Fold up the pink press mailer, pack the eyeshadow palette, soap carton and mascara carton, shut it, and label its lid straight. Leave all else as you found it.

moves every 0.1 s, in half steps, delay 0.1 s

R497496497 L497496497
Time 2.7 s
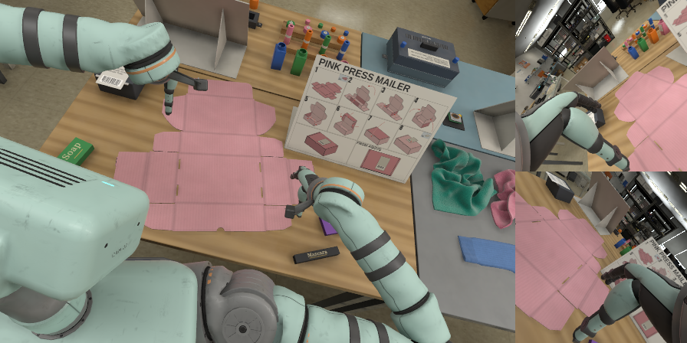C559 R553661329500600500494500600080t513490603i518589604m503590605e591624242 L476623364500600500505500400081t513510603i518411604m503410605e404574321

B495500500
B483500500
B468500500
B456499500
R500492482 B449499500
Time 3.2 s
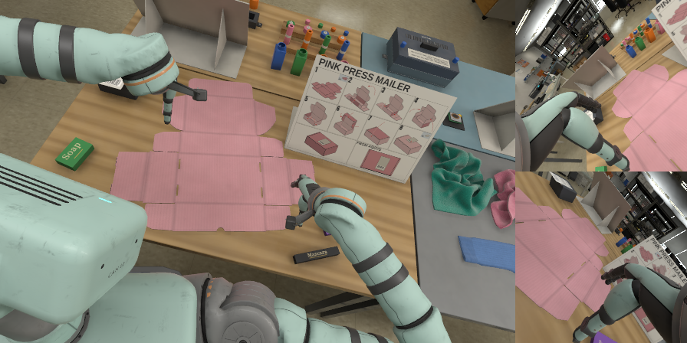C559 R554661317500600499495501600080t513490603i518589604m503590605e592624228 L477623352500600499505499400081t513510603i518411604m503410605e405573308

B448500500
B453500501
B464500501
B478500500
hold
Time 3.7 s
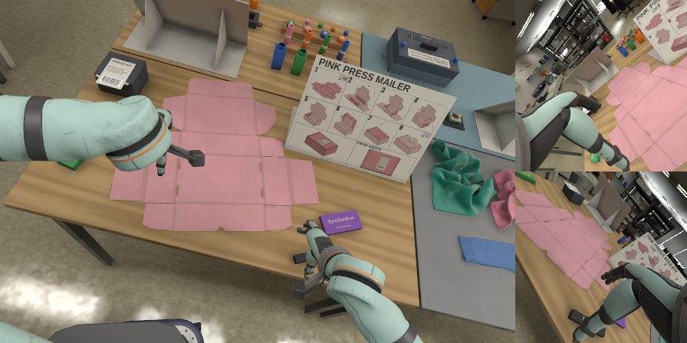C559 R555660293500600500494500600080t513490603i518589604m503590605e594624208 L478622327500600500506500400081t513510603i518411604m503410605e406574286

L498504511
hold
hold
hold
R498494490
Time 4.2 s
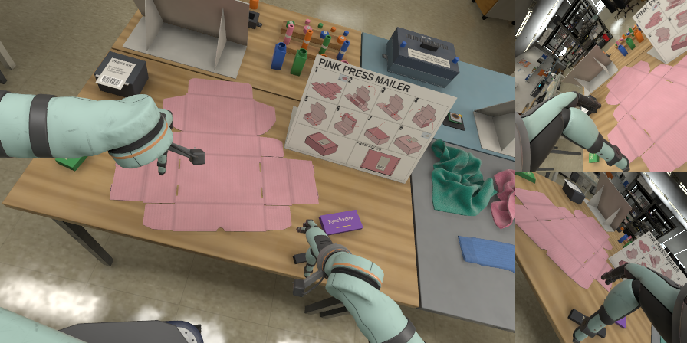C559 R555661295500600500494500600080t513490603i518589604m503590605e594624207 L478623329500600500506500400081t513510603i518411604m503410605e406574286

hold
hold
hold
hold
hold
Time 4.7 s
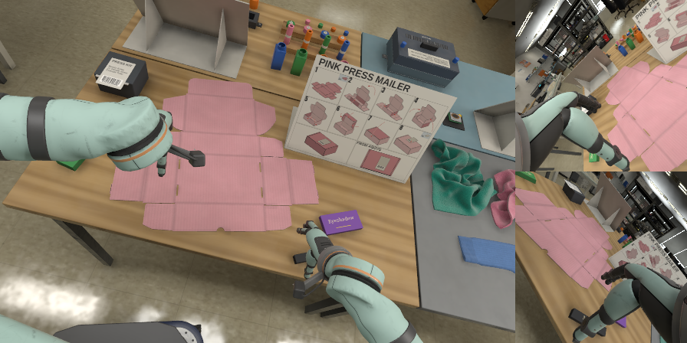C559 R555661295500600500494500600080t513490603i518589604m503590605e594624207 L478623329500600500506500400081t513510603i518411604m503410605e407574286

L502500491498500496500
L512506489494500489500e500506506
L522514487486500483500e501510508
L533520481480500474500e498516511
L544524474473498464500e495520515
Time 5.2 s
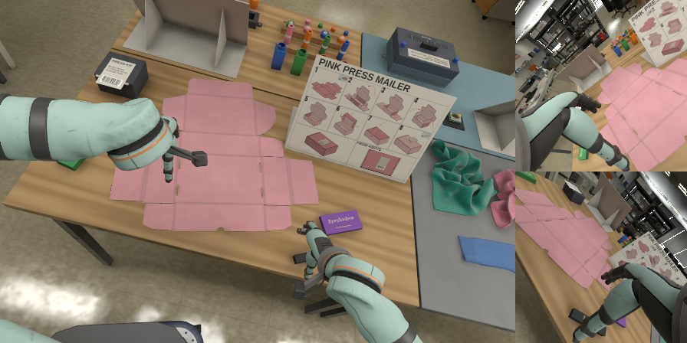C559 R555661294500600500494500600080t513490603i518589604m503590605e594624207 L484627326513599490505489401081t513510603i518411604m503410605e406576288

L556522466466496454500e494526519
L565514459458492445500e490530521
L572504454449484437500e490536523
L578488453440478429500e489540525
L578466462429470423500e486548528
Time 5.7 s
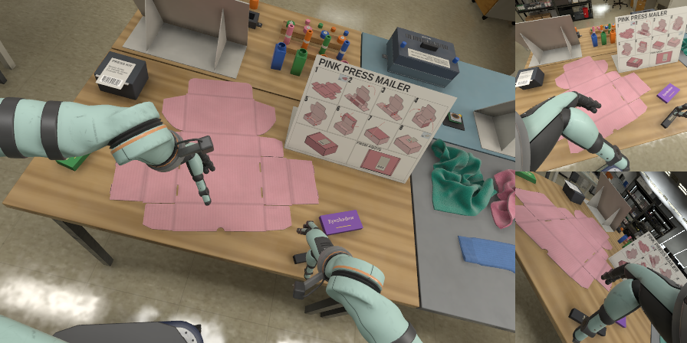C559 R555661294500600500494500600080t513490603i518589604m503590605e594624207 L505629314562566457499446416081t513510603i518411604m503410605e405584293

L574442479418460418500e485550527
L564422503407452414500e491554526
L546406532397446414500e486560525
L522398567389440411500e489562525
L493402603382436411500e487560521
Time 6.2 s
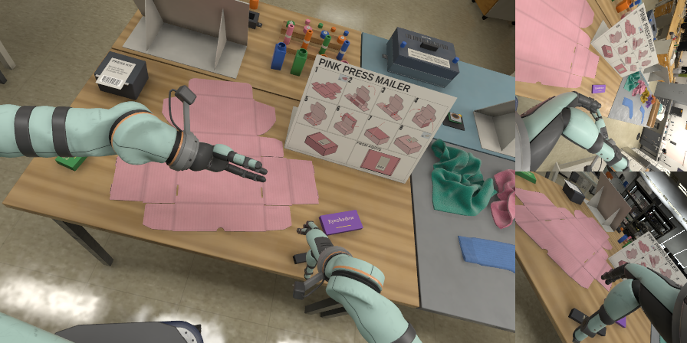C559 R555661294500600500494500600080t513490603i518589604m503590605e594624207 L521604320593465485463409480081t513510603i518411604m503410605e401597299

L460420632377434409500
L430450651373432408500
L403486657371430407500e492558512
L383530647375430410500e494556510
L371570627379430411500e495558509
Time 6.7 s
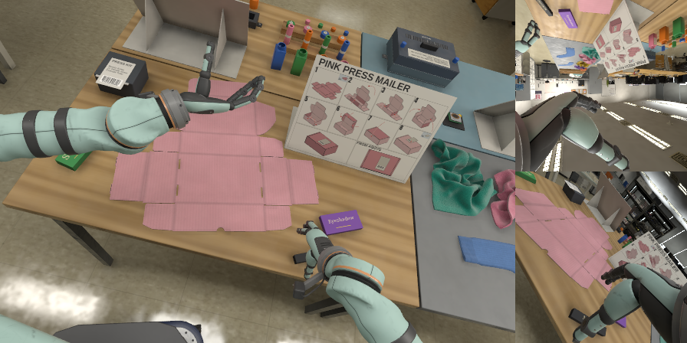C559 R555661294500600500494500600080t513490603i518589604m503590605e594624207 L499596364522461589404476513081t513510603i518411604m503410605e399612303

L369606596385428416500e499556507
L374628563391426424500e497552503
L384638527399426433500e499550502
L396642497405426441500e497550500
L408640475411426447500e498550499
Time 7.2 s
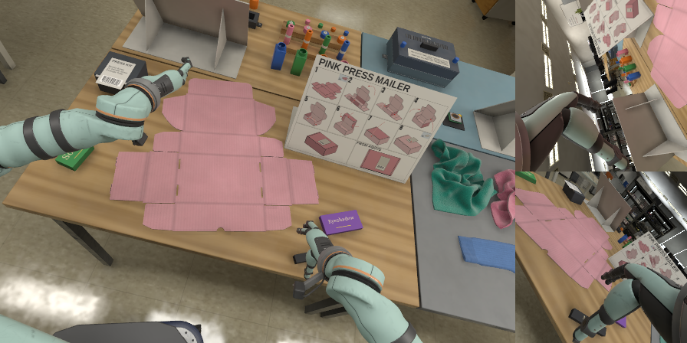C559 R555661294500600500494500600080t513490603i518589604m503590605e594624207 L465635378466561571422523442081t513510603i518411604m503410605e396627304

L424628463421430450500e495548496
L439610460434434454500e492544493
L452592464447438457500e492540493
L464574469459444462500e492536493
L473562474467450468500e492530493
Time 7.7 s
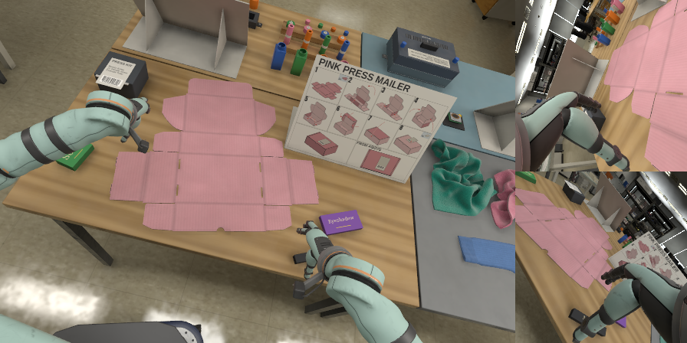C559 R555661294500600500494500600080t513490603i518589604m503590605e594624207 L450666367480598504476499403081t513510603i518411604m503410605e393639302

L479550479473458474500
L483538486481464479500
L486526488486472485500
L492514491489484491500
L495506493495492496500
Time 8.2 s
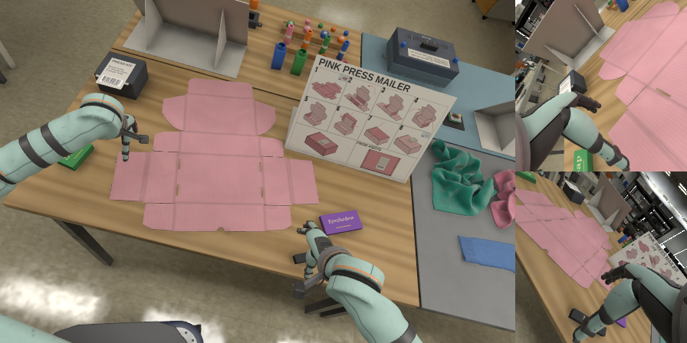C559 R555661294500600500494500600080t513490603i518589604m503590605e594624207 L447676363500599483504483402081t513510603i518411604m503410605e391644301

hold
hold
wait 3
L495494496
hold
hold
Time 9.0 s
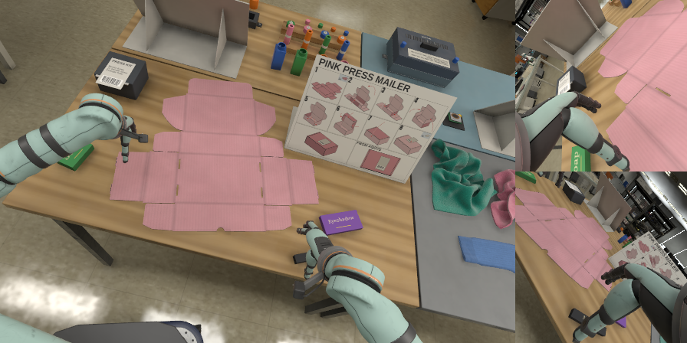C559 R555661294500600500494500600080t513490603i518589604m503590605e594624207 L447676362500598483506483402081t513510603i518411604m503410605e390644301

R499498504502498501500
R503508539506492511500e508530528 L500500497
R507520577513484522500e511538549 L498506499
R510526596516480524500e511526557 L499508502
R508528597517480526500 L499508502
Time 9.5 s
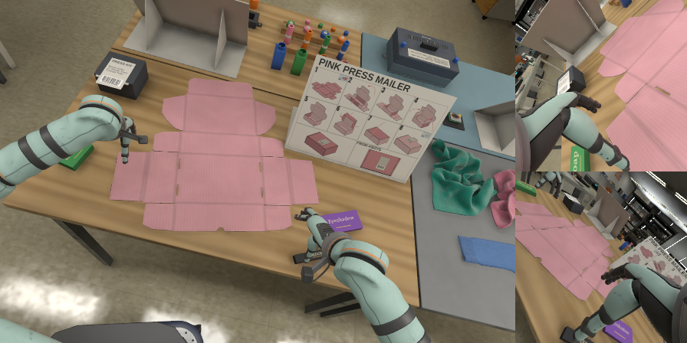C559 R556665309486599506484492598080t513490603i518589604m503590605e595629216 L447677363500598482506482402081t513510603i518411604m503410605e391645301

R507526596516480527500 L497506500501500498500
R510524596517482526500 L497508497
R511524597520484526500e496556578 L498506499
R511526597519484524500e486590583 L498506499
R508524592514486520500 L500508500
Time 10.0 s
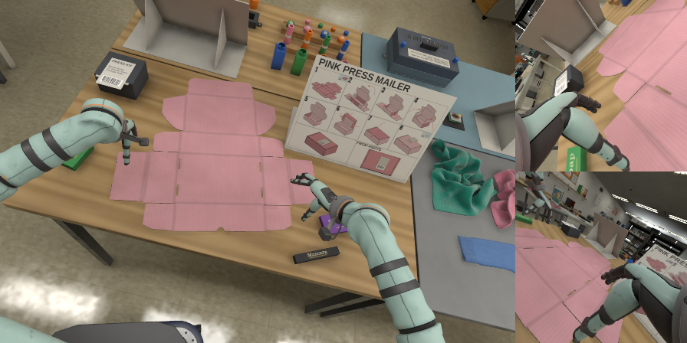C559 R559673337461591515472472592080t513490603i518589604m503590605e595641237 L447680363501599483505483402081t513510603i518411604m503410605e391647300

R503522582508492515500 L499508502
R497518564499502502500 L496506499
R496514547489512488500 L497506497
R497512537484520481500 L497504497
R498512533481522479500 L498506499
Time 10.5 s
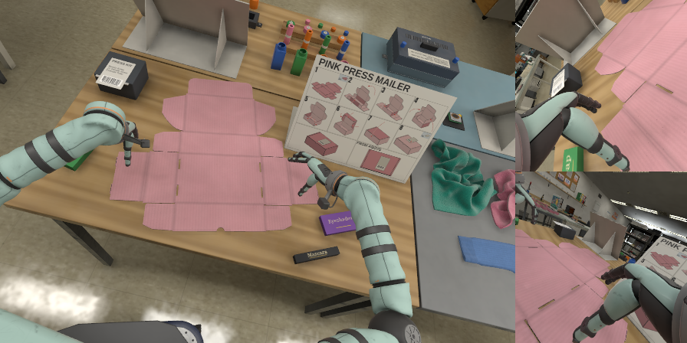C559 R559680354462592512475478594080t513490603i518589604m503590605e591646255 L447683364501599483506483402081t513510603i518411604m503410605e391648300

R498510533480522480500 L498508499
R500512534480522480500 L498508499
R498512533480522477500 L500506500
R497512534480522477500 L500506500
R497510534480522477500 L498508499
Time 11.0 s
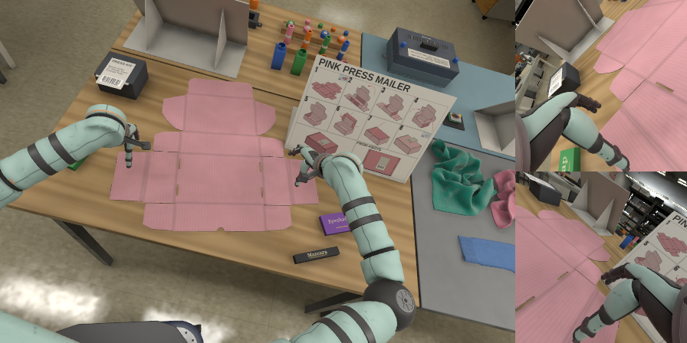C559 R560685364482598498493501600080t513490603i518589604m503590605e586641269 L447686364501599483505483402081t513510603i518411604m503410605e391649300

R497512534480522477500 L496508499
R497512534480522477500 L496506499
R497510531481520479500 L498506499
R496506517489512485500
R497500503497504495500
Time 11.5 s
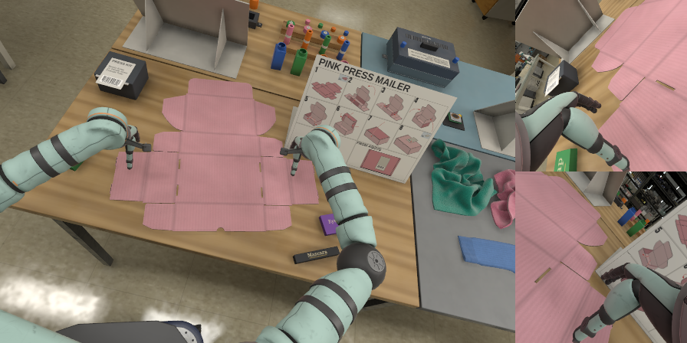C559 R561688372497598483512517598080t513490603i518589604m503590605e575641284 L447689365501599483505483402081t513510603i518411604m503410605e392650299

R498496496
hold
hold
L497498497498500499500
R497496497
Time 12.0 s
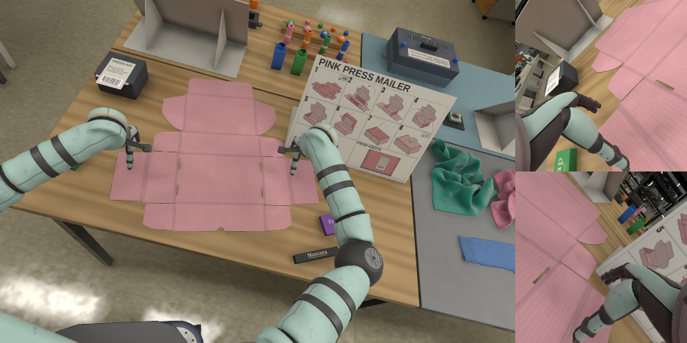C559 R561688372498598483512517598080t513490603i518589604m503590605e575641284 L447688365501598482505482402081t513510603i518411604m503410605e392650299

R495494496
hold
hold
L498496499
hold
R495500496500500494500 L497502497
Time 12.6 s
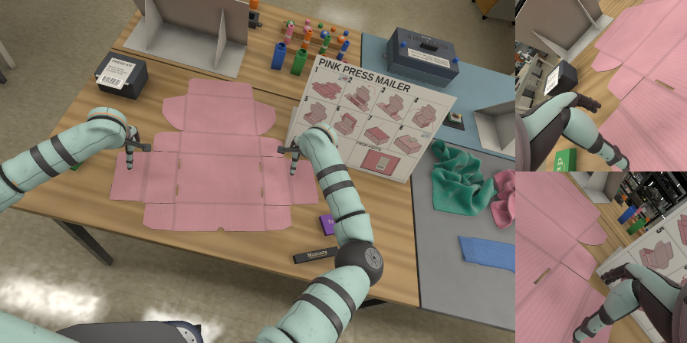C559 R560688372498598483512517598080t513490603i518589604m503590605e575641284 L447688365501598482505482402081t513510603i518411604m503410605e392650299

R493508496499500483500 L497514495
R490516499498500475500 L495524493
R492520501497500473500 L495524496503498500500
R493520499497500479500 L495520496
R495522496498500487500 L498516496
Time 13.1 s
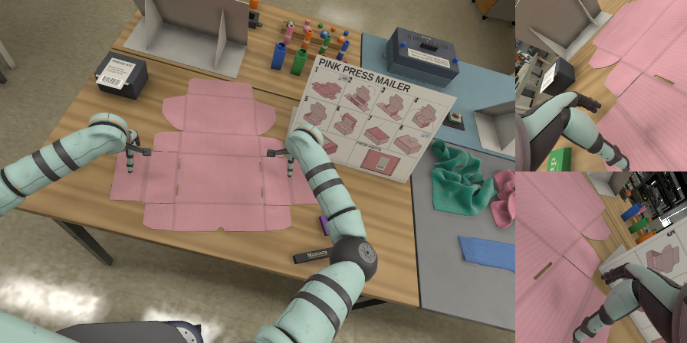C559 R559693372515597481515517597080t513490603i518589604m503590605e572643287 L446694364501599483506483402081t513510603i518411604m503410605e391654298

R498518496498500493500 L500510497
hold
R497498497501500498500
R497496497 L497498497
hold
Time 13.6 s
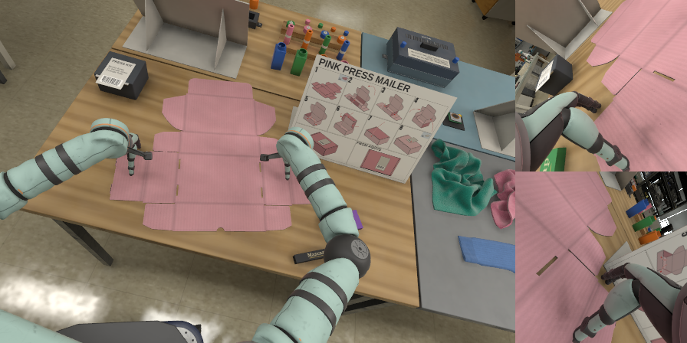C559 R559696372520596480516517597080t513490603i518589604m503590605e571644287 L446696364501599483506483402081t513510603i518411604m503410605e391654298

hold
hold
R500496497
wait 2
R500500497 L498500496
R500504497 L498504496
hold
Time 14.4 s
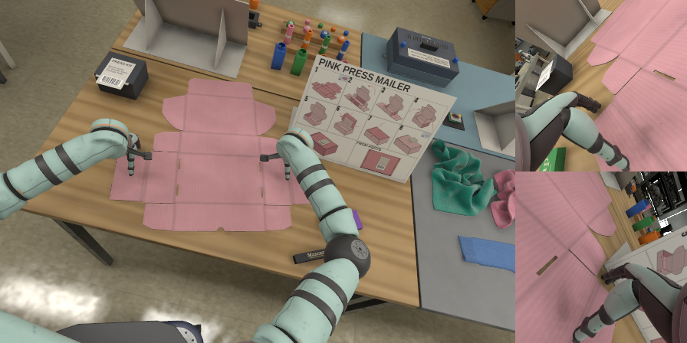C559 R560697372520596480516517597080t513490603i518589604m503590605e571644287 L446697364501599483506483402081t513510603i518411604m503410605e391655298

hold
hold
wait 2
R491502492 L498504487497500500500
R482504484 L497508479
R477504475499500502500 L487508475496502502500
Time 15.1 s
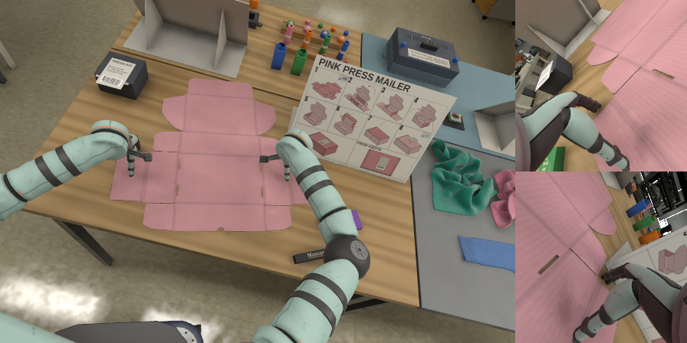C559 R559697371520596481517516597080t513490603i517590604m502591605e572644286 L446697363501599484506484402081t513510603i518411604m504406604e390656297

R474504469 L475506473m500507502
R472504465i501498501m502497501 L470506474496502499500m499509503
R471504464m502496501 L468506472m498510503
R473502461m502495501 L470506471494502500500m498510503
R473502455i501497501m502494502 L469506468494502500500m498510503
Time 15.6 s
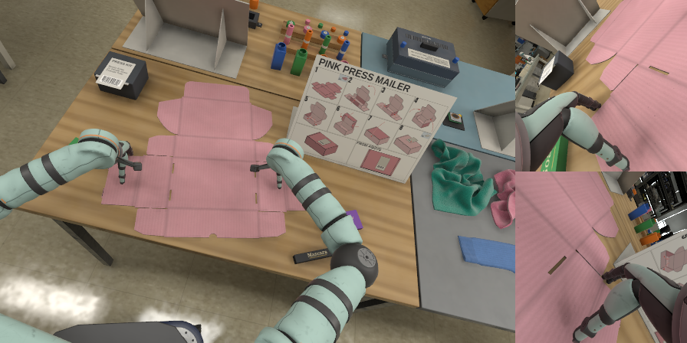C559 R552698363520596482517515597080t513490603i517590604m502592604e576644282 L440697357500599485504485401081t513510603i518411604m505406604e381658294

R473502455 L471506467493502499500m498510503
R471502454496502502500i501497501m502495502 L471506464493502499500m497510502
R473504452m502495501 L469508465494502500500m497510502
R474504456 L472508468494502500500
R482504471i501498501m502494501 L481508479m498508502
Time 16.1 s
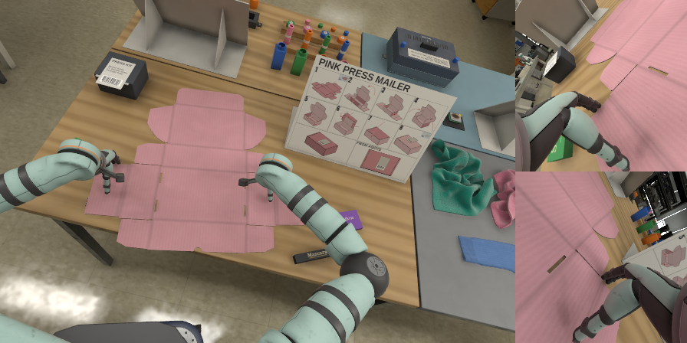C559 R545698351520596482517515597080t513490603i517589604m503591605e579643278 L433697349500599485501485401081t513510603i518411604m503411605e371660289

hold
hold
Ri501497501
R495504493 L495508493
R487504478 L485508484496502499500
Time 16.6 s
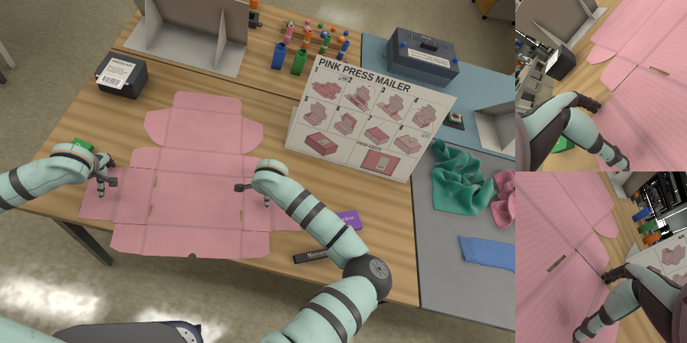C559 R544698349519596481518515597080t513489603i518589604m504590605e580643278 L432697347500599484501484401081t513511603i518411604m503411605e370660289

R477504462 L475508473m499507501
R473504455 L471508469493502499500m499506501
R473504455494502500500 L472508471493504499500
R474504456 L472508471494504500500
R474504456 L473506474494504500500m499505502
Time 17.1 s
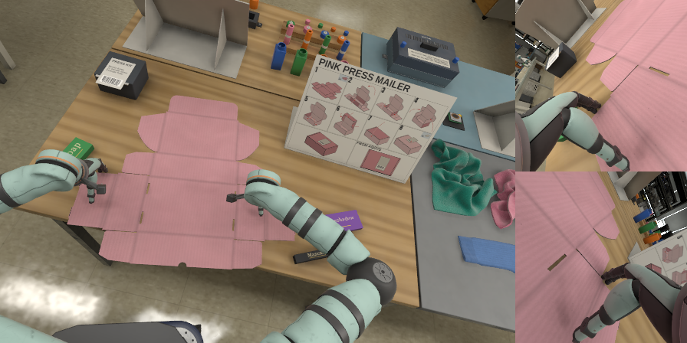C559 R538698340520596481518515597080t513489603i518589604m504589605e581642276 L426697341499599484497484401081t513511603i518411604m503412605e362660284

R481504455496502502500 L480506480494506500500
R491504452 L489506488494508500500m499504502
R497504452494502500500 L494508492494508500500
R498504451494502500500 L497508492494508500500
R498504451494504500500m500497501 L497508492494510500500m499506501
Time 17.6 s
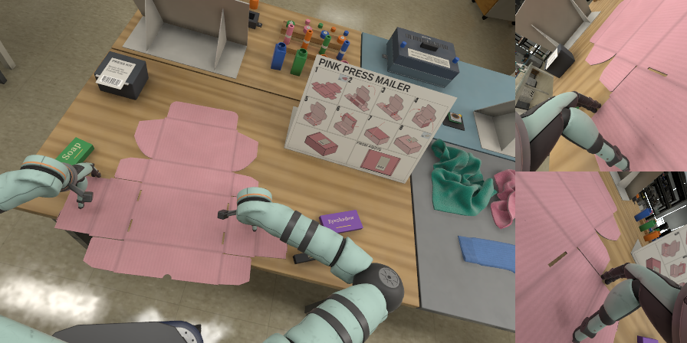C559 R535697328519596481520515597080t513489603i518589604m504589605e584640272 L423697338498599484490484402081t513511603i518411604m503409606e359660281

R497504452 L497508492496510499500
R497504452496504502500 L498508490496510499500
R495504454i500496501 L498508490494510500500m500508501
R498504469m500496501 L499506492m501509502
R501502487 L500504494m502510502
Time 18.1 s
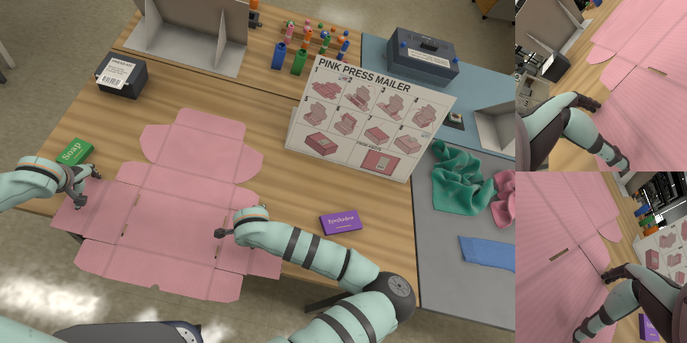C559 R534697317518596481522515596080t513489603i518589604m504590605e587638268 L422697337497599485481484403081t513511603i518410604m501408605e358660280

R501490498 L501492498
R500472503i499495501m500497501 L500476503m502509502
R500448503i499499500m500501500 L500450503m502503501
R501438498i500503499m500503499 L500438500m501495499
R500458497 L500458497m500493499
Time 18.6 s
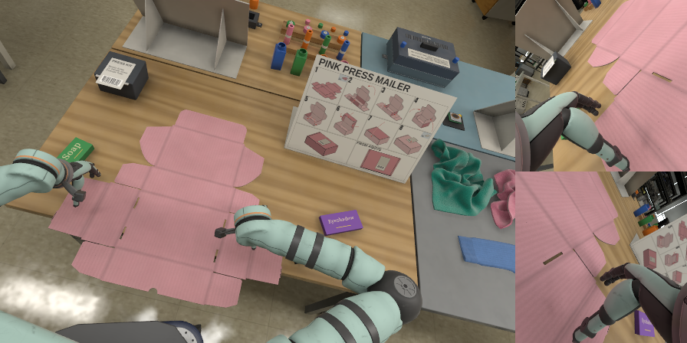C559 R535690317518596479522517596080t513489603i518585605m504587606e587631268 L423690338496598483481482403081t513511603i518411604m504417607e358654283

R497484497498500499500i500503500
R498496499 L498496499
hold
hold
R500498497
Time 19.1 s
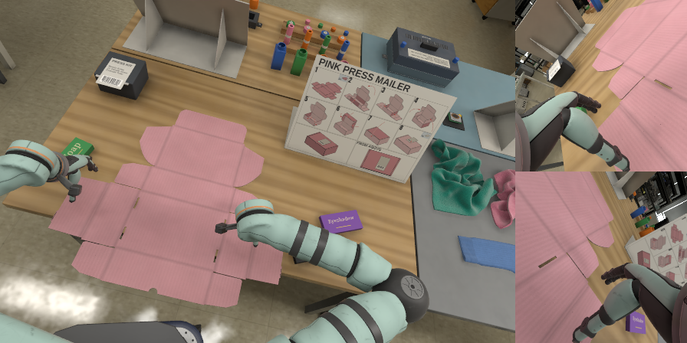C559 R535687317518596478523517596080t513489603i518589604m504589605e587630268 L423687338496598482481482403081t513510603i518411604m504411606e357653284

hold
R500500497
hold
hold
hold
R498496499 B496500495
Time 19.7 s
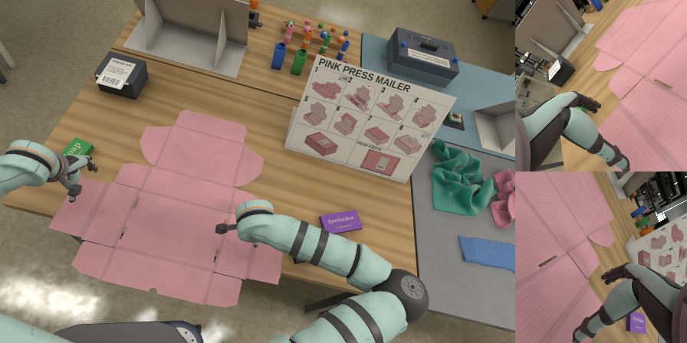C559 R535687317518596478523517596080t513489603i518589604m504589605e587631268 L423687338496598482481482403081t513510603i518411604m504411606e357653284

B485502482
B471505465
B460507451
B454508443
B454508444
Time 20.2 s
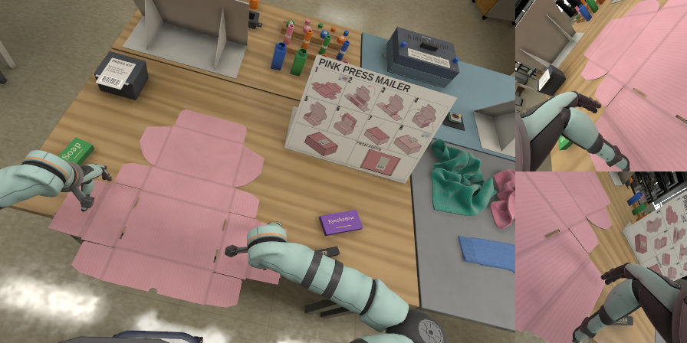C559 R545687293516596476534517592080t513489603i518589604m504589605e592630232 L436687327494598483470482406081t513510603i518411604m504411606e366653281

B460506452
B472504466
B487502484
hold
hold
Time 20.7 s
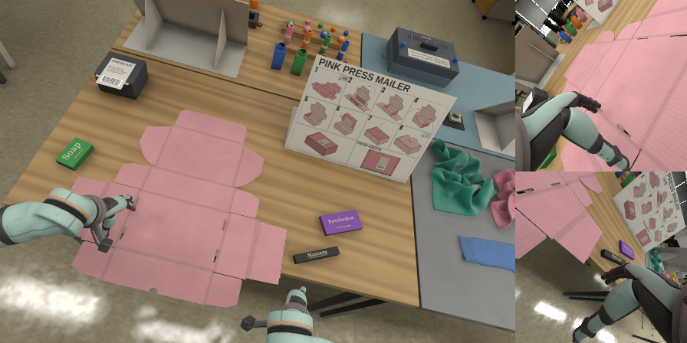C559 R553687265513596475546517587080t513489603i518589604m504589605e591631206 L449686313492598484458482411081t513510603i518411604m504411606e373653278

hold
hold
hold
hold
hold
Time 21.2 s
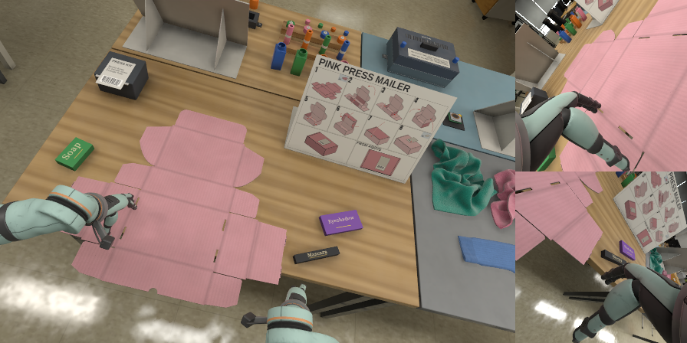C559 R553687266513596475545517587080t513489603i518589604m504589605e591630206 L449686314492598484458482411081t513510603i518411604m504411606e372653278

hold
hold
R481496513505486494500 L492492509495494493500
R464494527509472489500 L486490519490488484500
R458494533510466488500 L483490525489484480500
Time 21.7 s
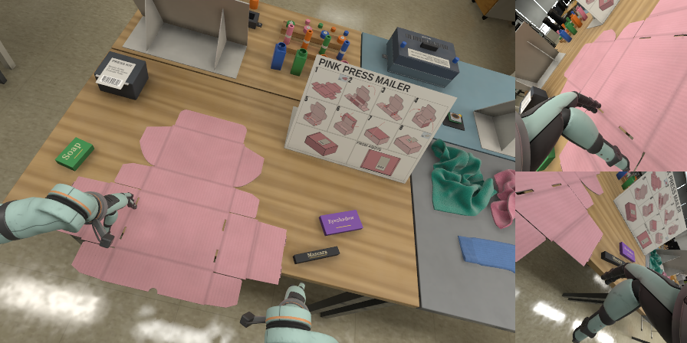C559 R550687269517596478539514591080t513489603i518589604m504589605e590634210 L448686316496598481460481410081t513510603i518411604m504411606e371653277

R457496534512466489500 L486490525487484481500
R458496533512468489500 L486490525489486482500
R461496533512468489500 L487490524489486482500
R460496531509466489500 L487490524489484482500
R460496531510466488500 L485490524489484482500
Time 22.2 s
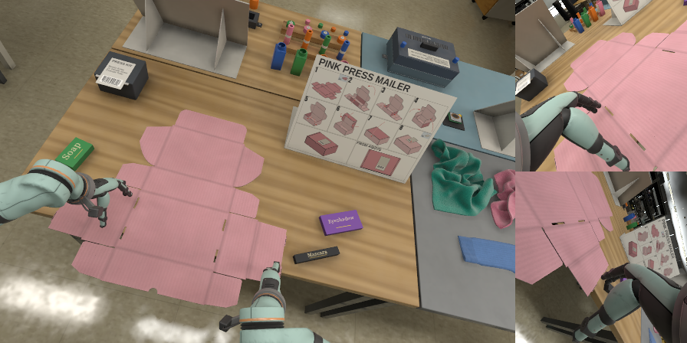C559 R540686280532595496509502600080t513489603i518589604m504589605e586642219 L446684323517594470470476408081t513510603i518411604m504411606e369654276

R460496531512466489500 L485490524490484481500
R460496531512466489500 L485492524489484480500
R462496531512468489500 L487492524487486481500
R462496531511468491500 L487490524489486482500
R461496530511466491500 L487490524489484482500
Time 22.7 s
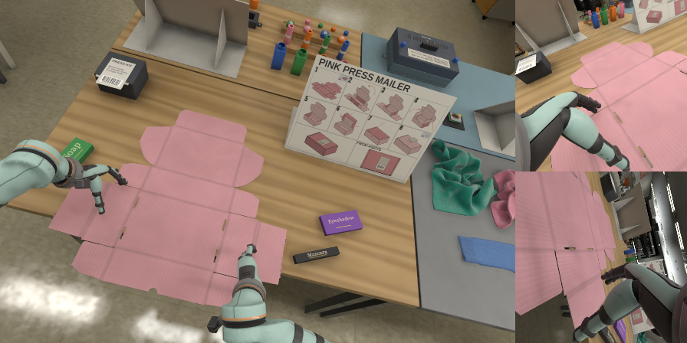C559 R529686290540590516477492597080t513489603i518589604m504589605e582647225 L442682330538585463478470407081t513510603i518411604m504411606e367655275

R461496527512466489500 L486492522489484482500
R457500519512466489500 L487492521489484482500
R452504509512466489500 L486490522489484482500
R449506501512468489500 L489490522489486482500
R450506496511468491500 L489492522489486482500
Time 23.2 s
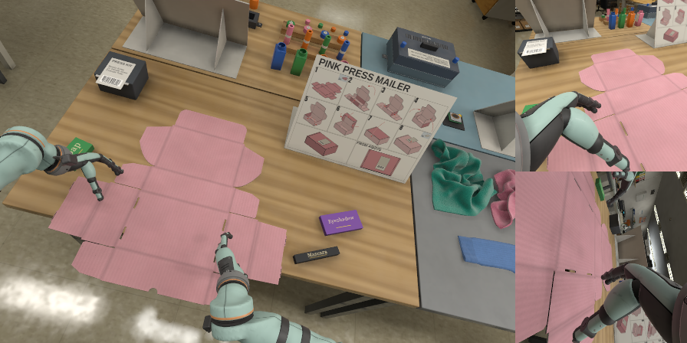C559 R517686297541582539446487583080t513489603i518589604m504589605e578651228 L440680337558572461486462409081t513510603i518411604m504411606e367656274

R450506496509466489500 L487492524489484482500
R450506496510466488500e488502516 L489490522490484481500
R447506497512466489500 L487492521489484482500
R447508497511466491500 L487492521489484482500
R450508496509468489500 L489490522487484481500
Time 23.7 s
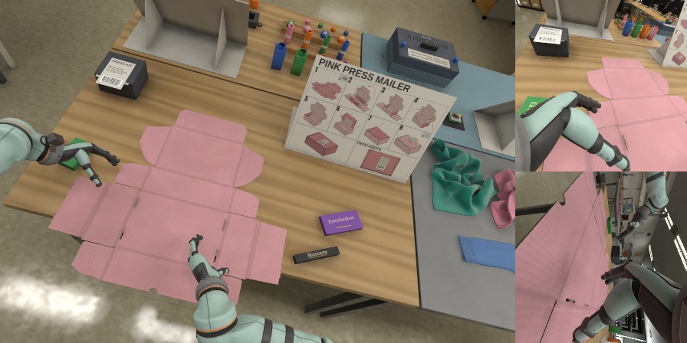C559 R502689297534573559421487561080t513489603i518589604m504589605e575653232 L437678344574556463492453412081t513510603i518411604m504411606e368657274

R452506498509468489500 L489492522489486482500
R452506498511466491500 L489492522489486482500
R452506498511466491500 L490492521489484482500
R454508498509468489500 L490492521489484482500
R459514496508472491500 L489492519489484482500
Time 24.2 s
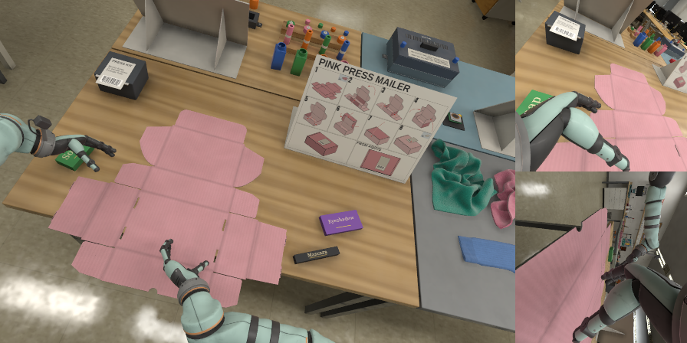C559 R488691298520564574406492532080t513489603i518589604m504589605e571653237 L434676351587538469495444417081t513510603i518411604m504411606e370658275

R471524494507480495500e486506509 L491494519489484482500
R484532491504488498500 L494500519489484482500
R494524492501496498500 L500508516489484482500
R498512496 L501514514489484482500
R500508497 L502518513489486482500
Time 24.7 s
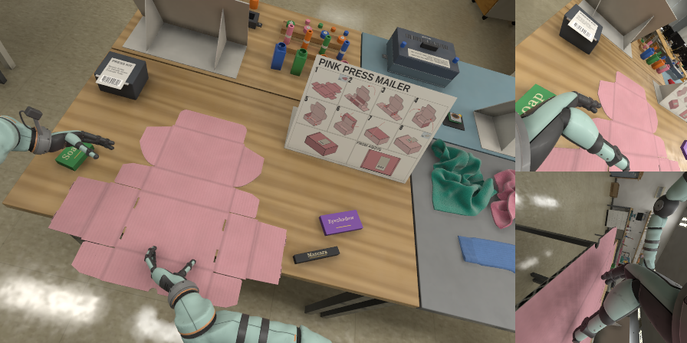C559 R482698296513560579402495519080t513489603i518589604m504589605e568657238 L433676358596519480497435424081t513510603i518411604m504411606e373660275

R501508498 L504520511487486481500
R501508498 L504522511487484481500
R501510498 L505522512489484482500
R503512500t503500500 L507520514489484482500
R503510500 L505520512490484484500
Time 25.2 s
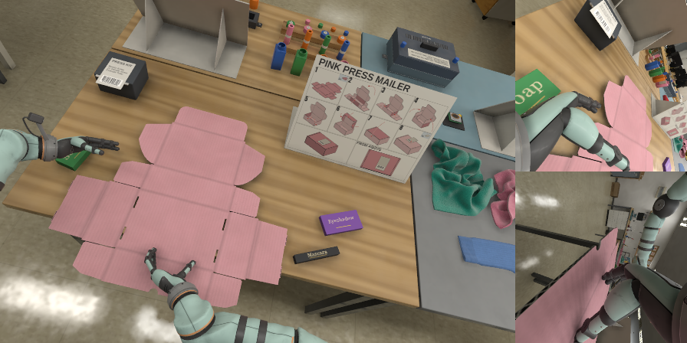C559 R482700296513560579402495519080t510489603i517589604m504589605e568659237 L433682362600499493494428431081t513510603i518411604m504411606e378665275

R501506498t504500500i502500500 L503512505494490489500
R501502498
Rt505501501
hold
Rt505501501
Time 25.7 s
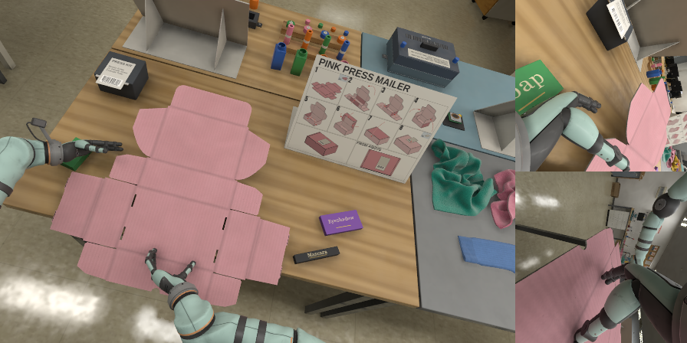C559 R482702296513560579402495519080t511489603i518589604m504589605e568659237 L434685364600493499494425434081t513510603i518411604m504411606e379666274

Rt505501500
Rt506501500 L503496497
L504496498
hold
Ri500499500
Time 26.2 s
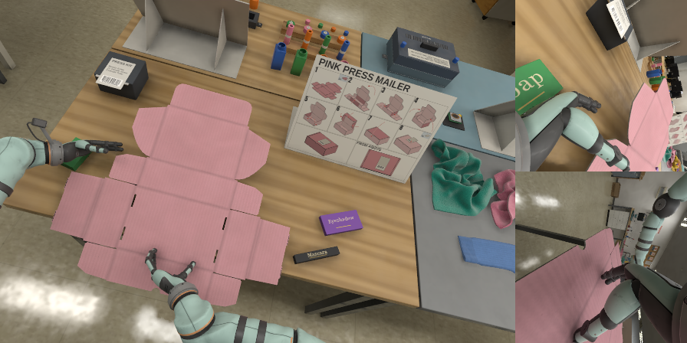C559 R482702296513560579402496519080t512489603i519589604m504589605e568659237 L434685364600493499494425434081t513510603i518411604m504411606e379666274

Rt506501501
Ri499500500
Rt506502500 L505494497
L532484493501502498500
L560476491
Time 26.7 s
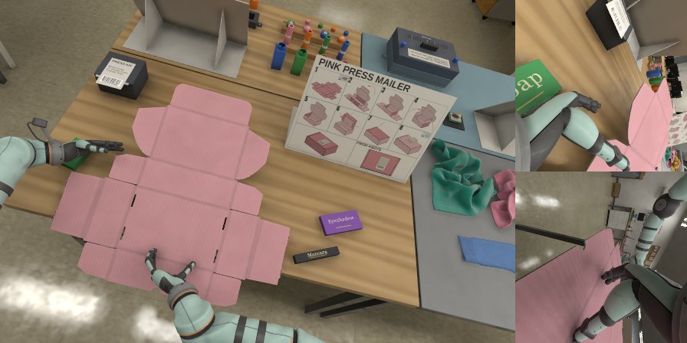C559 R482702296513560579402496519080t512489603i518589604m504589605e568659237 L436684364600493499493425434081t513510603i518411604m504411606e380666274

L566478494501502498500
Rt504504501 L561484494
Rt507504501 L558488495
R500498500t503504501 L551490496
R501486508t507504500 L531492498
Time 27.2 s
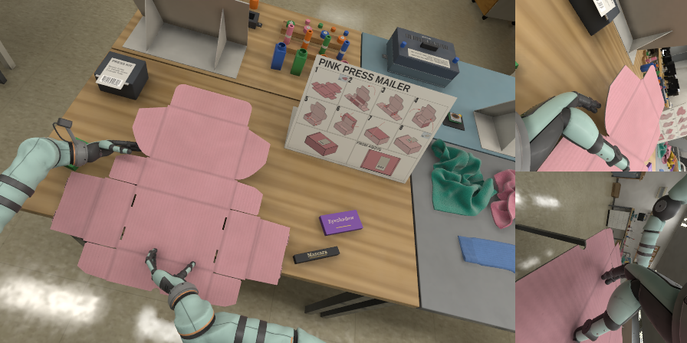C559 R482702296513560579402496519080t513490602i518589604m504589605e568659237 L453680362600491497492426434081t513510603i518411604m504411606e386667276

R503474518t502504500
R505470531500500503500t502503500 L500498497
R507472541t497498501
R511482549t495496501
R511492552t497497500
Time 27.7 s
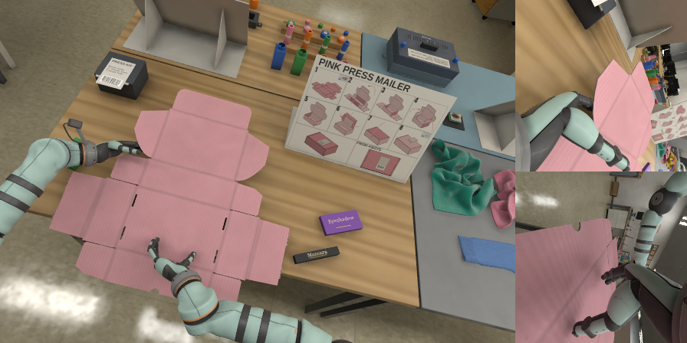C559 R484696305512560579402495519080t515492603i518589604m504589605e568652241 L455680363600491497492426434081t513510603i518411604m504411606e387667276

R508504539t500498500
R506514524t500499500
R502524510
R503530503
R503524503t505502501 Li500502501
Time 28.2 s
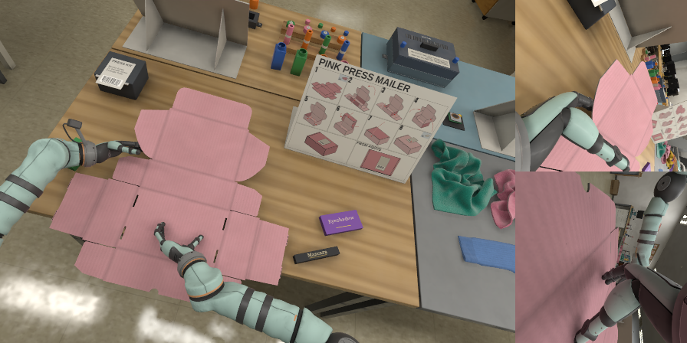C559 R485699312512560579402494519080t508488602i515590604m504589605e566654242 L455680362600491497492426434081t513510603i517410604m504411606e387667276

R502518504t508502502i503499501 Li501502501
Rt510503502i506499501
Rt512503502i507499501 Li501503501
Rt514504502i508499501
Rt515504503 Li502503501
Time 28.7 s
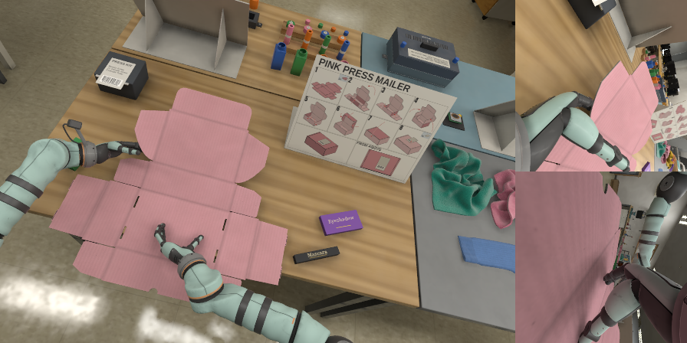C559 R485700312512560579402494519080t506487602i513590604m503589605e565654242 L455680362600491497492425434081t513511603i517410604m504411606e388666276

Rt515505503i508499501 L500496500500500500500i502504501
Rt516506503i507499501 Li502504502
Rt516506503
Rt517506502i508498501
Rt517507502 Li502505502
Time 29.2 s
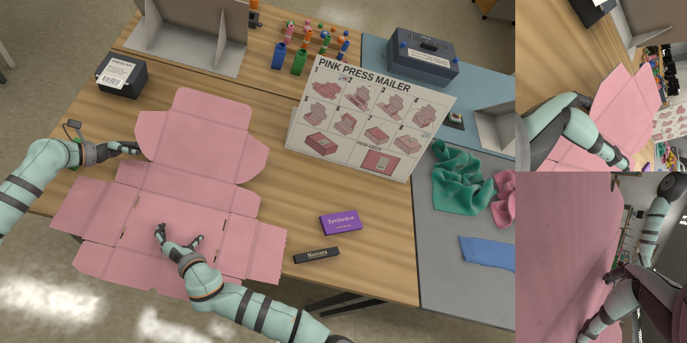C559 R485700313512559579402494519080t509488602i515590604m504589605e566654242 L455680362600491497492425434081t513511603i518410604m504411606e387666276

Rt517507502i508498501
Rt518508502i508498501
hold
R501516498t518509503i508497501 L498486493507506495500i501504501
R501518498t518509503 L493472483518514489500
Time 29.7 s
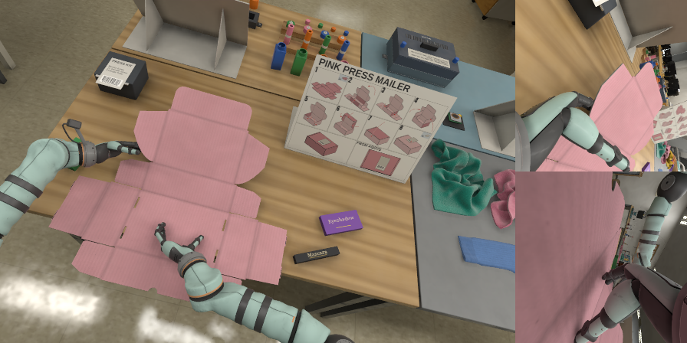C559 R485699313512559580402495519080t510487602i517590604m504589605e565654243 L455680362600491497491426434081t513511603i518411604m504411606e387667276

Rt519510503i509497501 L490464475523518486500
L486464467526520485500
Rt519510503 L485470463526520488500
L484476460528520492500
Ri509495502 L487482460531520495500m500501499
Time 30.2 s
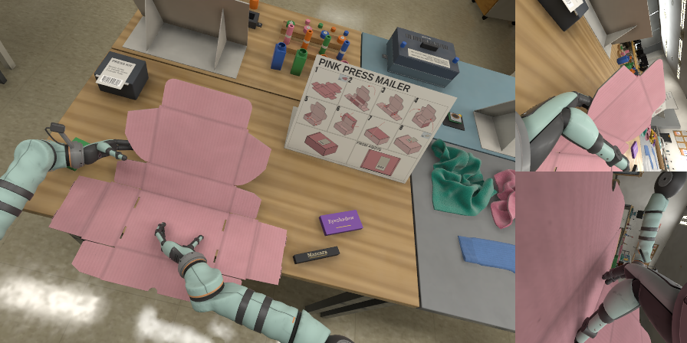C559 R485699313512559580402494519080t510488602i517590604m504589605e566654242 L451671353596483477471444422081t513511603i519411604m504410606e384671272

Rt519510503 L489488461530518496500i500503501
Rt519511503 L489490464531514498500
L489492464533512499500i499504501
Rt521511502 L492496464533512499500i499505501
Ri509494502 L492500464531512501500i499506501m499502501
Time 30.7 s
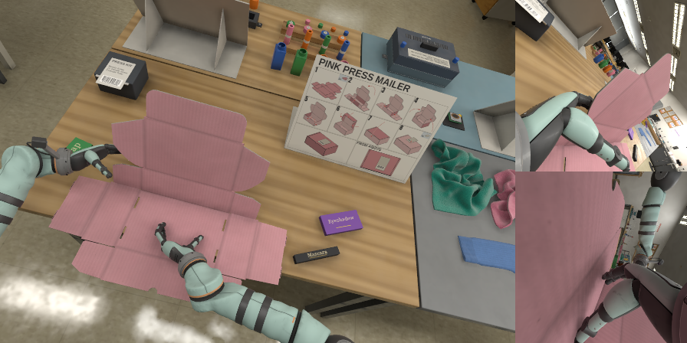C559 R485699313512559580402494519080t511488602i517590604m504589605e565654242 L447669342591491460459470414081t513511603i519412604m504410604e381676268

Rt521512502 L492502464533512502500i499506501
L492502464533510502500i499506502m500500501
Rt522513502 L492506461531508503500i499506502
L490510457533506505500i499507502
Rt522514502i509494502 L492514454533502505500i499507501
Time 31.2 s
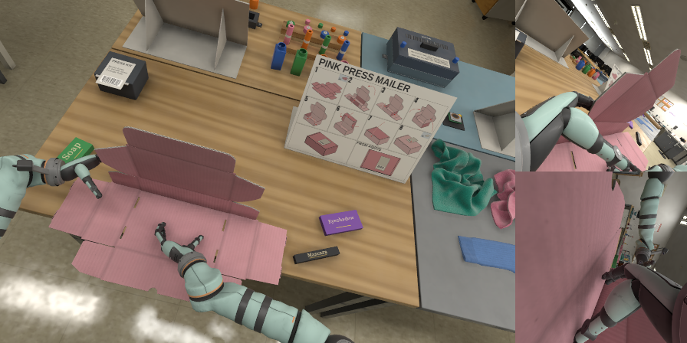C559 R485699313513559580402495519080t511488603i518590604m504589605e565654243 L445671331588508453453497412081t513511603i518416606m503410606e378682261

L492518454533500505500
Rt523514502 L492522454533498505500i499505501
Rt523515502i509493502 L494526455534496503500i499505501
L494532455534496503500
L494536458531494503500i500503501
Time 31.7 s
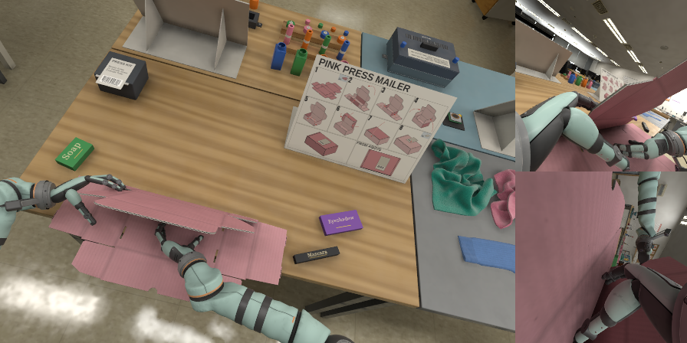C559 R485699313513559580402495519080t512488603i518590604m504589605e565654243 L442678319588527461455524414081t513511603i517421607m503410606e377692246

Rt523515502 L496528470521496503500
Rt523516502 L499512486510500501500i501500500
Ri508492502 Li501500499
Rt524516502 Li500499499
Rt523516502i508491502 L502498501499500502500
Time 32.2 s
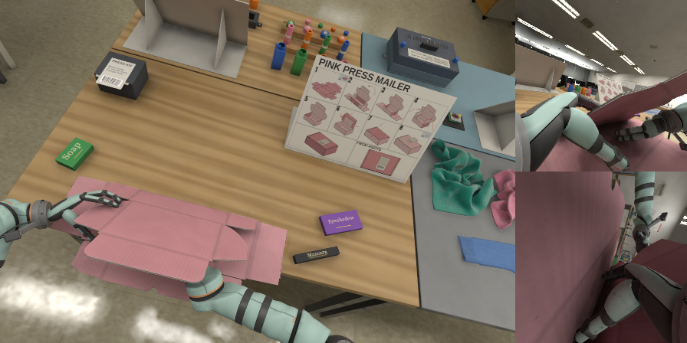C559 R485699313513559580402495519080t512488603i518591604m504589605e565654243 L442683314589533468457535417081t513511603i517419606m503410606e378695240

Rt523517503
Rt522517503i508490503 Li500501500
hold
Ri508488503 Li500502501
Ri507487503 Li500503501
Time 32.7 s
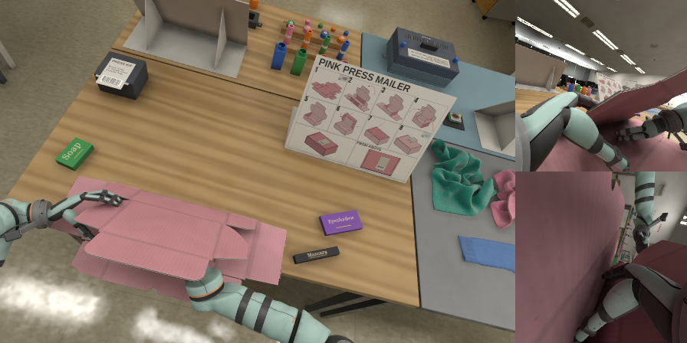C559 R485699313512559580402495519080t512489603i518590603m504589605e565654243 L442683314589533468457535417081t513511603i517418606m503410606e378695241

Ri507486503
Ri507485504 Li500504501
Rt522517502i506483504
hold
Rt522518502
Rt523518502 Li500502500
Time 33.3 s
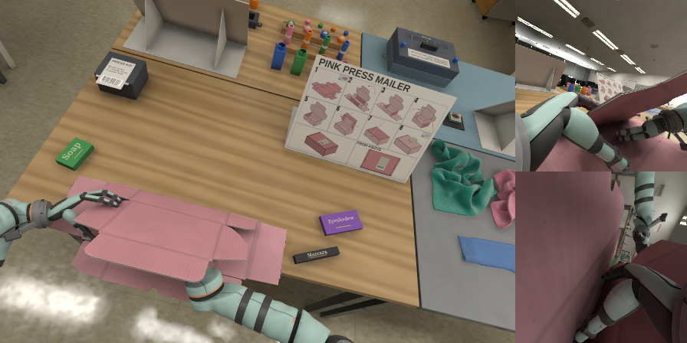C559 R485699313512559580402495519080t512489603i518589604m504589605e565654243 L442683314589533468457535417081t513511603i517420606m503410606e378695241

Rt523518502 L502488513490502499500i500501500
Rt523518502 L504472532476506497500
L508464546467508495500i500502501e500466561
L508464549464506495500
L509470550464504495500i500500499
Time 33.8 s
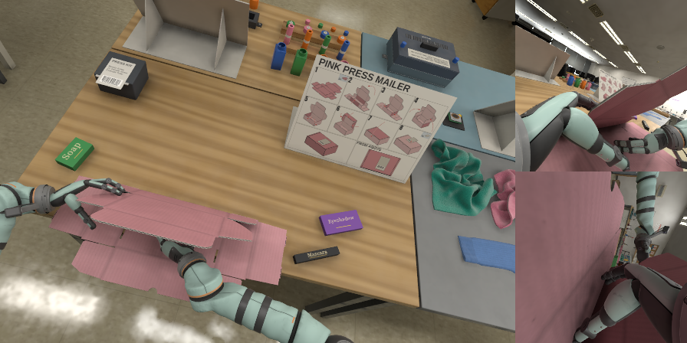C559 R485699313512559580402495519080t512489603i518588604m504589605e565653243 L443676322587522457453517413081t513511603i518421607m503410606e377688252

Rt523519502 L509474550464502495500i500498499
L509480550464500495500i500497499
L509484548464498495500i500499500
L510488543464494495500
L511492542464490498500
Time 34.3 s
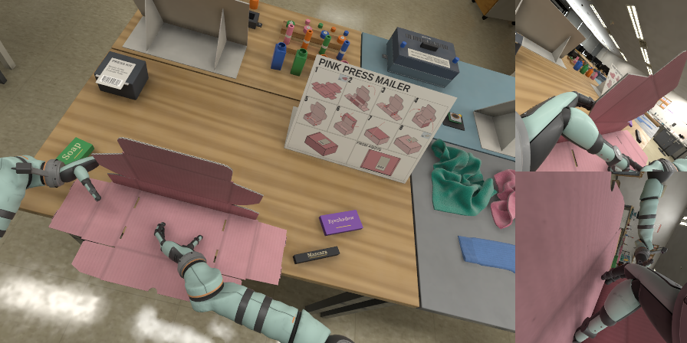C559 R485699313512559580402495519080t512489603i518588604m504589605e565653243 L445670335588501452453489413081t513511603i518418606m503410606e380679265

L510496540464490498500
Rt522519502 L510498538464488498500i500497499
L508498539466488500500i500494499
Rt521519502 L501502541467486501500i500494499
Rt521519503 L493506542467486501500i500496499
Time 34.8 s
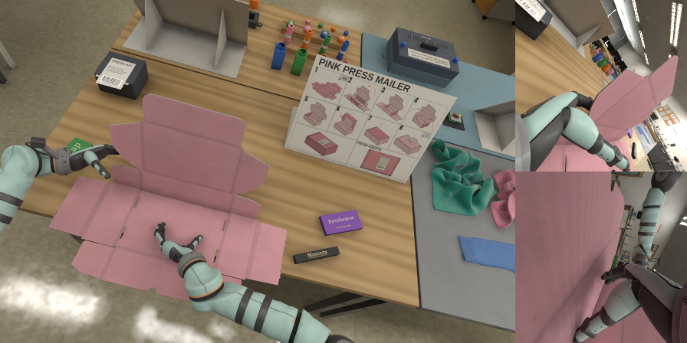C559 R485699313512559580402495519080t512489603i518588604m504589605e565654243 L447669346592486464462460417081t513511603i518413605m503410606e382673270

L486506541469486502500
Rt520519503 L470506535476488503500
Ri506485503 L451504529486492504500
L446506522495496506500
L453508515502500510500
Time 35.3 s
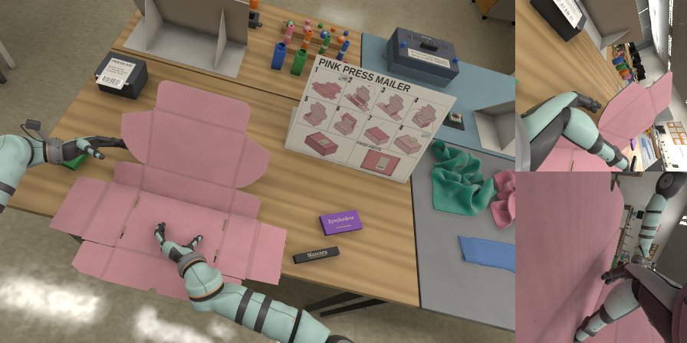C559 R485699313512559580402494519080t512490603i518588604m504589605e565654243 L438671356595483475470444423081t513511603i518411604m503410606e381667274

L466510505508504518500
L481510497512508526500
L494514492515512529500
Rt520518502 L498516490518514531500
L497514492518512531500
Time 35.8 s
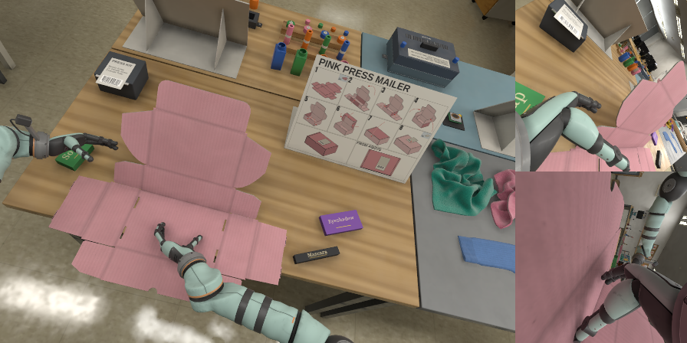C559 R485699313512559580402495519080t512490603i518588604m504589605e565654243 L432676354594509467476448418081t513511603i518411604m503410606e378662276

L497514492516512530500
Rt520518502 L497514492516512530500
L498512490516512530500
L499514489516512530500
L498514490516512530500
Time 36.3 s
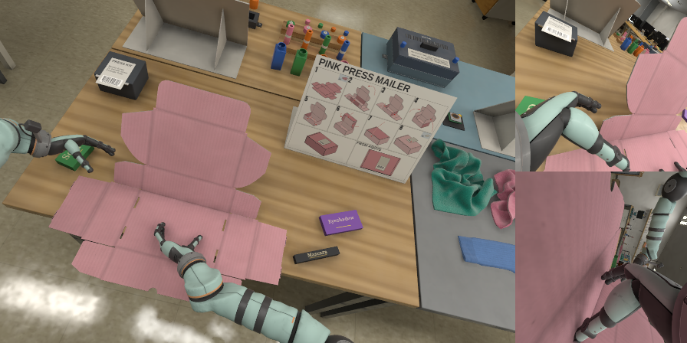C559 R485699313512559580402495519080t512490603i518588604m504589605e565654243 L431681351583541461481456413081t513511603i518411604m503410606e375660276

Rt519517503 L498514490516514530500
L498514490518514531500
L498514490517512533500
L499516489515512532500
L499512492511510520500
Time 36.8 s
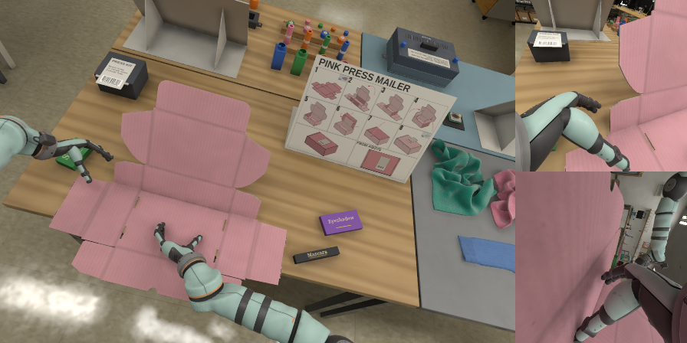C559 R485699313512559580402494519080t511490603i518588604m504589605e565654243 L429686348561569461482465408081t513511603i518411604m503410606e372659276

L500504497505504510500
Rt520516503
hold
hold
Rt519515502
hold
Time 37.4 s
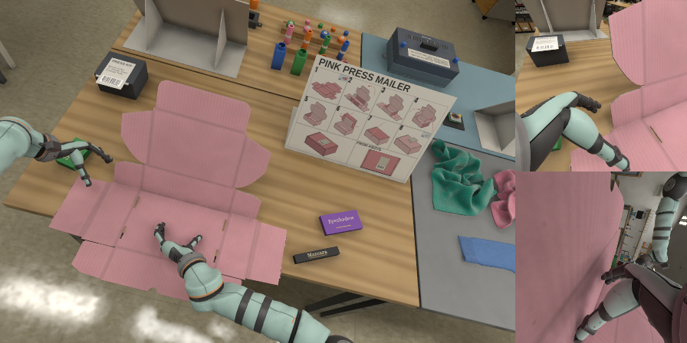C559 R485699313512559580402494519080t512490603i518588604m504589605e565654243 L429687348557572462481466408081t513511603i518411604m503410606e372658275

Rt520514502 L502502504
hold
hold
Rt521514502
hold
L506502500
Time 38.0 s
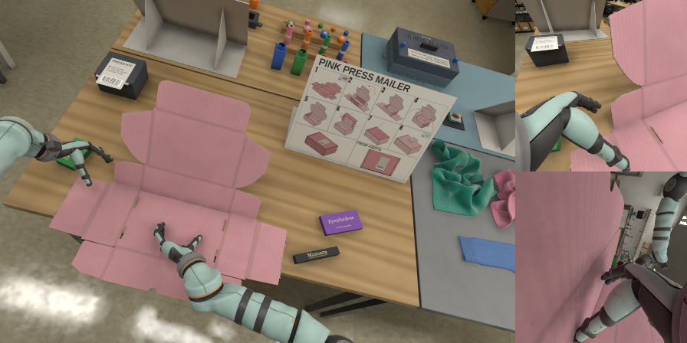C559 R485699313512559580402494519080t512490603i518588604m504589605e565654243 L429688348557572462481466408081t513511603i518411604m503410606e372658276

L521512497
L539518494
L552514492
L549504487501500498500
L522490469504500498500
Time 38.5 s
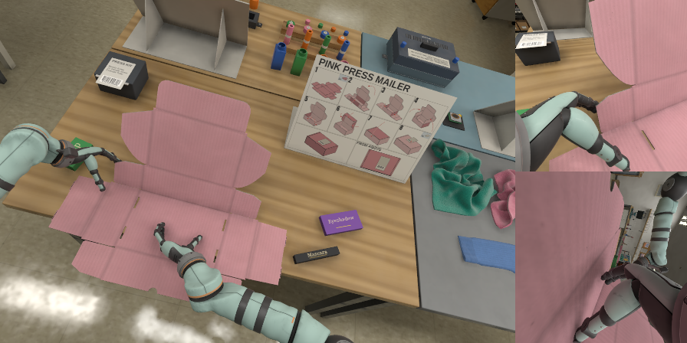C559 R485699313512559580402494519080t512490603i518588604m504589605e565654243 L439691346558572462481466408081t513511603i518411604m503410606e376661276

Rt520514502 L495478451508500499500
L489480440513500498500
L498486438515500495500
L513488440518502494500
L526488443521502494500
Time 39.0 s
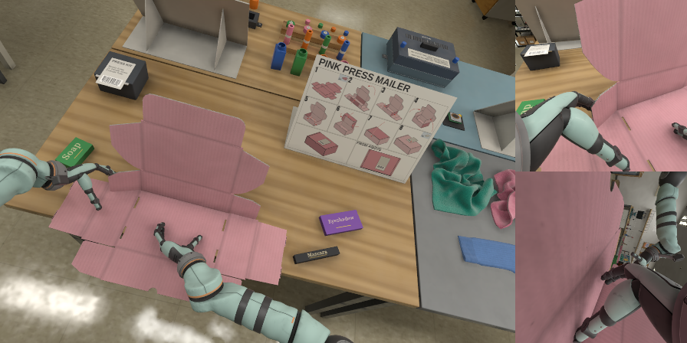C559 R485699313512559580402494519080t512490603i518588604m504589605e565654243 L439686330560575473481480404081t513511603i518411604m503410606e362666265

L539492449521502494500e493534468
L550494461520500496500e513538479
Rt519514503 L561496482518500497500
L565500501514502496500
L563504515508502497500
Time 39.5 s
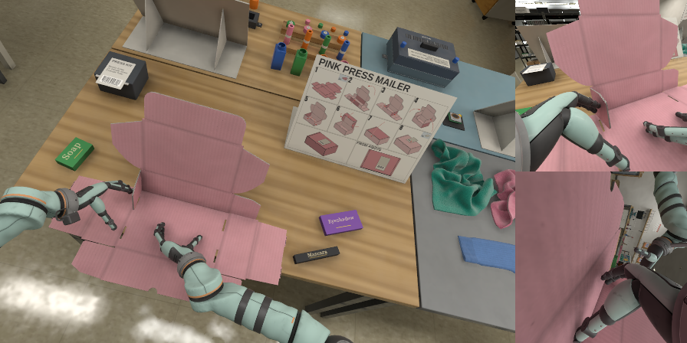C559 R485699313512559580402494519080t512490603i518588604m504589605e565654243 L453685323563577486480499402081t513511603i517411604m503410606e366674261

L558512524i502501501
L551520533
Rt519513502 L541524535
L523516520i500499500
Rt520512502 Li499499500
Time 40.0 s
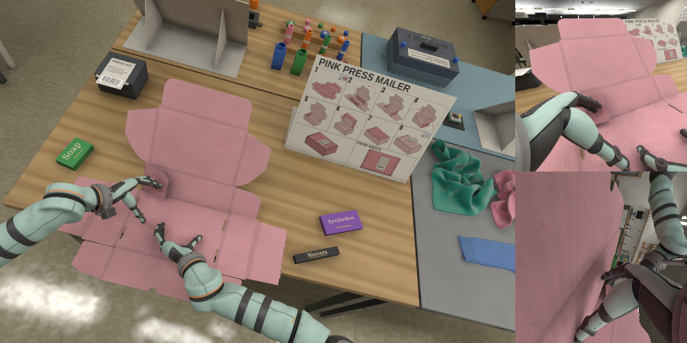C559 R485699313512559580402494519080t511490603i518588604m504589605e565654243 L465690330563577487480500402081t513511603i519411604m503411606e378676266

L500500503m500500499
hold
L502500501m500499499
Rt521512502 L494496498
L465478485m500498500
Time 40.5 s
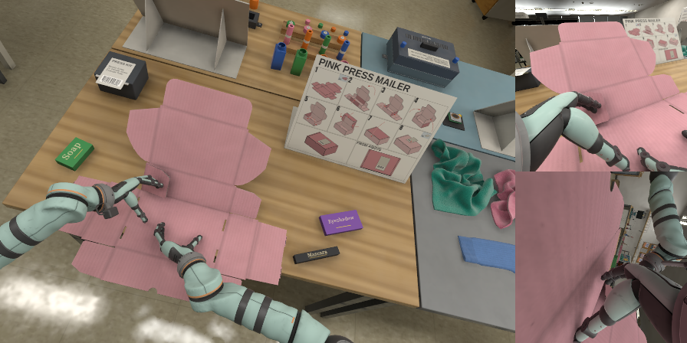C559 R485699313512559580402494519080t512490603i518588604m504589605e565654243 L464689329563577487480500402081t513511603i518411604m504411605e378676266

L435464478496500502500
L417468489487500502500
L413478506485500503500
Rt522512502 L424480508490502502500m500501500
L442480503
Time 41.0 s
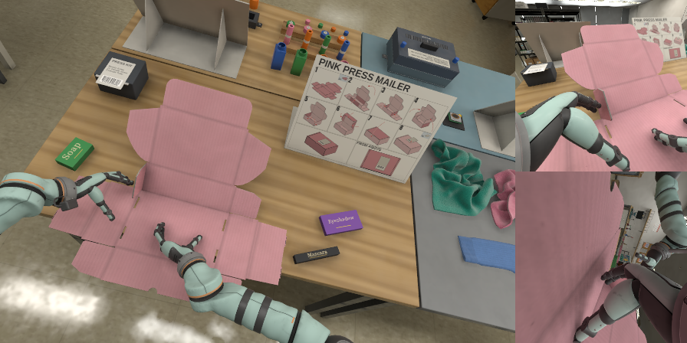C559 R485699313512559580402494519080t512490603i518587604m504589605e565654243 L444682328562576482480493402081t513511603i518411604m504410605e361668263

L470488501
Rt521511502
Rt520511502 L502498501
Ri505486503 L502498501
R504518498t521511501 L498494496
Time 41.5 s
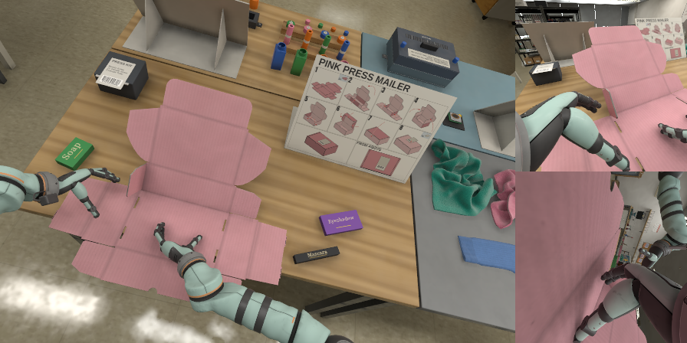C559 R485699313512559580402494519080t512490603i518587604m504589605e565654243 L440681327562576481480492402081t513511603i518411604m504410605e359667262

R505504497496502502500e503494500 L490478475500502503500
R505490491496502507500t522510501e510492495 L487466460503506505500
R503484479497504519500 L505464464509514511500
R503482466496508529500i501498500 L528470474512520516500
R506484460497510534500t514503499i497511498 L544474480514522517500e529488533
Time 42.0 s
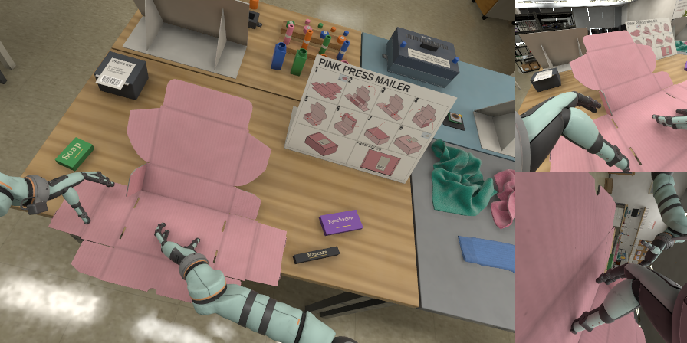C559 R485695309508562578404484522072t522497605i523574607m504589605e569654239 L440674320553582481471496404081t513511603i518411604m504410605e355662263

R507488458497510537500t510500499i496514497 L551478486516524519500
R507490458497510537500t509497498i496511497 L553484491516524519500
R504492459497508537500t504494498 L551492496516524519500
R503490457497510537500t501492498 L548504502517524520500
R504490456498510538500t500491498 L547514507517524520500
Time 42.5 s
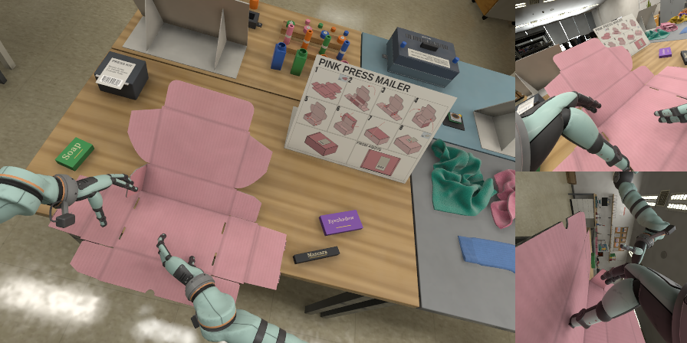C559 R486692299493565576416455531080t524496605i518588604m504589605e573667223 L453672319533593484450503413081t513511603i518411604m504410605e366659272

R505488457498510538500t498492498i500501500 L547518507516524519500
R504488459497510537500t498493498 L547518509517524517500
R504486459497510537500t496495498 L546520511518524519500
R504486459498510536500 L546522508516524519500
R503486457498510536500t494500500 L543524508516522519500
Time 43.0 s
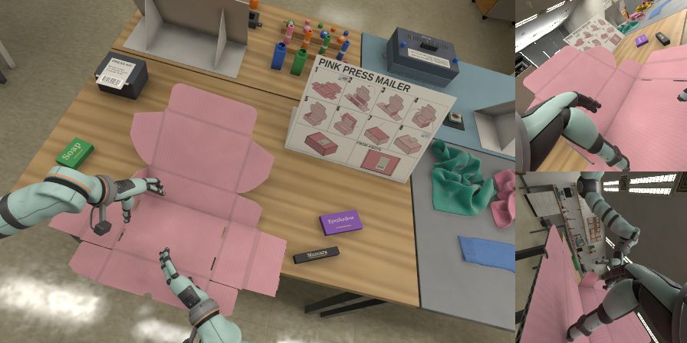C559 R487689288478562575439431539080t519487602i518590604m504589605e570682202 L466678322512599494430504428081t513511603i518411604m504410605e380658279

R504486459498510536500t495502501 L539532507515520516500
R504486459498510536500t495503501 L529548504512514510500
R501488459498510536500 L516564503508508507500
R500496466498510536500 L506568500503504503500
R497508473498510536500 L500562497
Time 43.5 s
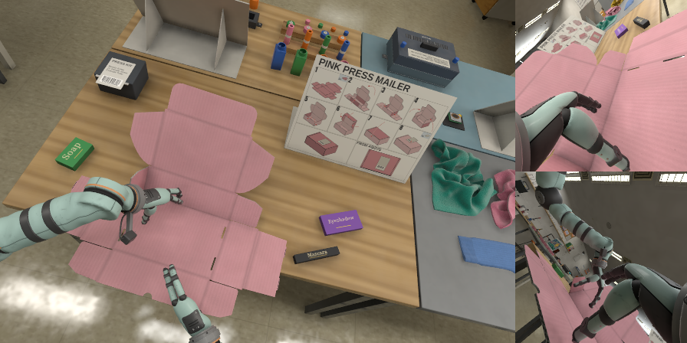C559 R488686277464554576469416545080t513490603i518589604m504589605e558693179 L473693324502600502422503438081t513511603i518411604m504410605e388664278

R494522482498510536500 L497552497
R492532488498508536500 L498536499
R491538492497508534500 L498520499
R493540499497508531500 L497520500m500498501
R497532513496508526500
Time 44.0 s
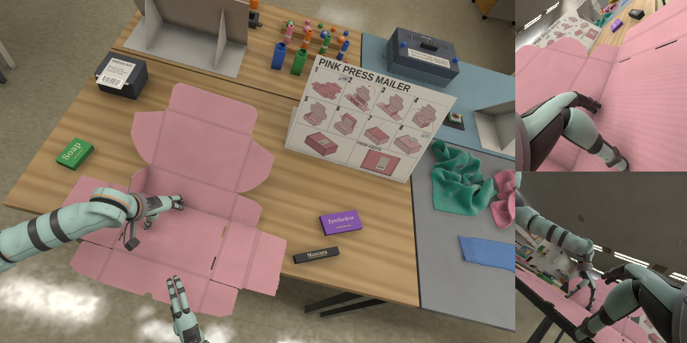C559 R485694274454542578502412548080t513490603i518589604m504589605e531700161 L473699324503600502422504437081t511511603i518411604m503411604e389667276

R500522527497506519500t500499500
R506510539 Lt502499501
R507500543497500503500
R507484532489500501500 Lm500497502
R504472520480502501500 Lt502498501
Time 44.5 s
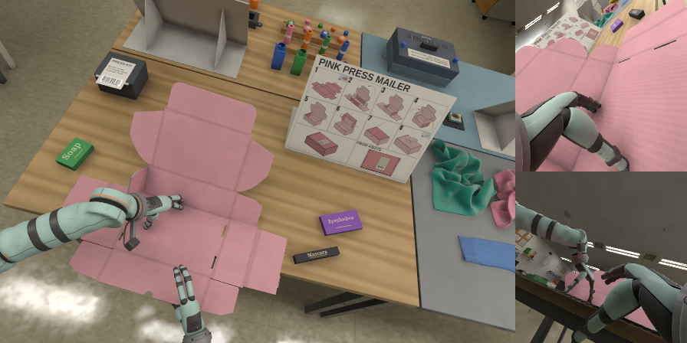C559 R487696282453542578511415552080t513486602i518589604m504589605e528702168 L473699324503600503422504437081t512511603i518411604m502410605e389667276

R500472516475502505500t499504501e562496541
R500476518469502505500t499505502e569492552 Lt503499501
R501480520465502504500t500506502e562490559 Lm502500500
R501484520465500504500t500507502 Lt504500500
R501488520462500504500t500507502
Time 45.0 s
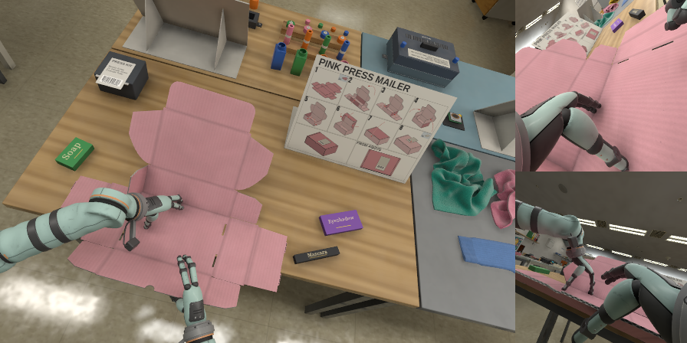C559 R487691285451559564516434574080t513486602i518589604m504589605e544700181 L473699324503600503422504437081t512511603i518411604m502410605e389667276

R501488520462500504500 Lm503500501
R500490521462500504500t500507502 Lt504499501m503500501
R502492523462500504500t500507502
R502494523462500501500 Lt504499501
R500494521462500501500
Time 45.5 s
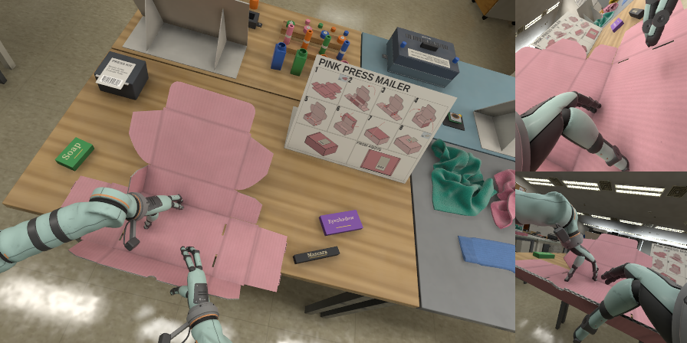C559 R488689288448575540519464592080t512490603i518589604m504589605e548698197 L473699324503600503422504437081t512510603i518411604m503410605e389667276

R500496521462500504500t500504501 Lm503501501
R502496523462500504500t500501500 Lt505499501
R503498521461500503500t500498499
R503498521463500503500t500497499
R503498521463500503500t501496498e503472564
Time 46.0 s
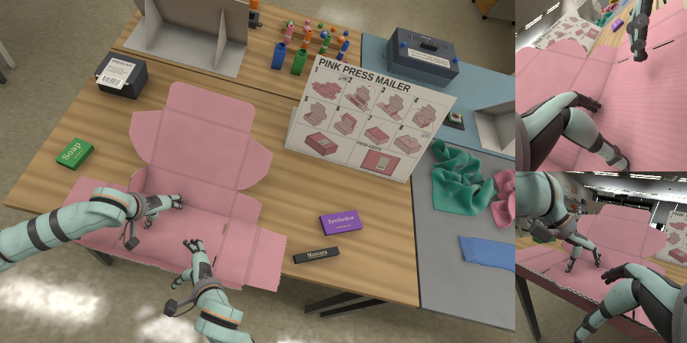C559 R488689292444582512520499598080t512487601i518589604m504589605e546694214 L473699324503600503422504437081t513511603i518411604m504410605e389667276

R503500518462500504500
R503500518462498504500
R504500520463498503500
R506502518462498501500
R504502517462498504500
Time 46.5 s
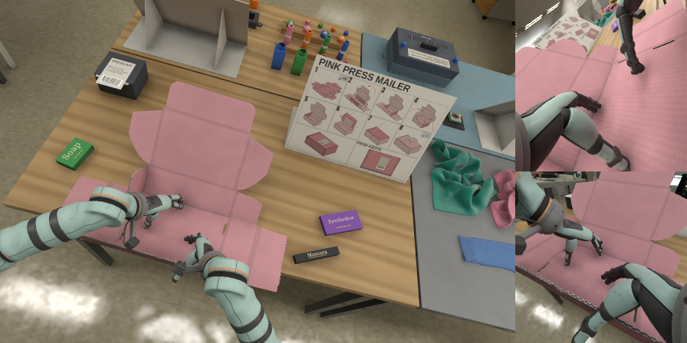C559 R489690296440578483518534592080t512483599i518589604m504589605e548685229 L473699324503600503422504437081t513511603i518411604m504410605e389667276

R505502515462498504500 Lm502501501
R505502512465500504500t500502501 Lt503498501
R503506508475500502500
R505510504483498501500t500502501
R503514503
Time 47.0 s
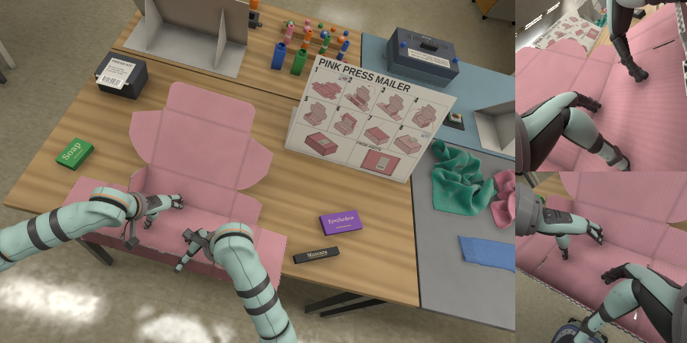C559 R489690298437569463515558580080t513482599i518589604m504589605e549678237 L473699324503600503422504437081t513511603i518411604m504410605e388667276

R502518501496500499500m499501500 L498516496t503498501
R501516498 L498498496m502502501
R500514497t497504502m497504501 L494476498
Rm497506500 L485446495m500502500
Rt496505502m496508500 L477424490501500498500t499501500m498500499e477474509
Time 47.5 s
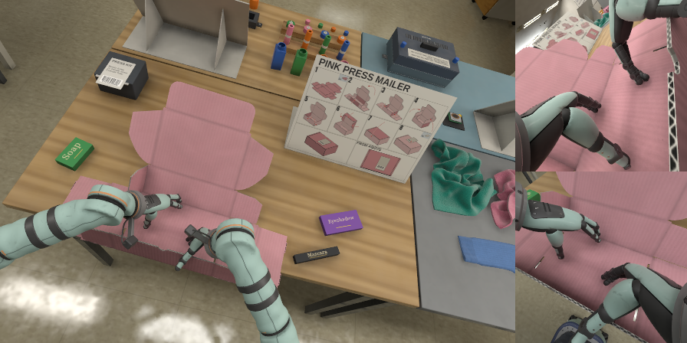C559 R490691299438569463516558580080t514480598i518589604m506584605e549678238 L471693324503600502422503437081t516509604i518411604m505411606e386664278

Rt496505502m496510500 L463422481502498494500t497501499m498499499
Rt495505502m496511500 L449428474506496490500
Rm495511499 L436442463512494484500
Rm494512499 L427452456515492476500
Rt496505502 L423458452517490475500
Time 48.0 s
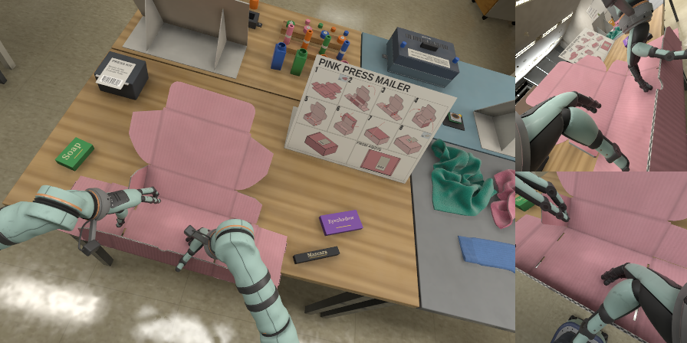C559 R489691299438569463516558580080t512481598i518589604m505585605e549678238 L457676316516598512427520435081t513510603i518411604m503411605e368662271

Rm493513498 L426462451517490475500
Rm493514498 L432472457518490476500e423524415
Rm493514498 L441490464517492478500e438534409
Rm493515498 L459518477514492478500e462548409
Rm493515497 L474544491514492478500
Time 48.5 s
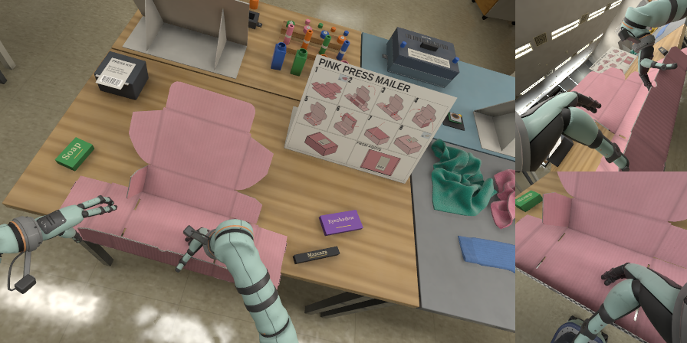C559 R489691299438569463516557580080t511482599i518589604m504586606e549678238 L440672306536589529440546434081t513510603i518411604m503410605e349670248

Rm493516497 L483560501514492481500
Rt499503501 L489564504513492482500
Rm493517496 L495538503
Rm492518496
L502500501
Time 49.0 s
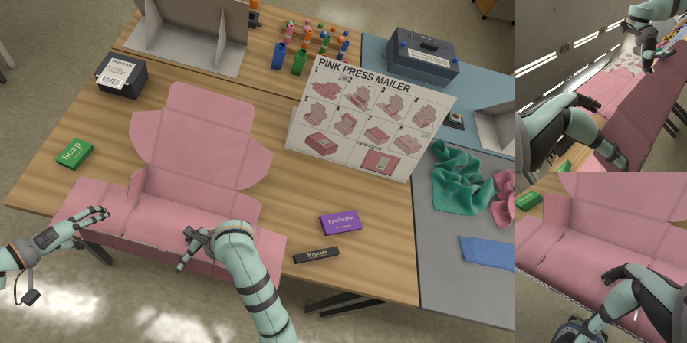C559 R489691299438569463516557580080t511481598i518589604m504586606e549678238 L437683307545581539450558436081t513510603i518411604m503410605e350681233

Rm492519495
R503516497t499504502
R503510497m492520495e493506499
R503504500
R505504504496498499500t500503501m492520494
R508506509497496500500m493520494
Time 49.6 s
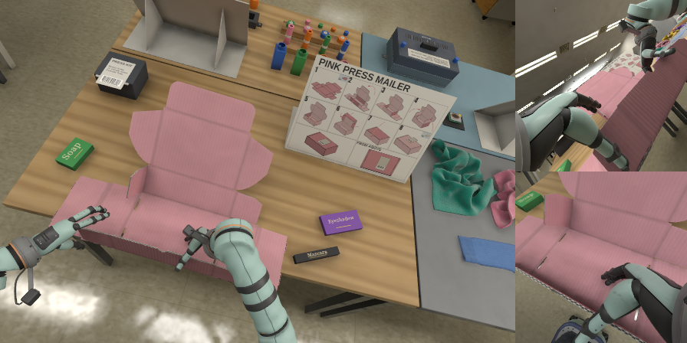C559 R489690299438569462515558580080t510483599i518589604m502590606e548677238 L437683307544581539450558436081t513510603i518411604m503410605e350681233

R509508511497494500500t501502501m494519494 L503498500
R508508509m495518494
R506510505496498499500t501502501m496517494
hold
Rt501502501m497517494
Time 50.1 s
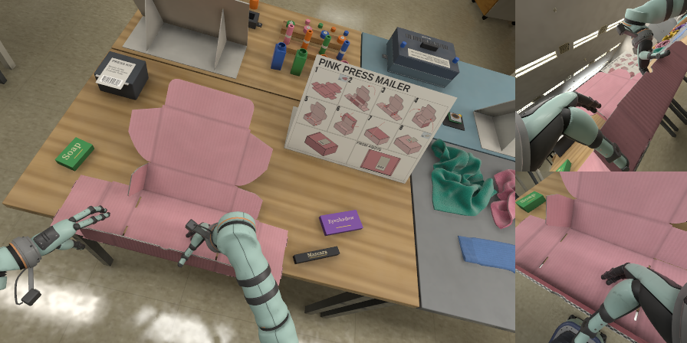C559 R490690301439569460513558580080t512482599i518589604m501591605e547676240 L437683307544581539450558436081t513510603i518411604m503410605e350681233

Rm498517494
hold
R504508498m498516494
R503508497
R502508491m499516495
R502508486
R499508483t500503500m498513496
R497508485m497511497
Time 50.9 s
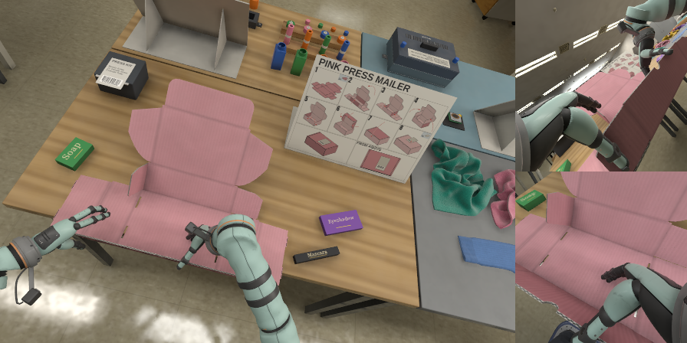C559 R490690299439569461513558581080t513484600i518589604m505597603e549677239 L437683307544581539450558436081t513510603i518411604m503410605e350681233

Rt499502500m496508498
R500510494t499501501m496505500
R500514494m495502501
R501518496m495501501
R500520494t499502501m495499502
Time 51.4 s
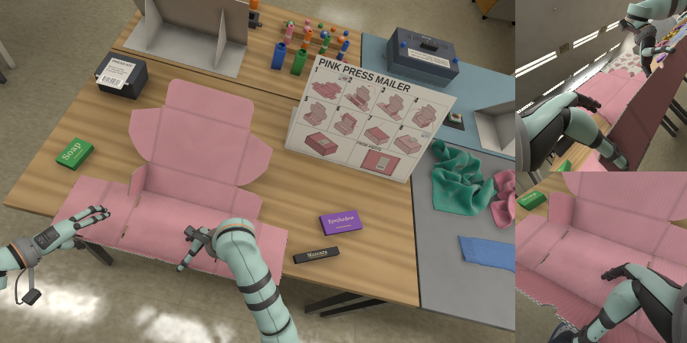C559 R490690298439570462514557581080t513484600i518589604m506597603e549677238 L437683307544581539450558436081t513510603i518411604m503410605e350681233

Rt499503501m494499502
Rt499504502m494497503
R497516495t498506502m493496503
Rt498508503m493495503
Rt498510503m493495502
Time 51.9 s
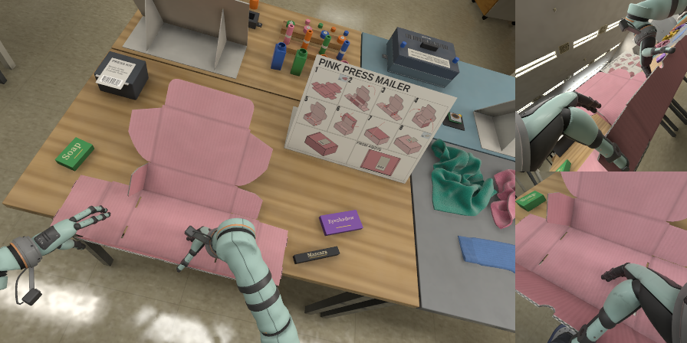C559 R490690299439570462514556582080t513482600i518589604m506595604e549677238 L437683307544581539450558436081t513510603i518411604m503410605e350681233

Rt498511504m492494503
Rt498513504m492493503 L508492491
Rt498514504m492494502 L520482480
Rt498515504m493496501 L535478478503500500500
Rt498516504 L548484484
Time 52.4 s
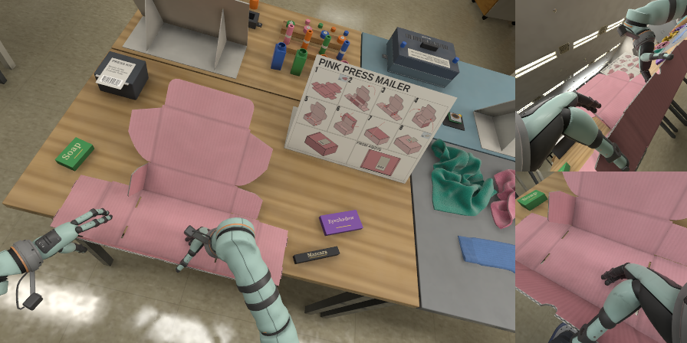C559 R490690298439569461513558581080t513485601i518589604m502586607e549677238 L441680303544580539450559436081t513510603i518411604m503410605e353684233

Rt498516504m495501500 L556490490
Rt499515504m496505499 L556494496500502500500
Rt499515504m496507499 L552494498
Rt499516504m496509499 L547494501
R503510497496500499500t499516503m497511498 L533492508
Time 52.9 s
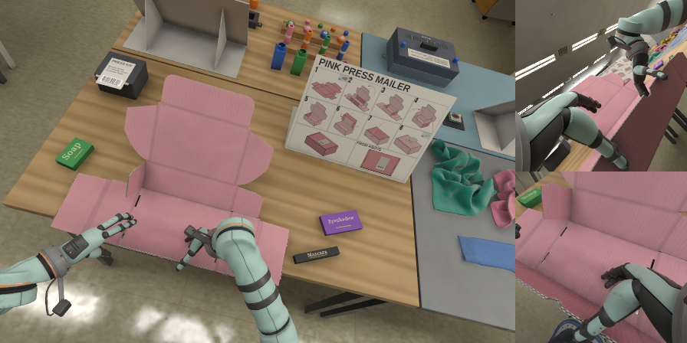C559 R489691298439568460513558580080t513491603i518589604m501582606e549677238 L456679302545580539449559437081t513510603i518411604m503410605e367691239

R503510500492500501500m497512498 L515492516
R503510505489500501500m498513498 L506494518
R505510507489500501500m498513497 L503494515
R503510505492500501500t499511502m498515497 L501496514
R503510505496500499500m499516496 L504496514
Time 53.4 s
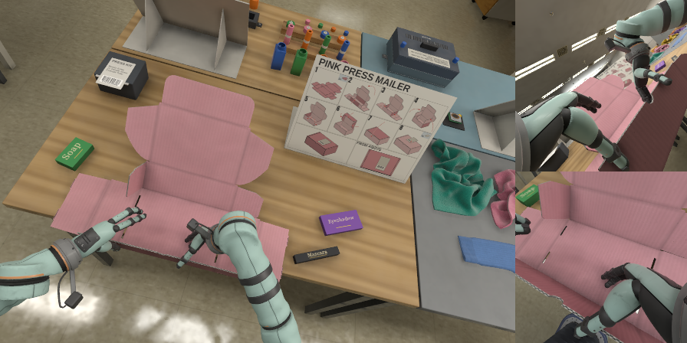C559 R490690299438564455511565575080t513494604i518589604m501583606e548675241 L458678306545580539449559437081t513510603i518411604m503410605e369690243

R504510501503500497500t499510502m499518496 L502496510
R503512497508500497500m500519496
R501514496512500495500m500519496e493524481
R500516494515500495500m501520495
R500516494514500496500t497511502m501521495 L502500501
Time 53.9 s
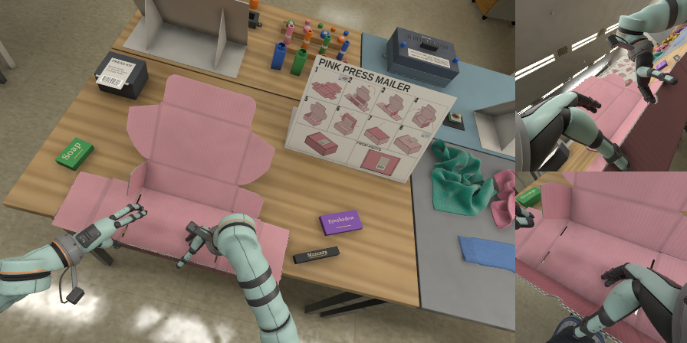C559 R490691299439569460513558581080t515492604i518589604m502584606e548677238 L458677307545580539449559437081t513512602i518411604m503410605e370690244

Rt496510502m501522494
Rm501523494 Lt499497501
Rm501523494
Rt495511502m501524494
Rm501524493 Lt498498500
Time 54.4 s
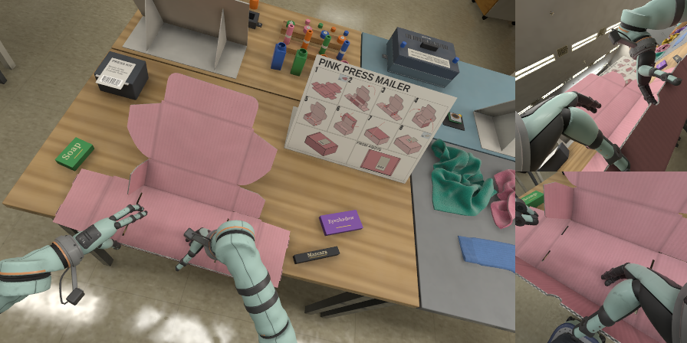C559 R490691298439570463514556582080t515491604i518589604m503586606e548678237 L458677307545580539449559437081t513512602i518411604m503410605e370690244

Rt494510502m501525493 Lt498500499
Rt494509501m500525492 Lt498501499
Rt494509501 Lt498501499
Rt494509501m500525492
Rt493508501m500525492 Lt498499500
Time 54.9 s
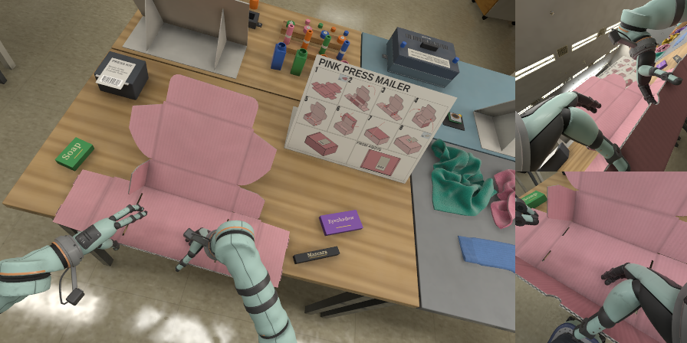C559 R490691298439570463514555582080t514491603i518589604m504588605e548678237 L458677307545580539449559437081t513515600i518411604m503410605e370690244

Rt493506500
Rt493505500m499525491
Rt493504499
Rt492503499
hold
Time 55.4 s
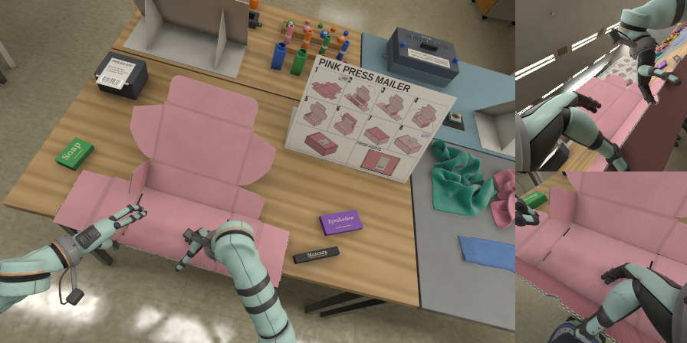C559 R489690298440570463514555582080t513492603i518589604m504590605e548678237 L458677307545580539449559437081t512515600i518411604m503410605e370690244

Rt494504500m498524491
Rt495505501m497522492
Rt495505501
Rt494505500m497520493
Rt492506500m496519493
Rm496519494
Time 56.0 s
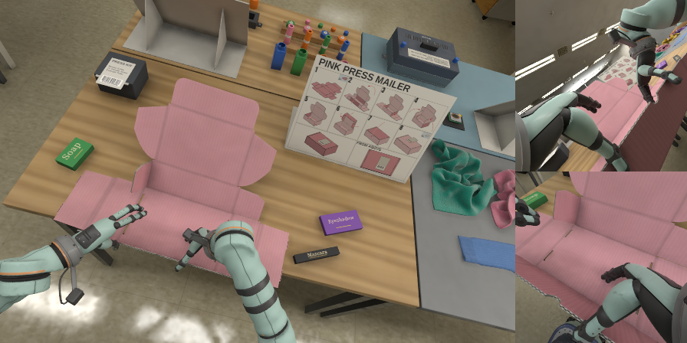C559 R489690298440571463514555583080t513492602i518589604m504593604e548678237 L458677307545580539449559437081t512515600i518411604m503410605e370690244

Rm496518494
Rt494504500
Rm496517495
Rt495504500 Lt499499500
Rm495516495
Rt495507502i500497501m495511497
R505516504492498501500t495505501i500498501m495513497 Lt500499501
R505516507487498502500t495508502i500497501m495510498
R506516508483500504500t495508501 Lt500499501
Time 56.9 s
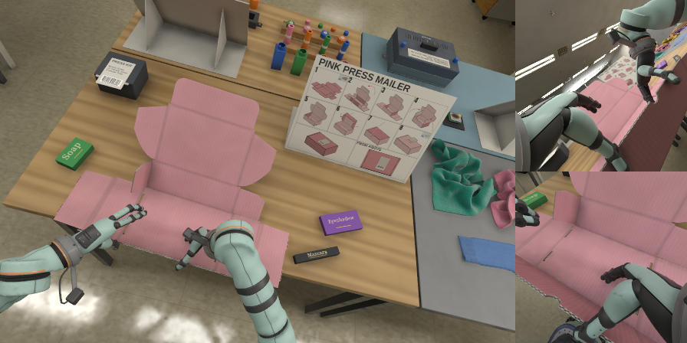C559 R490690299439570461513557581080t514491602i518588605m504590605e548677239 L458677307545580539449559437081t512514600i518411604m503410605e370690244

R506514508483500504500t495507501m495511497 Lt501497502
R505514504487498502500m494512497 Lt501497503
R504514498492498501500m494512497
hold
hold
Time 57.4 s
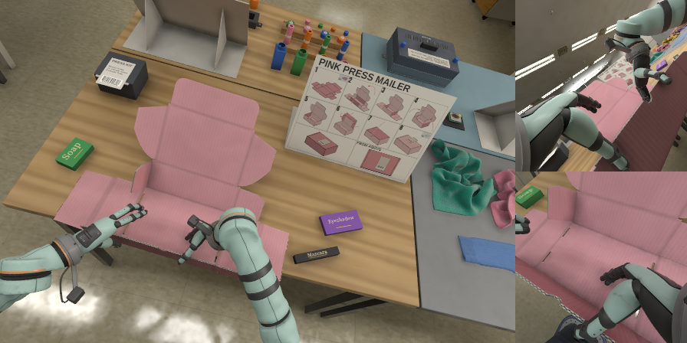C559 R490690301438565456512564576080t513493603i518586605m504587605e548675241 L458677307545580539449559437081t513511603i518411604m503410605e370690244

R504514495
Rm494512498
Rt496505500
hold
hold
Rm494511498
Rt497503501
Rm494511499
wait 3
Rm493511498
hold
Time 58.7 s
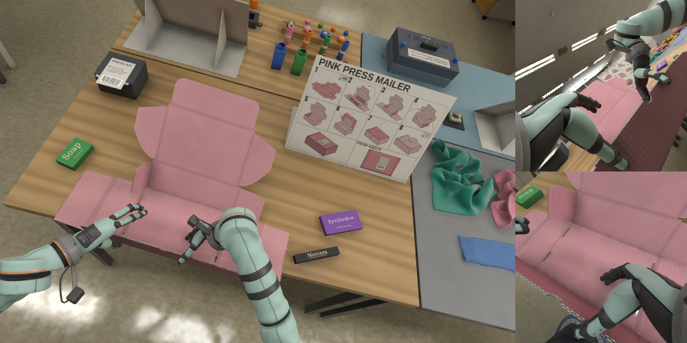C559 R490690301438565456511563576080t513493603i518586605m503587605e548675241 L458677307545580539449559437081t513511603i518411604m503410605e370690244

hold
Rm493510498
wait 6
Rm493509498
hold
L494500500
L469502502
Rm494509499 L448508505500502500500
L444512507
L443516511500504500500
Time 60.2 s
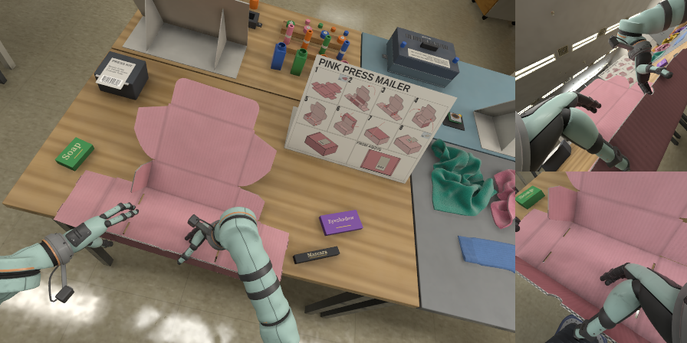C559 R490690301438564455511564576080t514493603i518586605m503587605e548675241 L450679308545580539449559438081t513511603i518411604m503410605e359686240

L443520514500506500500
Rm494508499 L455520522499508502500
L486508544493514502500
L514498560487520502500
L530502557482524503500e504418593
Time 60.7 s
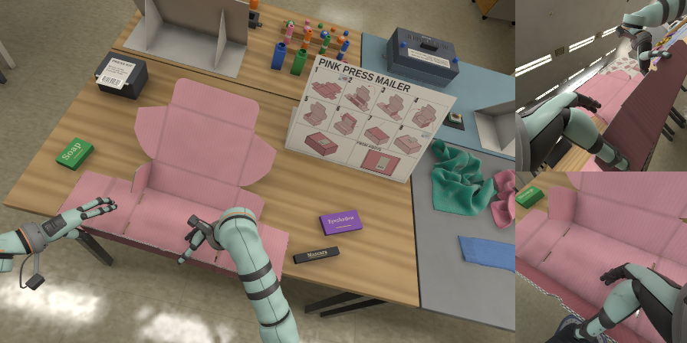C559 R490690301438565456511563576080t514493603i518586605m503587605e548675241 L440683316548582531443557441081t513511603i518411604m503410605e348670248

L537508548478528504500e520428589
Rm494508499 L545506539479530506500t499498501
L556504530479526506500
L565504522477512512500
L566506515474498517500t499497501
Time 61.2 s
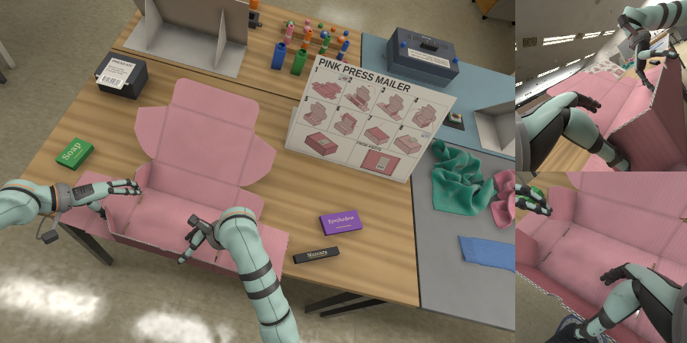C559 R490690301438565455511564576080t514493603i518586605m503586605e548675241 L452686326548587502427542446081t513512603i518411604m503410605e360658269

L560508504473490522500t499497501
L553510493473484522500
L547510483473482519500t500497501
L539510470474482517500
L532510457474482517500
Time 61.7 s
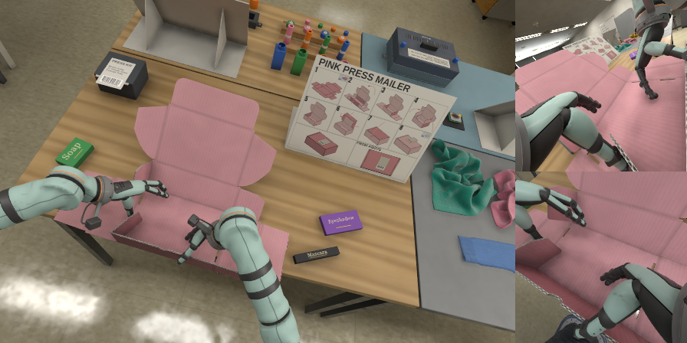C559 R490690301438564455511564576080t514493603i518586605m503587605e548675241 L466689324532593483429512431081t511510603i518411604m503410605e373651279

Rm494507500 L525508453477484514500t502499501
L514504472486490507500
Lt503500500
L501498498t503501500
hold
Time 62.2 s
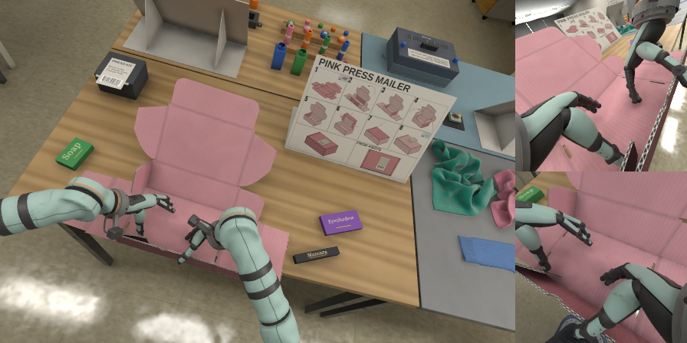C559 R490690301438565456511563576080t514493603i518586605m503586606e548675241 L469691317527593474436497424081t512508604i518411604m503410605e375650281

Lt502502499
Rm494507499 L499496504503502500500t501503499
L492492522512508495500
L483488535519512490500
L478488534522514487500t500502499
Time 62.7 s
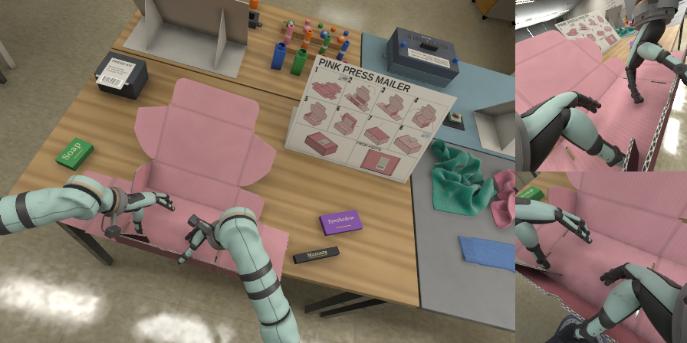C559 R490690301438565456511563576080t514493603i518586605m503586605e548675241 L468690320529593478432504426081t514510603i518411604m503410605e373650280

L474488527522514484500
L469488518522514484500
L465490510522514484500t499500500
L464490508522514484500
L460486497517512486500t499499501
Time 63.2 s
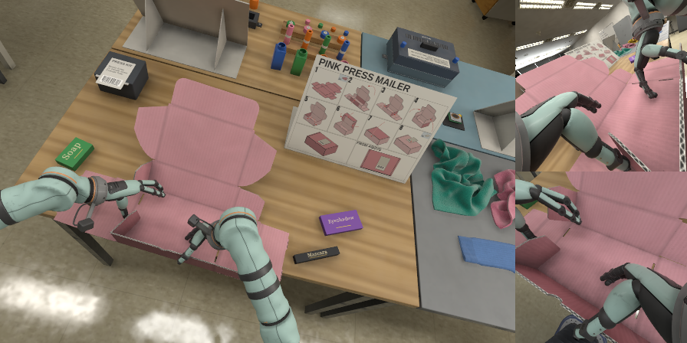C559 R490690301438565456511563576080t514493603i518586605m503586605e548675241 L460687326540591493425528440081t513512603i518411604m503410605e364655273

L451474465509506492500
L447466438504502495500
L450470433502500494500
L458480442502500489500
L469492462503498479500
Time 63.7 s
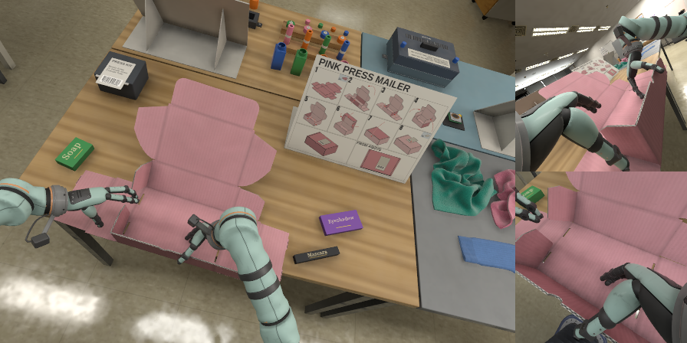C559 R490690301438565455511564576080t514493603i518586605m503587605e548675241 L446680315548588499426539445081t512511603i518411604m503410605e347651260

L476502479506496471500
L478508486508496467500
L481510489509496465500
L481512491510494464500
L479512490510494464500
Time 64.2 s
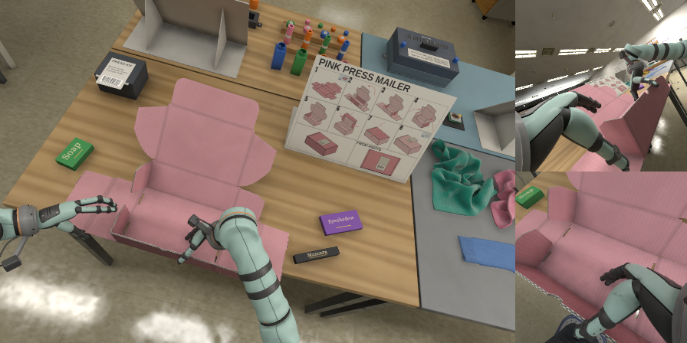C559 R490690301438565456511564576080t514493603i518586605m503587605e548675241 L439681310571570507443563447081t512510603i518411604m503410605e345670242

Rm495506499 L479512490510494464500
L482512490510494464500
L482512490510494464500
L482512490510494464500
L482512490510496464500
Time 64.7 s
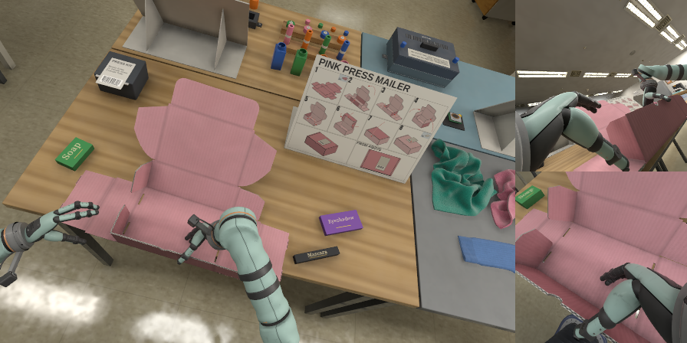C559 R490690301438564455511564576080t514493603i518586605m503587605e548675241 L433683308589542518471583452081t512510603i518411604m503410605e361693223

L484510491512496468500e581546464
L484510491513496476500e578536475
L485512493515496486500e563524486
Rm495505500 L487510494520496501500e541514496
L487510497522496517500e520506501
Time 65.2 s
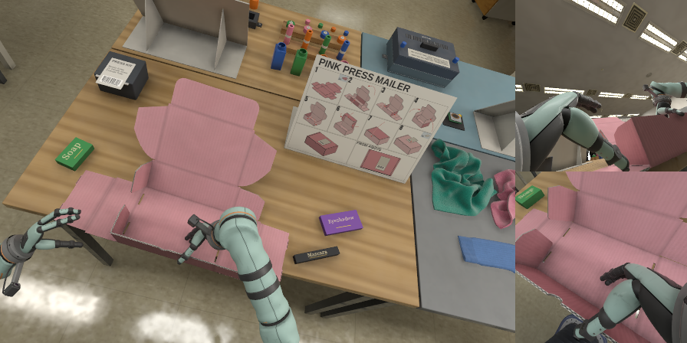C559 R490690301438564455511564576080t514493603i518586605m503587605e547675241 L427686306595519526492592463081t512510603i518411604m503410605e378702217

Rt496505500 L487510497524496524500
L485510495525496527500
L484510497525496527500
L484508497526494525500
L485508495526494525500
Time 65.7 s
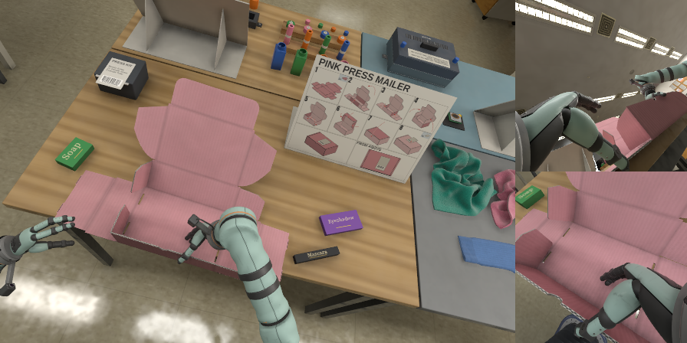C559 R490690301438565455511564576079t514494603i518586605m503586605e547675241 L422689306587532536472595485081t512510603i518411604m503410605e377701217

L487510497525496527500
L487510497525496527500
L485510495525494527500
L485510495525494527500
L487512497524494524500
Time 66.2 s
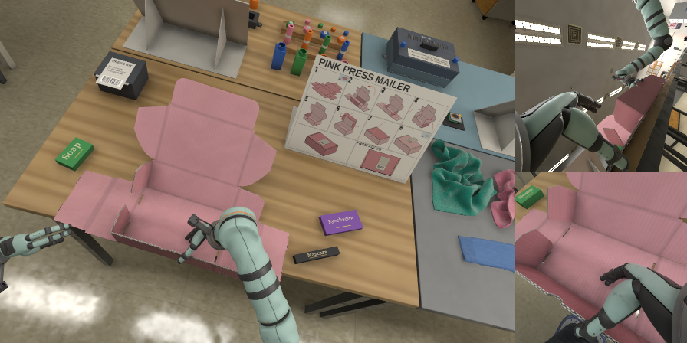C559 R490690301438565455511564576079t514494603i518586605m503586605e547675241 L417693305576542550449586505081t512510603i518411604m503410605e374700215

L491522495523494520500
L500536494518492510500
L514558493514488493500
L523578491509484481500e562518477
L529590491505482473500e566514485
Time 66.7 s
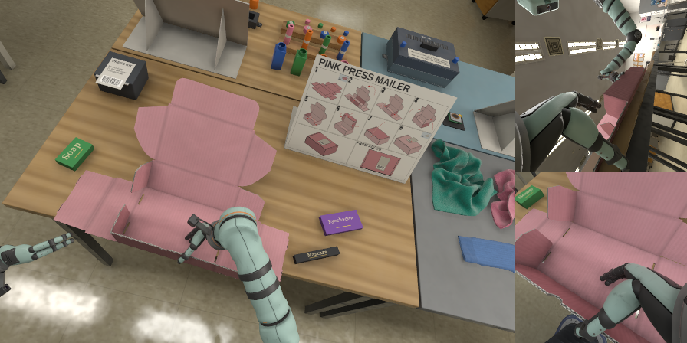C559 R490690301438565455511564576079t514494603i518586605m503586605e547675241 L417705304568536564443581515081t512510603i518411604m503410605e384703210

L529582491504484474500
L518544494502492486500
hold
L503498500
L501498498499500502500
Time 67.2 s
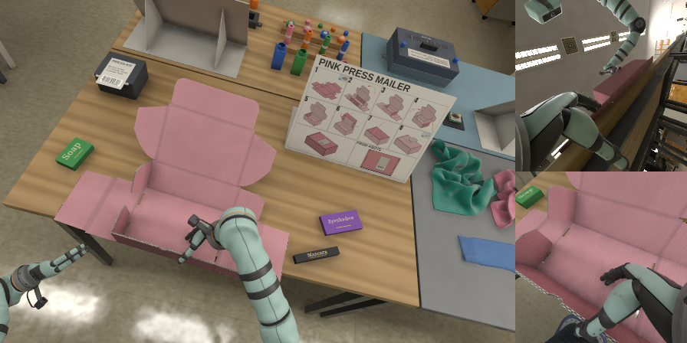C559 R490690301438565455511564576079t514494603i518586605m504586605e547675241 L421718303567524571455588512081t512510603i518411604m503410605e392705210

hold
Rm494506500
hold
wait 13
L513498527
L522496551
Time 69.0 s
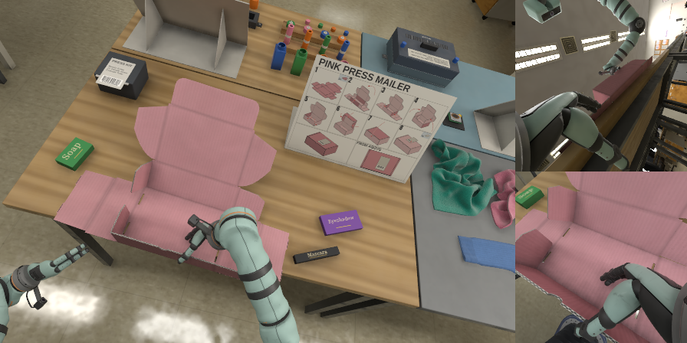C559 R490690301438565456511564576079t514494603i518586605m503586605e547675241 L421718303566525571454588512081t512510603i518411604m503410605e392705212

L517488547497498500500
L512476532
L507464514
L503456503499500502500
L504458498489500498500
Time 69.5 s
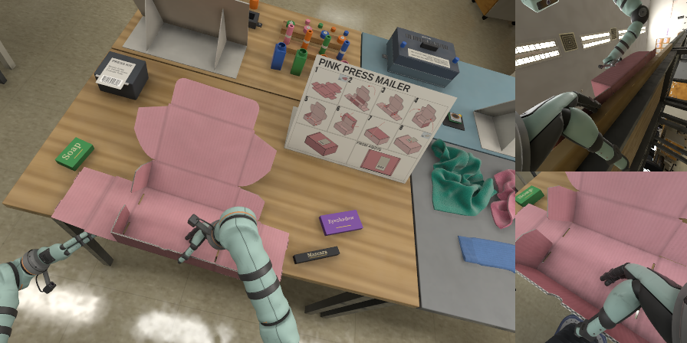C559 R490690301438565456511564576079t514494603i518586605m503586605e547675241 L425713312566525571454588511081t512510603i518411604m505412605e393704217

L508462491477500496500m498497500
L512466486468500494500e472500468
L515468486465500491500e448494471
L516472488465500491500m499497499e442490479
L515476492465500491500e460492489
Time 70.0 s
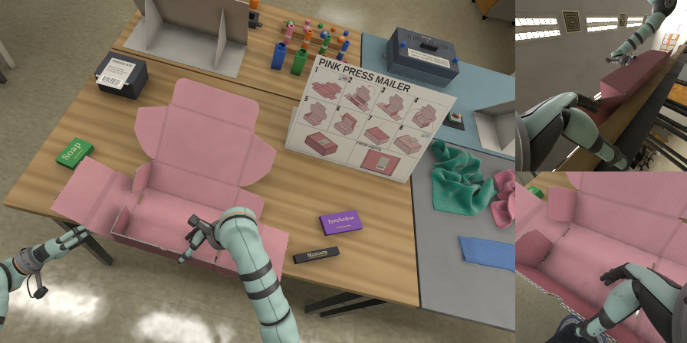C559 R490690301438565456511564576079t514494603i518586605m503586605e547675241 L427704310568540562459590487081t513510603i518412604m503411606e383703210

L516478500464500493500m500497499e473494500
L516480506464500493500i500497499e467490511
L516482509467500492500i501496498m501501500
L516484509466500494500i501495498
L516484509464500493500i501494498
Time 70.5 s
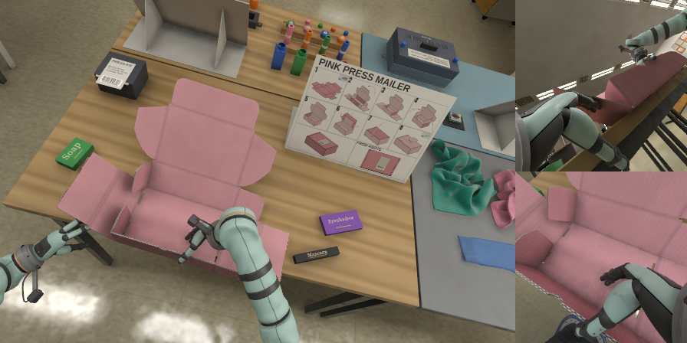C559 R490690301438565456512563576079t514494603i518586605m503586605e547675241 L431700310571554546465583457081t513510603i517414605m503409605e372700213

L515482510464500493500
Rm495506499 L515482516464500493500i501495498
L514482520464500493500
L513484525464500493500
L515484529464500493500i502497499
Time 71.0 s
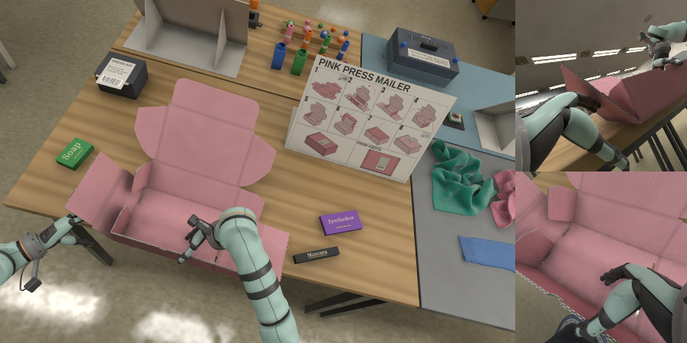C559 R490690301438565456512564576079t514494603i518586605m503586605e547675241 L435696314575561526470565430081t512510603i517410603m503410605e360691226

L515484532464500493500i502498499
L512484532464500493500i502499499
L513484530464500493500i501501500
L513486530464500493500i501502501
L514488536463500494500i501504501e511478555
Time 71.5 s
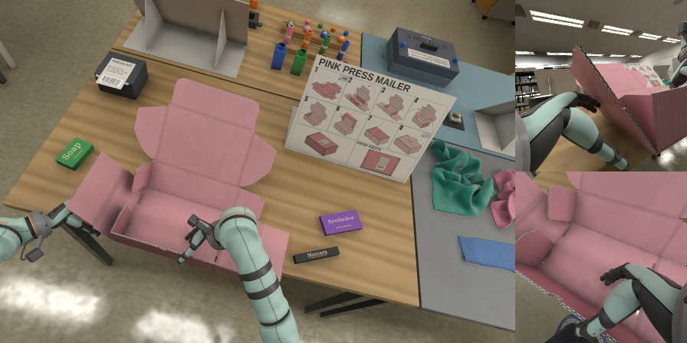C559 R490690301438565455511564576079t514494603i518586605m503586605e548675241 L438692322580561504475539412081t512510603i518411603m503410605e358684241

L514488542463500494500i501505502
Rm495506500 L516490543466500494500i501505502
L514492544466500494500i501505501
L513492546464500493500i501504501
L516492546466500494500i501503501m500501500
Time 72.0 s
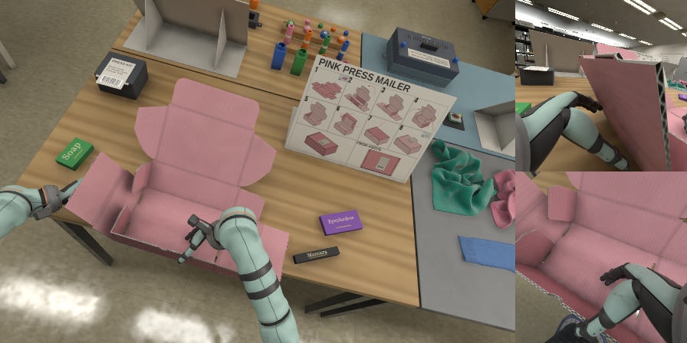C559 R490690301438565455511564576079t514494603i518586605m503586605e548675241 L442690333583553483476507403081t512511603i518420606m503410605e364677257

L522498545469504502500i500503501
L526504544470510511500i500501500
L530506542470512516500i501499499
L533506539473514519500i500493499
L537504527481520516500t503498501i500490499
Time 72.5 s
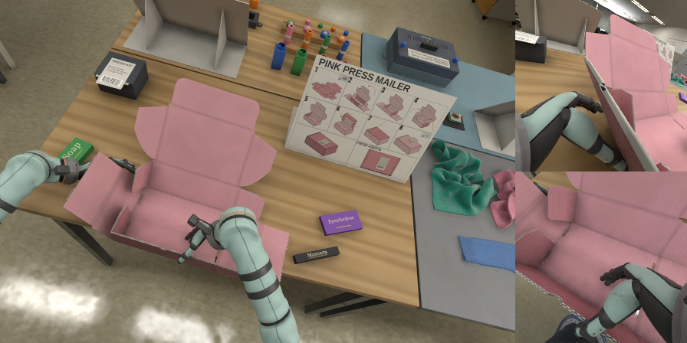C559 R490690301438565455512564576079t514494603i518586605m503586605e548675241 L447691345578549461469476408081t510512603i518422606m503411605e379665275

L542498513489526506500i500491498
L535492496498522496500t505497501
Rm495507500 L526488483508514488500
L511486475511504481500t505497501i500497499
L499482467511496472500t504498501i500497499
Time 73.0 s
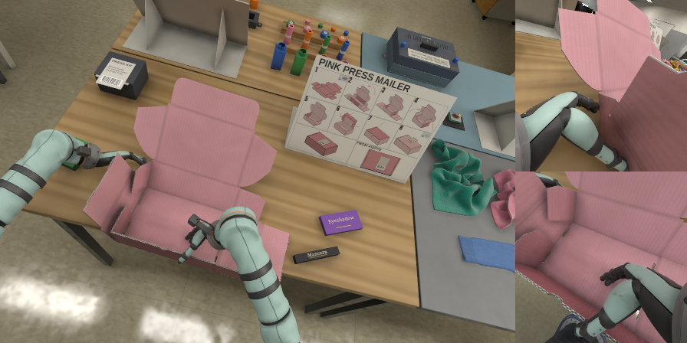C559 R490690301438565455511564576078t514494603i518586605m503585605e548675241 L455690345570546446452474416081t512510603i517414605m503411605e388663279

L495480464502492467500i501496499
L496482468491490468500
Rm495509499 L500484482480492480500
L504488495470494492500t502500500
L506488502466496497500t502500500
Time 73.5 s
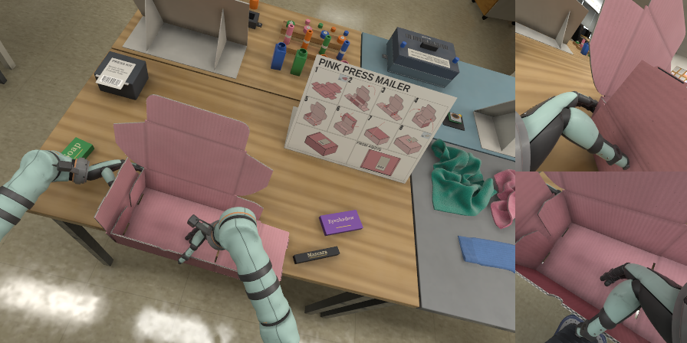C559 R490690301438565456512563577078t513495603i518586605m503585606e548675241 L454685338583524449453478414081t514509604i518409603m503411605e382671272

L505486504466496500500t502500500i500502501
L505488504466492502500
Rm495510499 L506488502468490504500t501500500m500501501
L506488502468488504500
L506488502469488505500
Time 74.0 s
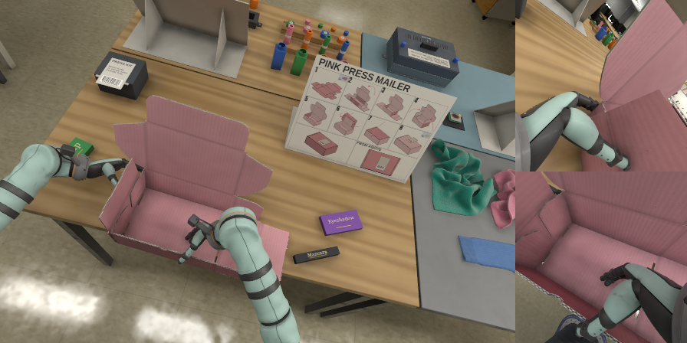C559 R490690301438565455512564576078t513495603i518586605m503585606e548675241 L455682340586508450459451423081t514510603i518411604m503409605e381667274

Rm495510498 L507488501473486506500m500503501
Rt498503500 L511488499478482507500t500499500
Rm495511498 L514490496488478514500m501504501
L515492492499476520500m501505501
L515496489510476519500t501498500
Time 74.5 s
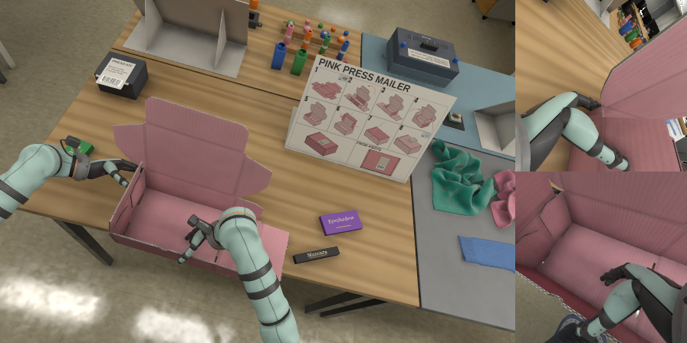C559 R490690301438565455511564576077t513495603i518586605m503585605e548675241 L457680340593507464478434428081t512511603i518411604m504409605e374664273

L515500489518478516500t502497500m500505500
L512500492513488509500t501497500
L508498494t501496501m499504500
Rm495511499 Lt500496501
Lt500496501
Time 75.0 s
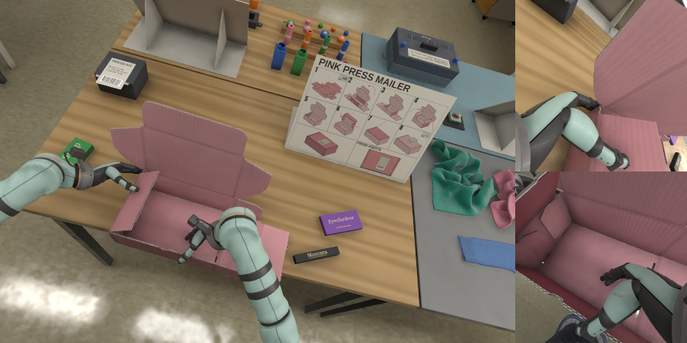C559 R490690301438565455511564576077t513496603i518586605m503585605e548675241 L458680339596518477492439421081t514508603i518411604m504411605e369663272

hold
Rm495512499 L507500492507494504500t499497500m500502500
L510502482519486509500
L513504476528482511500t498497501i500501501m500504501
L513506482530482508500
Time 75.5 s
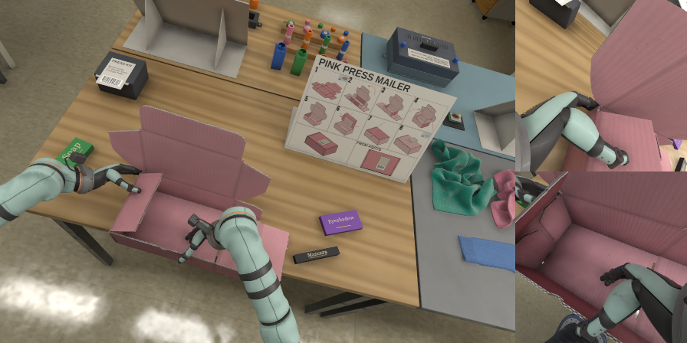C559 R490690301438565455511564576077t513496603i518586605m503585606e548675241 L459681337596523485500446416081t516506603i518411604m504411605e366664269

L512510489530482508500t496496501i500504501m500508500
Rm496513498 L511510494529482506500i500504501m500508500
L508508494527480505500t495499500i499502501m499504500
L501504496522474506500
L495500496516470509500t495498500i499503501
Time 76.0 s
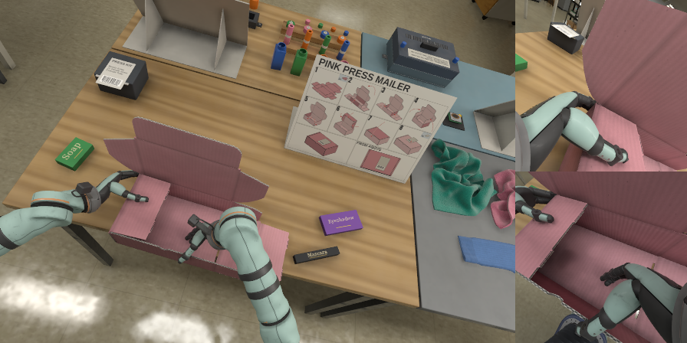C559 R490690301438565455512564576077t513496603i518586605m503585606e548675241 L461683336595529509518470406078t515504604i518411604m503416605e369676261

Rm495513497 L494498495512470513500t495499499i500504501m500499500
L495498493507474519500t495498500i500505502m500501501
L496500489502476528500t495497500m500502500
L498498487498478533500t495495501i500506501m500506500e533508508
Rm495514498 L501498487497480534500t495496501e537504516
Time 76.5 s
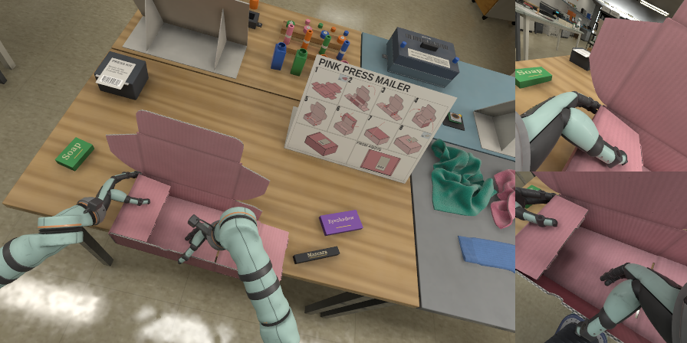C559 R490690301438564455511564576077t513496603i518586605m504586605e548675241 L458683335584543533544482412076t514503604i518414605m503415605e377684258

L504502490494480534500t498499501i500501500e544504517
L505504491493482536500t498501501i500503500m500500499
Rt497502500 L505506491490484536500t499497500i500502500m500501500
L507508492490486536500t499491500i500505501m500502500
Rm495514497 L507508492490486536500t499490500i500504501m500503500
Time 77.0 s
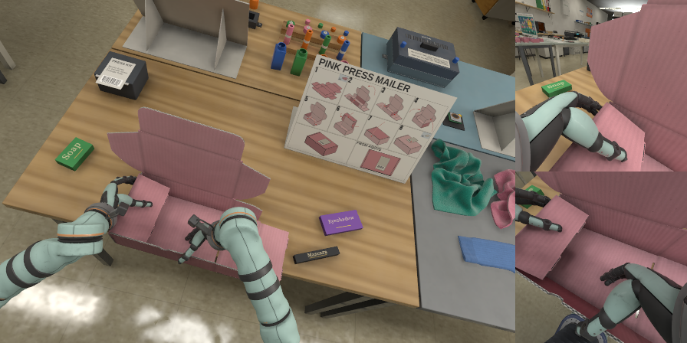C559 R490690301438564455511564576077t513496603i518586605m504586605e548675241 L458684332560568541562493422068t515500606i518419606m503419605e390684262

L505506494490484536500t498495500i500502501m500502500
L505508494488484535500t498496500i500503500m500502500
L504514495487488531500t498497500
L501516496485490527500t498496500i500504500m500502500
L500516497486488525500t498494499i500505500m500503500
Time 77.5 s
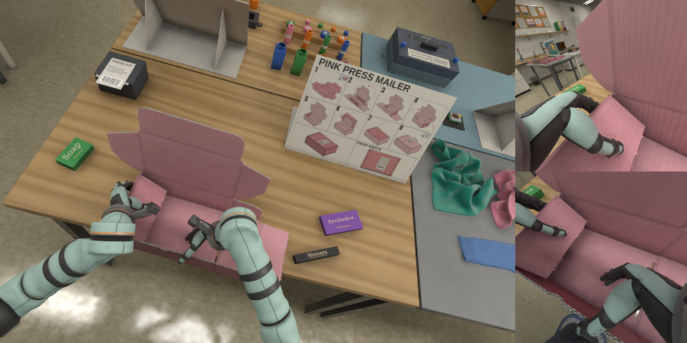C559 R490690301438564455511564576077t513496603i518586605m504586605e548675241 L458687330532586539572505431058t515493605i518422606m503422605e406685262

Rm494514497 L500516497486488525500t498498499i500502500e541492501
L498516499486490522500t498498499i500503499m500503500
L497516497487490521500t498497500i500504500m500504500
L497516495487492518500t498496500i500504500m500505500
L498516496488492516500t498495500i500504500m500504500
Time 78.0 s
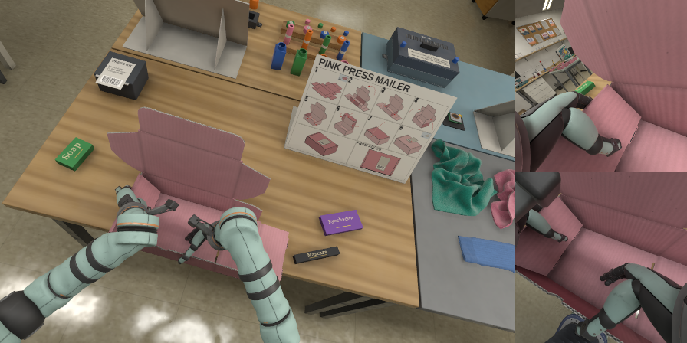C559 R490690301438564455511564576077t513496603i518586605m504586605e547675241 L457692329510595529577511437049t515489605i518428606m503427605e417683261

L495516496488492516500t499495500i500504500m500504500
Rm494515497 L495516496490494512500i500504500m500503500
L497510497492496506500t499494499i500506499m500504499
L497506497494498500500t499494499m500504500
L496502499495500496500t499491498i500507499m500505499
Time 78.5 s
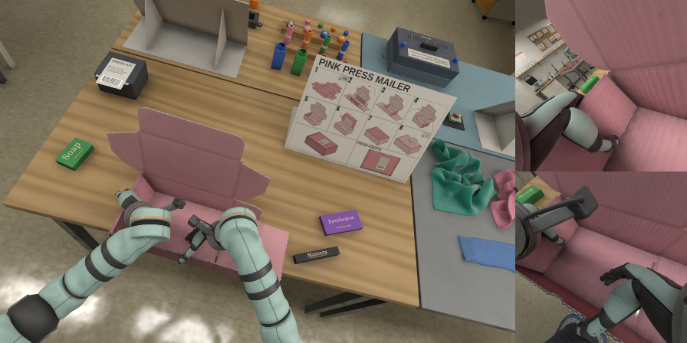C559 R490690301438564455511564576077t513496603i518586605m504586605e547675241 L455695328498598520579513441037t515483604i518434605m504433605e422683260

L494500500495500493500t499491499i500506500m500505500
Rt496502500 L494498500495500493500t499490498i500506500m500505500
L494496500494500492500t499490498i500506500m500505500
L493496499494498492500t500489497i500507498m500506499
L493496499492498491500t500489497i500508498m500505499
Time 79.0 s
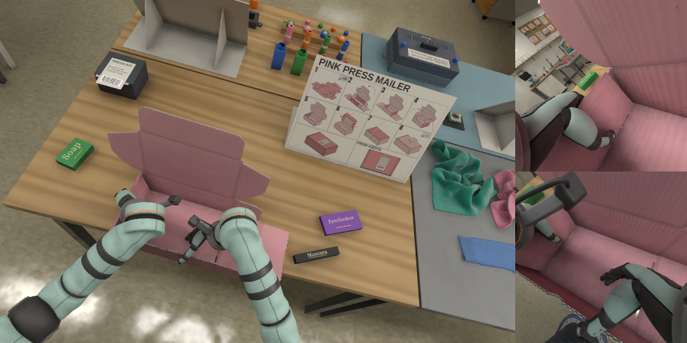C559 R490690301438564455511564576078t513495603i518586605m504586605e548675241 L454695328505599515580505440020t514474603i518441605m504441604e422683259

L492496501489500485500t500490497i500508498m500505499
L493496502491500486500t500491498i500507499
Lt500489497i500507499m500503500
L498496499498500499500t500486495i499508498m500504499
Lt500484494i499509497m500504499
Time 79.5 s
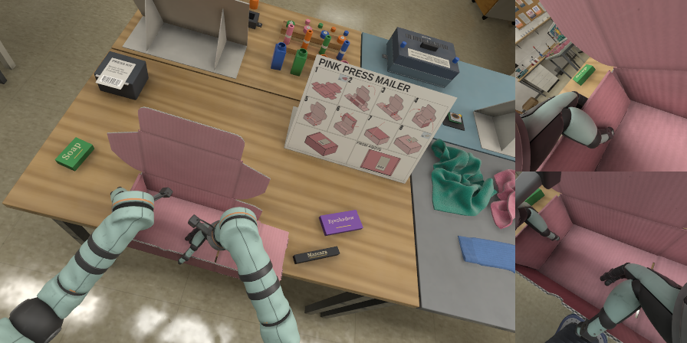C559 R490690301438564455511564576078t513495603i518586605m504586605e548675241 L453695328514599508581493441011t515470603i518446604m504447603e423684259

Rt497502500 Lt500484494i499511497m500504500
Lt500485494i500512497m500503500
Lt500484494i500513496m500503500
Rm493515497 Lt500482493i500515495m500504499
Lt500481491i499516494m500505498
Lt501479490i499517493m500506498
Lt501478489i500518493
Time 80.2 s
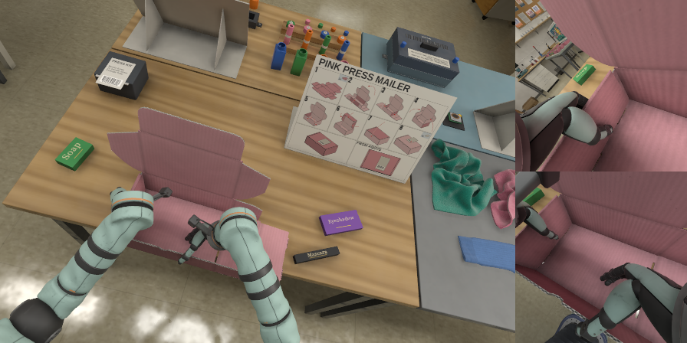C559 R490690301438564455511564576078t513495603i518586605m503586605e548675241 L453695327514599508581493441004t515467603i516448605m503453603e423683259

Lt501477489
L500498500t501476488i499519492m501506497
L502498501502500501500t500474487
L500502500506500508500m501506497
Rm494516497 L500504500511500515500t499479489i503515494m500506497
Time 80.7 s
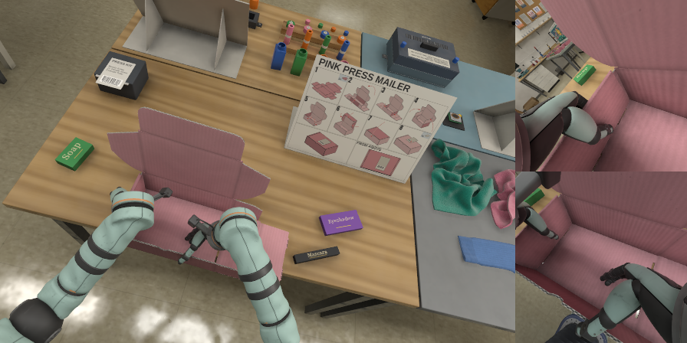C559 R490690301438564455511564576078t513495603i518586605m503586605e547675241 L453695327511599510581497441002t516467603i513450604m504453603e423684259

L500506500513500519500t500477488i503516493e481502507
L498508499511502515500t500474486i502518492m500507496
L499508502506502508500t500471483i501521490m501508496
Rm493515497
L496506502
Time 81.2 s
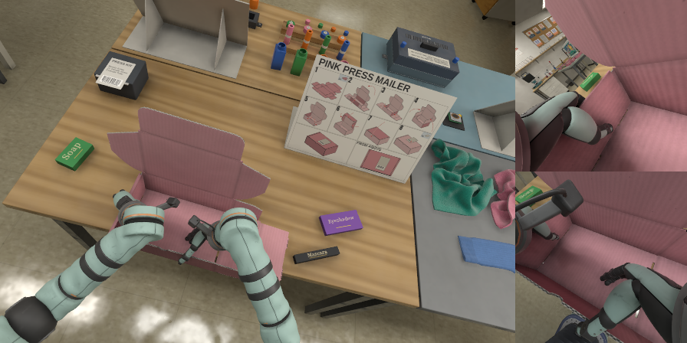C559 R490690300438564455511564576078t513496603i518586605m504587605e547675241 L453695327501598519580510441002t517466603i516449605m504454603e420684260

Lt499472484
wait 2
L499510504
L499512504
Lt497472483m499509495
Rt498502500
hold
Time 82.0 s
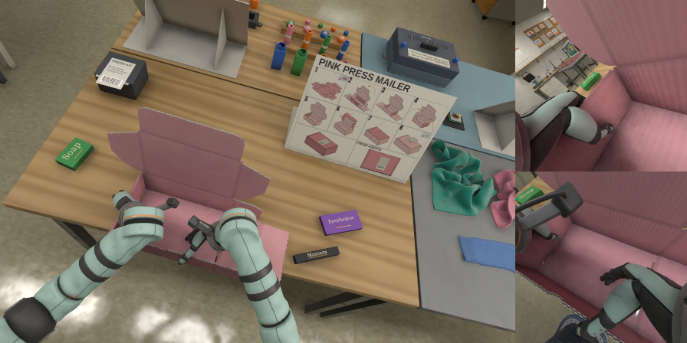C559 R490690300438565456511563577078t513496603i518586605m504587605e547675241 L453695327501598519580510441001t517466603i517449605m503454603e420684260

Rm492514497
hold
Lt496472485
L497512503
L497514503
L497518503
Lt501471483m502506498
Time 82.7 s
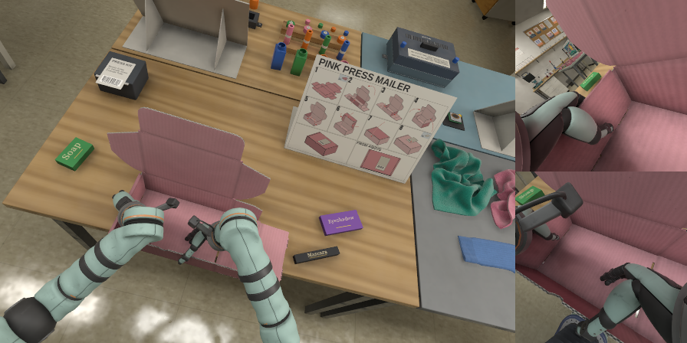C559 R490690300438565456511563577077t513496603i518586605m504587605e547675241 L453695327501598519580511441001t517466603i517449605m502455602e420684260

Rm492513497 L498518506497500500500
hold
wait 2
L499520504
Rm492512497 L499522504
L498522506
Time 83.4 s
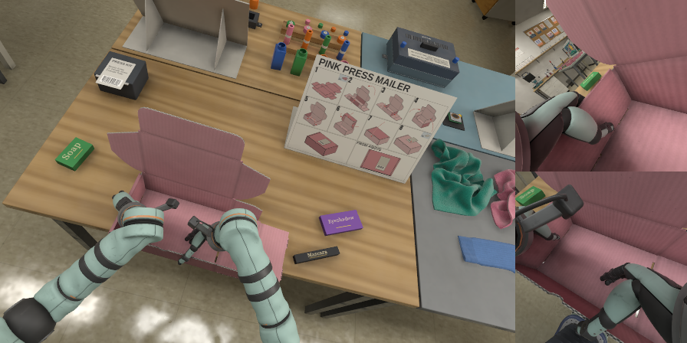C559 R490690300438565456511563577078t513496603i518586605m504587605e547675241 L453696327501598519580511441001t519465603i518450605m504455603e420684260

Rm492511498 L498522506
hold
hold
hold
Rm492510498
hold
hold
hold
Rm492509499
hold
hold
hold
Rm492508499
hold
hold
hold
hold
hold
Rm492507499
hold
hold
hold
hold
hold
Rm492506499
hold
hold
hold
hold
hold
Rm492506499
hold
Rm492505499
hold
hold
hold
hold
Rm494506499
hold
hold
Rm495507500
hold
hold
hold
Rm495507499
Rm496507499
hold
hold
hold
hold
Rm496508499
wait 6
Rm496508499
Rt497502500
hold
Rt496502501m497508500
hold
hold
hold
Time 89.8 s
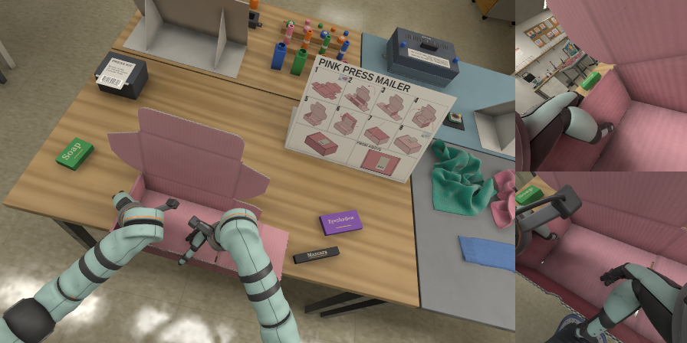C559 R490690300438565456512563576079t513494603i518586605m503586606e547675241 L453696327501598519580511441001t519465603i518450604m504455603e419684260

Rm496509499
Rt496504500
hold
hold
hold
Rm496509498
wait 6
Rt497503500
Lt499474485i499519491m500506497
Lt497479490i499515494m500503498
Rt497502500m496508499 Lt497483492i499512495m500502499
Lt496486495i500510497m500501500
Lt496489496i500509497m500501500
Lt496490496i500508497
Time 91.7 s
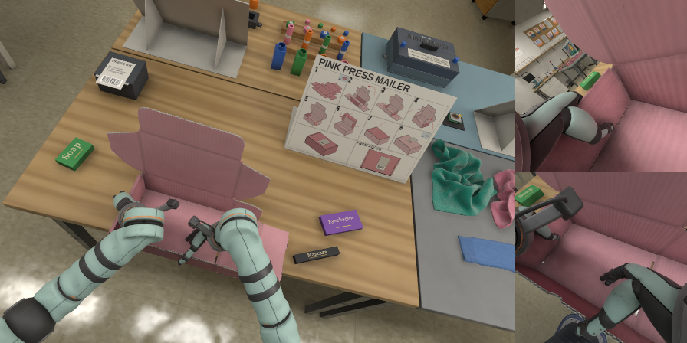C559 R490690300438564455511564576078t514495603i518586605m503586605e547675241 L453696327501598519580511441002t519466603i517449605m503454603e419684260

Lt496491497i500508498m501500500
Li501507498
Rm496509500 Lt496492497i501506498
Lt496492497i500506498
hold
Rm497510499 Li500505499
hold
L499510502t497495498i500504499
Rm497511498 L499504502t499498499i500501499
L500496500t500501500i500500499m500499500
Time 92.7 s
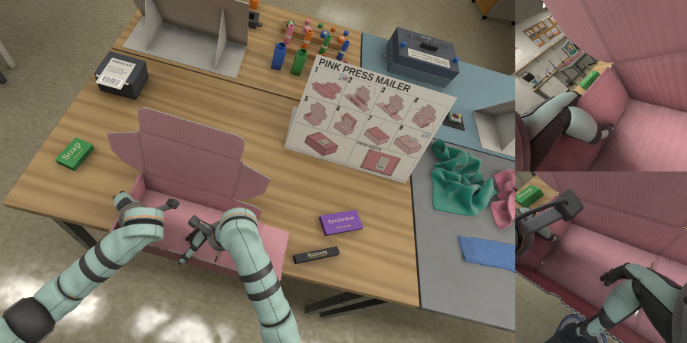C559 R490690300438565455512564576077t514495603i518586605m503585606e548675241 L453697327501598518580510441004t518468603i517448605m504453603e419684260

Lt500501500i500499500m500498500
Rt496503500m497513498 L500498500t500501500i500499500
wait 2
Rm497513498
Rm497514497
hold
Lt499500500
hold
Rm497515498 L500490500497500497500t499499500
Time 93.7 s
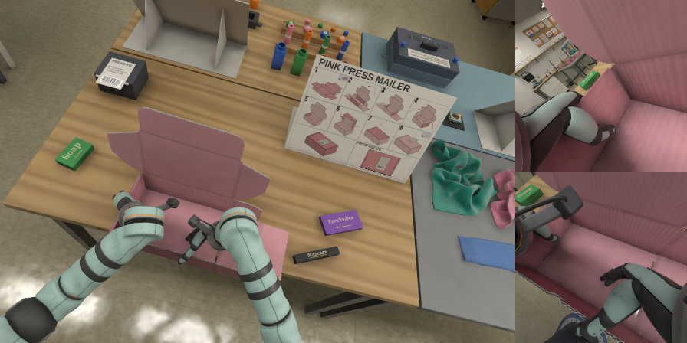C559 R490690300438564455512564576077t513495603i518586605m503585605e548675241 L453696327501598518580510441008t519470603i517447605m504451603e420685259

L497480500492498491500
L497474500492498488500
L496472502491500489500e512490505
Rm498516497 L497472500489500488500e512488508
L496474499492498488500i500501500e515490505
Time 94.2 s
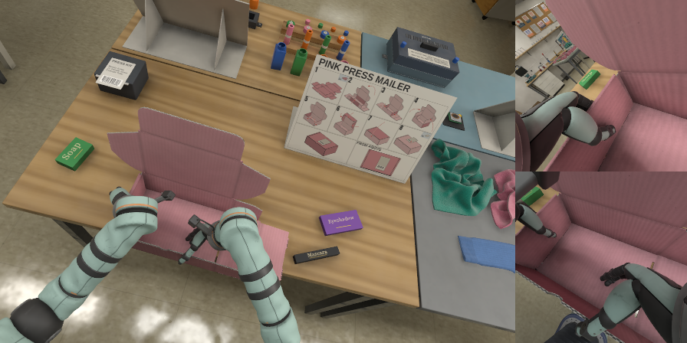C559 R490690300438564455512564576077t513495603i518586605m503585605e548675241 L452690327510599511581498441008t518470604i517447604m504451603e424682260

L497484500495500493500t500498499i500502500
L499494502497500497500i500503500
Rm497517497
Lt494503501i500498501m499498502
Lm499502502
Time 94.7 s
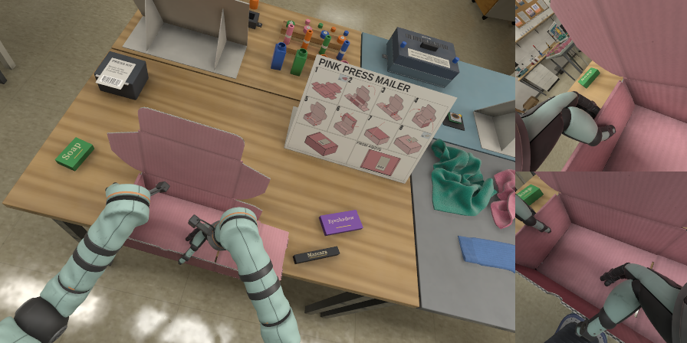C559 R490690300438564455512564576077t513495603i518586605m503585605e548675241 L452688327515599507581492442008t518470604i517448605m504451604e426682260

Rm497517496
Rm497518496 Lt498501500m500505500
Lm500506500
Lt500496499i500503499m500501499
Lt502482494i500512496m501505497
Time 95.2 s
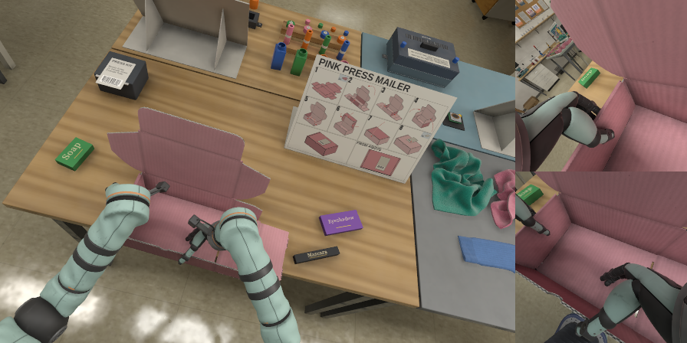C559 R490690300438564455512564576077t513495603i518586605m503585605e548675241 L452688327515599507581492442010t513473604i517446606m503455606e426682260

Lt503473488i499518493m501508495
Rm497519496 Lt502479491i499512495m501507496
Lt502477490i500514495m500508496
hold
hold
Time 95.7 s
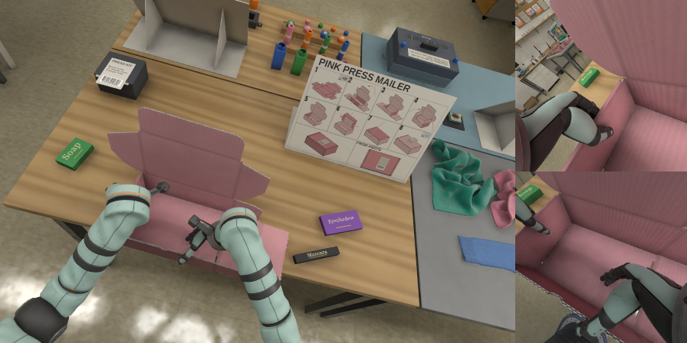C559 R490690300438564455512564576077t513495603i518586605m503585605e548675241 L452688327515599507581492442004t514470604i518450605m503455605e426682260

Lt502474487i499516492m501508495
Rm497520495 L500502500503500505500t502471485i498518491m501509495
L501506498509500514500t502468482i498520490m501510494
L503508500511502518500
L503512500513502519500m503507496
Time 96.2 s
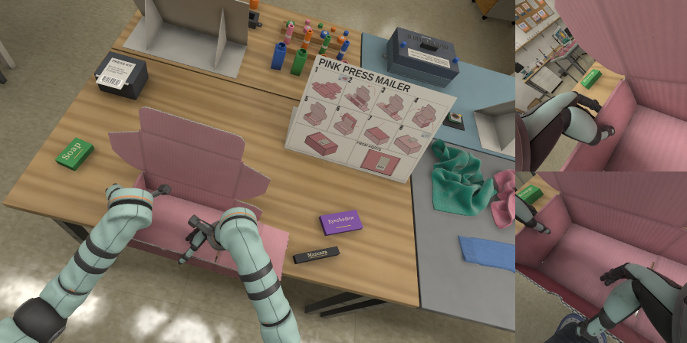C559 R490690300438565455512564576077t513496603i518586605m503586605e548675241 L452688327508599512581501442002t516469604i519450605m501457603e424682260

L500514500511500515500t500470483i499521489m503509495
L499516502505500510500
L497516503502500504500e498506496
Lt501471483i500520490
hold
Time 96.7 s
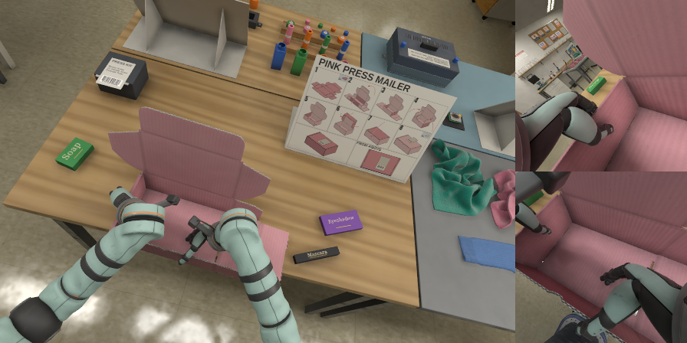C559 R490690300438565455512564576077t513496603i518586605m504586605e547675241 L453688326498598520580513442001t516467603i517450604m503456604e423683259

hold
hold
hold
hold
Rm496518496
hold
Rm495518496
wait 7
Rm495518496
hold
hold
hold
hold
Rm494518497
Rt497501500
hold
hold
hold
hold
Rt498502500m495518495
hold
R501510498498500499500m495517495
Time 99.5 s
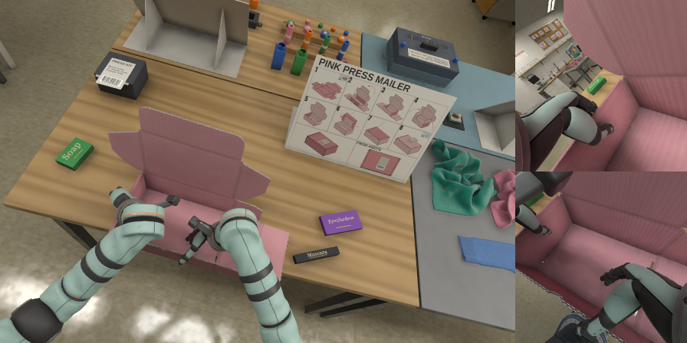C559 R490690300438565456512563576077t513496603i518586605m504586606e547675241 L453688326498598520580513442001t517467603i517450604m503456604e423683259

R508496497505504494500t498500500i500502500m494519495
R517478499514506491500t498501500i500499500m495516495
R520468501520500489500t500499501i500499500m496511496e515494495
R516464503522492487500t501497501m502494501e508494499
R516464506523486486500m504486504
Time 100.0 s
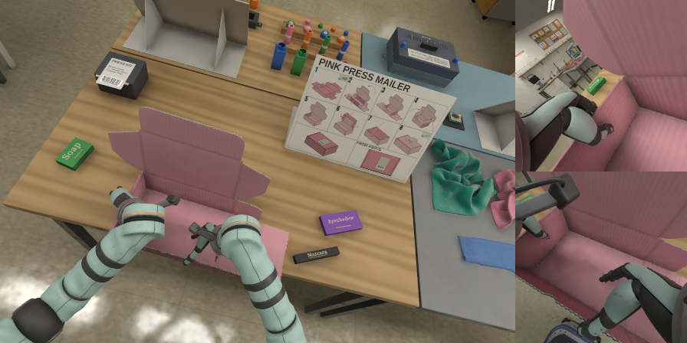C559 R494684300444576466516550585080t511495604i518582606m499601602e551674240 L453689326498598520580513442001t517467603i517450604m503456604e424683259

R523466510523486488500t501501501i500502499m504486503
R544470514518490494500i500500499m502490502
R563474515511496502500t501505501i500501499m501493501
R581476520506504505500t500504500i500502499m501494501e530496481
R592480522503508508500t500504500i500500498m500495500e528496480
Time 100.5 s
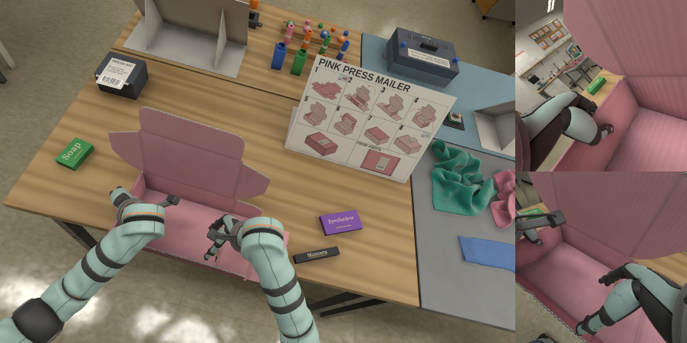C559 R510676304448582475513536592070t513498605i518579607m503583606e557672237 L453689326498598520580513442001t517467603i517450604m503456604e424683259

R595490522502510510500t500503500i500498499m500496500e527496478
R595498522502510510500i500507498m500496500e523498480
R597506523503510508500t500506500i500503500m500498500e519500482
R594514523503510508500t501518500i500492502m500494500e513500488
R581518528502510510500t500499500i500496500m500499500e503500497
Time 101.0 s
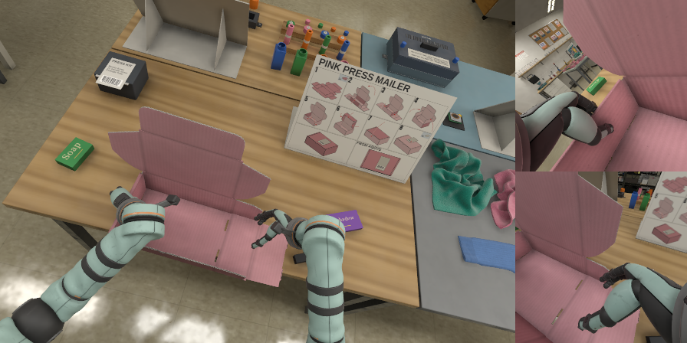C559 R537677310438577483517535592059t513507605i518580607m503577605e563671232 L453689326498598520580513442001t517467603i517450604m503456604e423683259

R565526538503510508500i500500499
R533534550502510507500i500503498
R502540555500508506500i500500499
R471534546503506503500t500509500i500496501m500496500
R446526532t501523498i500487501m500492499
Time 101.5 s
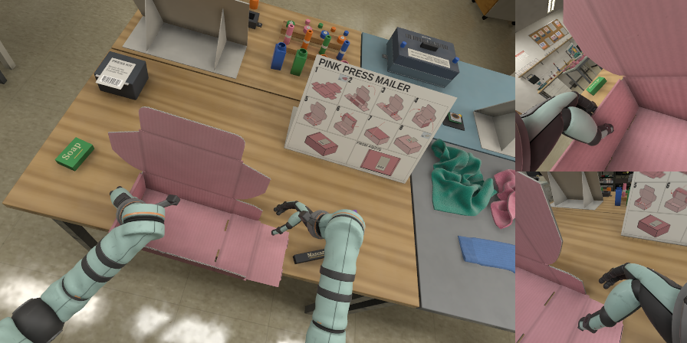C559 R544685322431572489521535591061t513503605i518578606m503577606e558671237 L453689326498598520580513442001t517467603i517450604m503456604e423683259

R431514525t500502500i500497500m500499500
R430506513t500490500i500503499m500504500
R453502481504500498500t500486500i500507499
R478502452510500498500e502546452
R482506442513500498500
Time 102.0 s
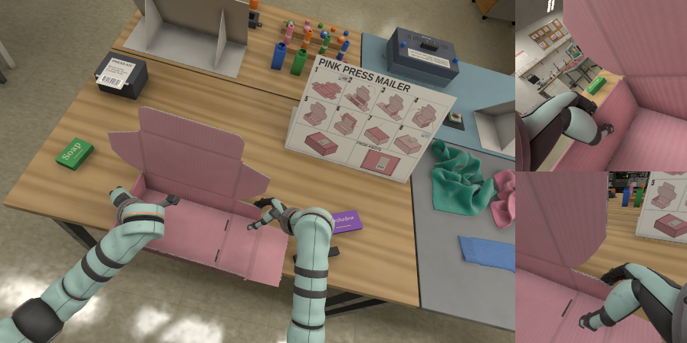C559 R530688320432573492522530593061t513503605i518577605m503577605e554678234 L453689326498598520580513442001t517467603i517450604m503456604e424683259

R475508444515500497500
R461506450520500496500
R452506458520498496500i500498500
R445506468520498496500
R439504482520498496500i500497500e460536470
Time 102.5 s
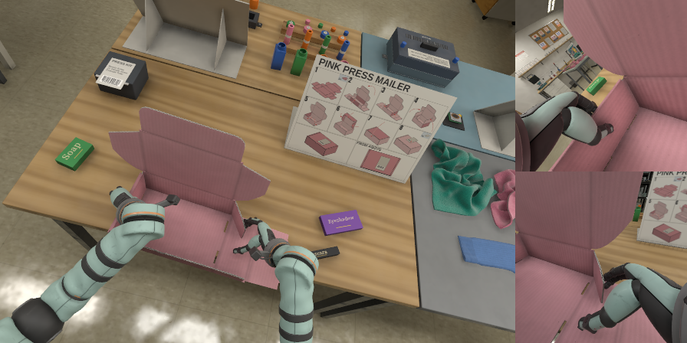C559 R520690308436576507524512596064t513502605i517579605m503577605e550690219 L452689327498598520580513442001t517467603i517450604m503455604e423683259

R437504496517498496500e452528485
R437504512515500497500i501497501e454520498
R444502525
R452500537503500500500
R461502548
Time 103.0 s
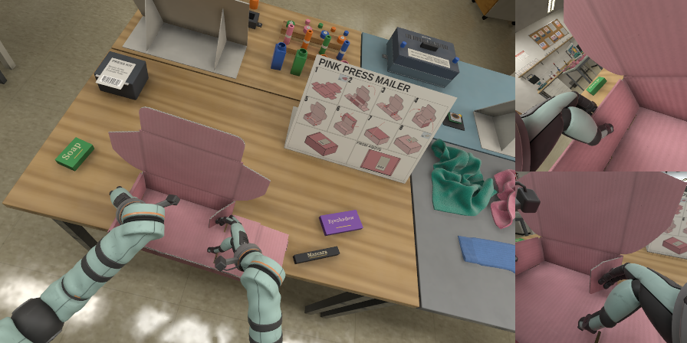C559 R505691313437577515524500597062t513502605i518575606m503577605e539694220 L452689327498598520580513442001t517467603i517450604m503455604e423683259

R472502550
R484500531i500501500 L499514502
Ri500502499
R499498502
hold
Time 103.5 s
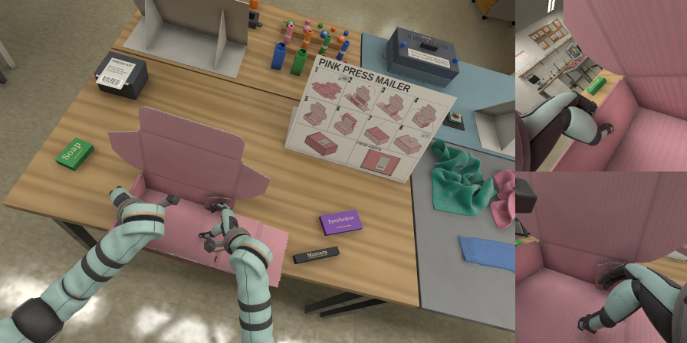C559 R501691319437577515524500597062t513502605i518577605m503577605e536692226 L452689327498598520580513442001t517466602i517450604m503455604e423683259

hold
R504498493
R523496464
R547494440497500500500
R568494446489498504500
R577490466485498503500t500502500i500497500m500497500
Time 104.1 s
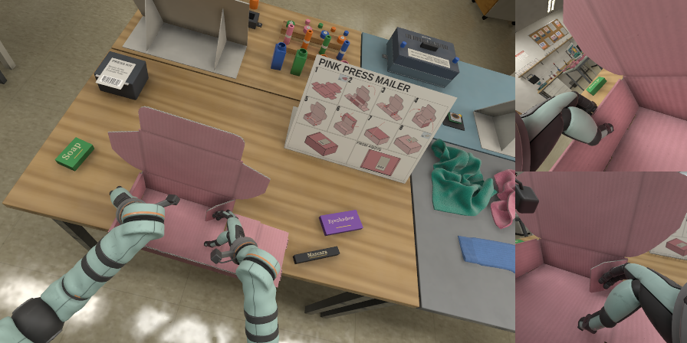C559 R509691310437576514524502597063t513502605i518577605m503577605e544694218 L452689327498598520580513442001t517466602i517450604m503455604e423683259

R557472483491492498500t500505500i499495500m500498500e544478504
R529458494501484493500t500515500i499489501m500495500
R510464501509478489500t500503500i500497500
R502476504512472486500t500505500i500495500m500496500
R498482506513470485500t501516497i500487498m500492499
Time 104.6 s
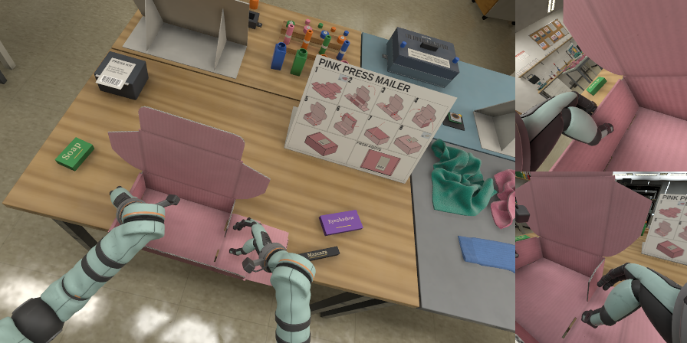C559 R520684307440580506511501599048t513510605i518569605m503572605e553688221 L452689327498598520580513442001t517466602i517450604m503455604e423683259

R496484505513470485500t500503500i500497500m500495500
R496484505514470483500t500503500i500498500m500497500
R495484506514470483500t499493501i500505501
R495484506513470485500e501486520
R495484503513472485500e499486520
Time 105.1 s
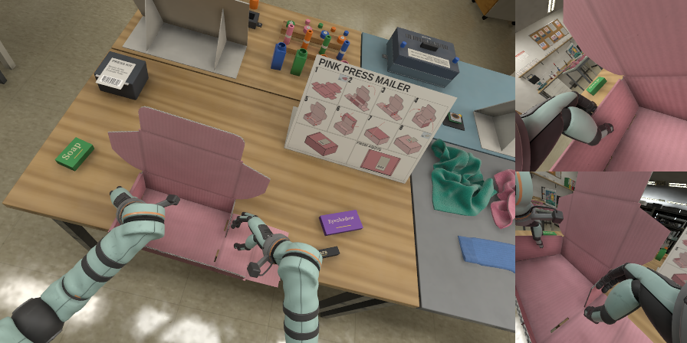C559 R520680308452588501481489597038t513515605i518565605m503567605e555684225 L452689327498598520580513442001t517466602i517450604m503455604e423683259

R493484505513472485500e501484520
R495486506513470485500e503484521
R495490509513470485500
R492492512512470484500
R490492512513470485500
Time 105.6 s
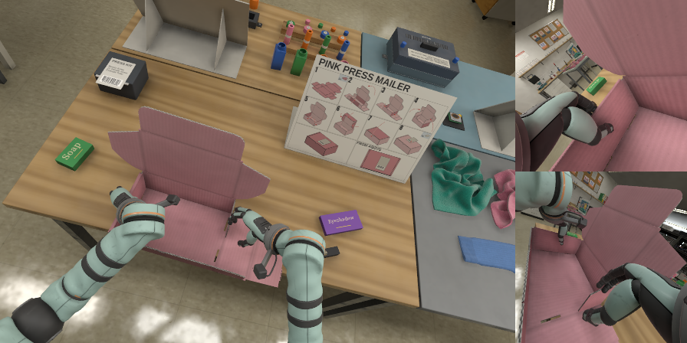C559 R519677310466594501452482586041t513512605i518566606m503567605e555679231 L452689327498598520580513442001t517466602i517450604m503455604e423683259

R490494512513472485500
R491496513513472485500
R491496513513470485500
R492496512513470485500
R491496513514472483500e486488522
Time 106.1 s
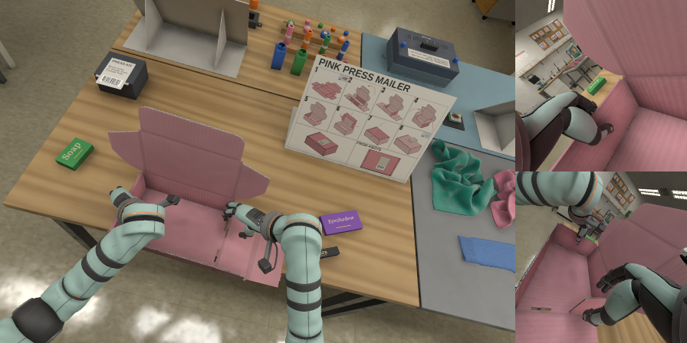C559 R517676313479598505427481566041t513512605i518566606m503567605e554674237 L452689327498598520580513442001t517466602i517450604m503455604e423683259

R490496512514472483500e483488522
R491496511513470485500
R492496512513470485500
R492496512512474486500
R493496508508486491500
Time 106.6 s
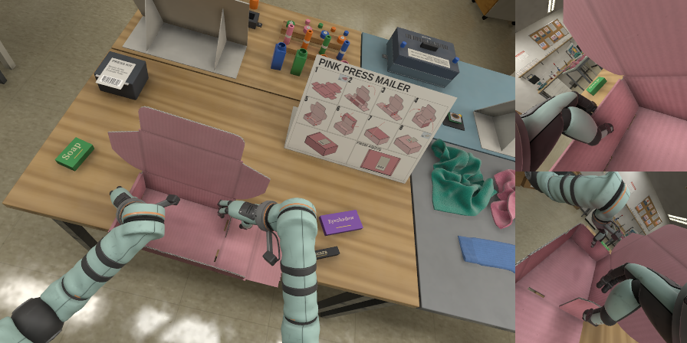C559 R516675317491599514409486540041t513512605i518566606m503567605e551671242 L452689327498598520580513442001t517466602i517450604m503455604e423683259

hold
hold
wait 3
R497498503
hold
hold
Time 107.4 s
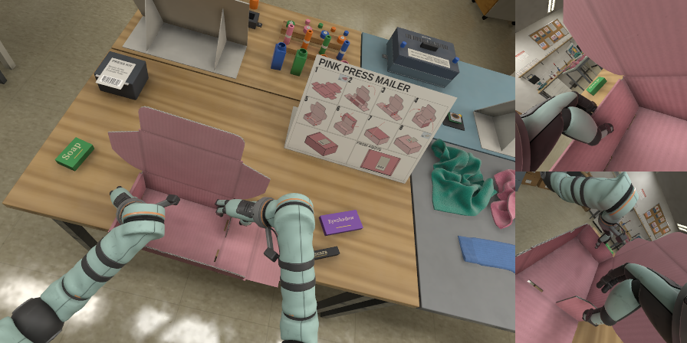C559 R516675317493598516408487536041t513512605i518566606m503567605e551670243 L452689327498598520580513442001t517466602i517450604m503455604e423683259

R499502502t500502500i500499500
R496520502498500499500t500503499
R493536499t501510499i500494499m500497500
R493540499t500502500i500497500m500498500
R497536500t500504500i500495500m500495500
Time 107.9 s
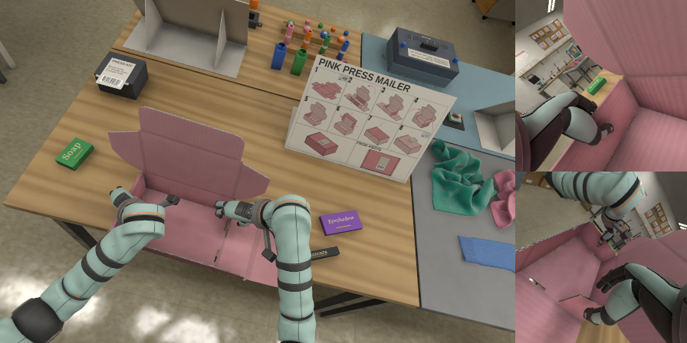C559 R515681317493599516408488537033t513518604i517563605m503565605e549673241 L452689327498598520580513442001t517466602i517450604m503455604e423683259

R497534500i500496500m500495500
R497530500m500495500e487518494
R497516500t500503500i500497500m500499500
Rt501514497i500491498m500496499
R499498502t500503500i500498500m500499500
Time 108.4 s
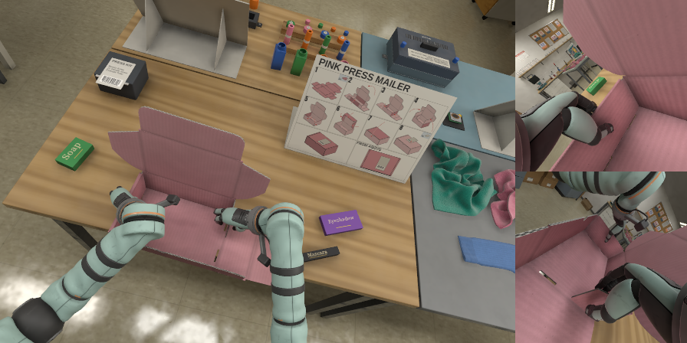C559 R515688317494599516408488537024t513521604i517557605m504560605e547677239 L452689327498598520580513442001t517466602i517450604m503455604e424683259

Rt500509497i500493498m500495499
Rt499499501i500499501m500497501
Ri500498501m500496501
Rt500499502i500499501m500496501
Rt500502501i500496500m500495500
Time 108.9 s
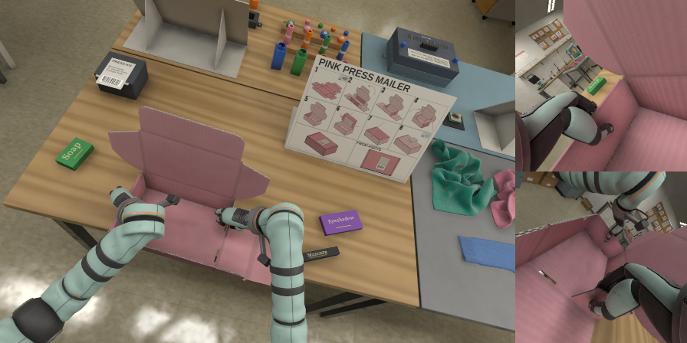C559 R515688317494599516408488537013t513527604i517552605m504554606e547677239 L452689327498598520580513442001t517466602i517450604m503455604e424683259

Rt500503500i500495500m500494499
Rt500505500i500495500m500494500
Ri500495500m500495500
Rt500504500i500495500m500495500
Rt500505498i500496499m500498499
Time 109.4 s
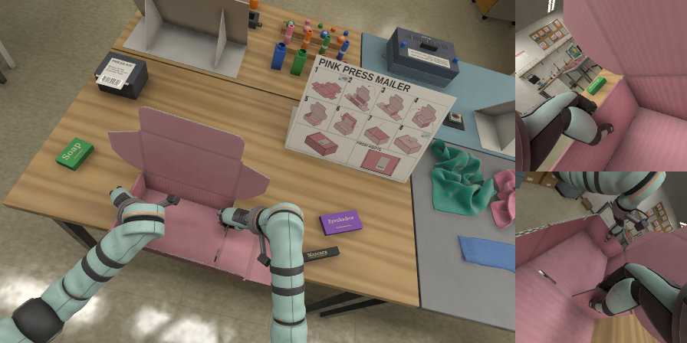C559 R515688317494599516408488537002t513531605i517545606m504547606e547677239 L452689327498598520580513442001t517466602i517450604m503455604e424683259

Rt502519492i499488494m500494496
Rt504530483i498482489m501489494
Rt505533480i498480487m501488493
Ri498479488m500487493
Rt505531481
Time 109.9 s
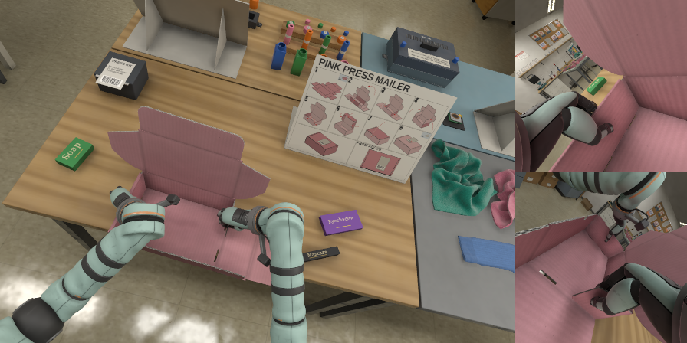C559 R515688317494599516408488537000t512535603i518543604m506546605e547677239 L452689327498598520580513442001t517466602i517450604m503455604e424683259

R497502497
R497504497t506531481
R497506497
R497506497
R498506499 L499518502500502503500
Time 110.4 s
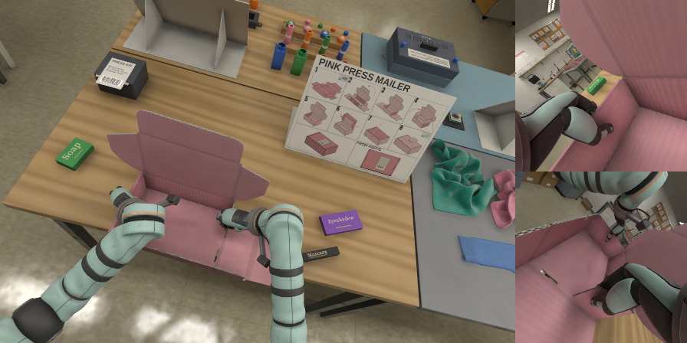C559 R515689317493599516408488537000t513535603i518543605m508545605e547678238 L452689327498598520580513442001t517466602i517450604m503455604e424683259

L499522502502502504500
L499524502502500504500
R499502502t506531481m497487492 L499526502502500504500e495508493
L499528502500500503500
L497528503500500503500
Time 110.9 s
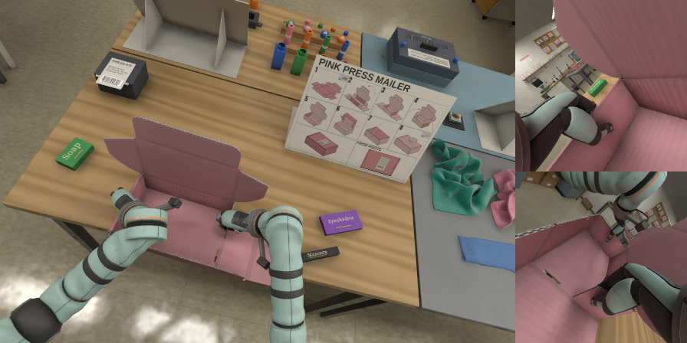C559 R515690316493599516408488536000t512535603i518543605m504546605e547678238 L453689326494597523579519442001t518465602i517449605m503455604e423684259

Rt508531481m501488494
R499502504 L497524503
hold
hold
hold
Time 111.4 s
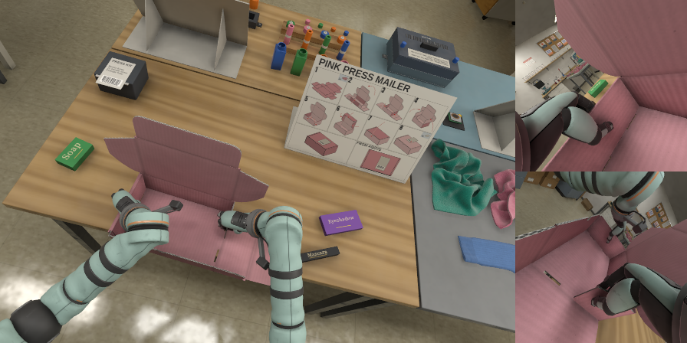C559 R514690316493599516408488536000t512535603i518543605m501546605e547678238 L453690326493597524579520442000t519464601i517449605m503454604e423684259

R500494503t504517493i499489495m502494497 L497520503
R500484503t499500500i500499500m499500500
R499474502t500499500i500501500m499501500 L497518503
R498468499t501501500m500499500 L497518503
R501464496t501501499m500500499
R501460493500502500500
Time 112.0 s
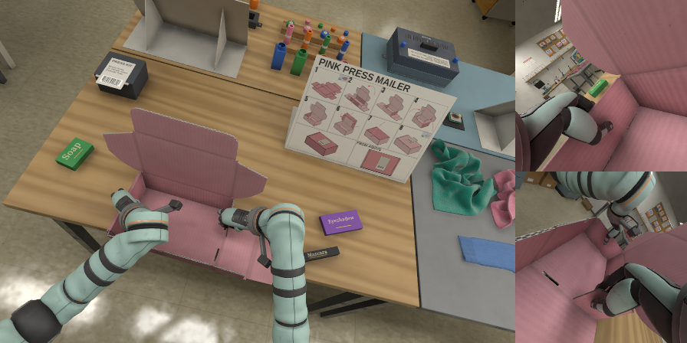C559 R515684316494599516408488536002t510532604i518544605m500548606e550675240 L452690326493597524579520442000t519463601i517448605m503454605e423684258

R501462490500504503500t502495500i500507500m500505499 Lt499476486
R503468484502508507500t502497500i500505500m502502499e508502491
R504474480503514508500t502491500i500510500m502507499
R503480476505516510500t501496500i500505500m502502500
R501484472505518510500t500492501i500508501m502506501
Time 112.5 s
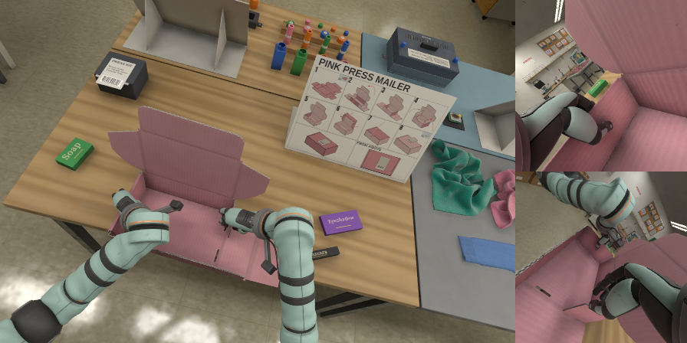C559 R516675311490598519412483544014t512526604i518552605m501554604e553676236 L453690326493597524579520442000t519463601i517448605m503454605e423684258

R501484472504518511500t500496501i500504501m502503501
R502486470504518511500t500492500i500508500m501508500
R502486470505518512500t500498500i500502500m500502500
R502486470505518512500t500494500i500506500m500505500
R501486472504520511500t500498500i500502500m500502500e495526466
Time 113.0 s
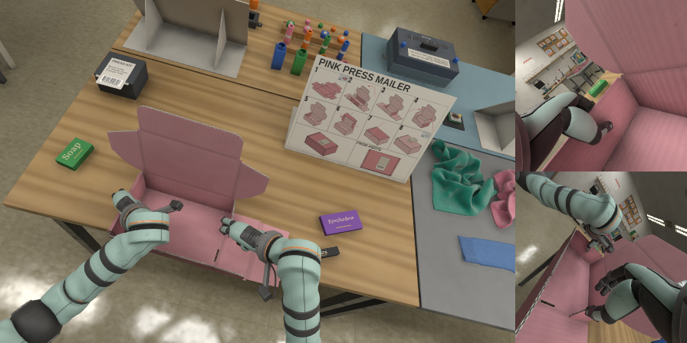C559 R517671303484595527423471557029t512518604i518560606m503560605e555683225 L453690326493597524579520442000t519463601i517448605m503454605e423684258

R501486472504520511500t500493500i500507500m500507500e492526467
R502486470505518512500t500498500i500502500m500501500e496524465
R501488472505518512500t500494500i500506500m500506500e493524465
R501492474504518511500t500498500i500502500m500502500
R500500479505518510500t501493500i500507500m500507500
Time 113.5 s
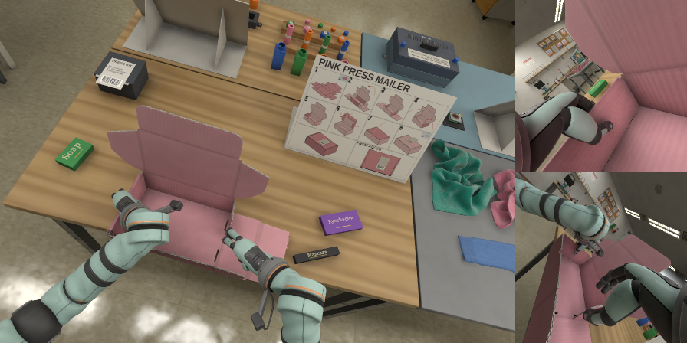C559 R517668294479591535439460569042t512512604i518567606m503567605e553690216 L453690326493597524579520442000t519463601i517448605m503454605e423684258

R500510484505520510500t501498500i500502500m500502500
R498520490504520511500t500493500i500506500m500506500
R497528495505518512500t500497500i500502500m500502500
R497532497506518511500t500493500i500507500m500507500e440536456
R497532497505520510500t500497500i500503500m500503500e437532456
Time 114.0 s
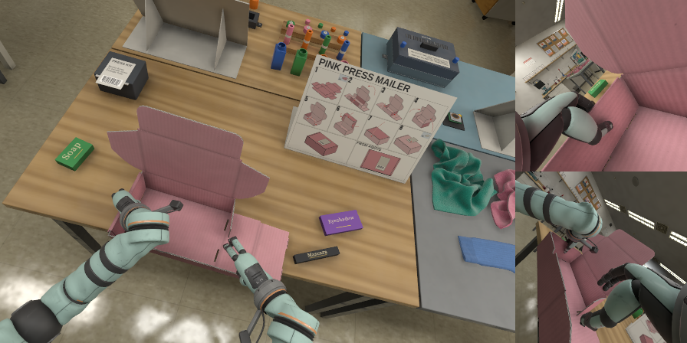C559 R518672291476587544458450576055t513505605i518573606m503573605e542699204 L453690326493597524579520442000t519463601i517448605m503454605e423684258

R497534497505520510500t500492500i500507500m500507500e455522451
R496534499506520511500t500496500i500503500m500503500e472516447
R496534499505520512500t500492500i500508500m500508500e478512446
R499532504504516511500t500491499i500509499m500511500e486506458
R505514531498500509500i500508498
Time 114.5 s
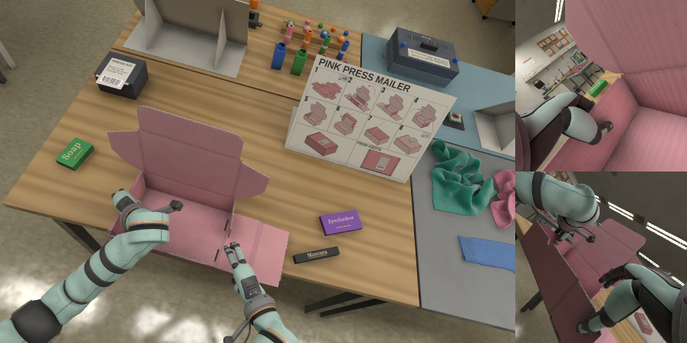C559 R517682290476582553478443579075t512495605i518584606m503582606e533703191 L453690326493597524579520442000t519463601i517448605m503454605e423684259

R508500558490486505500
R502500568485476505500
R490506563481472507500t500499500
R477504557479470506500e534464583
R467502553478472504500
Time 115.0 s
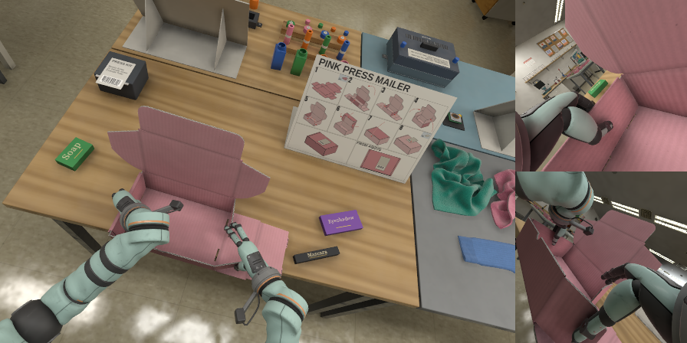C559 R517684304463585537468451581080t513487603i518589604m503590606e546695211 L453690326493597524579521442000t519463601i517448605m503454605e423684259

R458504551473486500500t499503501
R455508546471500496500
R469504526
R488500508496502499500t500503501
R496498502
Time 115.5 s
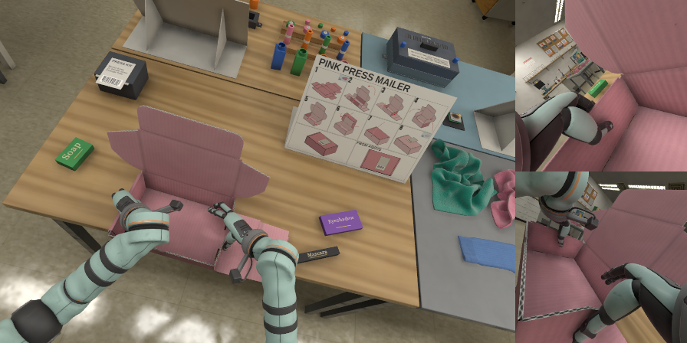C559 R508686314460590516461468586080t512489603i518589604m503590605e547689225 L453690326493597524579520442000t519463601i517448605m503454605e423684258

Rt501503501
hold
hold
R497500503
hold
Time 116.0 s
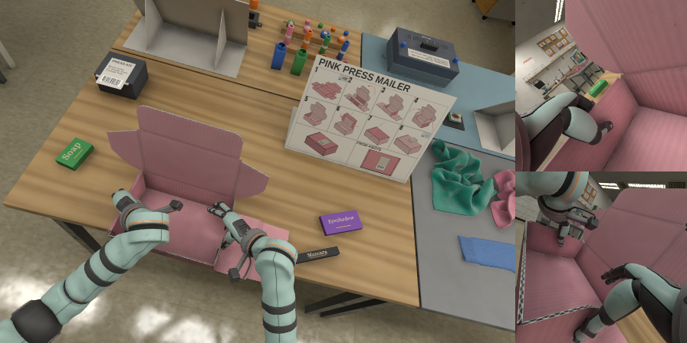C559 R508686314460590516461468586080t512490603i518589604m503590605e546689225 L453690326493597524579520442000t519463601i517448605m503454605e423684258

hold
Rt501501500
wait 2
R475504510486506498500
R454510516473514495500t501500500
R450512509467518495500
R450512496467518495500e474490530
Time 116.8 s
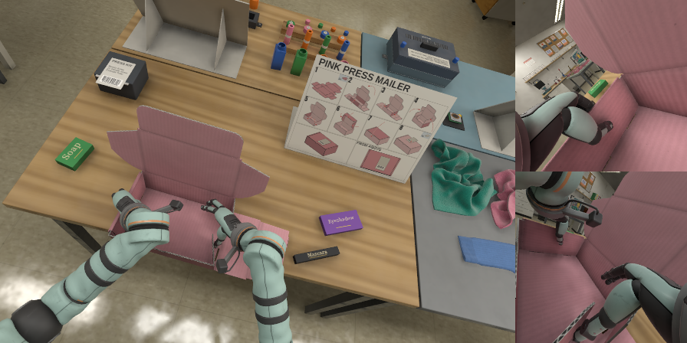C559 R501688315463593504468484593080t512489603i518589604m503590605e544686231 L453690326493597524579520442000t519463601i517448605m503454605e423684258

R450512481469518497500e473496519
R457512470470518498500t502501500e479500509
R473508479482510500500
R490502494
Rt501500500
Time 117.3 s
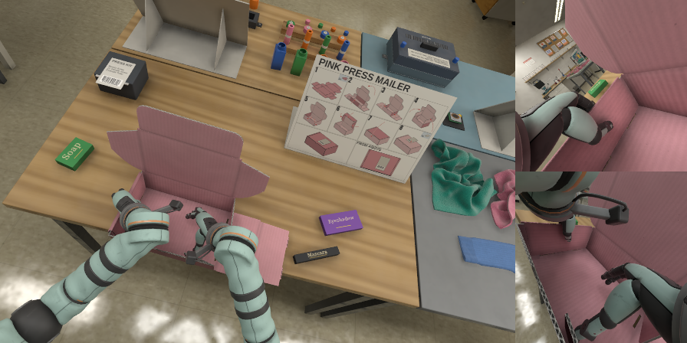C559 R493691310464593489479504598080t513491603i518589604m503590605e539686234 L453690326493597524579520442000t519463601i517448605m503454605e423684258

Rt501501500
hold
R500498503501500498500t501502500
R514494515511494499500
R527488524520488501500
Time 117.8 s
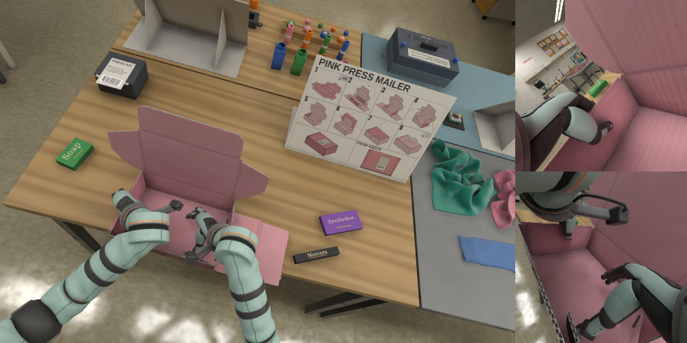C559 R494690311464593492477500597080t514494603i518589604m503590605e540686234 L453690326493597524579520442000t519463601i517448605m503454605e423684258

R534486522524486503500
R537486516527486502500
R536488505527486502500
R535488496526486504500t499497500
R535490493526486504500t499496500
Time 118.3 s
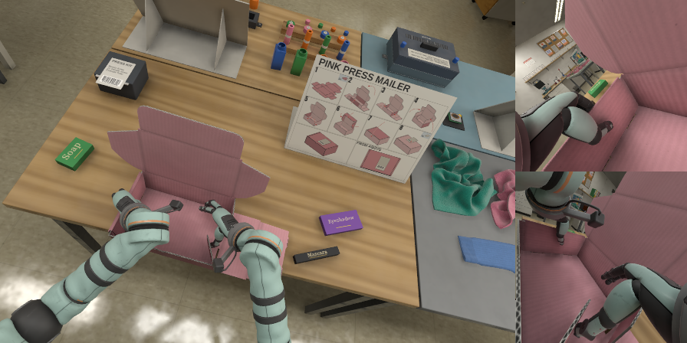C559 R504687314462592510464476590080t514493603i518589604m503590605e545687228 L453690326493597524579520442000t519463601i517448605m503454605e423684258

R535486493523488504500
R527466494513494503500
R514446496t499502501i500497501m500497500
R508448499497506497500e517480517
R504462498492514493500t500502501e511484518
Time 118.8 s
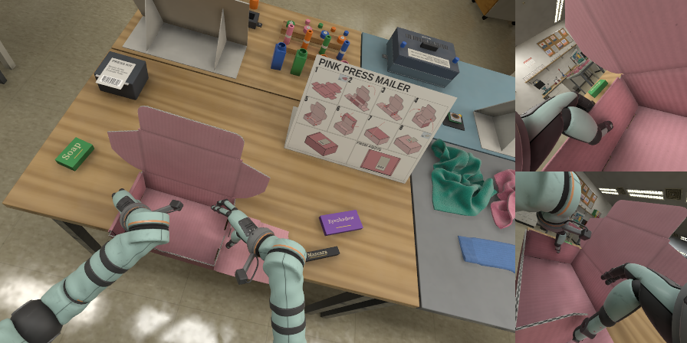C559 R511677313460590518461466586080t513491604i518587605m503588605e551685227 L453690326493597524579520442000t519463601i517448605m503454605e423684258

R501478498489520488500e509484514
R498490499488524487500
R496496499485526487500
R496498499485528487500
R497496500486528485500
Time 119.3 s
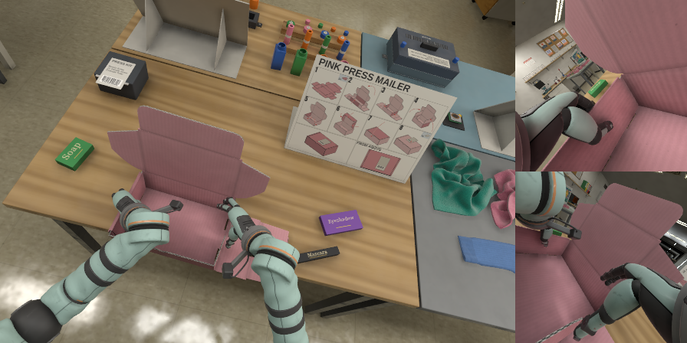C559 R512674312475596514480480596080t513492604i518587605m503587605e552681231 L453690326493597524579520442000t519463601i517448605m503454605e423684258

R496498499486526485500
R496498499486526485500
R497498500486528485500
R497496500486528485500
R496496499485526487500
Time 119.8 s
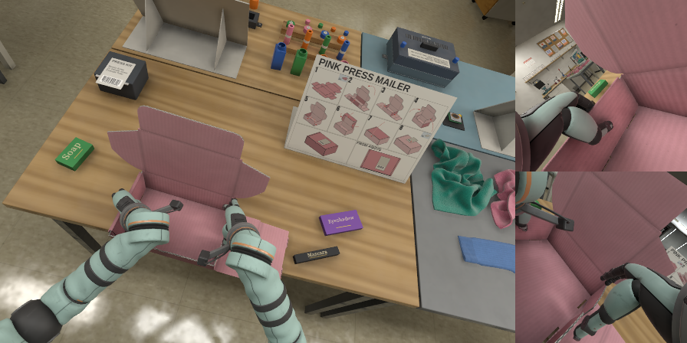C559 R512674311491599506504495600080t513492604i518587605m503587605e550676238 L453690326493597524579520442000t519463601i517448605m503454605e423684258

R496498499485526487500
R497498500488526487500e471490528
R497496503492516491500
R497498503
hold
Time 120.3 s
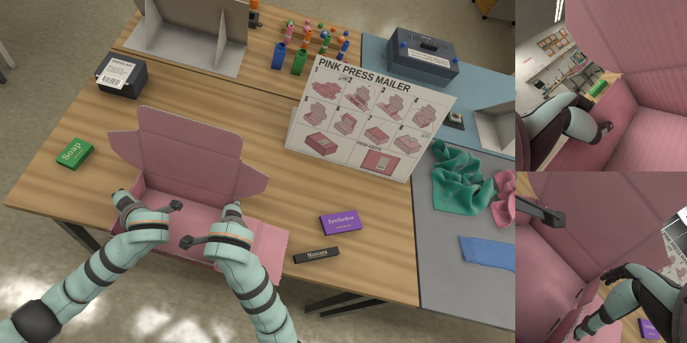C559 R512674310499600498521502598080t513492604i518587605m503587605e546674243 L453690326493597524579520442000t519463601i517448605m503454605e423684258

hold
R503512503501512498500t500499500i500501500m500501500
R507524504504524498500
R503520503503518500500
R500512503t500501501i500498501m500499500
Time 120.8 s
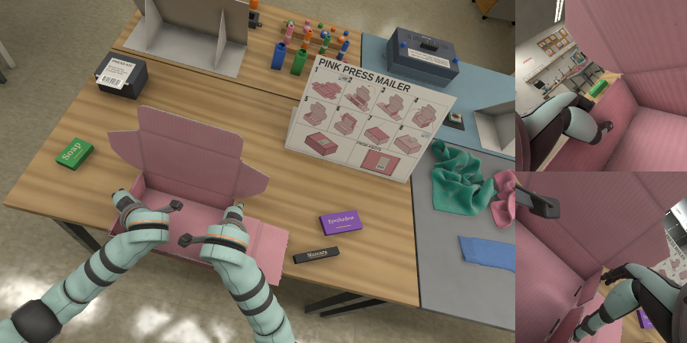C559 R514677311500600500532501595080t513491604i518588605m503588606e545676242 L453690326493597524579520442000t519463601i517448605m503454605e423684258

R499508502t500506502i500496501
R499508502t500502501i500498501
R497506500t500505501i500498500
R496506502t500518502i499490502m500494500
R496510502t501533501i499480503m501489501
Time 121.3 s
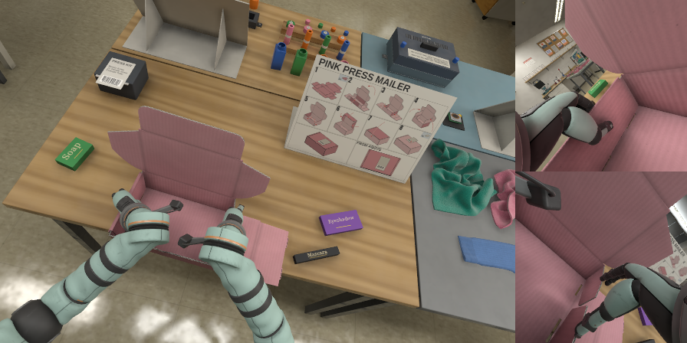C559 R514679311500600500533500595074t513498606i518584606m503585605e545676241 L453690326493597524579520442000t519463601i517448605m503454605e423684258

R499512502t502540497i499474502m501487500
R499510502498502499500t502532494i500479500m500490500 L497522503
Rt502519493i500482496m500490498 L496524505
Rt499477500i501503497m500497499
Rt498466503i501513497m500505500
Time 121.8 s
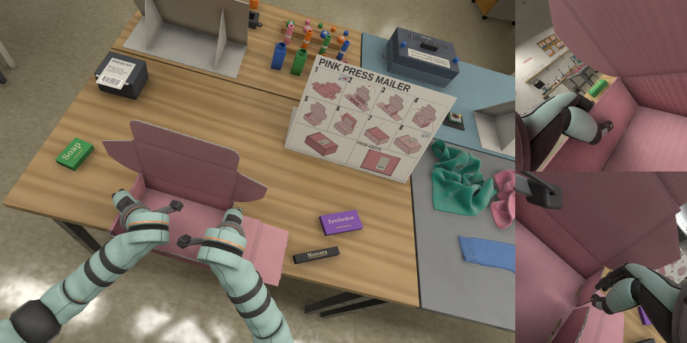C559 R514681310500600500533500594019t514533602i517559606m504569605e545677240 L453690326493597524579521442000t519463601i517448605m503454605e423684259

Rt498465502i501523499m500512501
Rt499478500
Rt500490499m500506500 L497500503500500500500
Ri499504500m500503500
Rm500502499
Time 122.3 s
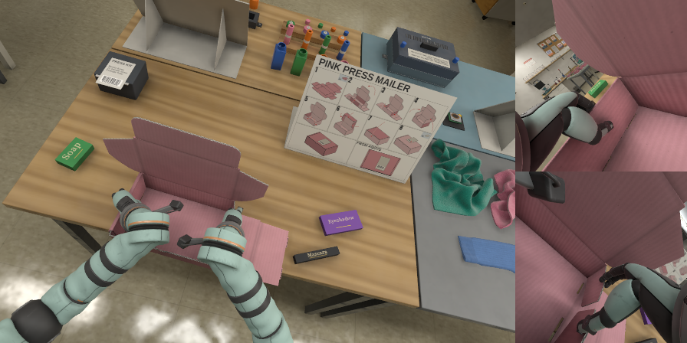C559 R514681311500600499533501594071t513498604i518582605m503581606e545677241 L453690327492597525579521442000t519464601i517448605m503454605e423684258

hold
hold
Ri499500500 L497504497498500499500
R498496496i499499500 L495516496497500497500
R500496494 L495526493497500497500
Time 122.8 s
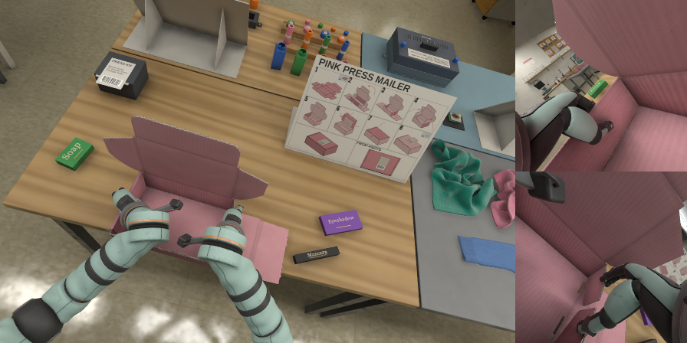C559 R514681311500600499533501594073t513498604i518583605m503583605e545677240 L453690327493597524579520442000t520463601i517448605m503454605e423684258

Ri500498500m500499500 L494526495497500497500
Rm500498500
Rm500498501 L496522499
Rm501498501
Ri499499500 Lt498483491i500518493m501509495
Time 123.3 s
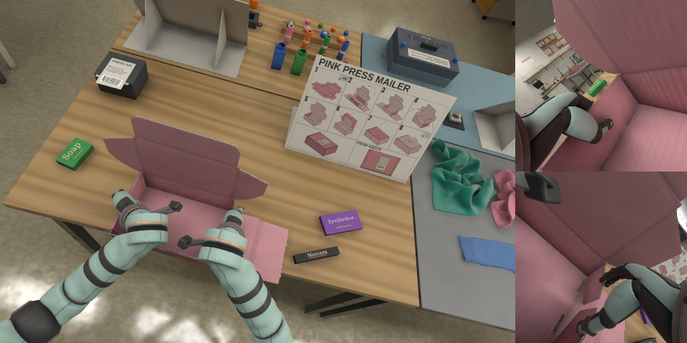C559 R514681310500600499533501594071t513498604i518581605m503582605e545677240 L453691326494597525579520442000t522461600i517447605m503454605e422685258

L496516499t499494498i500506499m500503499
Rm500498500 L494510500t500501500i499500500m500499500
L496506502t499501500i499499500m500499500
L496496502t498502500i500498500m500498500
Ri500501500 L496490499i500498500m500498500
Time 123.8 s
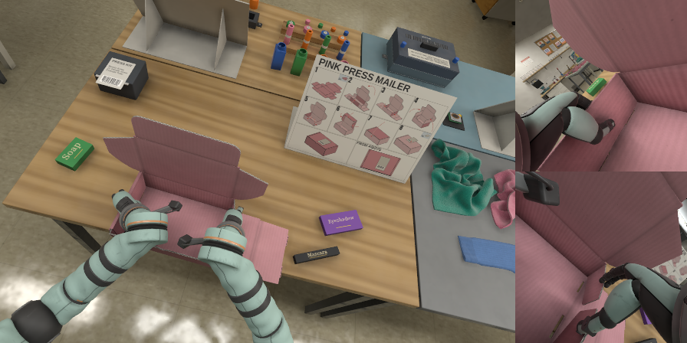C559 R514681311500600499533501594070t513498604i517580605m503580605e545677240 L452691327494597523579519441003t523464600i517445605m503452605e423685258

L497488495498500499500t497506501i500494500m500493500
Ri500502500 L497480495497500497500t493515503i500491500m500488500e502492507
L497472495495500496500t493511503i500498500m501495500e502488513
Rm501500500 L497466497497502495500t494511502i500495500m501493500e507486514
Ri500502500 L499464502495502493500t497505501i500498500m500497500e509486514
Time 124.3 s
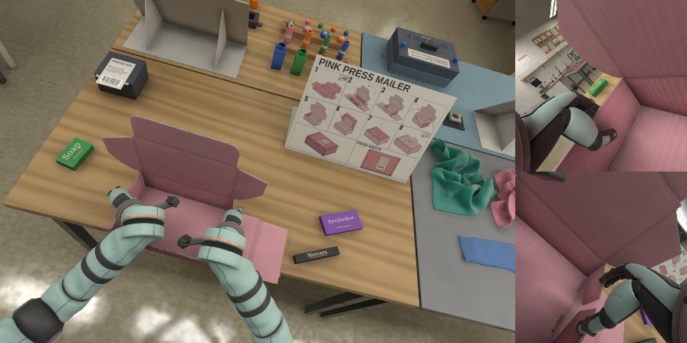C559 R514681311500600499533501594070t513498604i518580605m503581605e545677240 L452686326497598521579515441025t515478604i517438605m503442605e424683259

L499464504495500493500t498509501i500492500m500492500
L499462507495500493500t498504501i500498500m500497500
L501460508494502495500t499508500i500494500m500494500
L499462510495508496500i500498500
L499476507499542502500i500499500
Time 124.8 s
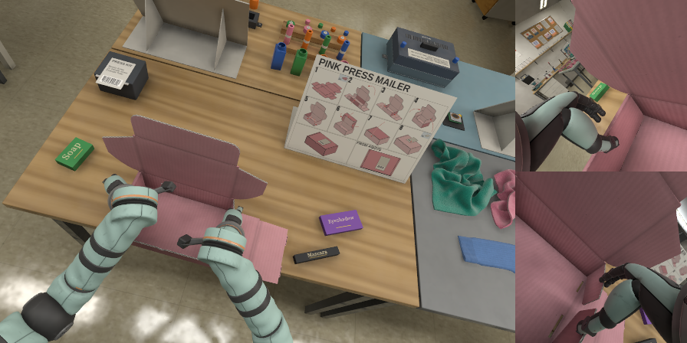C559 R514681311500600499533501594071t513498604i518581606m504581605e545677240 L452676329503599515578507438043t513488604i517431606m503433605e429678262

Rm500499500 L497490503502580510500
L496498499504598514500
L495500496503602515500
Ri499501499 L497500495501602514500
L498500496502600513500
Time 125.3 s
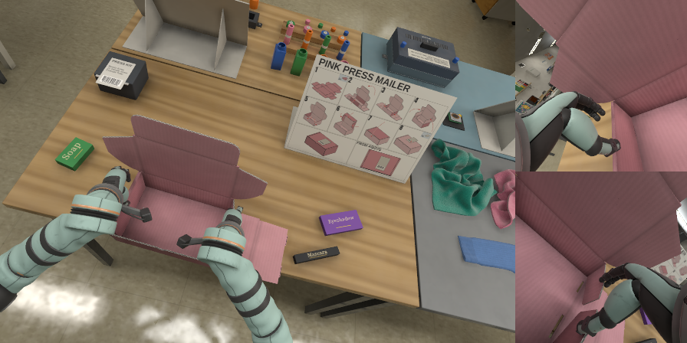C559 R514681311500600499533501594071t513498604i518581606m504581605e545677240 L452675329503599515501515401045t513490604i517431606m503432605e393673273

L498498496502600513500
L498498496502602513500
L498498499502602513500
L498498499502602513500
L498496499502600513500e497474513
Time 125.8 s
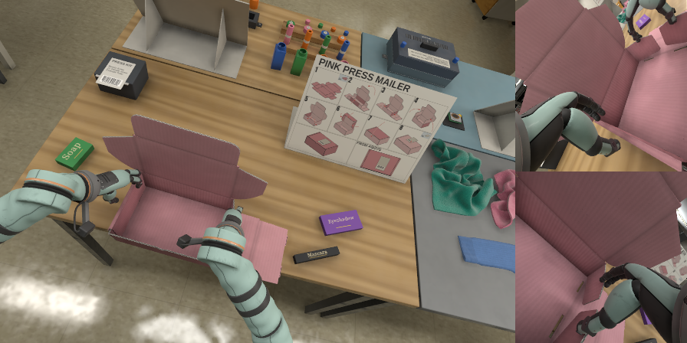C559 R514681311500600499533501594071t513498604i518581605m503581605e545677240 L452675329503599515418511444045t513490604i517431606m503432605e375664274

L498496499502600513500
L501498498502600513500
Ri499500500 L501498498502592513500
L500496497502558507500
R500498497502500501500 L500496497
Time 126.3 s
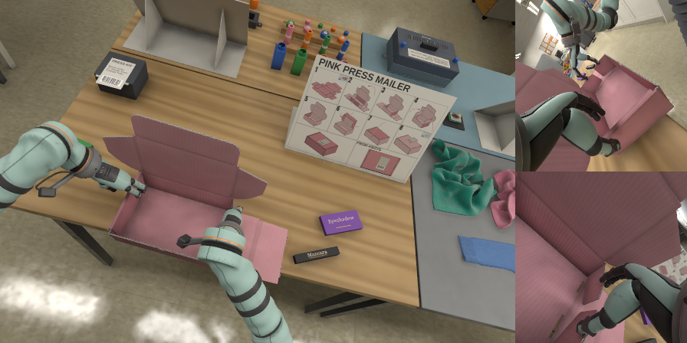C559 R514681311500600499533501594071t513498604i518581605m503581605e545677240 L452675329504599515402501522045t513490604i517431606m503432605e381656280

hold
hold
Rm500500501
Rm500500501
Ri500501501m500499500
Rm500500499
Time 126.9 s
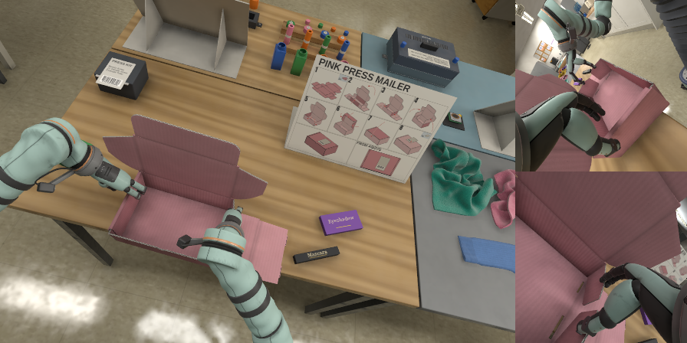C559 R514681311500600500533500594071t513498604i517581605m503581606e545678240 L452675329504599514403501523045t513490604i517431606m503432605e381655281

L498496496
hold
Rm501499500 L500498497
Ri499500499
Ri499499499 L501508498t500498500
L501524498502500501500t500493500i500504500m500502500
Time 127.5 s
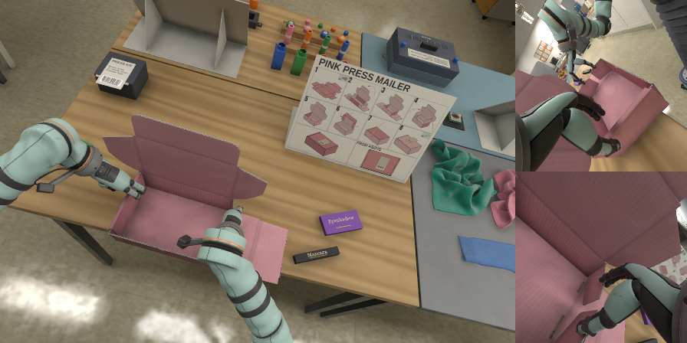C559 R514681311500600500533500594071t513498604i518581606m503581605e545678240 L452675329504599514403501523045t513489604i517431606m503432605e381656280

L500536497t500497500i500502500e511526491
L498538499t500496500i500505500m500505500e511528491
L501536498t500496500i500505500m500505500
L501532498502500501500i500506500m500505500
Ri500501500 L500530497t500496500i500506500m500505500
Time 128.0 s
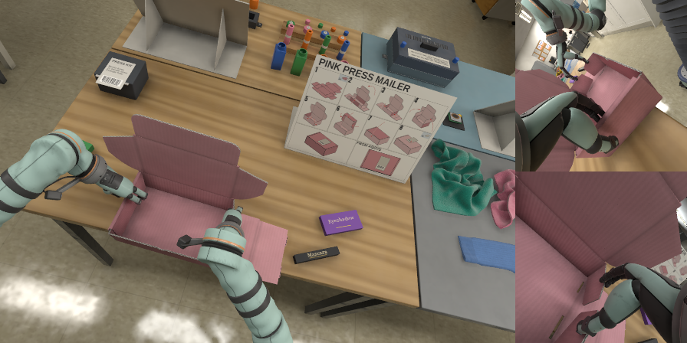C559 R514681311500600500533500594070t513498604i517581605m503581605e545678240 L452685329504599515403500523033t513483604i517437606m503438605e383662278

L500528497t499497500i500505500m500505500
L500526497t499497500i500506500m500505500
L498526499t500496500m500505500
L498520499t500496500i500506500m500505500
L500510497t500496500i500506500m500505500
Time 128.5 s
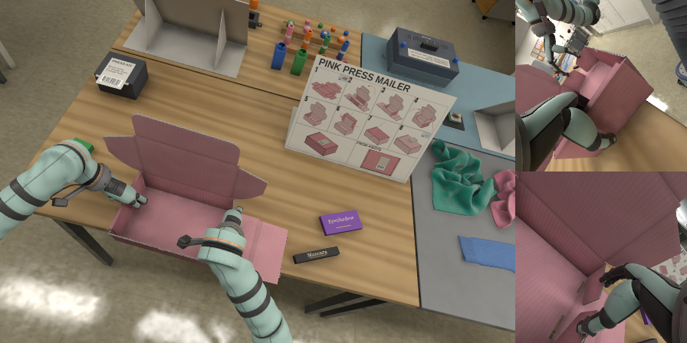C559 R514681311500600500533500594071t513498604i518581605m503581605e545678240 L452694329503599515403500523020t513478604i517446606m503445605e383666276

Lt500496500i500506500m500505500
Lt500496500i500502499m500505500
Rm501500501 Lt500496500m500505500
Lt500496500
L501500498t500495500m500500499
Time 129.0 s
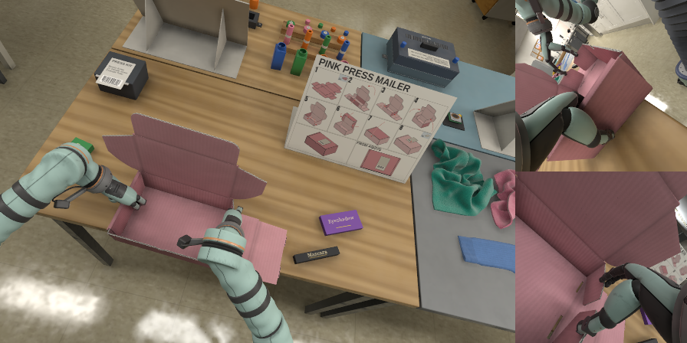C559 R514681311500600500533500594071t513498604i518581605m504582606e545678240 L452695329503599515403500523009t513473604i517450605m503451606e383666275

Ri499500500m500499500 L501504498t500499500m500502499
L500506497t501492498i500504499m500504499
L500508497t501486494i500509497m501507497
L500508497t502482493i500511496m501508497
L500510497t502483493i500509497
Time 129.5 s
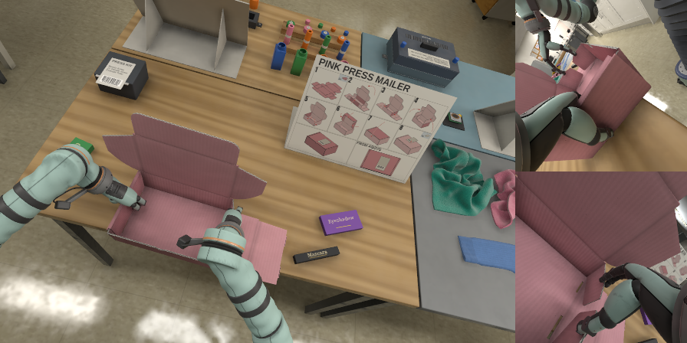C559 R514681311500600500533500594071t513498604i518581605m503581606e545678240 L452696329503599516403500523005t513470604i518453604m503453605e384667275

L500510497t502482493
Rm500499499 Li499508497
Lt503482493
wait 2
L500512500
Rm501498500 L500516500
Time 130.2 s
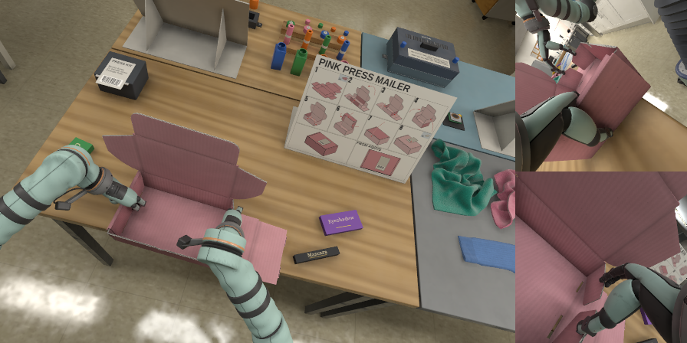C559 R514681310500600500533500594071t513498604i518581605m503582605e545678240 L452697329503599516403500523004t512470604i518454604m504453605e384667275

L500518497
L498520499
Rm501498501 L500520500
L498522499
L498522499
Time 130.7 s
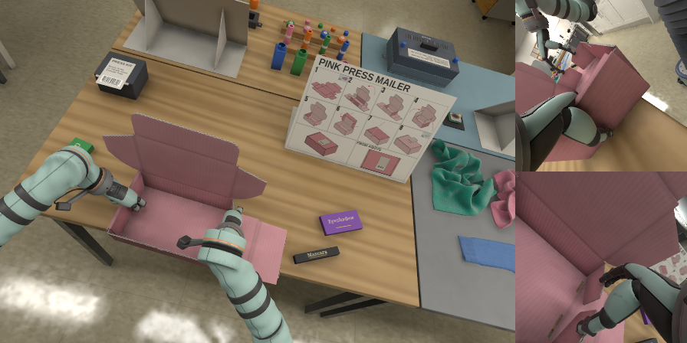C559 R514681310500600500533500594071t513498604i518581605m504581605e545677240 L452697329503599516403500523004t512470604i518454604m504454605e384668275

Rm500498500
hold
hold
hold
L498524499t503483494
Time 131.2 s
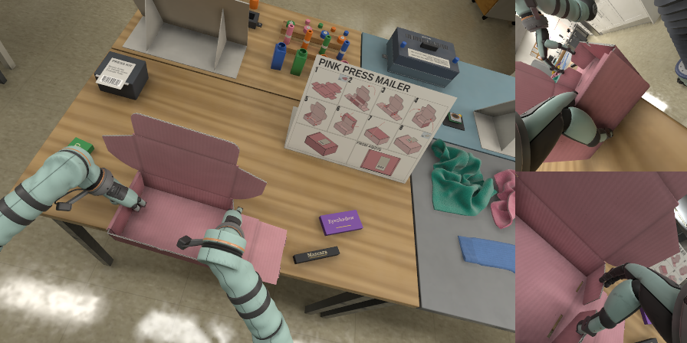C559 R514681310500600500533500594070t513498604i518581605m503581605e545677240 L452698329503599516403499523004t512471604i518454604m504454605e384668275

L498526499t502485495i499506498m500505498
L497528500t502487496i499505498
Ri499501499 L497530500t502488496i500504498m500504498
Rm500499500 Li500503499
Lt502489497
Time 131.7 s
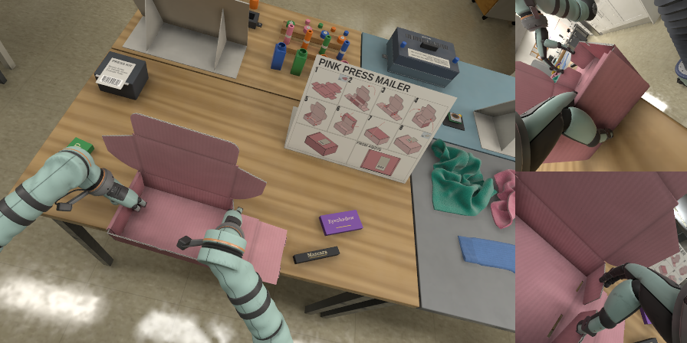C559 R514681310500600500533500594071t513498604i518581605m503581605e545677240 L452698329503599515403499523005t511472604i517455604m503454605e385668275

R500498503 Li500502499m500503499
Ri499501500
Rm501499500
Lt502489497
Ri499501500 Li500502500
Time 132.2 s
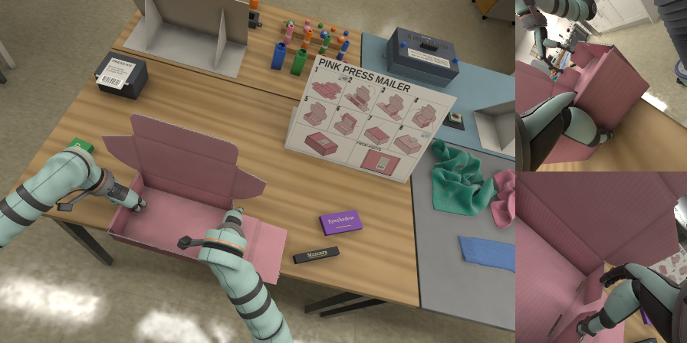C559 R514681310500600500533500594071t513498604i518581605m503581605e545677240 L452698329503599515403499523005t511472604i517454603m503454605e385668275

hold
R499496502 Lt503486496i500504499m500504499
R499484504 L494520500501502498500t504475489i499510495m501507496
R499472504500498500500t500498500i499503500m501501500 L493514499t506465481i499518491m501511494
R495470506500492500500t500497500i499505500m501502500 Lt506465481
R490476505501484498500t500499500 L496512499t504473487i500514493m500509495
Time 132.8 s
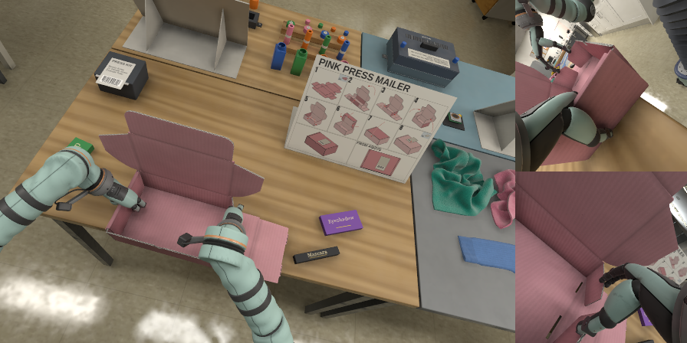C559 R513677311499600500530500595074t513496604i517583605m504582605e545676242 L452698329504599515403500524003t512471604i517455604m504455605e384668275

R483486504501474498500t500496500i500505499m500505500 L496508499t501491497i500505498m500503499
R479494506500468500500t500498500i501501500m499503500 L496504499t500501500i500499500m500499500
R478496504500464500500t500495499i501503499m499506500 L496500499t500502500i500499500m500499500
R476496503502464501500 L496496499t500502500i500498500m500498500
R476498503502464501500 L496494499t500502500i500498500m500498500
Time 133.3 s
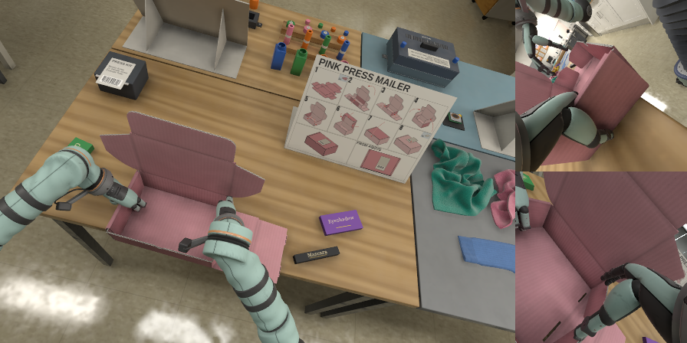C559 R508675313500600500501500600080t513490604i518588604m503589605e547673243 L451698329503599515403499524009t511474604i517453604m504452605e384668275

R476498503502462501500 L498486499t500504500i500494500m500493500
R479498503502462501500 L500456497t501511500i500487501m500487500
R479498503502464501500 L500426497i501488501m500487500
R479498503502464501500 L500416497t501506500i501491501
R479500503502464501500 L498418496497500497500t501499500i501499500m500499500
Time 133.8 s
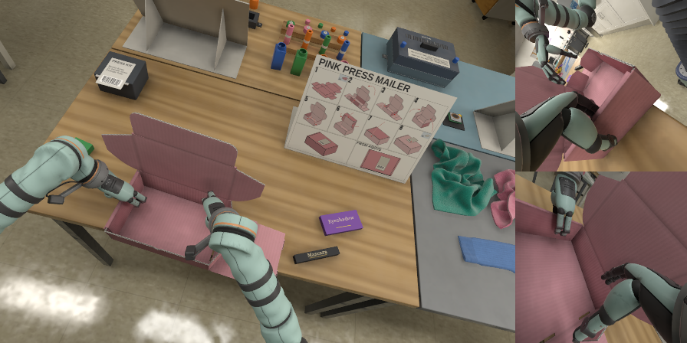C559 R502675315499600501465499594080t513490603i518589604m503590605e548672244 L451684329503599516403500524033t512484604i517439605m504438605e381661278

R480506501502464501500 L491430498494498492500t500503500i500495500m500496500e496474510
R482512503502464501500 L484442497492494485500t500501500i500498500m500498500
R485514503500464500500 L477456496488492477500t500507500i500493500m500493500
R484514500500462500500 L471466496485490471500t500502500i500498500m500498500
R484518500502464501500e483506504 L469468497484490470500t500507500i500493500m500494500
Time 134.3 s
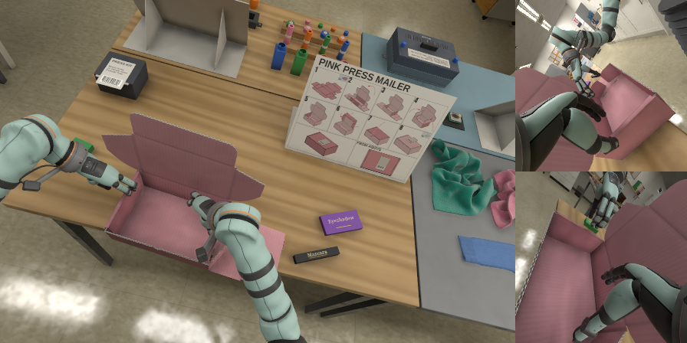C559 R497679316499600502435498576080t513490603i518589604m503590605e546672245 L447670328519598508403518517042t512488604i518434605m504433605e376658278

R486524501502468501500e480510501 L470468495484490470500t500502500i500498500m500498500
R490544499502476501500e481518494 L470470495485490471500t500507500i500493500m500493500
R496562499500484500500e483526486 L471470496484490470500t500502500i500498500m500498500
R498566499 L474470499484490470500t500507500i500494500m500494500
R501564498 L479468503485488471500t500503500i500498500m500498500
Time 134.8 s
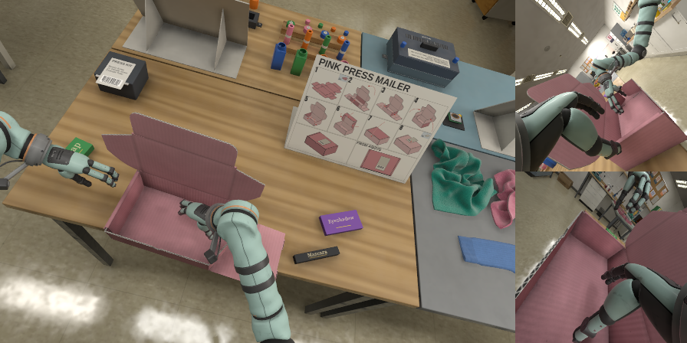C559 R494692317498600502421497561080t513490603i518589604m503590605e542677242 L439661328546589496411546503054t512494605i518427605m504427605e370662273

R501552496 L484466510485488471500t501507500i500493500m500493500
R501536496 L485468514484490470500t501503500i500497500m500497500
R501518498 L490466515484490470500t500507500i500493500m500493500
L490468518484490470500t500503500i500497500m500497500
R503516500 L496472523484490470500t500506500i500494500m500494500
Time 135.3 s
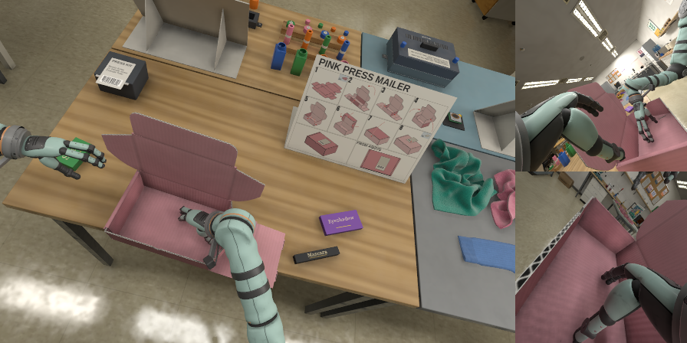C559 R494699316497600503421496561080t512489603i518589604m502590605e541680240 L436651331570571490429569485071t513502605i518419605m504419605e370664271

Rm501500501 L504476522485490471500
Rt502502501m501500501 L514480523485488471500i500498500
Rm501500501 L520482526484488470500
L525484527485490471500
L525484527485490471500
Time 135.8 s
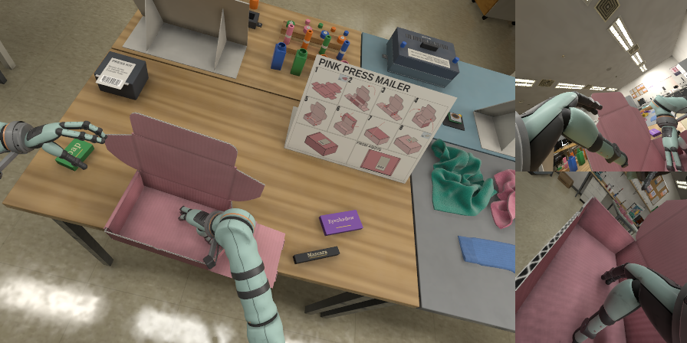C559 R494699316497600503421496561080t512488603i518589604m503589605e541680240 L440645338588547489452582468078t513506605i518415606m503415605e377669271

Rt502503501 L525484527484488470500
Rm501501502 L526486525484488470500
L526484525485488471500
Rt501504501 L526484525485488471500
L525486527484488470500
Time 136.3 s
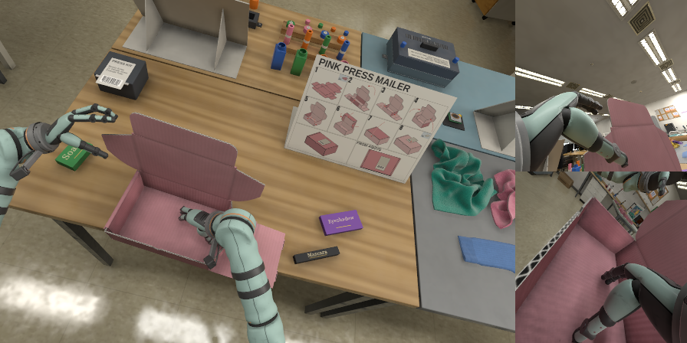C559 R494699316497600503421496561080t513489603i518589604m504590605e541680240 L447640345598519493481585451078t513506605i518415606m503415605e388674271

L523486525487490473500
R501518498 L514490515490492484500
L506496505497496495500
hold
Rt501504501
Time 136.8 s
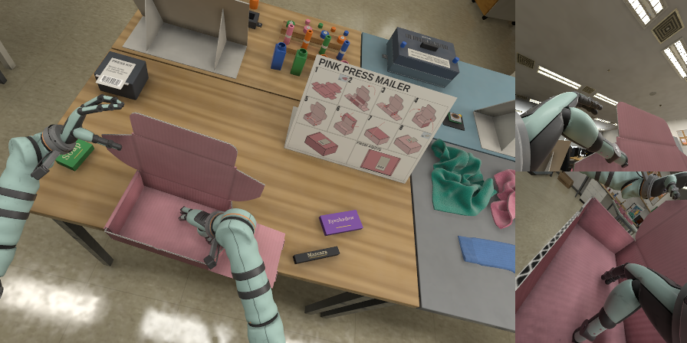C559 R494699316497600503421496561080t513489603i518589604m504590606e541680240 L450638349600505498495583445078t513506605i518415606m503415605e394676270

Rt501505501
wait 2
Rm500499500 L500498503
Rt501505501
hold
Rt501506501m500498501
hold
Rt501505500
hold
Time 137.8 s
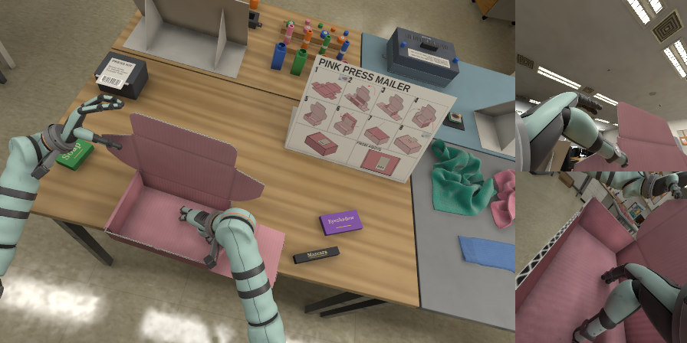C559 R495699316498600502421497561080t513489603i518589604m504591605e541680240 L450638349600505498494583445078t513506605i518415606m503415605e394676271

hold
Rt501506501m500497501
Rm500496502
hold
hold
Rm500496502
hold
Rm500495502
hold
hold
hold
Rm500495502
hold
Rm500494502
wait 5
Rm500493501
L503500500
L525500495503502500500
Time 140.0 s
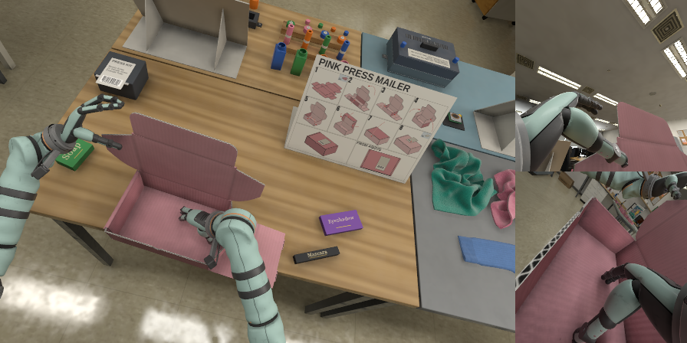C559 R494699316498600503421497561080t513488602i518589604m503590605e541680240 L450638349600505498494583445078t513506605i518415606m503415605e394676271

Rm500493502 L552502492507504498500
L556502490511506499500
L545500491517504502500t500498500i500501500m500501500
L522500493524502503500t500494501i500503501m500502500
L502500494531500503500t500499500i500501500
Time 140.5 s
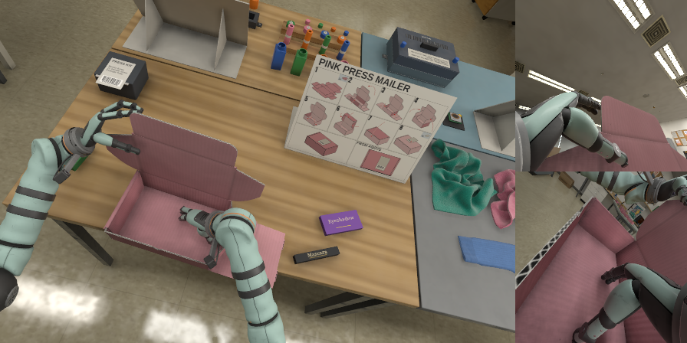C559 R494699316498600502421497561080t513489602i518589604m503590605e541680240 L462639346600506495493589455076t513505605i518416606m503416605e402675272

Rm500492502 L494496495537500503500t500496500i500503500m500502500
L494498495537502503500t500487501i500508501m500505500e518478516
Rt500506501 L495498493536500505500t501477500i500514501m500508500e515478516
L495500493535500509500t500481500i500512501m500507500e508480512
L494500492535498512500t498491500i500506500m500502500e501480511
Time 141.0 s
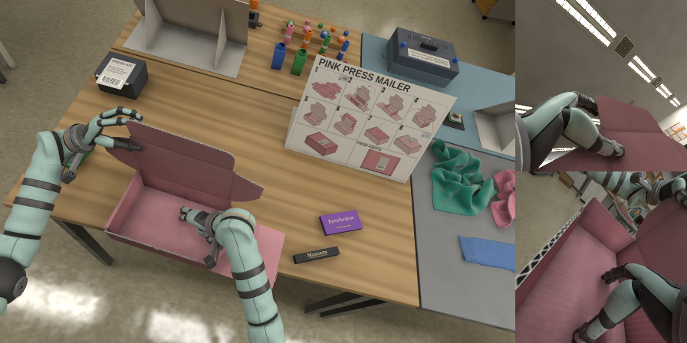C559 R494699316498600503421497561080t513489602i518589604m503590605e541680240 L460639345599510498490599487054t517491606i517426607m504423605e406670276

L495502490534496513500t495506499i501497499m500498500
L494500489535496515500t493516499i501491499m500493500
L495502488537498516500t491514499i502494499m500498500
Rm500491502 L496502489537498516500t489518498i502491499m500495500
L498502490537496516500t487517497i503492499m500497500
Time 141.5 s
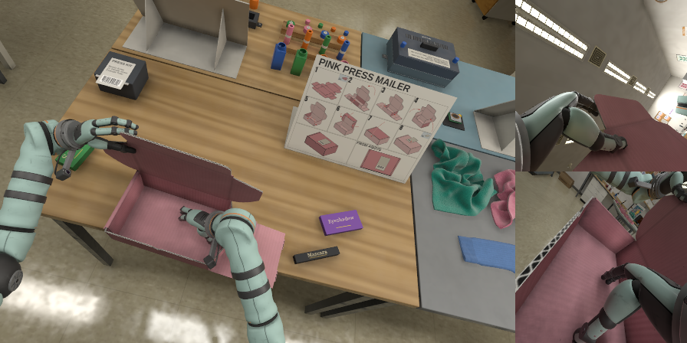C559 R494699316498600503421497561080t513489602i518589604m503590605e541680240 L458640342597522505477596518061t523495606i515422606m504420605e403668277

L501504490535496517500t486517497i503492499
L504508493535498520500t483514496
Rt501506502m501491503 L505512494535498520500t482512496i504497499
L504512495535496520500t483505497i504501500
L504512495535496520500t490494501i502506502m500502500
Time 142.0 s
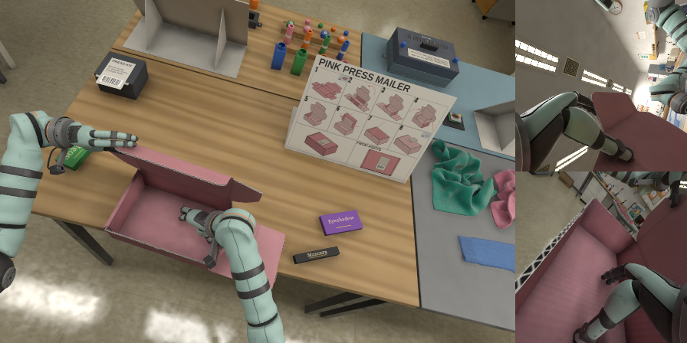C559 R494699316497600503421496561080t512488602i518589604m502590605e540680240 L457642339593534516463581545079t521507604i516413604m503417605e401667278

Rm502492502 L507512495535498520500t493483502i501513503m500506500
Rm503492502 L510512495531500519500t495469501i500521502m500511500
Rt501506501 L513516498525500517500t497461496i501527500m500513499
L516520500522502514500t499470495
L514518502519502514500t501480492i501525496m500511498
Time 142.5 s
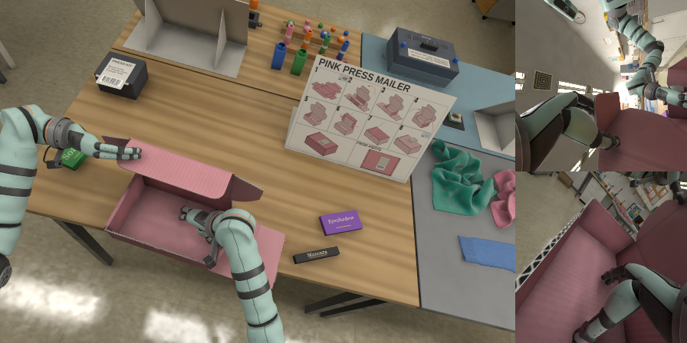C559 R494699316497600503421496561080t513489602i518589604m503590606e541680240 L459645338587542527451560564030t515472605i516430607m504430605e400666278

Rt501506501m503491501 L509516502512500510500t500497497i501513497m500505499
L505512504506500505500t499510501i501507498m500506500
L505510504505502504500t498524504i501496500m500498502
L505510504505502504500t498518503i501499500m500501501
Rt500506501 L505510504503502503500t499517502i502493500m500495501
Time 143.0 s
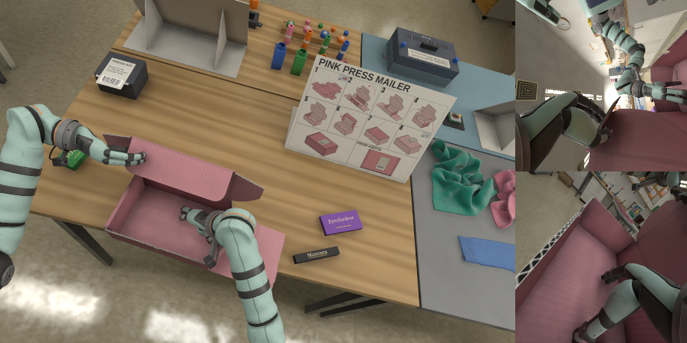C559 R494699317498600503421497561080t513489602i518589604m503590605e541680240 L461648339585544530449550570028t513477603i517436605m504436605e401665279

L507510504503502503500t500505501i502499500m500499500
L507510504503502503500t500504500i502498500m500497500
L506510502503500503500
hold
Rm502490502 L504504501t500501500
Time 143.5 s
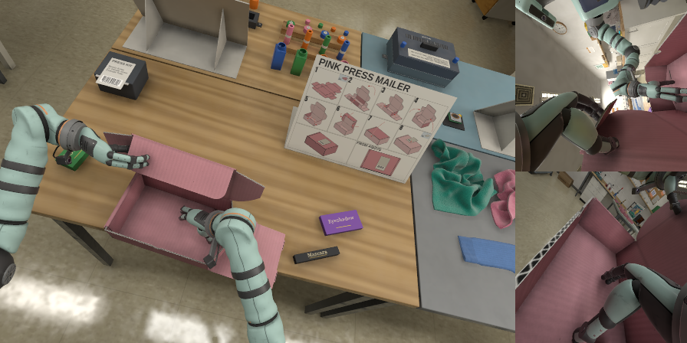C559 R494699317498600503421497562080t513489602i518589604m503590605e541680240 L462650339585544530450547573043t513487604i518431605m503433605e402664279

Li500502500
Rt499506501 Li500503500
hold
Li500503500
Li501504500
hold
Li501504500
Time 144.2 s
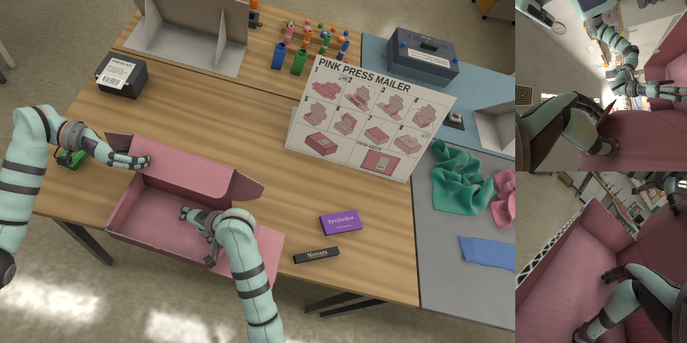C559 R494699317498600503421497562080t513489602i518589604m503590605e541680240 L462650339585544530450547573043t513488604i518432605m503433605e402664279

Rm503489502 L503504503
L502506504t500502500i500502500m500499500
L492496501491498495500t500503500i500501500m500497500
L479482497479496484500t500502500m500499500
L476478497473496479500t500505500i500498500m500496500
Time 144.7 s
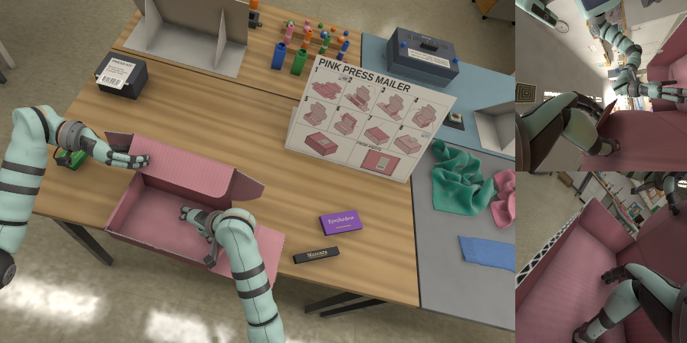C559 R494699317498600503421497562080t513489602i518589604m504590605e541680240 L460648339587541528452555568046t513490604i518431605m503431605e401666278

L480480501470498479500t500501500i500500501m500499500
L486484504467498480500t500506500i500495500m500494500
L490486505466498481500t500501500i501500500m500499500
L490486505466500481500t500506500i501495500m500494500
Rt498506501 L486484504468500482500t500501500i500498500m500499500
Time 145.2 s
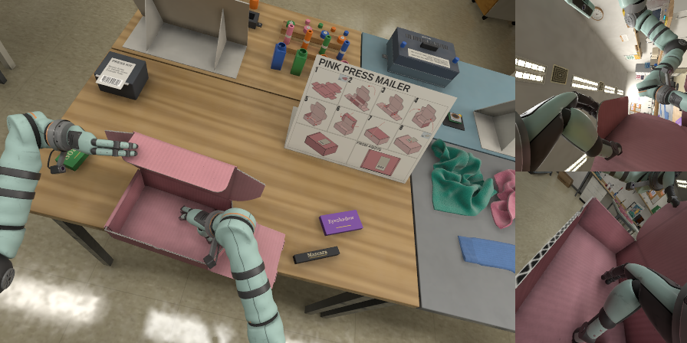C559 R494699317498600503421497562080t513489602i518589604m504590605e541680240 L456643339593532518464580547056t512495604i518425606m503426605e400668277

Rm502488502 L469482499475498486500t500506500i500493500m500494500
L447482494484498491500t500502500i499499500m500499500
L440486493483498496500t500507500i500495500m500494500
L446494495479494500500t500504500i500498500m500498500
L457504497473492503500t500506500i500495500m500493500
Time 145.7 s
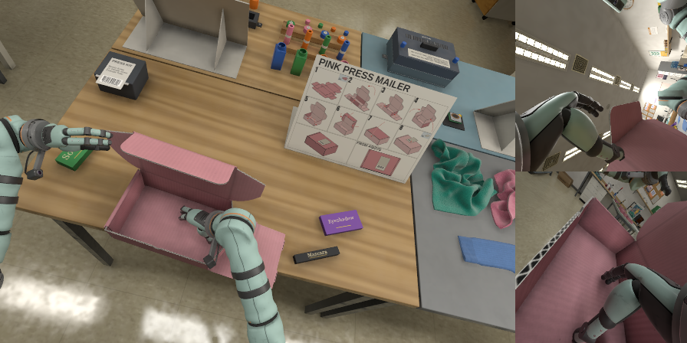C559 R494699317498600503421496562080t513488602i518589604m503590605e541680240 L443640338594529515468590528070t512502604i518418606m503420605e392672273

L469512499469490505500m500498500
L475514502466488505500t500505499i500495499m500493500
L476514503465490504500t500505499i500496499m500493500
L476514503465490504500
L476516503465488504500i500498499
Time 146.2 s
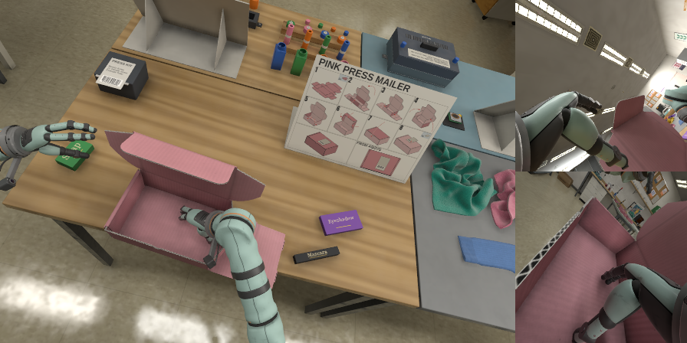C559 R494699317498600503421496562080t513488602i518589604m503590605e541680240 L435644339591538514462592494081t512510603i518412605m503411605e384677268

Rt498507501 L475516502466488505500
L475514502466488505500
L475514505465488504500
L476516503465490504500
Rm502488502 L478516504466490505500
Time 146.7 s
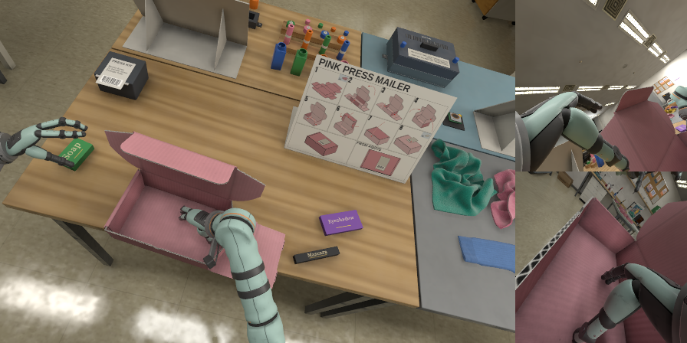C559 R494699317498600503421497562080t513489602i518589604m503590605e541680240 L428649339588547509460583460081t512510603i518414605m503411605e375678263

L479516506465488507500
L488516508465488507500e477494493
L496520510466488505500
Rt498507501 L505522515466488505500
L511522518466488505500
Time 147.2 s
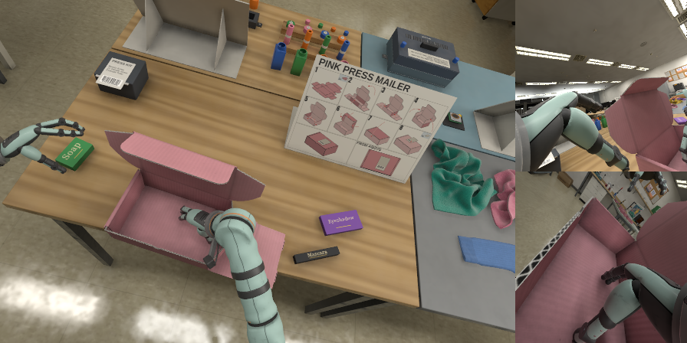C559 R494699317498600503421496562080t513489602i518589604m503590605e541680240 L425655342584553502463562431081t512510603i518414605m503411605e368676261

L513522519466488505500
Rm503487502 L513522519464488505500
L511522518464488505500
L511522518466488505500
L513522519466488505500
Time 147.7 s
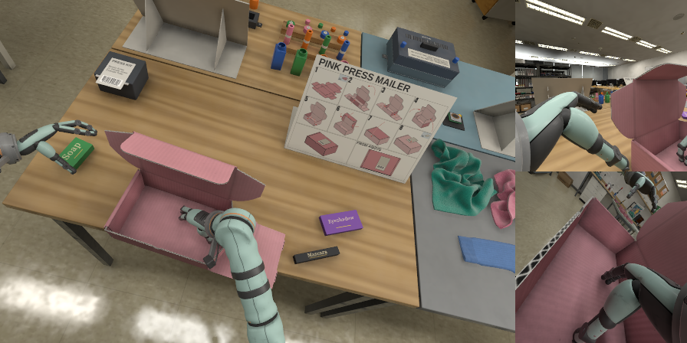C559 R494699317498600503421496562080t513489602i518589604m503590605e541680240 L428662346582556492469533411081t512510603i518414605m503411605e365671264

L513522519465488507500
L514522517465490507500
L512522516466488505500
L508514512478492504500
L503504505492496503500
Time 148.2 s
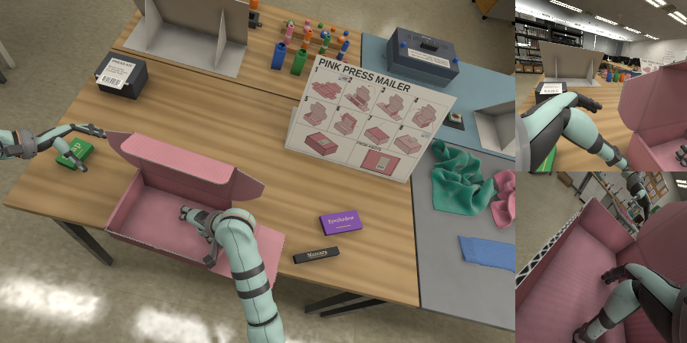C559 R494699317498600503421496562080t513489602i518589604m504590605e541680240 L431668351581557483477503403081t512510603i518414605m503411605e366665269

hold
L501498498500500500500
Rm502487502
Rm502487503
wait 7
Rm502488501
hold
hold
hold
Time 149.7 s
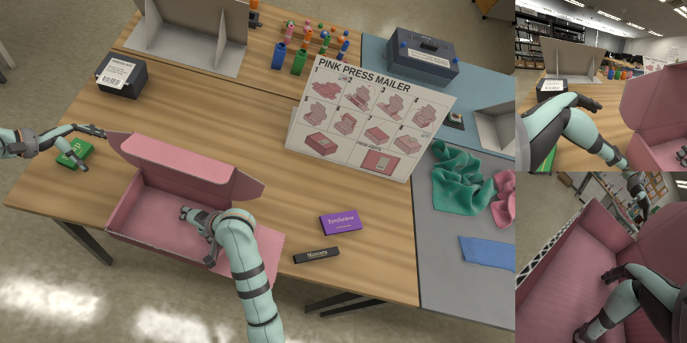C559 R494699317498600503421496562080t513489602i518589604m503590605e541680240 L431668351581557483478503403081t512510603i518414605m503411605e366664269

Rt498507502
hold
hold
Rm503489502
hold
Rt498507501
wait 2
Rm503489502
L508498499
L529498494
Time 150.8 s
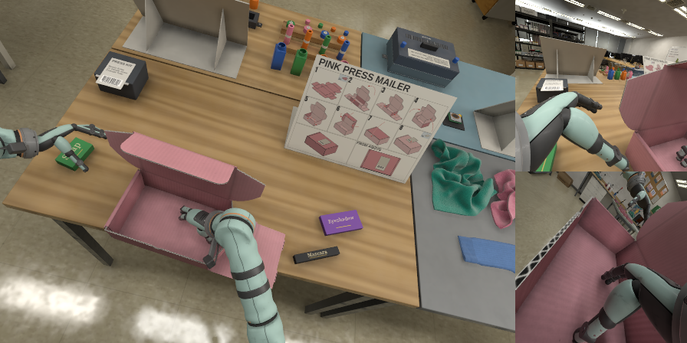C559 R494699317498600503421496562080t513489602i518589604m504589605e541680240 L431668351580557483478503403081t512510603i518414605m503411605e366665269

L553498488500502500500
L563498486
L555496482501502498500
L532496472
L506498463
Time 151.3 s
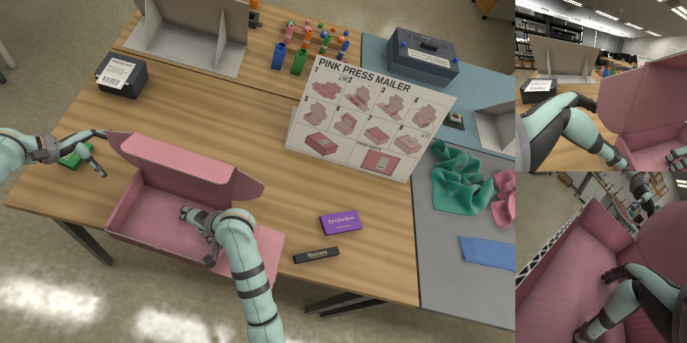C559 R494699317498600503421496562080t513489602i518589604m504589605e541680240 L444668346581556482476503403081t512510603i518414605m503411605e369667269

L488498453
L485498444i500496499
L497498442i500495498e472518465
Rm502490502 L514500444500498500500
L535504448506490500500i500497499
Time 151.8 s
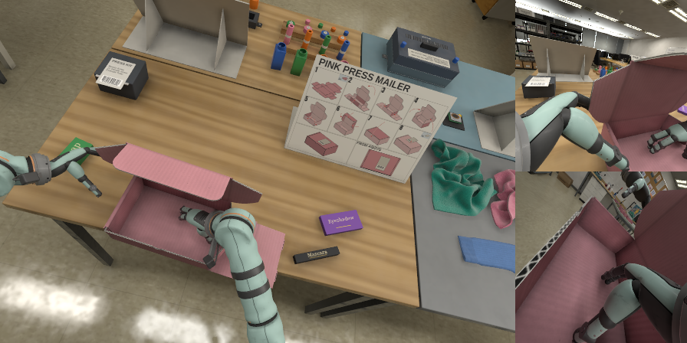C559 R494699317498600503421496562080t513489602i518589604m504589605e541680240 L443668332581556483477504403081t512510603i517411604m503411605e361671261

L549506455511486496500
L562504469512484495500i502500500
L568506482514482496500
L568506498514480496500i503504502
Rm501490503 L561504506511482496500i503506503
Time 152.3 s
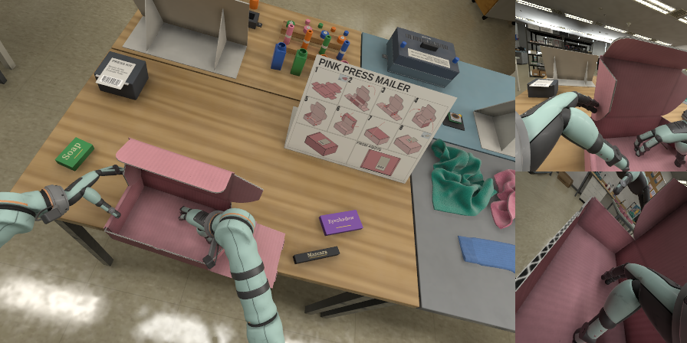C559 R494699317498600503421496562080t512489602i518589604m504589605e541680240 L456669324584555503494515401081t512510603i516406602m503410605e370683255

Rt499506501 L540502506507492498500i503506503
R503518497 L516500503503498500500i502505502
Rt499506501m501490502
hold
hold
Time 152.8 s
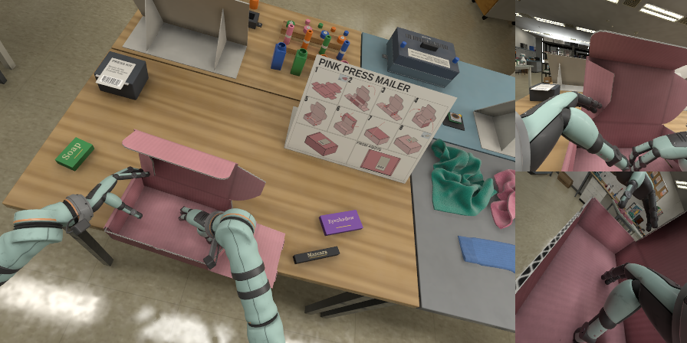C559 R494699316497600503421496562080t512489602i518589604m504590606e541680240 L462669325584553511501519402081t512510603i519413605m503410605e376686255

L497500500499504502500i500499500
L474498499493510502500
Rm501490501 L450496499489518504500i499499500e440460509
L442494505486520504500i499498499
Rt500506501 L442492515485520505500i499497499
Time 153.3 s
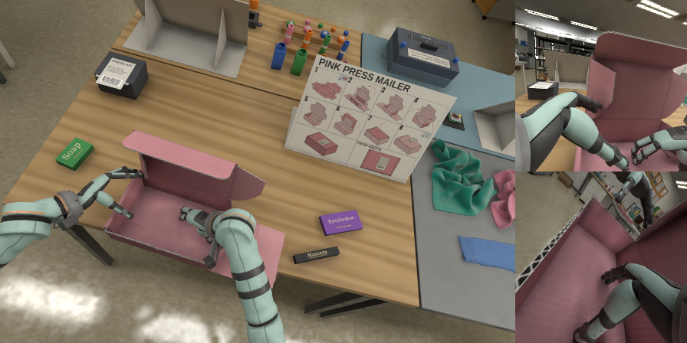C559 R494699316497600503421496561080t512489602i518589604m504590606e541680240 L455669325584555500491514401081t512510603i519413605m503410605e365679257

L445492527485522505500
L448490524488520505500
L447490488495512503500
L453494451500508506500i500501500
L476498439507510514500
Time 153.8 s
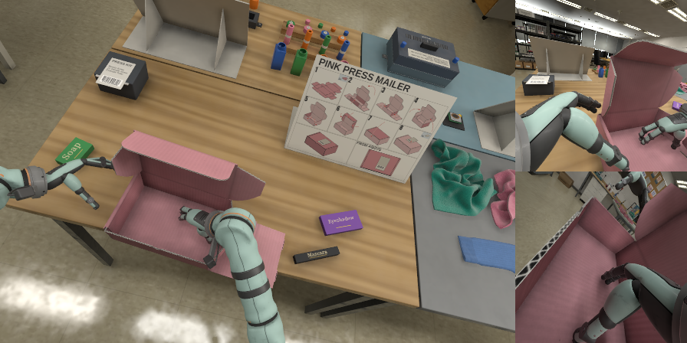C559 R494699317498600503421496561080t513489602i518589604m504590605e541680240 L440667325580558482476504403081t512510603i518410604m503410605e352667255

R503514497 L502500446511512520500
R504496498 L519502453513514525500e492490501
R504474498 L530502460515518526500
R504444495t500501501 L538500469516518527500
R502420491t500497501m499505499 L542496479516518527500
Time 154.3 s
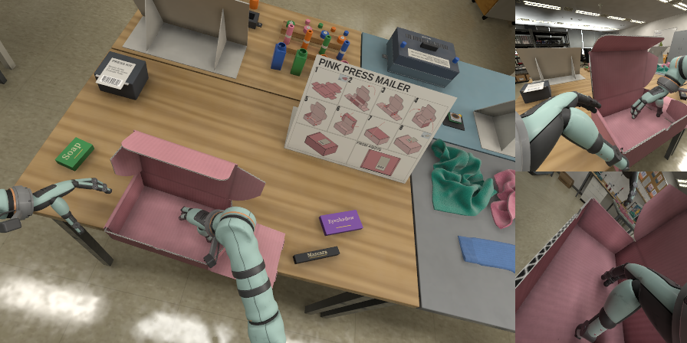C559 R495695317498600502421497561078t512494603i518589604m505581607e542678242 L441669312563575481462509408081t512510603i518411604m503410605e350663257

R505412488500502503500t500496500m499508498e512464523 L549494489516518527500
R509416489499504504500t501497500m499508499e511468520 L555494500516516527500
R516438490496512507500 L558496503516516527500
R523464491494520513500t500499500 L556498506516516527500
R526480491494524516500 L550502509516516527500
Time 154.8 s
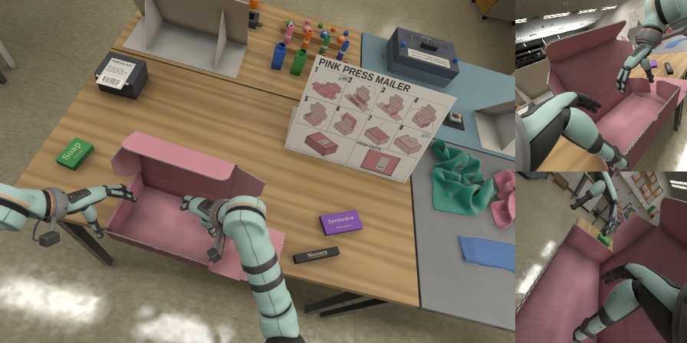C559 R497676314493600501426495567080t513490603i518589604m503589606e547671245 L455669312539591486445510417081t512510603i518411604m503410605e363657271

R529488488493528518500 L544512514516518527500
R529492488491528519500 L535520520517518526500
R530494489493528518500 L527528524517516526500
R528494490493528518500 L523536525516514524500
R529494488494530519500 L522546524513512522500
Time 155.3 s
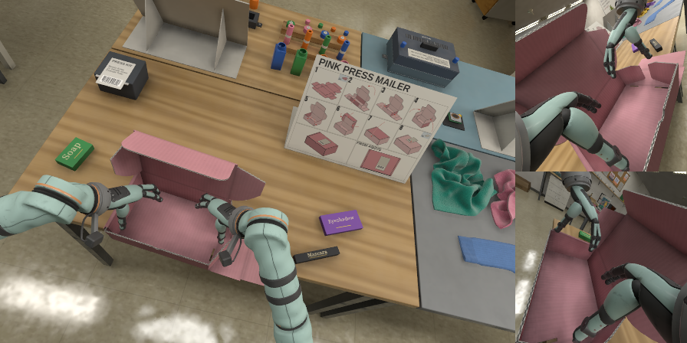C559 R505673312476597498447489584080t513490603i518589604m503589606e553674238 L464675318512599497430506429081t512510603i518411604m503410605e377655279

R529492488494530519500e508518475 L515562516509508514500
R529492488493528518500 L508574509506504508500
R526496488493528518500 L502576504503502503500
R526500491491528519500 L500568500
R526506491491528519500 L498552499
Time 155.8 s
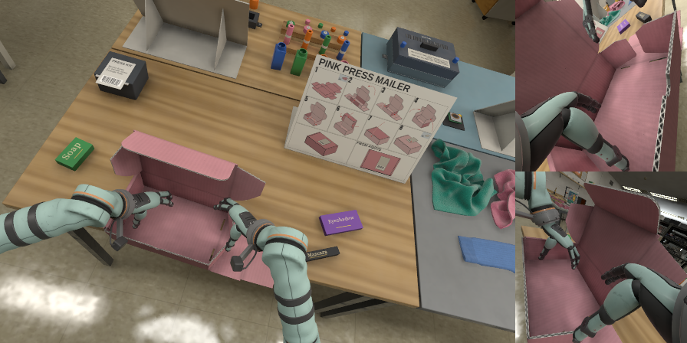C559 R512672309459591501475488596080t513490603i518589604m503589606e557679230 L467694322503600502426503433081t512510603i518411604m503410605e381664276

R525510493493530518500 L500534497
R525514493493530518500 L500518497
R524516494493528518500e490526472 Lt501499500
R524518497493528518500
R523518498493528518500
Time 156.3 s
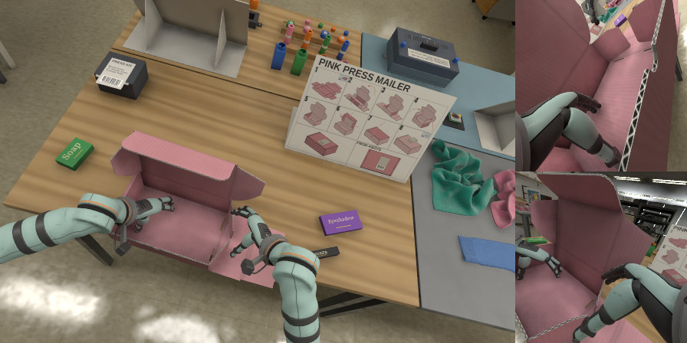C559 R519675307444583509505493600080t513490603i518589604m503589606e556685222 L467699322503600503426504433081t511512603i518411604m502410605e382665276

R518522497494526516500 Lt503498501m502500501
R513532498494524513500
R496550502496516510500
R483560504499508504500 Lt503497501
R489538504499504502500
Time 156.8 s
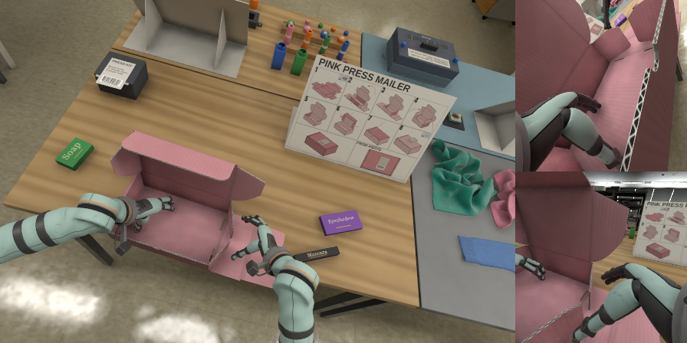C559 R521686308436575517525500597080t513490603i518589604m503589606e550692214 L467699322503600503426504433081t512512603i518411604m503411605e382665276

R496510502
Lt503497501
hold
R500498500 Lt504496501
Lm502499501
R501498498
R503496500 Lt504495501
Lm501500501
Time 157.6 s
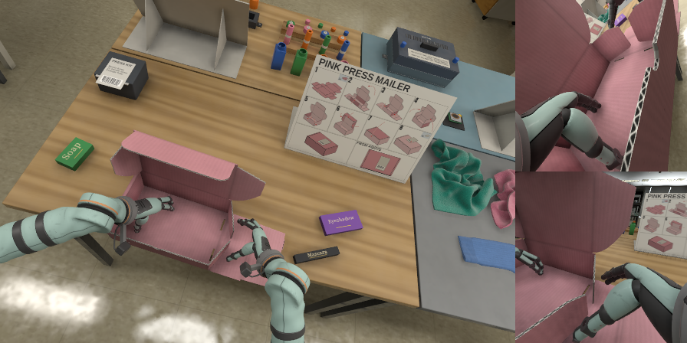C559 R520689308436575517526500596080t513490603i518589604m503589606e550693214 L467699322503600503426504433081t513511603i518411604m504410605e382665276

Lt504495501
Lt504495501
Lt504494501
Lt504495500
Lt504496500
Lm500502500
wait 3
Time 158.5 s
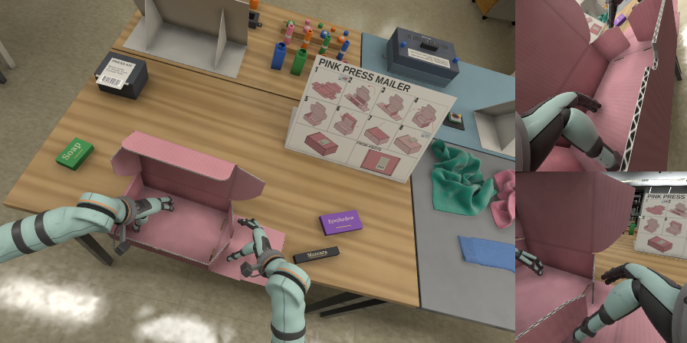C559 R520689308436575517526500596080t513490603i518589604m503589606e550693214 L467699322502600502425503433081t513511602i518411604m503409605e382665276

Lm501502501
Lm501503501
hold
hold
Lt504495501m500503502
hold
Lm500504502
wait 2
Lt504494501
Lm501504501
hold
Lm501505501
R500500500
R476502506e479508509
R449506514500498500500e461510517 Lt504494502
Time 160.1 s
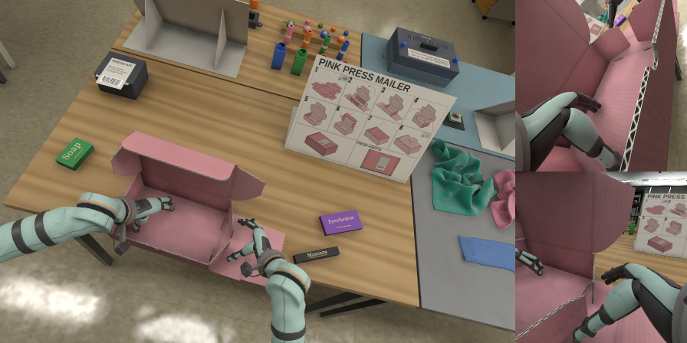C559 R520689308437575517527500596080t513490603i518589604m503589606e548693215 L467699322502600503425503433081t513511602i518411604m504409605e382665276

R433506519
R430502519 Lm500505502
R429500518 Lt504493502
R430498519t501500500
R455496519t502500500
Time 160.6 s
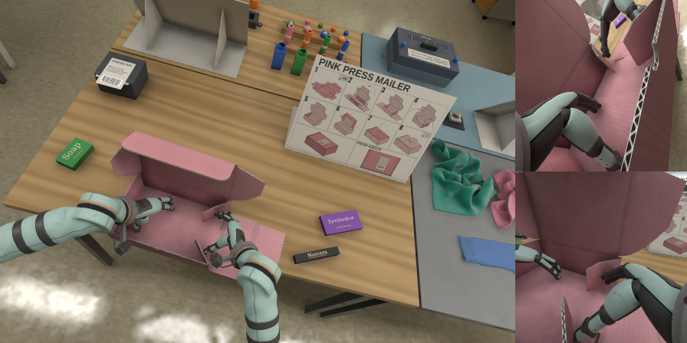C559 R501690313436575517526500597080t512490603i517589604m503589606e537694221 L467699322503600503425504433081t512512602i518411604m503410605e382665276

R487498518
R504498511502500501500
Rt501499500 Lm501505501
Lt504494501
hold
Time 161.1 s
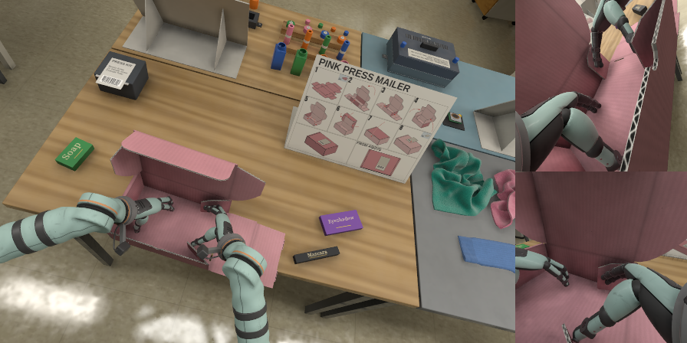C559 R498690316436575517525500597080t513490603i518588604m503589606e536694223 L467699322503600503425504433081t513511602i518411604m503410605e382665276

R496498483 Lt504495501
R490498462t500499500 Lm500506501
R491498468t500498499
Ri500501499
Rt499498499i500501500 Lt504495501
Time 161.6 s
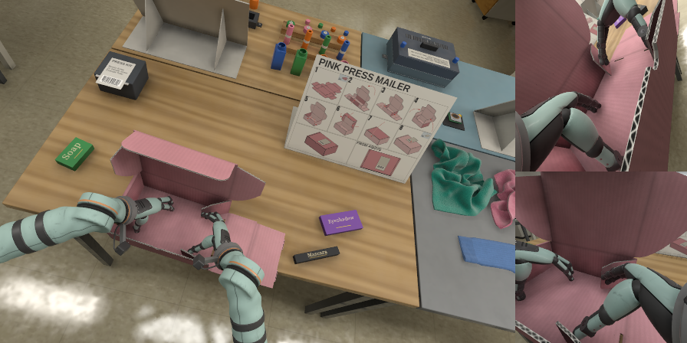C559 R496690310436575517526500597080t514490603i518589604m503589606e536696219 L467699322502600503425504433081t513512602i518411604m503410605e382665276

R502500501t499498499
R523500504
R549500508
R562498501
R563498491
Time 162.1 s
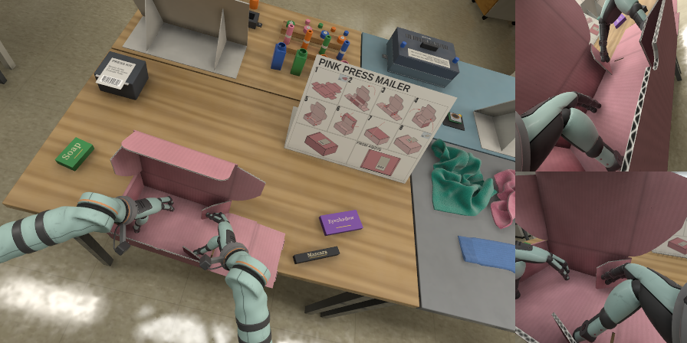C559 R503690311436575517525500597080t513489603i518589604m503589606e541694218 L467699322502600503425504434081t513512602i518411604m503410605e382665276

R563498486t500500501e530498481
R561498482 Lm500506501
R554484459
R543470432
R528468419503498497500 Lm501506502
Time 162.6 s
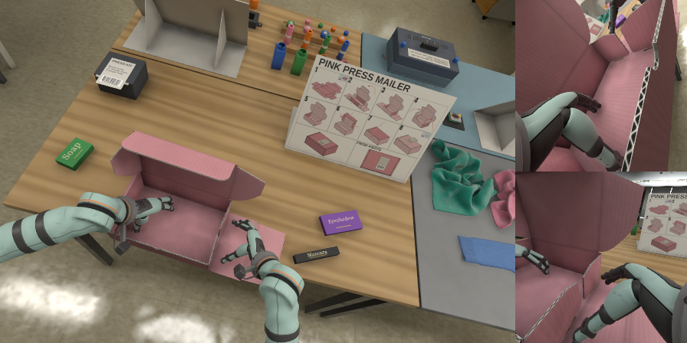C559 R519688303436575517526500597080t512489603i518589604m503589606e551694208 L467699322502600502425503434081t513512602i518411604m503410605e382665276

R516472421504496495500e523504440
R507482440511494491500e506508447 Lm501507502
R503494460519490487500
R504502474523488483500
R504504480526488483500
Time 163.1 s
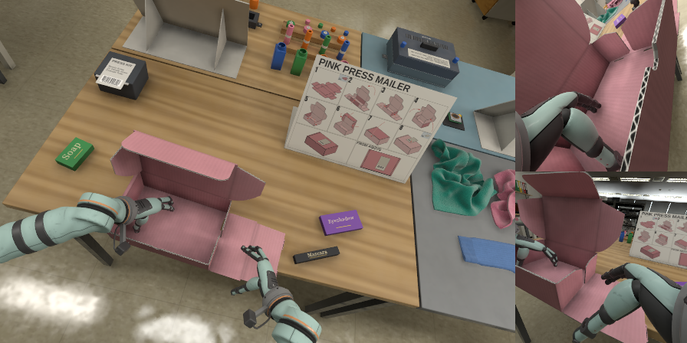C559 R523683287442578523520486597080t513489603i518589604m503589606e553696194 L467699322503600503425504433081t513512602i518411604m503410605e382665276

R504504483527488481500
R506506484528488480500
R505506485527486481500
R506506484527486481500e483508461
R506506484528488480500e482506460
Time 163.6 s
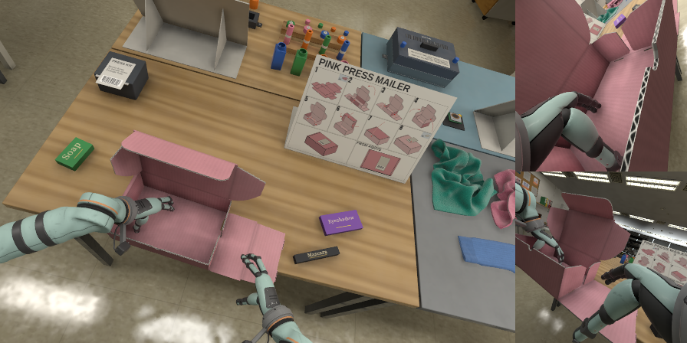C559 R525685282453580538503459591080t513489603i518589604m503589606e548699182 L467699322503600503425504433081t513512602i518411604m503410605e382665276

R504506483528488480500e489502458
R504506483527488481500e493498459
R506508487527488481500e496496462
R508510488527488481500e498494466
R506512490528488480500e499492467
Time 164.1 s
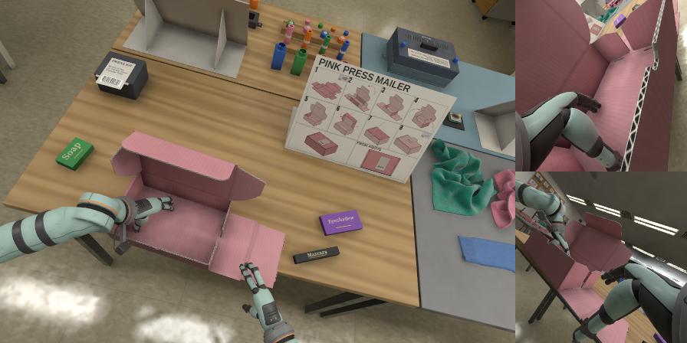C559 R527687278463576554483437576080t513489603i518589604m503589606e546698171 L467699322503600503425504433081t513512602i518411604m504410605e382665276

R508512491528486480500e501492472
R508514491527486481500
R508514491528488480500
R508514491528488480500 Lm500508502
R508514491528488480500
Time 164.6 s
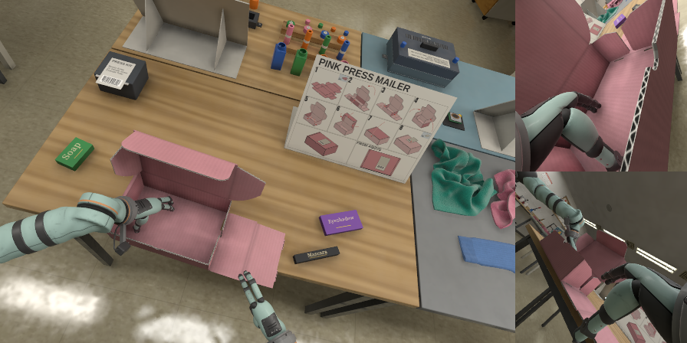C559 R529690276470565569462425554080t513489603i518589604m503589606e545697165 L467699322503600503425504433081t513512602i518411604m503410605e382665276

R509514492527488478500
R508514494527488478500
R507514492528488480500
R505520494527490484500
R500530497525494490500 Lm501508501
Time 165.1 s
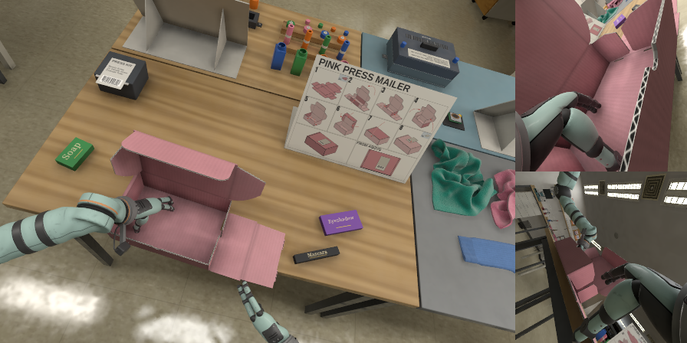C559 R531694274472550582442423528080t513489603i518589604m503589606e539699165 L467699322503600503425504434081t513512602i518411604m503410605e382665276

R490552499524502500500
R479574503521508513500e434516509
R473586506518514519500e430516516
R471592506517516523500
R478562504511512515500 Lt504495501
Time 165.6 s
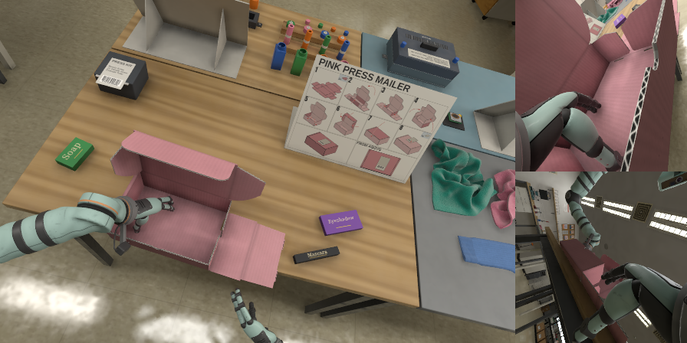C559 R527713275475529592450414513080t513489603i518589604m503589606e520704170 L467699322502600503425504433081t513512602i518411604m503410605e382665276

R490520502
R500502500499500502500
hold
hold
Lm501508502
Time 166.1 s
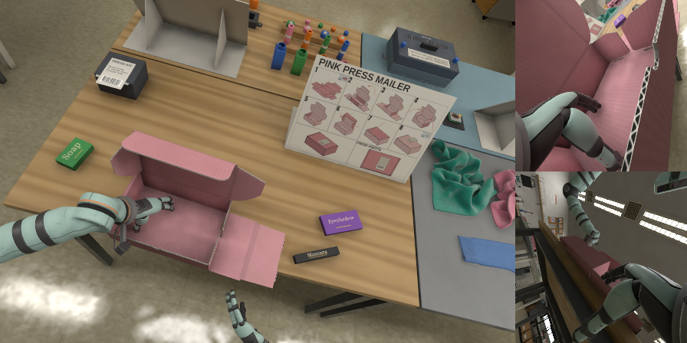C559 R525718275477525594455412512080t513489603i518589604m503589606e518704172 L467699322503600503425504433081t513512602i518411604m504410605e382665276

hold
hold
R500498500
hold
Lm500508502
hold
hold
hold
hold
hold
hold
hold
hold
hold
hold
Lm501508501
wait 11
Lm500509502
hold
hold
hold
hold
R503498524
R508498546
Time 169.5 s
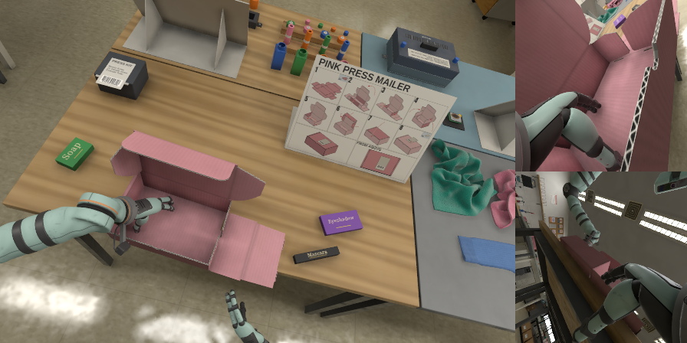C559 R525718277477525594455412512080t513489603i518589604m503589606e518704173 L467699322503600503425504434081t513512602i518411604m503410605e382665276

R511496555498500499500
R509494550
R505478531
R502462510
R500456500500500497500
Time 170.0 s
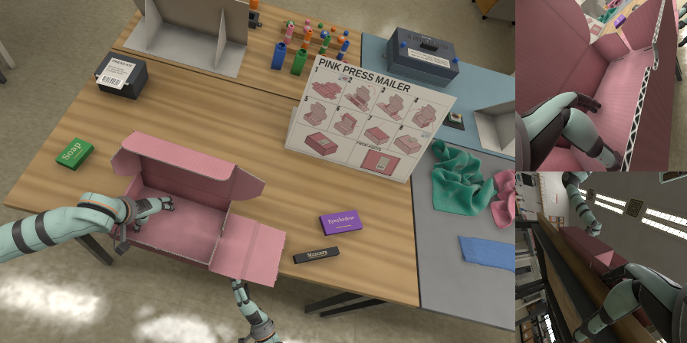C559 R527714287477525594454412513080t513489603i518589604m504589606e522705181 L467699322503600503425504434081t513512602i518411604m503410605e382665276

R502454501497498495500e517496483
R500452503491494486500m499502499e548492481
R493450505486488480500e571488482
R490450505483486474500m499503499
R491452508483484474500m499504499
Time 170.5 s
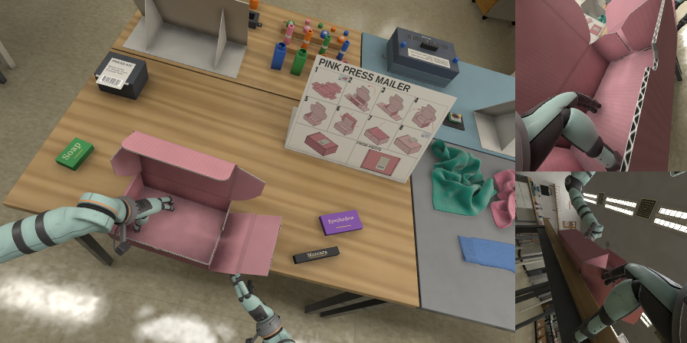C559 R526702288475539589440422518080t513489603i518589604m504587606e536702177 L467699322503600503425504434081t513512602i518411604m503410605e382665276

R490460512480484477500
R490466518477484478500m500504499
R490468518477484478500m500503499
R490472521476484479500m500503499 Lm501509501
R492474528473484482500
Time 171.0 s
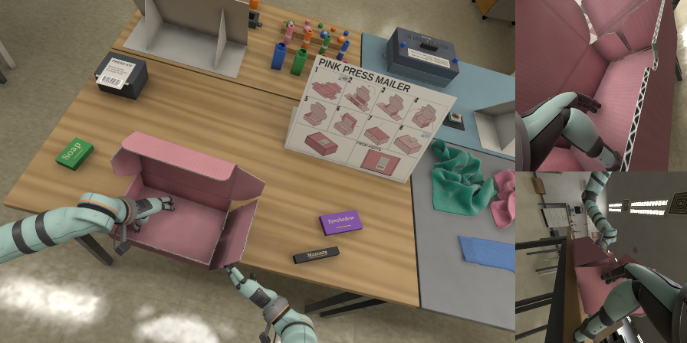C559 R523693292474562574422441522080t512489603i518588604m503591605e561692186 L467699322503600503425504434081t513512602i518411604m503410605e382665276

R494476534472486484500m500501500
R494480540472486484500 Lt504494501
R497482540473488485500m500499500 Lm501508502
R499486526482494490500
Ri500502499m500498501
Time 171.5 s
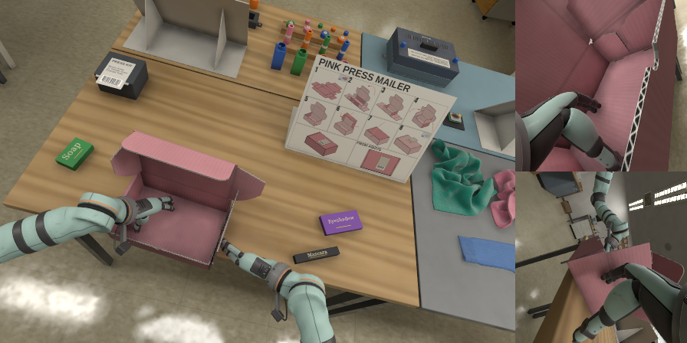C559 R523689301477581554412458524080t512489603i518588605m503591604e573678206 L467699322503600503425504434081t513512602i518411604m503410605e382665276

hold
Ri500503499
Ri500504498 Lt504494501
hold
Ri500504498
Ri500505498
Ri500506498
Lm501509502
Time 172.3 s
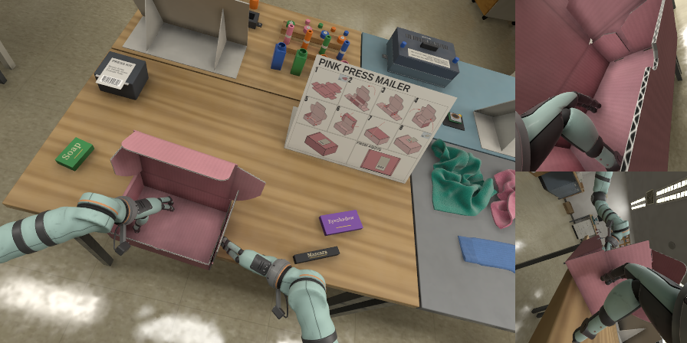C559 R523689301477581554412458524080t512489603i517587605m503589606e573678206 L467699322502600503425504433081t513512602i518411604m503410605e382665276

Ri501506497 Lt504493501
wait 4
Lt504493502
hold
Ri501506498
hold
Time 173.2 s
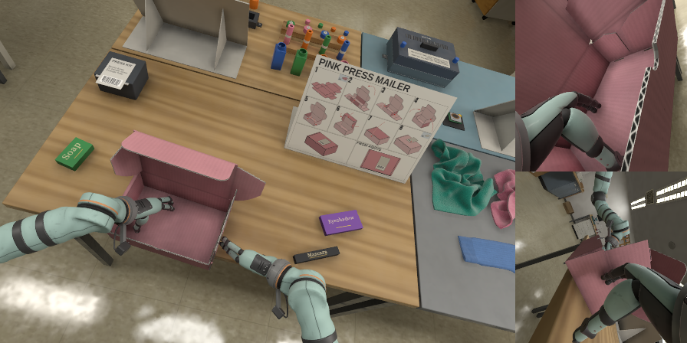C559 R523689301477581554412458525080t512489603i518589604m503589606e573678206 L467699322503600503425504433081t513512602i518411604m504411605e382665276

hold
R498482506499498502500
R499456513
R496442520499498502500
R485440524496498502500i499503498
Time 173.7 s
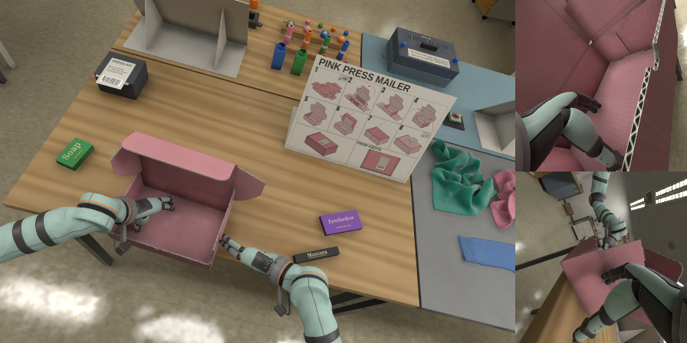C559 R523684303475581553412458524080t512489603i519590604m503589606e575674210 L467699322503600503426504433081t513511602i518411604m503411605e382665276

R474450527496498502500
R465466531t500501500i499504498 Lm501508501
R462484531498500499500t500503501i500499500m500499500
R462500531498500496500t500510503i500495501m500495500
R465510528500500494500t500515503i500491502m500493500 Lm501507501
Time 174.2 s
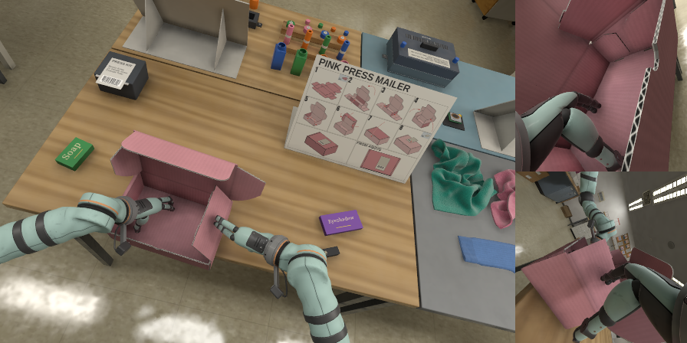C559 R516675310474583550412458524080t513491604i517584606m503589606e572669222 L467699322502600503426504433081t513511602i518411604m503411605e382665276

R468512525498500493500t500519503i500490501m500492500 Lt504493501
R474514517498500493500t501525501i500486500m500491500
R480516511498500493500t501529498i500484498m500490500
R483520507500502494500t501518498i500489498m500493500 Lt504494501m501508502
R485522505500502494500t501516495i500490497m500494499
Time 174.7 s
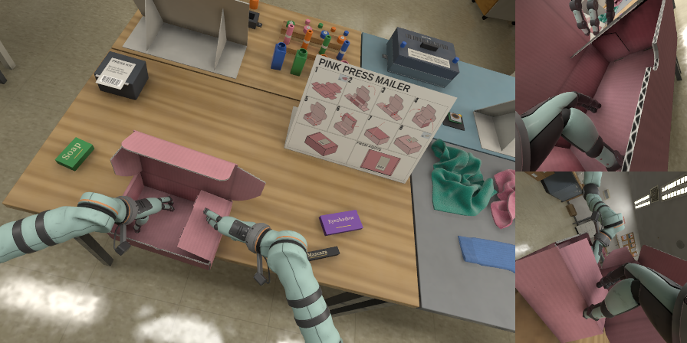C559 R509678315479585549410464524037t512519607i517564607m503575606e569670227 L467699322502600502425503433081t513511602i518411604m503410605e382665276

R483524504497498495500t502511497i500495499
R483524501491496495500t503504498i501500499m500498500
R483524498487496494500t504497499i501503499m500494500
R484528497485496493500t505496500i501506500m500496501
R488532495485496490500t505496499i502504500m500498500
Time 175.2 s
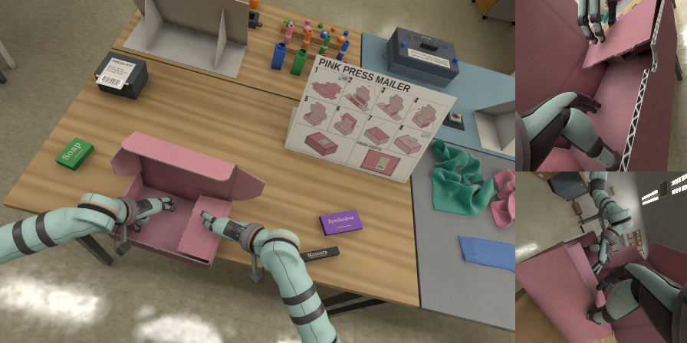C559 R507682314483588544408470525041t509513605i515566605m503568605e568668230 L467699322502600503426504433081t513511602i518411604m503411605e382665276

R492532493482496487500t505497499i502502500m500502500
R495534493478496483500t505498499i504500500m501502500 Lm502507501
R497524495479496482500t503500500m501500500
R500520494480498483500t500508500i501495500m500498500
R502520494482498484500t499509500m500497500
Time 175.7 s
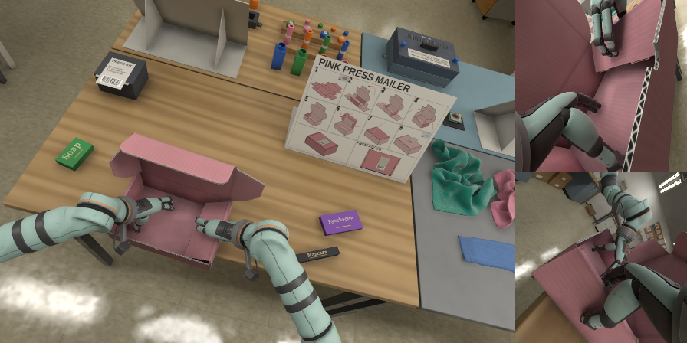C559 R505690312494596527404487526048t515509604i519571605m504569605e566663236 L467699322502600503426504433081t514511602i518411604m504411605e382665276

R504520495486498485500i499495500 Lm500507502
R504518495489500485500t500507500i499495500m500497500 Lt502494501
R505516497491500489500t501507500i500494500m500496500
R504512498494500495500t501507499i500493499m500495499
R506506500497500500500t501508498i500492499m500495499
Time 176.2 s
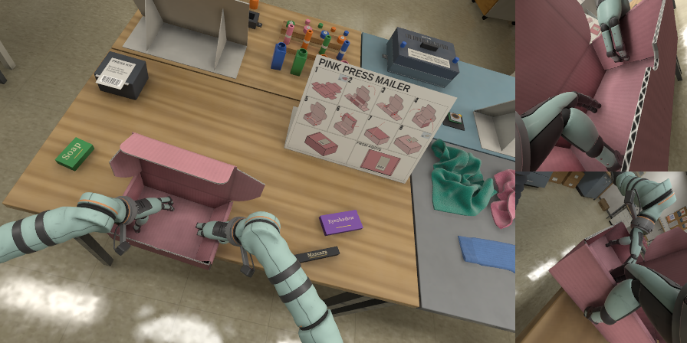C559 R507695311505599516403501526033t514518604i517564605m504564605e565661239 L467699322502600503426504433081t514510602i518411604m504410605e382665276

R506502500499500504500t501509498i500492499m500495499 Lt503495501
R507500498501500508500t500509498i500493499
R507498498502500510500t500509499i500493499m500496500 Lm500507501
R507496498502500510500t501509498i500491498m500495499
R507496498504500511500t501510498i500489498m500494499 Lt502495501
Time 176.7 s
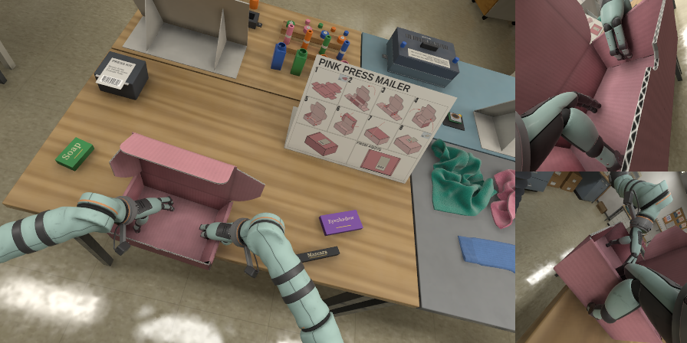C559 R508695310499599516403495526024t513524603i518561605m504561605e566662236 L467699322503600503425504433081t514511602i518411604m504411605e382665276

R508494499504500511500t501511497i500487497m500492498 Lm500506501
R510494498504500511500t501512497i500486497
R510494498502500510500m500491497
Rt502513496i499485496
Rt502514495i499484495m500489496
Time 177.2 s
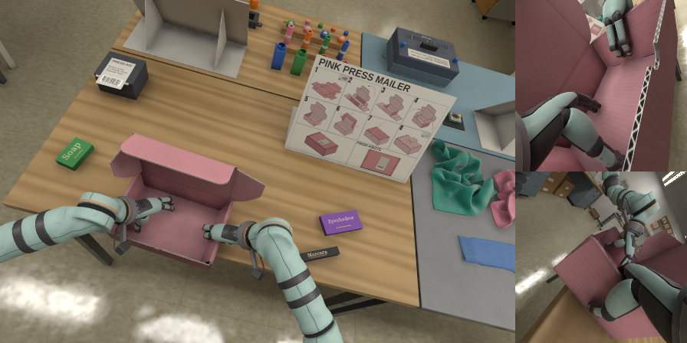C559 R509695310490598518404485525019t514527603i518559605m503559605e567665234 L467699322502600502425503433081t514510602i518411604m504411605e382665276

Rt502515495i499484495
Rt502516494i499485495 Lm499506501
Rt502517494i499486496m501492498
R500494500t502518493i499486495m501492498
Rt502519493i499486495m500492498 Lm499506502
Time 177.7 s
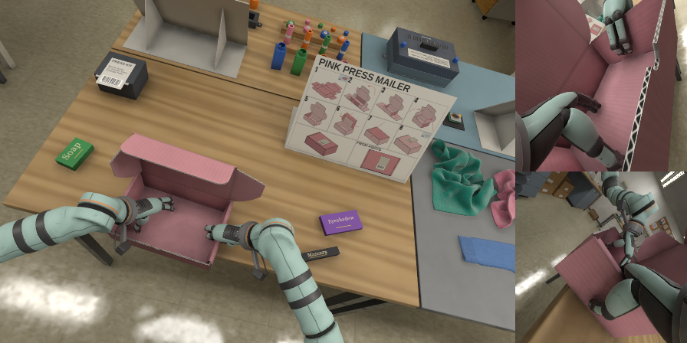C559 R510695310490598518404485525010t514530603i518552604m504553604e567665233 L467699322502600502425503434081t514511602i518411604m504411605e382665276

Rt502520492i499486495m500492497
Rt502520491 Lm499505502
Rt503523489i500488495m500494498
R496498502500502497500t503522490
R495502506498502490500t502519493i500491497m500496499 Lm500505501
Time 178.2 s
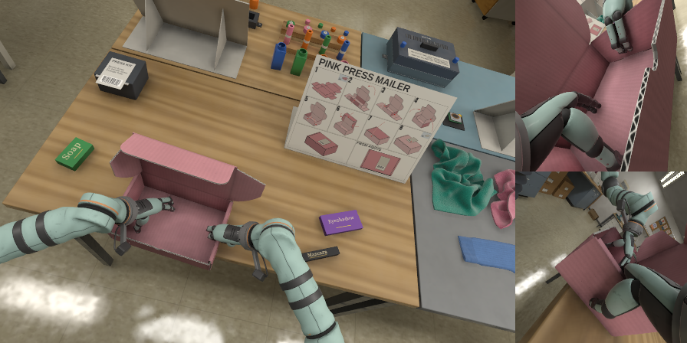C559 R510695310490598518404486526004t514531603i517548603m503549603e567664234 L468699322503600503425504434081t513511602i518411604m503411605e382665276

R496508507496500486500t502515494i500494498m500497499
R496512510498500487500t501512496i500496499m500498500 Lt502496500
R498514509498502490500t500510496i500497499
R498518506t499509497i500497499m500499499 Lm501505501
R498518506t499507498i500498500
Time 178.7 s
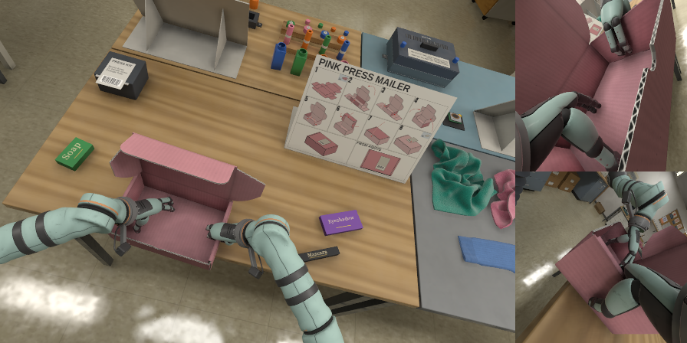C559 R510696311500599517404495527005t515531603i518548604m503549604e566662237 L467699322502600503425504433081t513510601i518411604m503410605e382665276

R497518503t499507498 Lt503496501
R497520503t499507498i500499500m500499500
R497522503i500498499m500500501 Lt503495501
R497524503i500499499
R497528503 Lt503495501m501506501
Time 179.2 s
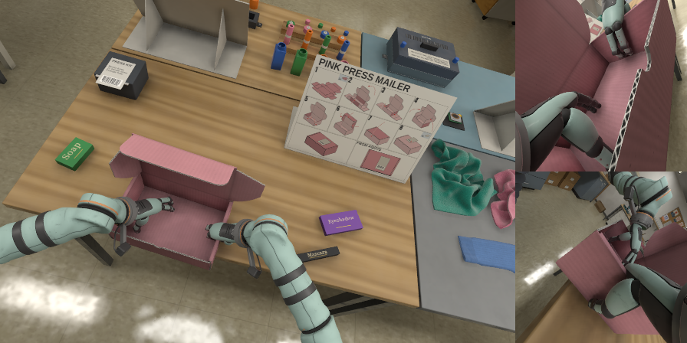C559 R510697311500599517404495527006t514529604i518548604m503549604e566663237 L467699322502600503426503433081t513510602i518411604m503410605e382665276

R499528502
R500526503
Rt500508498
Lt503495501
R500526503 Lm502507501
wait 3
Lm501506502
hold
Lm500506502
hold
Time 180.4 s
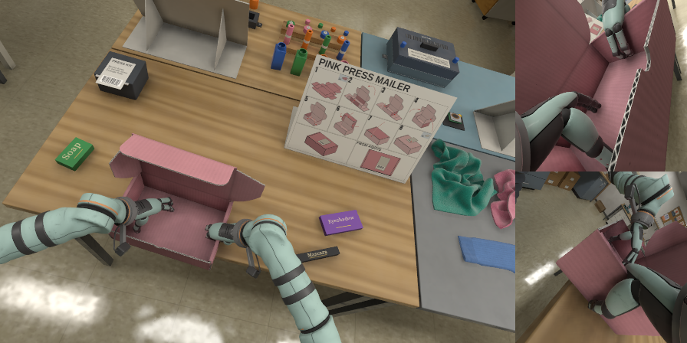C559 R510698311500599516404496527007t513528604i518547603m503549604e565663237 L467699321502600503425504433081t513509602i518411604m504411606e382665276

Lt504496501
hold
hold
Lm500505501
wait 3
Lt504496501
Lm500505500
hold
Lt504497500m500504500
Lm500504501
hold
hold
Lt504497501m500504501
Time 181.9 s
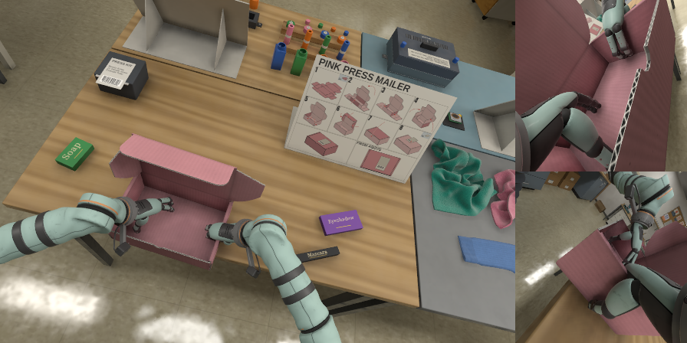C559 R510698311500599516404496527007t513528604i518547603m503549604e565663237 L467699321502600502425503434081t513509602i518411604m504411605e382665276

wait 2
Lt504496501
hold
R502518501t500504499i500503501m500503501
R503508503t500496500i500509502m500508501
R502502501t500490500i500512502m500511501
R503492500t499490500i500510501m500509500 Lt503497500m499503501
R501464496 Lm499502502
R498436490
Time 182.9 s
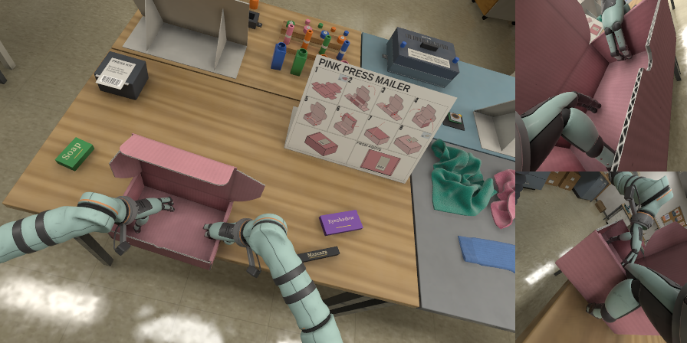C559 R510696311500599516404496527027t513519604i518559605m503560605e567661237 L467699322502600502425503434081t514510602i518411604m504412605e382665276

R496424486e513468506 Lt503496501
R498426487t500498500i500502500m500502500
R502436491497502503500t500497500i500503500m500503500 Lt503496501m498501501
R507448495496508507500t500498500i500502500 Lt503495501
R513466501493516515500t500495500i500505500m500505500
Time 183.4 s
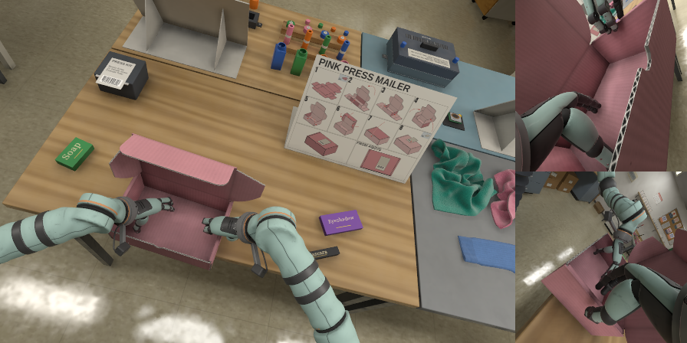C559 R510677308499599516404495529034t512516604i518563605m503563605e571652238 L467699322503600503425504434081t514510602i518411604m504412606e382665276

R520482501489522519500t500498500i500502500m500502500 Lm498500500
R523490504487526521500t500494500i500506500m500505500
R524492505487526521500t500498500i500502500m500501500
R524494505487526521500t500493500i500506500m500506500 Lm498500501
R524492505487526521500t500498500i500501500m500502500
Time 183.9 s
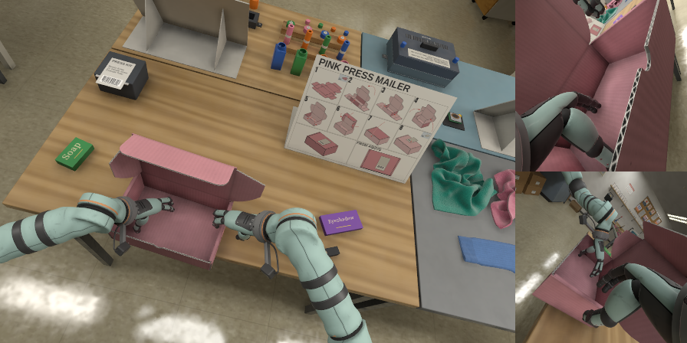C559 R515672308484598508415482550044t512511604i518568605m503568605e575652232 L467699322503600502425503434081t513510602i518411604m504411605e382665276

R524494505487526521500t501494500i500506500m500506500
R524494505490528521500t501498500i500502500m500502500 Lm498499500
R524494505490528521500t500493500i500506500m500506500
R523492504487526521500t500498500i500501500m500502500
R523492504487526521500t500494500i500506500m500506500
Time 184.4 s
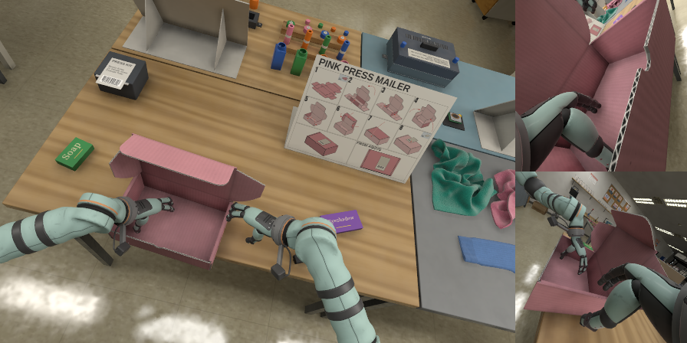C559 R522670309465594504436473572058t513504604i518575606m503575605e579653226 L467699322502600502425503434081t513509602i518411604m503411605e382665276

R523492504489526522500t500498500i500502500m501502500
R523494504489526522500t500493500i500507500m501507500
R524494505489526519500t500498500i500502500m500502500 Lm498498501
R523494507489526519500t500494500i500506500m500507500
R520494507487528521500t500498500i500502500m500503500
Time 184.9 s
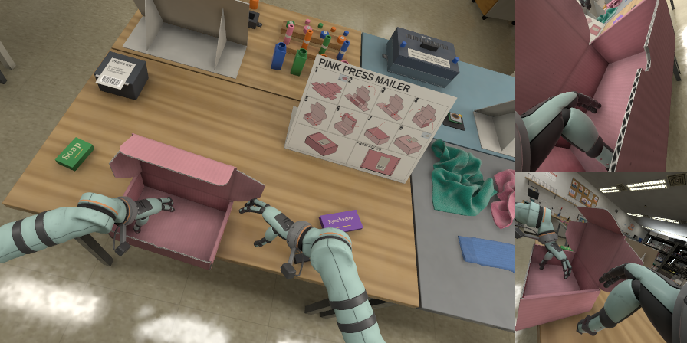C559 R528668310448585505462472588070t513498604i518581606m504581605e582653220 L467699322502600502425503434081t513509602i518411604m503411605e382665276

R519498511487528521500t500493499i500506499m500507500
R517500514489526522500t500494499i500505499m500506500
R516500519489526522500
R514500520489526519500 Lm498497500
R513502519489526519500
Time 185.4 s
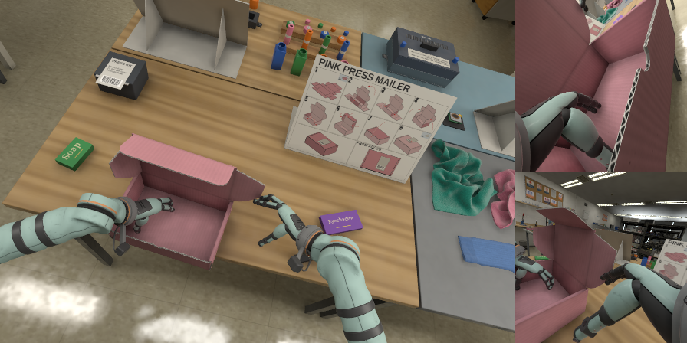C559 R532667314433574511492478597080t512490603i518587605m503589605e583653217 L467699321503600503425504434081t513509602i518411604m503411606e382665276

R514502517489528522500i500502499
R516500519489528522500i500503499
R514500520489526519500
R513502519489526519500 Lm499498499
R508500518489526519500
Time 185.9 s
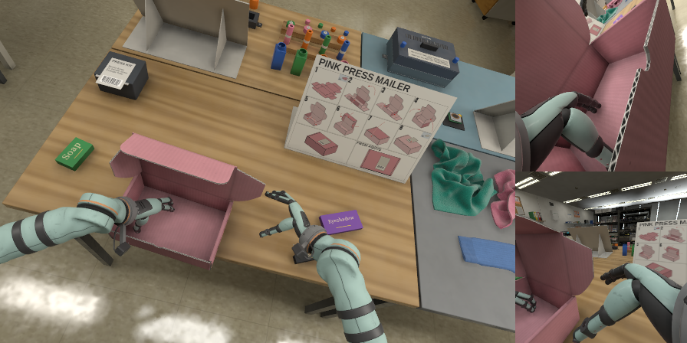C559 R536667319424561522520491597080t512489603i518589604m503590605e584653216 L467699322503600503425504434081t513509602i518411604m503410606e382665276

R483500517494518513500 Lt503496501
R454498516
R440498514 L497516500
R440498511 Lm500498501
R454500495
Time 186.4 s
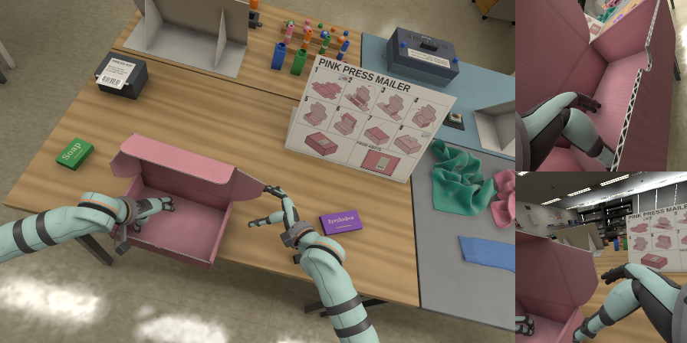C559 R527667323422556528531496595080t512489603i518589604m503590605e581654222 L467699322502600502425503434081t513510602i518411604m503410604e382665276

R474498475
R486498456
R486500446
R474500448i500499500 Lt503497500
R459500456500500500500 Lm500499500
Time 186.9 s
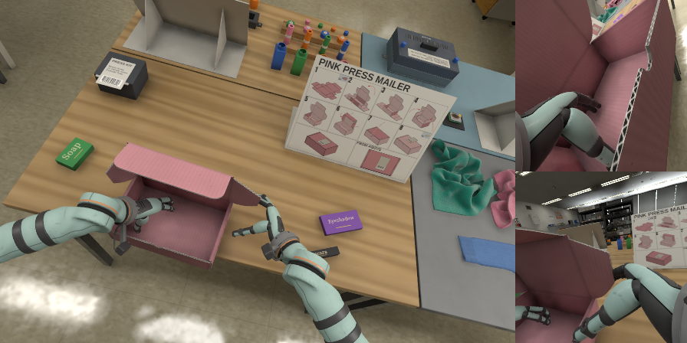C559 R520667313422556528531496595080t512489603i518590604m503590605e583656215 L467699322502600502425503434081t514509602i518411604m503410605e382665276

R446502471504506498500e479548497
R437504485508514497500
R433504500511518496500i501495502 Lt503496501
R433504516514520496500i501494503 Lm500499501
R438504528514520496500i502494503
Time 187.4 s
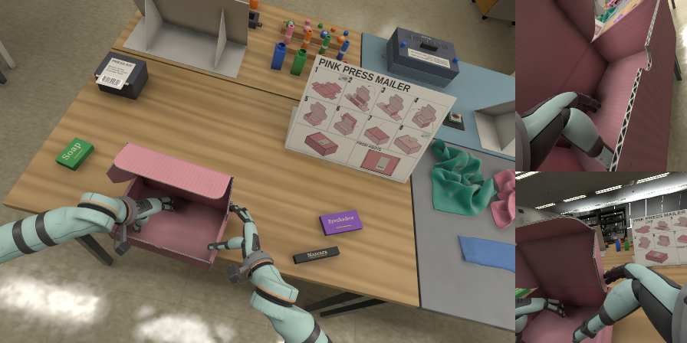C559 R506668309427555541542489590080t512489603i516593603m503590605e572673218 L467699322502600502425503433081t514510602i518411604m503410605e382665276

R446506535514518496500i503493503
R465504528508510497500i503495502 Lt503496501
hold
R497500503500500500500
hold
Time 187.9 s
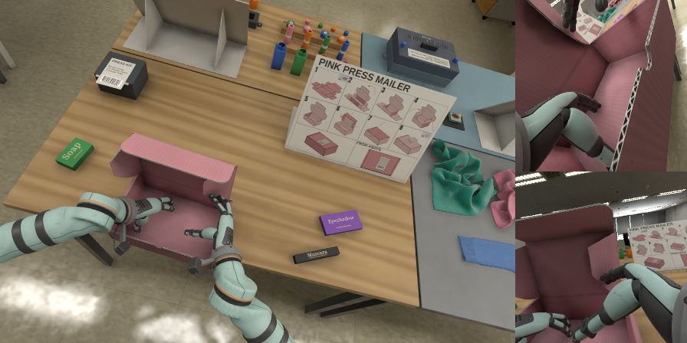C559 R498668315434553553552481583080t512489603i519586605m503590605e561681223 L467699322502600502425503433081t514509602i518411604m504410605e382665276

Ri500501500
R500500500 Lm499500500
R518498489496492502500i500502499
R538496475489484504500i500503499 Lt502497500
R552494474486478504500
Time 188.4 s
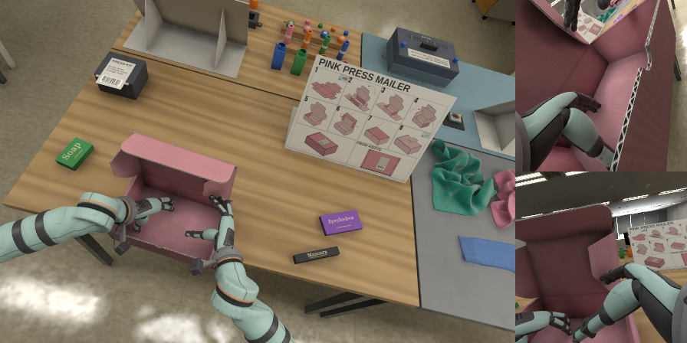C559 R500668313431553549549483586080t512489603i519585606m503590605e567677220 L467699322502600502425503434081t514509602i518411604m503410605e382665276

R558494482485478503500i499505498
R562494493485478503500
R562492498486478504500i500502499 Lm500501501
R558488485i500502499e549424468 Lt502496501
R551486465497496500500e540444450
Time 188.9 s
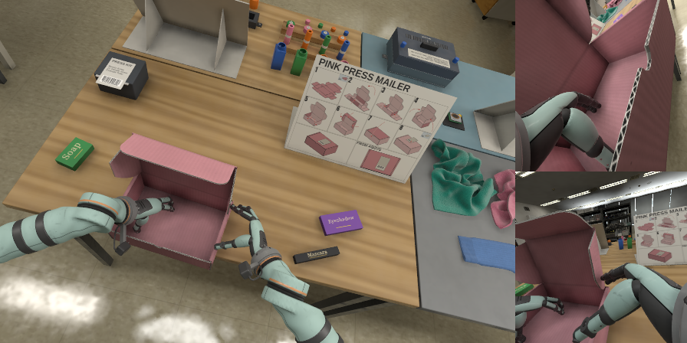C559 R516667308422556528531496595080t512489603i518587605m503590605e584656212 L467699322502600502425503434081t514510602i518411604m503410605e382665276

R545486454
R541488456i500503499
R525494474
R507498492 Lm500501501
Lt502496501
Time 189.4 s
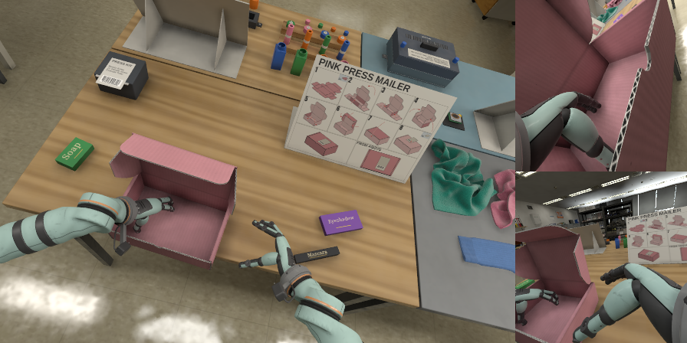C559 R526664298422556527531496595080t512489603i518587605m503590605e590647201 L467699322502600502425503433081t514509602i518411604m503410605e382665276

hold
hold
R500498500 Lm500501501
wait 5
Lm500502500
hold
Lt501496500
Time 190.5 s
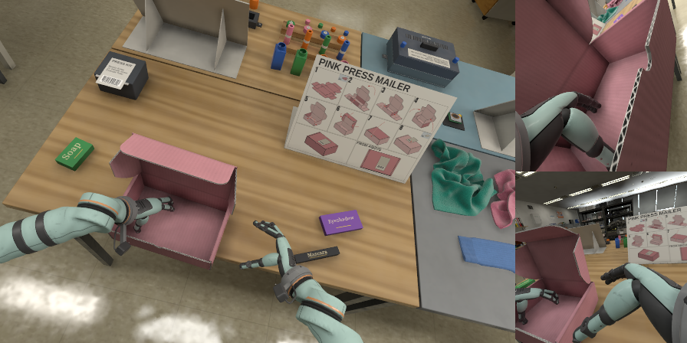C559 R526665298422556527531497595080t512489603i518588605m503590605e590647200 L467699322502600502425503433081t514510602i518411604m503410605e382665276

hold
Lt501496500
Lt501496501m500502501
hold
hold
Lt501495501
hold
hold
Lt501495501m501502502
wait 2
L504504498501496498500
L511494499503490497500
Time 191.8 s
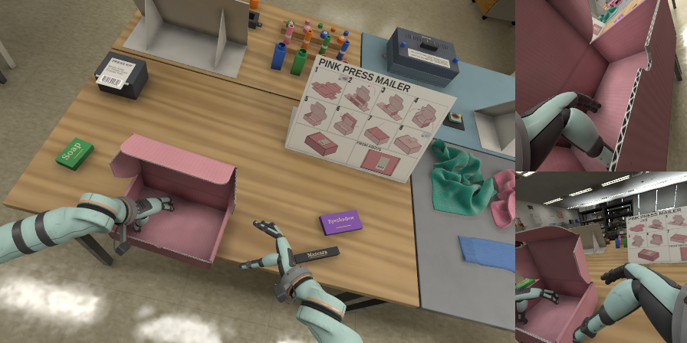C559 R526665298422556527531497595080t512489603i518588605m503590605e590647200 L468699322502600503426504432081t513509602i518411604m504411606e382665276

L524492500505482494500
L534494498509476492500m500500499
L537496497509474492500t501499500m499499499
L536500505508476491500t501500500
L528502522507484495500
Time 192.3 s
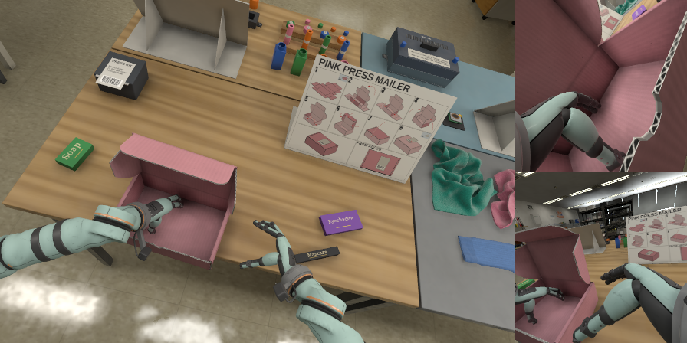C559 R526664298422556527531497595080t512489603i518588605m503590605e590647200 L476697323507599510442512419081t513507602i518411604m503411606e391669275

L520504535504490498500t502499500
L514504542503496497500
L510504546m500499499
L510504546m500498499
L507502541
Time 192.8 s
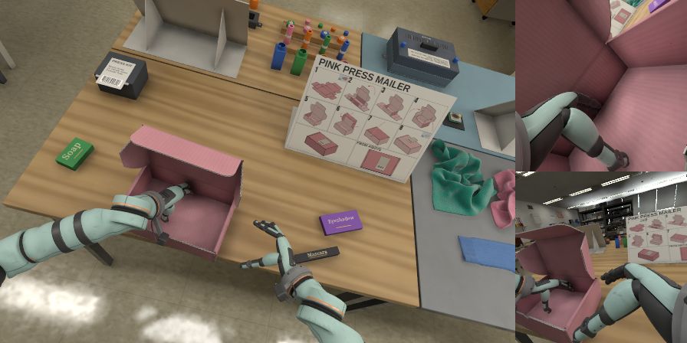C559 R526665298422556527531497595080t512489603i518588605m503590605e590647200 L481697334507599510445513417081t515508602i518411604m504413606e399666278

L499490513m500496499
L493480486
L493480483t498502501m500499500
Lt498504501
Lm500501500
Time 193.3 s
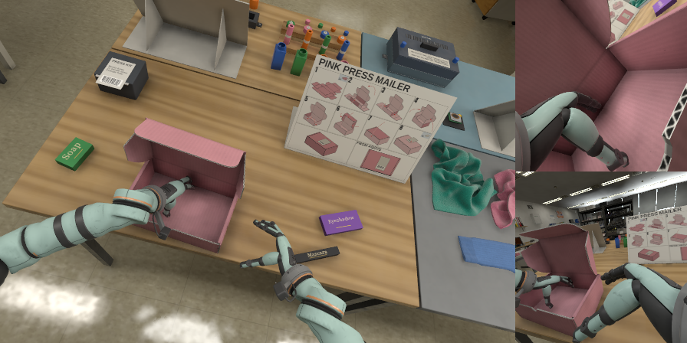C559 R526665299422556527531497595080t512489603i518588605m503590605e590647200 L481695334508599512445514417081t514509603i518411604m504409605e398666278

Lm500501500
hold
hold
L495496496
hold
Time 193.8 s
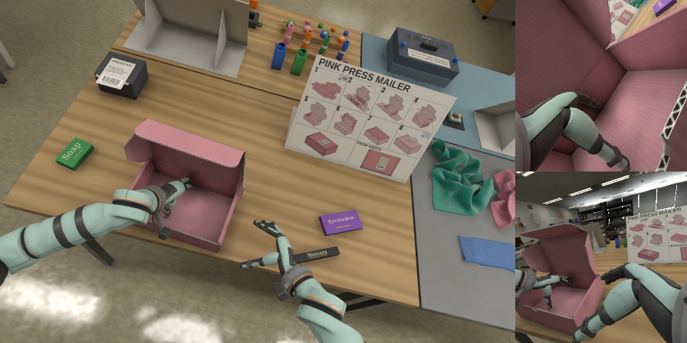C559 R526665299422556527531497595080t512489603i518588605m503590605e590647200 L481695334508599512445514417081t513511603i518411604m504410605e398666278

hold
hold
hold
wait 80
R530502505501494487500i500499500 L498454490
R562508511501488474500t500508502i500495501m500497500 L496410480t500497501i500502501m500503500
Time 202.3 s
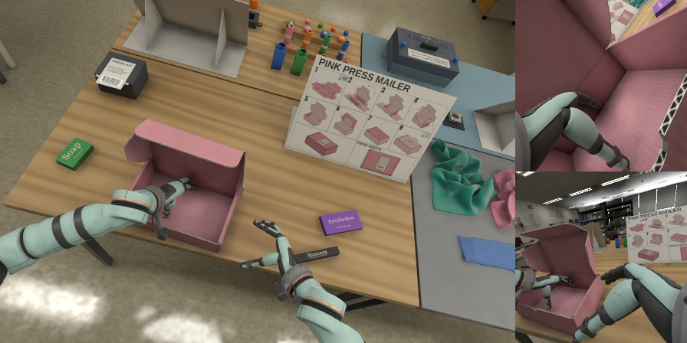C559 R529666299424559525529496596080t512489603i518587605m503590605e591644200 L481691333508599512446514417081t513511603i518411604m504410605e398664279

R572506512502486470500t500502501i500499500m500498500 L490406472499506502500
R572506512502486467500t500510503i500496501m500495501 L480418465499512502500t500495501i500504501m500503500
R570508513500486466500t500499500i500505499m500498500 L461438453500520503500t500495501i500504501
R569508515502484467500 L444456443499530504500t500487502i500509502m500504501
R570510513502484467500 L435466438496534505500t499500500i500501500m500502500
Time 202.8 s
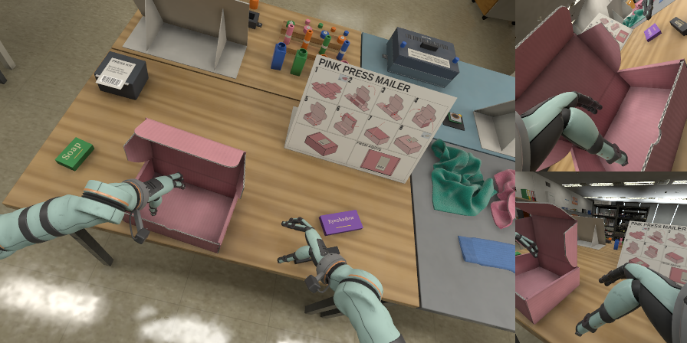C559 R550669303441579517512488599077t512494605i517583606m504586605e592638201 L473672323508599511433513427074t513502605i518417606m504415605e387658281

R570510513502486467500 L430472437496536505500
R570508513502486467500 L427474444496536505500
R572510512502486467500 L423480454496538505500
R570510513502488467500 L416488472496538505500i500499500
R569510512500488466500 L409492489496536505500e434492464
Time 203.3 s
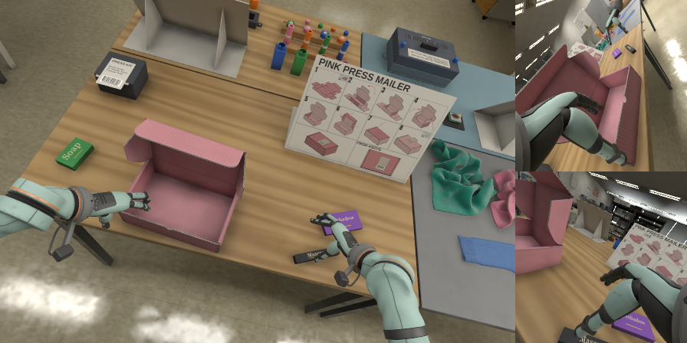C559 R572673307466593511494486599080t512493604i517585606m504586605e591640206 L453666310507600507412509453077t512505605i518416605m504416605e365654274

R569510512499486467500 L403496498496536505500e442494463
R570510513501486469500 L402498503496536505500e446490464
R570510513502486467500 L405500505496536505500e457488470
R572510512503486466500 L410504512498538506500
R569512512502486467500 L423512528499538504500
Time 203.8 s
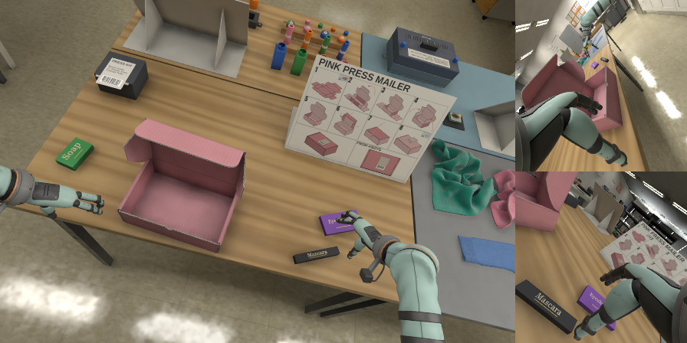C559 R593677310493599509476489597080t513493604i517585606m504586605e588641213 L427667312504600503401505486077t512505605i518416605m504416605e351651265

R565510511501488469500 L434524546499536504500
R540506506501494480500 L445534561498536506500
L452538567498536506500
R501496498 L455540570498536506500
L459538565500532506500
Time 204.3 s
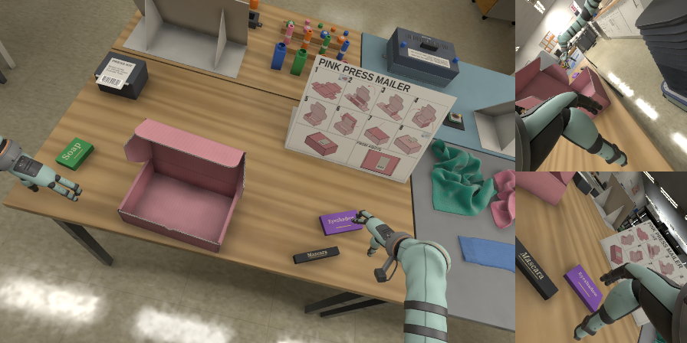C559 R602679312507599510469493595080t513493604i517585606m504586605e587642217 L412676329502600499402502521077t512505605i518416605m504416605e360650272

L474522539502520504500
L491504511
hold
hold
hold
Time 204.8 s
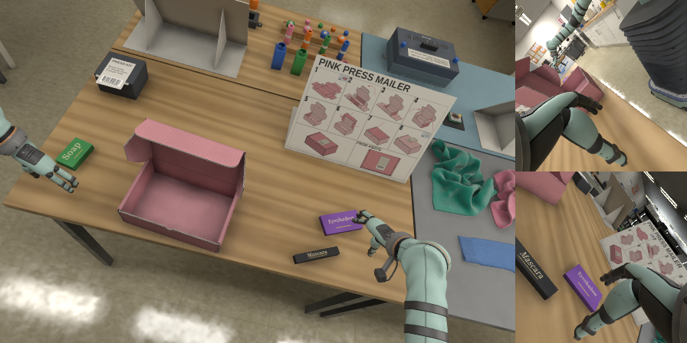C559 R602679312507599510469493595080t513493604i517585606m504586605e587642217 L409679334500600500404500529077t512505605i518416605m504416605e365649276

hold
hold
R497496497 L498498499
hold
hold
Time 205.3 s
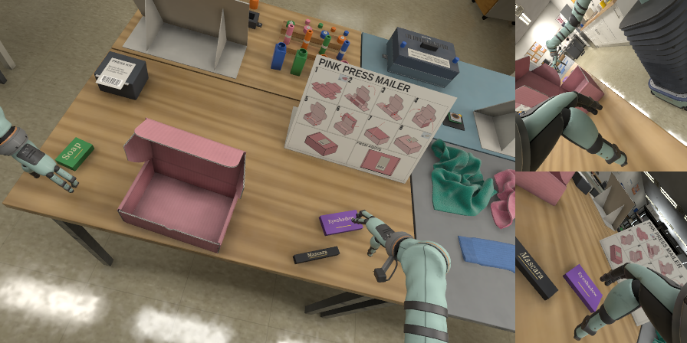C559 R602679312507599510469493595080t513493604i517585606m504586605e587642217 L409680334500600500404500529077t512505605i518416605m504416605e365649276

hold
B503503499
B512511494
B523520489
B532528485
B538533483
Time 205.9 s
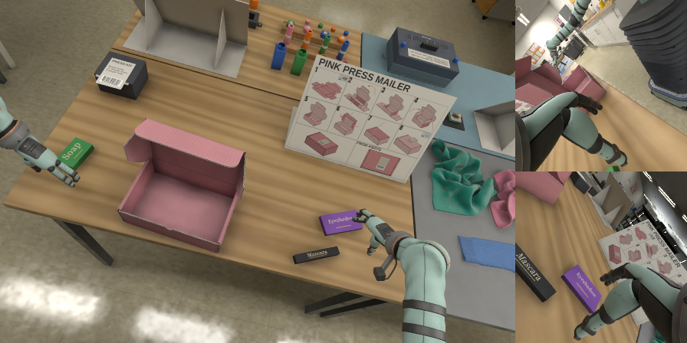C559 R601679316507599510472492596080t513493604i517585606m504586605e582642224 L408679342500600500405500531077t512505605i518416605m504416605e362649290

B538533482
B533528484
B523520489
B511510495
hold
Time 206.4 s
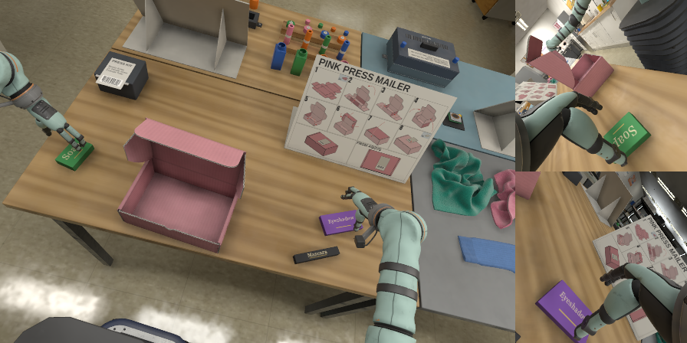C559 R596679329508599509477494597080t513493604i517585606m504586605e574642233 L405681366500600499407500536077t512505605i518416605m504416605e356649310

hold
hold
hold
hold
hold
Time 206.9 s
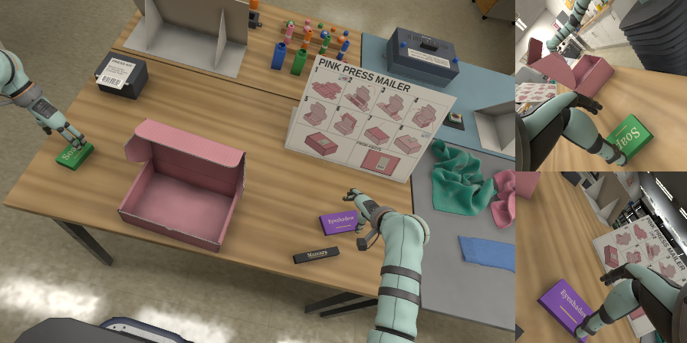C559 R597679328508599509477493597080t513493604i517585606m504586605e574642234 L406680365500600500407500537077t512505605i518416605m504416605e357649311

hold
hold
hold
R501528498 L501530498
R503558500 L501560498
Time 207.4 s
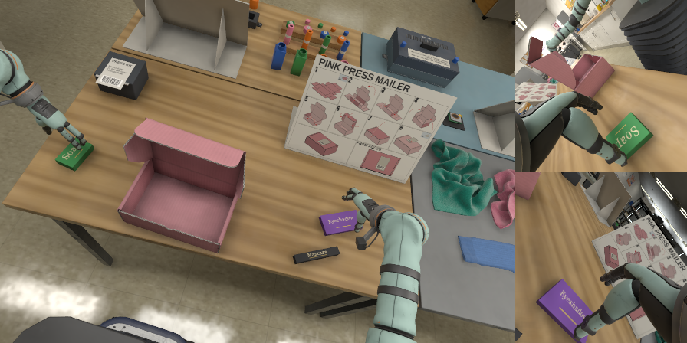C559 R597680328508599509477493597080t513493604i517585606m504586605e574643234 L406680365500600500407500537077t512505605i518416605m504416605e358650310

R503562500 L501564498
R501554498 L501556498
R500544497501502498500 L501544496
R498534496 L498534496
R497518497 L498518496
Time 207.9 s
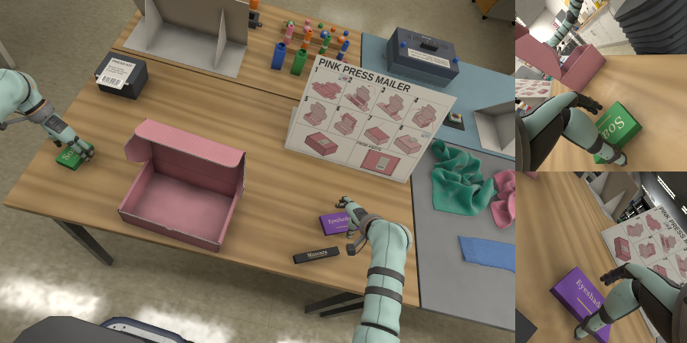C559 R598696328508599509478493597080t513493604i517585606m504586605e571651235 L407696365500600500407500537077t512505605i518416605m504416605e360658308

L498504499
L498498499
R498496496
hold
Rt500503500i501500500m500497500 Lt500498500i500503500m500504500
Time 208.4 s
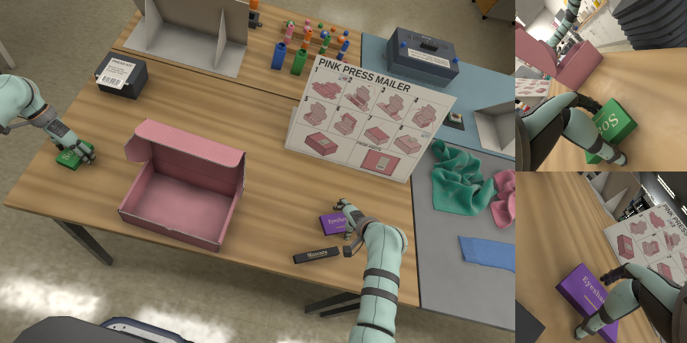C559 R598698328508599509478493597080t513493604i517585606m504586605e571651235 L406698365500600500407500537077t512505605i518416605m504416605e360658308

R498496499t500506500i500498500m500495500 Lt500495500i500505500m500506500
Ri500498500m500495500
Rt500505500i500500499m500495500 Lt500496500i500504500m500506501
Rt500505500i500502499m500495500 Lt500496500i500504500m500505501
Rt500506500i500503498m500495500 Lt500496500i500504500m500505500
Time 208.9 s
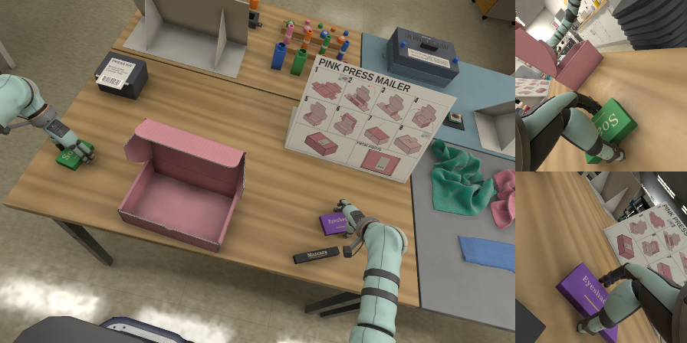C559 R598698328508599509478493597067t513500604i517580607m504579605e571651235 L406698365500600500407500536064t512500605i518422606m504423605e360658308

Rt500505500i500508498m500495500 Lt500496500i500504500m500505500
Rt500505500m500495500 Lt500496500i500504500m500505500
Rt500505500m500495500 Lt500496500i500504500m500505500
Rt500501500m499500500 Lt500496500i500504500m500505500
Rt500506500i500497501m500498500 Lt500501500i500504500m500500499
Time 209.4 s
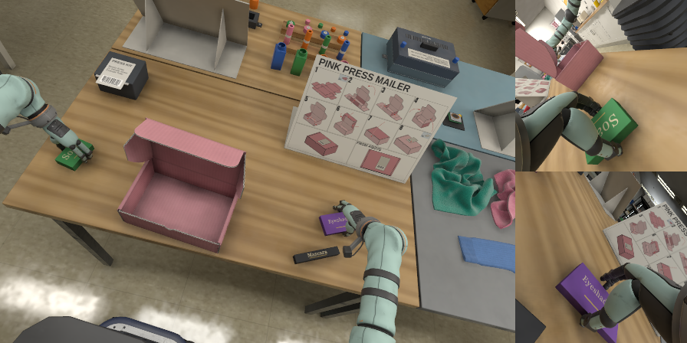C559 R598698328508599509478493597062t513506604i517587605m504574605e571651235 L406698365500600500407500536053t512494605i518428605m504430606e360658308

Rt501512499i500492502m500496499 Li500505500
Rt501517499i500489503m500494500 Li500499500m500501500
Rm500493499 Lt501493500i500502500m500503500
Ri500494501m501489499 Lt501486499i500506499m500505499
Rt499513498m501487498 Lt501482499i500511499m500506499
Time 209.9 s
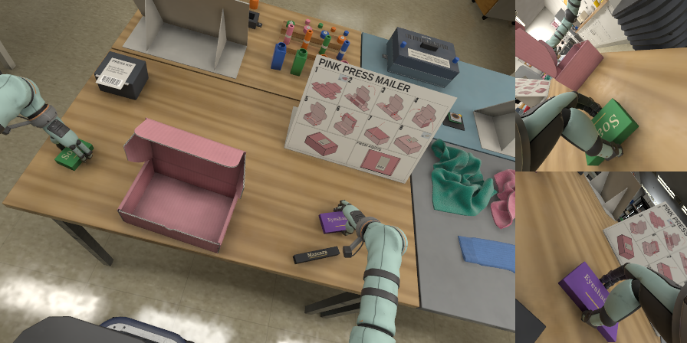C559 R598698328508599509478493597054t514510605i517578607m503576605e571651235 L406698365500600500407500537051t513494605i518431606m504431605e360658308

R498494499 L498494499
R498478499t499514498 L498478499t500483498i500511499m500508499
R497458497 L500458497
R498444496 L498446496
R498436496 L498438496
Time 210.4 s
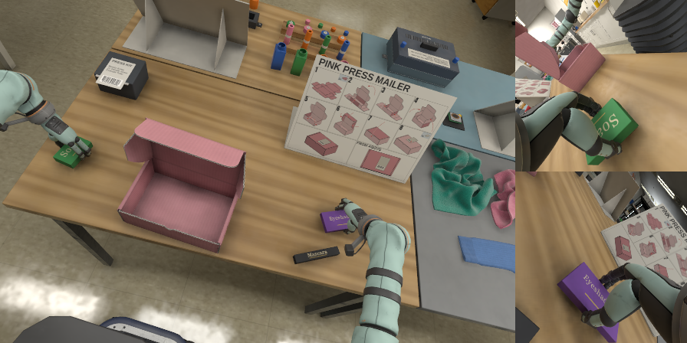C559 R598692328509599509478493597053t513510604i518577607m503575605e573648235 L407693365500600500407500536049t512493605i518432605m504431605e359655309

R497428497 L498430499
R498430499 L498430499
R498456499 L498454499
R497482497
hold
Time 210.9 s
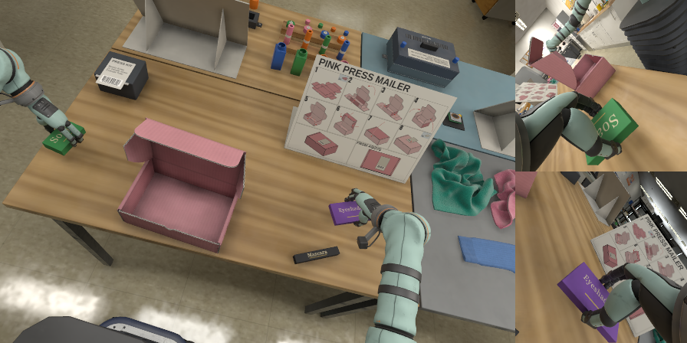C559 R598678328509599509478493597053t513510604i518577607m503575605e574642234 L407678365500600500407500536049t512493604i518432605m504432605e357648311

R498496499
R494494495 L498496496
R464482471500504500500
R434470448500510500500
R420466436500512500500
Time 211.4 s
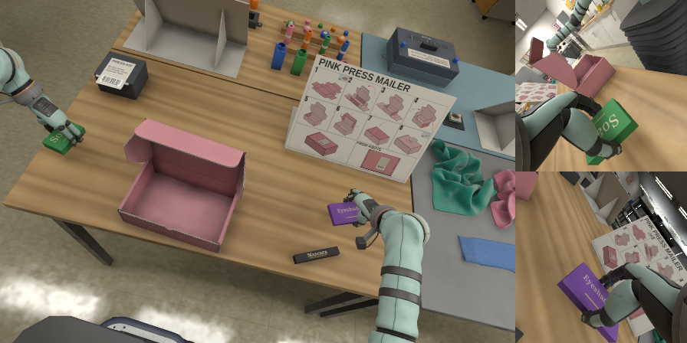C559 R593676324509599509480493598053t513510604i518577607m503575605e577638225 L407678365500600500407500537049t512493604i518432605m504432605e357648311

R416466435500512500500
R416466438499510502500e506432439
R415468442497510503500
R412474452499512502500
R405480466499512502500
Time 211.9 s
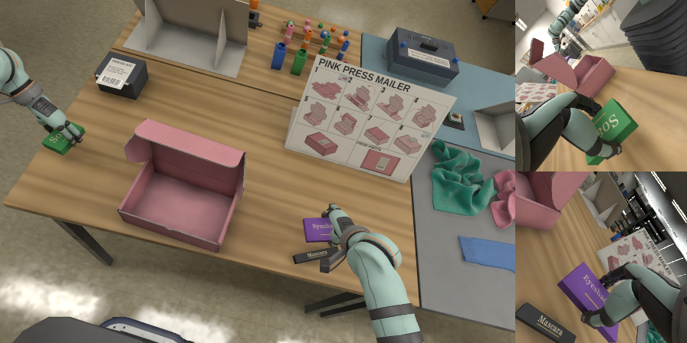C559 R570668308511599508491493599053t513510604i518577608m503575605e578621208 L406678365500600500407500536049t512493604i518432605m504432605e357648311

R399488482500510503500t498515498i500497500m501489499
R396492497500510503500
R395496505499512502500
R393496505500512500500
R393496505500510500500
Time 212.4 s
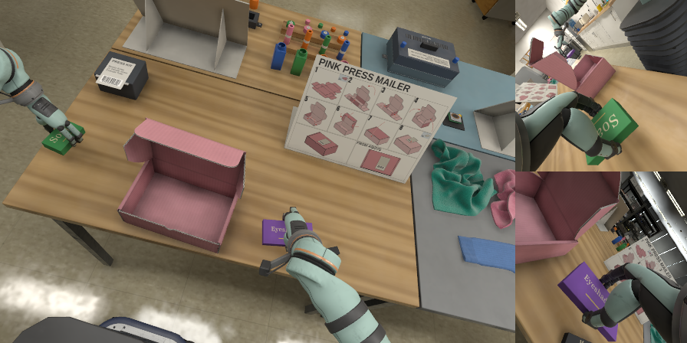C559 R542666306511599506503493600053t512510604i518576607m504575605e578628221 L407678365500600500407500536049t512493604i518432605m504432605e357648311

R393496505499510502500
R394496503500512500500
R395496505500512500500t501514498 Lt502483499i499511499
R395496505500512500500
R399498510500512500500
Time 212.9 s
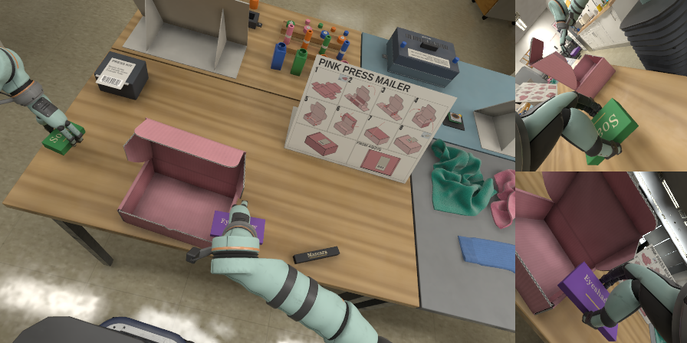C559 R512666308512599505514494599053t512510604i518576607m504575605e568634251 L406678365500600500407500536049t513493605i518432605m504432605e357648311

R420510534502512501500
R445524558500514503500
R468534570499512502500e447542549
R488538572502508501500
R503544561 Lt500482498
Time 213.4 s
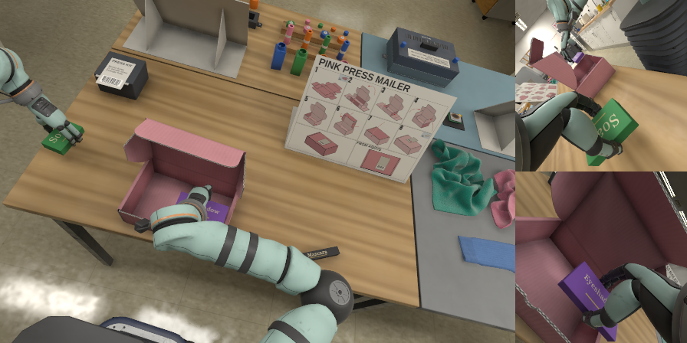C559 R495673322512599503525494597053t513510604i518577607m504575605e552640270 L406678365500600500407500536049t513494605i517432605m504432605e357648311

R512550545502502501500
R512556526
R508558509
R507556501
R505552497
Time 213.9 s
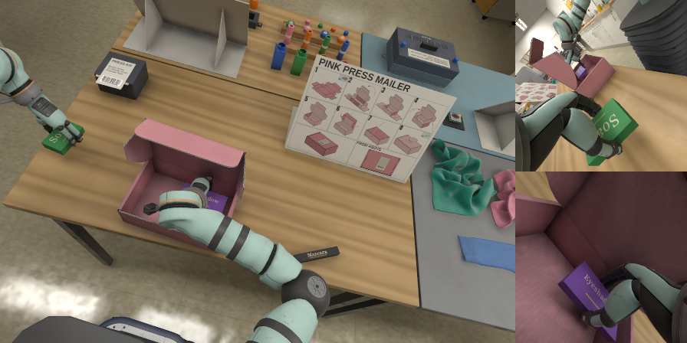C559 R496688332512599503526494596053t513510604i518577607m504575605e549650268 L406678365500600500407500536049t513494605i517432606m504432605e357648311

R503542497
R503530497
R503514497
Rt500511499i499498500m500491499
Rt500504500i500499500m500497500
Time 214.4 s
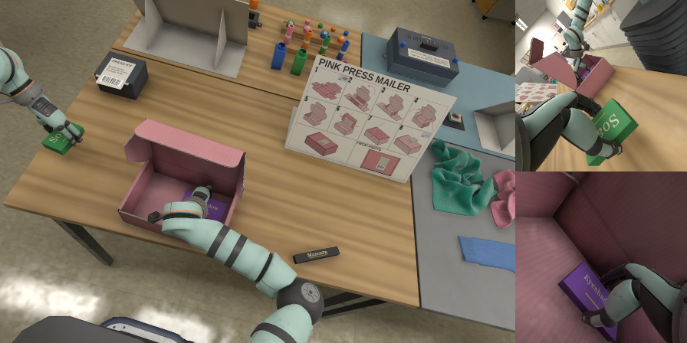C559 R497697332512599503526494596053t513510604i518577607m504575605e549655267 L406678365500600500407500536049t513494605i517432606m504432605e357648311

Rt500499500i500501500m500501500
Rt500499500m500501500 Lt499482498
Rt500499500i500502500m500502500
Rt500498500i500502500m500502500
Rt500497500i500502500m500503500
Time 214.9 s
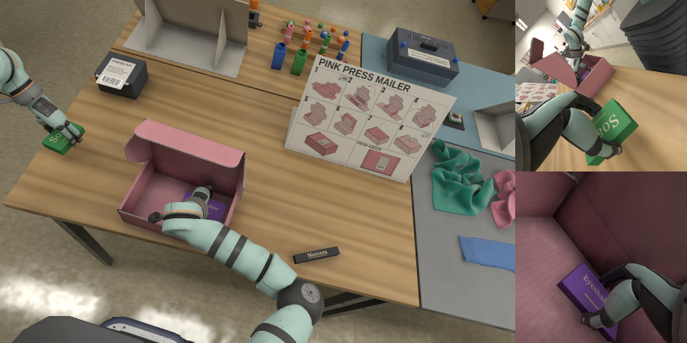C559 R497697332512599503526494596058t513508604i518579607m504578605e549655267 L406678365500600500407500536049t512494605i517432606m504432605e357648311

Rt500498500i500499500m500501500
Rt500494500i500501500 L502494494500498500500
Rt500494500i500502499m500499500 L509484471500484500500
R501492498 L516476445500470500500
R500462497i500500499 L518470434500464500500
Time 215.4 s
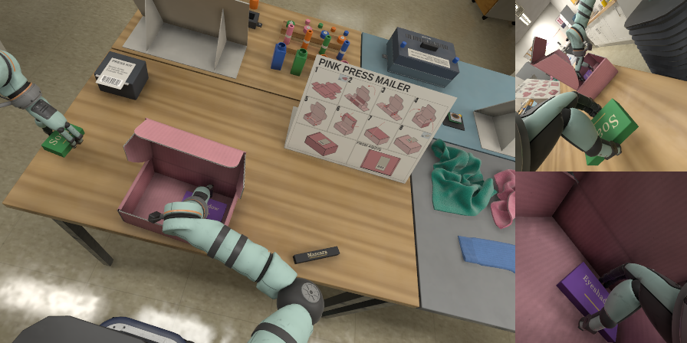C559 R497696332512599503526494596066t513501604i518581606m504579605e549654267 L408676359500600500403500525049t512494605i517432606m504432605e351649307

R500432494i500499499 L521470430500464500500
R498418490i500498499 L521470430498464499500
R497414482e505448515 L521472433498464499500e461498469
R496424459 L522472435498464499500
R497438436498498499500t500503500i500497500m500497500 L524472436500464497500
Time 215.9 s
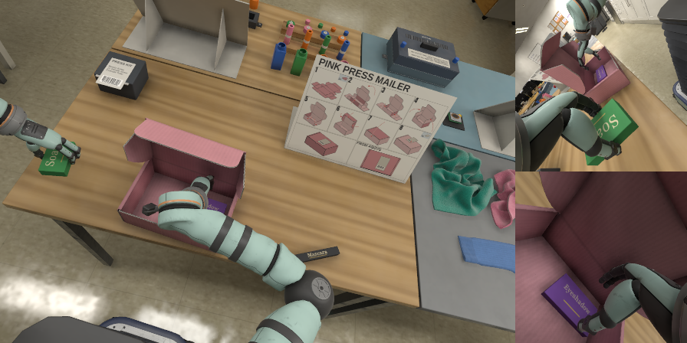C559 R496676327512599504526493596066t513500604i518579605m504579605e552643269 L413669341499600500400499490049t512494605i517432606m504432605e337648297

R514454422494494500500t500504501m500499500 L534476439500466497500
R537468418492490503500t500509501i500494501m500497500 L544484446498466499500
R561480426489488504500t500504500i500496500m500496500 L555490455498464499500
R579488439487486502500i500498500m500499500 L561494460500464500500
R592496452487484502500t500497500m500498500 L562496462500464500500e539500537
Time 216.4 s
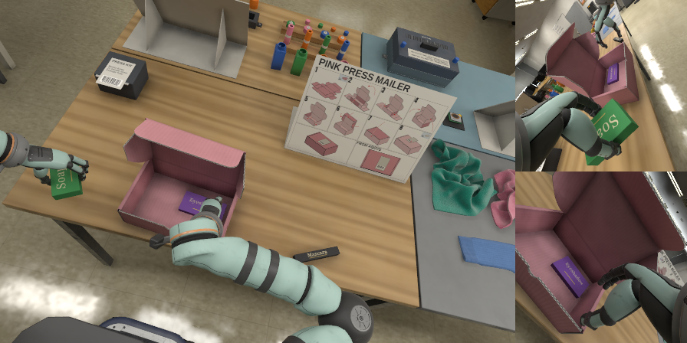C559 R508668307510600498517500599054t513506605i518573606m504574605e567635253 L426666328500600501410500457049t512494605i517432606m504432605e337643299

R598500463489484504500t500503500i500496500m500495500e556500384 L562496462498464499500t502482499
R601500479489484504500t500503500 L561496460498464499500
R601500490489484504500t500502500i500496500m500495500 L560496462500464500500
R603502497489484504500t500503500 L560498473501464498500
R604506503489484504500i500498500 L560500483500464497500
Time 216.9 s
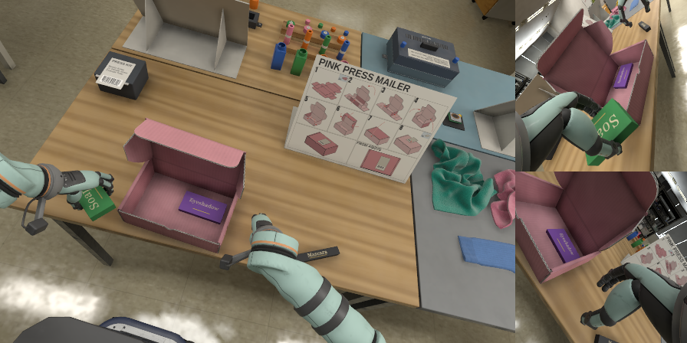C559 R535669302506599489500511599047t513508605i518568606m504569606e577631225 L443666318500600501430500429049t513494605i517432606m504432605e355641312

R602512504490484502500t500508499i500494499m500497499 L560504501498464499500
R601518503490484502500t500501500i500500499m499500500e502508473 L558508519500464500500
R597528502490484502500t500499500i500502500m500501500 L559512527500464500500
R594534502490484502500m500501500 L558512531501464498500e581504517
R592536503489484501500 L558512534501464498500
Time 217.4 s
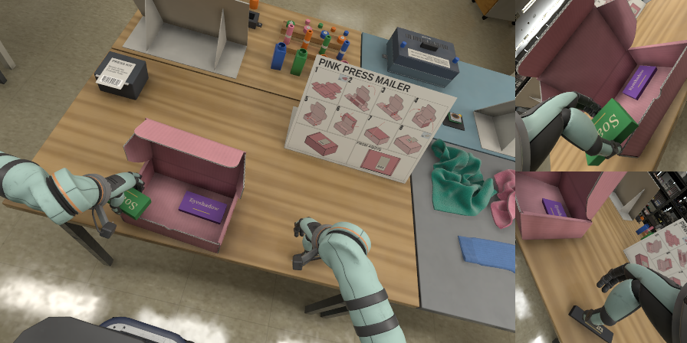C559 R564676303504598480485520597044t513511605i518568605m504568605e578633217 L460670323499600500458500409049t513494605i517432606m504432605e378638320

R585534502492484501500 L552512532500466497500
R551520502496490499500 L530506518500480497500
hold
R494494498 L496496499
hold
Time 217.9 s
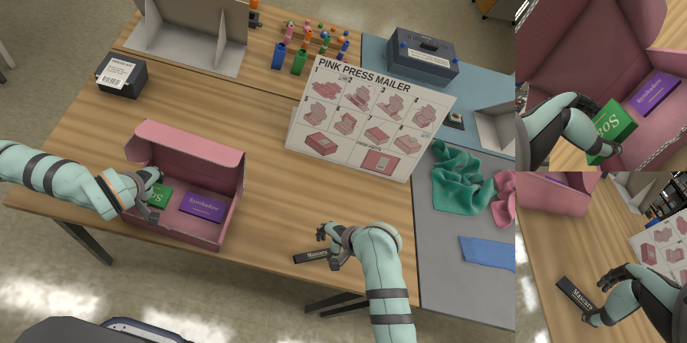C559 R576681303506597476477524594045t513511605i518568605m504568605e578636219 L468672328500600500473500404049t513494605i517432606m504432605e388637321

hold
hold
L508516528
R498496499 L514536554
L511546552500500500500t500482498
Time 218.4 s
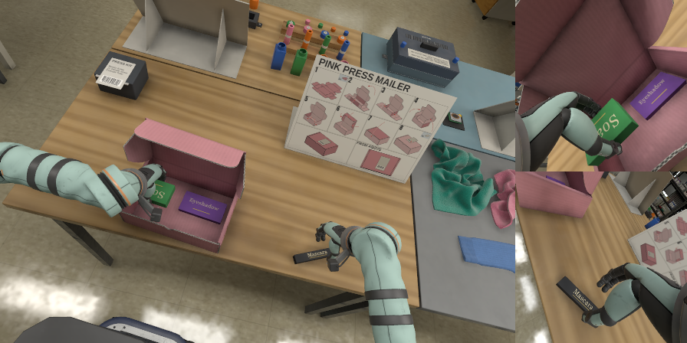C559 R576681303506597476478524594045t513511605i518568605m504568605e578637219 L470676334500600500473500404049t513494605i517432606m504432605e389641320

R497500497 L507548535500500500500
R497524497 L503552518
R498548499 L499554504
R498552499 L498550499
R498546499 L497544497
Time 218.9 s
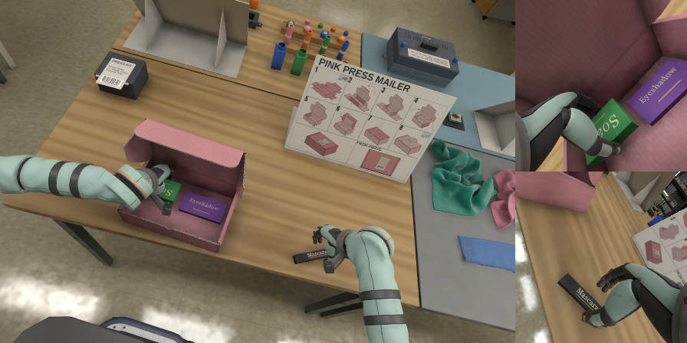C559 R576690304506597476478525594045t513511605i518568605m504568605e577641219 L471691339500600500473499404049t512494605i517432606m504432605e389651317

R498538499 L497534497
R497530497500502500500 L497526497
R497514497 L497514497
R498502499
hold
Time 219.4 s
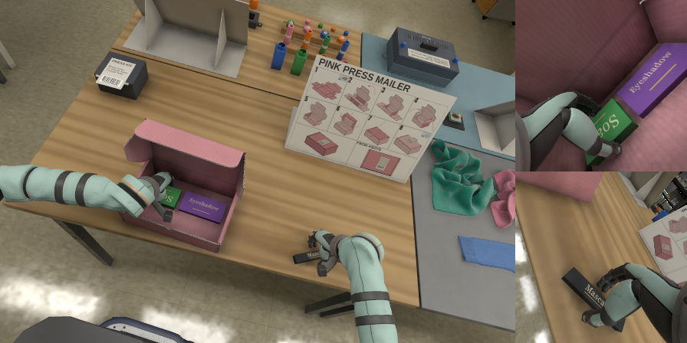C559 R576697304505597476478524595044t513511605i518568605m504568605e576645220 L471698339500600500473500404049t512494605i517432606m504432605e389655316

hold
Rt500503500i500497500m500497500 Lt500487499i500508499m500505499
Rt500505500i500495500m500495500 Lt500495500i500503500m500502500
Rt500505500 Lt500501500i500499500m500499500
Rt500505500i500495500m500495500 Lt500501500i500498500m500498500
Rt500505499i500495500m500495500 Lt500501500i500498500m500498500
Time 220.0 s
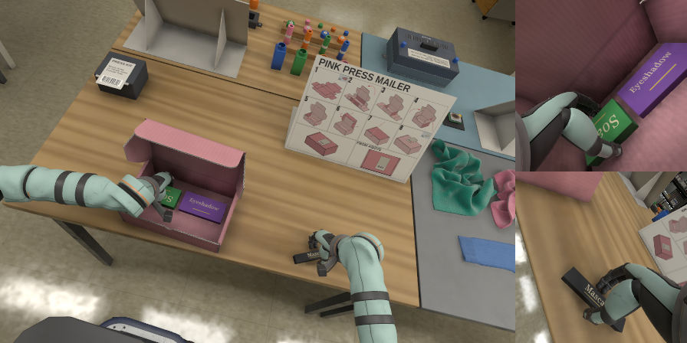C559 R576698304505597476478524595034t513516605i518563605m504563605e576645220 L471698339500600500473500404053t512496605i517431606m503431605e389655316

R497498497t500505499m500495500 Lt500502500i500498500m500498500
Rt500504500i500496500m500495500 Lt500504500i500494500m500494500
Rt500503500i500496500m500495500 Li500494500m500494500
Rt500503500i500496500m500495500 Lt501501500
Rt500504500i500496500m500495500 Lt501499500
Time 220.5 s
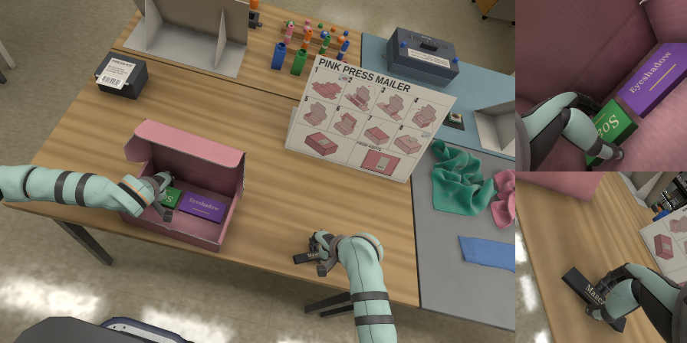C559 R576698304505597476478524594022t513521604i518556605m504555605e576645220 L471698339500600500473500404063t512499605i518424606m503424605e389655316

Rt500499500i500496500m500501500
Ri500496500m500501500
Rt500505499i500499499m500497499
Rt501513497i500496498m500495498
Rt501518495i499492497m500494498
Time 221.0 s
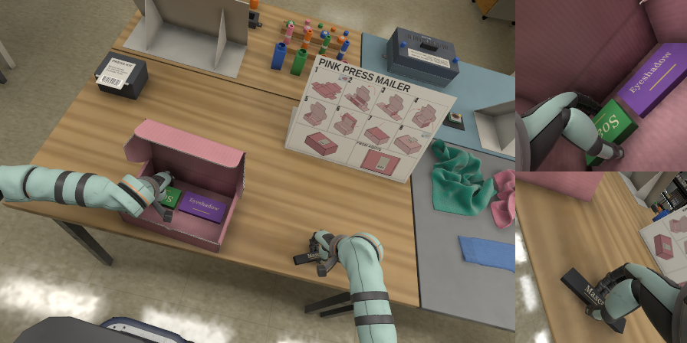C559 R576698304505597476478524594019t513522604i518554605m504554605e576645220 L471698339500600500473500404062t513498605i518424606m503424605e389655316

Ri499491497m500494498
hold
Rm500493498
R498492499 L497492500
R497474497 L498464499
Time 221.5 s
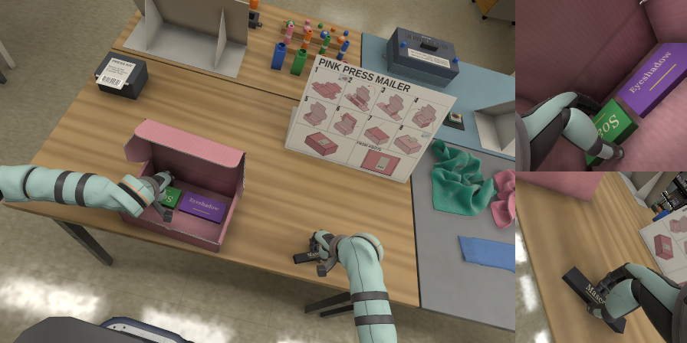C559 R576697304505597476478524594017t513524604i517554605m503554605e576645220 L471697339500600500473500404062t513498605i518424606m503424605e389654316

R497454497 L498436499
R498438499 L495420493
R498428499 L493414483
R497422497 L486422464
R497422497 L476434445498502499500t500498500i500502500m500503500
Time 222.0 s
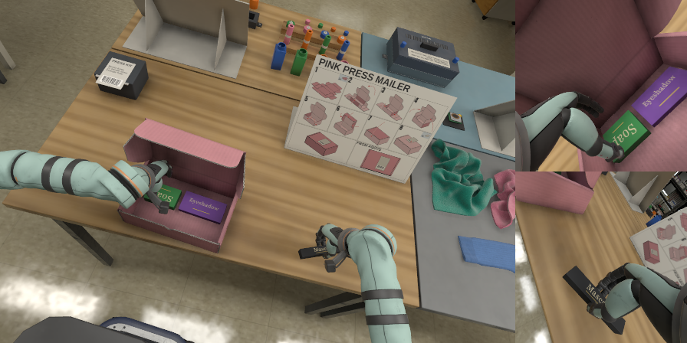C559 R576681304506597476478524595017t513524604i517554605m503554606e578636219 L470678335500600500473500404062t513498605i518424606m503424605e388644319

R498448499 L457446436497508495500i500501500m500501500
L440454438495516488500t500493500i500504500m500503500
L427458456493520483500t500496500m500504500
L417460476492522482500t500496500i500504500m500504500
L411460502492524482500t500497500i500501500m500501500
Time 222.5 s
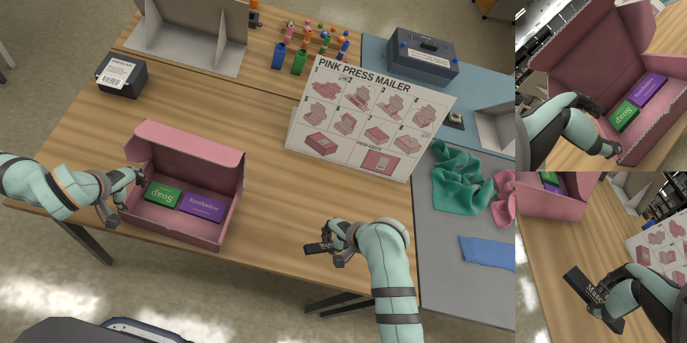C559 R576675304505597476478524595017t513524604i517554605m503554606e578633220 L454665322512599495459501409052t513493605i517428606m503428605e367640317

L411458523493526481500t500491500i500505500m500503500
L426462539491526479500t500499500i500501500m500501500e402518442
L445466551491526479500t500502500e437524453
L478472568494524479500
L507476583494524479500
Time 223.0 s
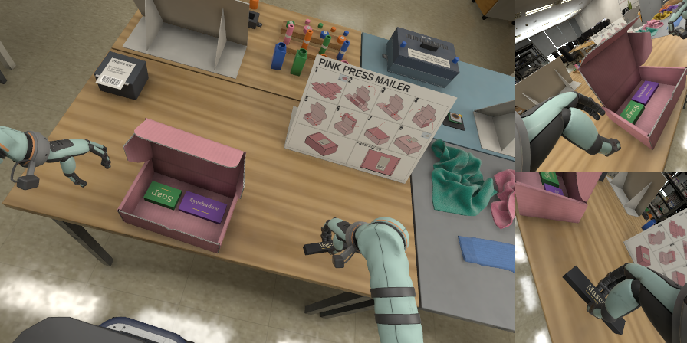C559 R576675303505597476478524595017t513524604i517554605m503554606e578633220 L438655334528594483438505422048t513491605i517430606m503430605e345644305

L526480592494524479500
L535482594496524478500
L535484594496524478500e583522535
L532484586496522480500e586510535
L521490550498512487500
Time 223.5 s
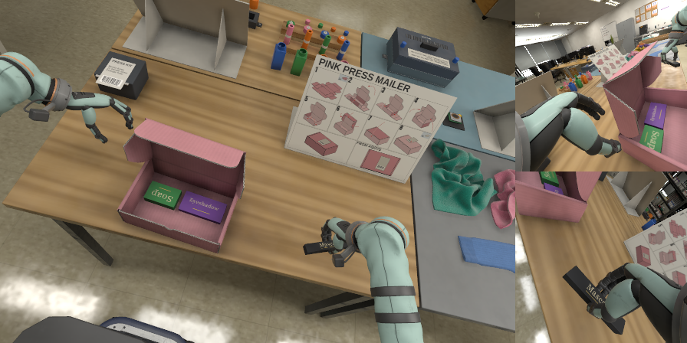C559 R576675304506597476478525594017t513524604i517554605m503554606e578633220 L447650359540586469423513438049t513491605i517430606m503430605e364649313

hold
hold
hold
hold
Rt500514496m501493496
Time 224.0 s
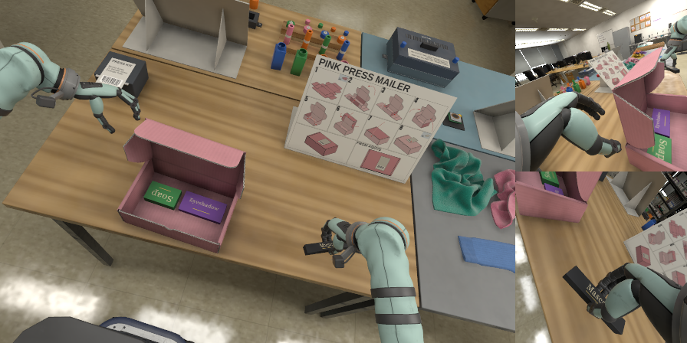C559 R576675304505597476478524595017t513524604i517554605m503554606e578633220 L449650361542585468423515439049t513491605i517430606m503430605e366649314

L499500502
hold
hold
hold
R462494477493504502500
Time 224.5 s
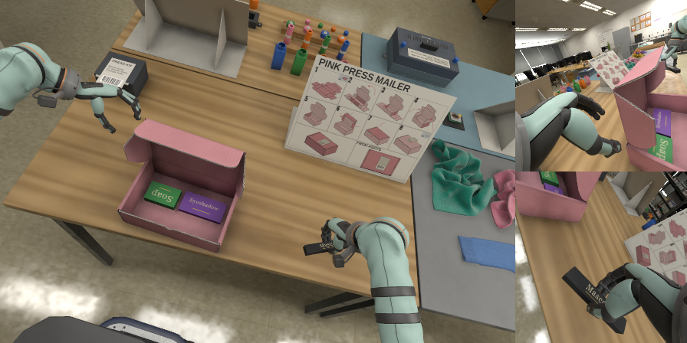C559 R576675304505597476478524594017t513523604i517554605m504553605e578633220 L449650361542585468423515438049t513491605i517430606m503430605e366649314

R426494454483510504500
R415494445480514504500
R414494447480514504500
R414494452480512504500
R412494461483512504500
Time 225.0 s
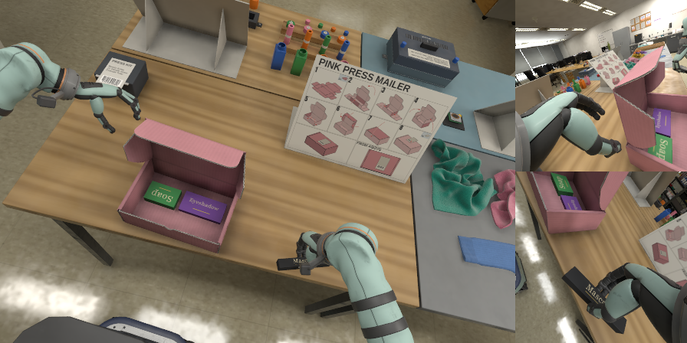C559 R554674290499592460488539591017t513523604i517553605m504554605e578626216 L449650361542585468423515438049t513491605i517430606m503430605e366649314

R409494474487514502500
R406492490492514501500
R402492503496512499500
R400492511498512499500
R399492513500512500500
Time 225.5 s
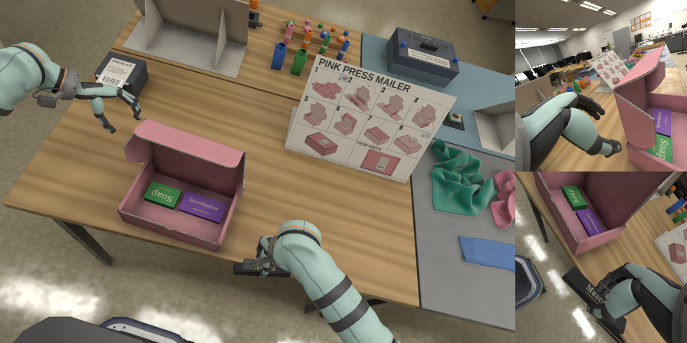C559 R528673289494589455499545589017t513523604i517553605m504554605e577628229 L449650361542585468423515438049t513491605i517430606m503430605e366649314

R400492511501512498500e473520586
R403492514501514498500e467516590
R405492521503514497500e458506594
R415492534507512495500
R426490549511512496500
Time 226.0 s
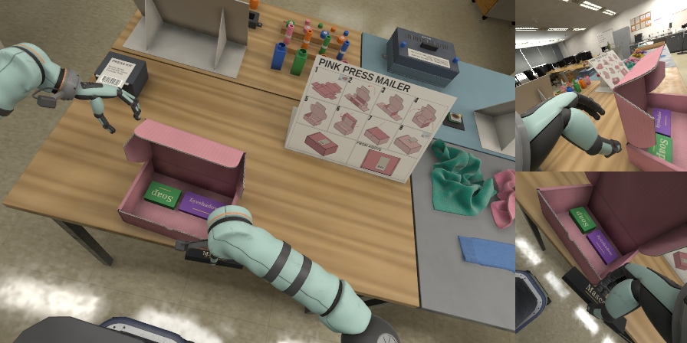C559 R502672296493590458512543590017t513523604i517553605m504554605e567630254 L449650362542585468423515438049t513491605i517430606m503430605e366649314

R436492561517514496500
R444494571521514494500
R451502569520512496500e446516556
R458510561518510497500e451526545
R470530543515508497500e464536527
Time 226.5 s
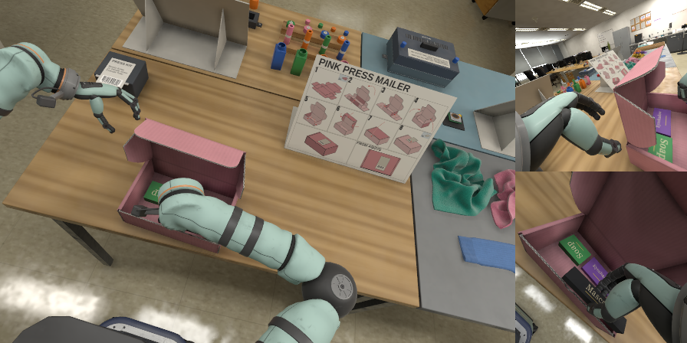C559 R487673314493596473524528593017t513523604i517553605m504554605e552631272 L448651362542585468423515438049t513491605i517430606m503430605e366649314

R483548522510504498500e478546510
R496560507
R503564500
R503560497
R503552497
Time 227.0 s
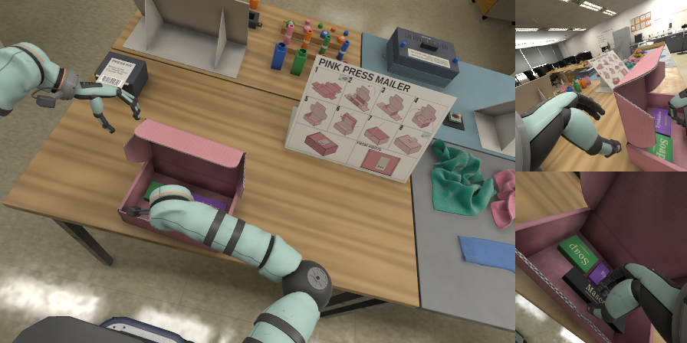C559 R485689318494597476526524593017t513523604i517553605m504554605e548643272 L448650361542585468423515438049t513491605i517430606m503430605e366649314

R500542497
R500530497
R501516498
Rt500511497i500493498m500495498
R500494497t500504499i500498499m500498499
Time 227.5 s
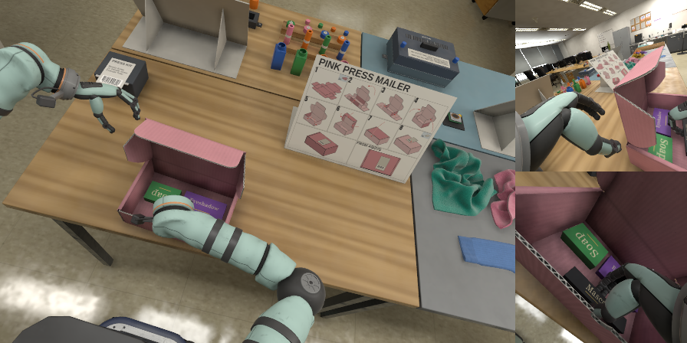C559 R485697318494597477526524594017t513523604i517554605m504554605e548648270 L448650361542585468423515438049t513491605i517430606m503430605e366649314

R500492497t500499500i500501500m500501500
Rt500499500i500501500m500501500
R501490498t500499500i500502500m500502500
R501460498t500498500i500502500m500502500
R500430497t500497500i500503500m500503500
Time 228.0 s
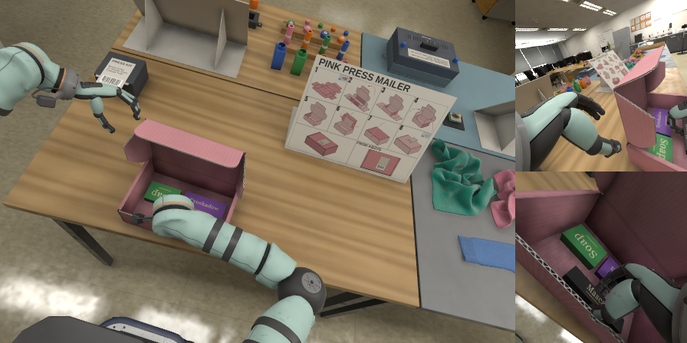C559 R485693318494597477526524594022t513521604i517556605m504556605e548646271 L448650362542585468423515438049t513491605i517430606m503430605e366649314

R501412496i500503500m500504500
R507404492502498501500t500498500i500503500e512444505
R524414484503494505500t500496500i500505500m500505500e531462482
R548430475506490511500t500497500m500503500
R573448465510484516500t500494500i500506500m500506500
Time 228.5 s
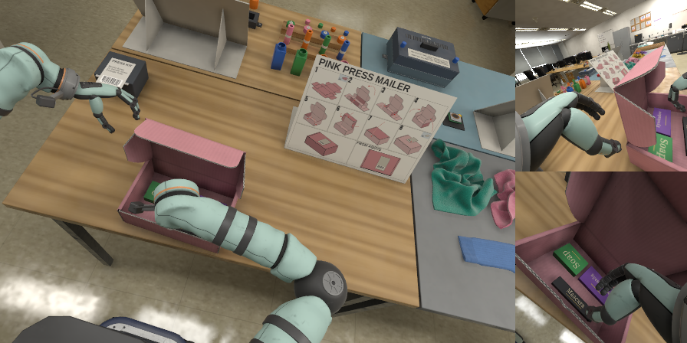C559 R490670315490597480521522595033t512517604i517562605m504562605e556633267 L448650362542585468423515438049t513491605i517430606m503430605e366649314

R589462458511478520500t500497500i500503500m500503500
R597466462513476522500t500494500i500506500m500506500
R599466472514478523500t500498500i500502500m500502500e562518374
R595464485514478523500t500496500i500504500m500504500e543516386
R589464498514476520500e526512412
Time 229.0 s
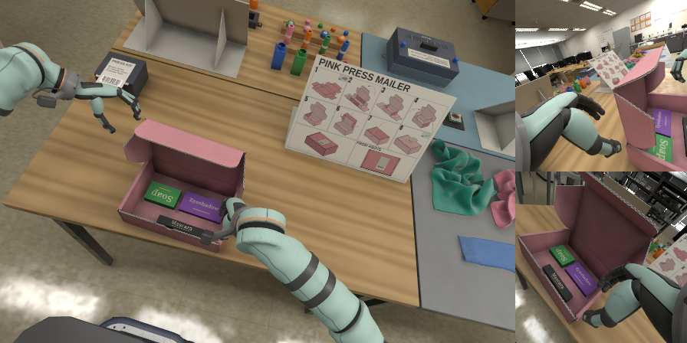C559 R515660307473596489496510599044t512511604i517568605m504568605e575636235 L449650361542585468423515438049t513491605i517430606m503430605e366649314

R571468528514476520500
R554472557514478523500
R537474582514478523500
R527476595514478520500
R521476598514478520500
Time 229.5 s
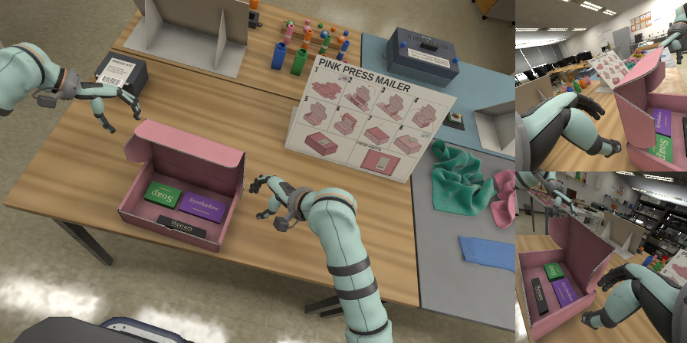C559 R529653324455589493473494596048t512509604i517570605m504570605e572644240 L449650362542585468423515438049t513491605i517430606m503430605e366649314

R519478591516480519500
R510486556511490512500
R500494516505498504500
hold
hold
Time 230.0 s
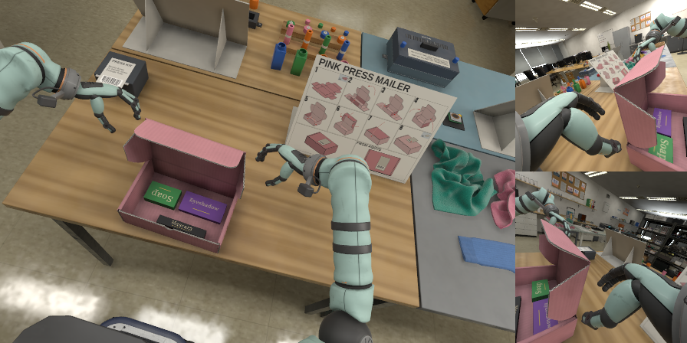C559 R531650337447585495465484592048t512509604i517570605m504570605e566645251 L449650361542585468423515438049t513491605i517430606m503430605e366649314

hold
hold
R481500507 L518498492501502498500
R463500513 L537496485
R455498512 L543494484
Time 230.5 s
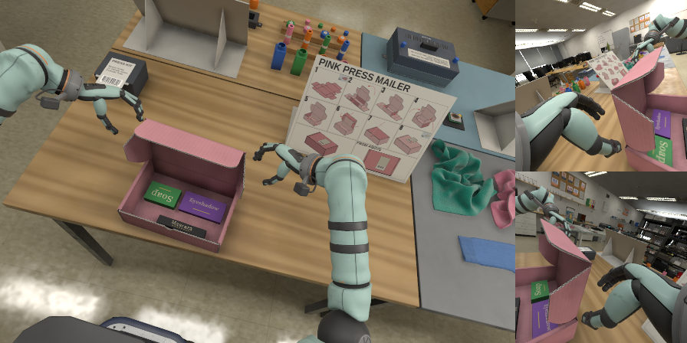C559 R527650339448585495465484593048t512509604i517570605m504570605e564646253 L453650360542585468422516439049t513491605i517430606m503430605e368650315

R455498509 L543496484
R459498507 L537496485
R464496505 L532496485
R466496502 L529496485
R469498497503500500500 L524498481501500498500
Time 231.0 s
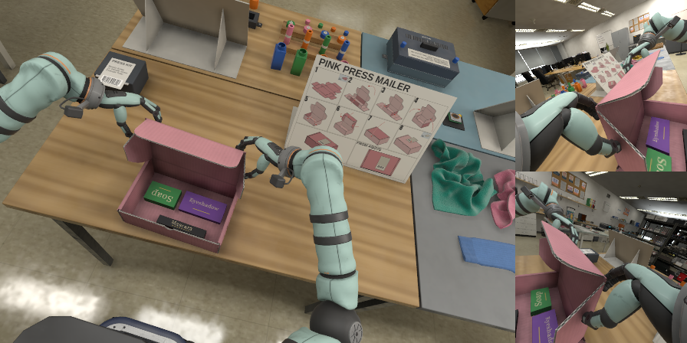C559 R517650342448585495465484593049t512508604i517570605m504570605e562646257 L463650357542585468422516439050t513492605i517430606m503430605e374649316

R474502478513500501500e500530484 L509502468509502492500
R483504459523498504500t501500500 L491506455519504484500
R486508449529494506500 L484508449523504480500
R486512449532494506500t502500501 L484510449524506478500
R488516453533492505500 L484516454525508477500t501499500
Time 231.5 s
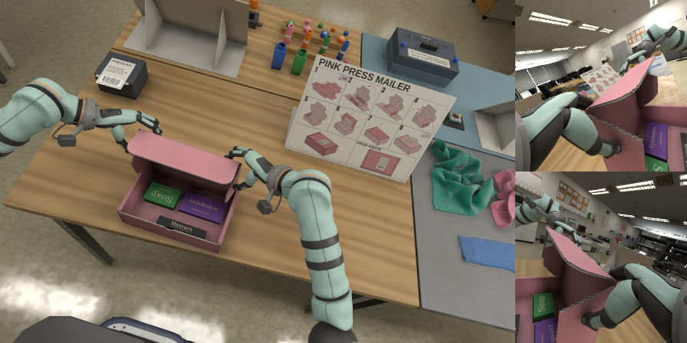C559 R512653332445583512464464586050t512508604i517570605m504570605e564658245 L462652346553583481424536446050t513492605i517429606m503430605e366661309

R488520455534490506500t502501501 L486522458527510478500e486574449
R489526458536490505500 L487526460527510478500m500501500
R490530460534488503500t500501500i501498501 L487530460527512478500t500493500i500504500m500503500
R490534462533486502500t499507499i500494500m500498500 L489534461528514480500t500488499i500508499m500504499
R490536465534486500500t500513499i500489500m500496500 L490536465530514481500t500488499i500510499m500504499
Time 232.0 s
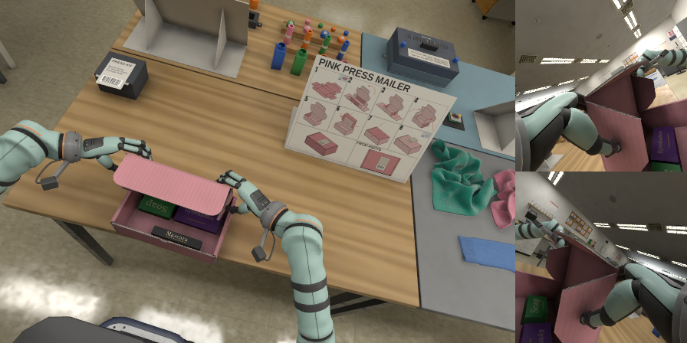C559 R509660322441574532458437565049t513509605i518571605m504570605e558677231 L459660336568573496430564467045t513488605i517430605m503432605e362680294

R492538469534484500500t500515498i500487499m500495499 L491538471529514482500t500492499m500504499
R493538475531486501500t500507499i500493499m500498499 L493538475526514485500t500497500m500504500
R495524485518492500500t500505499i500492499m500495500 L496524486516508490500t499499500i500504500
R497508495506496500500t499501500i500494500 L500508494
Rt499499500i500496500m500498500 Lt499500500
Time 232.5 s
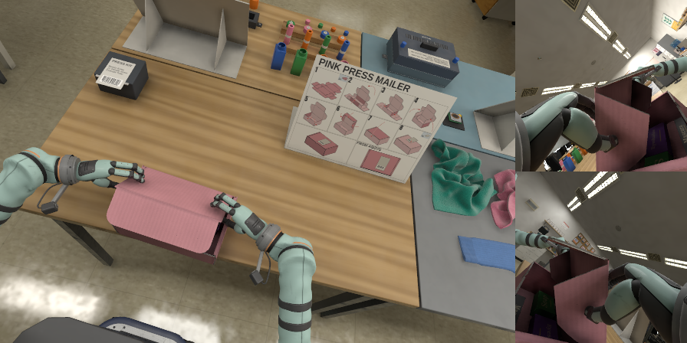C559 R508667317437565542453425546034t513517604i517564605m504563605e549687224 L457667331576565503436576486035t513484604i517436605m504437605e364689283

Rt499498500i500497500 Li500501500
R498500499501500498500i500498500m500501501 L501500498502502501500t499500500
R498504496505500497500t500499501m500501501 L498502496507502498500t499500500
R497508495511500496500 L498506493511500496500i501500500
R497508492514500496500t500499500i500498500 L498508490514500496500
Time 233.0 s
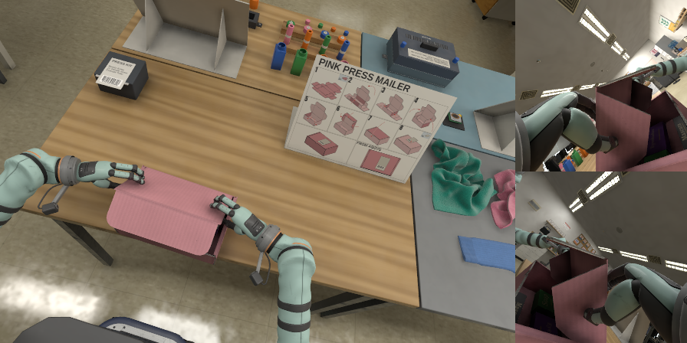C559 R508668316438564545451423542037t513514605i517564605m504564605e548689223 L457668330577564505437577490036t512485604i517436605m504438605e364690281

R497508492514500496500e477520493 L498508490514500496500
R497510492514500496500i500499500e476518495 L499508492514500496500
R497508492513500498500e480514493 L495506493514500496500t501500500
R497504495507500498500e489506498 L477494502506500500500
L464478508496500502500
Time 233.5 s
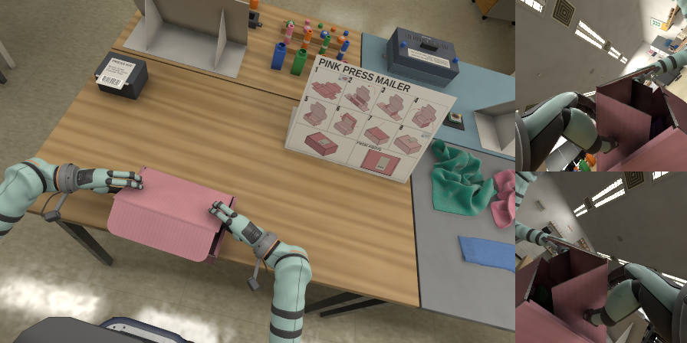C559 R507670315440560552449421533038t512513604i517565606m504564605e543693221 L455669329578561512439579498036t513485604i518436605m504438605e364693277

L467464495482500506500t500505500i500495500m500492501
Rt501500500 L480460480471498509500t500503500i500497500m500496501
L490468481468492509500t500507500i499494500m500493500
L496480489469488508500t500502500i499498500m500498500e480480514
L500486494469484508500t500505500i500495500m500495500
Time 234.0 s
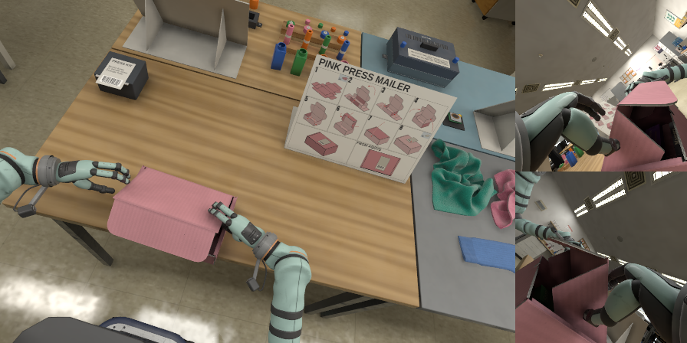C559 R507670315440561552449421534039t512513604i517565606m504564605e543693221 L450662327573568500434571476048t513491604i518430605m503430605e354685282

L501488493469482508500t500502500i500498500m500498500
L501488493469482508500t500505500i500496500m500496500
L501488493469484508500t500502500i500498500m500498500
L500488494469484508500t500504500i500496500m500496500
L500488494469482508500i500498500m500498500
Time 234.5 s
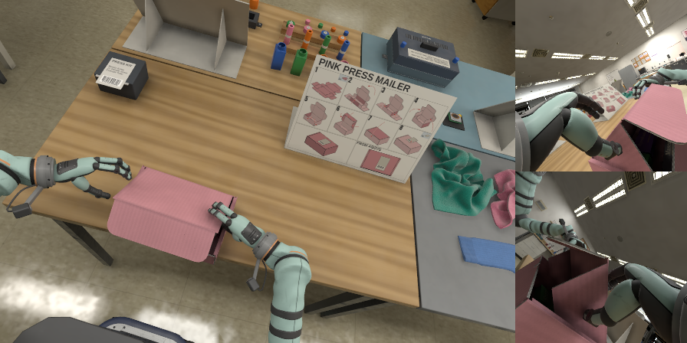C559 R507670315440561552449421534039t512513604i517565606m504564605e543693221 L450660325568573491435554446056t513495605i518426605m503426605e350679287

L500486494469482508500t500504500i500497500m500496500
L499488492471484509500m500498500e500478524
L499488492471484509500t500503500i500497500m500497500e503478524
L500488494469482508500t500503500
L500488494469482508500t500503500i500497500m500497500
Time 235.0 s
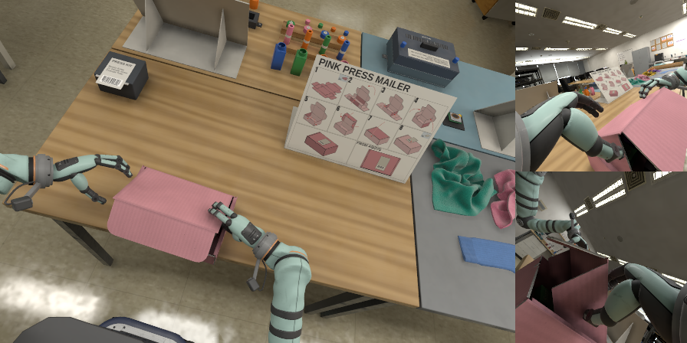C559 R507670315440561552449421534039t512513604i517565606m504564605e543693221 L450657323564574481443530423065t513500605i518422605m503422605e350672293

L501488493469484508500m500497500
L500488494468484509500t500502500i500497500m500497500
L498488493470482511500t500503500i500497500m500497500
L498488493471482509500i500497500m500497500
L500490494469484508500t500503500i500498500
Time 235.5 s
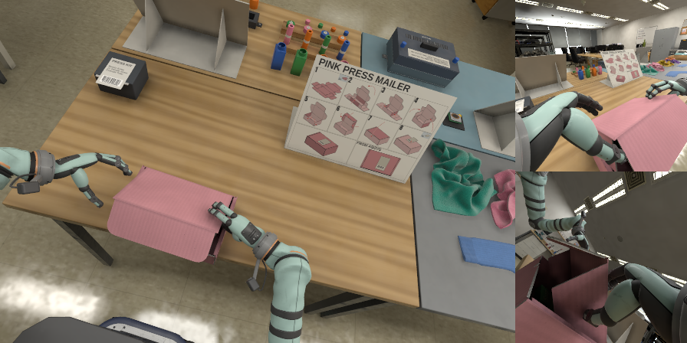C559 R507670315440561552449421534039t512513604i517565606m504564605e543693221 L450655322562572469456500410074t512504605i518417605m503417605e349661301

L500490494469484508500i500498500m500498500
L501488493474484509500i500499500
L515492486487488512500e523470528
L534498479500496516500t500499500i500501500
L549504474511502518500t500495501i500504501m500501500
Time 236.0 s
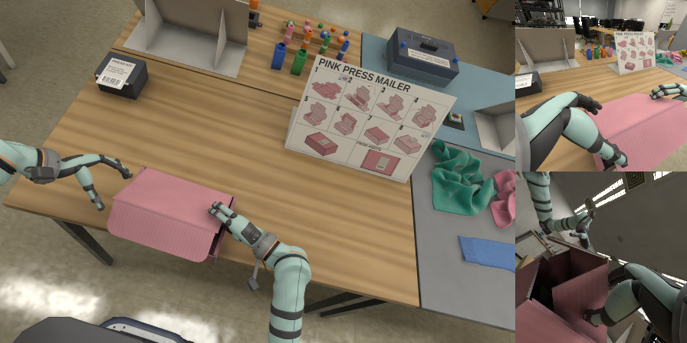C559 R507670315440561552449421534039t512513604i517565606m504564605e543693221 L454654319558573464468480407078t512506605i518416605m503416605e355651309

L555506471520504517500t500498500i500503500m500502500
L553510472524504518500t500499500m500501500
R501496498 L549510477525504519500t500494501i500504501m500502500
R514486502500498497500 L548510478525504519500t500497500i500503500m500504500e576482526
R526476507498498496500 L544512480524504518500m500505500
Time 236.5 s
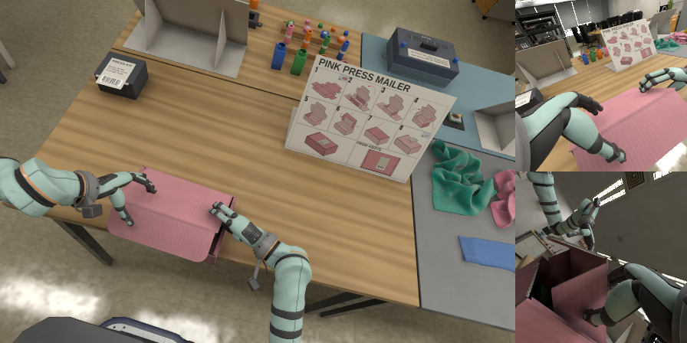C559 R509669315440561552448421533039t513513604i517565606m504564605e544692221 L468658313542588480467495406067t513500605i518421606m503418605e374644318

R522468517494496489500i500499500 L525506487515502510500t500503500i500498500m500500499
R510462528490492481500t500499500i500502500m500503500 L507500492t500496500i500502500m500502500
R495456536485490474500t500493500i500508500m500508500 L497498497500500500500
R489454543482492471500t500498500i500503500m500503500 L496498499
R488458545482492471500t500494500i500506500m500506500 Lt500498500
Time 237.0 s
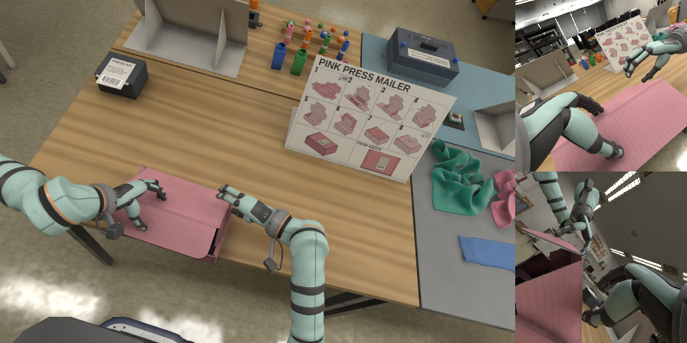C559 R511660323450577540433436537047t513509604i517569606m504569605e557676236 L472659311538591486466499406062t513496605i518424606m504420605e380643319

R486464544482490471500t500498500i500502500m500502500
R480478541482490471500t500492500i500507500m500508500 Lt500504499i500498499
R474494539484490470500t500497500i500502500m500502500 Lm500503500
R470512538484490470500t500493500i500506500m500507500 Li500498500
R466522539485492471500t500497500i500503500m500503500 Lm500504500
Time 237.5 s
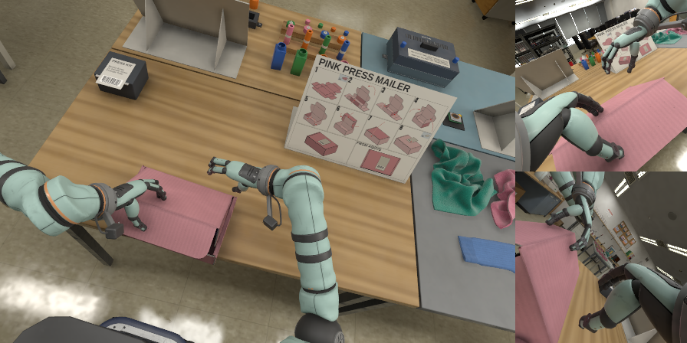C559 R507658335470593520415464538060t513503604i517575606m503575606e558657256 L472659311538591486466499406066t513499604i518422605m504420605e380643319

R464526538485492471500t500492500i500508500m500508500
R464528538484490470500t500497500i500503500m500503500 Lm499504500
R463530537484490473500t500493500i500507500m500507500 Lm499504500
R461532533485492474500t500493499i500508499m500509500
R458542524489494480500
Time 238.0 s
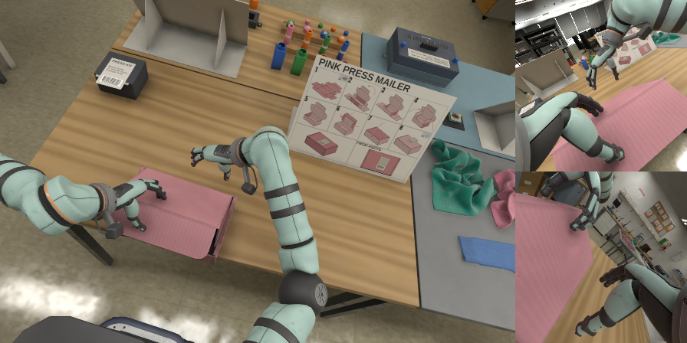C559 R498668345495600503406494533080t513493604i518586605m503586606e545647273 L472659312538591486466499406066t513500604i518422605m503421605e380643319

R456550514495496488500t500497499 Lm500504500
R461554503500498494500
R467554492
R478548486
R488536484500500500500
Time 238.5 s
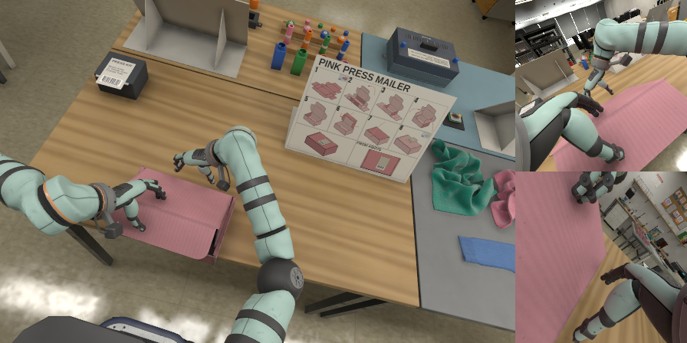C559 R489683346501600500405501532080t513490603i518587605m503590606e538653275 L472659312538591486466499406065t513500604i518422605m504422605e380643319

R495518488
R498504493
Lm499503501
hold
Lm499502500
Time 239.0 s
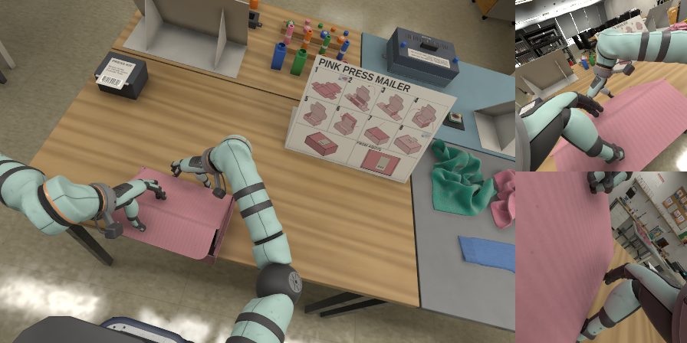C559 R489686345501600500405501532080t513490603i518587605m503590606e538655274 L472659311538591486466499406065t513500604i518422605m503423606e380643319

hold
hold
Lm500501500
hold
hold
hold
Lm500501500
hold
hold
hold
Lm501500500
hold
hold
hold
hold
Lm499500500
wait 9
L500506500514500496500t500498500
L500516500531498492500t500497500i500501500m500501500
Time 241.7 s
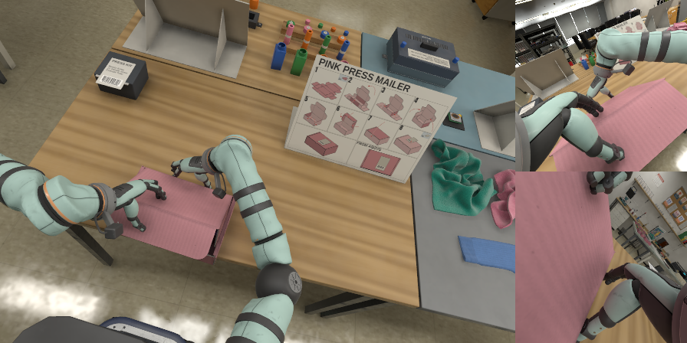C559 R489686345501600500405501532080t513490603i518588605m503590606e538655274 L472659312538591487466501406065t513500604i518422606m503422605e380644319

L498516499536500489500t500492501i500504501m500503500
R500496500 L500514500536500489500
R501498508 L502512507529500491500t500493500i500504500m500503500
R504498517 L505508515522500493500
R506498521 L506504521515500497500t500496500i500502500m500502500
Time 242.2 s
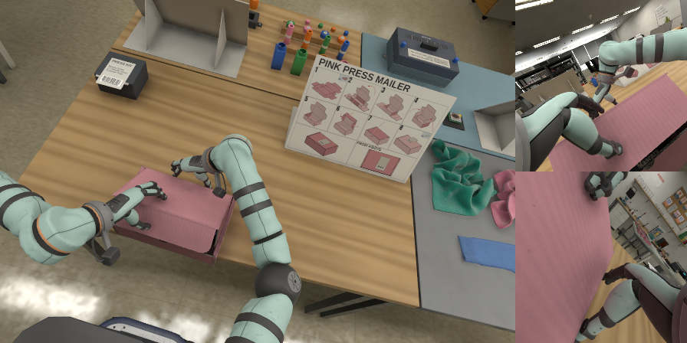C559 R489686346500600499405501532080t513490603i518588605m503590606e537654276 L472663314546588514468531411055t513493605i518427606m503425605e378653316

R506496521 L506502521510500498500t500495500i500503500m500504500
R506496518 L506502521507500498500
R506496518 L506500521t499495500i500503500
R504496520 L506500521504500498500t499494500m500503500
R506498518 L504500520505500497500i500503500
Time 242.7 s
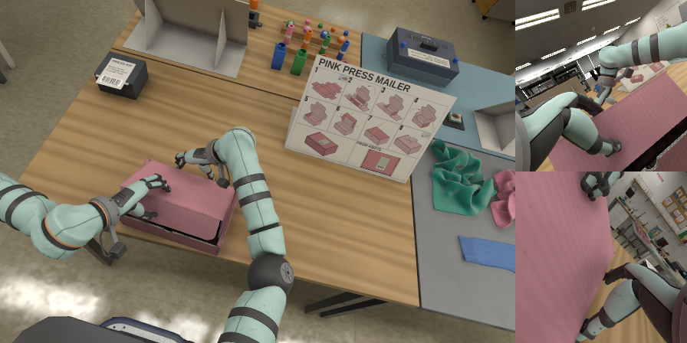C559 R491686353500600499405501532080t513490603i518588605m503590606e532651279 L474664320547586520468538413050t513491605i518429606m503427605e377653315

R502498510 L502500513504500498500t500494499i500503499m500503499
Lm500504499
Li500503500m500504500
Lt500496500i500502500m500503500
R500496497 Lt500498500i500501500m500502500
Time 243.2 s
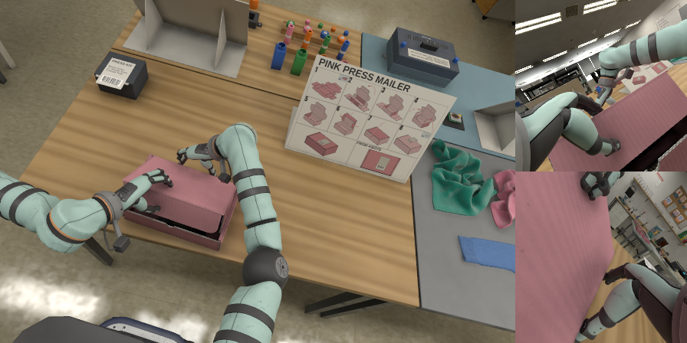C559 R491686355501600500405501532080t513490603i518588605m503590606e531650280 L474664323548585522468540414047t513489604i518431605m504429605e376653315

hold
Lt500499500i499500500
R501496496
hold
Lt500499500
Li501500500m500501500
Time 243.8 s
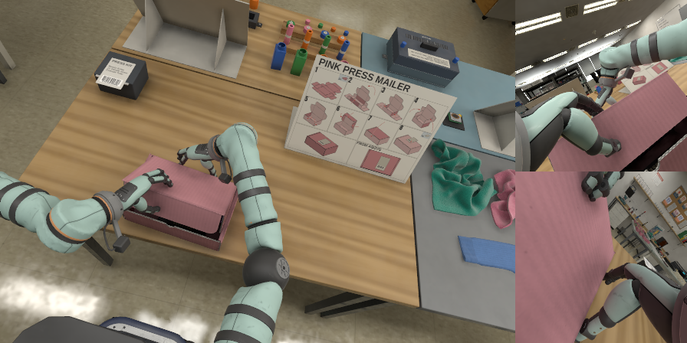C559 R491685355501600500405501532080t513490603i518588605m503590606e531650280 L474664323548585522468540414049t514491604i517430605m504429605e376653315

hold
Lt499499500
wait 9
L501504498513502498500
L503510497524504494500t500494500i500502500m500502500
L501516493527504494500t499492500i499504500m500504500
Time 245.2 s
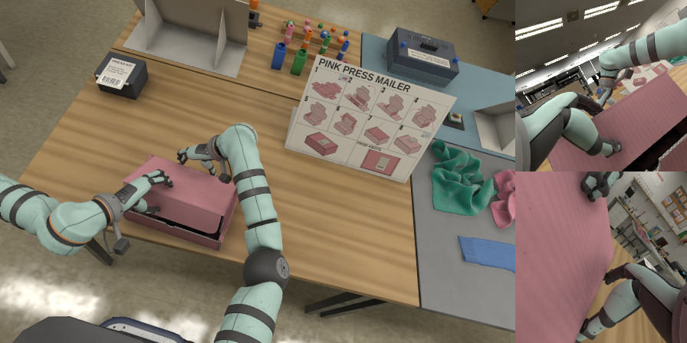C559 R491685355501600500405501532080t513490603i517588605m503590606e531650280 L475665323550582528468548418049t514491604i518430605m504429605e375656314

L498522490524502494500t500495500i500503500m500503500
L498526487522500493500t500501500i501500500m500501500e491526486
Ri501502499 L498526487519500493500t500502500i500499500m500499500
Ri501503499 L499516492511500496500i500499500
L501504496
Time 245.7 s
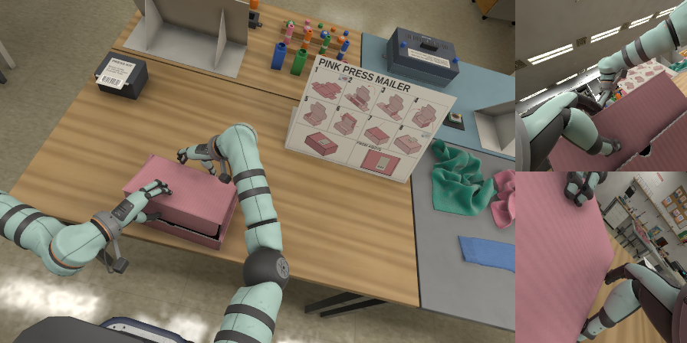C559 R491685355501600499405501532080t513490603i518587605m503590606e531650280 L474671321555573541470563428048t514491605i518431605m504429605e373662311

hold
Ri500502499
L503500497500498500500t500503500i500497500m500497500
L505500491499492504500
L510500485498484509500t500503500m500497500
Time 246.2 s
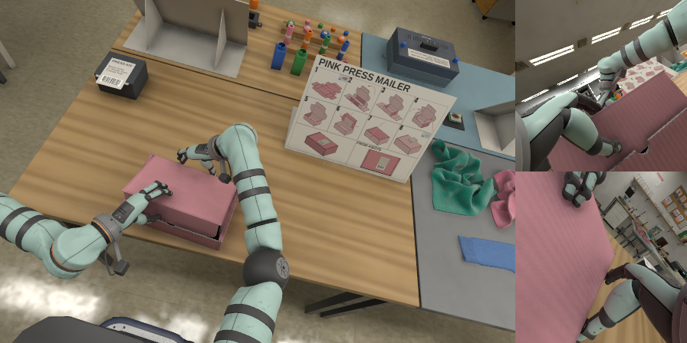C559 R491685355501600499405501532080t513490603i518588604m503590606e531650280 L474671320552574542471562427054t514493605i518428605m504426605e375664310

L514500481496482510500t499505500i500497500m500496500
Ri500502499 L514502478494482510500t500503500i500497500m500497500
R500496497 L508506478492488509500t499505500i500495500m500495500
Ri500502499 L503508481489494506500i500496500m500496500e525518487
Ri500502499 L499512483485496505500t499505500i500495500m500496500e515514489
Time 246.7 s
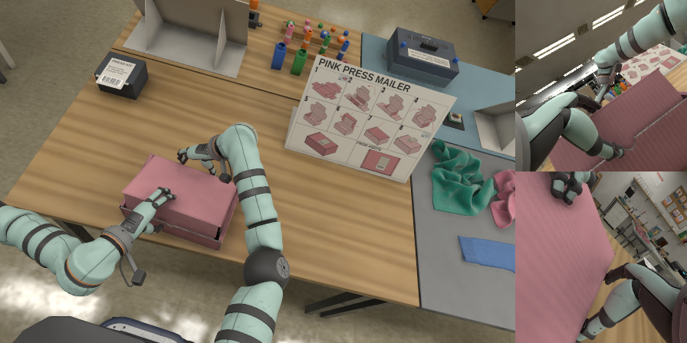C559 R491685355501600500405501532080t513490603i518587605m503590606e531650280 L477673316540581543476555420068t513499605i518419605m503417605e387674305

L497516485481498507500t500504500i500496500m500497500
L497522485475500507500t500504500i500497500m500498500
L496526486471500509500
L498526490475500507500i500501500
L498522496482500506500i500502500m501503501e497502497
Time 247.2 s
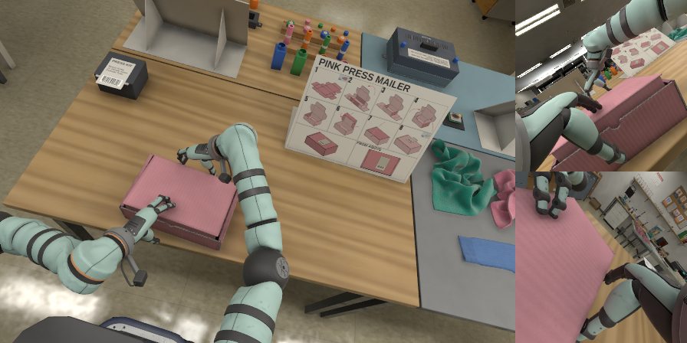C559 R491685355501600500405501532080t513490603i517586605m503590606e531650280 L476680312534591524474534410079t513504605i518415605m503411604e390680300

L498510496m501505501
R500494497 L498498496m500506501
R504480501502502501500 L498480493
R509464505 L498462490m499507501
R514454502500502500500 L498452487m500503500
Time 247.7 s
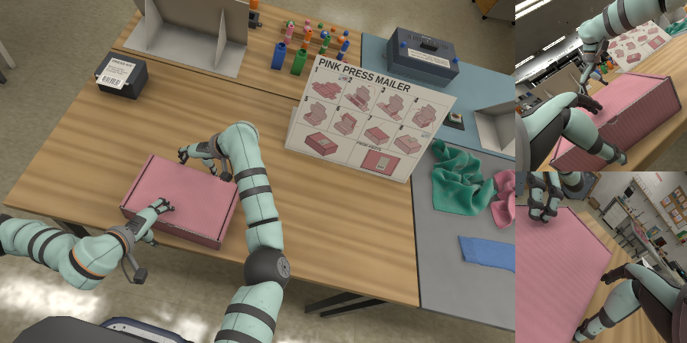C559 R492682356500600500405500532080t513490603i517586605m503590606e531648280 L475678311533592520473530408075t513504605i518417605m503417605e392681299

R517448496500502500500 L496454486m500501500e527502497
R518444492 L498472490m500499500
R518446489
R512468492 L498496499
R503488497
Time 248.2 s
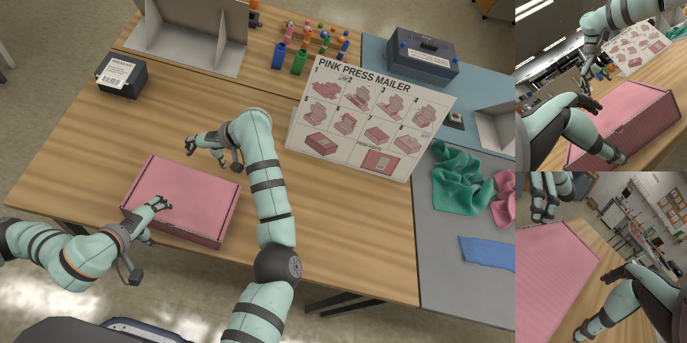C559 R497670354500600500406500533080t513490603i517586605m503590606e535642280 L475672309533592520473530408075t513504605i518417605m503417606e396681298

hold
hold
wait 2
L500496494
hold
L500496497
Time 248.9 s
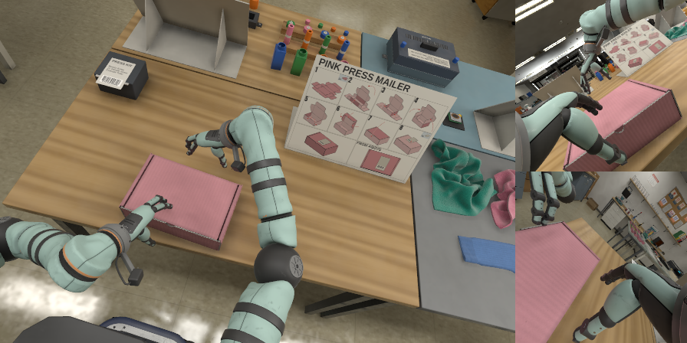C559 R497670354500600500406500533080t513490603i517586605m503590606e535642280 L475672309533592520473530408075t513504605i518417605m503417606e396681298

L500496497
hold
hold
hold
hold
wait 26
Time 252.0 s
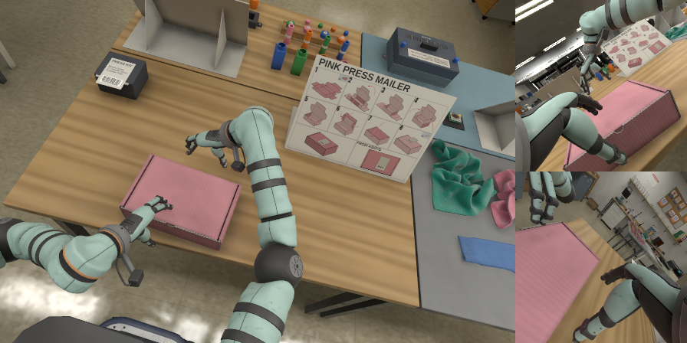C559 R497670354500600500406500533080t513490603i518588605m503590606e535642280 L475672309533592520473530408075t513504605i518417605m503417606e397681298

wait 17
L475488534508498499500t500499500i500503500m500501500
L452480570517494502500t500498501i500503501
L445476582520494501500t500492501i500506501m500502500e418450543
L446478583521494500500t500497500i500505500m500504500e413444536
L446482583521494500500t500494499i500503500m500504500e415448524
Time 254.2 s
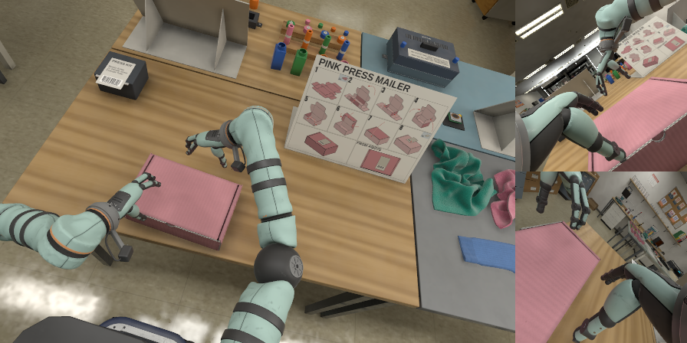C559 R497670355500600500406500533080t513490603i518588605m503590606e535642280 L464668327531589535477542412065t513499606i518423606m504419605e380672306

L445486582518494500500t500498499i500502500m500505500e420452513
L445492582518492500500i500503500m500505500e425456504
L446494583521492500500t500497500i500506500m500505500e430460498
L446498583521494500500t500496500i500503500m500505500e440464493
L446500583520494501500t500494500i500503500m500505500e447468491
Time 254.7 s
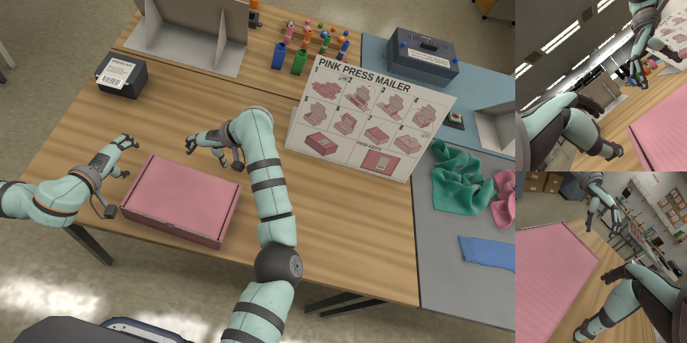C559 R497670355500600500406500533080t513490603i518588605m503590606e535642280 L449666351528580553482558421055t513495605i518428606m504427606e359660307

L446498583520494501500t500496500i500503500m500505500e458472490
L446500583521492500500t500495500i500506500m500505500e467478492
L448502582521492500500i500503500m500505500
L448504582520494501500t500494500i500505500m500505500
L449514580520494501500t500496500i500506500m500505500
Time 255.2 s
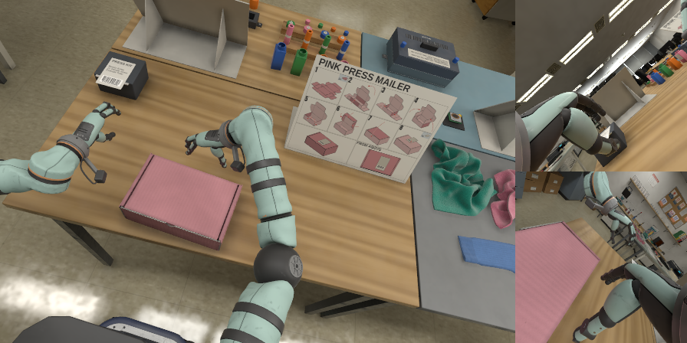C559 R497670355500600500406500533080t513490603i518588605m503590606e535642280 L434667376523569569486572432041t513488605i518433606m504435606e350654305

L452528577521492500500t500494500m500506500
L453538576521492500500i500507500m500506500e513522498
L454546574521494500500t500496500m500505500e521526500
L456548573521494500500t500495500e531534501
L459546565518494500500t500496499i500504499m500502499e539534504
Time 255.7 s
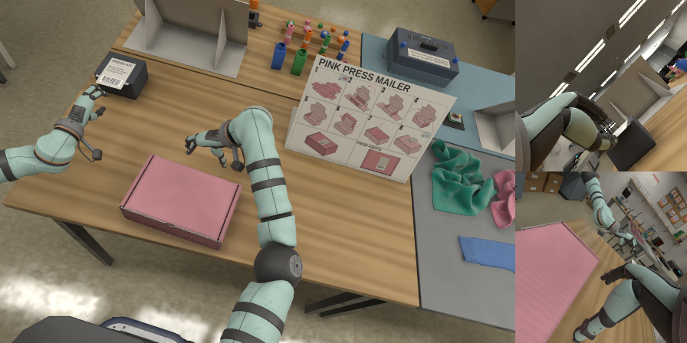C559 R497670355500600500406500533080t513490603i518588605m503590606e535642280 L421677399518554582489584447026t513481605i518442606m504442606e353660304

L476528537511496499500t500490498i500507498m500504499
R501496496 L495508509t500499500i500499500m499500500
Li500497500m500499500
hold
L501496496i500499500
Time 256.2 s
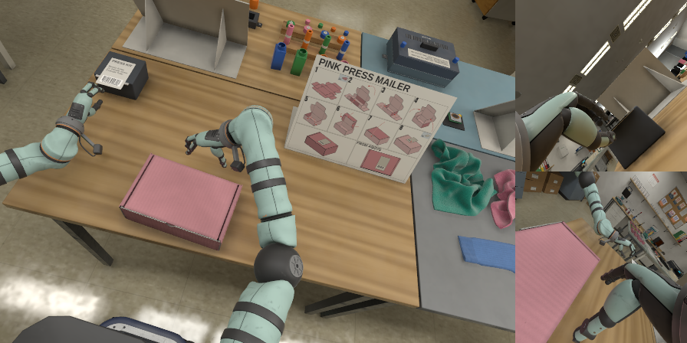C559 R497669354500600500406500533080t513490603i518588605m503590606e536642280 L417681404517550585490587451022t513478604i518443605m503443605e356663304

hold
hold
L507500519500498500500
L511502539t500499500i500501500m500501500
L510500540t500495499i500502500
L508496536t500498500i500501500m500501500
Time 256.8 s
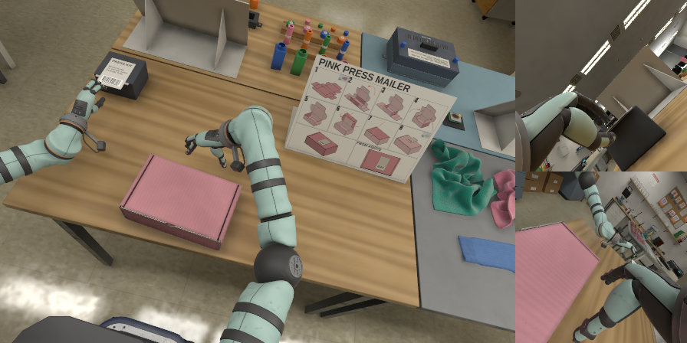C559 R497670354500600500406500533080t513490603i518588605m503590606e535642280 L419682410516550585491586451022t513478605i518443605m504443605e363663307

L507496535t500497499i500501500
L507496532t500492498i500505499m500502499
L504494517t500499500i500501500m499500500
Lt500503501m500500501
Lm500500501
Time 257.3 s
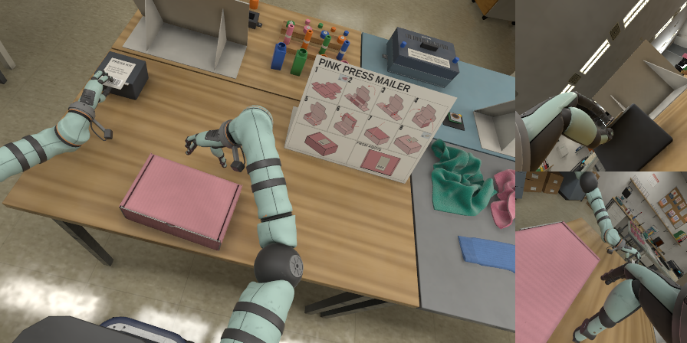C559 R497670355500600500406500533080t513490603i518588605m503590606e536642280 L420682418516550585491586451014t513472603i518447605m503445605e370661310

L500496497
hold
Lt500495500i500504500m500505500
hold
Lt500495500i500504500m500506500
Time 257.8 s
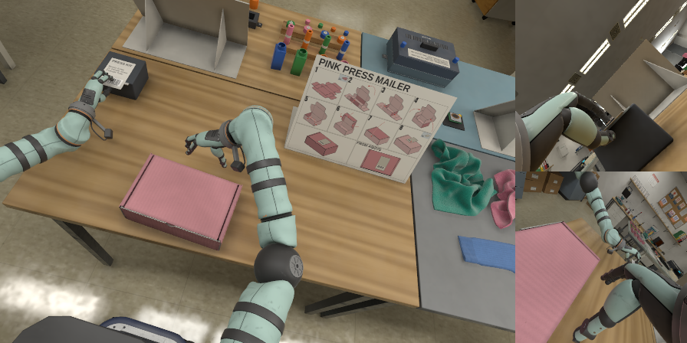C559 R497670355500600500406500533080t513490603i518588605m503590606e536642280 L420682418516550585491586451014t513474604i518447605m503447606e370661310

Lt500496500i500504500m500506500
Lt500496500i500504500m500506500
Lt500496500i500505500m500506500
Lt500496500i500505500m500505500
Lt500495500i500505500m500501499
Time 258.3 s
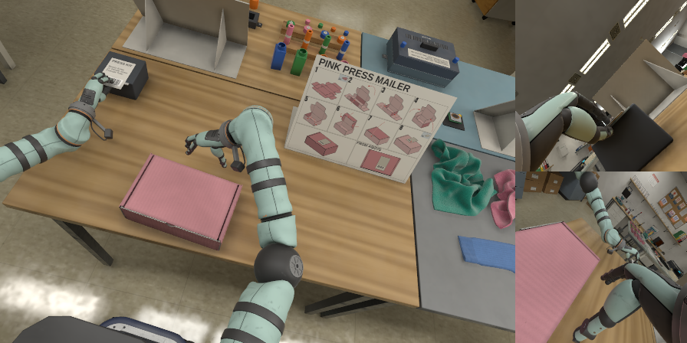C559 R497669354500600500406500533080t513490603i518588605m503590606e536642280 L420682418516550585491586451002t513469605i518454605m503454606e370661310

Lt500495498i500502499m500503498
Lt501489495i499505497m501505497
Lt501484493i499509495m501508496
Lt501484494
L501494496
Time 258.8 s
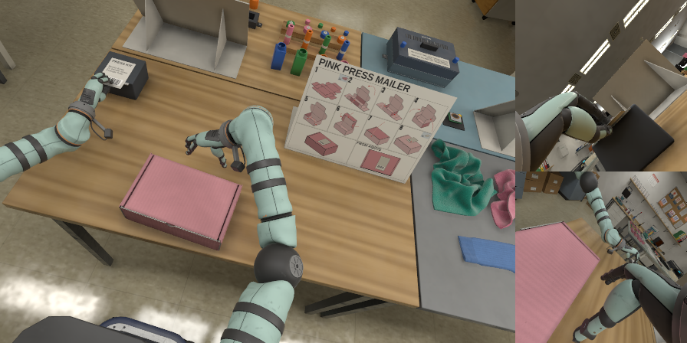C559 R497669354500600500406500533080t513490603i518588605m503590606e535642280 L420682418516550585491587451000t513466604i518456605m504455606e370661310

L501486493
L499480492t501487495m500509496
L499476489i499509496m500508496
L499472483e487488502
L499474483e487488502
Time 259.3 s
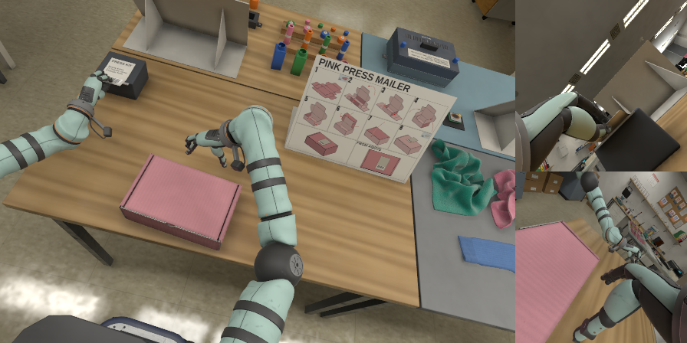C559 R497670355500600500406500533080t513490603i518588605m503590606e536642280 L420679417516550585491586450000t513464604i518456604m504457605e366660310

L498476487
L499476489
L499472486
L497466482
L497458482
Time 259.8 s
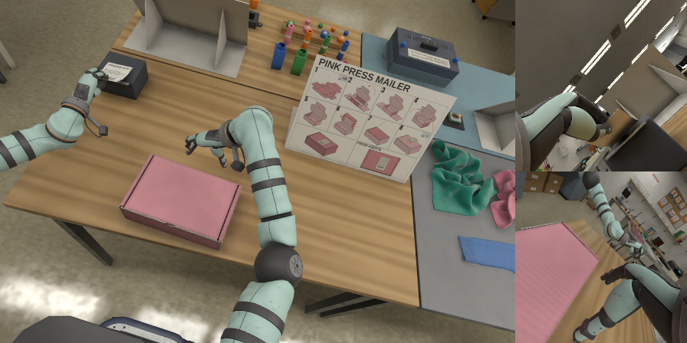C559 R497670355500600500406500533080t513490603i518588605m503590606e536642280 L420672414516550585491586450000t513465604i518456604m504457605e361657309

L497448485
L498440487e485470505
L499440489e486466507
L499454489
L501476493
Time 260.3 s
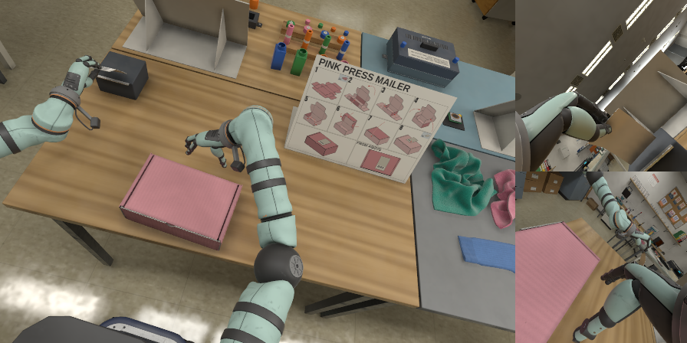C559 R497670354500600500406500533080t513490603i518588605m503590606e536642280 L419659410516550585491586451000t513464604i518456604m504457605e356650310

hold
hold
hold
L500496497
hold
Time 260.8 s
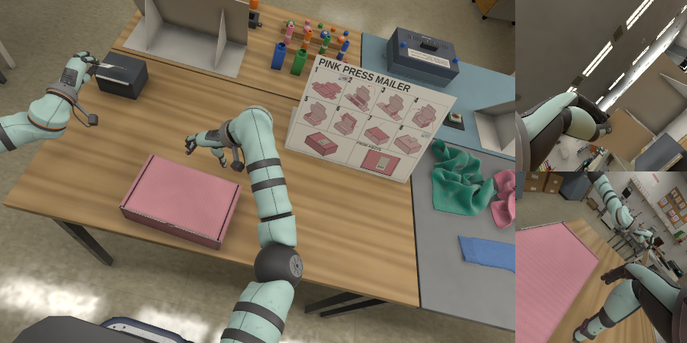C559 R497670355500600500406500533080t513490603i518588605m503590606e536642280 L419657410516550585491586451000t513464604i518456604m504457605e356650310

hold
hold
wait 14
Lt502487494m500506497
hold
hold
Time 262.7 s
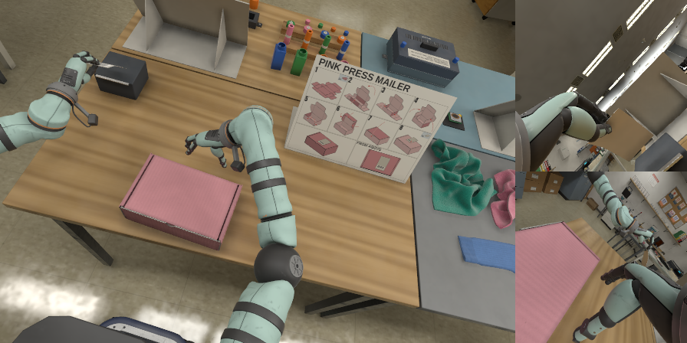C559 R497670355500600500406500533080t513490603i518588605m503590606e536642280 L419657410516550585491586451000t513464604i518456604m503457605e356650310

R521468473 L531470474500504500500
R539438449 L559444450500508500500
R545428439 L570436441502510501500e509478511
R548430438 L572438441502510501500e517478514
R548442438 L571446443500508500500e522486514
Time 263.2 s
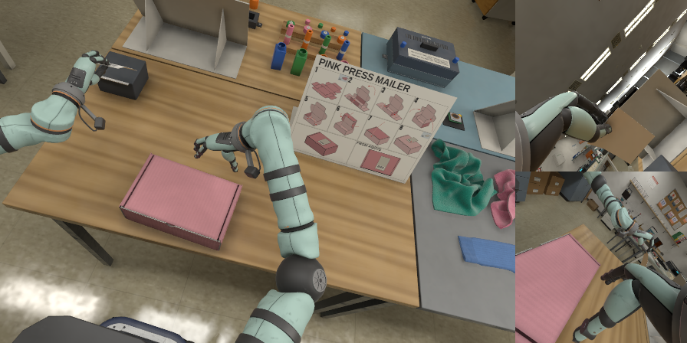C559 R506656343500600501406500533080t513490603i518588605m503590606e549638273 L433645399521550584487587452000t513465604i518456604m503457605e357646311

R551456435 L573456444500510500500e529494515
R556472429 L577470439500510500500e535502515
R560488425 L579484436501510498500e541512514
R561494421 L582492433501510498500e548518512
R562496419 L582496433500510500500e553518512
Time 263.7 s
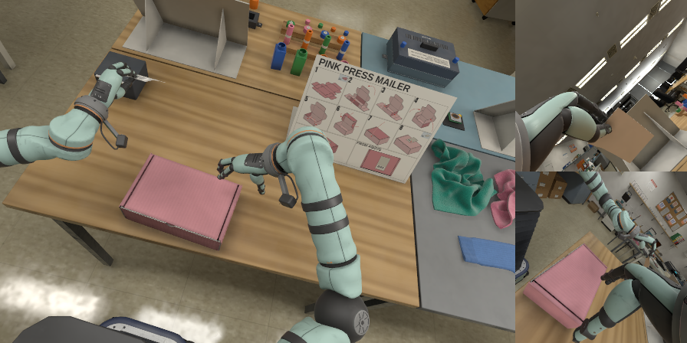C559 R521650324500600501406500534080t513490603i518588605m503590606e565637256 L455639382529550582483587453000t513465604i518456604m503457605e366647315

R561496421 L580496435500510500500e557518510
R561498421 L580498435500510500500e562520508
R561498421 L582498433500510500500e566518507
R556498427 L580500435500508500500e568518504
R532498454 L578508435500510500500e568520498
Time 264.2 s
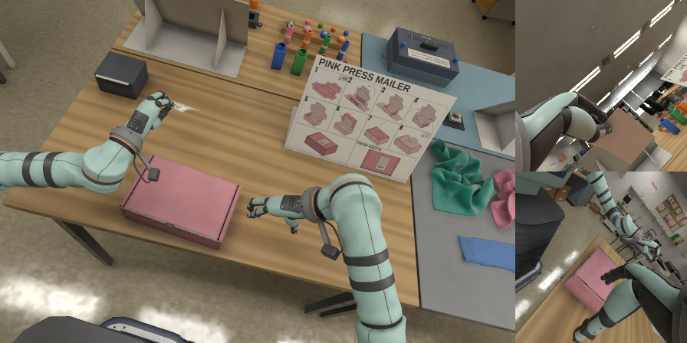C559 R538650303500600501406500534080t513490603i518588605m503590606e575635233 L478639364536550579479587455000t513465604i518456604m503457605e384652317

R509498484 L575518438500510500500e565522493
L571530443501510498500e563524488
R496496499 L571540443501510498500e561526484
R497496497 L570542441500510500500e561524482
L565538443500510500500e557520480
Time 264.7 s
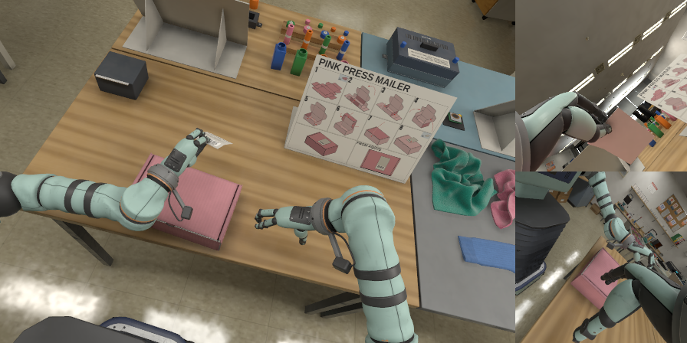C559 R539650301500600500406500533080t513490603i518588605m503590606e576634231 L499649347543550576475587457000t513465603i518456604m503457605e401659313

L540522463e536512486
hold
hold
hold
hold
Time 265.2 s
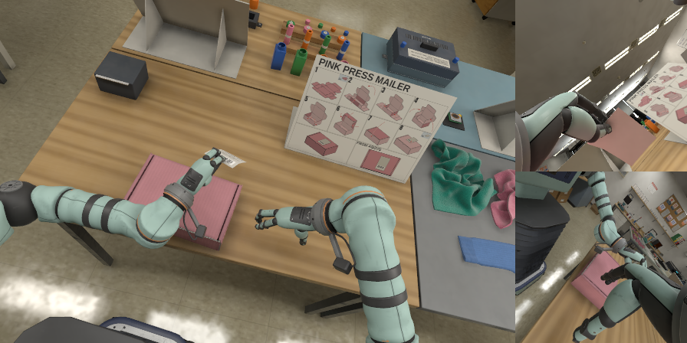C559 R539650301500600500406500533080t513490603i518588605m503590606e576634231 L505652343545549575474587458000t513464603i518456604m503457605e405661311

L500496497
B497498504
B489492517
B477483534
B466474548
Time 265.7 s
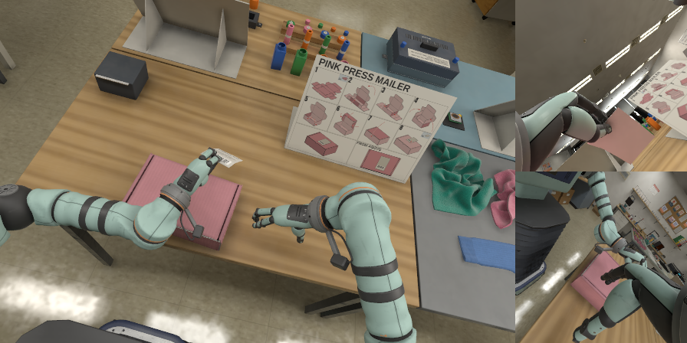C559 R536650302500600499404500528080t513490603i518588605m503590606e577634232 L500652341541550576477587456000t513464603i518456604m503457605e403661303

B461470556
B461470557
B465473550
B474480537
B487490520
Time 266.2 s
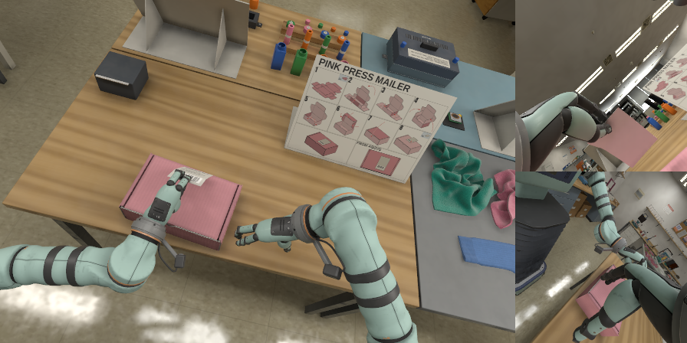C559 R529649294500600500400499509080t513490603i518588605m503590606e581635236 L486651326525549583485587453000t513464603i518456604m503457605e396661272

hold
L490500505498500499500
Lt501488495i499509496
hold
hold
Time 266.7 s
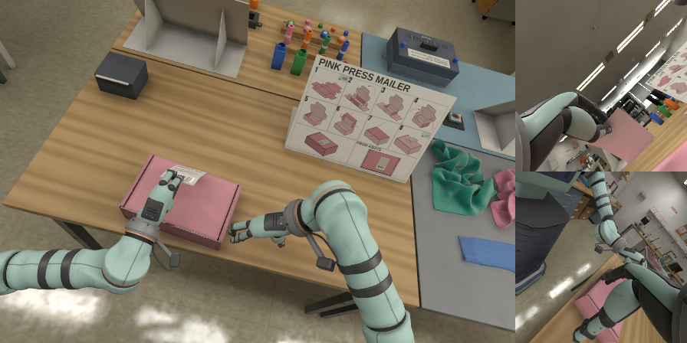C559 R527650295500600500400500508080t513490603i518588605m503590606e581634236 L484652327525550583486587452000t513465604i519456604m503457605e396661271

hold
hold
hold
hold
hold
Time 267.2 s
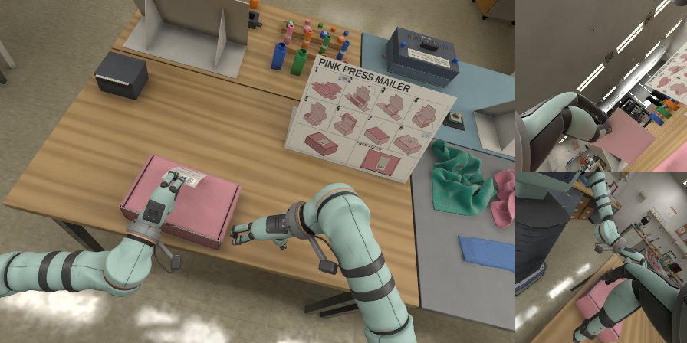C559 R528650295500600500400500508080t513490603i518588605m503590606e581634236 L484652327525550583486587452000t513465604i519456604m503457605e396661271

R480502517500506500500t500502501i500499501m500497500 L498520493
R460506542500510500500t500505502i500497501 L497546492
R451508553502512501500i500496500m500496499 L494550492
R450508552502512501500t500506501i500495500m500496500 L492542491e495516490
R452508549503512500500m500495500 L492536485
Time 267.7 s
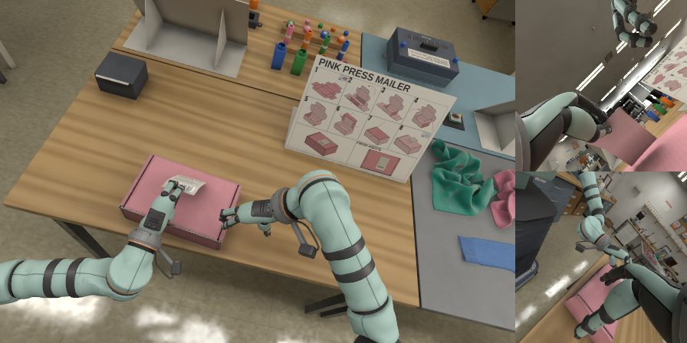C559 R519652306499600499401499517076t513495605i517582605m503585605e574638246 L483662325525550583486587452000t513465604i519456604m503457605e395666268

R454506550503514500500i500499500m500499500 L493532483
R454506550503514500500t500507501i500496501m500497500 L496530483
R451508550502512501500t500502500i500495500m500496500 L496526489
R451508550502512501500t500502499m500495500 L495514493
R453508552503514500500t500503499i500497499m500495500
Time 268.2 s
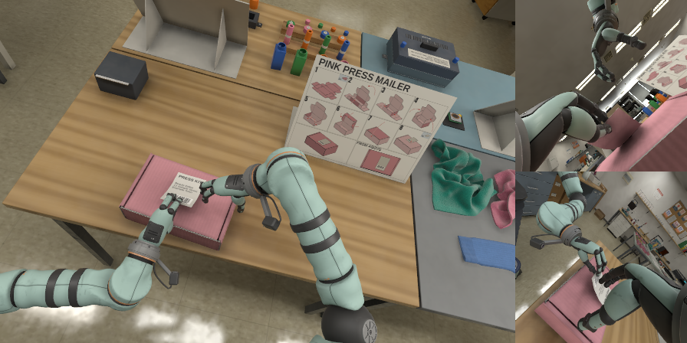C559 R506655320499600499404499528064t513501605i517576605m503579605e563640258 L482670322525550583486587452000t513465604i519456604m503457605e394671265

R454508550503514500500t500502499i500496500m500495500
R452508549503512500500t500504500i500495500m500495500
R451508550503512500500t500505500i500494500m500495500
R453508552503514500500t500505500i500495500m500495500
R454506550504514501500t500505500i500496500m500495500 L498498499
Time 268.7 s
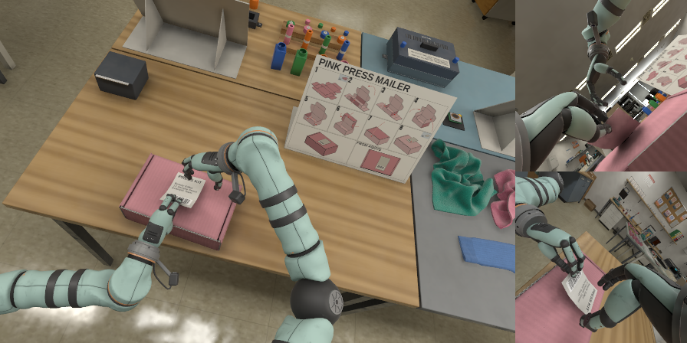C559 R494659335499600500408499539051t513507604i517569605m503572605e549639268 L482670322525550583486587452000t513465604i519456604m503457605e394671265

R455506546504512501500t500505500m500496500
R472504526i500497500m500499500
R489498506t500501500i500499500m500498500
Rt500504500i500497500m500498500
R500496497t500501500i500501500m500499500
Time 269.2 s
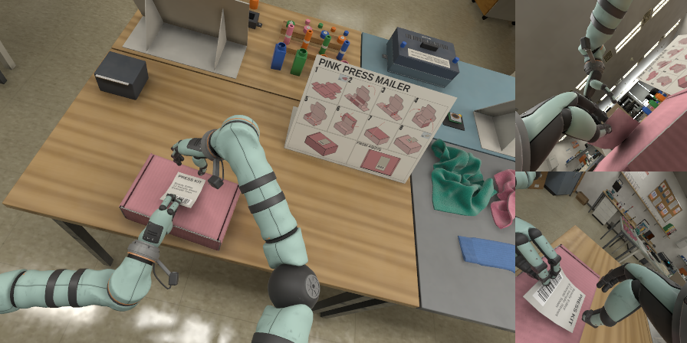C559 R488660341499600501410498544042t513512604i517566605m504567605e542639271 L482670322525550583486587452000t513465604i519456604m503457605e394671265

R500502497500502500500
R498526496t500499500 L497502495500506500500
R498552496 L497508492500510500500
R497556495 L497512492e489494504
R498550493 L498514493498502499500
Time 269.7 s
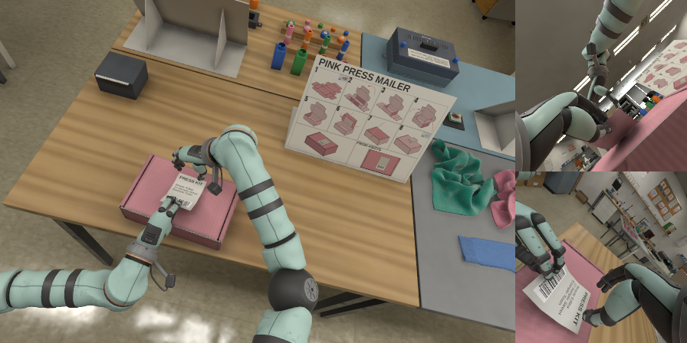C559 R488670341498600501411498545042t513512604i517567605m504567605e542645269 L482672321528550582484587453000t513465604i519456604m503457605e391670265

R500540494 L498508496i498510495
R500532494
R498524496
R498518499
R498508499
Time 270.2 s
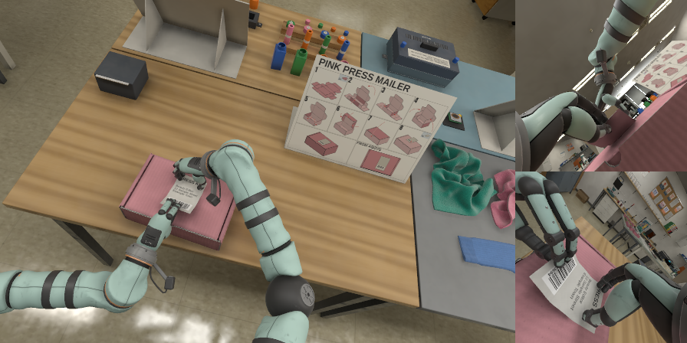C559 R488678341498600501411498545043t513512604i517567605m504567605e542649268 L482674320529550582484587453000t513465604i517457604m503457605e391670265

Li499508496
hold
hold
R498506490t499500500
R496506480
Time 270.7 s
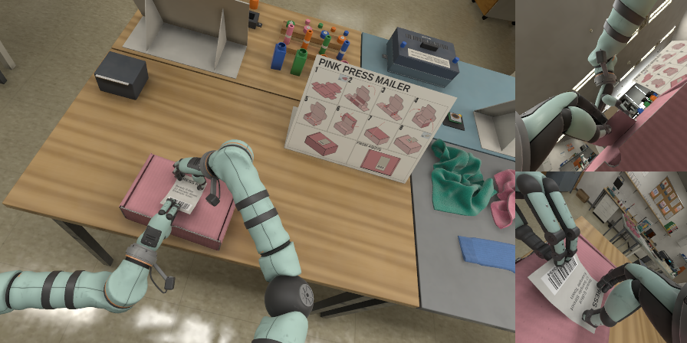C559 R488678340499600501411498545042t511512604i517567605m503567605e542650268 L482674320529550582484587453000t513465604i516457604m503457605e391670265

R494506476
R493506478499502502500t503499501
R495506485t505499501
hold
Rt506499501
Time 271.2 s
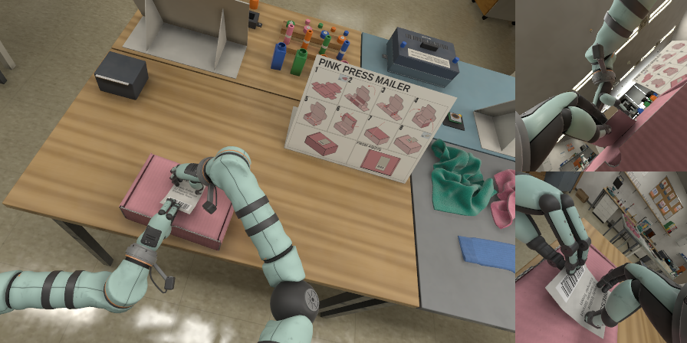C559 R487678336499600501411498546042t509512604i517567605m503567605e545651266 L482674320529550582484587452000t513465604i516457604m503457605e391670265

R500506497t507499501
R500506494
R496506489t508498500
R494506482
R494508479t509498500
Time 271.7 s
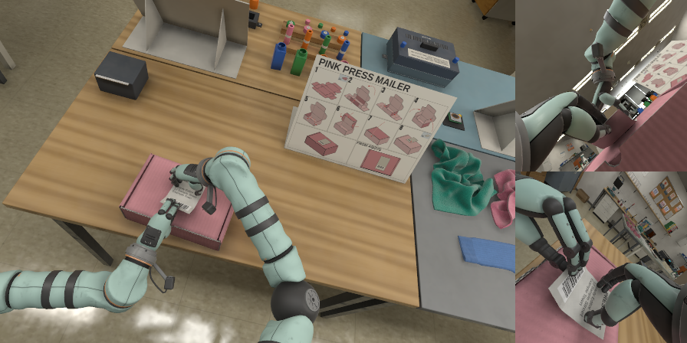C559 R486678335499600501411499545043t511511604i517567605m503567605e546651266 L482674320529550582484586452000t512465604i516457604m503457605e391670265

R494508479
R494506479
R496506480t504501500
R496506486
Rt502501500
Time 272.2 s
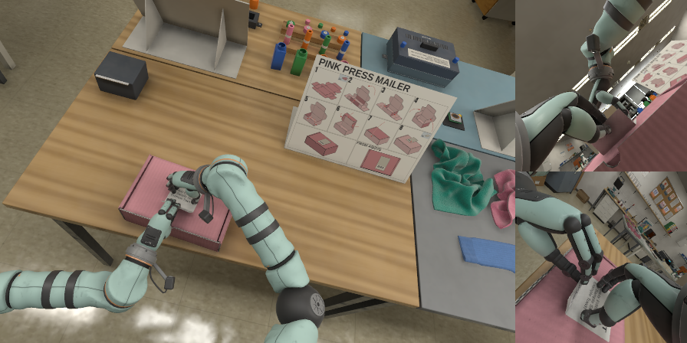C559 R485678331499600501411498546044t515511604i517567605m503567605e548652264 L482674320529550581484586452000t512465604i516456604m503457605e391671265

Rt502501501
Rt502501501
Rt501501501 L498496499
hold
hold
Rt501501500 Lt501487495i501508497
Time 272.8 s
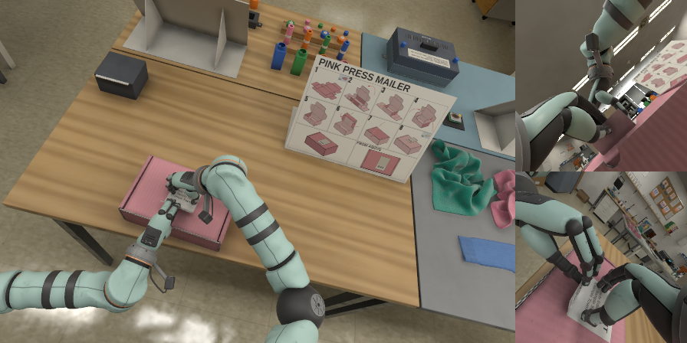C559 R485678331499600501411499546043t514511605i517567605m503567605e548652264 L482674320529550581484586452000t512465604i517456604m503457605e391671265

Lt501489496i501507498m501505497
Lt500495499i500503499m500502499
Rt500501500 Lt500501500i499500499m500499500
Lt500501500i499499499
L498498499t500502500i499498500m500498500
Lt500502500i499498500m500498500
Rt500502500 Lt500504500i499495500m500495500
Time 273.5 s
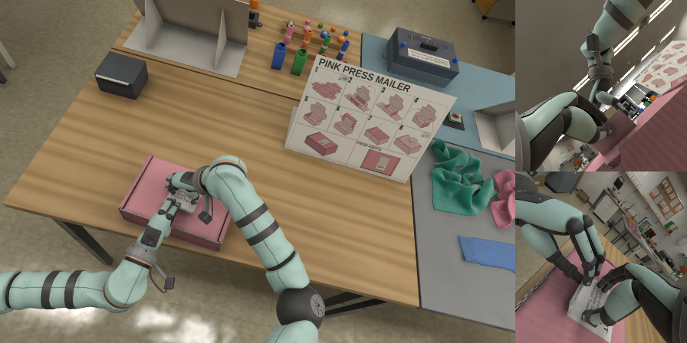C559 R485678331499600501411498546043t514511605i517567605m503567605e548652264 L482674320529550582484587453001t512468604i516454604m503455606e391670265

Lt500509500i500493501m500491500
Lt500510500i501494501
Rt499502500 Lt501510501
Lt501509501i501498500
L498498493t501508501i501499500
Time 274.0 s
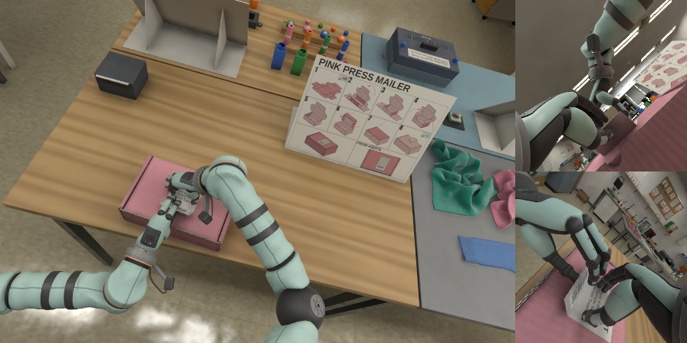C559 R485678330499600501411498546043t513511605i517567605m503567605e548652264 L482674320529550582484587453016t512475603i517447605m503446606e391671265

L496494483502500501500t501507501
Rt499502499 L493490475
L489488467t501499500
L479486466t500496500
Rm500501501 L467486468t500494500e466500494
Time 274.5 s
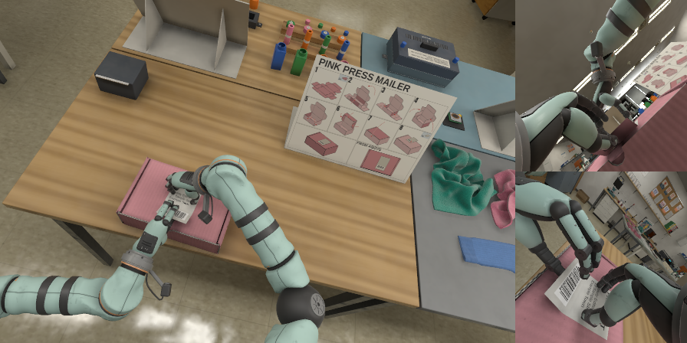C559 R485678331498600501411498546042t515512604i517567605m504566605e548652264 L480673315528550582483587453026t514484605i517446605m503445606e388673263

Rt496500500 L446486483t499493499e446492495
Rt496499501 L426488497t498493499e429486494
L416490509t499495499e418478490
Rt496498501m500502501 L413490515e417472486
L441494510t500499500
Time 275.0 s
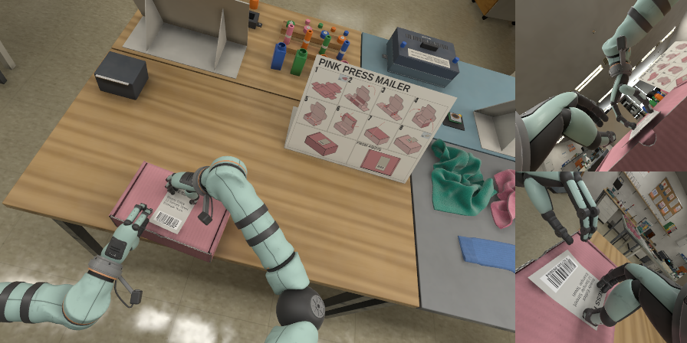C559 R485678330498600501411498546040t514513604i517567605m504566605e548652264 L462670314529550582483587453018t513476604i517446605m503445606e369668260

Rt496498500 L479498503
Rt496498500 L499498502
hold
Rt496497500
hold
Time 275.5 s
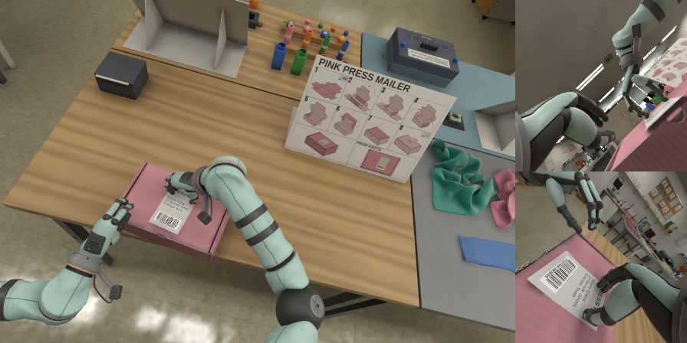C559 R485678330498600501411498546041t513513605i517567605m504567605e548652264 L457670314529550582484587453017t513476604i517446605m503445606e366668260

L500498503
Rt496496500m500503501 L500500503
Rt495496500
hold
hold
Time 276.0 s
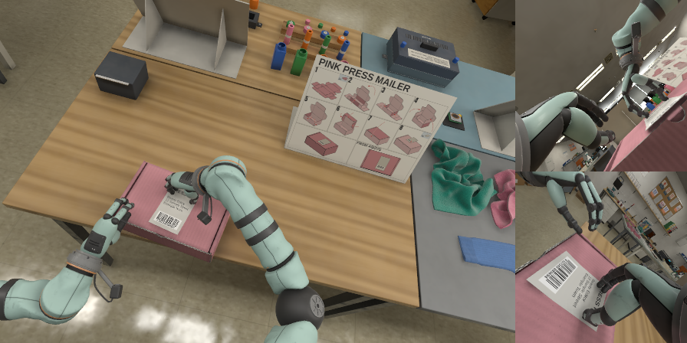C559 R485678330498600501411498546041t513513605i517567605m504567605e548652264 L457670315528550582484587453017t513476604i517446605m503445606e366668260

Rt495495500m499503501 L506504466500502500500t500497500i500503500m500503499
L511514433t500496499i500501500e501530480
L518526434500502500500t500499500
Rm500504501 L527538447t500496500i500504500m500505500
L537552461499502502500
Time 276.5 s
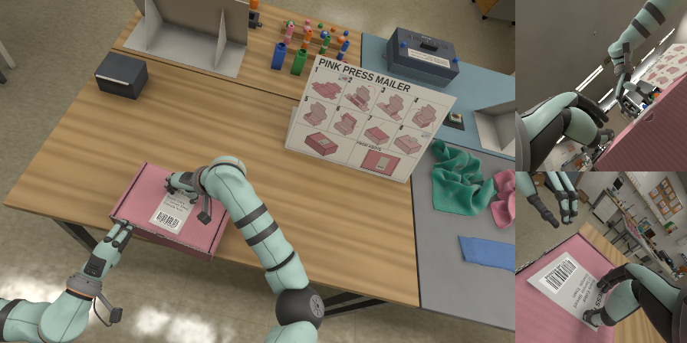C559 R485678330498600501411498546042t512512605i517567605m503567605e548652264 L461676301530550582483587453011t513473604i518448605m503449605e369676255

Rt497495500 L542560476i500504500m500505500e539532489
L543556490500502500500t500496500i500504500m500505500e541522496
L541548499i500504500m500505500e538518496
Rm500504500 L537540509t500496500i500505500m500504500e536512502
R501508498t497495500 L532532515500502500500t500496500i500505500
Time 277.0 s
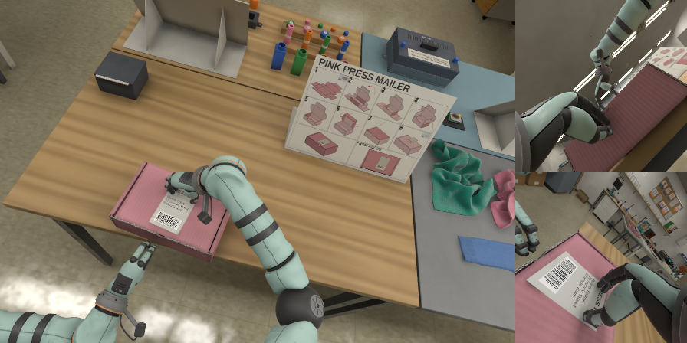C559 R485678330498600501411498546042t512512605i517567605m503568605e548652264 L472691299530550581482587454000t513467604i518455605m503457605e380682253

R498508493 L520518517t500496500
R495508488500502500500t498495500m501501500 L510502516497502500500t500496499i500503499m501502500
R492506485 L505496515t501490496i499508497m501504498
R492506482500502500500t502495500 L504498514t500495498i500503499m500502499
R493506483t505504500i500497500m500499500 L506500518
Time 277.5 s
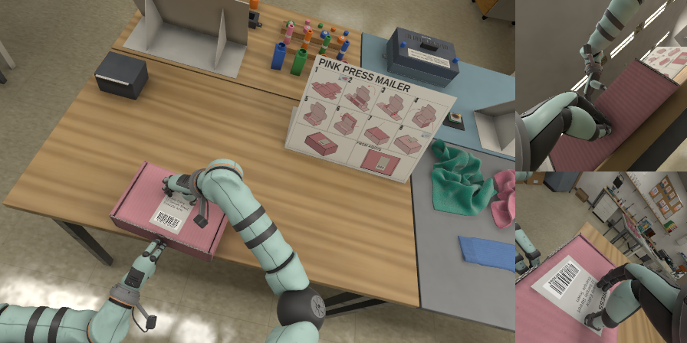C559 R483678328499600501412499547048t508508604i517567605m504570605e549653263 L475693303531550581482586453000t512466604i517459605m504460604e383682254

R493504483t505514499i500493499m500497500 L506500521t501496498
R493502483t504520498i500490499m500495500 L504500520i500501499
R493502483t503515498m500495500 L504500520
R493502483t502505500i500499500m500496500 L506498518
R493502483t501496501i500504500m500499500 L505496515i500501500
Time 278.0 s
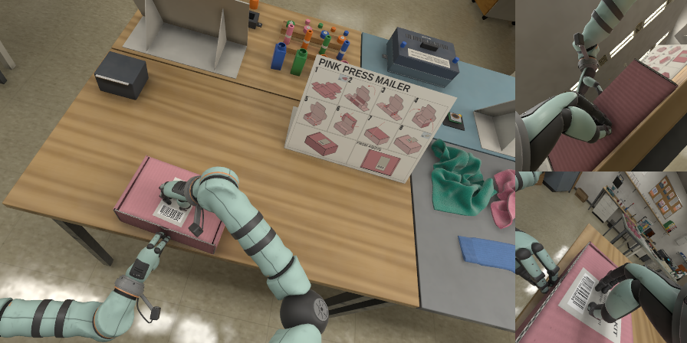C559 R481679324499600501412498547022t513526603i517558604m503564604e551654262 L477694308531551580481586453000t512466604i518459605m503460604e385681256

R493500481t500485502i500510501m500503501
R493500481t500483502i501511501m500504501
R495502488t501483501i500506500 L499498502
Rt502487500i500501500m500501500
Rt502490500
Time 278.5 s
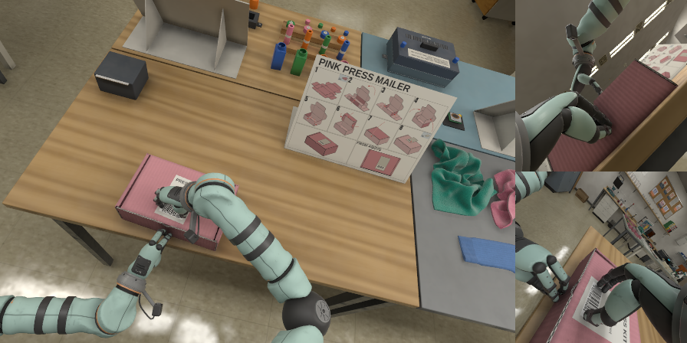C559 R480679321499600501412498547046t512509604i518568605m503567605e551654262 L477693309531550580481586453000t512466604i518459605m503460604e385680256

Lt500496499
R500502497t500498500
R498502490500498500500t500504500 Li500499500
R496502486500494500500t499506500
R496502489t499507500i500499500
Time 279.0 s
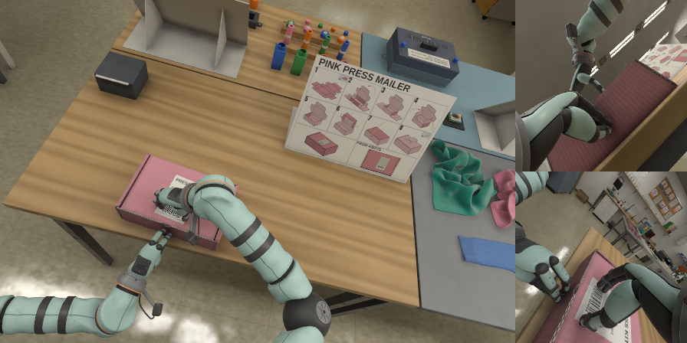C559 R480679320498600501411498546048t512506604i518568605m503567605e552654261 L477693309531550580481586453000t512466604i518459605m503460604e385680256

Rt501507500
R498504496t502507500
Rt502508500m501500501
Rt503509500
R498502499
Rt504510500
Rt504510500
Rt504511500
hold
Rt504512499
hold
Rt505513499m500498500
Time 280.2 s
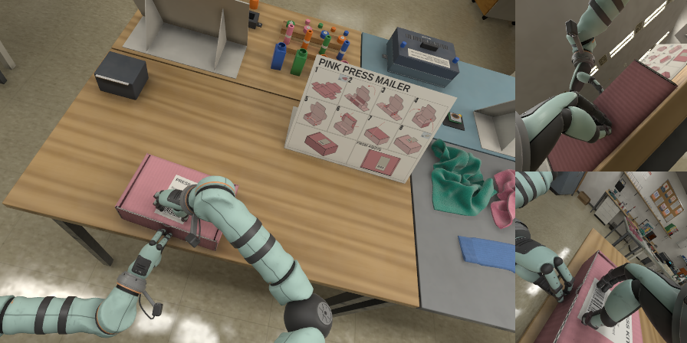C559 R480679319498600501411498545046t512509605i518567605m504568605e552654261 L477693309531550581481586453000t512466604i518459605m503460604e385680256

Lt500497499
Rt505514498
hold
Rt505514498
hold
Rt505513498m499497500
Rt505513498
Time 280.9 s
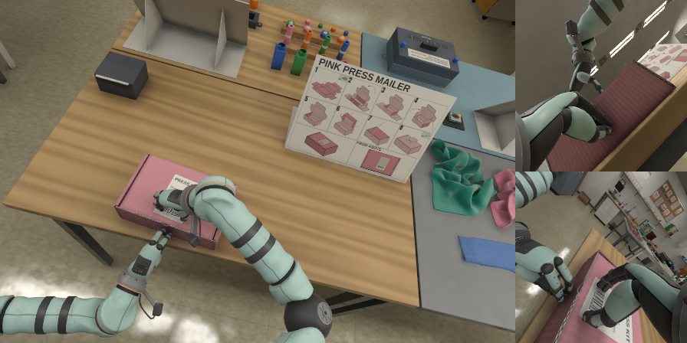C559 R480679319498600502411498545043t512512604i518567605m504568605e552654261 L477694309531551580481586453000t512466604i518459605m503460604e385680256

hold
Rm500496500
Rt505511499
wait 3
Rt506510499
Rt506509500
Rm500499501
hold
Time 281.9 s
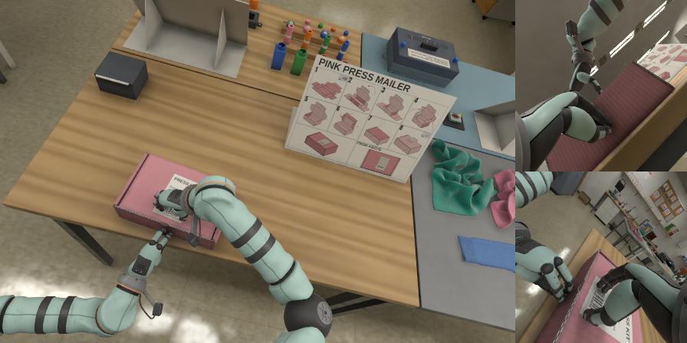C559 R480679319498600501411498545039t513513605i518566605m503565605e552654261 L477694309531551580481586453000t512466604i518459605m503460604e385680256

Rt505508499
R495502496t503506499i500497500m500497500 Lt501496499
Rt501506499i500498500m500498500
Rt501511498i500495499m500496499
Rt501518497i500492499m501495499
Rt502519497i500492499 Li500501500
R497500500t502515497i500492499m500495499
Rt501509498i500493499m500495500
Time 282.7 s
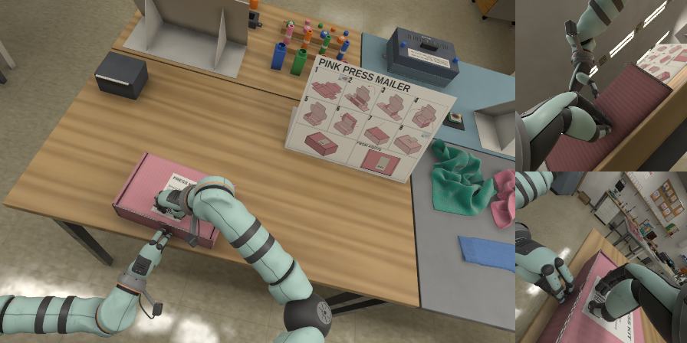C559 R479679319498600501411498545014t514531602i517556604m504559604e552655261 L477694309531551580481586453000t512466604i518458605m503460604e385680256

R500500497t500506499i500494499m500494500
R500500497t500502500i500498500
Rt500503500i500497500m500496500
R501502498t499490504i500503502m500501502
Rt499492503i500504502
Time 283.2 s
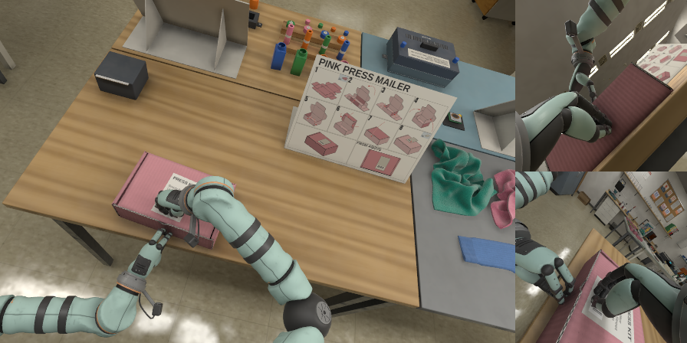C559 R479679319498600501411498545005t514534602i517551604m504553604e552655261 L477694309531551580481586453000t512466604i518458605m503460604e385680256

R502502501t499491502i500503501m500500501
R505504515t499492502i500502501m500500501
R511502533t499492502
R514502542t497492502
R514504542
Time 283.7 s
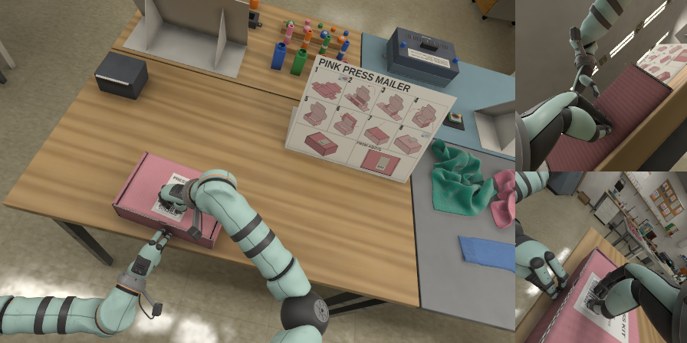C559 R481679325498600501411498545014t516526605i517554606m504553605e550653263 L477694309531550580481586453000t512466604i518458605m503460604e385680256

R516504540t495495501i500499500m499500501
R516504540
R514504542t493496500
R516504543m500501500
R514504542
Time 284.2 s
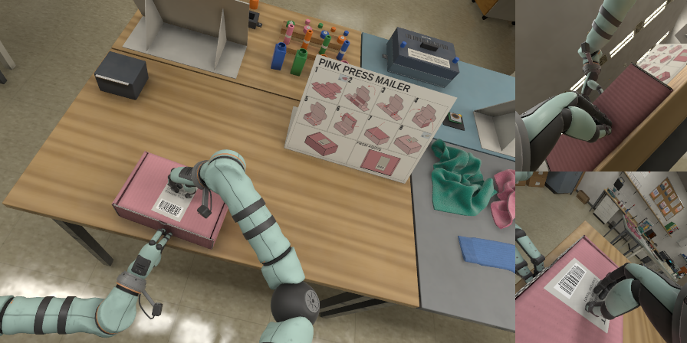C559 R485678336498600500411498545017t514523605i517553606m503552606e544650267 L477694309531551580481586453000t512466604i518458605m503460604e385680256

R514502539t494499500
R509502523t494500500
Rt495501500
Rt496501499 Lt501496499
Rt496502499
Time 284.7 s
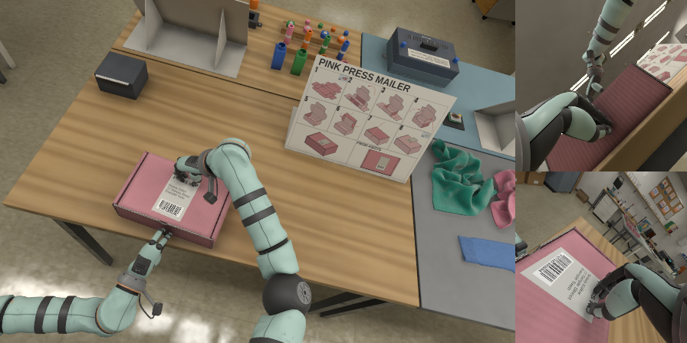C559 R487678341499600501411498545017t512523605i517553606m503553606e541649269 L477694309531551580481586453000t512465604i518458605m503459605e385680256

R501500498 L497496497
R503482500t498502500 L486490485i499502499e486496498
R505464497t499499500i500503500m500503500 L474484472e473498495
R515454492t503498500 L464478471t500499499i500500499m500498500e464496493
R529454485i500502500m500502500 L456476478t500501500i500498500m500496501e457492495
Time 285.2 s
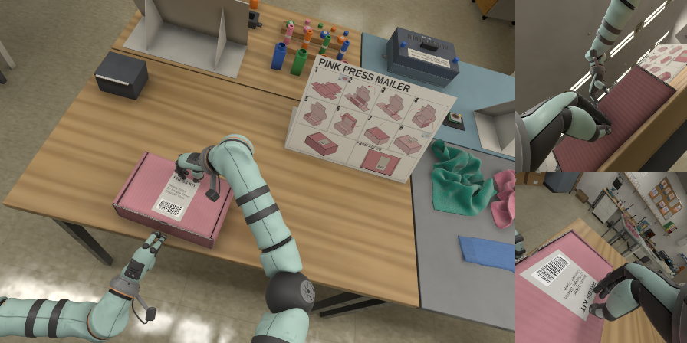C559 R489672341499600501411498545019t509524604i517555606m503555606e543646269 L472691305531551580481586453000t512465604i518457605m503459605e380680255

R544458483t503496500i500504500m500504500 L448474489t500508501i500490501m500490501e450484496
R555464482t502498500i500502500m500502500 L442472500t501503500i500496500m500495500e444478497
R560466480t501495500i500505500m500505500 L439470506t501507500i500493500m500492500e442472497
R560466480t501498500i500502500m500501500 L438470507t500502500i500499500m500498500e441468494
R560464480t500494500i500506500m500506500 L438470504t500507500i500494500m500493500e443466493
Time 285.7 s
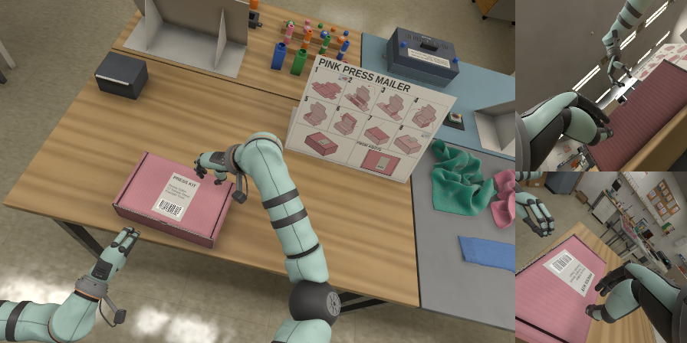C559 R504663336498600501411498545028t513519604i518560606m503560606e554642264 L456684305531551580481586453010t513472604i518449606m503449605e364673254

R561466479t500498500i500502500m500502500 L438470504t500503500i500498500m500498500e443464490
R561466479t500493500i500506500m500506500 L437470506t500507500i500493500m500493500e444462488
R561464482t500498500i500501500m500501500 L437470506t500502500i500498500m500498500e445458484
R561466482t500493500i500506500m500506500 L437470506t500507500i500493500m500493500e446456483
R557468480t500498500i500502500m500501500 L442472505t500502500i500498500m500498500e452456482
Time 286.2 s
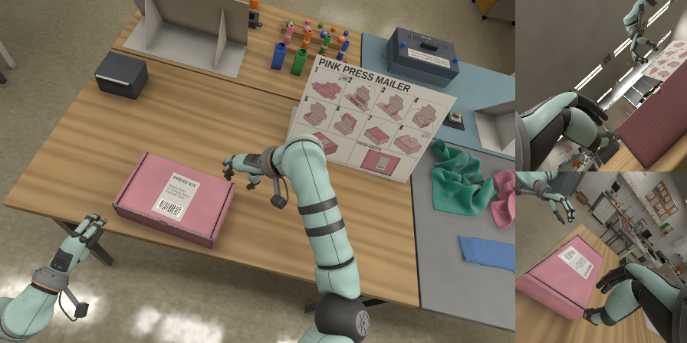C559 R521654331498600501411498545040t513513604i518565606m503566606e564637258 L439676307531551580481586453023t513478604i518443606m503443605e347662250

R533480486t500494500i500506500m500506500 L465482501t500507500i500493500m500494500e474474488
R510490495t500490500i500510500m500510500 Lt500511500i500489500m500490500e493492496
Rt500485500i500515500m500515500 Lt500516500i500485500m500485500
R498498499t500483499i500517499m501517500 Lt500517500i500483500m500483500
Rt500487498i500512498m501513499 Lt500518500i500483500m501482500
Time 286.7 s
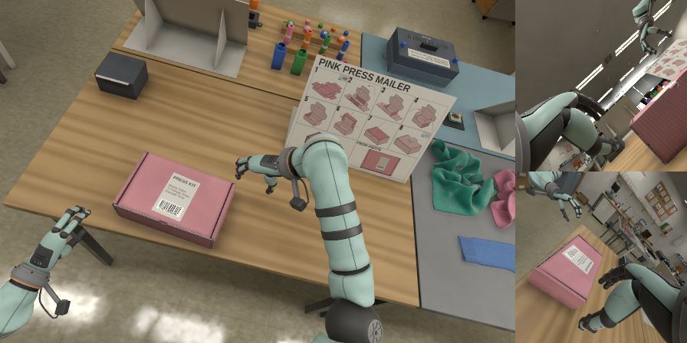C559 R525651330498600501411498545074t512496605i518583606m503582606e566635256 L434674307531551580481586453057t512495605i518425606m503426605e344658248

Lt500515499i500486499m501485500
Li500492498
hold
hold
hold
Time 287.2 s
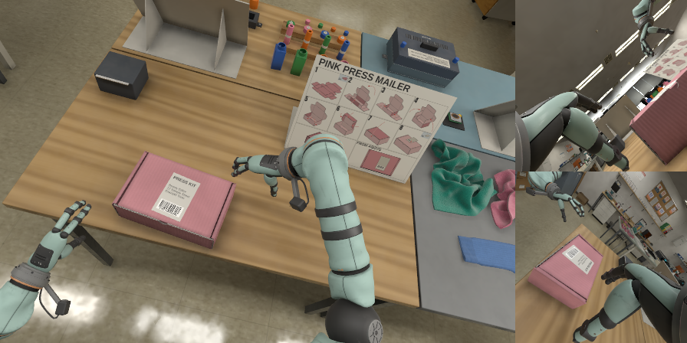C559 R525651330498600501411498545080t512489603i518589604m504590605e566635256 L434674307531551580481586453081t512510603i518415605m504411605e344659248

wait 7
L497496497
hold
hold
hold
hold
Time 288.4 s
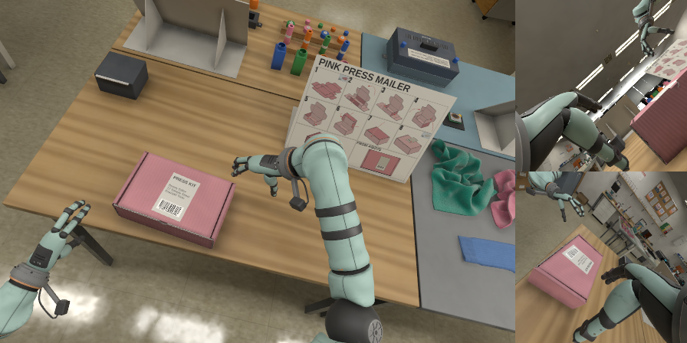C559 R525651330498600501411498545080t512489603i518589604m504590605e566635256 L434674307531551580481586453081t512510603i518415605m504411605e343658248

hold
hold
hold
hold
hold
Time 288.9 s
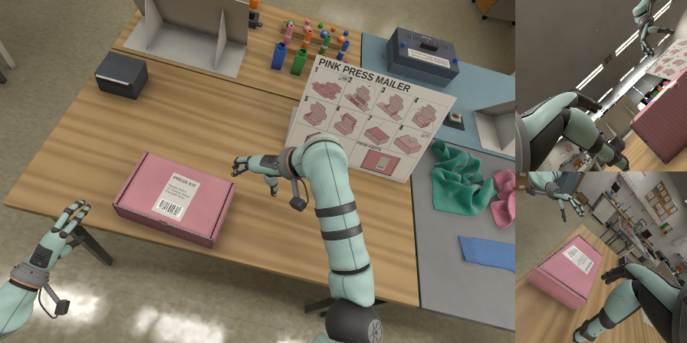C559 R525651330498600501411498545080t512489603i518589604m504590605e566635256 L434674307531551580481586453081t512510603i518415605m504411605e343658248

hold
hold
hold
hold
hold
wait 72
done
